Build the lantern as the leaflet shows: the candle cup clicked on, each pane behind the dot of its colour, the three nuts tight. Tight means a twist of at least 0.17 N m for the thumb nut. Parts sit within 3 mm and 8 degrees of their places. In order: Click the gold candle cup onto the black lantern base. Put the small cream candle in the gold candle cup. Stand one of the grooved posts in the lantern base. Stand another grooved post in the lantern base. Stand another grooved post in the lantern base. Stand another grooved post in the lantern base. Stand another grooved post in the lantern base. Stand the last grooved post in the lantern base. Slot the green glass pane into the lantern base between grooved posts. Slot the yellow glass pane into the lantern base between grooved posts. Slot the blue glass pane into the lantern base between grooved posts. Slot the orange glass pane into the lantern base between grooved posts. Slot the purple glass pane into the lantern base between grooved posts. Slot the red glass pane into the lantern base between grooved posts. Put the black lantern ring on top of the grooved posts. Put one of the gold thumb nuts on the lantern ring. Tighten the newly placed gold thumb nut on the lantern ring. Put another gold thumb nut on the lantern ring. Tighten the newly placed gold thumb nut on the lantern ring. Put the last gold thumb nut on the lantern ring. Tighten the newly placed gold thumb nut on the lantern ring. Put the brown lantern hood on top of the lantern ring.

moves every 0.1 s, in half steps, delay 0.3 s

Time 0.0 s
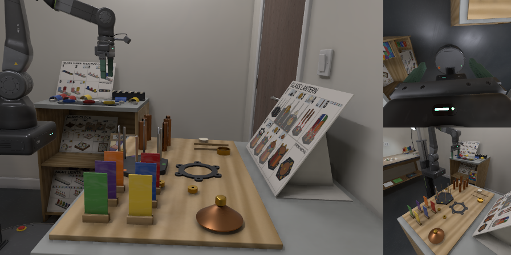C514 R414523565500600500504500400110e330425562

hold
B501497500
B503490499
B506480498
R501500496 B509469497
B512460497
B515452496
B517445495
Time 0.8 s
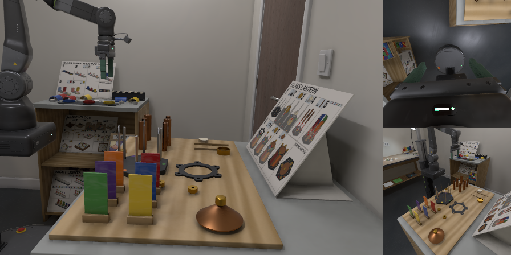C514 R416523557500600500503500400110e332425554

B518440495
B519437495
B520435494
B520434494
B519436494
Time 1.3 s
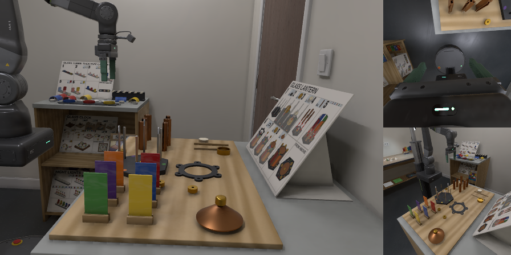C514 R426523526500600500501500400110e342425524

B518440495
B517444495
B515450496
B513458496
B510467497
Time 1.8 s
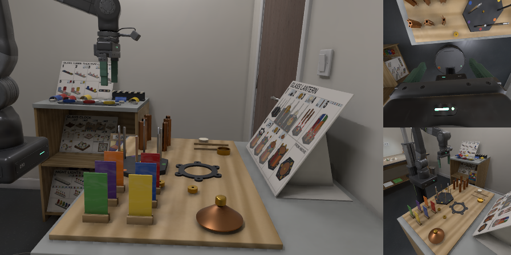C514 R437523490500600500499500400110e353425491

B507477498
B504487499
hold
hold
hold
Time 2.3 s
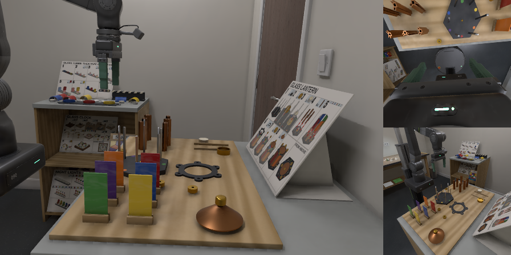C514 R442523473500600500498500400110e358425475

hold
hold
R522508504500508500497
R547518512500520500493
R571528518500530500500
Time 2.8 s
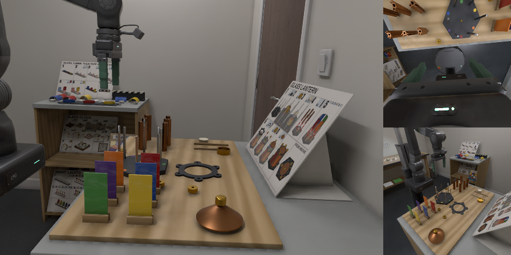C514 R441523473500600500498500400110e358425475

R584532521500534500495
R591536523500538500500
R594536525500538500495
R593536523499538498500
R593534523499538498495
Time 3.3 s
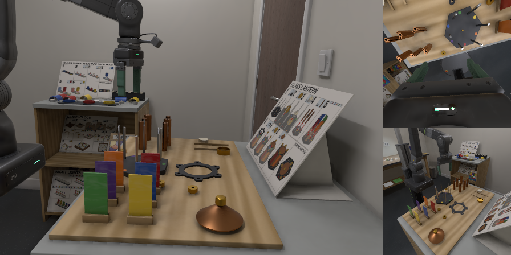C514 R460530478499600500472500404098e378430479

R591534523501538498500
R591536523501538498496
R591536523499538498500
R591534523499538498495
R591536523499538498500
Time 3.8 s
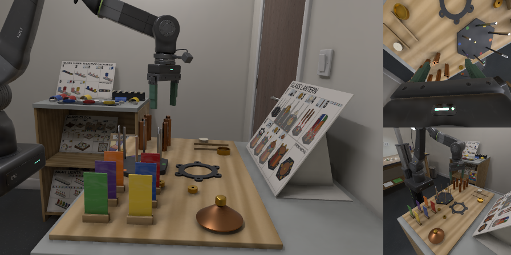C514 R486540484499600500440500420084e403441484

R591538523502538499495
R589542524502540499500
R586546520499540498495
R584548521499538498500
R582550519499536498496
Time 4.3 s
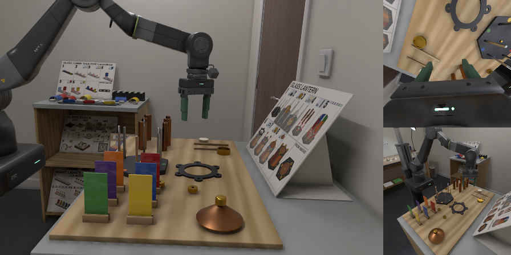C514 R511550490499600500415499447074e424459489

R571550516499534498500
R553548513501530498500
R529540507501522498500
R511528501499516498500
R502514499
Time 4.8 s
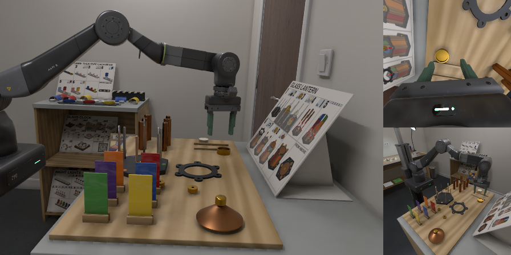C514 R531564495499600500403499477065e441483492

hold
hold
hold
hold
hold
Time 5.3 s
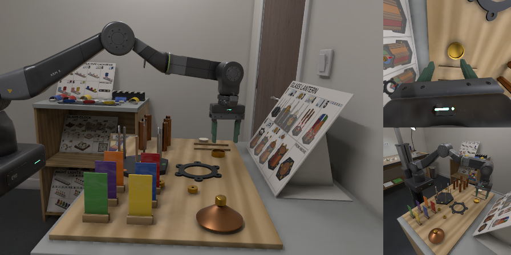C514 R533568495500600499401500484065e443487493

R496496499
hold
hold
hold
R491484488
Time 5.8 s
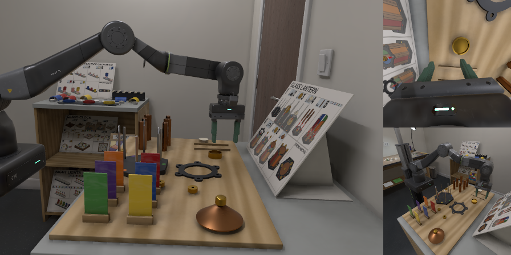C514 R532568495500600499401500484065e442486493

R481474476
R469486463502500499500
R461510455
R467516461
R479510475
R489506489
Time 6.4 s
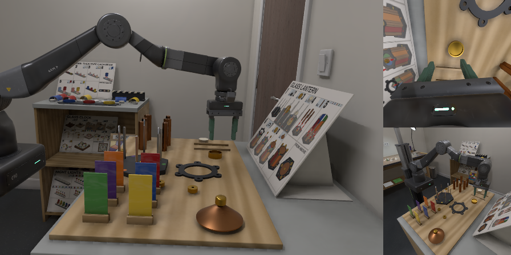C514 R528566490500600500401500483065e439478489

hold
hold
hold
hold
R498518499
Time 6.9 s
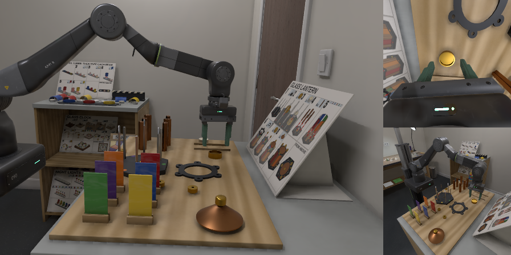C514 R524568485500600500401500483065e438476487

R498536499
R499540498
R498530501
R498516501
hold
R498498499
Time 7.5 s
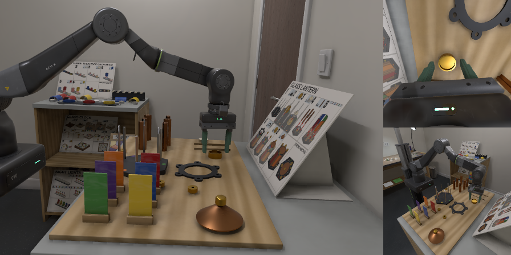C514 R524576485500600500401500484065e439479487

R498498499500500500469
hold
hold
hold
hold
hold
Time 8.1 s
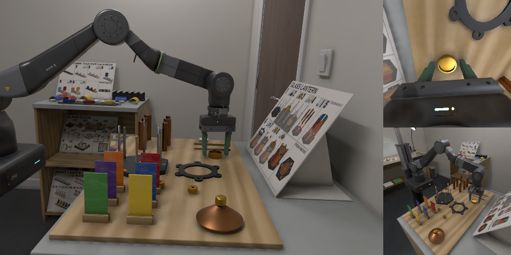C514 R524576485500600500401500484045e440479488

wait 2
R498474499
R495448497500498500500
R478428487500488500500
R456424476500478500500
R437428465500474500500
R425438458501474502500
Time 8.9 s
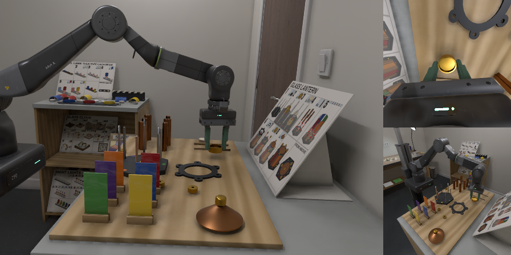C514 R523568484500600500402500480045e436474487

R420444455501474502500
R420444457500474500500
R420444455498474501500
R420446455499474502500
R415454454501474502500
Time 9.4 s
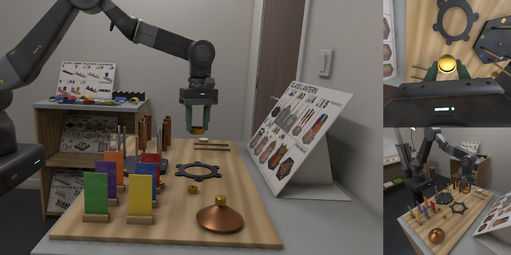C514 R504551474500600500410500457045e419453481

R412464451500474500500
R410478450500474500500
R410494452501474502500
R420526457499470502500
R437558465498468501500
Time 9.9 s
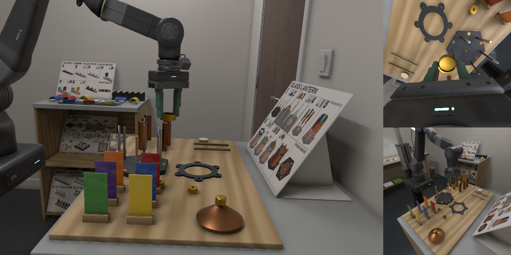C514 R481541461500600500423500436045e400439474

R464582481500470500500
R486592493500474500500
R498586501500478500500
R498572501500484500500
R498550501500492500500
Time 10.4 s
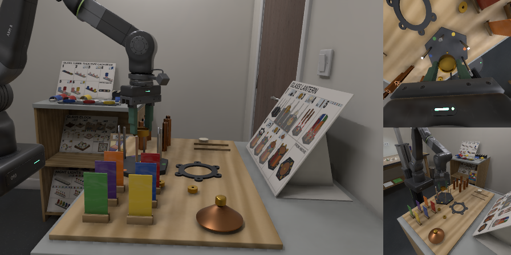C514 R468557454499600500443500418045e399438471

R496532501
R498514501
R498504501
hold
hold
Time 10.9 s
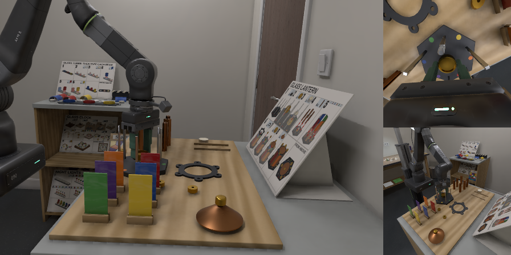C514 R468570454499600500449500414045e407443471

hold
hold
hold
R499498502
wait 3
R498506499
R498512499
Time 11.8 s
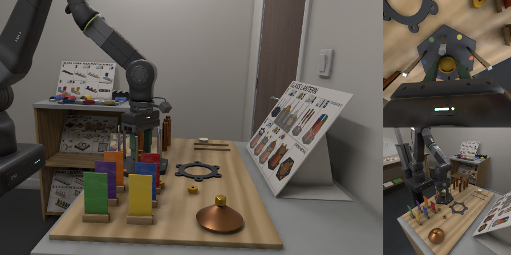C514 R468570454499600500449500414045e407443472

R498516499
R498514501499500498500
R498514501
R498514501
R498516501
hold
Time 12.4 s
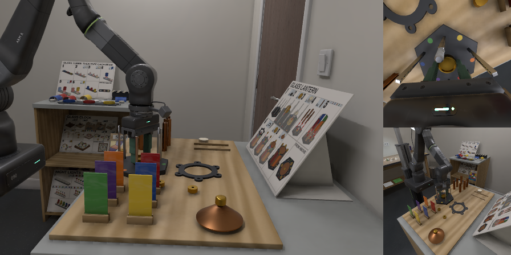C514 R468573454500600500449500414045e409444471

hold
R498510501
R498504501
R498500501
R498496501
R498494501
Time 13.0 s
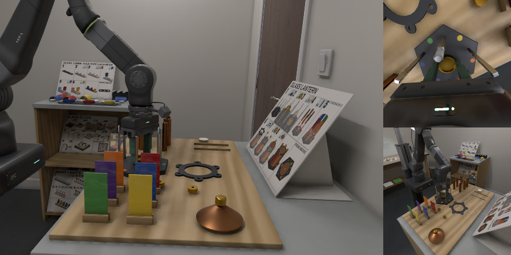C514 R468573454500600500449500414045e409445471

hold
hold
R498498501
hold
hold
hold
R498498501500500500516
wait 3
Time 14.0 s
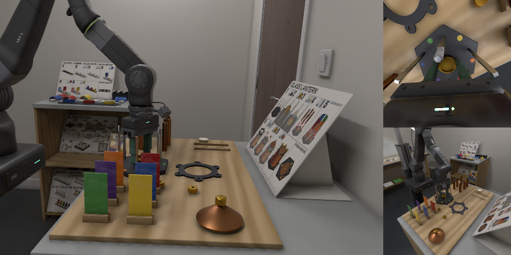C514 R468573454500600500449500414045e409444471

R498490501
R498466501
R498438501
R498414501
R501400504
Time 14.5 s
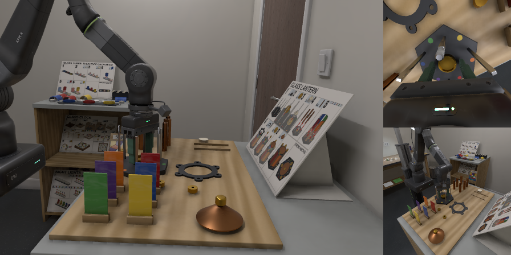C514 R468570454500600500449500414061e407443472

R508398514
R521410532
R536434557
R549460574500500500497
R556484584
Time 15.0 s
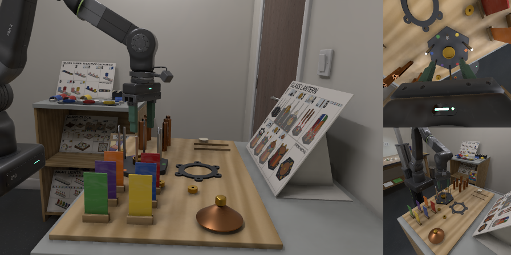C514 R470545457500600500449500414061e394436473

R557500588
R557508588
R556514586
R556520584
R554524585
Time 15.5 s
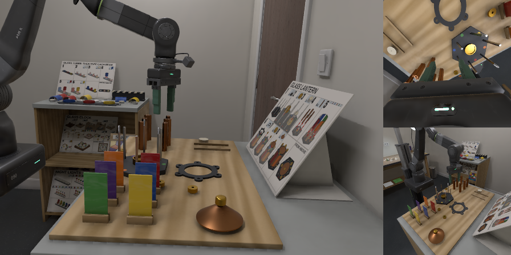C514 R485541479500600499449499414058e402441482

R554526585
R553532583
R552542579
R549550574
R546558571
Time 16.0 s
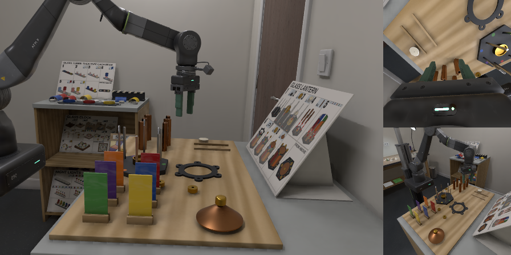C514 R500548502500600499449499414058e416452494

R542560565
R538556558
R531544547
R521530532
R511516518
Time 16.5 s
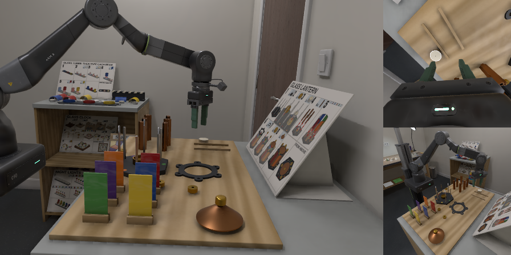C514 R513563521500600499449499414058e428470505

R504506507
hold
hold
hold
hold
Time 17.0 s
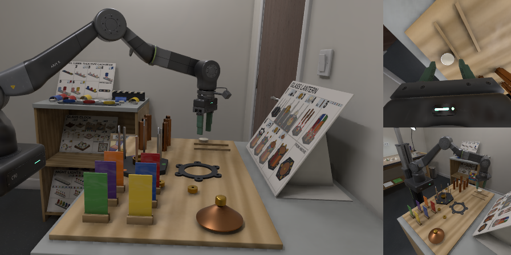C514 R516568526500600500449500414058e432476508

hold
R497496497
hold
R499498496
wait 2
R498516499
R497532497
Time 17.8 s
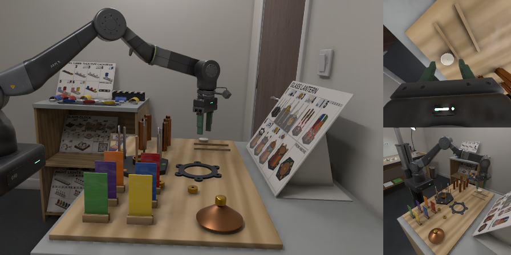C514 R516568525500600500449500414058e432476508

R497536497
R497526497
R498514499
hold
hold
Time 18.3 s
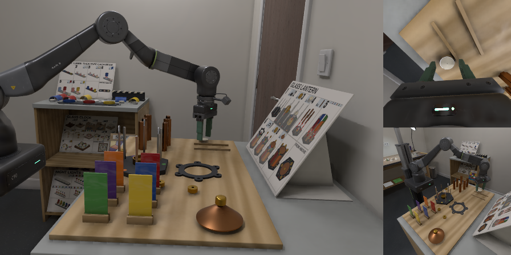C514 R516575525500600500449500414058e433478508

R498496499500498500468
hold
R498498499500500500500
hold
hold
hold
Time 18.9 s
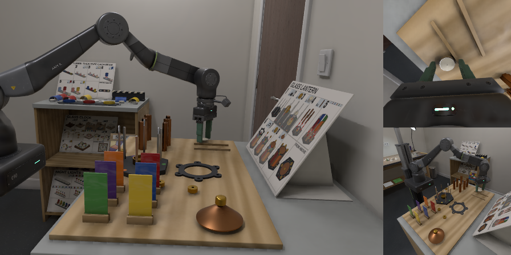C514 R516575525500600500450500414058e433479509

hold
hold
R499472496
R496444493
R481426474
R464426452
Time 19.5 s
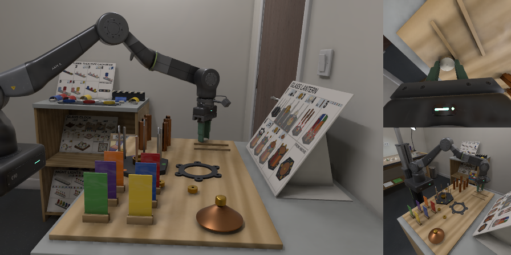C514 R516574525500600500449500414036e433478508

R452430430
R447438419
R445444418
R445446418
R442452414
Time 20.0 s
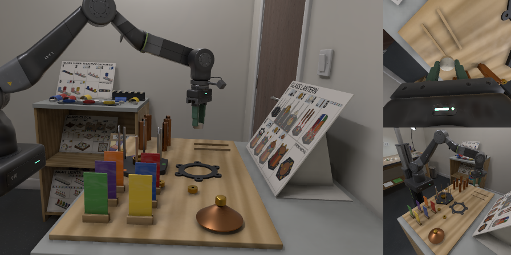C514 R507556512500600500450500414036e422460499

R441456412
R439462411
R439468411
R438470409
R438472409
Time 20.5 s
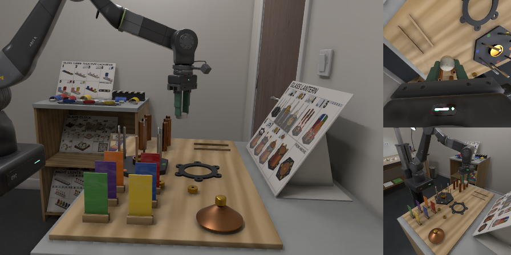C514 R492544489500600500449500414036e408445487

R436480409
R436490409
R439508411
R446530421
R466566449
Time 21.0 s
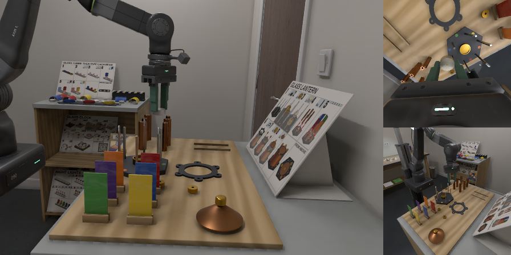C514 R475538465500600500449500414036e394436476

R484592479
R497600497
R499588502
R499564502
R498538501
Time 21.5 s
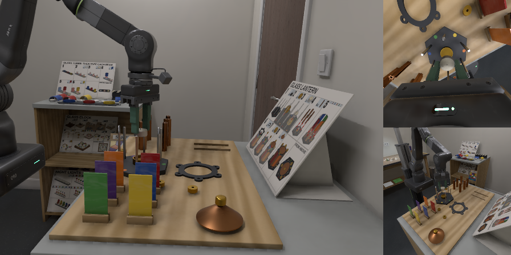C514 R468556454500600500449500414036e399438471

R498516501
hold
R498500501
hold
hold
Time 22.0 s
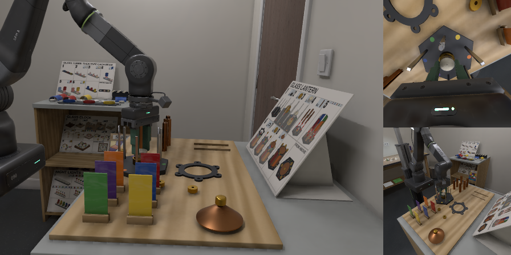C514 R468567454500600500449500414036e405442471

R498504501500502500500
R498512501
R498516501
R498512501
R498506499
hold
R498500501
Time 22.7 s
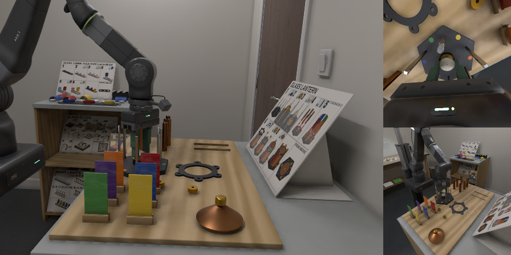C514 R468569454500600500449500414036e407443471

hold
R498500501500500500516
hold
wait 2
R498494501
R498474501
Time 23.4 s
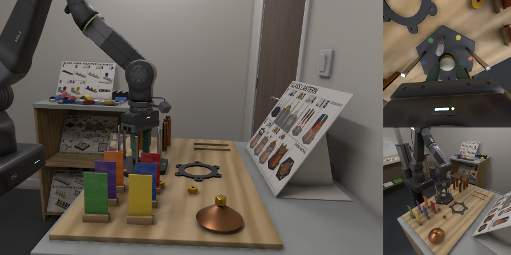C514 R468570454500600500449500414050e407443471

R498450501500498500500
R498424501500490500500
R499406504500484500494
R503402520500480500500
R508410539500478500492
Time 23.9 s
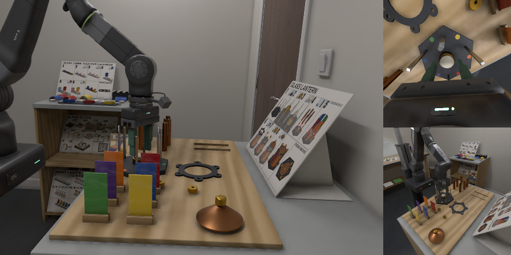C514 R468563454500600500450500413052e401439472

R514436567500476500500
R519462588500476500491
R523486600500480500500
R523498601500482500497
R523508600502482499500
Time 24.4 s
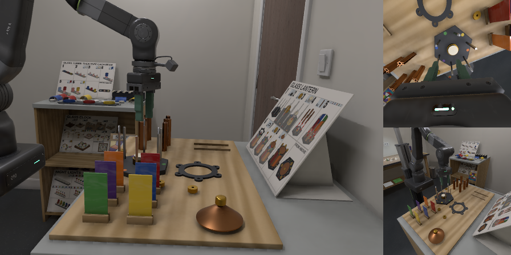C514 R470541464500600500468500405042e392435477

R523514600502480499500
R520520598502480499500
R522524596502482499496
R519524586500484500500
R516522574500486500500
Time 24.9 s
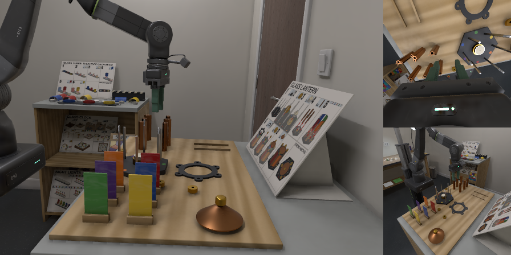C514 R477543491500600499486499401039e397439488

R510516553502490499500
R506510531502494499500
R501506512502496499500
hold
R498498499
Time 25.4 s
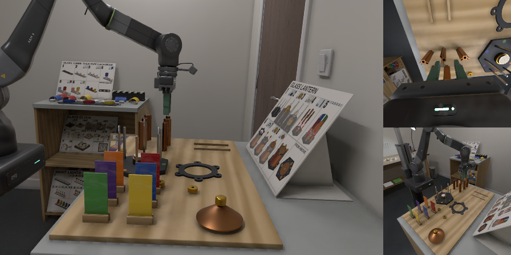C514 R482549511500600499498499400035e403444496

hold
R498500499
R498514499500502500500
R498528499
R498538499
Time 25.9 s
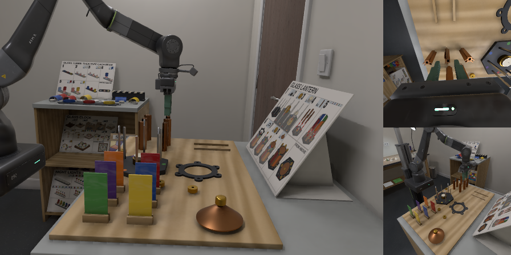C514 R482549512500600500499500400035e403444496

R498540499
R498532499
R498518499
R498508499
hold
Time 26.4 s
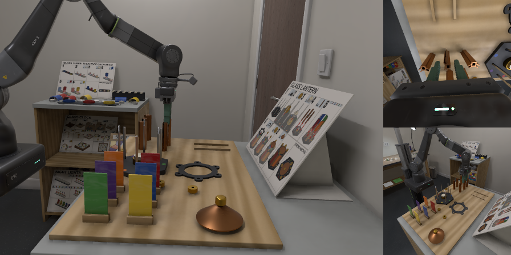C514 R482558512500600500499500400035e407447498

hold
R498498499500500500472
hold
hold
hold
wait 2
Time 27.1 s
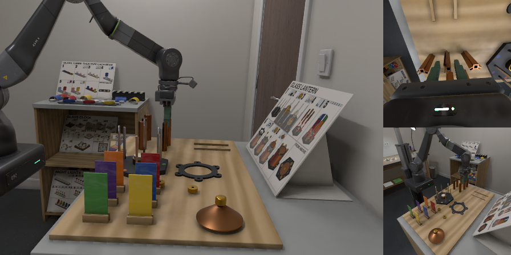C514 R482560512500600500499500400029e408447498

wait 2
R498472499
R497442497500504500500
R497410495499514498500
R495394489500526500500
R489392476500534500500
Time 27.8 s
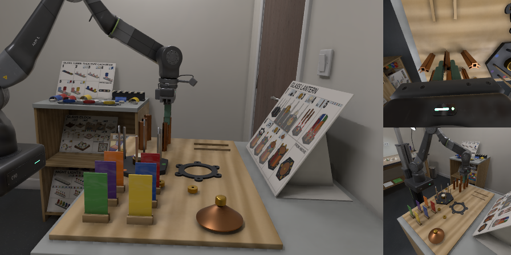C514 R482554512500600500498500400016e405445497

R483404459500538500500
R472428435500538500500
R465450414500536500500
R459464401500536500500
R456470398500536500500
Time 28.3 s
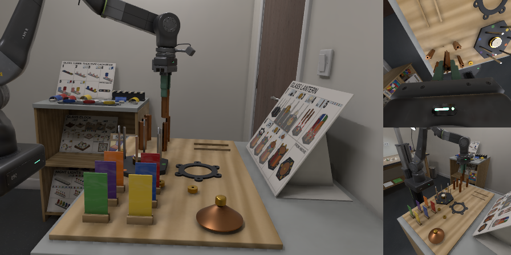C514 R478529503500600500468500405016e393437489

R456476396500536500500
R456478396500536500500
R456482396501534502500
R456486396499534502500
R455488394498536501500
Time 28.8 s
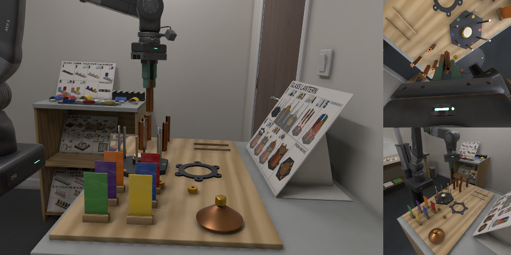C514 R467522476501600501438501421016e380430478

R456490398498534501500
R464504419498532501500
R476520442498528501500
R488530470498516501500
R495530489
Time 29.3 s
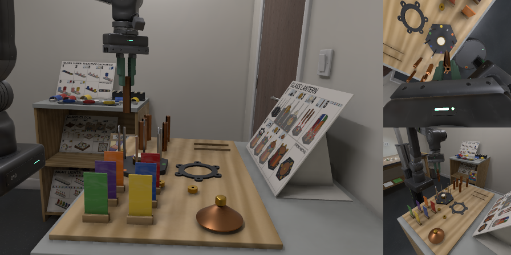C514 R456520450500600501417500445016e372428471

R498520501500500500500
hold
R498498501
hold
hold
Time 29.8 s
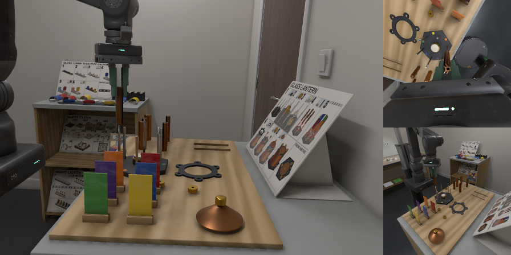C514 R454526446500600500413500451016e374428470

hold
R499500502
hold
R499500502
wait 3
R500506500
R500514500
R498530501
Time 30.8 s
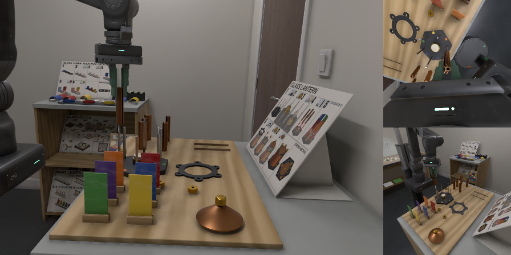C514 R454526447500600500413500450016e374428470

R498542501
R498554501
R498562501502500499500
R498566501
R498566501
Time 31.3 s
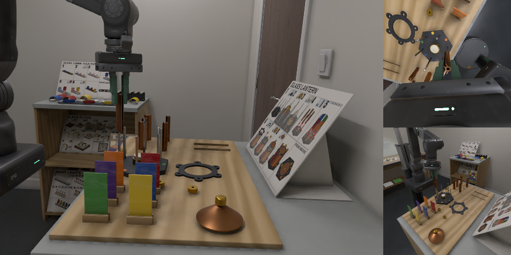C514 R455533447500600500413500450016e379430470

R498564501
R498558501
R498542501
R498524501
R498510501
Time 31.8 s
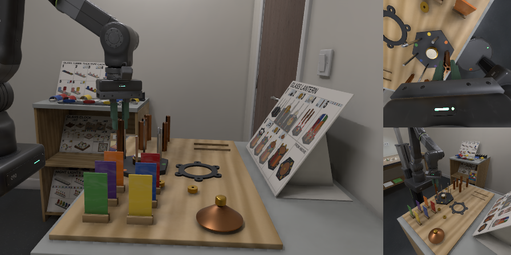C514 R455551447500600501413500450016e389433469

hold
hold
R498500501500500500516
hold
hold
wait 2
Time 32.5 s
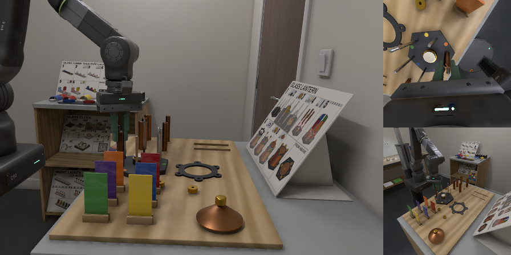C514 R455556447500600501413500450016e391434468

hold
R498486501
R498462501
R498434501
R498410501
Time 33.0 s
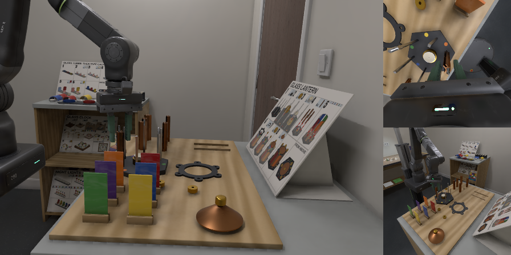C514 R455555447500600501413500450032e390434469

R499416521500508500500
R504444553500518500500
R508476583500524500500
R510502599500524500500
R508516606500522500500
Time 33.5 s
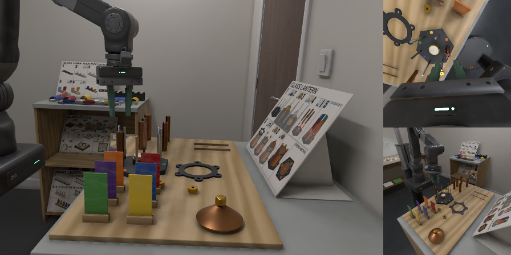C514 R455537452500600501410501456032e379430471

R508520606500522500500
R509520603500522500500
R509522603500522500500
R510524605502524499503
R509526603502524499500
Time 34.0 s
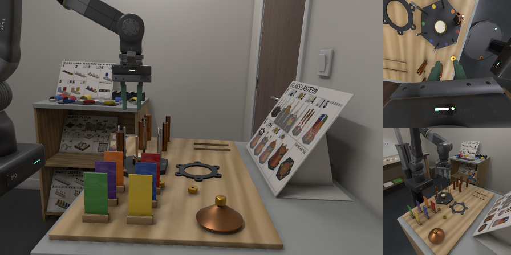C514 R458540479500600500403500476032e381430480

R508524597502520499500
R507522587500518500500
R506518567500516500500
R504516545502510499500
R500510523502506499500
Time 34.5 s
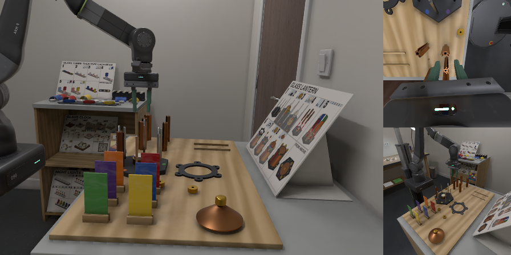C514 R461547505500600499400500496035e387434491

R498504509
hold
hold
hold
hold
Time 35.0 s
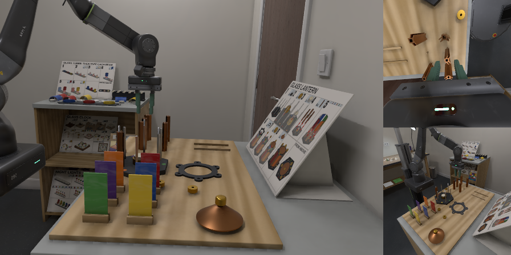C514 R462549512500600500400500501035e389436494

R497498497
hold
R497498497
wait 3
R498514499
R498530499
R498540499
R498540499
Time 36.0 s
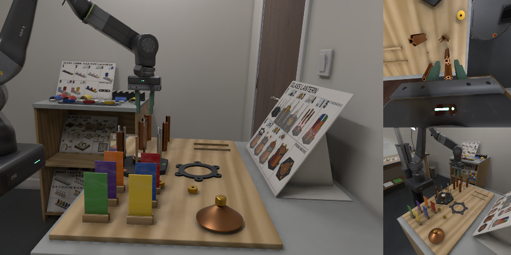C514 R461549512500600500400500501035e390436494

R498530499
R498520499
hold
hold
R498498499502500499472
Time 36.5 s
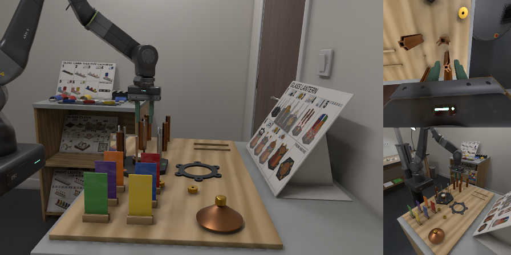C514 R461559512500600500400500501035e394439496

hold
R499498498500500500500
hold
hold
hold
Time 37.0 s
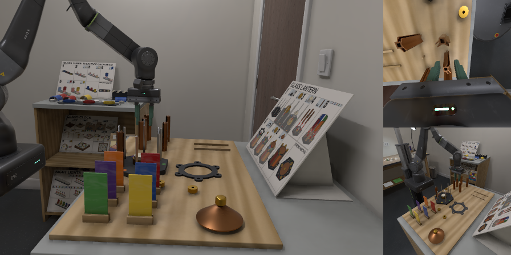C514 R461560511500600500400500501035e394439496

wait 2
R498474499
R498446499
R498416499
R497400497500502500500
R503394487500508500500
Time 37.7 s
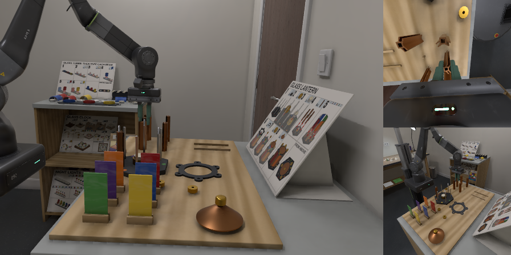C514 R461556512500600500400500501015e392437495

R507400471500516500500
R515424442500520500500
R523450415500520500500
R529466401500520500500
R531472399498520501500
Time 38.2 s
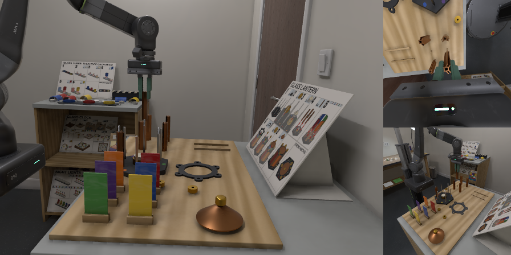C514 R462531507500600500400500509015e381431487

R528476397498520501500
R528480397500520500500
R530484395500520500500
R530488395498520501500
R528490397498520501500
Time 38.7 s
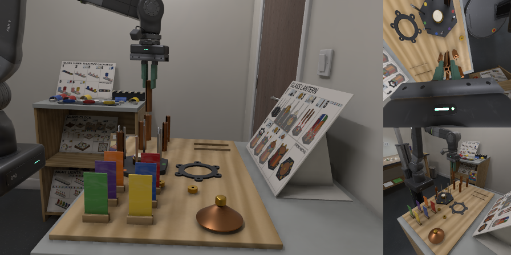C514 R470523481500600500404500528015e384432479

R527492400499520498500
R524504411499520498500
R520514428498518501500
R510524460498510501500
R501526487
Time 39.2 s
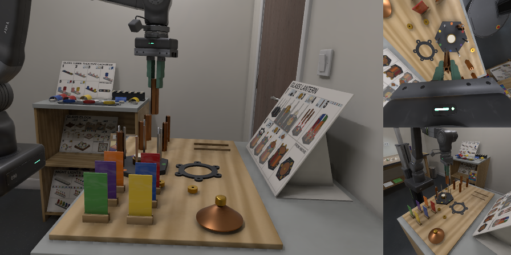C514 R478520453500600501411499545015e392435471

R496516501499502498500
hold
R498498501500500500500
hold
R498500501
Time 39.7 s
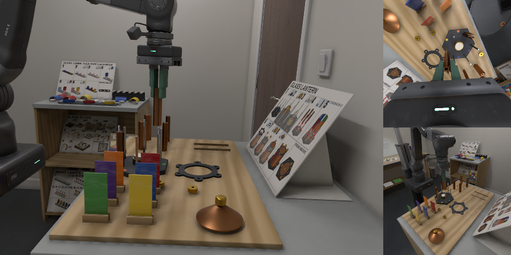C514 R480526446500600500414500552015e396437469

R498506501
R498514501
R498528501
R498544501
R498556501
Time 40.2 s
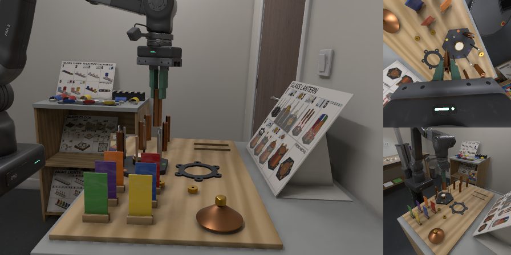C514 R480527446500600500414499551015e396437469

R498562501
R498564501
R498564501
R498564501
R498558501
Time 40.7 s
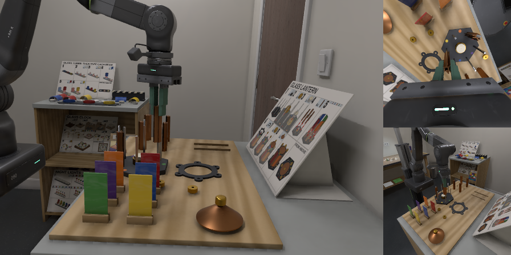C514 R480541446499600500414499551015e402440468

R498542501
R498524499
R498510499
hold
hold
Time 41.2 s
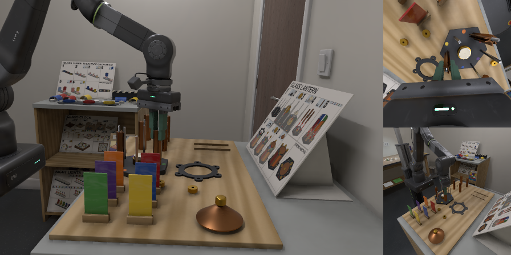C514 R480555446500600500414499551015e408444468

R498500501500500500516
hold
hold
hold
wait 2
R498484501
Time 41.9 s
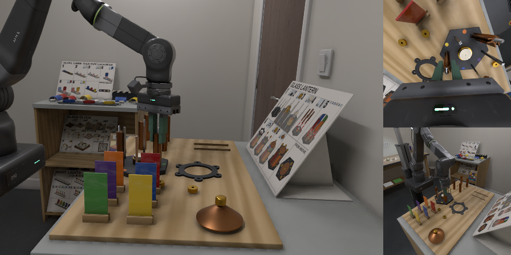C514 R480556446499600500414499551031e408444468

R498464501
R498438501
R498416501
R498418517500492500500
R498444548500480500500
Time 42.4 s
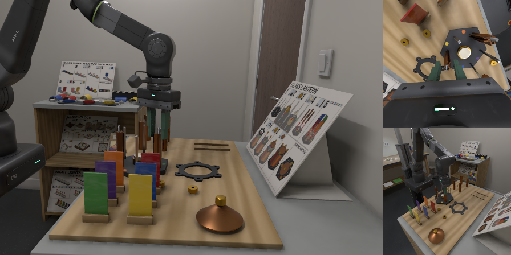C514 R480549446500600500414499551031e405442468

R500476577500472500500
R498500594500470500500
R498514600500472500500
R498518602500474500500
R500522599500472500503
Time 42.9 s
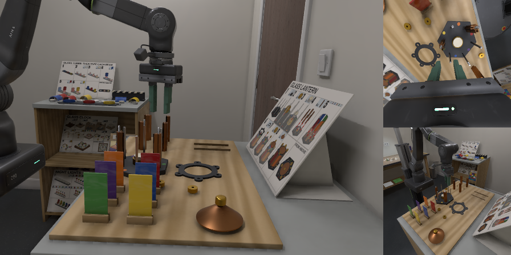C514 R481538460500600500406500535031e399438474

R499528598502472499500
R499532589502474499500
R498530579502478499500
R498526561500484500500
R498518540500488500500
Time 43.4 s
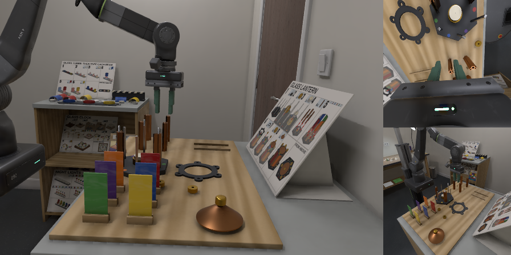C514 R481545487500600500401500511034e401440485

R499510521502492499500
R500504506
hold
R498498499
hold
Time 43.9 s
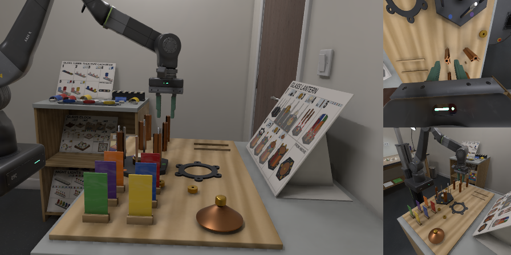C514 R481549497500600500400500501034e403442490

hold
R498514499
R496530499
R498540499
R498538499
R498530499
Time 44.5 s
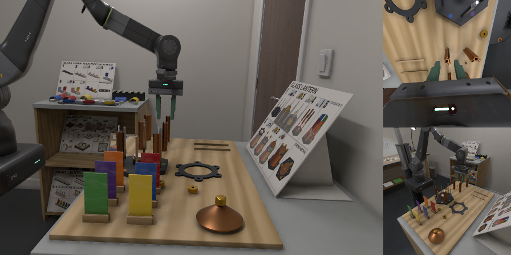C514 R481552496500600500400500501034e404443490

R498520499
hold
hold
hold
R498500501500500500473
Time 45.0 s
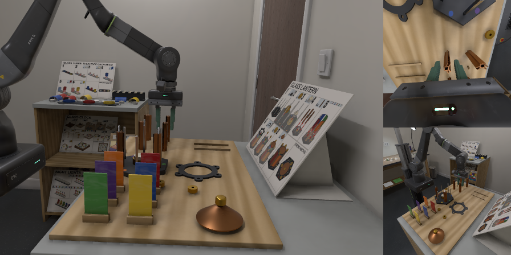C514 R481560496500600500400500501034e407445491

hold
hold
R498498499
hold
hold
hold
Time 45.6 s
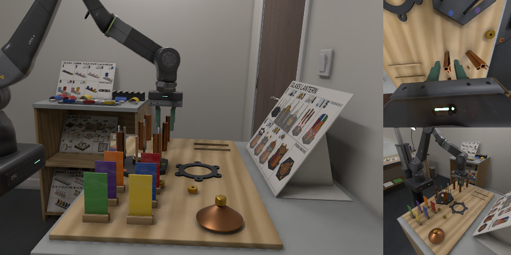C514 R481560497500600500400500501017e407445491

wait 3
R498472499
R498442499
R498412499
R498398494500496500500
R499404471500484500500
R497420443500470500500
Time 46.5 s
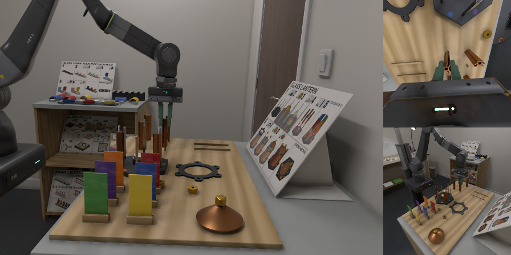C514 R481552496500600500400500501016e402442489

R498440416500464500500
R498454401500464500500
R499460395500464500500
R497464397498464501500
R497484418498468501500
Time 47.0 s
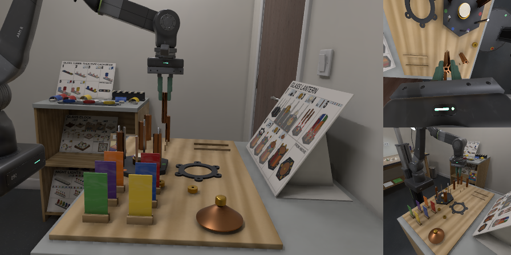C514 R481531483500600501402500479016e395436481

R497506443498474501500
R499522471500484500500
R497526490
R498518501
hold
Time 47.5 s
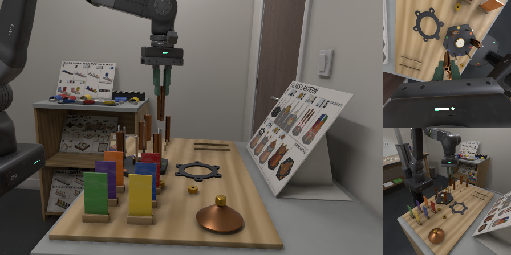C514 R481527462499600500412500452016e395436474

hold
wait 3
R497498503
hold
hold
hold
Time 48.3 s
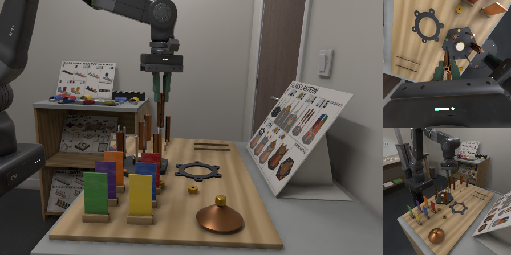C514 R481530462500600501413500451016e396437474

R498502501500498500500
R498508499
R498510499
R498506501
R498502501
hold
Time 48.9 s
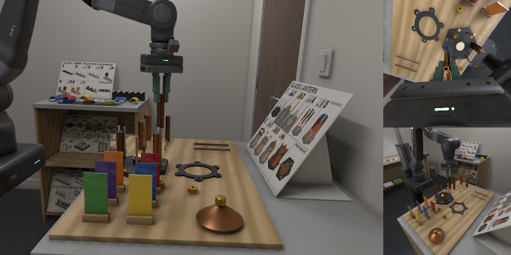C514 R481532462499600500413500451016e397437474

hold
R498518501
R498536501
R498550501
R498554501
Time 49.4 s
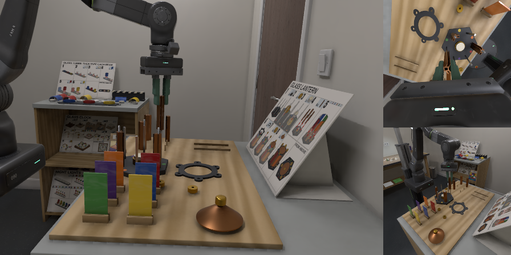C514 R481534462500600500413500451016e397437475

R498556501
R498556501
R498552501
R498544501
R498530501
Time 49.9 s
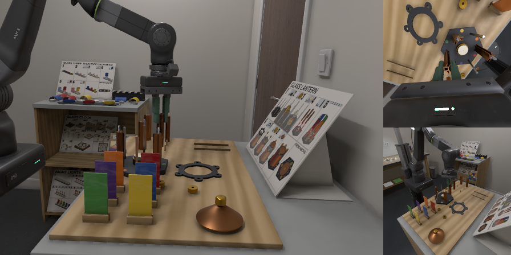C514 R481549462499600500413500451016e403441475

R498518501
hold
hold
hold
R498500501500500500516
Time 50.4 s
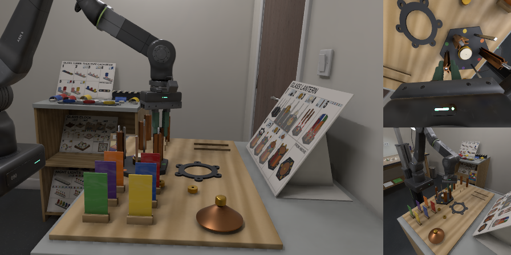C514 R481556462500600500413500451016e407443475

hold
hold
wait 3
R498484501
R498462501
R498434501
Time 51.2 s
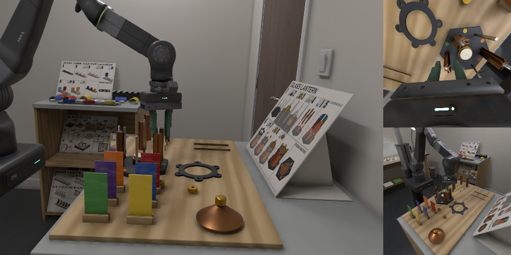C514 R481556462499600500413500451032e407443475

R496412499
R497418519500508500500
R498448554500518500500
R500480585500524500500
R499506598500524500500
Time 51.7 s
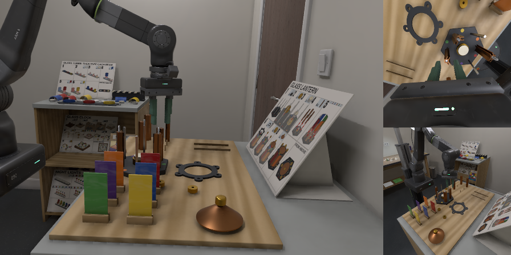C514 R480541462500600500413500451032e399438475

R498518602500522500500
R499522604500522500500
R499520604500522500500
R498518602500522500500
R498520602502522499503
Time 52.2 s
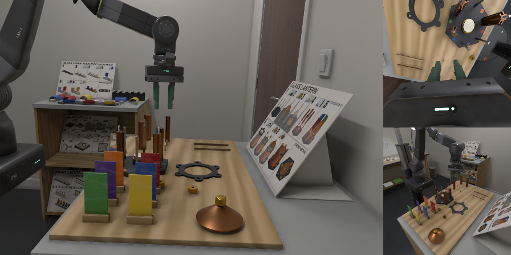C514 R481540486500600500404500470032e399439485

R498520602502522499500
R499520596502520499500
R501516587501518498500
R499514566500516500500
R497512544500510500500
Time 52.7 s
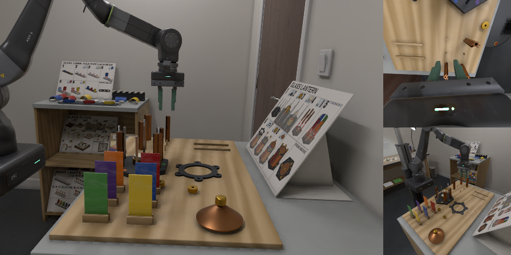C514 R481546513499600500400499491035e402443498

R497508521502506499500
R498502509
hold
hold
hold
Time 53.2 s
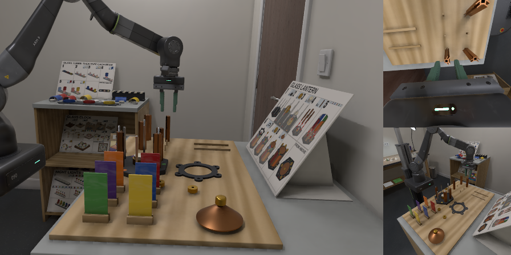C514 R482549527500600500400500501035e404446503

hold
hold
R498496494
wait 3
R498514499
R497530497500498500500
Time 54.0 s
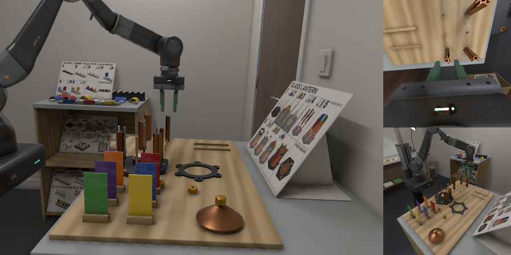C514 R482549526500600500400500501035e404446503

R497540497
R498540499
R498532499
R498518499
R497508497
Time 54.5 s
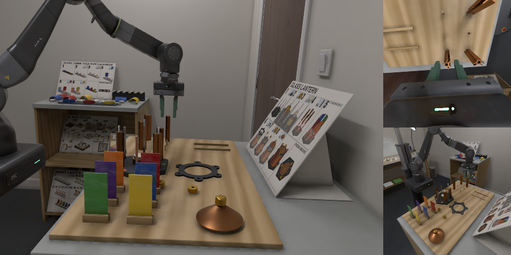C514 R482557526500600500400500500035e406448504

R498502499
hold
R498498499500500500472
hold
hold
hold
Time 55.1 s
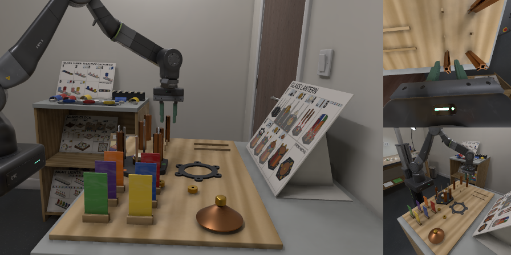C514 R481560526500600500400500500035e407449505

hold
hold
hold
hold
R498472499
R497446497500498500500
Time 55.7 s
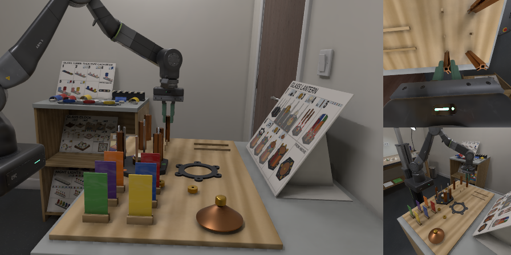C514 R481560526500600500400500500016e407449505

R495436491499484498500
R495442481500468500500
R493450467500462500500
R489456453500462500500
R486460448500462500500
R485462446500460500500
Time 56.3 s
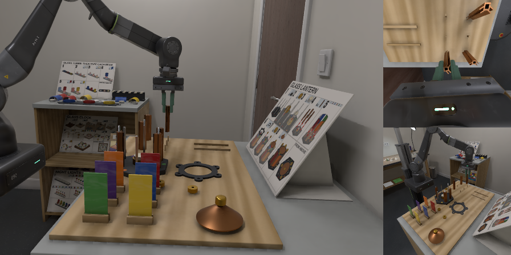C514 R481547524500600500401500485016e402444501

R485464446500460500500
R485464444500462500500
R485464444498462501500
R485464444498462501500
R487466445500462500500
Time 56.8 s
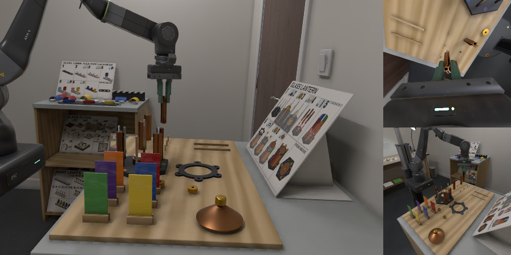C514 R478537510500600500413501451016e395438492

R485470444500460500500
R484472442500460500500
R484472440500462500500
R484474440498462501500
R484476440498462501500
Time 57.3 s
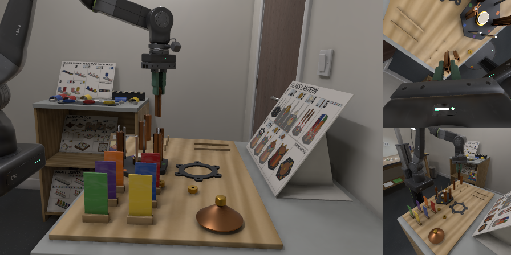C514 R474529495500600500437500423016e388434485

R484476442500462500500
R484476440500460500500
R484478440498460501500
R485482444498462501500
R489498459500466500500
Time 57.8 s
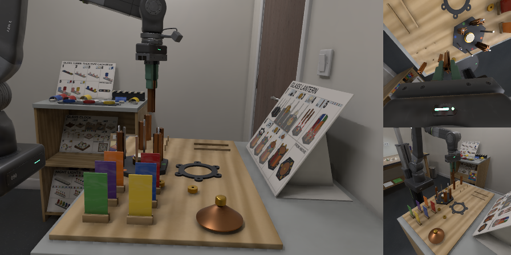C514 R470522480500600500468500405016e383431479

R494516477500472500500
R497528490500484500500
R498530499500494500500
R498518501
hold
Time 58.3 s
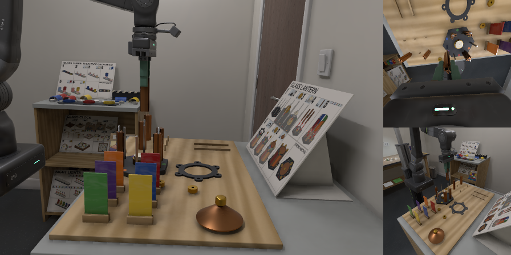C514 R468522469500600500498500400016e382431476

hold
hold
hold
R496498501
R497500503
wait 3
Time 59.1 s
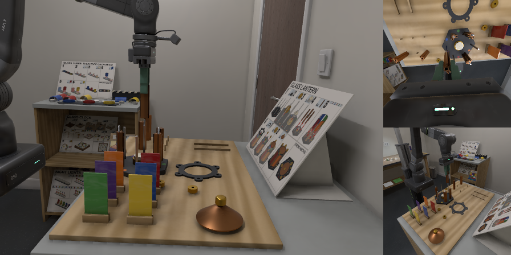C514 R468526469500600500499500400016e383431476

R498506499
R498514499
R498528499
R498542501
R498554501
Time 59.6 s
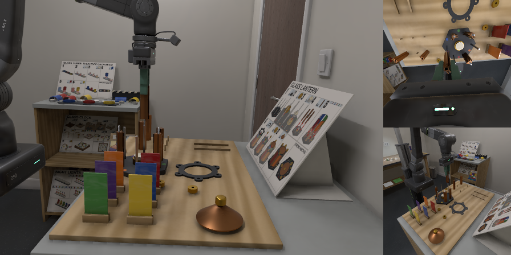C514 R468527469500600500499500400016e383431476

R498562501
R498566501
R498566501
R498564501
R498558501
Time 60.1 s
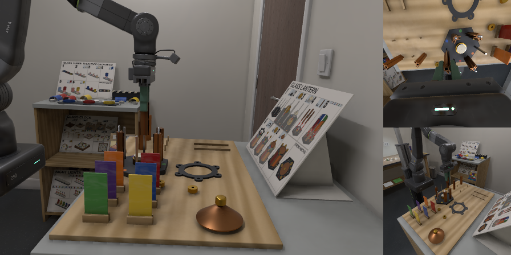C514 R468542469500600500499500400016e390434477

R498542501
R498524501
R498510501
hold
hold
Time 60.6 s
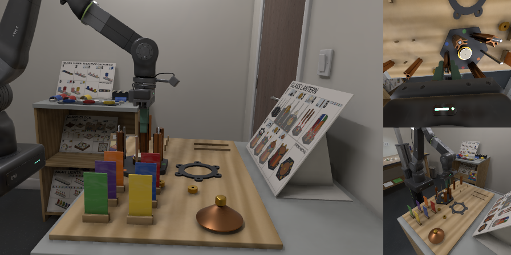C514 R468556469500600500499500400016e397438478

R498500501500500500516
hold
hold
hold
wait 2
R498494499
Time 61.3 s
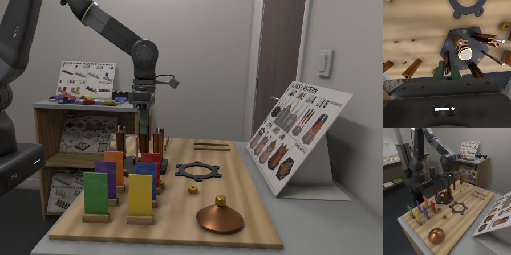C514 R468556469500600500499500400030e398438478

R498470499
R498442499
R498414501
R498404507
R494430541
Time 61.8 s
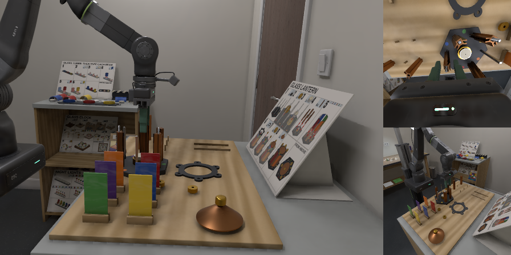C514 R468550469500600500499500400032e394436478

R490470577
R488502601
R487520607
R488528609
R488528609
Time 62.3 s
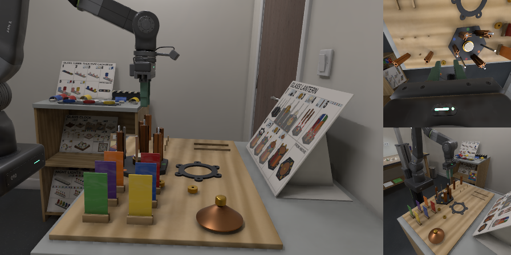C514 R466537483500600499499499400032e386432482

R485528607
R485528607502498499503
R488524601
R490522587
R492518562
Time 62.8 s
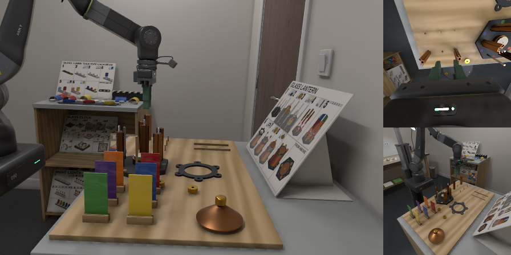C514 R464545512500600499499499400032e388435493

R493514537
R496506516
hold
hold
hold
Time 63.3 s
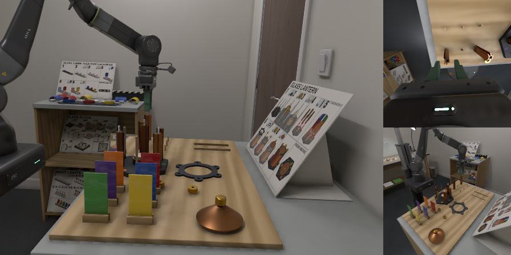C514 R462549527500600500500500400035e391438501

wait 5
R499498496
hold
hold
hold
R498514499
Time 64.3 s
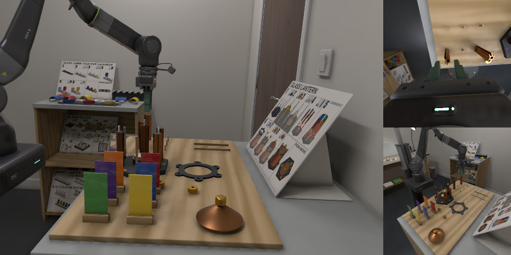C514 R462549527500600500500500400035e391438501

R496530499500502500500
R496540499
R498538499
R498532499
R498520499
R499508498
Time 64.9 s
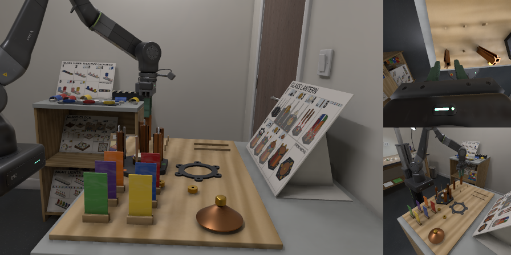C514 R462557527500600500499500400035e394440503

hold
hold
R498498499500500500472
hold
hold
hold
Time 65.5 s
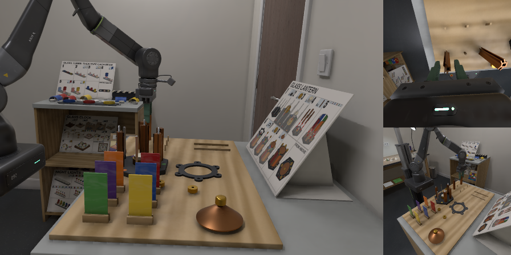C514 R462560527500600500499500400035e395441504

hold
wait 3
R498472499
R498446499500502500500
R497434495500514500500
R497440490500526500500
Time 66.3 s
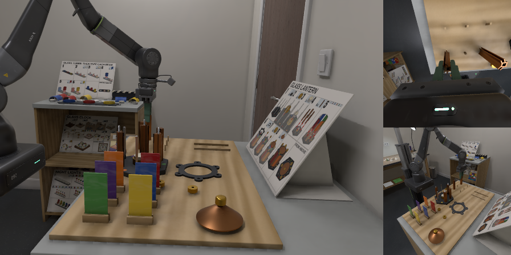C514 R462558527499600500499500400016e394441503

R497448482502534499500
R497456472500536500500
R495460464500538500500
R494464462500538500500
R493464460500538500500
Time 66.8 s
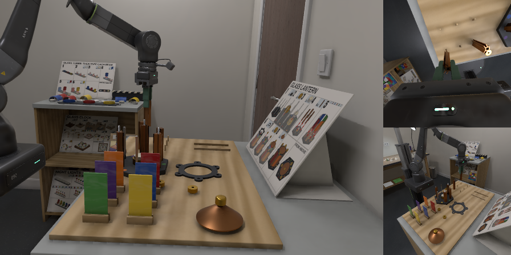C514 R462543524500600500476500403016e387436497

R495464460500538500500
R493466458500538500500
R494470456500538500500
R494474456500538500500
R494478454500538500500
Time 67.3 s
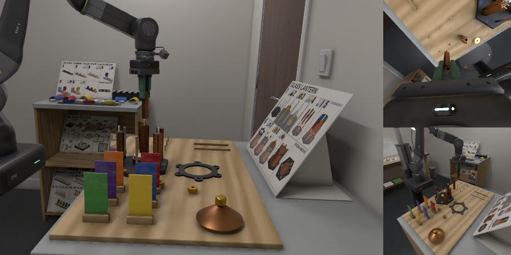C514 R460534514500600500443500418016e382432491

R493482452498538501500
R493486450498538501500
R493488450500538500500
R492490448500538500500
R492490448500538500500
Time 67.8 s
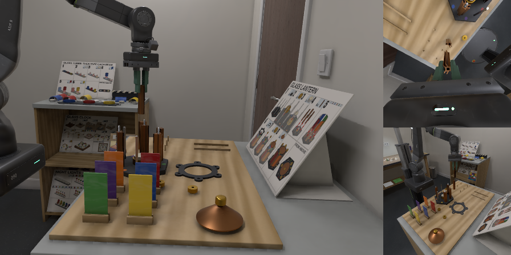C514 R459529501500600500418500443016e378430485

R492490448500540500500
R494492448500538500500
R494492448498538501500
R494492448498538501500
R493490450499538498500
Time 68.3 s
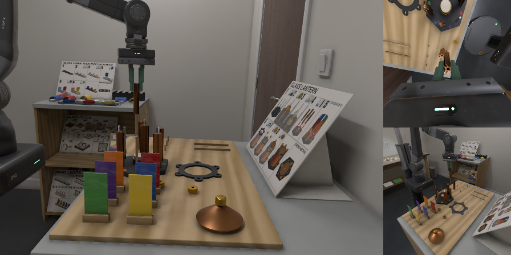C514 R457527488500600501403500475016e374429480

R492490448499538498500
R492492448500538500500
R492494448500538500500
R495492450498538501500
R493494452498538501500
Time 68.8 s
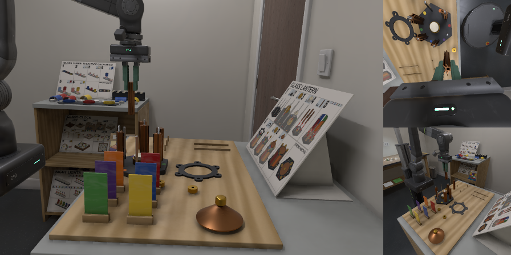C514 R456525474500600501401500511016e372428477

R494500456500538500500
R494510469500534500500
R496520485500528500500
R498528494500516500500
R499528498500506500500
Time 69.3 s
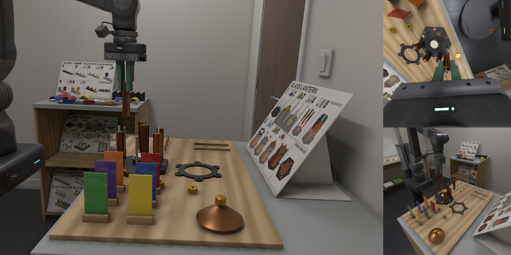C514 R455525462500600501410500544016e371428474

R498518501
hold
R498498501
hold
hold
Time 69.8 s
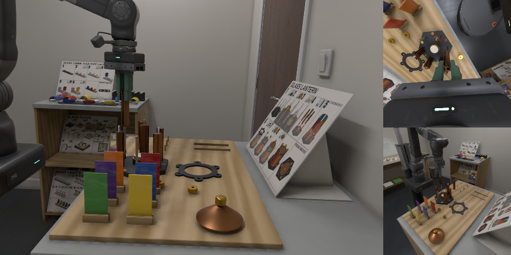C514 R455530461500600501414499551016e374428474

hold
hold
R499498502
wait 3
R500504500
R499508498
R498510499
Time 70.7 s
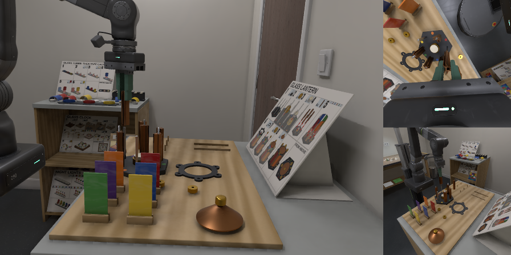C514 R455530462500600501414499551016e374428474

R498508501
R498504501
hold
hold
hold
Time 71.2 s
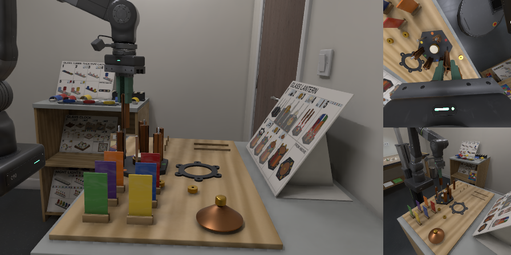C514 R455532462500600501414499551016e375429474

R498518501
R498538501500498500500
R498550501
R498554501499500498500
R498556501
R498556501
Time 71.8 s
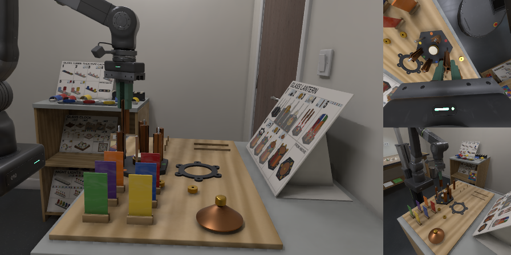C514 R455539462500600501413499550016e379430474

R498552501
R498544499
R498530499
R500518500
R498508501
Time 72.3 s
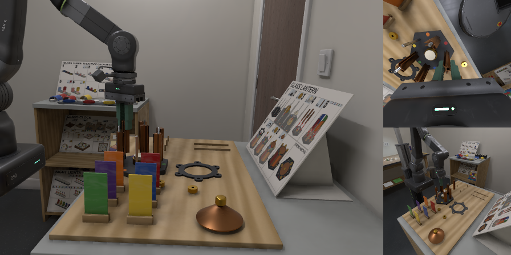C514 R455554462500600500414500550016e387433475

hold
hold
R498500501500500500516
hold
hold
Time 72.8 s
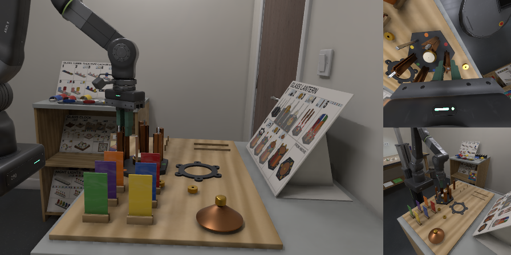C514 R455556462501600500414500550016e389433475

hold
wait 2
R498486499
R498466499
R498438501
R500414500
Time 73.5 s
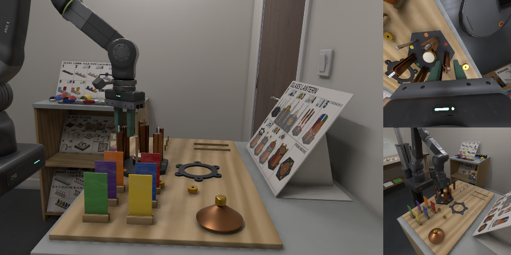C514 R455556462500600500414500550032e388433475

R501418512500492500504
R505442536500478500500
R511476563500468500507
R514504583500464500500
R517524593501464502504
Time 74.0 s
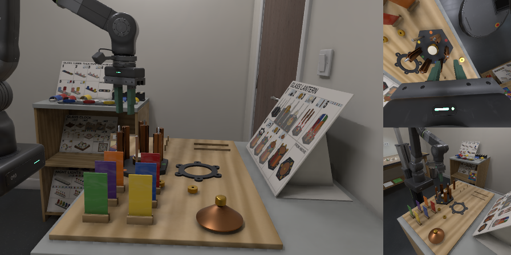C514 R455538465501600500410501544036e378429475

R517534595500466500500
R515538587500468500500
R512538575500472500500
R511532555502478499503
R506522538502484499500
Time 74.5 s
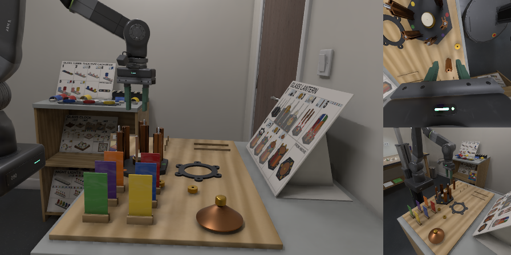C514 R460544488500600500401500513043e384432483

R501512520
hold
hold
R498500499500498500500
hold
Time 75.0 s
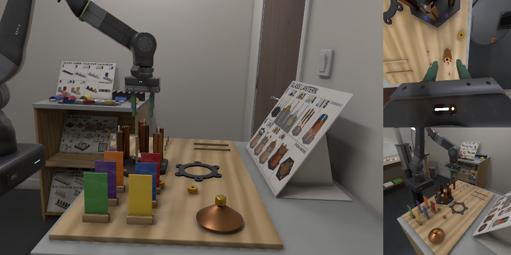C514 R462549498500600500400500501046e389434488

hold
R498514499
R498530499
R498538499
R498538499
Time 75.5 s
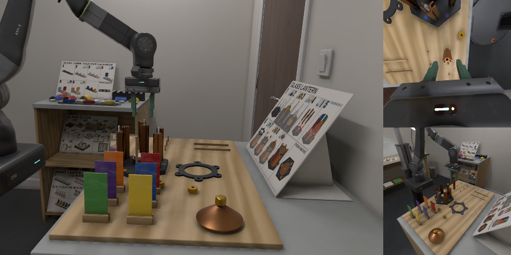C514 R462550498500600500400500500046e389435488

R498532499
R498520499
R498508499
hold
hold
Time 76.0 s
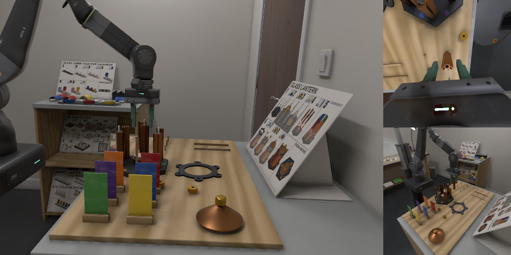C514 R462559497500600500400500500046e395437490

R498498501500500500470
hold
hold
hold
hold
hold
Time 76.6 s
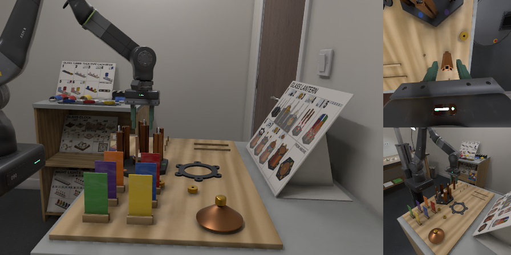C514 R462560498500600500400500500028e395438490

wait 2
R499474498
R499444498
R498414499
R497400495
R501400473
R505410449500500500500
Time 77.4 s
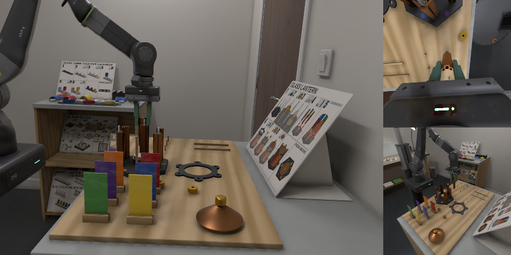C514 R462552497500600500400500500027e389434488

R506420428
R506430415
R510448404
R510466398
R511484394
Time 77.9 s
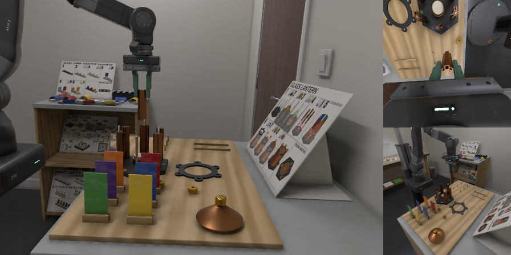C514 R463528486500600500400500500027e378430480

R510496392
R510506392
R511510394
R509518409
R506528428498502501500
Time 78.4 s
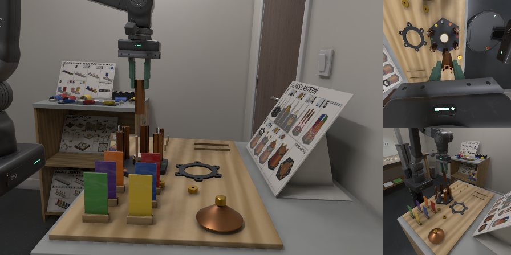C514 R466522458500600500400500500027e381430472

R504532460
R501528487
R498516501
hold
hold
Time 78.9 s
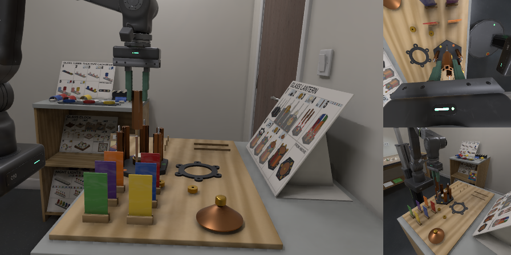C514 R468529439499600500400499501027e388433467

hold
R496504501
R496508501500498500500
R496508501
R498506501
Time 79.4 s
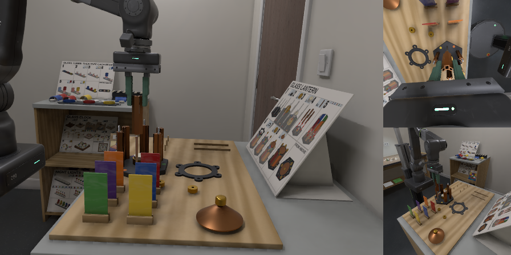C514 R468531439500600500400500501027e388433467

R498504501
hold
hold
hold
R498516501
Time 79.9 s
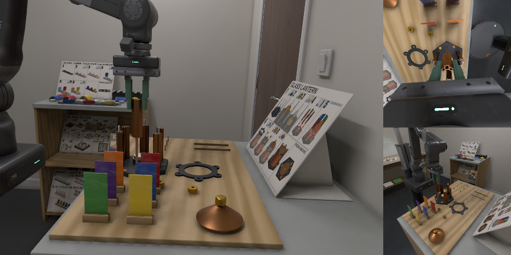C514 R467533439500600500400500500027e389433467

R498536501
R498550501
R496554501501500498500
R498556501
R498554501
R498550501
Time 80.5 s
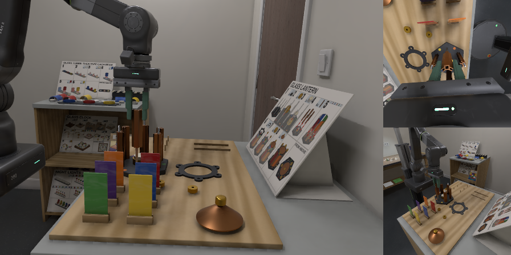C514 R467542440500600500400500500027e393435466

R498544501
R498530501
R498518501
R498508501
hold
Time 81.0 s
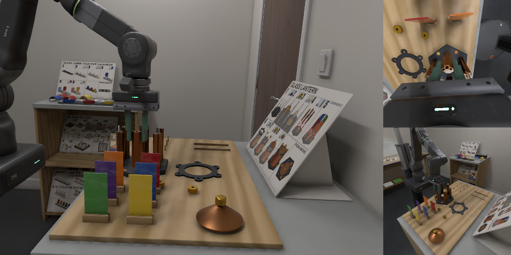C514 R467555439500600500400500500027e400439465

hold
R498500501500500500516
hold
hold
hold
R498484501
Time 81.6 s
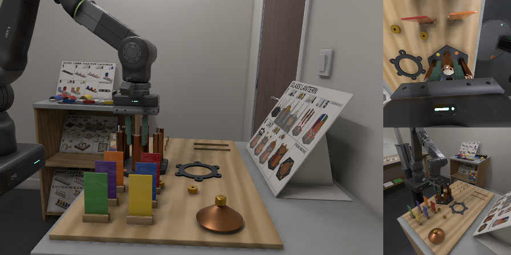C514 R467556439500600500400500500028e400439465

R498460501
R498430501
R496408501
R497410497500492500497
R495436491500478500500
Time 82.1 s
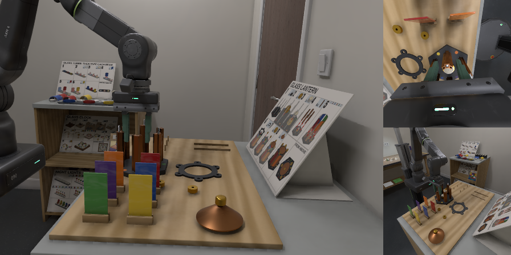C514 R468551439500600500400500500043e396437466

R497466480500466500500
R496488468500462500500
R491502457498462501497
R490510449498462501500
R490512449500462500500
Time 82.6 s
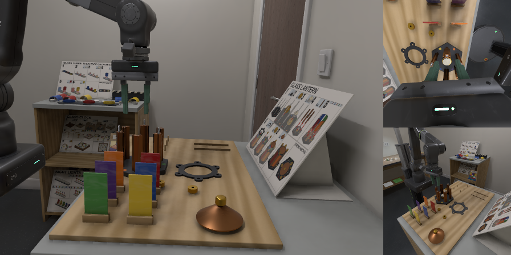C514 R467534436501600500402501482040e389434465

R490514449500462500500
R490514449500464500496
R490514447500464500500
R490514449500462500500
R488514449498462501500
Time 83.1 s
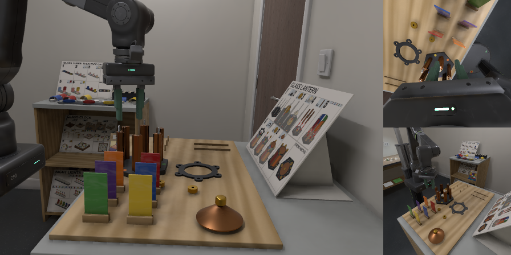C514 R465537423500600500414500449033e392436459

R490512449498462499496
R490512449499462498500
R490512449500462500500
R488514449498464501500
R488512449498464501496
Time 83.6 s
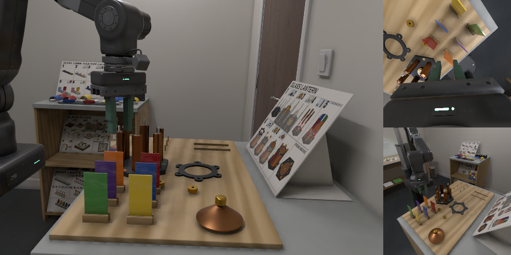C514 R463541409501600500437501423029e395438453

R490512449500462500500
R490514449500462500500
R491514451498462501500
R489512453498464501496
R491510457499468498500
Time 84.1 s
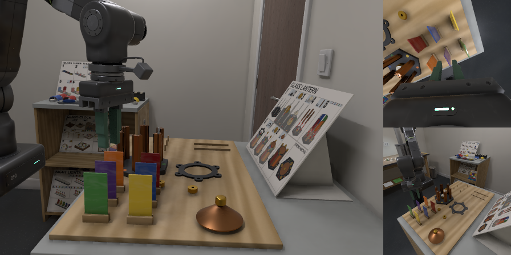C514 R460545395500600501467501406025e398442445

R493510467499474498500
R494508479500482500500
R495504491498490501500
hold
hold
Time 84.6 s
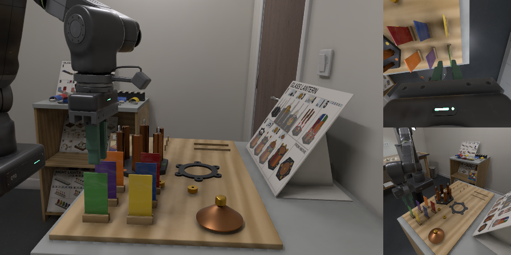C514 R459549383500600500496500400021e400445439

hold
hold
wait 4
R496512501
R496526501
R496534501
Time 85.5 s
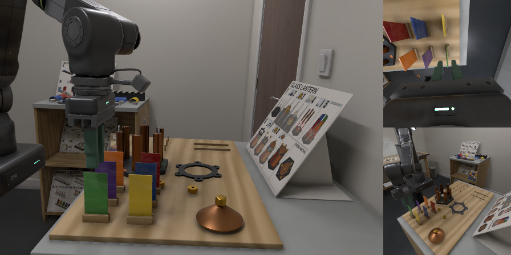C514 R458550382500600500498500400021e400445439

R498532501
R498526501
R496516501
R497506503
R499500502
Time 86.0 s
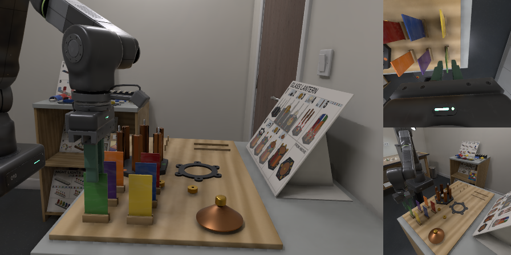C514 R458558382500600500498500400021e403448437

hold
R498498501500500500479
hold
hold
hold
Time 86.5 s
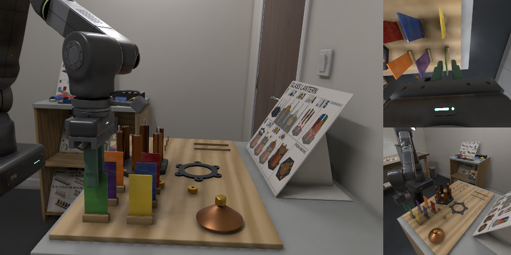C514 R458559382500600500498500400021e404448436

hold
hold
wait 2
R499470502
R499442504500502500500
R498422509500516500500
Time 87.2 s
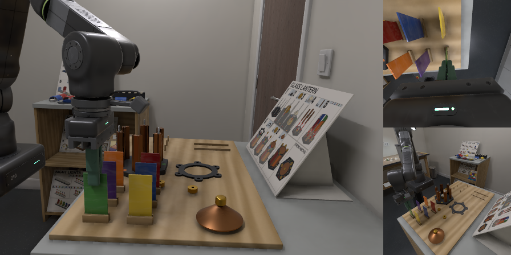C514 R458559382500600500498500400002e403448436

R499418513500530500500
R503416518500536500500
R507422527500538500500
R510434539502540499500
R513446550502540499500
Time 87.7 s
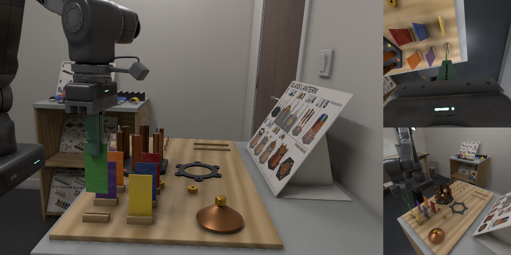C514 R458540384500600500480500402002e397442442

R517460562500538500500
R520474573500538500500
R522482581500538500500
R522484583500540500500
R522484583500540500500
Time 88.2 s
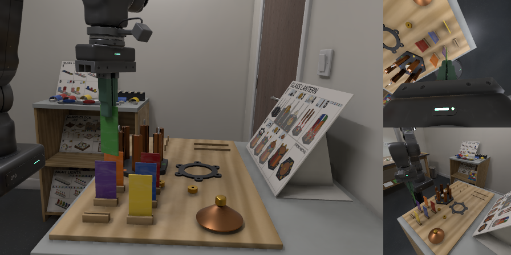C514 R463527398500600500446500416002e393438450

R522484583502538499500
R522486581502538499500
R522486581500540500500
R522486583500540500500
R522488583501538498500
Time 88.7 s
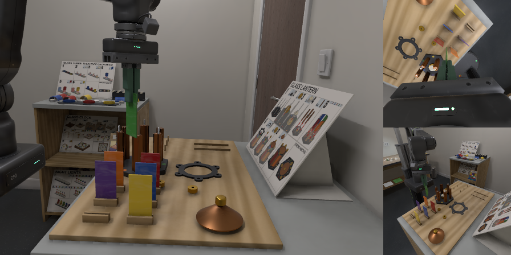C514 R470524419500600500420500440002e392435459

R522490581501538498500
R522492581500538500500
R524496583500540500500
R523502577502538499500
R515516556502534499500
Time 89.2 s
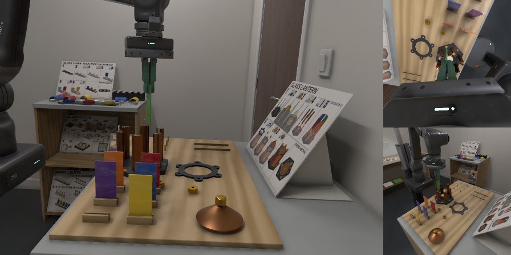C514 R477521441500600500404500472002e392435468

R507530533500530500500
R502534514500518500500
R499530504
R498518501
hold
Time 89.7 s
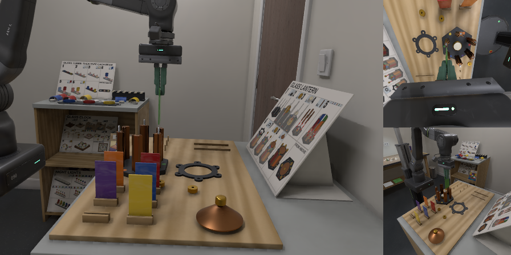C514 R481526454500600500400500501002e396436472

R498498501
hold
hold
hold
R498498499
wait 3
R500504500500502500500
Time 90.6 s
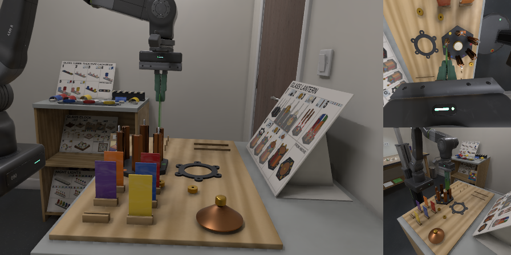C514 R481529454500600500400500501002e396437472

R500508500
R498510501
R498508501
hold
hold
hold
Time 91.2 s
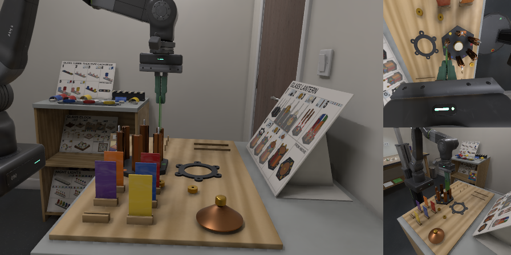C514 R481531454500600500400500501002e397437472

R496518499
R496538499
R498552501499498498500
R498554501
R496556501
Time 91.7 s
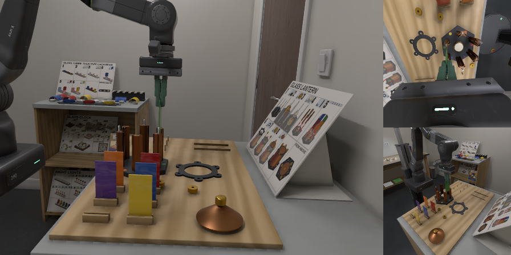C514 R481535454500600500400500501002e399438472

R498554501
R498552501
R498544501
R498532501
R498518501
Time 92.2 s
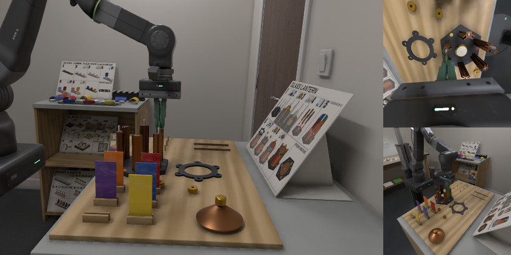C514 R481550454500600500400500501002e405442472

R498508499
hold
hold
hold
R498500501500500500514
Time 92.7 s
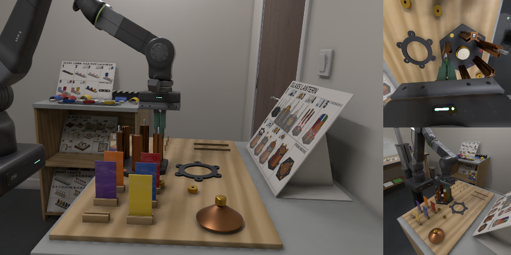C514 R481555454500600500400500501002e407443472

hold
hold
hold
R498484501
R498460501
R497442497500494500500
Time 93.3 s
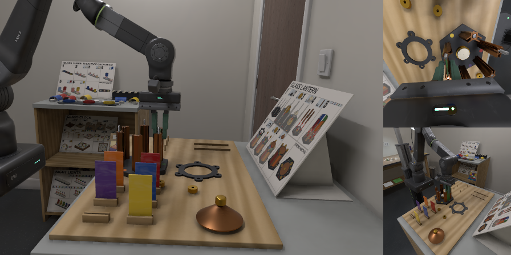C514 R481555454500600500400500501016e407443472

R498436492500482500500
R499446480500470500500
R498464463500464500500
R496484447500464500500
R497494436500464500500
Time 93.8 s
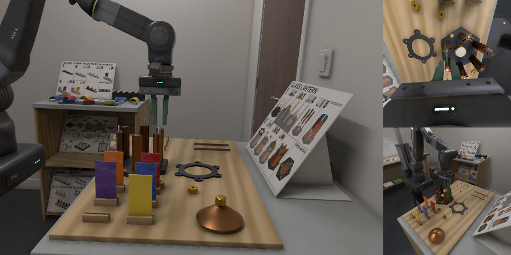C514 R481542452500600500401500488016e401440471

R496500433500462500503
R496502433498462501500
R499502434498462501500
R499504434500462500500
R497508435500462500500
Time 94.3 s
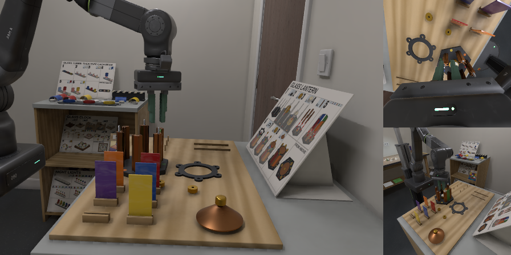C514 R480541436500600500411500455016e402441464

R496508433500464500500
R497508435499464498500
R497510435498462499500
R497510435498462501500
R497508435500462500500
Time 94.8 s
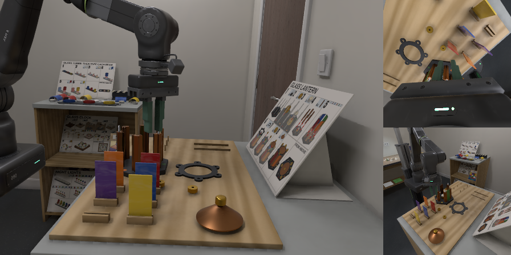C514 R480543418500600501431501427019e406444456

R497510435500462500500
R497508435498462501500
R497510435498462501500
R497508435499464498500
R498508438499466498503
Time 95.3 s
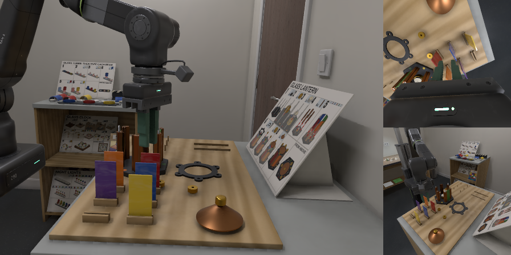C514 R480546400500600500461500408019e410449447

R498508445500468500500
R497508457498474501500
R497508472498482501500
R499504488500490500500
hold
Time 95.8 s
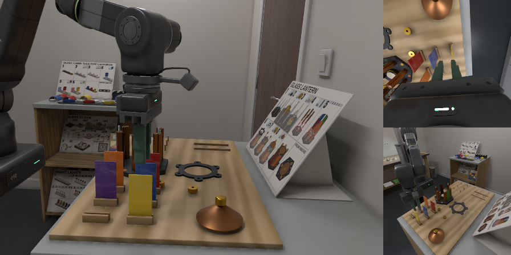C514 R479549384500600500491500400022e413454438

R498498501
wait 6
R497498505
hold
hold
R499498502
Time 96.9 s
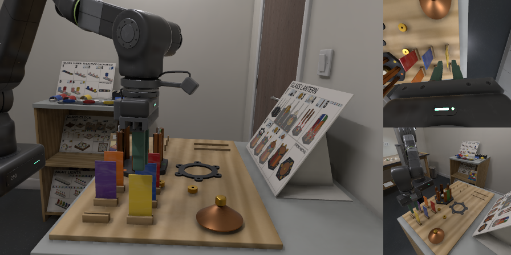C514 R479549382500600500495500400022e413455437

hold
R499500502
R498512501499496498500
R498524499499492498500
R498532499
R498534499
R498526501
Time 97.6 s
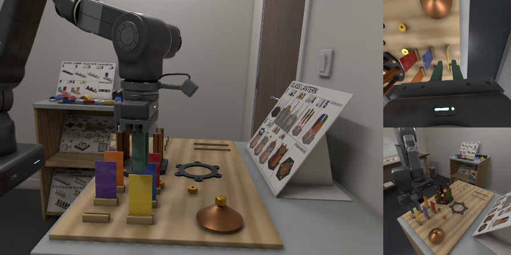C514 R479552382501600500498500400022e414456436

R496516501
R497506503
hold
hold
R499498502498500501478
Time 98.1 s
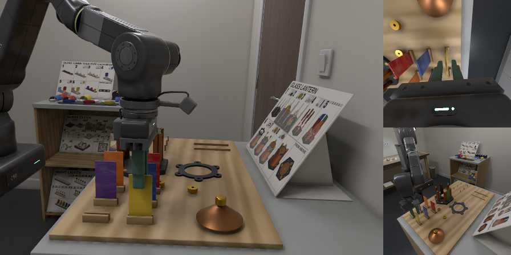C514 R479559382501600500499500400022e415458435

hold
R499498502500500500500
hold
hold
hold
hold
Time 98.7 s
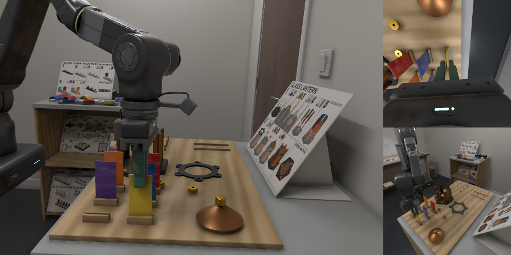C514 R479559382500600500499500400002e415458435

hold
R499472502
R497442503500498500500
R496412509500490500500
R497398519500484500500
R495396536500480500500
R494406553500478500500
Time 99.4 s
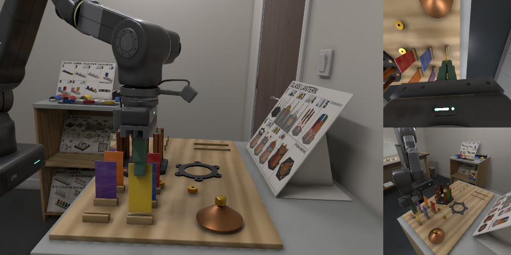C514 R479548382500600500502500400002e412454437

R492430579500478500500
R489454598500480500500
R488470609500480500500
R486478611500480500500
R486480611502480499500
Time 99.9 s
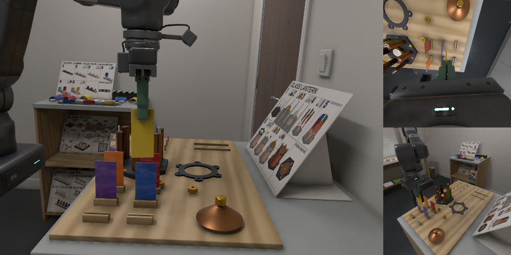C514 R478527399501600499521499402002e403444449

R488480611502482499500
R488482611500482500500
R488486609500480500500
R488506588500480500500
R492526562502484501500
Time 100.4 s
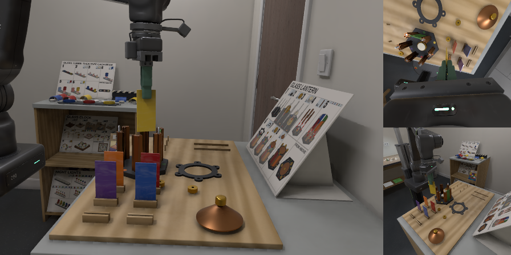C514 R475522428501600499538499407002e393436463

R496536532502490501500
R499532511
R496518501
hold
hold
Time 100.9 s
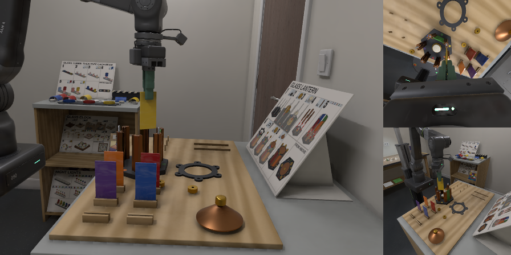C514 R474528443500600500549500413002e392435468

hold
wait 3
R498500499
hold
hold
R498498501
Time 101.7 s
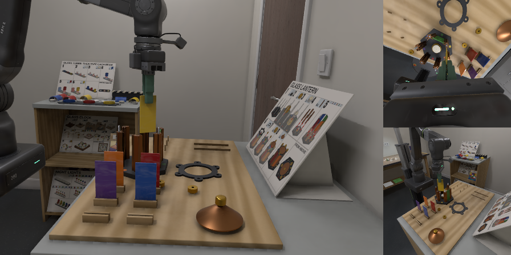C514 R474529443500600500549500413002e392435468

hold
R498500501499498498500
R498504501
R498508501500498500500
R498510501
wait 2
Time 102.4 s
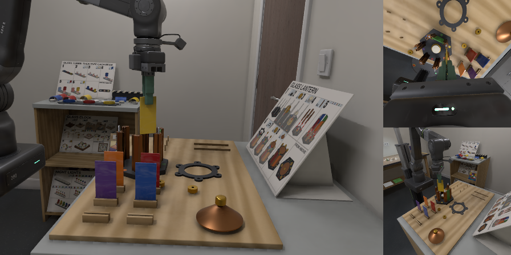C514 R474530442501600500550500413002e392435468

hold
R498518501
R498538501500502500500
R498552501
R498554501
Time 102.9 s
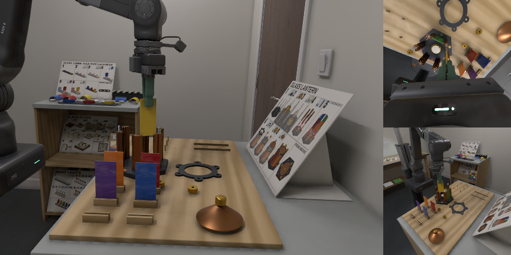C514 R474532442501600500550500413002e393435468

R498556501
R498554501
R496552499
R498544501
R498532501
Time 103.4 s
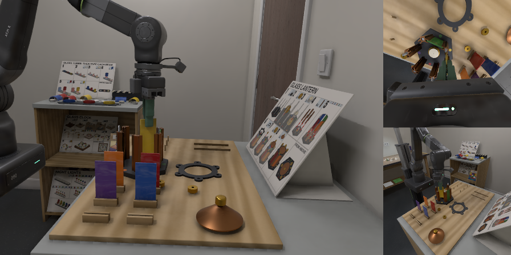C514 R474547442500600500549500413002e400439467

R498518501
R498508501
R498502501
hold
hold
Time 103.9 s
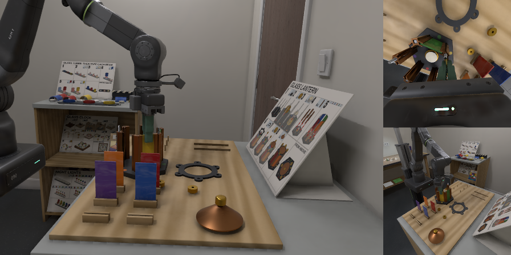C514 R474555442501600500549500413002e404441466

R498500501500500500514
hold
hold
hold
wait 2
R498484501
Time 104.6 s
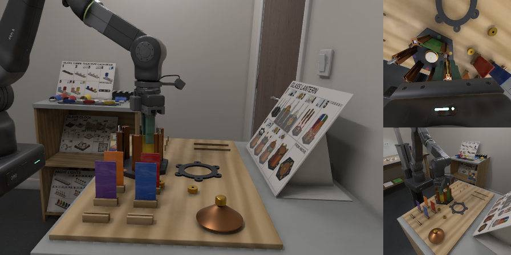C514 R474555442500600500549500413016e404441466

R498460501
R498432499500502500500
R498408499500506500500
R501422479500514500500
R505462443500524500500
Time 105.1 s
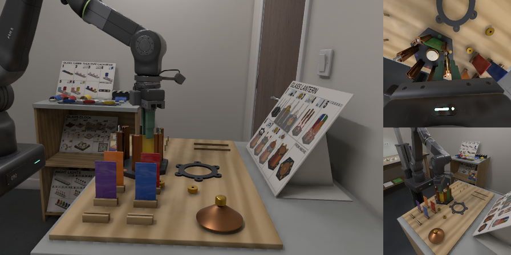C514 R474548442500600500549500413016e400439467

R512504412500532500503
R512524399500534500500
R512532399500532500504
R512532397500532500500
R511530402498530501500
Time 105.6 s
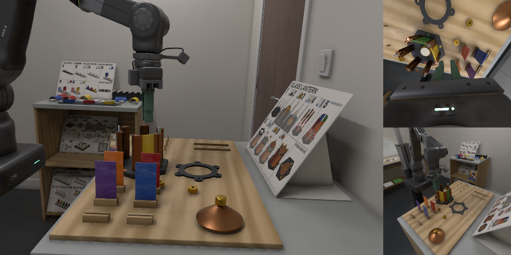C514 R476540426500600500528500404016e400440460

R509526411498528501500
R507522432500522500500
R503518456499516498500
R500510477498510499500
R500502492
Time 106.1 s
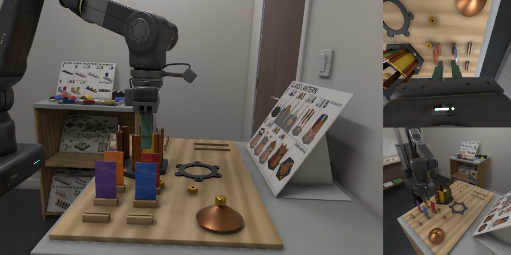C514 R479548402500600501502501400020e410449447

hold
hold
hold
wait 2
R499498504
hold
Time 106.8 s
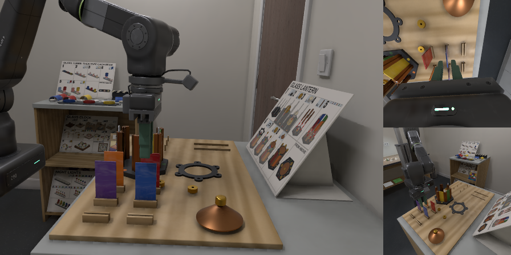C514 R480549398500600500498500400020e411450445

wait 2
R496512499
R496526499500498500500
R498534499
R498532501
R498526501
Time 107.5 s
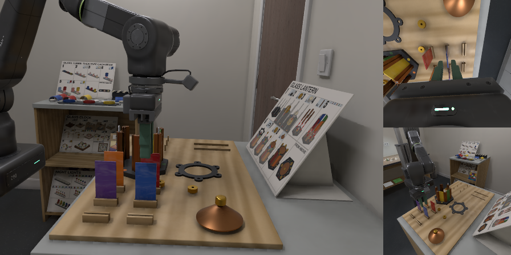C514 R479551398500600500498500400020e412451445

R499518502
hold
hold
hold
R498498501500500500480
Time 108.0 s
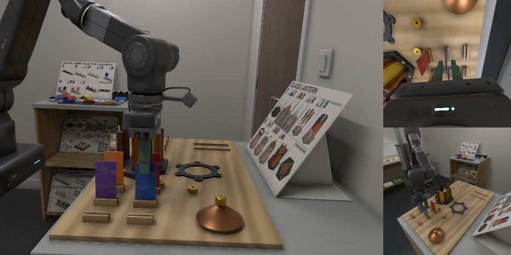C514 R480559398500600500499500400020e414453444

hold
hold
hold
hold
hold
hold
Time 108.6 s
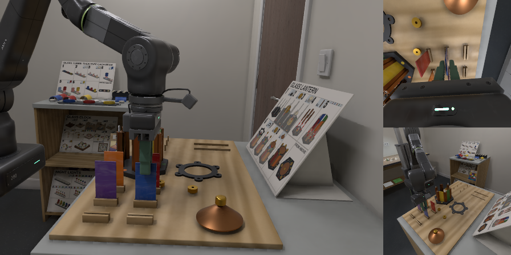C514 R480559398500600500499500400002e414453444

hold
R497474503
R497446503500502500500
R496418509500508500500
R496404518500514500500
R496398530500516500500
R495404545500518500500
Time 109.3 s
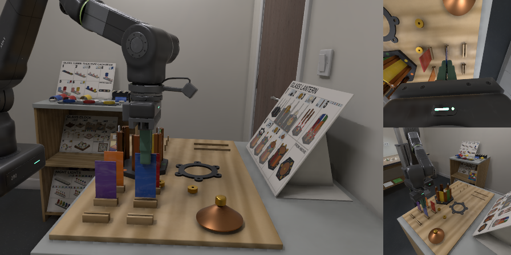C514 R479549398500600500496500400002e410450446

R493424566500518500500
R492444587500518500500
R489460598500518500500
R488468603502518499500
R489476605502516499500
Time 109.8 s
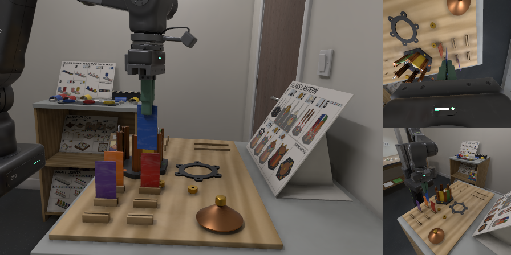C514 R478527413500600499480499402002e400441455

R491480606500516500500
R491486606500516500500
R489492606502516501500
R489496606502518501500
R488502603500518500500
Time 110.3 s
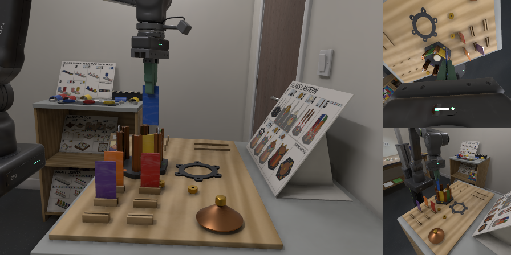C514 R476521441500600499465499406002e392435467

R490516586500516500500
R492532562502514499500
R496538532502510499500
R498530509
R498516501
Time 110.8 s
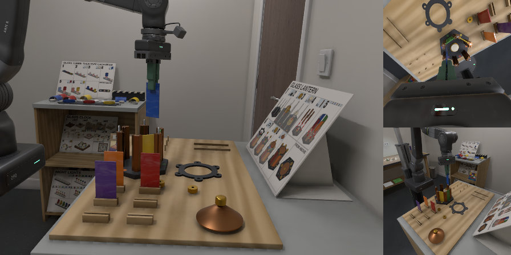C514 R474524465500600499451499413002e389433475

hold
hold
hold
hold
R498500499
R497500497
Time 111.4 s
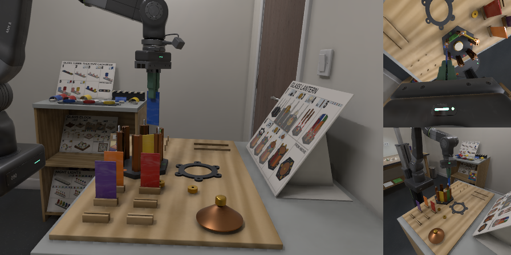C514 R475529466500600500449500414002e390434476

hold
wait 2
R498502501
R498506501
R498508501
R496508499
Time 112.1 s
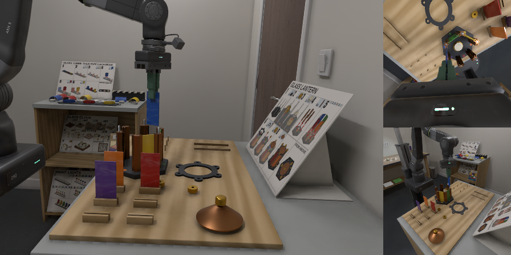C514 R474529466500600500449500414002e390434476

R496504499
hold
R498498501
hold
R498502501
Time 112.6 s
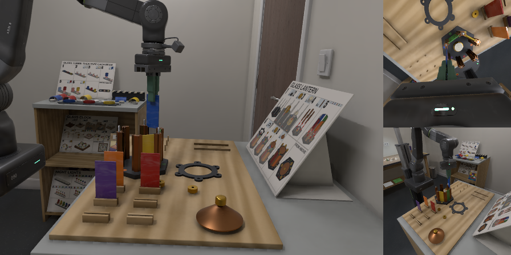C514 R474531466500600500449500414002e391434476

R498518501
R498536499
R498548499
R498554499
R498556501
R498556501
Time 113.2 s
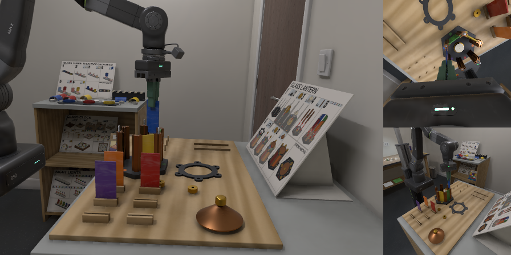C514 R474538465500600500449500414002e394435476

R498552501
R498544499
R498532499
R498518501
R498508501
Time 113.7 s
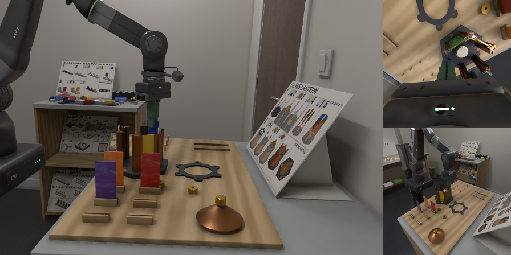C514 R475552465500600500449500414002e401439477

hold
hold
R498500499500500500514
hold
hold
hold
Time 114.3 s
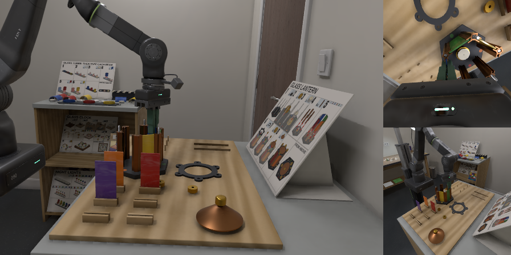C514 R475555466500600500449500414002e402440477

R498484501
R498458501
R495438489500494500500
R487428466500482500500
R479442437500474500503
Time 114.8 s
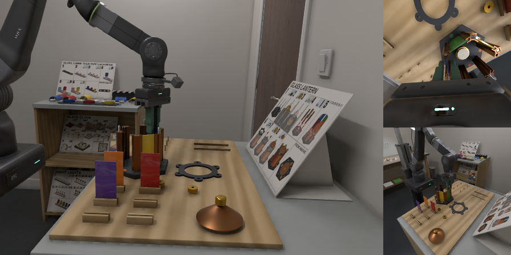C514 R475551465500600500449500414016e400439476

R472470412500474500500
R469496399500474500500
R465508393500474500500
R465512393500474500504
R466516395500474500500
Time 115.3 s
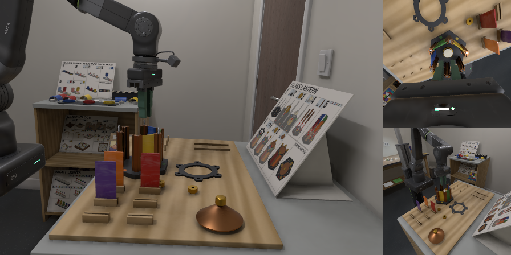C514 R469541448500600500468500405016e392435469

R468522403498474501500
R472528412498476501500
R478528433498482499500
R484522457498488499500
R490512478498492501500
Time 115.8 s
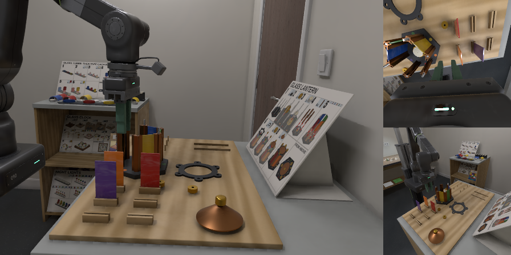C514 R461546421500600501492501400020e393436458

R495504491
R498500499
hold
hold
hold
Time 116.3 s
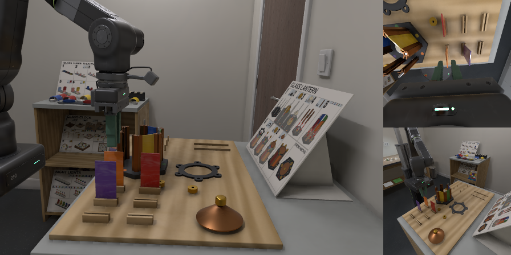C514 R459549414500600500498500400020e395438455

hold
R499498502
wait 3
R496512501
R496526499500498500500
R498534499
R498534501
R499526502
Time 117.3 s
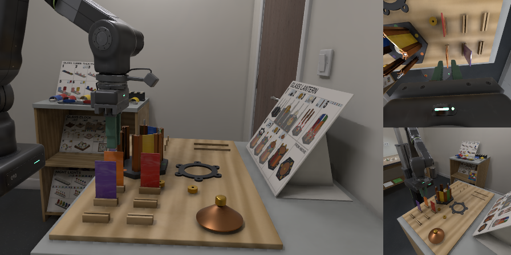C514 R458552415500600500499500400020e396438455

R497518503
R496508501
hold
hold
R498498501499500498480
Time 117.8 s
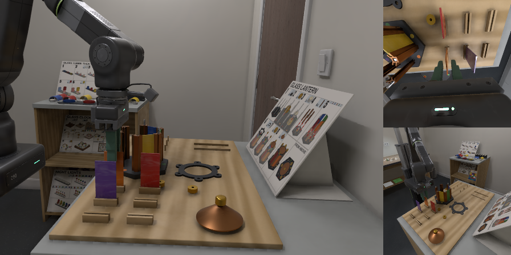C514 R458559415500600500499500400020e399440454

hold
R499498502500500500500
hold
hold
R498498501
hold
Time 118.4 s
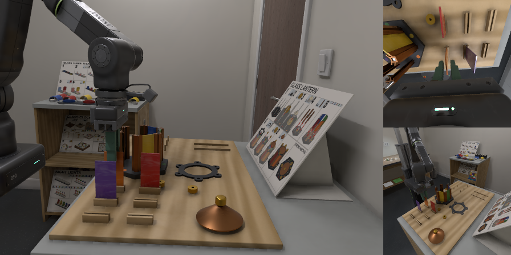C514 R458559414500600500499500400002e399440454

hold
R499476502
R499450504500504500500
R497426513500514500500
R498412525500522500500
R502406537500526500500
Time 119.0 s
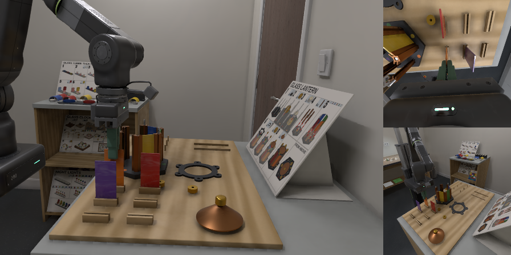C514 R458554414500600500498500400002e397439455

R502408547500528500500
R502414553500530500500
R502422562500530500500
R504440576502528499500
R504462586502528499500
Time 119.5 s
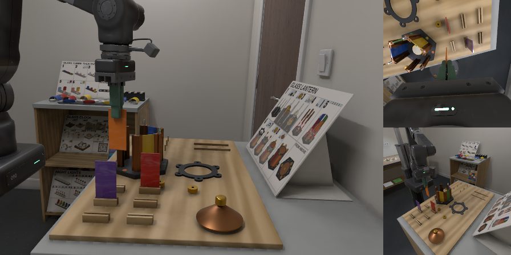C514 R459530425500600499474499403002e384432462

R502498570501526502500
R501528543501522502500
R501538518502514499500
R500530506
R496516501
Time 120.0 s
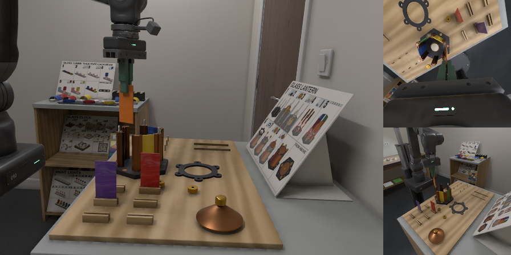C514 R460525442499600499451499413002e380430469

R498504501
hold
hold
R498504501
R498508499
R498510499
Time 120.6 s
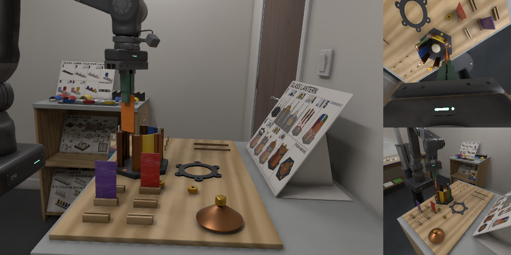C514 R461529443500600500449500414002e381430469

R498508501
hold
R498500501
hold
hold
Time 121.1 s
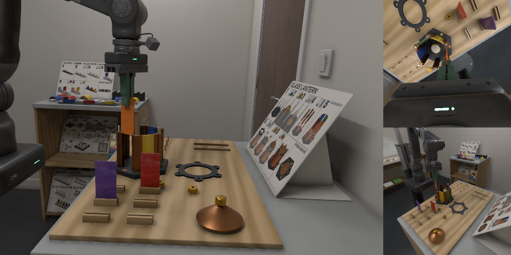C514 R461531443500600500449500414002e382431468

R498518501
R498538501
R498550501
R498554501
R498556501
R498556501
R498552501
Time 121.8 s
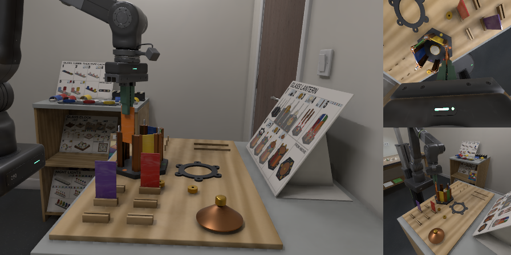C514 R461540443500600500449500414002e387433468

R498546501
R498532501
R498518501
hold
hold
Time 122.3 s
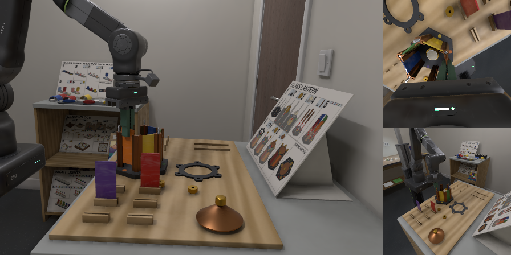C514 R461554443500600500449500414002e394436467

R498500501
hold
hold
hold
R498500501500500500514
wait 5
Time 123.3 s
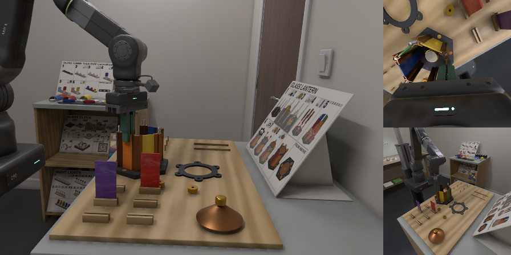C514 R461555443500600500449500414010e395436467

R498484501
R498460501
R498432499500498500500
R498410499500496500500
R496422478500488500500
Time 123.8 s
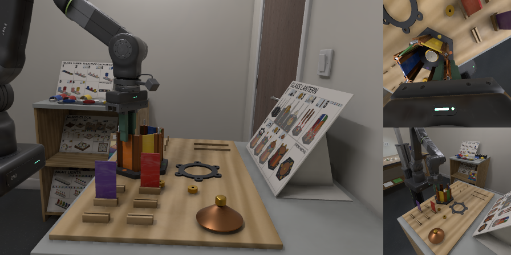C514 R461552443500600500449500414016e393435467

R497462441500476500500
R495502410500470500503
R496524400500468500500
R495530398500468500504
R495532396498468501500
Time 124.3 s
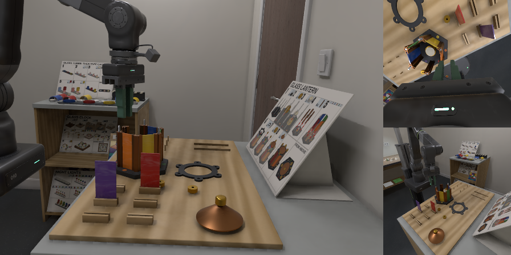C514 R460538432500600500463500407016e387433464

R494530400498470501500
R493528413498474501500
R494522431499480498500
R496516453499486498500
R498510476498492501500
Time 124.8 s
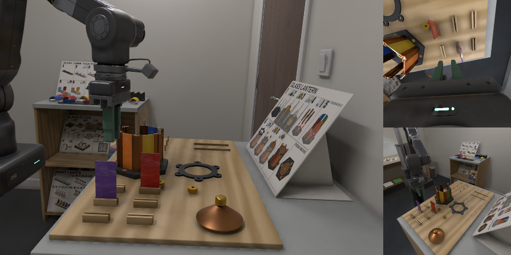C514 R459547405499600500490500400020e395439451

R498504492498496501500
hold
hold
hold
R499512502
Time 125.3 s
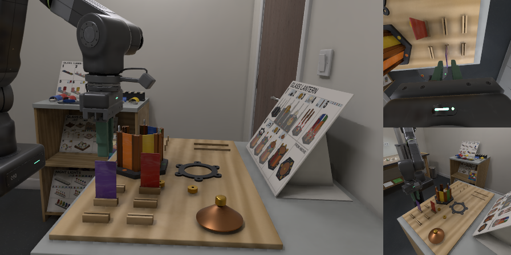C514 R458550398500600500498500400020e398441447

R496526501500498500500
R496534501
R496534501
R497526503
R499516502
R499506502
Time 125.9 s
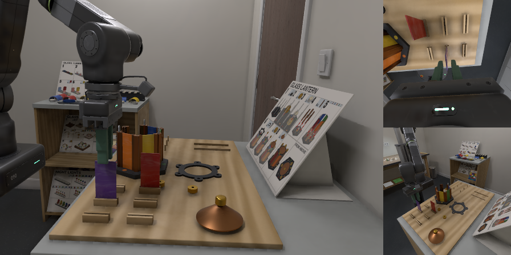C514 R458555398500600500499500400020e400443446

hold
hold
R498498501499500498480
hold
hold
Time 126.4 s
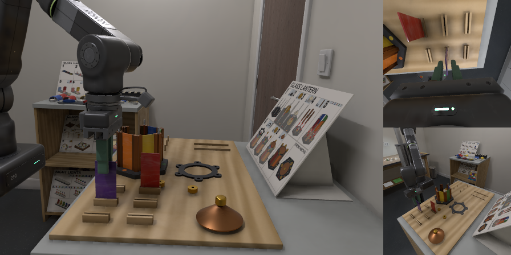C514 R458559398500600500499500400020e401444445

hold
hold
hold
hold
hold
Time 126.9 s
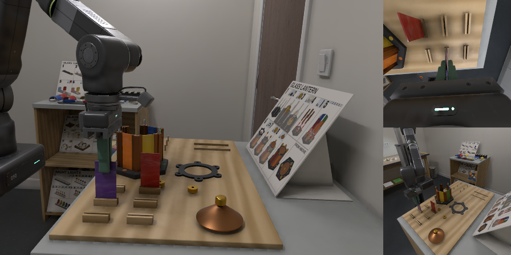C514 R458559398500600500499500400002e401444445

R497472503
R498444507500498500500
R499422527500490500500
R501414551500484500500
R501416574500480500500
R500424585500480500500
R501430589500480500500
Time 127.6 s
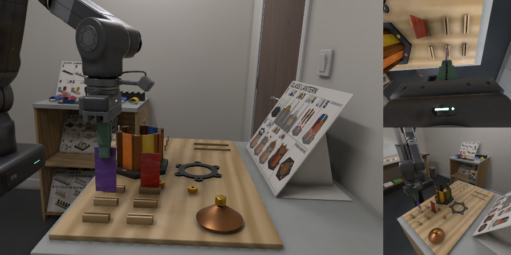C514 R458547402500600500504500400002e394438451

R502432591500480500500
R501438595502480501500
R500448601502480501500
R502466607500482500500
R503482611500482500500
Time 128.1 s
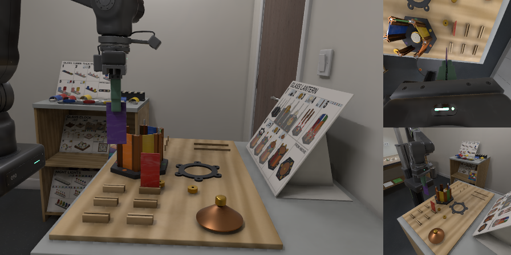C514 R459527424500600499522499402002e382431464

R503494611502480499500
R502500609502480499500
R501516595502480499500
R501532572502482499500
R500538539502488499500
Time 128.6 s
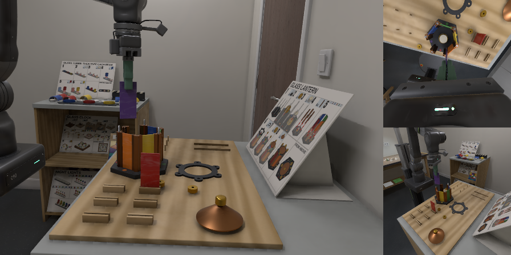C514 R460521453500600500539500408002e376429473

R499532513
R498518501
hold
hold
hold
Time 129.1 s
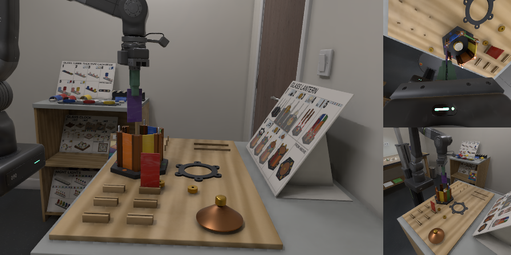C514 R461529466500600500549500413002e378429475

hold
hold
R499500498
hold
hold
R498498501
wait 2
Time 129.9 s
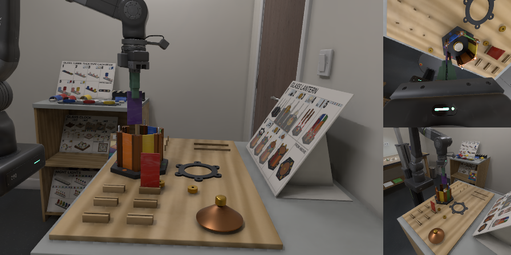C514 R461529466500600500549500413002e378430475

R498502499
R498508499500498500500
R498510499
R498508501
R498504501
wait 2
R498518501
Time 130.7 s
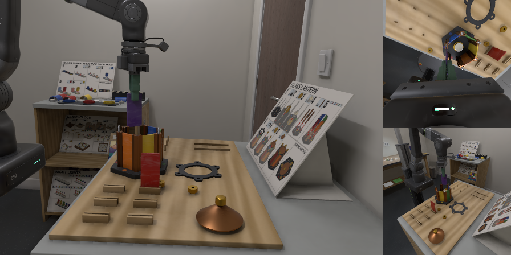C514 R461531466500600500550500413002e379430475

R498538501500502500500
R500550500
R499554498
R498556499
R498556501
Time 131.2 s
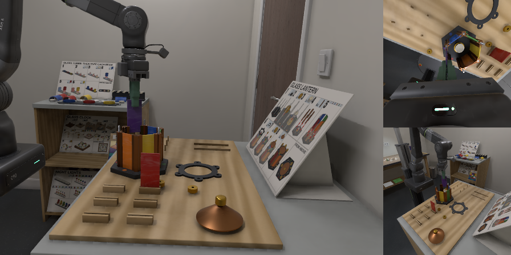C514 R461538466500600500549500413002e383431476

R498552501
R498546501
R498532501
R498518501
R498508499
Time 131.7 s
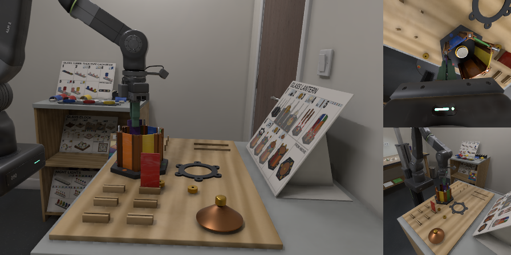C514 R461553466500600500549500413002e391434476

hold
hold
R498498501
hold
hold
hold
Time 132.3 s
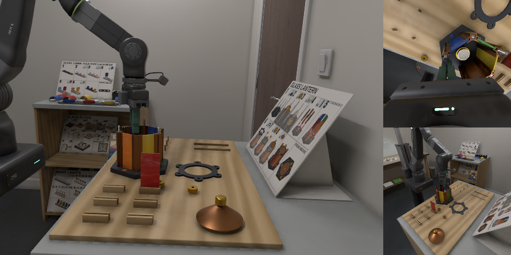C514 R461555466500600500549500413002e393435476

R498498499500500500514
hold
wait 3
R498500501
R498490501
R498466501
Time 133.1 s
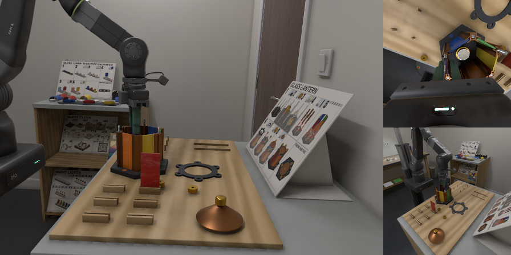C514 R461555466500600500549500413016e393435476

R500442492500504500500
R507428471500516500500
R520436443500526500503
R529464416500528500500
R537492399500528500500
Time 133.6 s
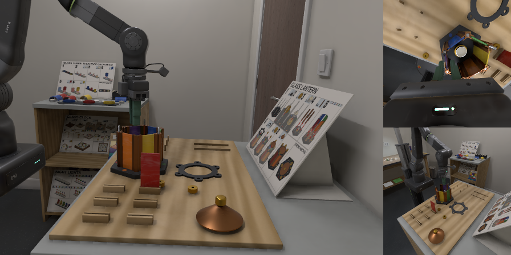C514 R462545463500600500544500410016e387433475

R540504394498528501500
R538510396498528501503
R537520397500530500500
R534526402500528500500
R532530411498526499500
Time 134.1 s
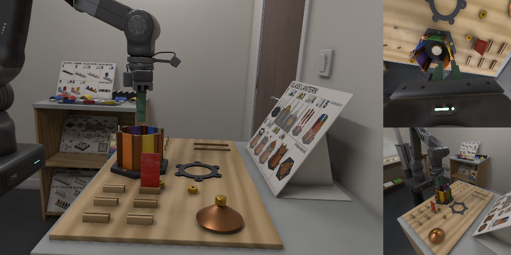C514 R472541438500600500520500402020e396437465

R526526427498522499500
R516520450498514499500
R509514473499508498500
R503506489
R499500498
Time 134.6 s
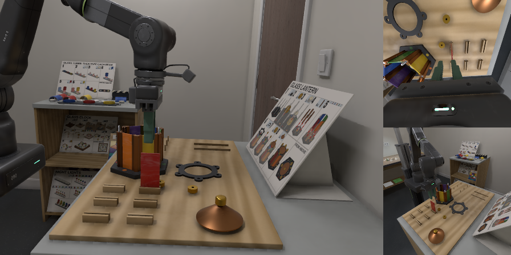C514 R479548416500600500498500400020e407445455

R499498502498500501500
hold
R499498502
hold
hold
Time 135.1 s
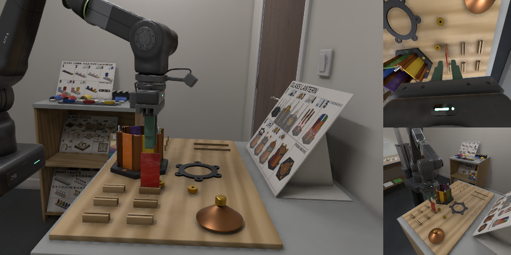C514 R480550414500600500496500400020e409446454

R497498503
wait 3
R498510501500498500500
R498526499500496500500
R498534499
R498534499
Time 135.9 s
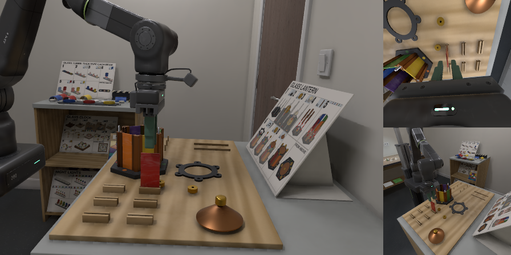C514 R480550415500600500497500400020e409446454

R496526501
R498518501
hold
hold
R497498503500500500480
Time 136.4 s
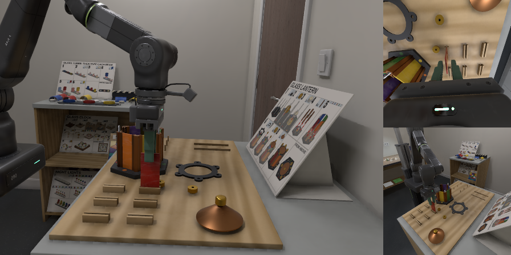C514 R480558414500600500498500400020e412449452

hold
hold
hold
hold
hold
hold
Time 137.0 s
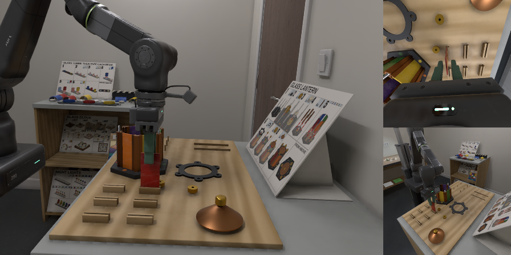C514 R479558414500600500498500400003e412449452

hold
R498472501
R499446502502502499500
R495432505500516500500
R494438508500530500500
R490442515500536500500
R485446523500538500500
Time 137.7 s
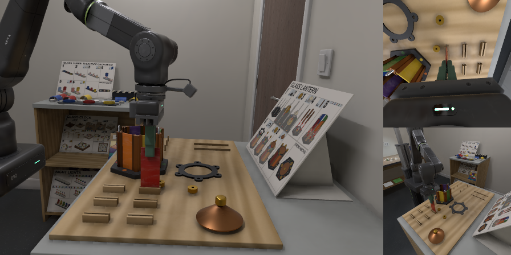C514 R479551414500600500496500400002e408446454

R482446526500540500500
R481446528500540500500
R481448528500538500500
R479452530500538500500
R478456533500540500500
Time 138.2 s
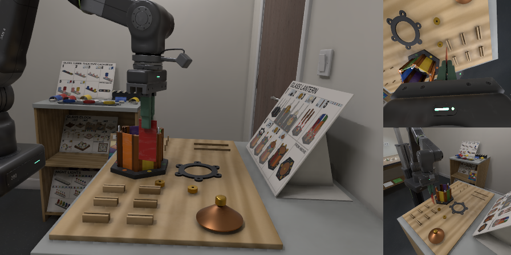C514 R476537419500600500462500407002e400440458

R474462536500540500500
R472468541500538500500
R471474545500538500500
R469480548500538500500
R467486548502538501500
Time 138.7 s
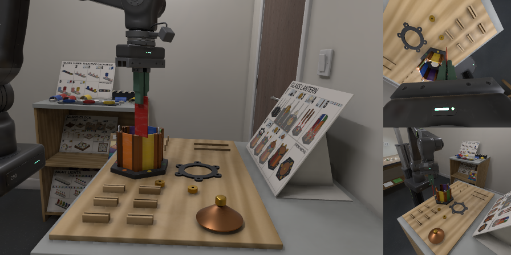C514 R471525428500600500432500427002e390434463

R466488551502540499500
R466490551500540500500
R464494551500538500500
R466498551500538500500
R467502548500538500500
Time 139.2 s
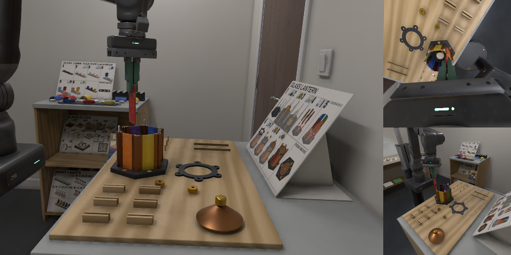C514 R463521441500600500410500456002e379430469

R470506543500538500500
R479516530502536499500
R488526518502530501500
R495532505501518502500
R498530501500506500500
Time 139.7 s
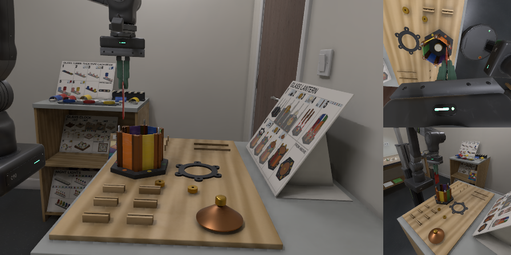C514 R455522453500600499400500490002e372428472

R498518501
R498506501
hold
hold
hold
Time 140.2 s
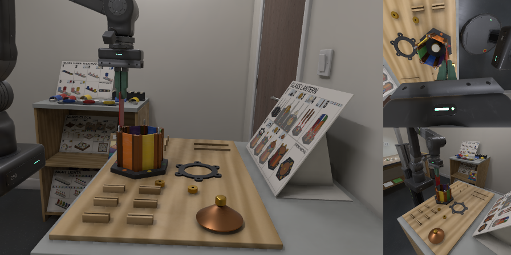C514 R454528454499600500400499501002e374428472

hold
hold
R499500498
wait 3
R498502501
R499508502
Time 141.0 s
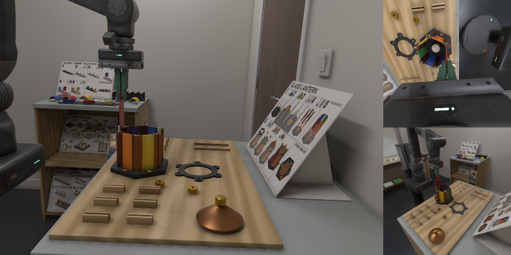C514 R454529454499600500400499501002e374428472

R499510502
R498508501
R498504499
hold
hold
hold
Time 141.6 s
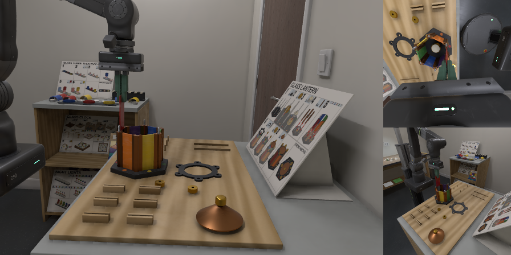C514 R454531454499600500400499501002e375429472

R498518501500498500500
R498538501
R498550501499500498500
R498554501
R498556501
R498558501
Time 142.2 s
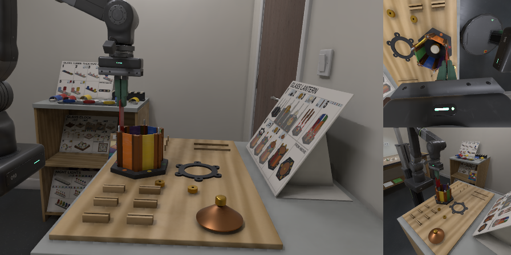C514 R454536454499600500400499500002e378429472

R498552501
R498546501
R498532501
R498520501
hold
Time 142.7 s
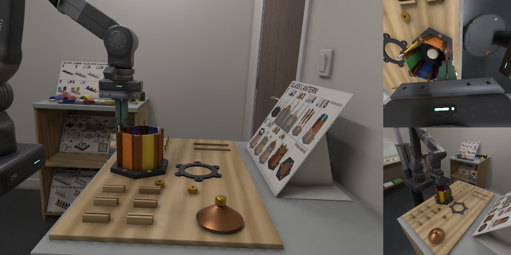C514 R454551454500600500400500501002e387433472

hold
R498500499500500500514
hold
hold
R498500501
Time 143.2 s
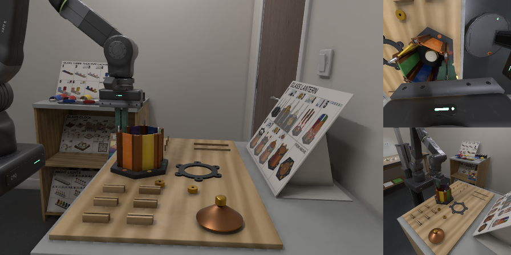C514 R454555454500600500400500501002e389433472

hold
hold
R498494501
R498474501
R502448499500500500503
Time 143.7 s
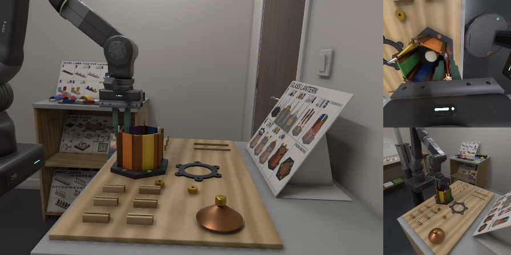C514 R454555454500600500400500501016e389433472

R522432498
R547432498500500500506
R578456498
R599484498500498500505
R609500498
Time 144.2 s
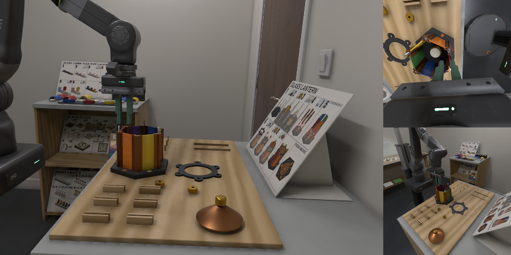C514 R459542454500600500400500501019e385432472

R611504495500500500503
R607512496
R603524497499500498503
R593544498
R584564496
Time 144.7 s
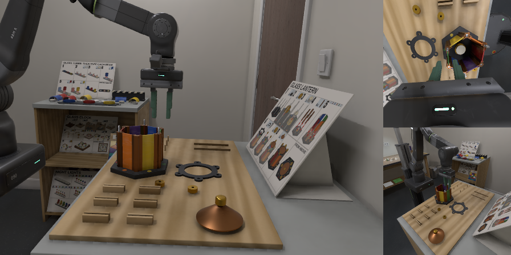C514 R488541453499600500400499500027e406443471

R578576496
R574578497499500498505
R566574499
R558564499
R541546499
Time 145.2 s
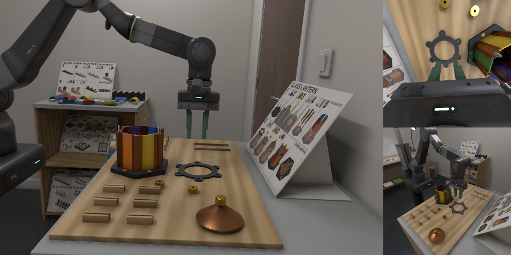C514 R511558452499600500400499500035e428462470

R525530500
R510512499
hold
hold
R498500501500498500500
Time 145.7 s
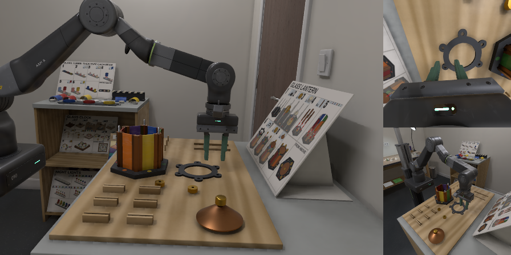C514 R521569452500600500400500500035e438474470

hold
R498500501500500500500
R498500501
R498510501
R498522499
R498532499
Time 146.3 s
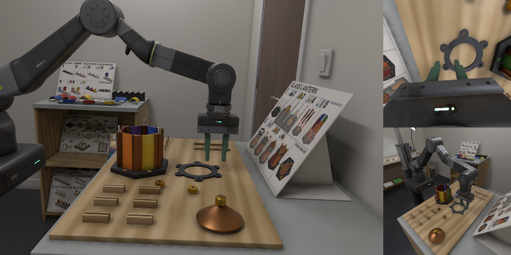C514 R521570452500600500400500499035e438474470

R498532499
R498524499
R498514499
R498506501
hold
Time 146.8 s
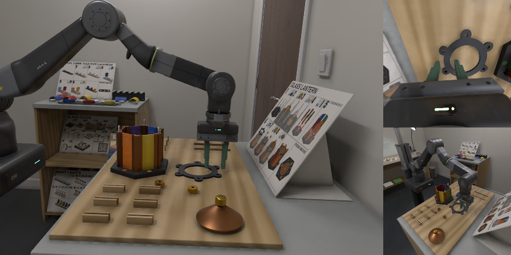C514 R521577451500600500400500499035e440477470

hold
R498498501500500500472
hold
hold
hold
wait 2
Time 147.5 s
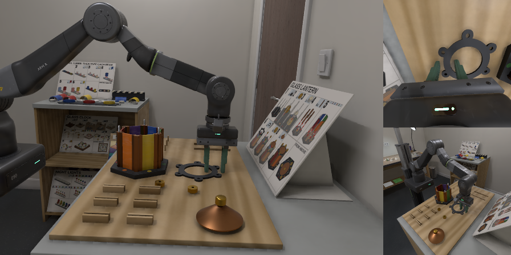C514 R521578451500600500400500499035e440478470

hold
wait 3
R498470501
R498440501
R496410499
R496394499
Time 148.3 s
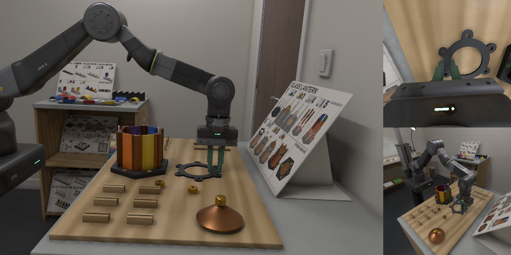C514 R521576451500600500400500499016e439477470

R494384500
R486388502
R464404504500502500500
R437426504
R408454506
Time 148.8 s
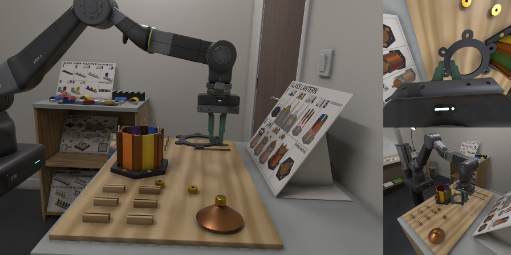C514 R520550451500600500400500499016e432466470

R392476506
R386488506
R388490507
R400500506
R417512506
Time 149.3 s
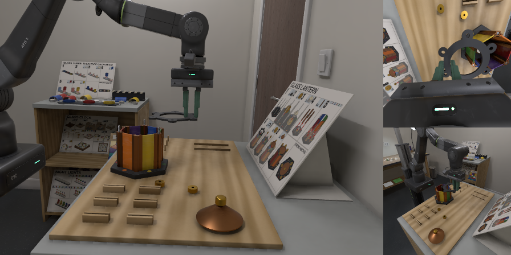C514 R496539453501600500400501500016e411446471

R451522503501502504500
R482526501
R498518501
hold
hold
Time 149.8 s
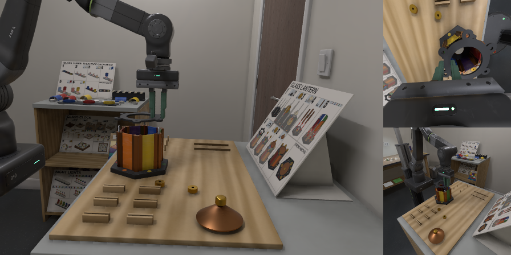C514 R479543454500600500400500501016e400439472

hold
R498504499
R498510499
R498514501
R498512501
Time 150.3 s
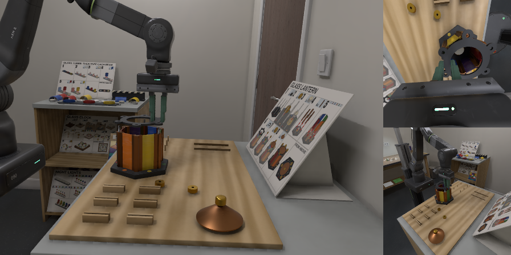C514 R479544454500600500400500501016e401439472

R498512501
R498512501498498501500
R498512501
R498508501500500500500
R498504499
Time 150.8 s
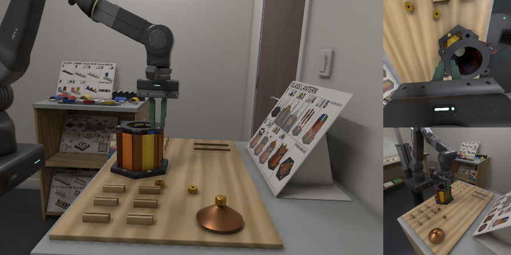C514 R479548454499600500400499501016e403440472

hold
hold
hold
R498500501500500500512
hold
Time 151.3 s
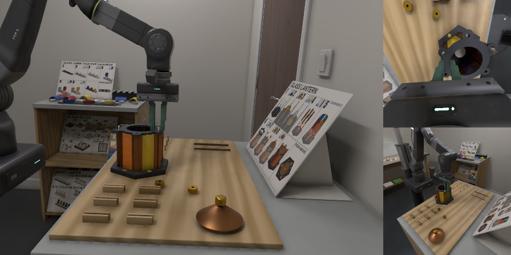C514 R479550454500600500400500501016e404441472

hold
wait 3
R498484501
R498458501
R508446485500492500503
R526452458500478500500
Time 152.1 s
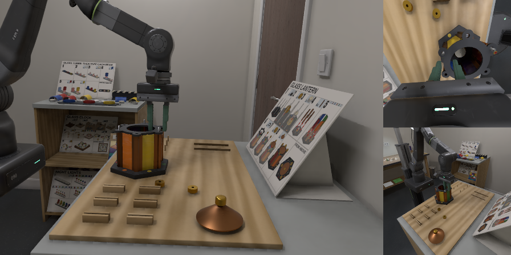C514 R479550454499600500400499501028e403441472

R546476434500468500506
R557500418500468500500
R558528416500468500500
R552552422500468500500
R546570432499468498505
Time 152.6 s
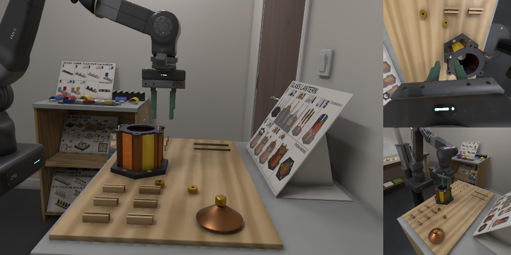C514 R487540444500600500401500484034e408444466

R540580440499468498500
R535582447499470498500
R533578454499474498500
R525562462499480498503
R518542474499486498500
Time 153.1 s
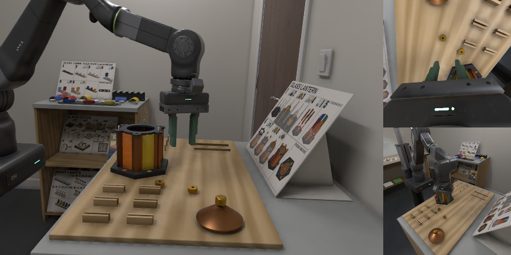C514 R500557425499600500410500456039e424459456

R508520485500492500500
hold
R498500501
hold
hold
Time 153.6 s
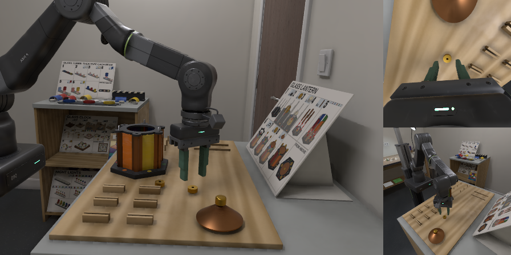C514 R505569417499600500418500443042e431468452

R499498502
hold
R499498504
hold
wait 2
R498516499
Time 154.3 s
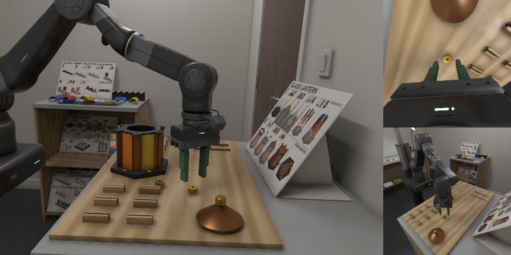C514 R505569417500600500418500443042e431468452

R498534499
R498538499
R498526501
R496512501
hold
hold
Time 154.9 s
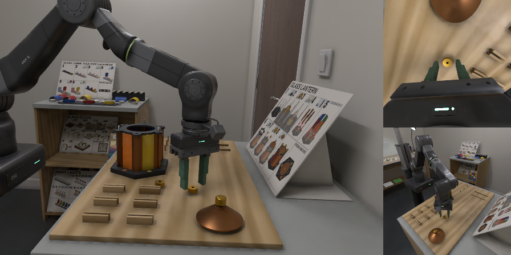C514 R505576417499600500418500443042e433471451

R499498502499500498470
hold
hold
hold
hold
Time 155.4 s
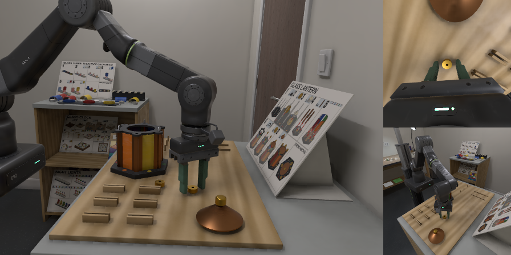C514 R505577417500600500418500443042e433471451

hold
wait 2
R498474501
R499448502500498500500
R491424513500486500500
R480416526498474501500
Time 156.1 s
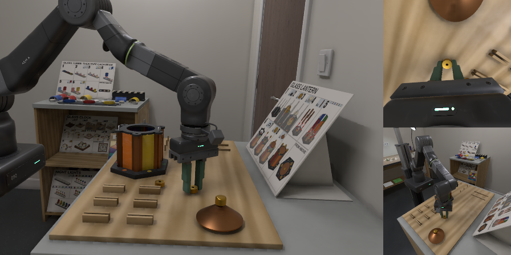C514 R505577417500600500418500443023e432470452

R468416542498468501500
R459422555501468502500
R454426560501466502500
R454428562500466500500
R453432564500466500500
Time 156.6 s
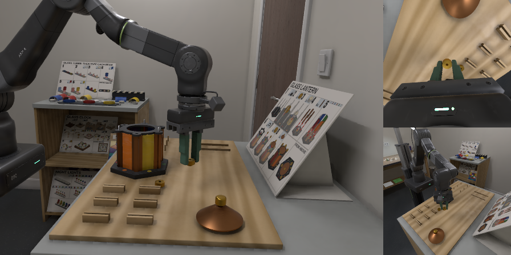C514 R500557423500600499430500429023e422456458

R450440567501466502500
R445458575501466502500
R441478580500468500500
R437488583500468500500
R437488583501466502500
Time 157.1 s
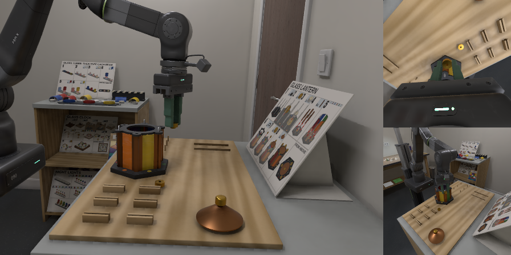C514 R488539441500600499456499410023e405442467

R439488583502466501500
R442490578502468499500
R453506558500472500500
R471524537500476500500
R488532516
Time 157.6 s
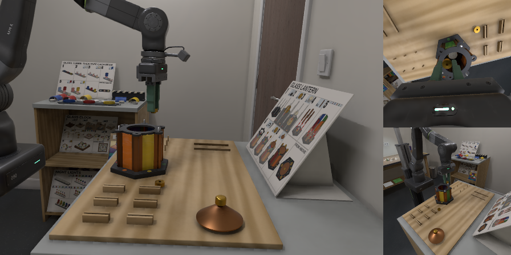C514 R472536463500600500485500401023e390434476

R497528505
R498516501
R498504499500498500500
hold
R498498499500500500500
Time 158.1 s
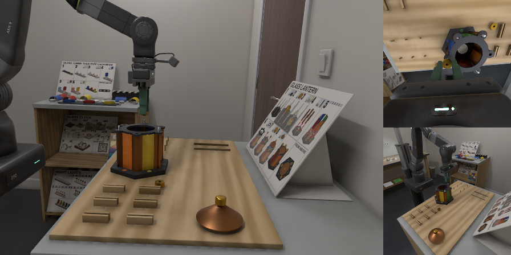C514 R467542470500600500498500400023e390434478

hold
R498502501
R498508501
R498510499
R498510499
R498510501
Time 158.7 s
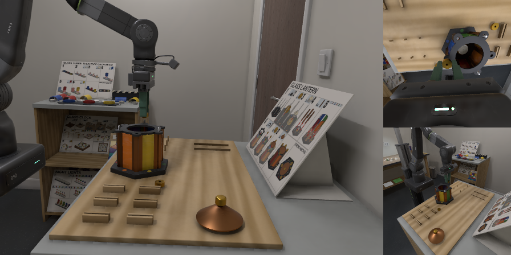C514 R467543470500600500499500400023e390434478

R498510501
R498506501
hold
R498498501
hold
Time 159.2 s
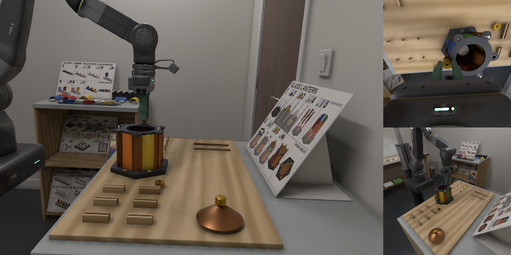C514 R467546470500600500499500400023e392435478

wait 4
R499498502500544500500
R499498502500588500500
R499498502502606499500
R498498501502606499500
R498498501500606500500
R498498501500606500500
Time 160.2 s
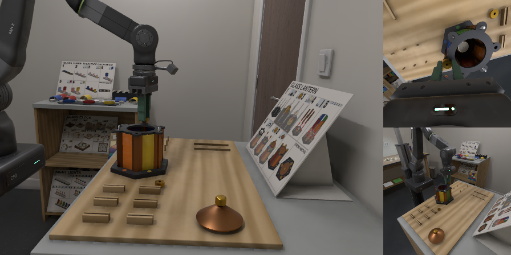C514 R467546470500600499459499409023e392435478

R498498501499606498500
R496498501500606500500
R496498499500606500500
R496498499500606500500
R496498499500606500500
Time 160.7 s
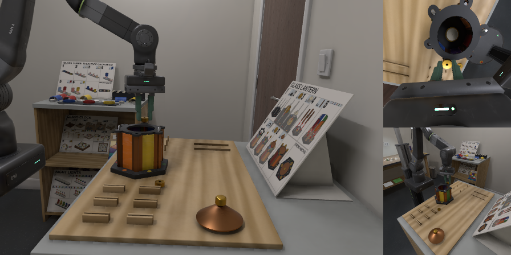C514 R468546470500600500401500483022e392435478

R496498499500606500511
R494498500500606500500
R494498500500600500500
R494498500500562500500
R496498501500522500500
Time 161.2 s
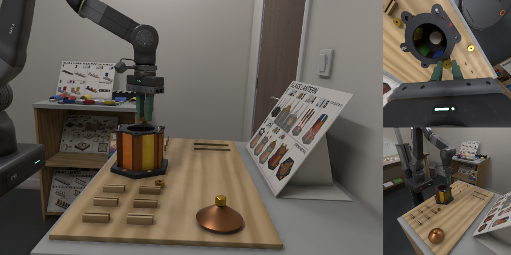C514 R468546470500600500431500572022e392435478

hold
hold
hold
hold
hold
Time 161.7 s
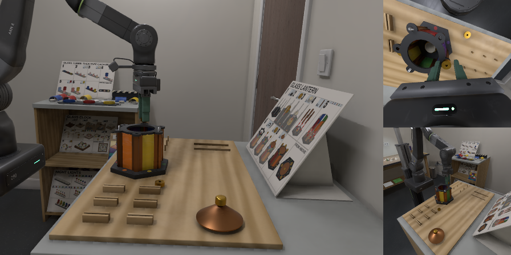C514 R467546470500600500463500593033e392435478

hold
R497500497
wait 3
R498498501500456500500
R498498499500410500500
R498498499500390500500
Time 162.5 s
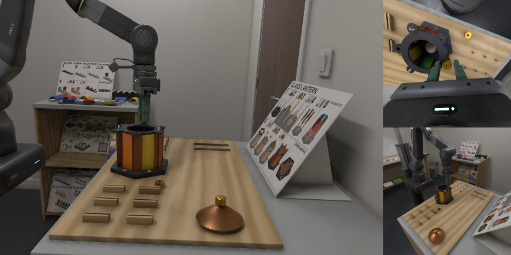C514 R467546469500600500462500593033e392435477

R498498501500390500500
R498498501500390500500
R498500501500390500500
R498500499500388500500
R498498499500388500500
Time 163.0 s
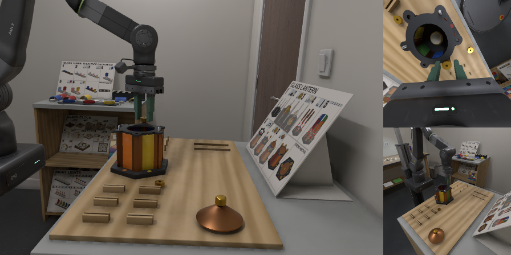C514 R467546470500600500406500535033e392435478

R498498499500390500500
R498498501500390500500
R498500501500390500500
R498498501500390500500
R498498501500388500500
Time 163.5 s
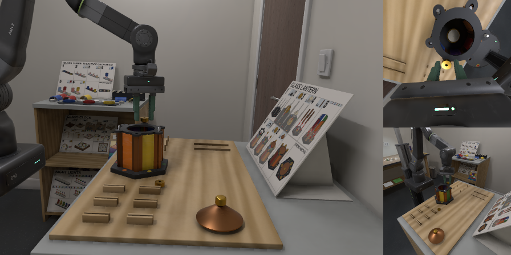C514 R467546469500600500422500438033e392435478

R498498501500388500500
R498500499500390500500
R498500499500390500500
R498498499500390500500
R498498501500390500500
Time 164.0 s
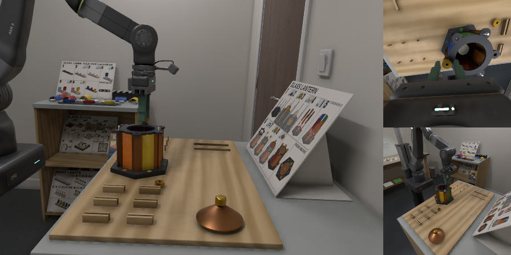C514 R467546470500600500513500401033e392435478

R498498501500390500500
R498498501500388500500
R498498501500388500500
R498500499500390500500
R498500499500390500500
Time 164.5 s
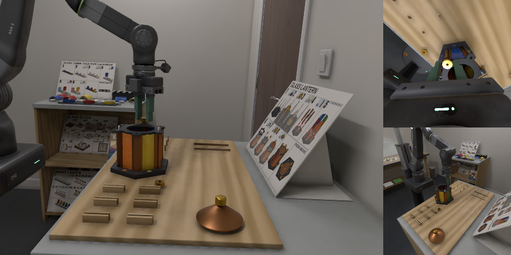C514 R467546469500600500591500459033e392435478

R498498501500390500500
R498498501500390500500
R498498501500388500479
R498498499500388500500
R498498499499404498500
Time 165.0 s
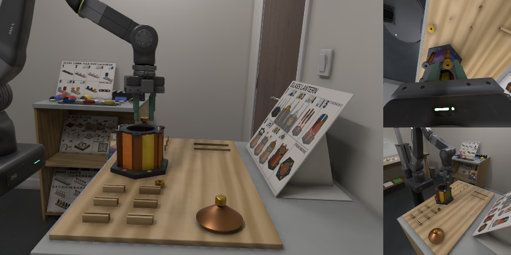C514 R467546470500600500582500557033e392435478

R498500501499480498500
R498500501500562500500
R498500499500604500500
R498500499500612500500
R498500499500612500500
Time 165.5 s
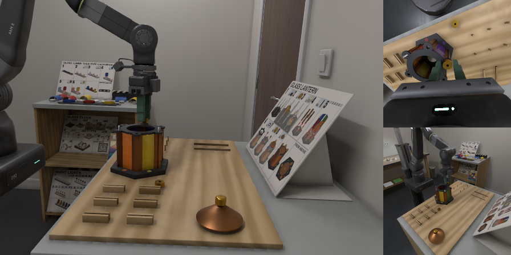C514 R467546470500600500537500593022e392435478

R497500497500612500500
R495500497500610500500
R495500497500610500500
R495500497500610500500
R495500497500612500500
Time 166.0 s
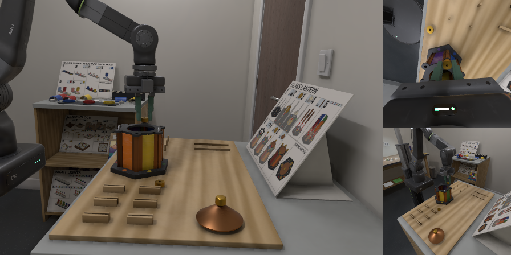C514 R468546470500600500599500516022e392435478

R495500497500612500500
R495500497500612500500
R493500498500610500500
R493500498500610500500
R493500498501610502500
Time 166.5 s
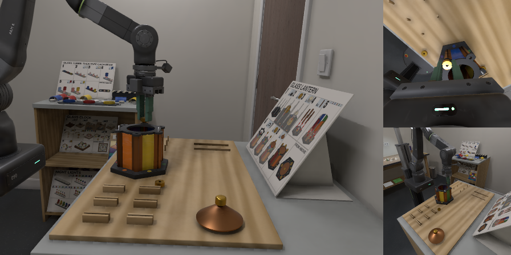C514 R468546470500600500565500424022e392435478

R493500498501612502500
R494500500501612502500
R494500500501610502500
R494500500500610500500
R494500500500612500500
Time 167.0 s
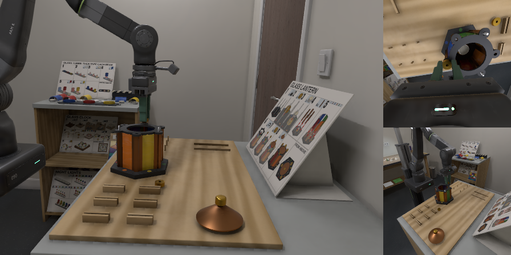C514 R468546469501600500469500405022e392435478

R494500500502612499500
R494500500502610499500
R494498500500610500500
R496498501500610500500
R496498501500610500500
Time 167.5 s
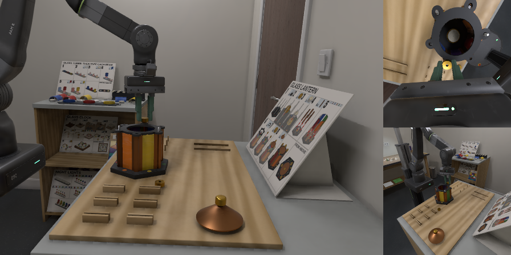C514 R468546469500600500403500477022e392435478

R496498501500612500511
R496498501500612500500
R496500501500604500500
R498498501500564500500
R498498499500524500500
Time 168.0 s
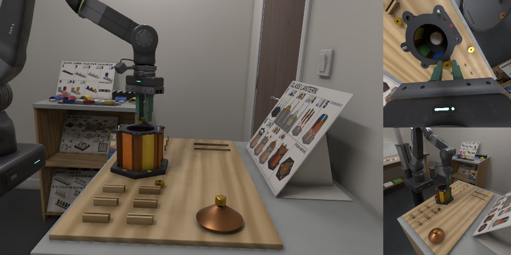C514 R467546469500600499430500572022e392435478

hold
R498500501
hold
hold
hold
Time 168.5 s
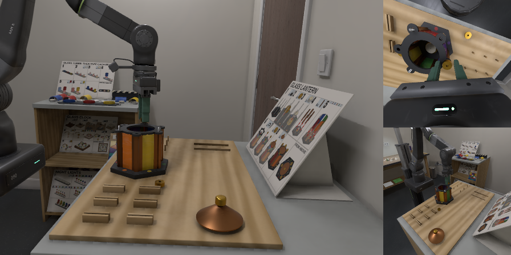C514 R467546469500600500463500593033e392435478

R498498499500454500500
R498498499500408500500
R498498499502390499500
R498498501502390499500
R498498501500390500500
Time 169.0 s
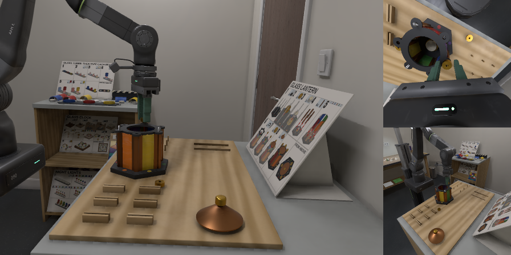C514 R467546469500600499435500576033e392435478

R498498501500390500500
R498500501500390500500
R498500499500388500500
R498498499500388500500
R498498501500390500500
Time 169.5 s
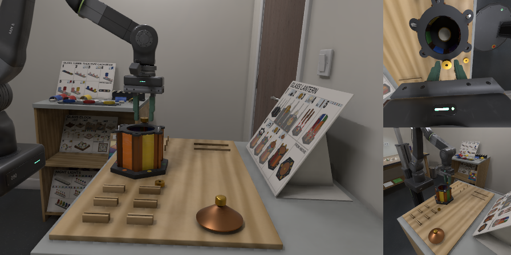C514 R467546469500600500401500484033e392435478

R498498501500390500500
R498500501500390500500
R498498499500390500500
R498498499500388500500
R498498501500388500500
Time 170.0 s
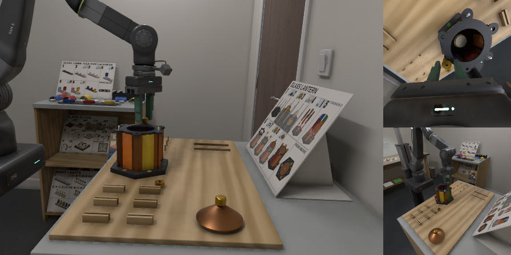C514 R467546469500600500462500407033e392435478

R498500501500390500500
R498500501500390500500
R498498499500390500500
R498498499500390500500
R498498501500390500500
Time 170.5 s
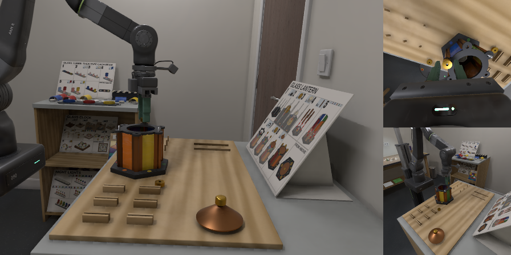C514 R467547469500600500560500420033e392435478

R498498501500388500500
R498498501500388500500
R498500499500390500500
R498500499499390498500
R498498501499390498500
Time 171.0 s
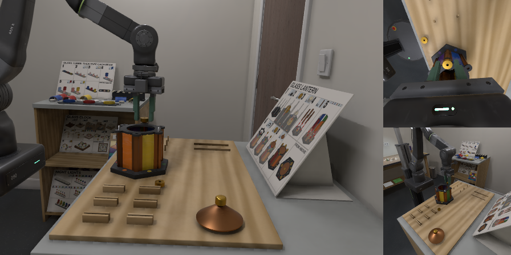C514 R467546469500600500600500510033e392435478

R498498501500390500479
R498498501500388500500
R498498499500404500500
R496498499500480500500
R498500499500562500500
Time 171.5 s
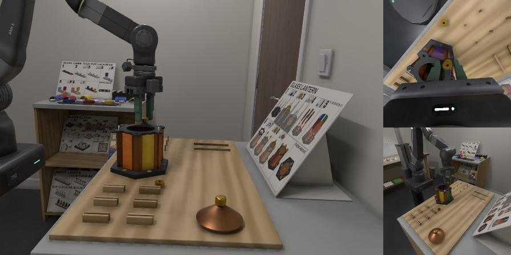C514 R467546469500600500543500590033e392435478

R498500499500604500500
R498500499500612500500
R496500499500612500500
R496500499500612500500
R496500499500612500500
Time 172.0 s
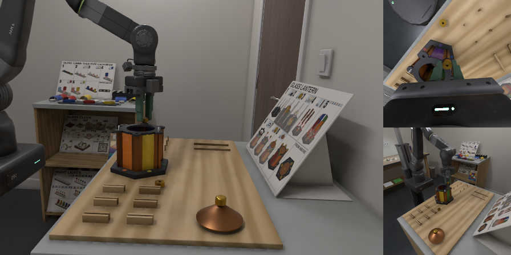C514 R468546470500600500577500563023e392435478

R495500497500612500500
R495500497500612500500
R495500497500612500500
R496500499500612500500
R496500499500612500500
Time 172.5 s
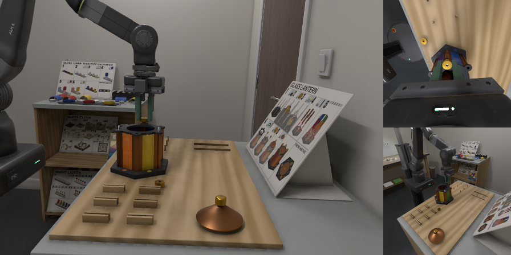C514 R468546470500600500594500466023e392435478

R496500499500610500500
R496500499500610500500
R496500499500612500500
R496500499500612500500
R498500499500612500500
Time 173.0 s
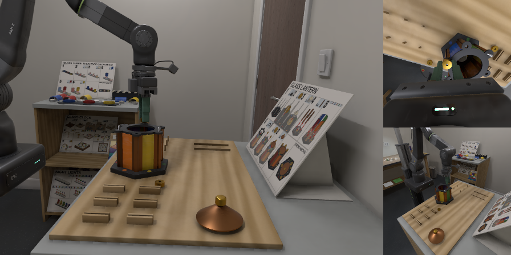C514 R467547470500600500520500402022e392435478

R498500499500612500500
R498500499500612500500
R496500499500610500500
R496500499500610500500
R496500499500612500500
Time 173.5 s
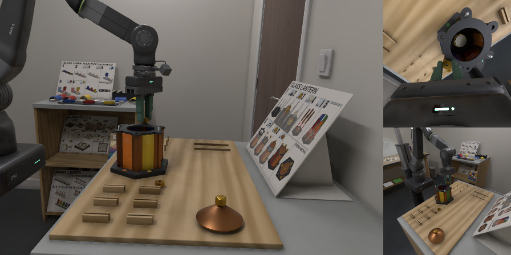C514 R468547470500600500426500432022e392435478

R495500497500612500500
R495500497499610498500
R495500497499610498500
R495500497500612500511
R495500497500612500500
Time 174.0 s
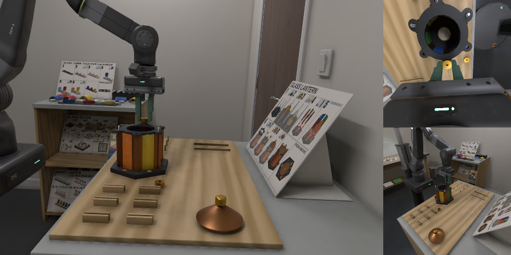C514 R468547470500600500404500527022e392435478

R495500497500604500500
R496500499500566500500
R498498501500524500500
hold
hold
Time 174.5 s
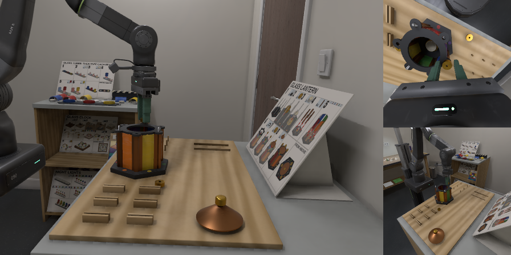C514 R467547469500600500461500592033e392435478

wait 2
R498498501500454500500
R498498501500408500500
R498500499500390500500
R498500499500390500500
R498498499500390500500
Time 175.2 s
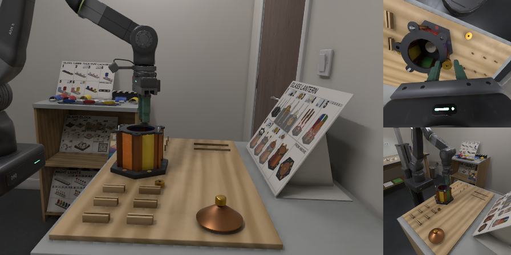C514 R467547470500600500443500582033e392435478

R498498501500390500500
R498498501500390500500
R498498501500390500500
R498498501500388500500
R498500499500388500500
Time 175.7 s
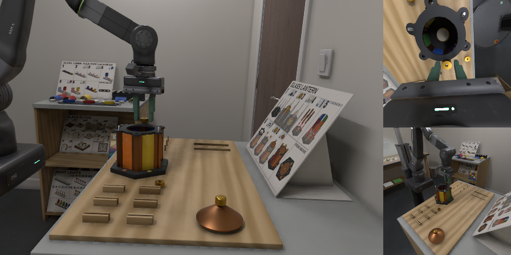C514 R467547469500600500400500494033e392435478

R498500499500390500500
R498498501500390500500
R498498501500390500500
R498498501500390500500
R498500499500390500500
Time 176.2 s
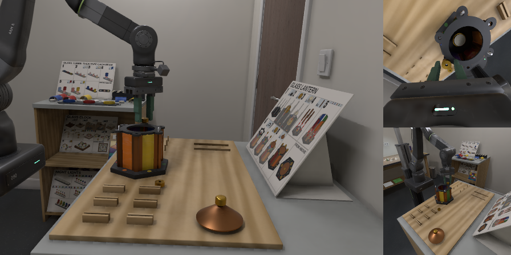C514 R467547469500600500453500412033e392435478

R498498499500388500500
R498498501500388500500
R498498501500390500500
R498500501498390501500
R498500499500390500500
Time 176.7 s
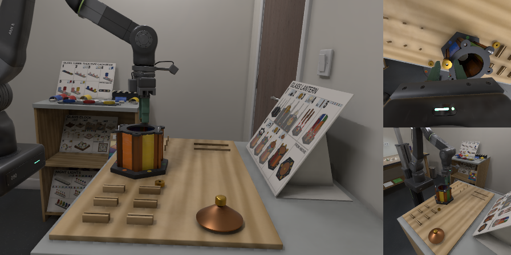C514 R467547469500600500551500414033e392435477

R498498501500390500500
R498498499500388500500
R498498501500388500500
R498498499500390500500
R498498501500390500500
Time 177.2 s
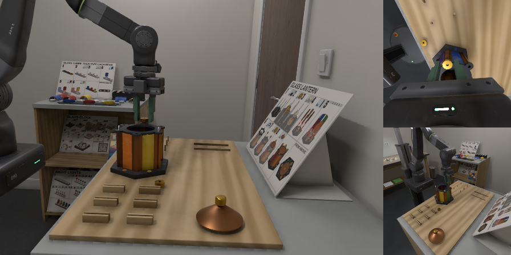C514 R467547469500600500600500499033e392435478

R498498501500390500479
R498500501500390500500
R498500499502404499500
R498498499502480499500
R498498499500562500500
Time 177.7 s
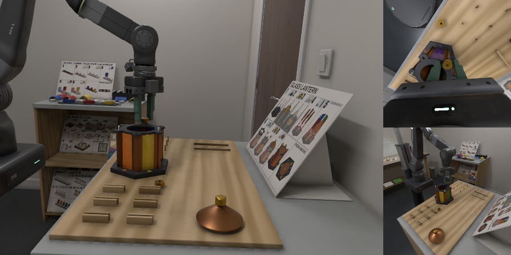C514 R467547470500600499553501585033e392435478

R498498499500604500500
R498498499500610500500
R498498499498610501500
R498498499498612501500
R496498499500612500500
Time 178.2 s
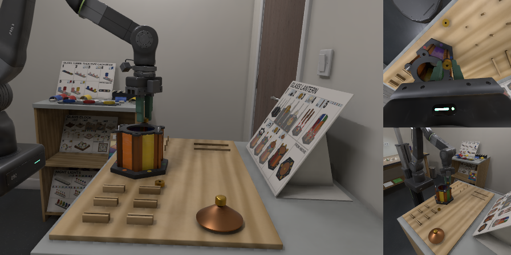C514 R468547470500600500571500570023e392435478

R495498497500610500500
R495498497500610500500
R495498497498612501500
R495498497498612501500
R495498497500610500500
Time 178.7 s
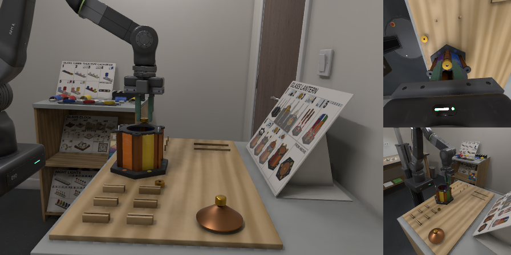C514 R468547470500600500597500476023e392435478

R495498497500610500500
R495498497500610500500
R494498500501612502500
R494498500501612502500
R494498500501610502500
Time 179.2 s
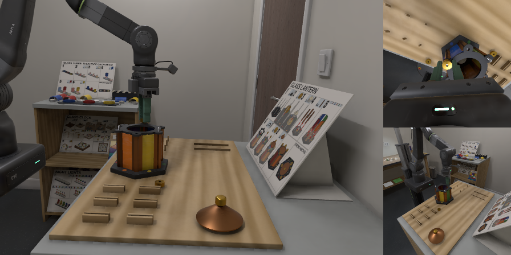C514 R468547470501600500530500405023e392435478

R494498500500610500500
R494498500500610500500
R494498500500612500500
R496498499501612502500
R496498499502610499500
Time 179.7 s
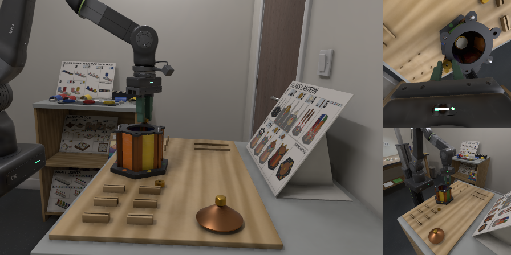C514 R468547469501600499434500425023e392435478

R496498499500610500500
R496498499500610500500
R496498501500612500500
R496498501500612500510
R496498501500610500500
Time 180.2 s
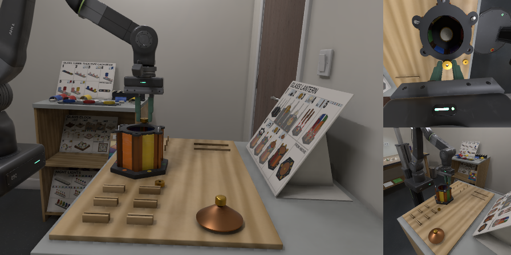C514 R468547469500600500402500518023e392435478

R496498499500602500500
R496498499500566500500
hold
R498498501500504500500
hold
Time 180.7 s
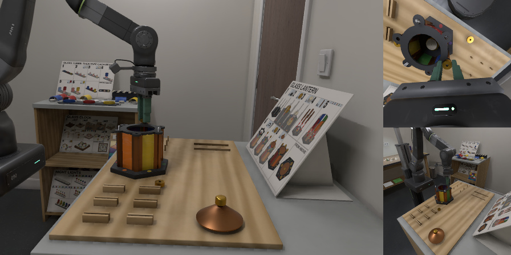C514 R467547469500600500459500591029e392435478

hold
hold
R498500501500454500500
R498500501500408500500
R498498499500388500500
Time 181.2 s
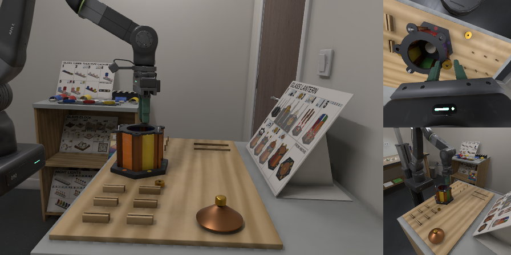C514 R467547469500600500463500593033e392435478

R498498499500388500500
R498498499500388500500
R498498501500388500500
R498498501500388500500
R498500501500388500500
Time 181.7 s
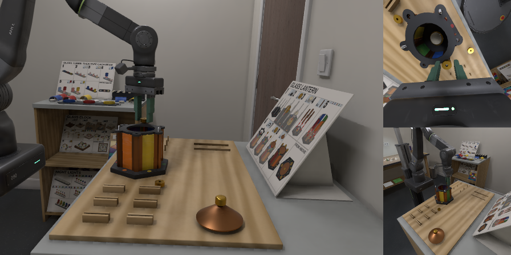C514 R467547469500600499406500534033e392435478

R498500499501388502500
R498498499501388502500
R498498501500388500500
R498498501500388500500
R498498501500388500500
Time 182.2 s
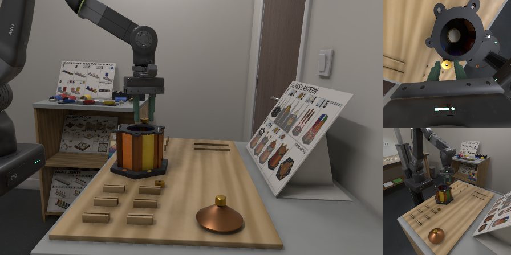C514 R467547469500600500423499436033e392435478

R498498499500388500479
R498498499500388500500
R498500501500402500500
R498500501500480500500
R498500501500564500500
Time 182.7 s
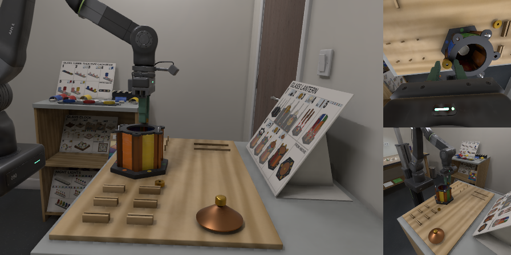C514 R467547469500600500516500401033e392435478

R498498501500604500500
R498498499500612500500
R498498499500612500500
R498498499500612500500
R498498499500612500500
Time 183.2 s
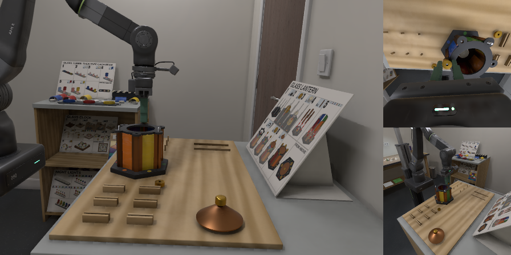C514 R467547470500600500493500400023e392435478

R498498499500614500500
R498498499500614500500
R497498497500612500500
R497498497500612500500
R495498497498612501500
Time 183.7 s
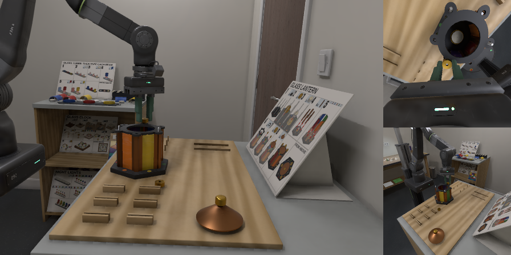C514 R467547470500600500410500456023e392435478

R495498497498612501500
R495498497500612500510
R496498499500612500500
R496498499500604500500
R496498499500566500500
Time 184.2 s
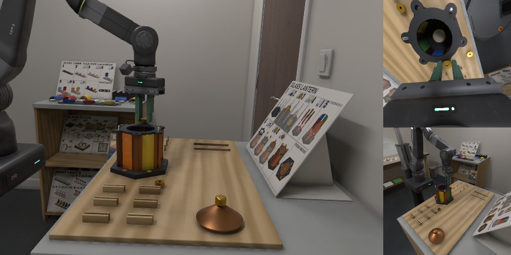C514 R468547470500600500416500555022e392435478

R498498499500526500500
hold
hold
hold
hold
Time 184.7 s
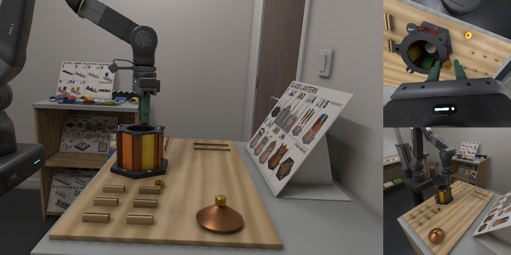C514 R467547469500600500463500593033e392435477

R498498501500456500500
R498498501500412500500
R498500501500394500500
R498500501500392500500
R498498499500392500500
R498498499500394500500
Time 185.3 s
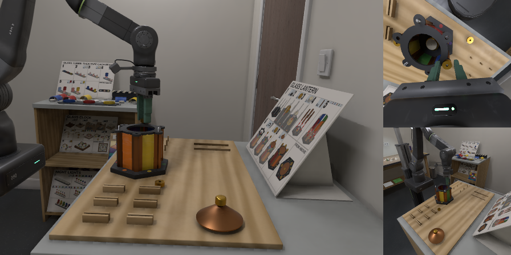C514 R467547469500600500429500570033e392435478

R498498499500394500500
R498498501500394500500
R498498501500394500500
R498500501500392500500
R498500499500392500500
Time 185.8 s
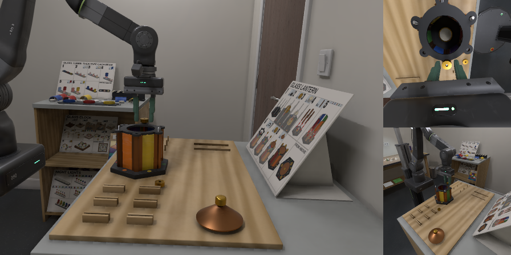C514 R467547469500600500402500479033e392435478

R498498499500394500500
R498498501500394500500
R498498501500394500500
R498500501500394500500
R498498499500392500500
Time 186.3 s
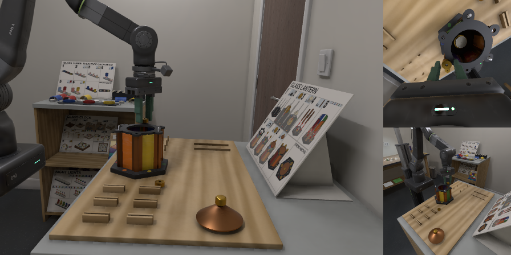C514 R467547469500600500464500407033e392435478

R498498499500392500500
R498498501500394500500
R498500501500394500500
R498500501500394500500
R498498499500394500500
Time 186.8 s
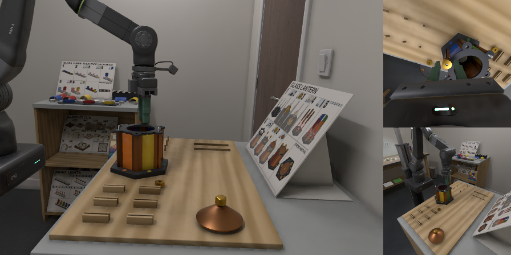C514 R467547469500600500558500419033e392435478

R498498499500392500500
R498498501500392500500
R498498501500394500500
R498498501500394500500
R498498499499394498467
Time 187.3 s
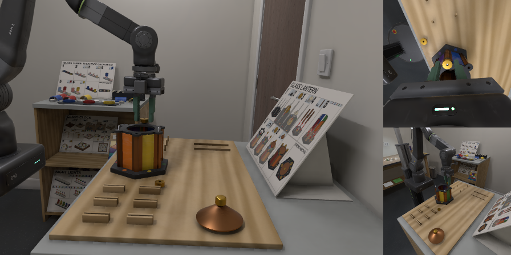C514 R467547469500600500600500504033e392435478

R498500501499392498500
R496498501500400500500
R498498501500438500500
R498498499500478500500
R498498499500496500500
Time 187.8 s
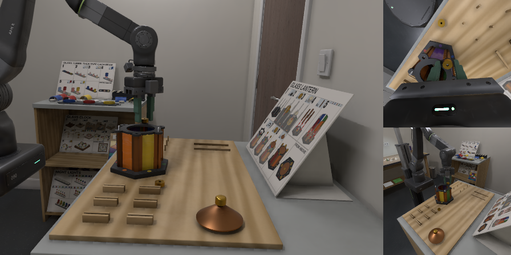C514 R467547470500600500552500585033e392435478

hold
hold
hold
R498498499500544500500
R498498499500588500500
R498498499500604500500
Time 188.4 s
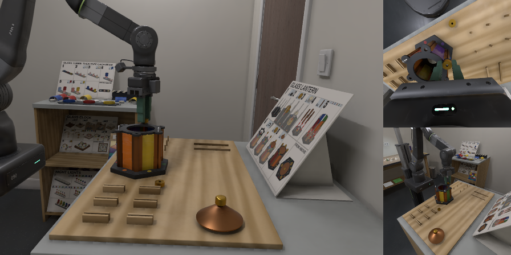C514 R467547470500600500535500594023e392435478

R498498499500604500500
R498498499500606500500
R497498497500606500500
R497498497500606500500
R497498497498606501500
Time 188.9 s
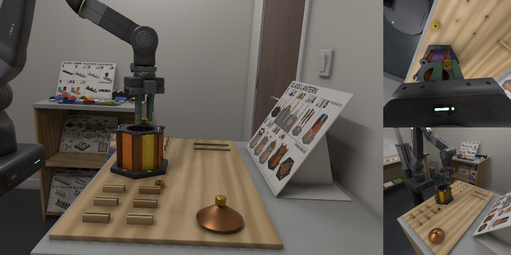C514 R467547470500600500591500541023e392435478

R495498497498604501500
R495498497500604500500
R495498497500606500500
R495498497500606500500
R495498497498606501500
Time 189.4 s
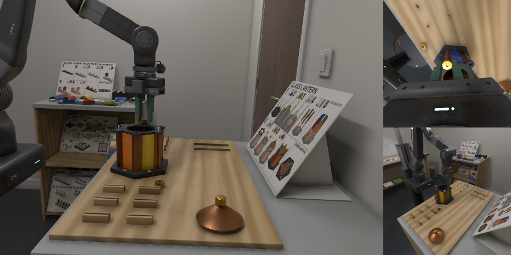C514 R468547470500600500585500448023e392435478

R495498497498606501500
R493498498501606502500
R494498500500604500500
R494498500500604500500
R494500500501606502500
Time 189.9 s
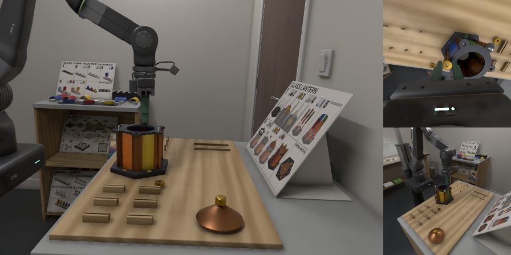C514 R468547470500600500504500400023e392435478

R494500500501606502500
R494498500501606502500
R496500499500606500500
R496500499500608500500
R496500499500608500500
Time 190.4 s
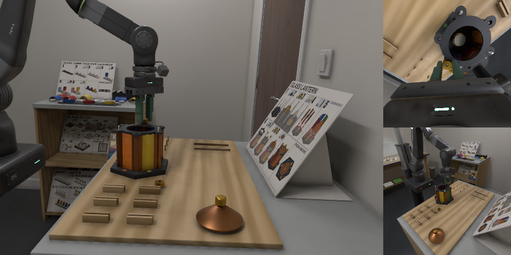C514 R468547469500600500420500439023e392435478

R496498499500600500500
R496498499500562500500
R496498499500524500500
hold
hold
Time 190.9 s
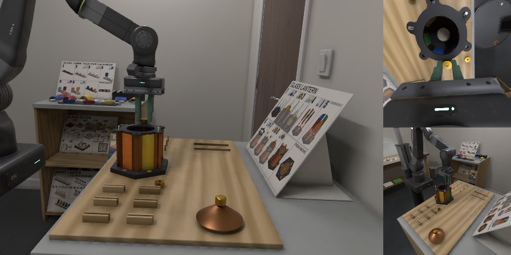C514 R468547469500600500404500526022e392435478

R496498501500524500500
R496498501500546500500
R496500499500554500500
R496500499500550500500
R496500501500532500500
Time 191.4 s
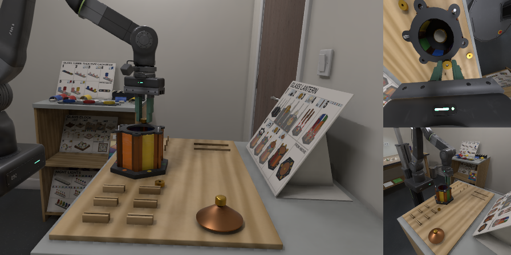C514 R468547469500600500408500540023e392435478

hold
hold
R498498501500502500512
hold
hold
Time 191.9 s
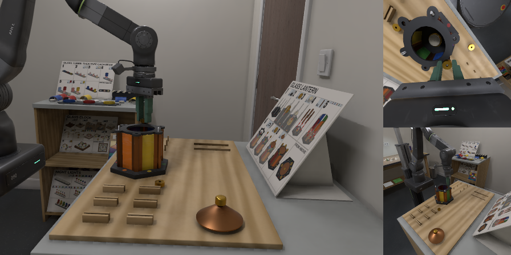C514 R467547469500600499423501564024e392435478

hold
hold
hold
R498496499
R498474499500498500500
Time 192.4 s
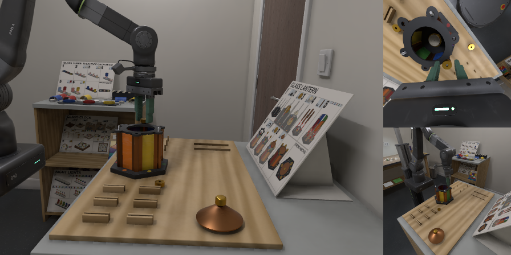C514 R467547470500600499424501565036e392435478

R493452504502496499500
R466454521502488499503
R441474541500480500500
R429512550500476500500
R431548550500476500500
R446580539501478502500
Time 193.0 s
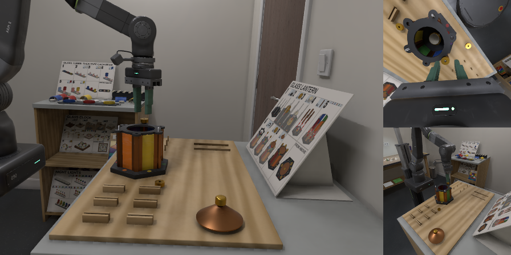C514 R463539472500600500420500560036e383431478

R462594527501480502503
R476596517500480500500
R484584509500482500500
R491562505502488499500
R496540501
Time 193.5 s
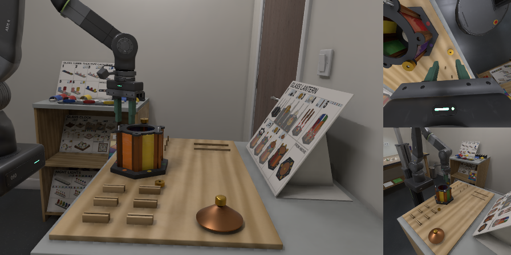C514 R449557483500600500409500542042e386433483

R498518499
hold
hold
R498518499
R498536499
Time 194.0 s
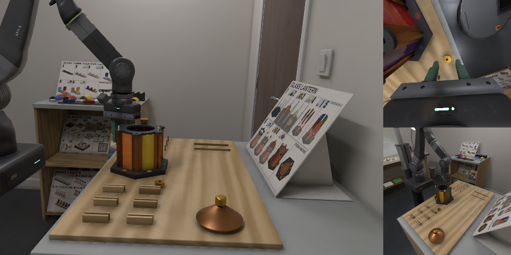C514 R448569484500600500406500535042e393436485

R500536500
R500526500
R498514499
hold
hold
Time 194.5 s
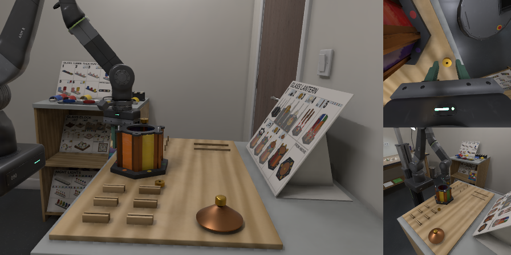C514 R448575484500600500406500535042e399439487

R498498501500500500470
hold
hold
hold
hold
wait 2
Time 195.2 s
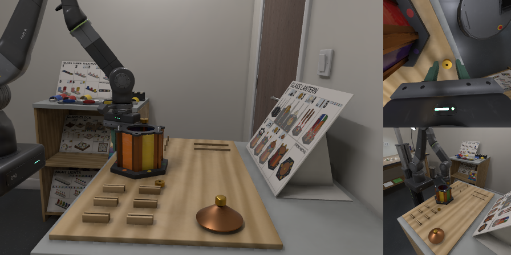C514 R448577484500600500406500535033e399439487

hold
R498476499
R499450498500498500500
R499424496500492500500
R498410492500484500500
R501402481500476500500
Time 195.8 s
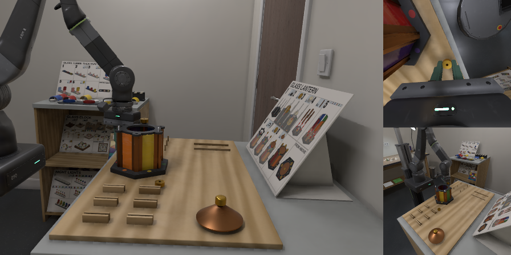C514 R448572484500600500406500535022e395437486

R504404470500472500500
R506414455498470501500
R509426442498470501500
R513448424500472500500
R515466409500472500500
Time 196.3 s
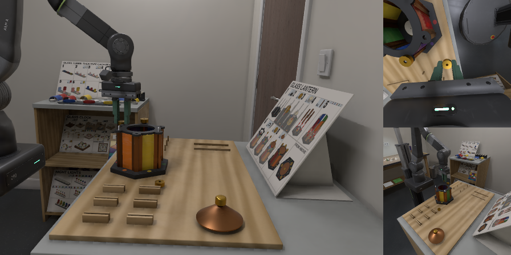C514 R449548477500600500401500514022e378429479

R517476402498470501500
R516482405498470501500
R512496422498474501500
R510512444500476500500
R504522470500484500500
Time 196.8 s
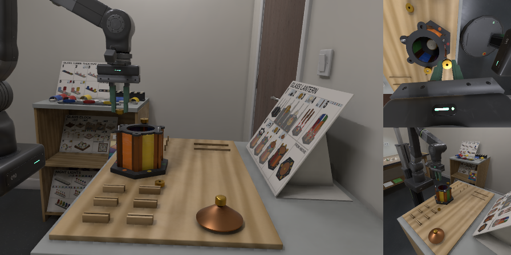C514 R453538454500600500401500486022e377429472

R499524490
R498514501
hold
hold
R498500501
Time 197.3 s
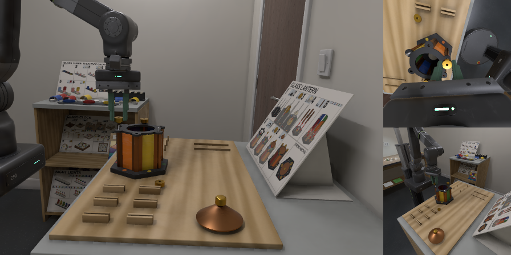C514 R454542446500600500403500475022e382431469

R498504501
R498508501
R498510501
R498510501
R498510501
R498510501
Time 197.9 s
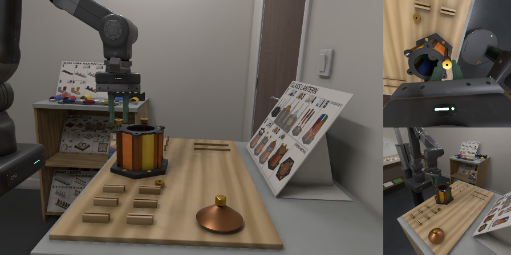C514 R454544446500600500403500475022e383431469

R498508501
hold
R498498501
hold
hold
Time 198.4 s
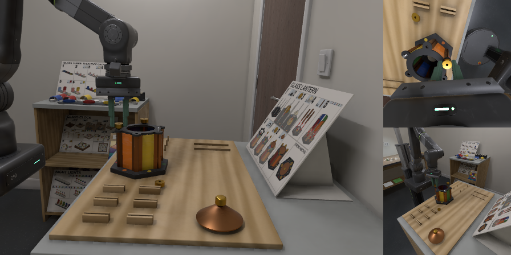C514 R454546446500600500403500475022e384431469

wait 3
R498498499500544500500
R498498499500590500500
R498498499498610501500
R498498501498612501500
R498498501500612500500
R498498501500610500511
R498498501500610500500
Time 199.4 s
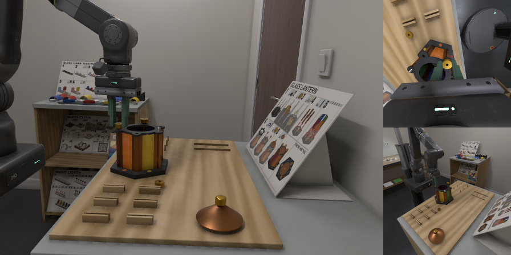C514 R454546446500600500407500537022e384431469

R498500501500604500500
R498498501500566500500
R498498501500524500500
hold
hold
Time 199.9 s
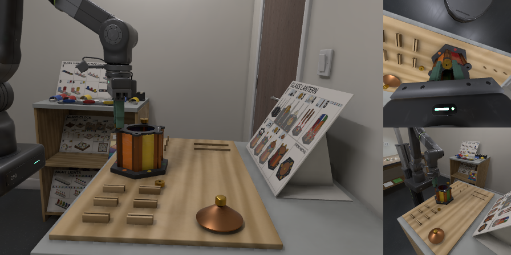C514 R454546446500600500478500598033e384431469

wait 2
R498500501500456500500
R498500501500410500500
R498500501500390500500
R498498501499388498500
R498498501499390498500
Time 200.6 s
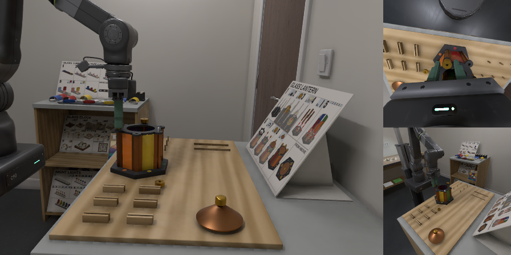C514 R454546446500600500461500592033e384431469

R498498501500390500500
R498500501500390500500
R498500499500390500500
R498498499500388500500
R498498501500388500500
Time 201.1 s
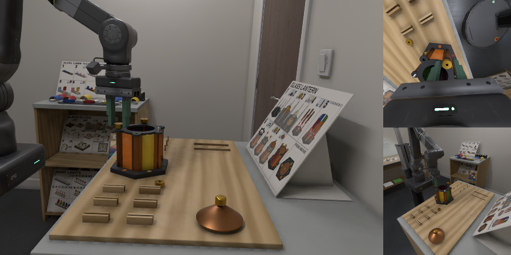C514 R454546447500600500401500515033e384431469

R498498501500390500500
R498500501500390500500
R498500501500390500500
R498500501498390501500
R498498501498388501500
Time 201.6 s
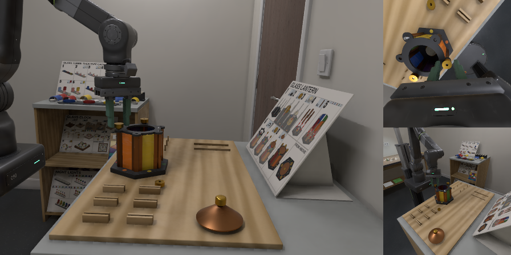C514 R454546446500600500436500423033e384431469

R498498501500388500500
R498498501500390500500
R498498501500390500500
R498498501500390500500
R500500500500390500500
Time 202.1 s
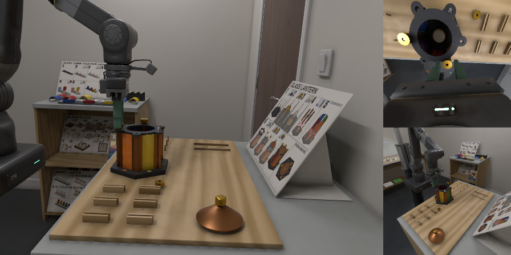C514 R454546446500600500533500406033e384431469

R500500500500390500500
R498500501500388500500
R498498501500388500500
R498498501500390500500
R498498501500390500500
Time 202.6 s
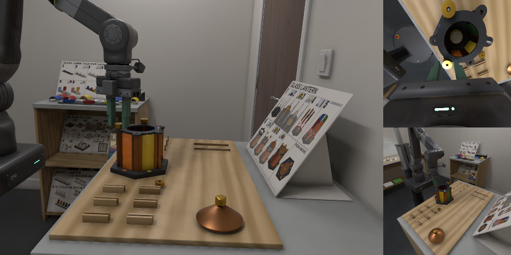C514 R454546446500600500598500479033e384431469

R498500501500390500479
R498498501500390500500
R498498501500404500500
R498498501500480500500
R498500501499562498500
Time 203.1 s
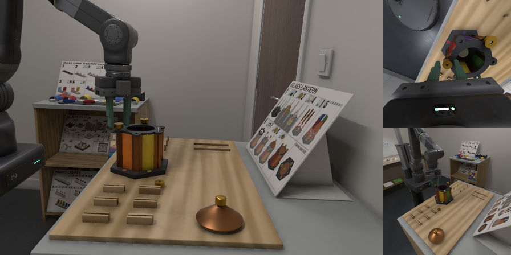C514 R454546446500600500569500572033e384431469

R498500501499602498500
R498500501500610500500
R498500501502612499500
R498500501500612500500
R498500501500610500500
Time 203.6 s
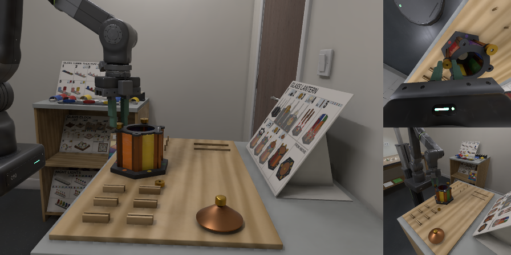C514 R454546446500600499584500555022e384431469

R498500499500610500500
R498500499500612500500
R498500499500612500500
R498500501500610500500
R498500501500610500500
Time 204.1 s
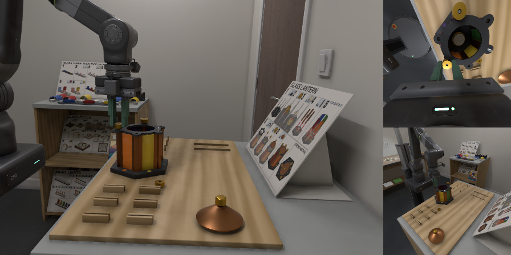C514 R454546446500600500590500457022e384431469

R498500501500610500500
R498500501500612500500
R496500501500612500500
R496500501500610500500
R496500501500610500500
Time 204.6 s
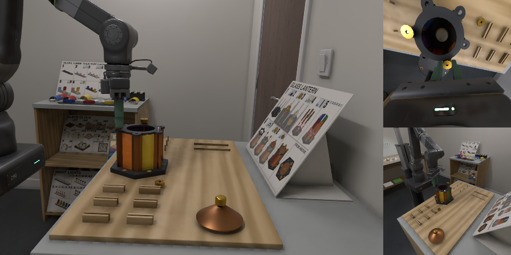C514 R454546446500600500510500401022e384431469

R496500501500612500500
R496500501500612500500
R498500501500610500500
R498500501500610500500
R498500501500610500500
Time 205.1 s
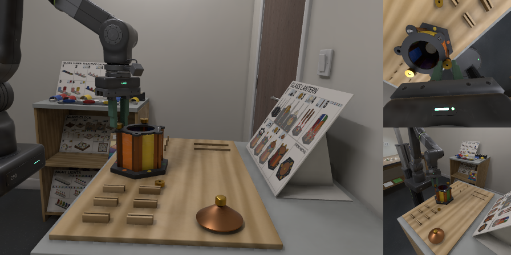C514 R454546446500600500420500440022e384431469

R498500501500610500500
R498500501500612500500
R498500501500612500500
R498500501500610500511
R498500501500610500500
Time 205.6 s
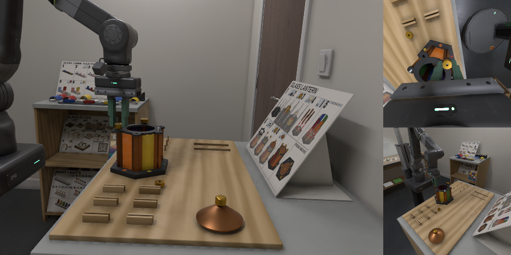C514 R454546446500600500407500537022e384431469

R498500501500604500500
R498500501500566500500
R498498501500524500500
hold
hold
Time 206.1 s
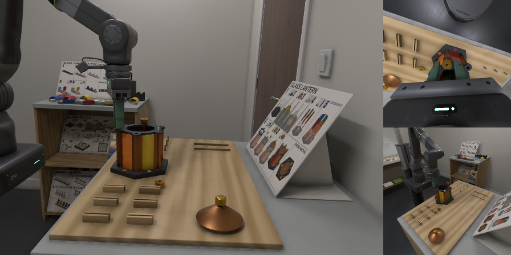C514 R454546446500600500478500598033e384431469

hold
hold
R498500501500454500500
R498500501500410500500
R498500501500392500500
R498498501500390500500
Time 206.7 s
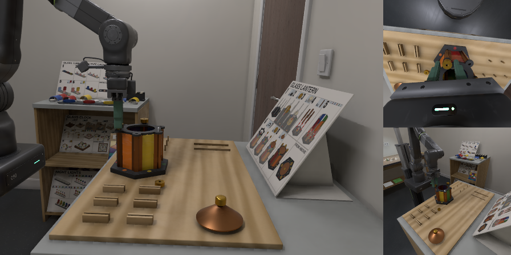C514 R454546446500600500470500595033e384431469

R498498501500388500500
R498498501500388500500
R498500501500390500500
R498500501500390500500
R498498501500388500500
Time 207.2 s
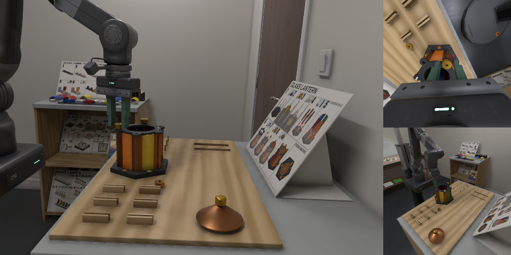C514 R454546446500600500403500524033e384431469

R498498501500388500500
R498498501500390500500
R500500500500390500500
R500500500500390500500
R498500501500390500500
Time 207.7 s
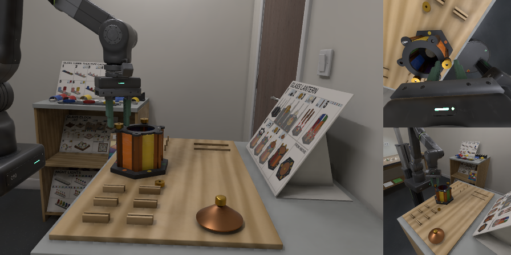C514 R454546446500600500429500430033e384431469

R498498501500390500500
R498498501500388500500
R498498501500388500500
R498498501500390500500
R498498501500390500500
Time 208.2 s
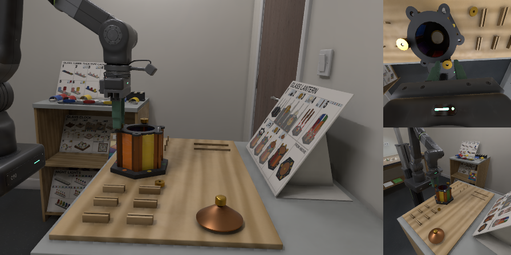C514 R454546446500600500523500403033e384431469

R498500501500390500500
R498500501500390500500
R498500501500390500500
R498498499499388498500
R498498501499388498500
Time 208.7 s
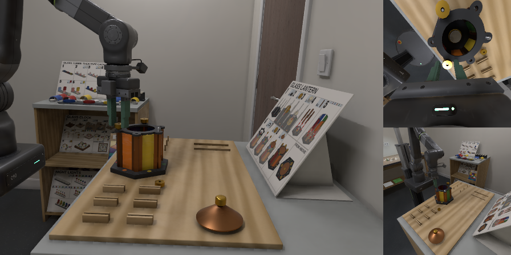C514 R454546447500600500595500469033e384431469

R498498501500390500500
R498500501500390500479
R500500500500390500500
R498498501500404500500
R498498501500480500500
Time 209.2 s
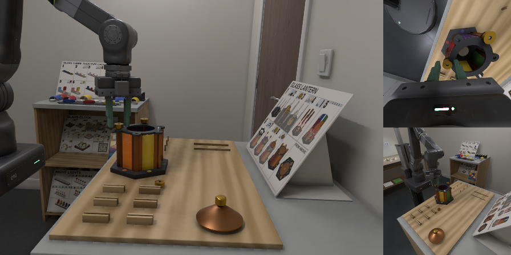C514 R454546446500600500576500565033e384431469

R498498501500562500500
R498498501500602500500
R498498501500610500500
R498498501500612500500
R498498501500612500500
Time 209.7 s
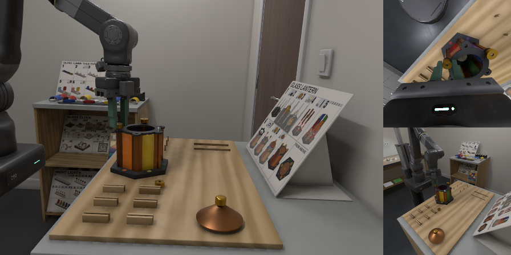C514 R454546446500600500577500563024e384431469

R498498501500612500500
R498498501500610500500
R498498501500610500500
R498498501500610500500
R498498501500612500500
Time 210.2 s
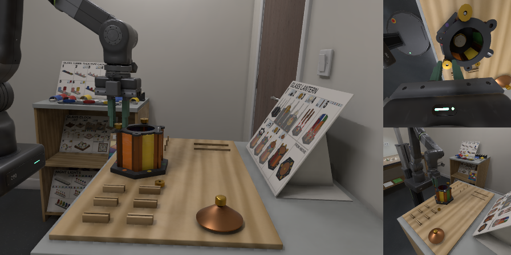C514 R454546446500600500594500466024e384431469

R498498501500612500500
R498498501500610500500
R498498501500610500500
R498498501500610500500
R498498501500612500500
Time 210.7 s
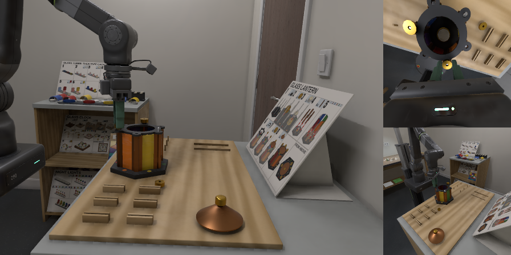C514 R454546446500600500520500402024e384431469

R498498501500612500500
R498498501500610500500
R498498501500610500500
R498498501500610500500
R498498501500612500500
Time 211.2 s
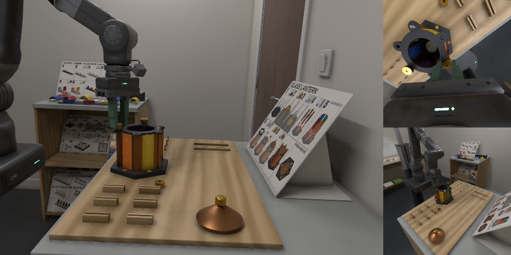C514 R454546446500600500427500432024e384431469

R498498501500612500500
R498498501500610500500
R498498501500610500500
R498498501500610500500
R498498501500612500510
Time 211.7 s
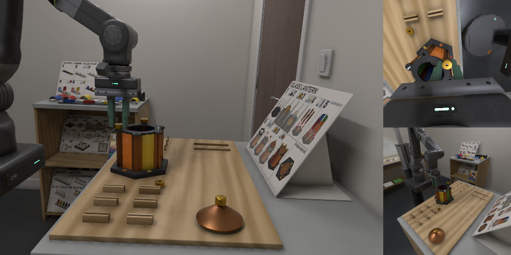C514 R454546446500600500404500528024e384431469

R498498501500612500500
R498498501500604500500
R498498501500564500500
R498498501500524500500
hold
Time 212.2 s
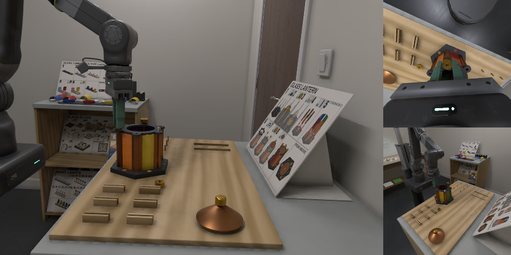C514 R454546446500600500472500596033e384431469

hold
R498500501
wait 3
R498498501500454500500
R498498501500408500500
R498498501500390500500
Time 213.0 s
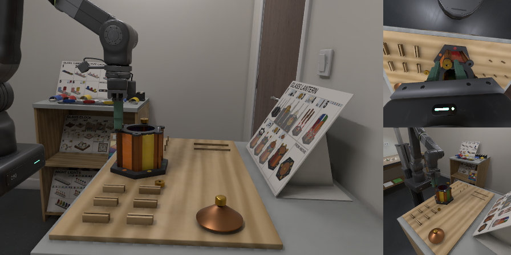C514 R454547446500600500482500598034e384432469

R498500501500390500500
R498500501500390500500
R498498501500390500500
R498498501502390499500
R498498501500388500500
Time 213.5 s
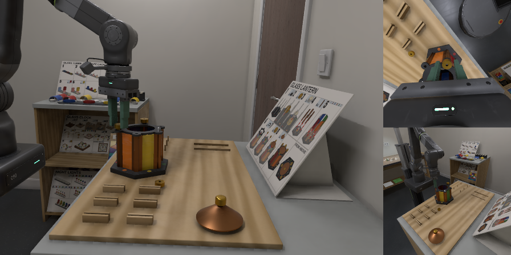C514 R454547446500600499410500544034e384431469

R498500501500388500500
R498500501500390500500
R498500499500390500500
R498498501500390500500
R498498501500390500500
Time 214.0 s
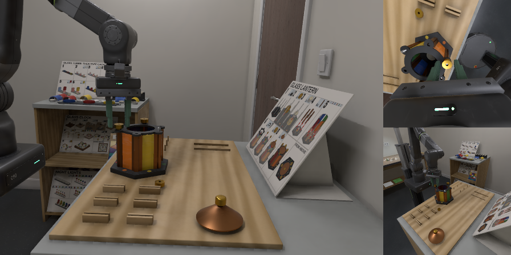C514 R454547446500600500416500446034e384431469

R498498501500390500500
R498500501500388500500
R498500501500388500500
R500498500498390501500
R500498500498390501500
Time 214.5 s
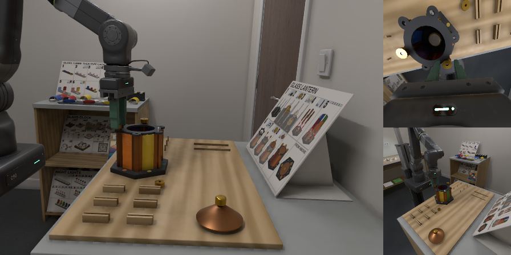C514 R454546446500600500503500400034e384431469

R498498501500390500500
R498500501500390500500
R498498501500390500500
R498498501500388500500
R498498501500388500500
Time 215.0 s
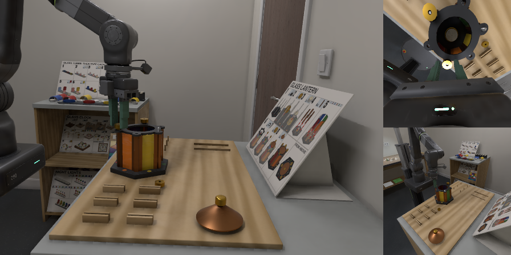C514 R454546446500600500587500450034e384431469

R498500501500390500500
R498500501500390500500
R498500501500390500478
R498498501500390500500
R498498501500404500500
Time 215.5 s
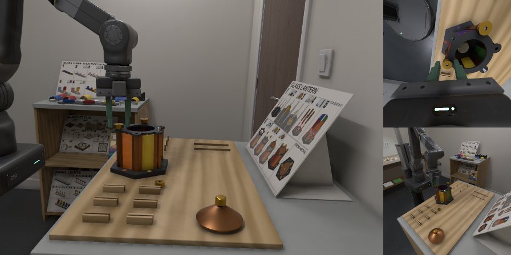C514 R454547446500600500587500548034e384431469

R498498501500480500500
R498500501502562499500
R498500501500602500500
R498500501500610500500
R498500501499612498500
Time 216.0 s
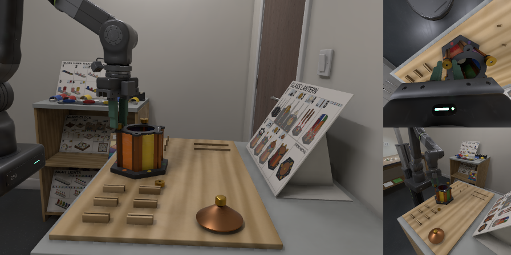C514 R454546446500600500563500577024e384431469

R498500499500612500500
R498500499500610500500
R498498499500610500500
R498500499500612500500
R498500499500612500500
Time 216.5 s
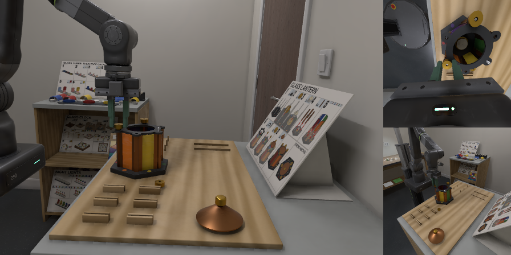C514 R454547447500600500599500486024e384431469

R498500499500610500500
R498500499500610500500
R496500501500610500500
R496498501500612500500
R496500501500612500500
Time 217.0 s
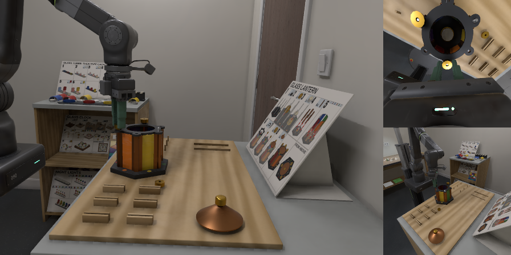C514 R454547446500600500540500408024e384432469

R496500501500610500500
R496500501500610500500
R496500501500612500500
R496500501500612500500
R496500501500610500500
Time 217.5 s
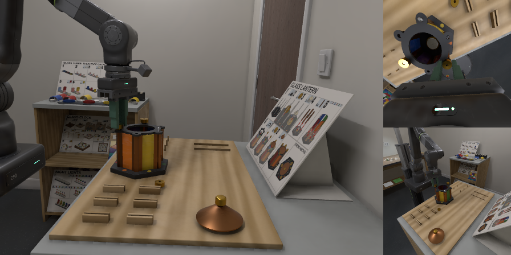C514 R454547446500600500442500419024e384431469

R496500501500610500500
R498500501500610500500
R498498501500610500500
R498498501500612500500
R498498501500612500500
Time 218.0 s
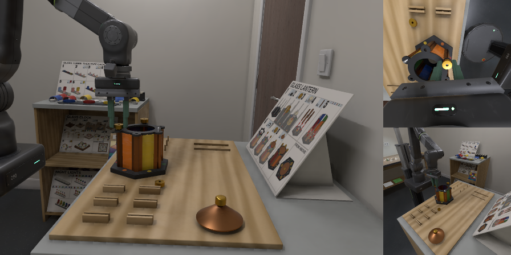C514 R454547446500600500400500507024e384431469

R498498501500610500510
R498500501500610500509
R498500501500604500500
R498500501500566500500
R498498501500524500500
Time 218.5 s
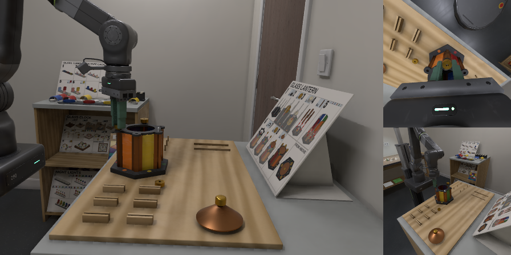C514 R454547446500600500454500589024e384431469

hold
hold
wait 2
R498500501500454500500
R498500501500408500500
R498498501500390500500
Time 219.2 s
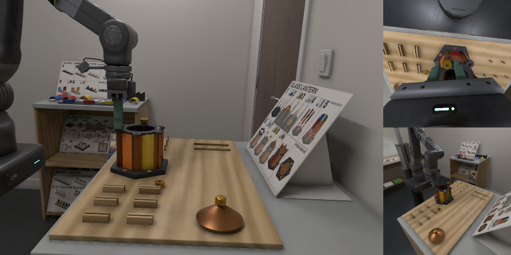C514 R454547446500600500482500598033e384431469

R498498501500388500500
R498498501500388500500
R498500501500388500500
R498500501500388500500
R498500501500388500500
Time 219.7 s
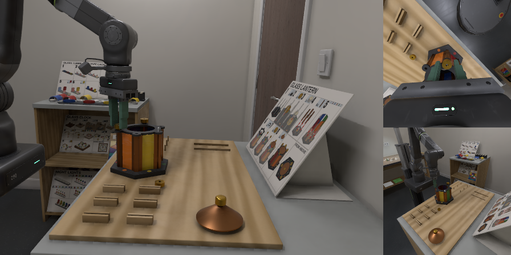C514 R454547446500600500415500552033e384431469

R498498501500388500500
R498498501500388500500
R498498501501388502500
R498500501501388502500
R500500500500388500500
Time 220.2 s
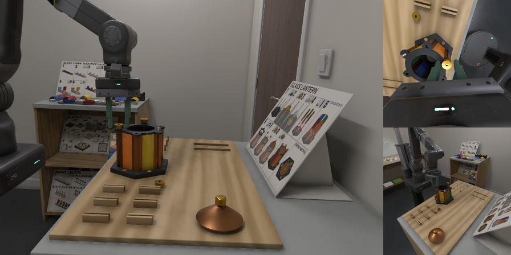C514 R454547446500600500412500453033e384431469

R500498500500388500500
R498498501500388500500
R498498501500388500500
R498498501500388500500
R498500501500388500500
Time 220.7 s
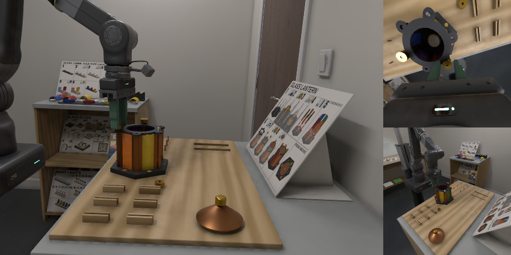C514 R454547446500600500496500400033e384432469

R498500501500388500500
R498500501500388500479
R498498501500388500500
R498498501500402500500
R498498501500480500500
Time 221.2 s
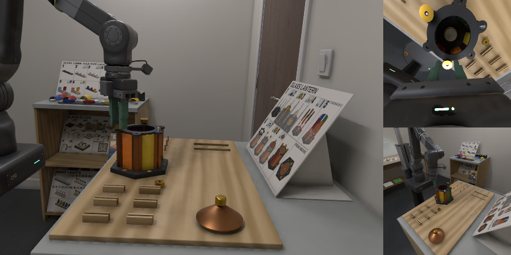C514 R454547446500600500584500446033e384432469

R498498501499562498500
R498498501499604498500
R498498501500612500500
R498500501500612500500
R498500501500612500500
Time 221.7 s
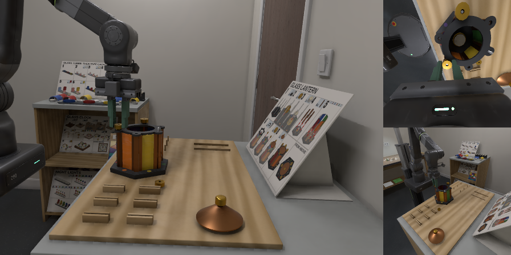C514 R454547446500600500592500462023e384431469

R498498501500614500500
R498498501500612500500
R498498501500612500500
R498498501500612500500
R498500501500612500500
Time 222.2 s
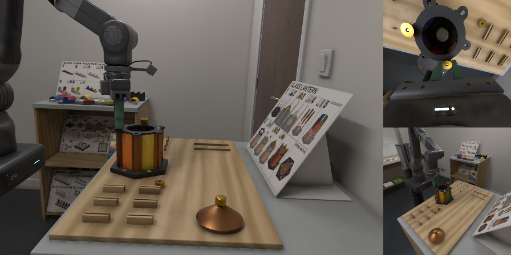C514 R454547446500600500513500401023e384432469

R498500501499612498500
R498498501499612498500
R498498501500612500500
R498498501502612499500
R498498501500612500500
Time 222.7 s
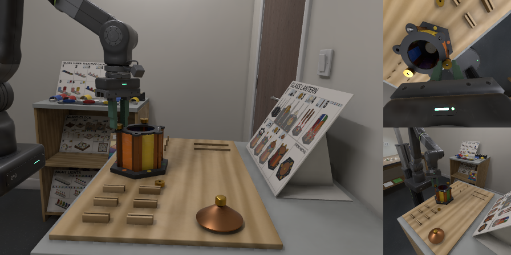C514 R454547446500600500422500438023e384432469

R498498501500614500500
R498498501500612500500
R498498501499612498500
R498498501500612500510
R498500501500612500500
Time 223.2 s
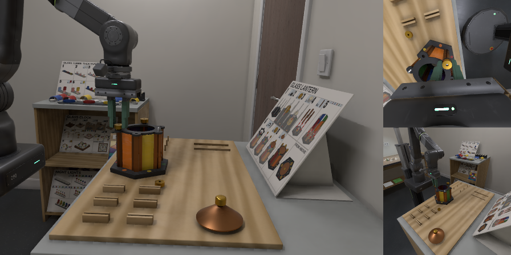C514 R454547446500600500407500536023e384432469

R498500501500604500500
R498498501500566500500
R498498501500526500500
hold
hold
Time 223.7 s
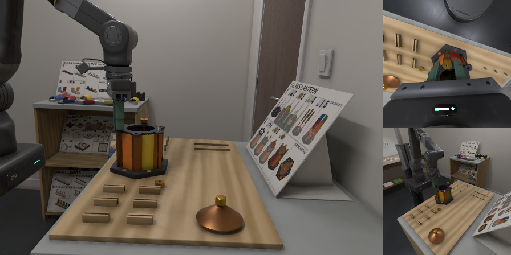C514 R454547446500600500478500597033e384432469

hold
hold
R498498501499454498500
R498498501499408498500
R498500501500388500500
R498500501500388500500
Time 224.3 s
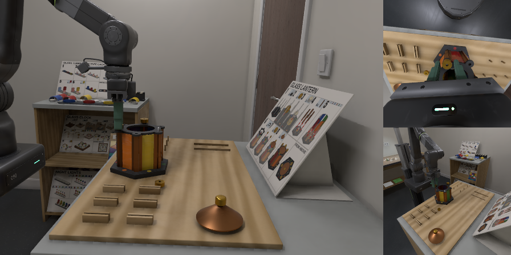C514 R454547446500600500470500596033e384431469

R498500501500388500500
R498498501500388500500
R498498501500388500500
R498498501500388500500
R498500499500388500500
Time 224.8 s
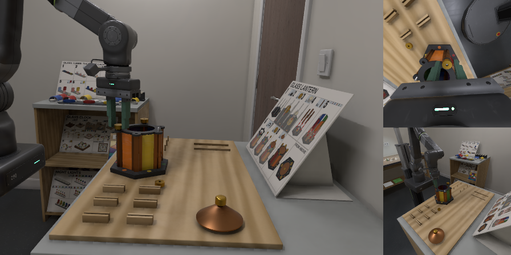C514 R454547446500600500403500523033e384432469

R498500501500388500500
R498498501500388500500
R498498501500388500500
R498498501500388500500
R500500500500388500500
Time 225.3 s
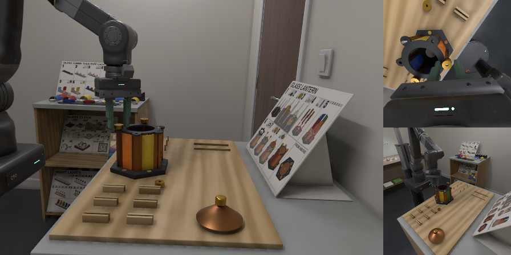C514 R454547446500600500430500428033e384432469

R500500500500388500500
R498500501499388498500
R498498501499388498500
R498498501500388500500
R498498501498388501500
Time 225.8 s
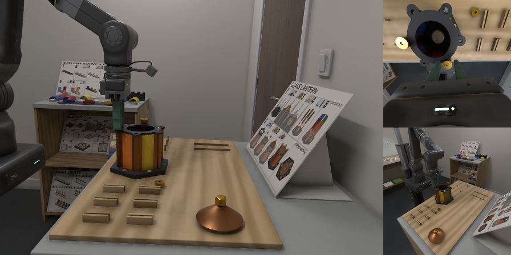C514 R454547446500600500527500404033e384432469

R498500501500388500500
R498498501500388500500
R498498499500388500500
R498498501500388500500
R498500501500388500467
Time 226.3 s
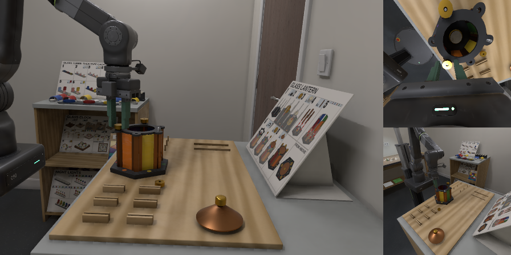C514 R454547446500600500597500474033e384432469

R498500501500388500500
R498498501500396500500
R498498501499434498500
hold
R498498501500496500500
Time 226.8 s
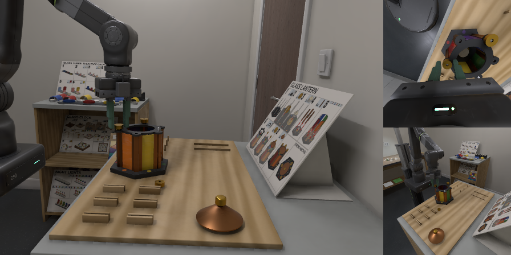C514 R454547446499600500573500568023e385432469

hold
hold
hold
R498498501500544500500
R498498501500588500500
R498498501500604500500
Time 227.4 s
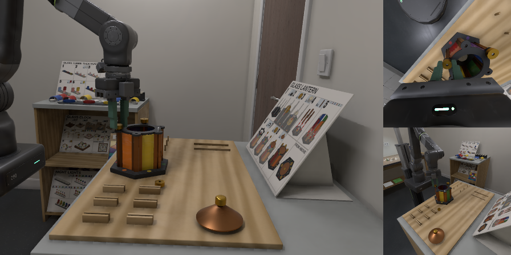C514 R454547446500600500565500576022e384432469

R498498501500604500500
R498498501500604500500
R498498501500604500500
R498498501500604500500
R498498501500604500500
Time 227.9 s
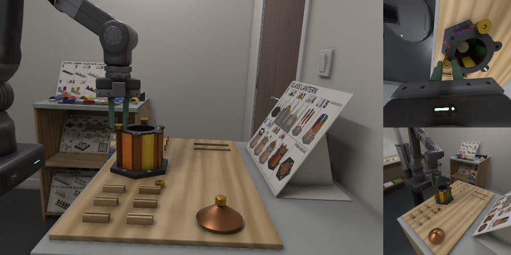C514 R454547446500600500600500507022e384432469

R498498501500604500500
R498498501500606500500
R498498501500606500500
R498498501500604500500
R498498501500604500500
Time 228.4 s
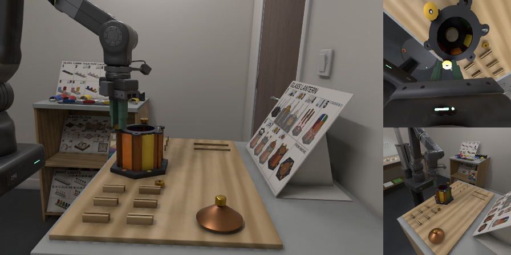C514 R454547446500600500562500422022e384432469

R498498501500604500500
R498498501500604500500
R498498501500604500500
R498498501500604500500
R498498501500606500500
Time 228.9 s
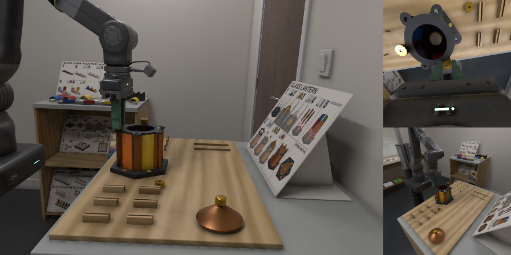C514 R454547446500600500471500404022e384432469

R498498501500606500500
R498498501500604500500
R498498501500604500500
R498498501500598500500
R498498501500562500500
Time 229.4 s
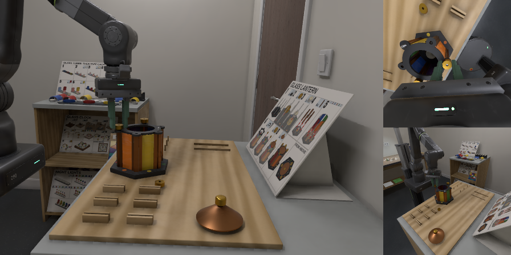C514 R454547446500600500405500470022e384432469

R498498501500524500500
hold
hold
R498498501500524500500
R498498501500544500500
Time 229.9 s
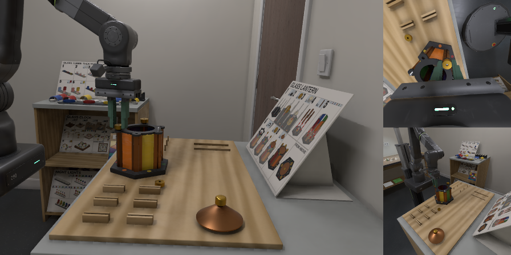C514 R454547446500600500403500525022e384432469

R498498501500552500500
R498498499500550500500
R498498499500534500500
hold
hold
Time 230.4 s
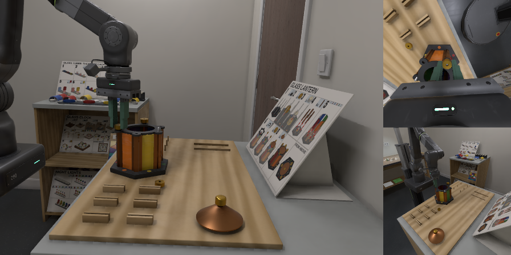C514 R454547446500600500414500551022e384432469

R498498501500502500512
hold
hold
hold
R498496501
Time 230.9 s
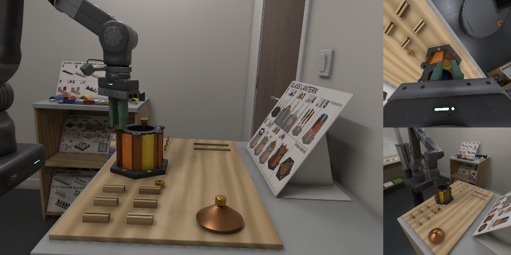C514 R454547446500600500419500559023e384432469

R498478501
R502458499
R515448488499490498500
R534456472500478500503
R557480458500472500500
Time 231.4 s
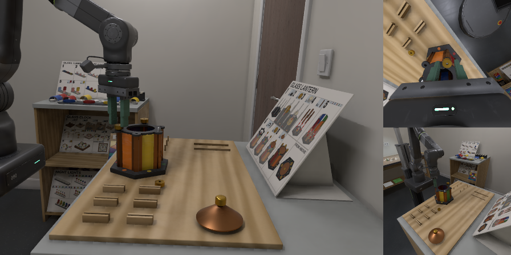C514 R454543446500600500420500560035e382431469

R573508447498470501500
R578522442498472501500
R576528442500472500500
R567540449499470498500
R556556456499470498503
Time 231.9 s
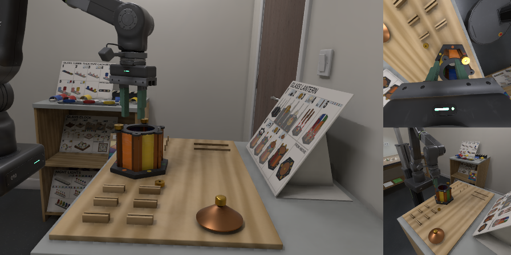C514 R470539435500600500408500539038e394436464

R541574468499470498500
R528586480500472500500
R514584490500476500500
R507572494499480498500
R501552498499486498500
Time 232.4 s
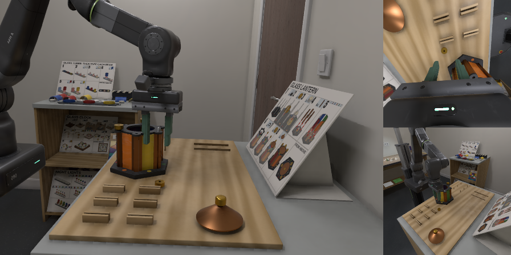C514 R483556424499600500401499512041e412448457

R498532501499492498500
R499514502
hold
hold
hold
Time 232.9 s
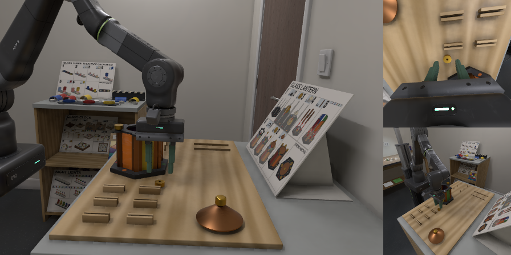C514 R485569423500600500400500501041e418454456

hold
hold
hold
R499498502
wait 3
R496518501
R496536499
R498538499
R500526500
R498512501
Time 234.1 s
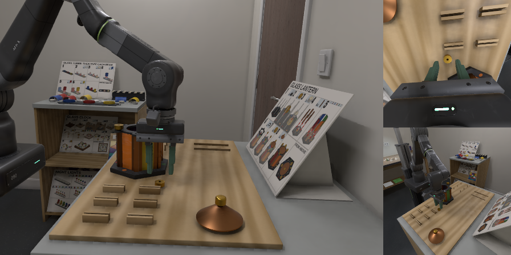C514 R484572423500600500400500501041e420455455

R498502501
hold
R498498501500500500471
hold
hold
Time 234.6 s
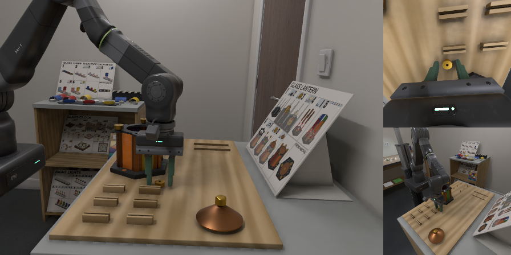C514 R485577423500600500400500501041e422457455

hold
R499498502
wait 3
R498472501
R499440502498498501500
R498410507498494501500
R496396516500488500500
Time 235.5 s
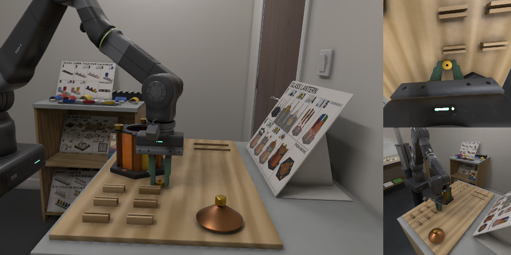C514 R485576423500600500400500501024e421456455

R493390527500484500500
R490394540501482502500
R489406559501482502500
R487426574500482500500
R484458581500482500500
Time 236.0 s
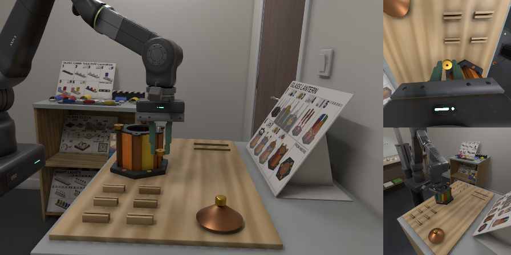C514 R484551427500600499400500492024e409445460

R487488574500484500500
R492514546502490499500
R496524516502496499500
R496518501
R498506499
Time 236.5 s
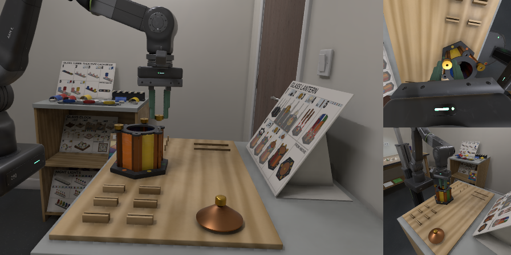C514 R481539446500600499403500476024e401439469

R498498501500500500500
hold
R498500501
R498504499
R498508499500498500500
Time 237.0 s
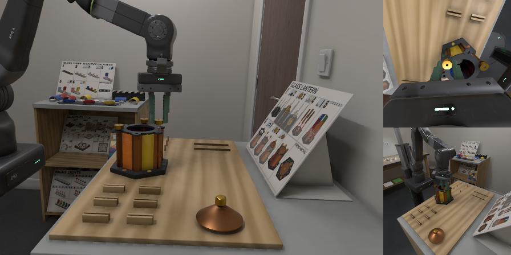C514 R481542446500600500403500475024e402440469

R498510499
R498510501
R498510501
R498510501
R498506501
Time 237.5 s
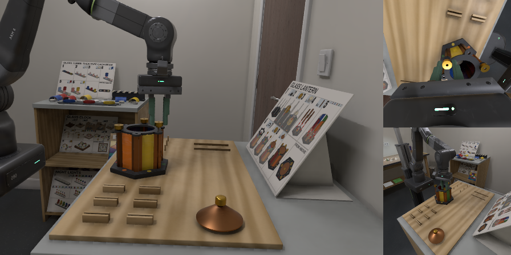C514 R481544446500600500403500474024e403441468

R498502501
hold
hold
R498502501500546500500
R498502501500592500500
R498502501499610498500
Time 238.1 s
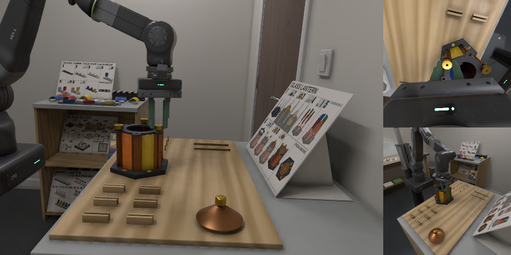C514 R481546446500600500403500474024e404441468

R498502501499610498500
R498502501500612500500
R498502501500612500510
R500502500500612500500
R500502500500604500500
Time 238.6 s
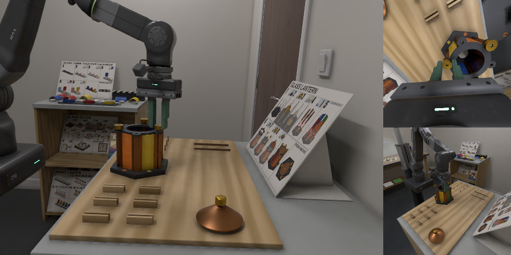C514 R481546446500600500416500554024e404441468

R500502500499566498500
hold
R496498501500504500500
hold
hold
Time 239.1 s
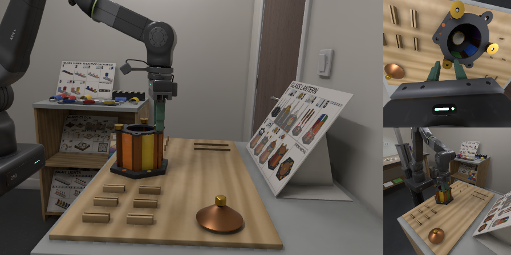C514 R481547446500600500480500598034e404441468

hold
R498500501500454500500
R498500501500410500500
R498498501500392500500
R498498501500390500500
R498498501500388500500
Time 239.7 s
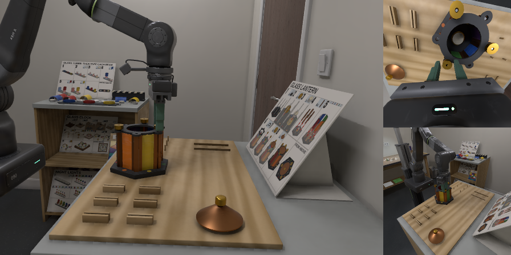C514 R481547446500600500459500591034e404441468

R498498501500388500500
R498498501500390500500
R498498501500390500500
R498500501500390500500
R498500501500390500500
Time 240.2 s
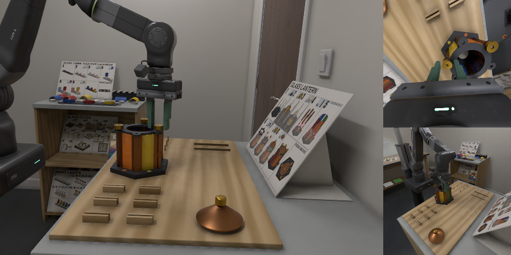C514 R481546446500600500401500513034e404441468

R498498501500388500500
R498498501500388500500
R498498499500390500500
R498498499500390500500
R498498501500390500500
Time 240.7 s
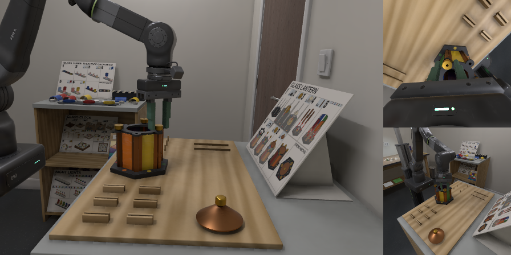C514 R481546446500600500438500422034e404441468

R498498501500390500500
R498500501500390500500
R498500501500388500500
R498498501498388501500
R498498501498390501500
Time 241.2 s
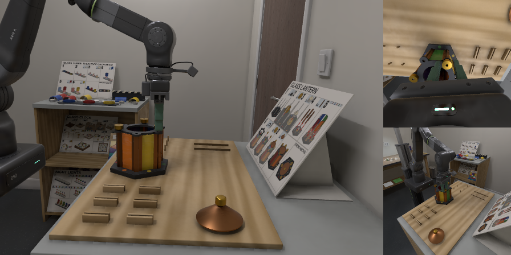C514 R481546446500600500534500406034e404441468

R498498501500390500500
R498500501500390500500
R498498501500390500500
R498498501500388500500
R498498501500388500500
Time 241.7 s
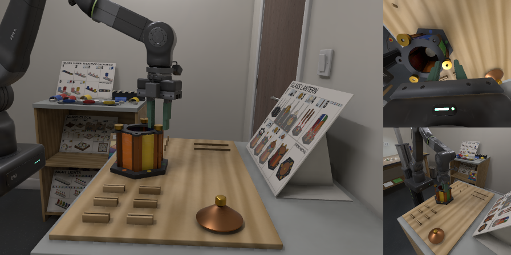C514 R481546446500600500598500480034e404441468

R498500501500390500478
R498500501500390500500
R498498501500404500500
R498498501500480500500
R498498501500562500500
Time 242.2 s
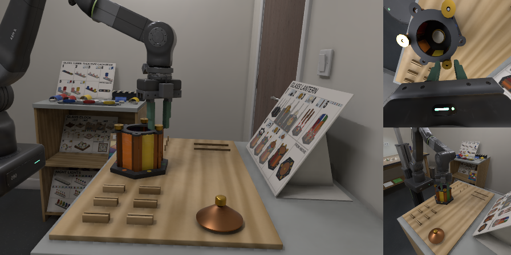C514 R481547446500600500568500574034e404441468

R498498501500604500500
R498498501500612500500
R498498501499610498500
R498498501499610498500
R498498501500612500500
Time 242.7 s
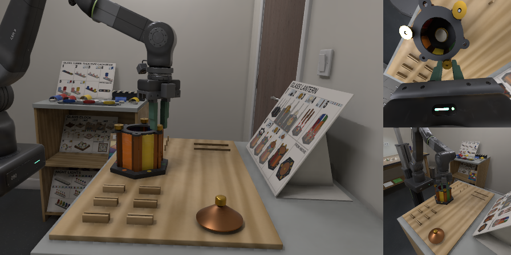C514 R481547446500600500583500556024e404441468

R498498501500612500500
R498498501500610500500
R498498501500610500500
R500498500499610498500
R500498500499612498500
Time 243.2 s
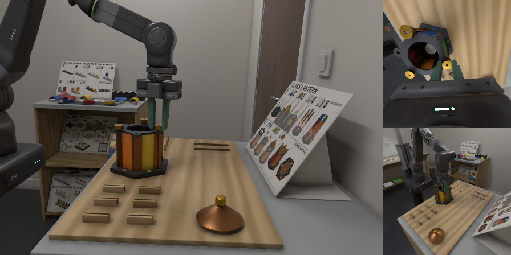C514 R481547446500600500591500458024e404441468

R500498500500612500500
R500498500500610500500
R500498500499610498500
R500498500499610498500
R500498500499612498500
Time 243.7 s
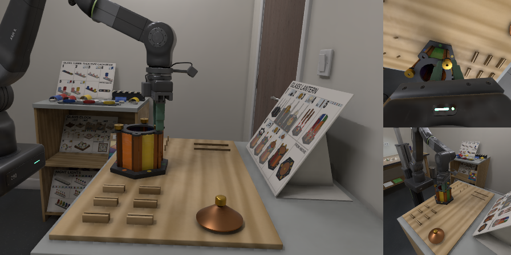C514 R481547446499600500511500401024e404441468

R500498500500612500500
R500498500500610500500
R500498500498610499500
R499498498498610499500
R499498498500612500500
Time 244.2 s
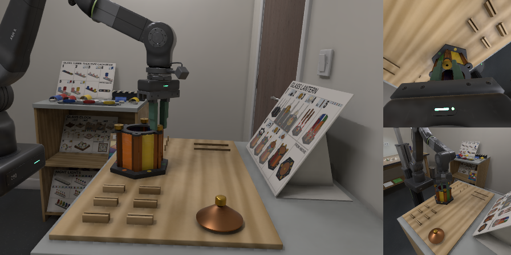C514 R481547446500600500421500439024e404441468

R499498498500612500500
R498498499499610498500
R498498499499610498500
R498498499500612500510
R498498499498612501500
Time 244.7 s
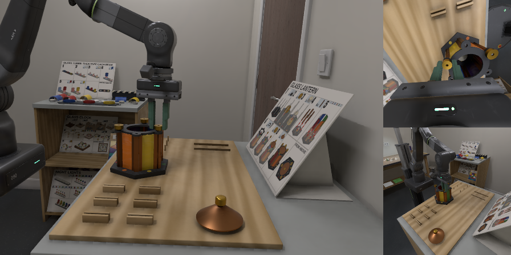C514 R481547446500600500407500536024e404441468

R498498501498602501500
R498498501500564500500
R498498501499524498500
hold
hold
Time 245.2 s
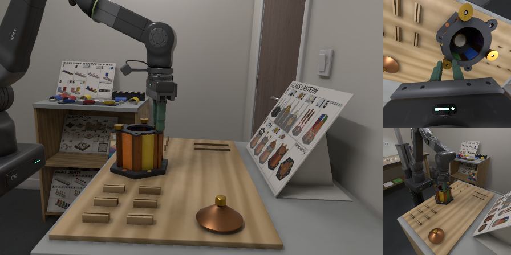C514 R481547446499600500476500597027e404441468

hold
hold
R498498499500454500500
R498498499500410500500
R498500501500392500500
R498500501500390500500
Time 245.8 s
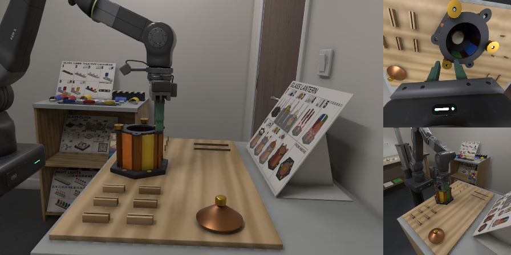C514 R481547446500600500477500597034e404441468

R498498501500388500500
R498498501500388500500
R498498501500390500500
R498500501500390500500
R498498501500390500500
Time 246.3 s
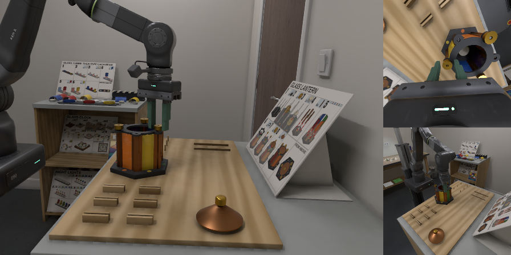C514 R481547446500600500406500533034e404441468

R498498501500390500500
R498498501498388501500
R498500501498388501500
R498500501500390500500
R498498501501390502500
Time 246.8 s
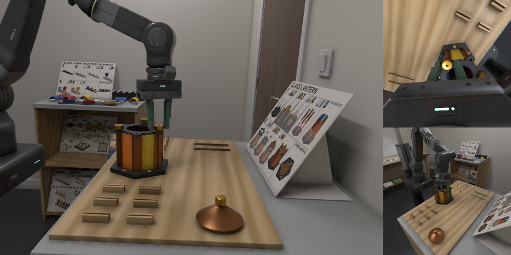C514 R481547446500600500423500437034e404441468

R498498501500390500500
R498498501500390500500
R498498499500390500500
R498498501500388500500
R498500501500388500500
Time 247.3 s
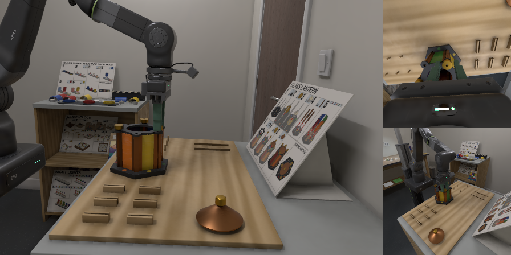C514 R481547446500600500514500401034e404441468

R498498501500390500500
R498498501500390500500
R498498501500390500500
R498500501500390500500
R498500501500388500500
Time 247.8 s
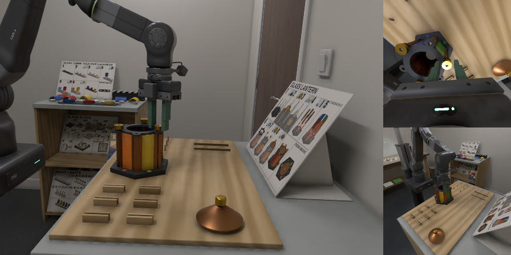C514 R481547446500600500592500461034e404441468

R498498501500388500500
R498498501500390500478
R498498501500390500500
R498498501500404500500
R498498501499480498500
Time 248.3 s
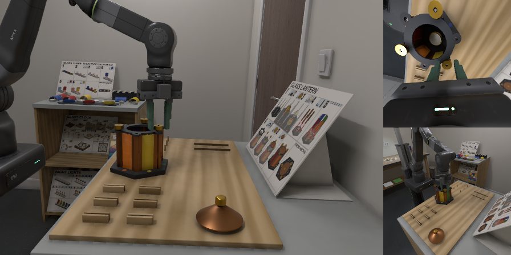C514 R481547446499600500581501559034e404441468

R498498501499562498500
R498498501500604500500
R498498501500612500500
R498498501499610498500
R498498501500610500500
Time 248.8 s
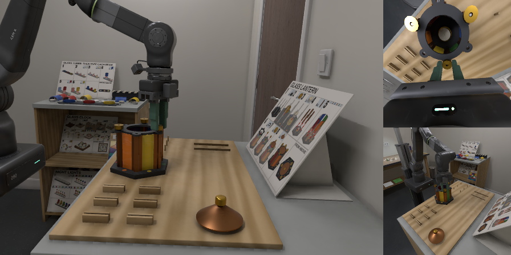C514 R481547446500600499570501572024e404441468

R498498501500612500500
R498498501499612498500
R498498501499610498500
R498498501499610498500
R500498500499610498500
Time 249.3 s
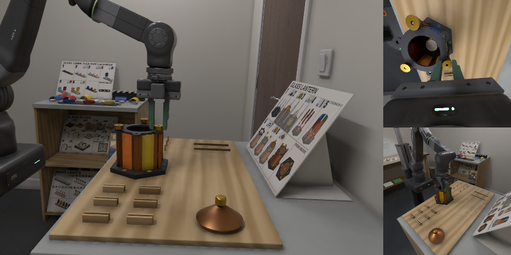C514 R481547446500600500597500477024e404441468

R500498500499610498500
R500498500499612498500
R500498500499612498500
R500498500499610498500
R500498500499610498500
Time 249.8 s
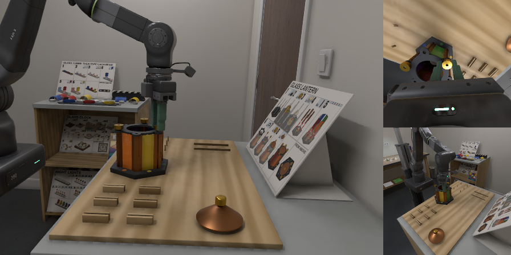C514 R481547446500600500531500405024e404441468

R500498500500612500500
R500498500500612500500
R500498500498610499500
R499498498498610499500
R499498498500610500500
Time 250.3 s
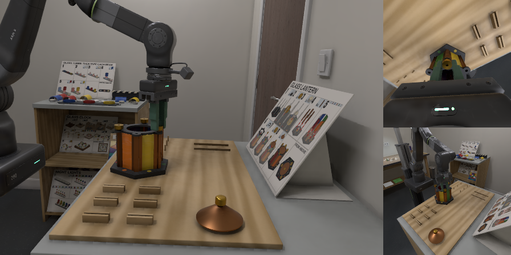C514 R481547446499600500435500424024e404441468

R499498498500612500500
R499498498500612500500
R498498499498610499500
R498498499498610501500
R498498499500610500510
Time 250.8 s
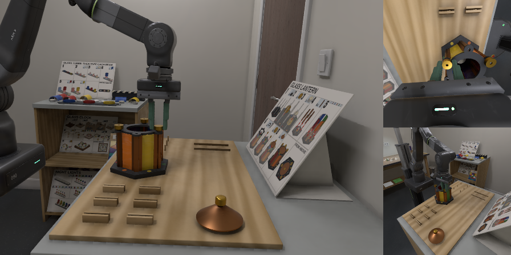C514 R481547446500600500401500517024e404441468

R498498499499612498509
R498498499500604500500
R498498499500566500500
R498500501
hold
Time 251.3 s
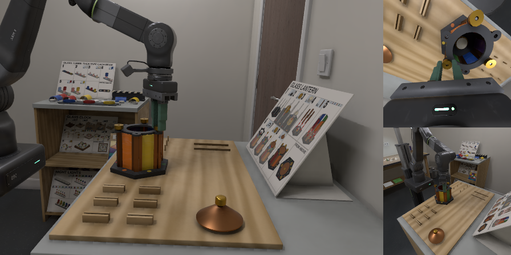C514 R481547446500600500462500593032e404441468

hold
hold
hold
R498498501500454500500
R498498501500410500500
R498498501500392500500
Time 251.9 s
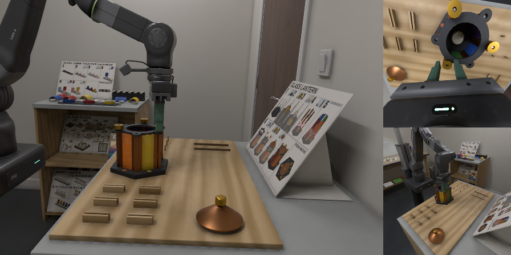C514 R481547446500600500481500598033e404441468

R498500501500390500500
R498500501500388500500
R498498501500388500500
R498498501500390500500
R498498501500390500500
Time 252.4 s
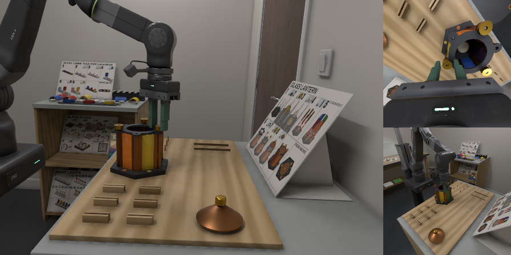C514 R481547446500600500414500552033e404441468

R498498501500390500500
R498498501500390500500
R498498501500388500500
R498500501500388500500
R498500499500390500500
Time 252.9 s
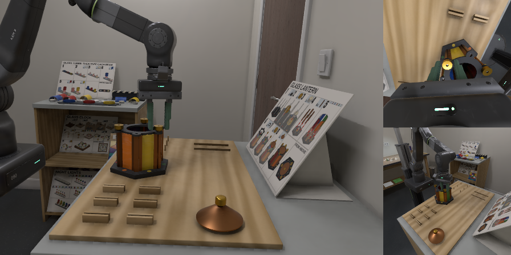C514 R481547446500600500411500454033e404441468

R498498499500390500500
R498498501500390500500
R498498501500390500500
R498500501498388501500
R498498501498388501500
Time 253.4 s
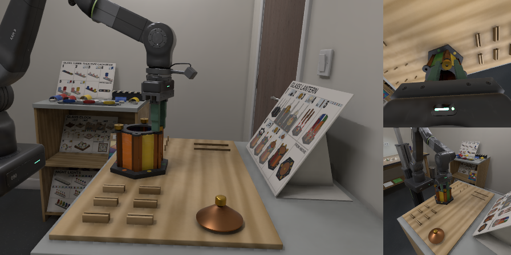C514 R481547446500600500494500400033e404441468

R498498501500390500500
R498498501500390500500
R498498501500390500500
R498498501500390500500
R498500501500390500500
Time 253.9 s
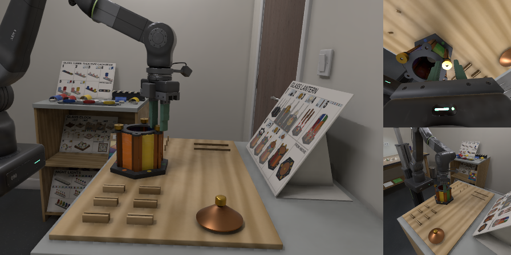C514 R481547446500600500582500443033e404441468

R498500501500388500500
R498498501500388500500
R498498501500390500479
R498498501500390500500
R498498501500404500500
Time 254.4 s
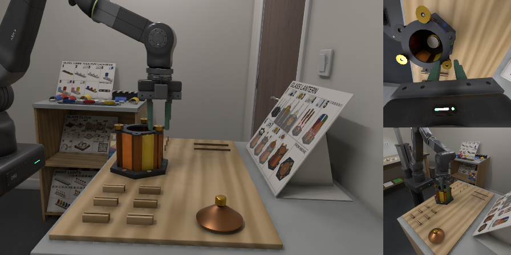C514 R481547446500600500591500541033e404441468

R498498501500480500500
R498500501500562500500
R498500501500604500500
R498500501500612500500
R498500501499610498500
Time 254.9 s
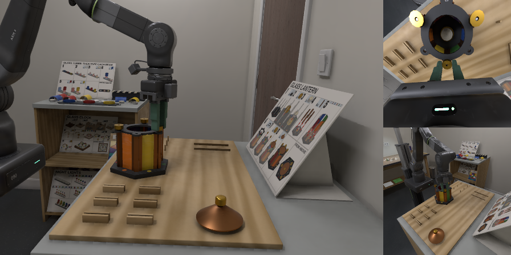C514 R481547446500600500554500584024e404441468

R498500501499610498500
R498500501500610500500
R498500501500612500500
R498500501500612500500
R498500501500610500500
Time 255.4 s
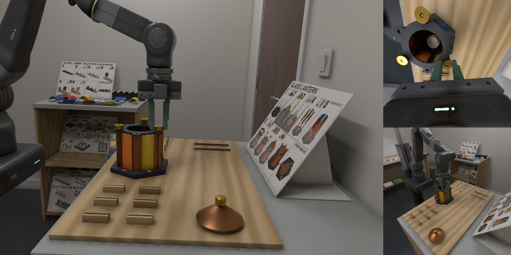C514 R481547446500600500600500498024e404441468

R498500501500610500500
R500500500500612500500
R500500500499612498500
R500500500499610498500
R500500500500610500500
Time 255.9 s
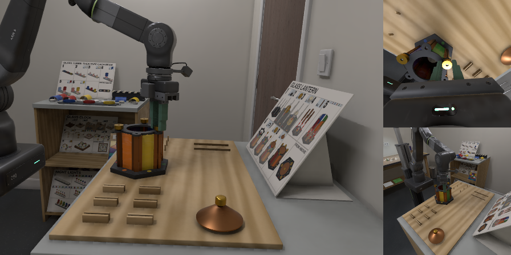C514 R481547446500600500550500413024e404441468

R500500500500610500500
R500500500499612498500
R500500500499612498500
R500500500499610498500
R500500500500610500500
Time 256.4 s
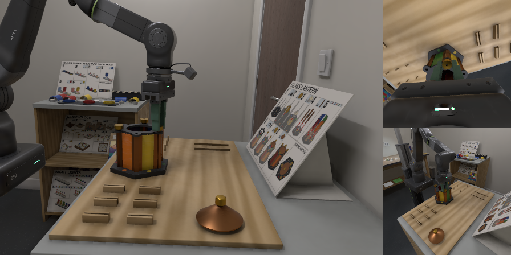C514 R481547446499600500452500412024e404441468

R499500498500610500500
R499500498500612500500
R499500498498612501500
R498500499498610501500
R498500499499610498500
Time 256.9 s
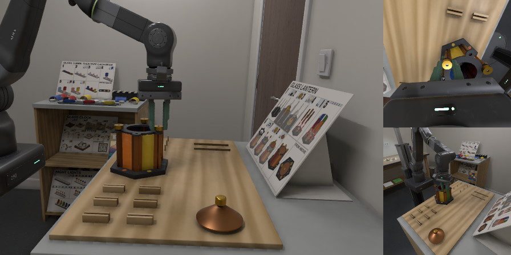C514 R481547446500600500400500496024e404441468

R498500499499612498510
R498500499500612500500
R498500499498602501500
R498498499498564501500
R498498501500524500500
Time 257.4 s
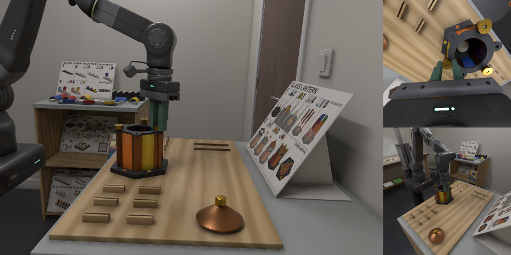C514 R481547446500600500445500583024e404441468

R498498501
hold
hold
hold
R498500501499454498500
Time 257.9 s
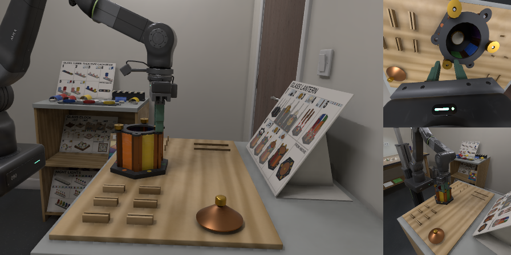C514 R481547446500600500481500598034e404441468

R498500501500408500500
R498498501500390500500
R498498501500388500500
R498498501500388500500
R498498501500388500500
R498498501500388500500
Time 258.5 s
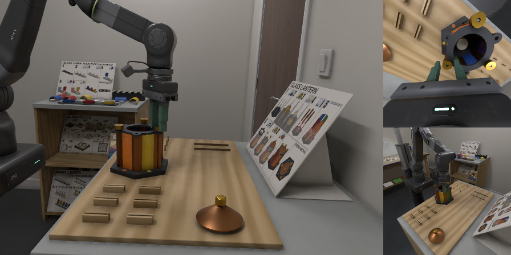C514 R481547446500600500426500567034e404441468

R498498501500388500500
R498500501500388500500
R498500501500388500500
R498498501500388500500
R498498501500388500500
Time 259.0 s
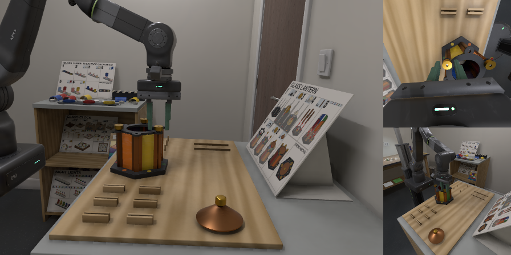C514 R481547446500600500404500471034e404441468

R498498501500388500500
R498500501500388500500
R498498501500388500500
R498498501498388501500
R498498501498388501500
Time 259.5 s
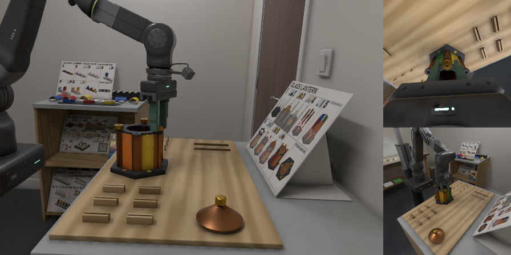C514 R481547446500600500477500403034e404441468

R498500501500388500500
R498500499500388500500
R498498499500388500478
R498498501500388500500
R498498501500402500500
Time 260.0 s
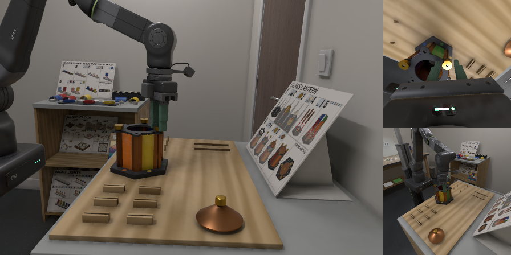C514 R481547446500600500572500431034e404441468

R498498501500480500500
R498498501500564500500
R498498501500604500500
R498498501500612500500
R498498501500612500500
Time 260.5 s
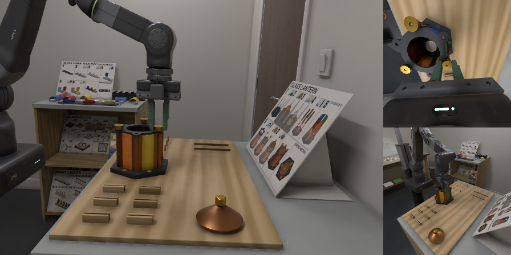C514 R481547446500600500598500482023e404441468

R498498501500612500500
R498498501500612500500
R500498500500612500500
R500498500500612500500
R500498500500612500500
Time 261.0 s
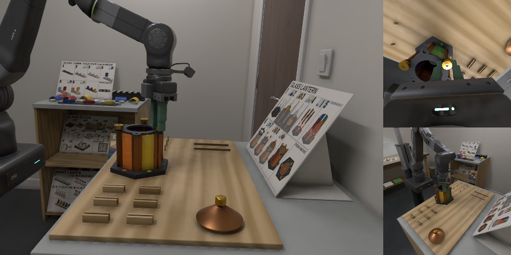C514 R481547446500600500535500406023e404441468

R500498500498612499500
R500498500498614499500
R498498501499612498500
R498498501500612500500
R498498501500612500500
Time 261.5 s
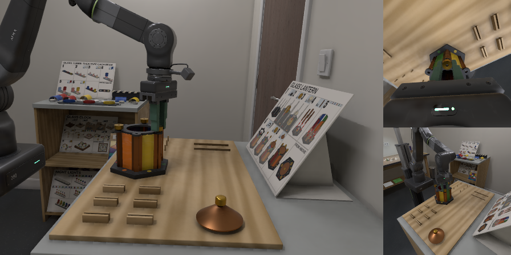C514 R481547446500600499437499422023e404441468

R498498501499612498500
R498498501499612498500
R498498501499612498500
R498498501500612500500
R498498501500612500511
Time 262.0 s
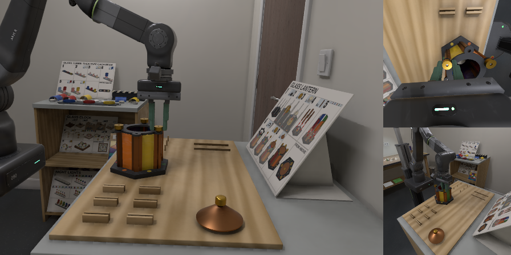C514 R481547446500600500401500515023e404441468

R498498501499612498500
R498498501499606498500
R498498501500568500500
hold
hold
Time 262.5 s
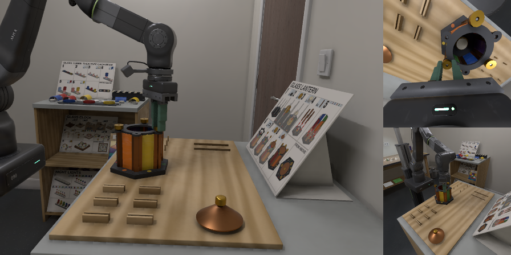C514 R481547446500600500462500592022e404441468

hold
hold
hold
R498500501500458500500
R498500501500414500500
R498498501500396500500
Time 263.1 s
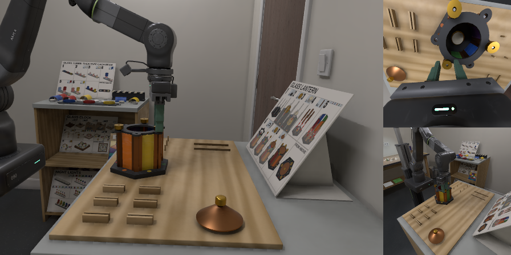C514 R481547446500600500481500598033e404441468

R498498501500396500500
R498498501500396500500
R498498501500396500500
R498498499500396500500
R498500499500396500500
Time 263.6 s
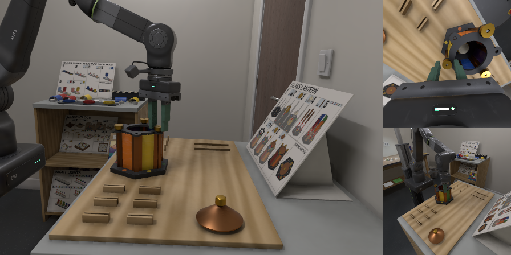C514 R481547446500600500412500547033e404441468

R498500501500396500500
R498498501500396500500
R498498501500396500500
R498498501501396502500
R498498501501396502500
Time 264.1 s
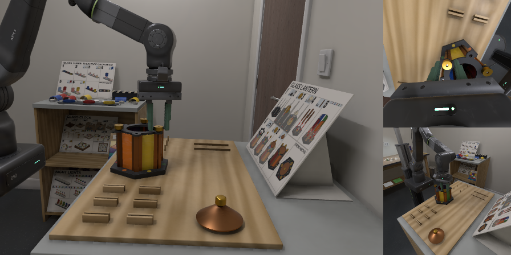C514 R481547446500600499411500454033e404441468

R498498501500396500500
R498500501500396500500
R498498501500396500500
R498498501500396500500
R498498501500396500500
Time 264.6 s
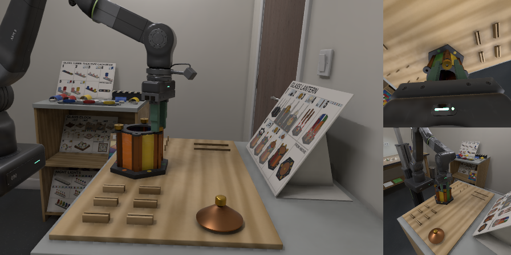C514 R481547446500600500487500401033e404441468

R498500501500396500500
R498500501500396500500
R498498501500396500500
R498498501500396500500
R498498501500396500500
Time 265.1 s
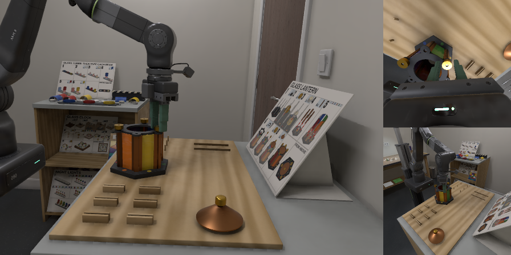C514 R481547446500600500574500433033e404441468

R498498501500396500500
R498498501500396500500
R498500501500396500467
R498500501500396500500
R498498501500402500500
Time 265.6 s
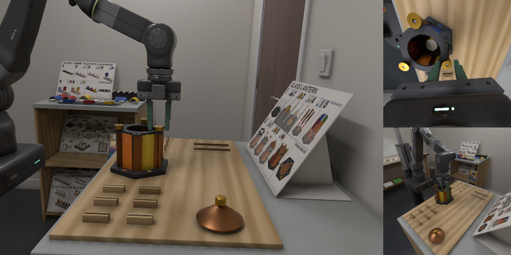C514 R481547446500600500597500522033e404441468

R498498499500438500500
hold
hold
R498498501
hold
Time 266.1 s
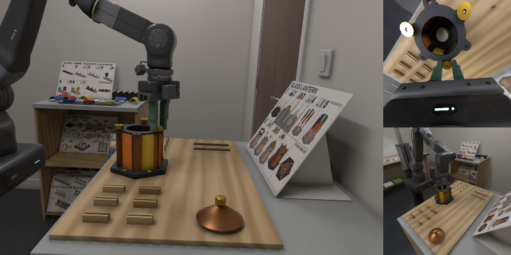C514 R481547446499600500563501578024e404441468

hold
R498498501499546498500
R498498501499592498500
R498498501500610500500
R498498501500610500500
R498498501500610500500
R498498501499610498500
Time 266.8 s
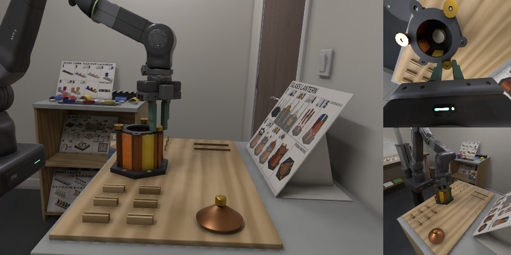C514 R481548446500600499590500544024e404441468

R498498501499612498500
R498498501500612500500
R498498501500612500500
R498498501500612500500
R498498501499610498500
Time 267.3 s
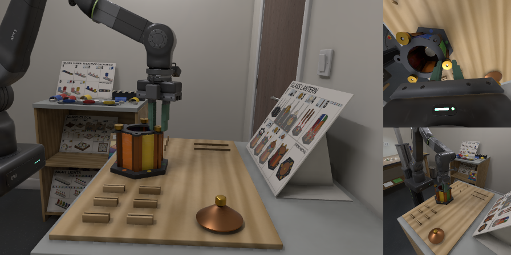C514 R481548446500600500584500446024e404441468

R498498501499610498500
R498498501500612500500
R498498501500612500500
R498498501500612500500
R498498501499612498500
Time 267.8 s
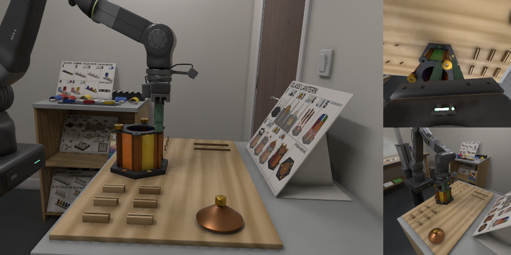C514 R481548446500600500497500400024e404441468

R498498501499610498500
R498498501500610500500
R498498501500612500500
R498498501500612500500
R498498501500612500500
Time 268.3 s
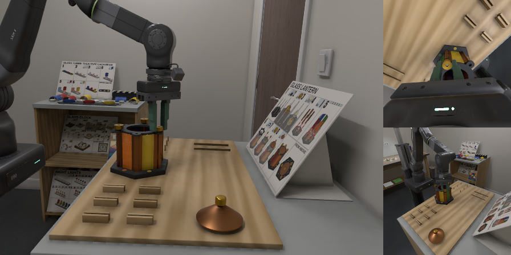C514 R481548446500600500413500451023e404441468

R498498499500606500500
R498498499500568500500
R498498501500528500500
hold
hold
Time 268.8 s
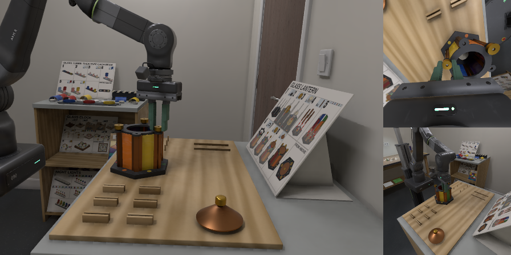C514 R481548446500600500410500543023e404441468

R498498501499524498500
R498498501499544498500
R498498501500552500500
R498498501500550500500
R498498501500532500500
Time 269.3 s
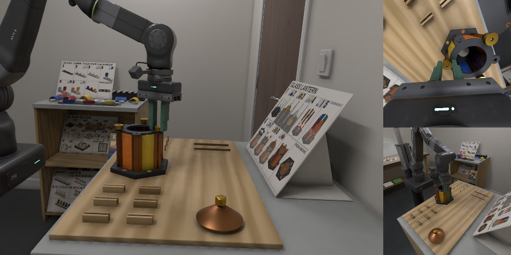C514 R481548446500600500418500557024e404441468

R498498501500512500500
hold
hold
R498498501500520500500
R498498501500542500500
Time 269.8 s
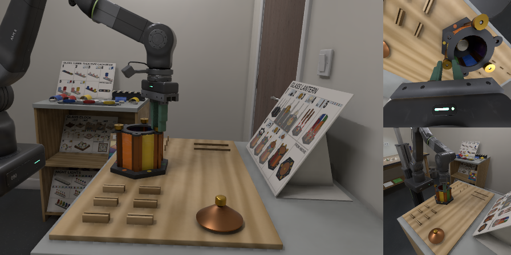C514 R481548446500600500437500578023e404441468

R498498501500552500500
R498498501500548500500
R498498501500532500500
R498500501499514498500
hold
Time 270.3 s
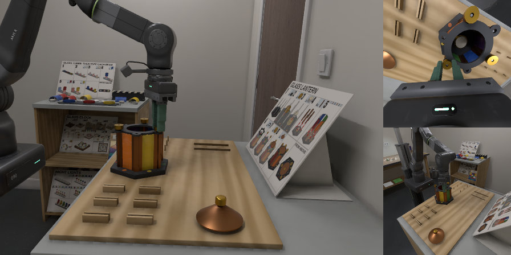C514 R481547446500600500461500592023e404441468

hold
R498500501500502500512
hold
hold
hold
hold
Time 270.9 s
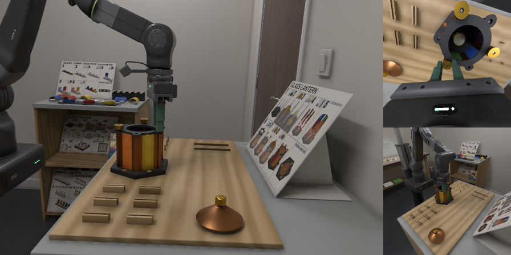C514 R481547446500600500470500595023e404441468

hold
R498494499
R498474499
R501456496
R516456473500498500500
R533468446500496500500
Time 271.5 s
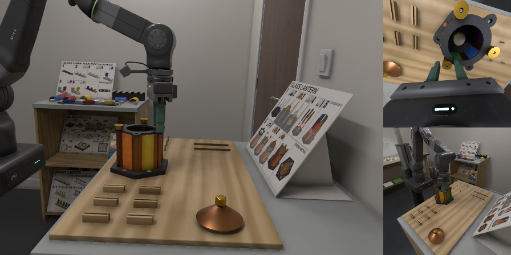C514 R481547446500600500471500596035e403441468

R546492425501494502500
R550512418500494500503
R550524416500496500500
R548528417498496501500
R549532419498496499500
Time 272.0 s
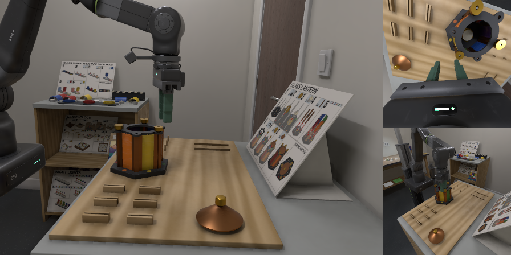C514 R489540434499600500467500595035e410446462

R549534421499494498500
R549536421
R549536421500496500500
R549536421499496498500
R548534423499494498500
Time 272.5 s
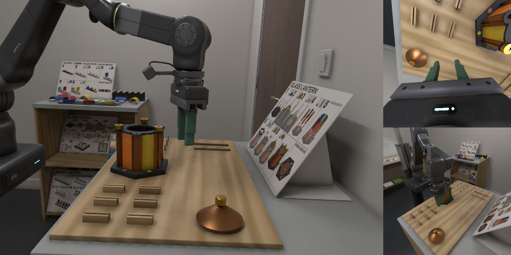C514 R502548411500600500463500593038e425462449

R543530428
R538526440498496499503
R526518458
R514510475
R505502488
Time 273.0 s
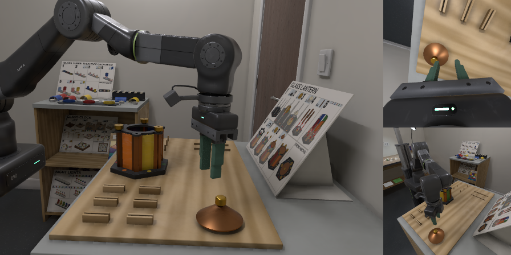C514 R515558391500600500460499592038e438486437

R499500498500500500500
R499498502
hold
hold
hold
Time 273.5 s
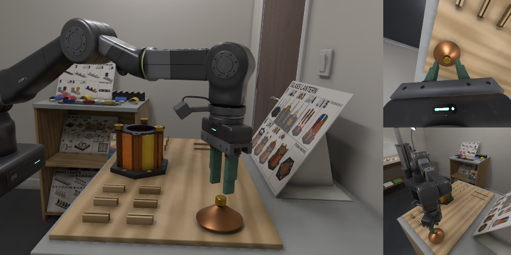C514 R518560385500600500459500591041e440493435

R498510501
R498524501
R498532501
R498530501
R498522501
R498514501
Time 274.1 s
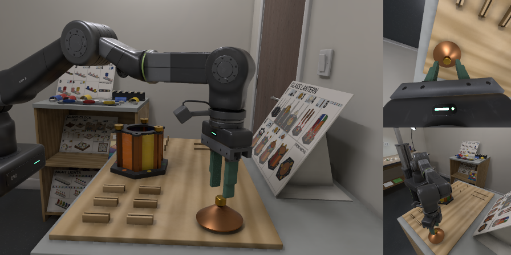C514 R518564385500600500459500591041e440494435

R497506503
hold
hold
R499498502500500500469
hold
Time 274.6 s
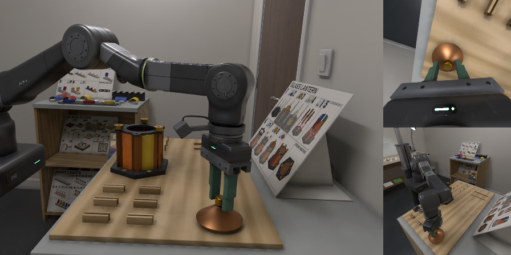C514 R518569385500600500459500591041e441495434

hold
hold
hold
hold
hold
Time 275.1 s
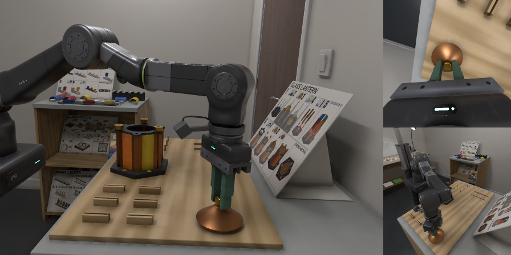C514 R518569385500600500459500591021e441495434

hold
R498474501
R495448505
R481428522500498500500
R466424544
R454430562500496500500
R445440573
R442448576500498500500
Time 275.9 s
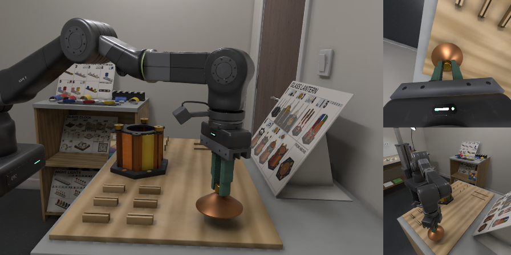C514 R516558388500600500458500591021e437484438

R442448576500498500500
R442448578
R442448578500498500500
R442450578500496500500
R440452576
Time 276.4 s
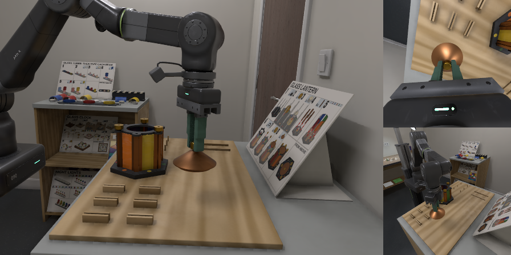C514 R502544407500600500456500590021e421458450

R440458578501498502500
R439464581501496502500
R437474583
R435482584500498500500
R434488586
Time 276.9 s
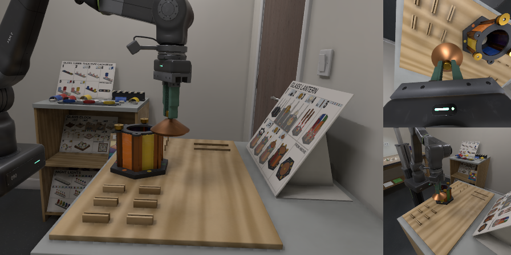C514 R487532428500600499454501589021e404442462

R437492581502498499500
R449506565502496501500
R464522545
R481530524
R494526508500500500500
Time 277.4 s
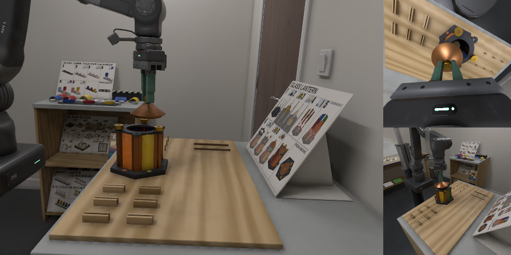C514 R471529450501600500452501588021e387433471

R498516501
hold
hold
hold
hold
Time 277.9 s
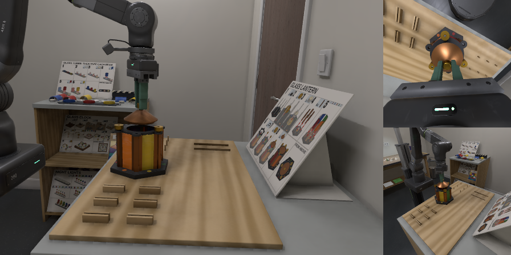C514 R468535454500600500451500587021e388433472

R498504501
R498510501
R498514501
R498512501
R498512501
R498512501
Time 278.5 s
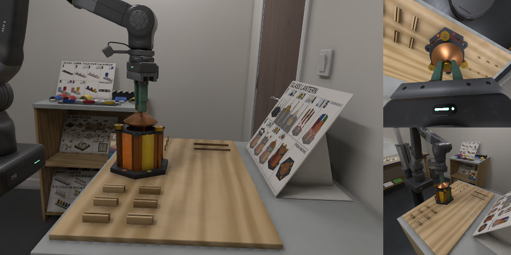C514 R467537454500600500451500587021e389433472

R498512501
R498510501
R498506501
hold
hold
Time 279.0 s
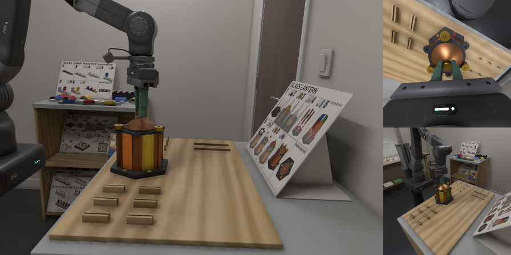C514 R468541454500600500451500587021e391434472

R498500501500500500516
hold
hold
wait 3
R496486501
R496464501
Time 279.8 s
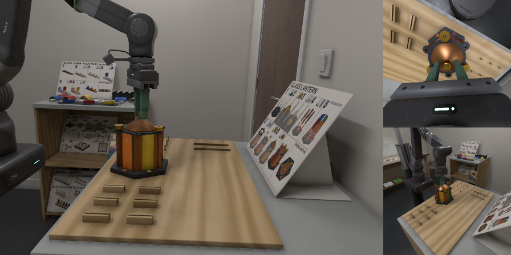C514 R468541454500600500451500587037e391434472

R492438500499500498513
R480418501
R468414504500500500535
R458424507
R460444507500500500535
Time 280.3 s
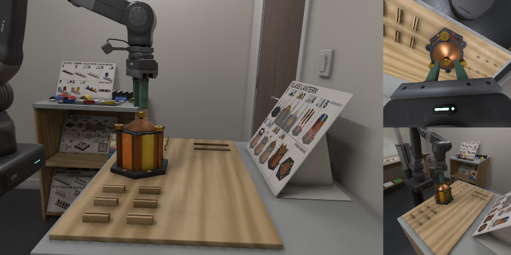C514 R466529454500600500451501587037e384431472

R470464504
R482480501
hold
R498498501
hold
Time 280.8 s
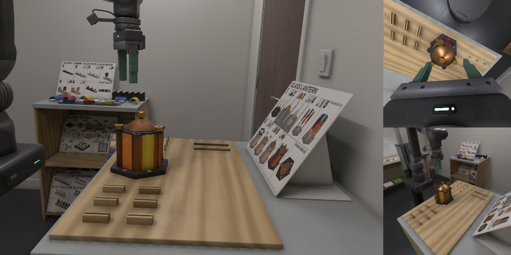C514 R458516456501600500451501587080e371428473

hold
hold
hold
hold
hold
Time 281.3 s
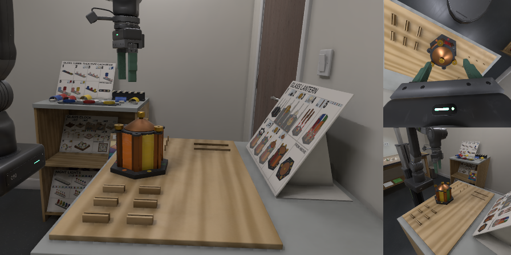C514 R458516456500600500451501587080e371428473

hold
hold
hold
hold
hold
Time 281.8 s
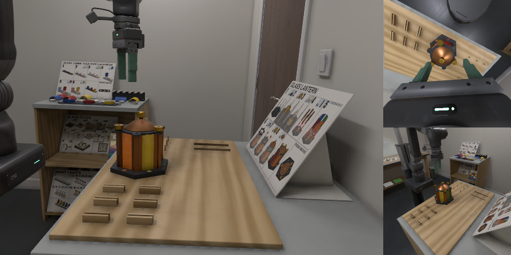C514 R458516456500600500451500587080e371428473

done
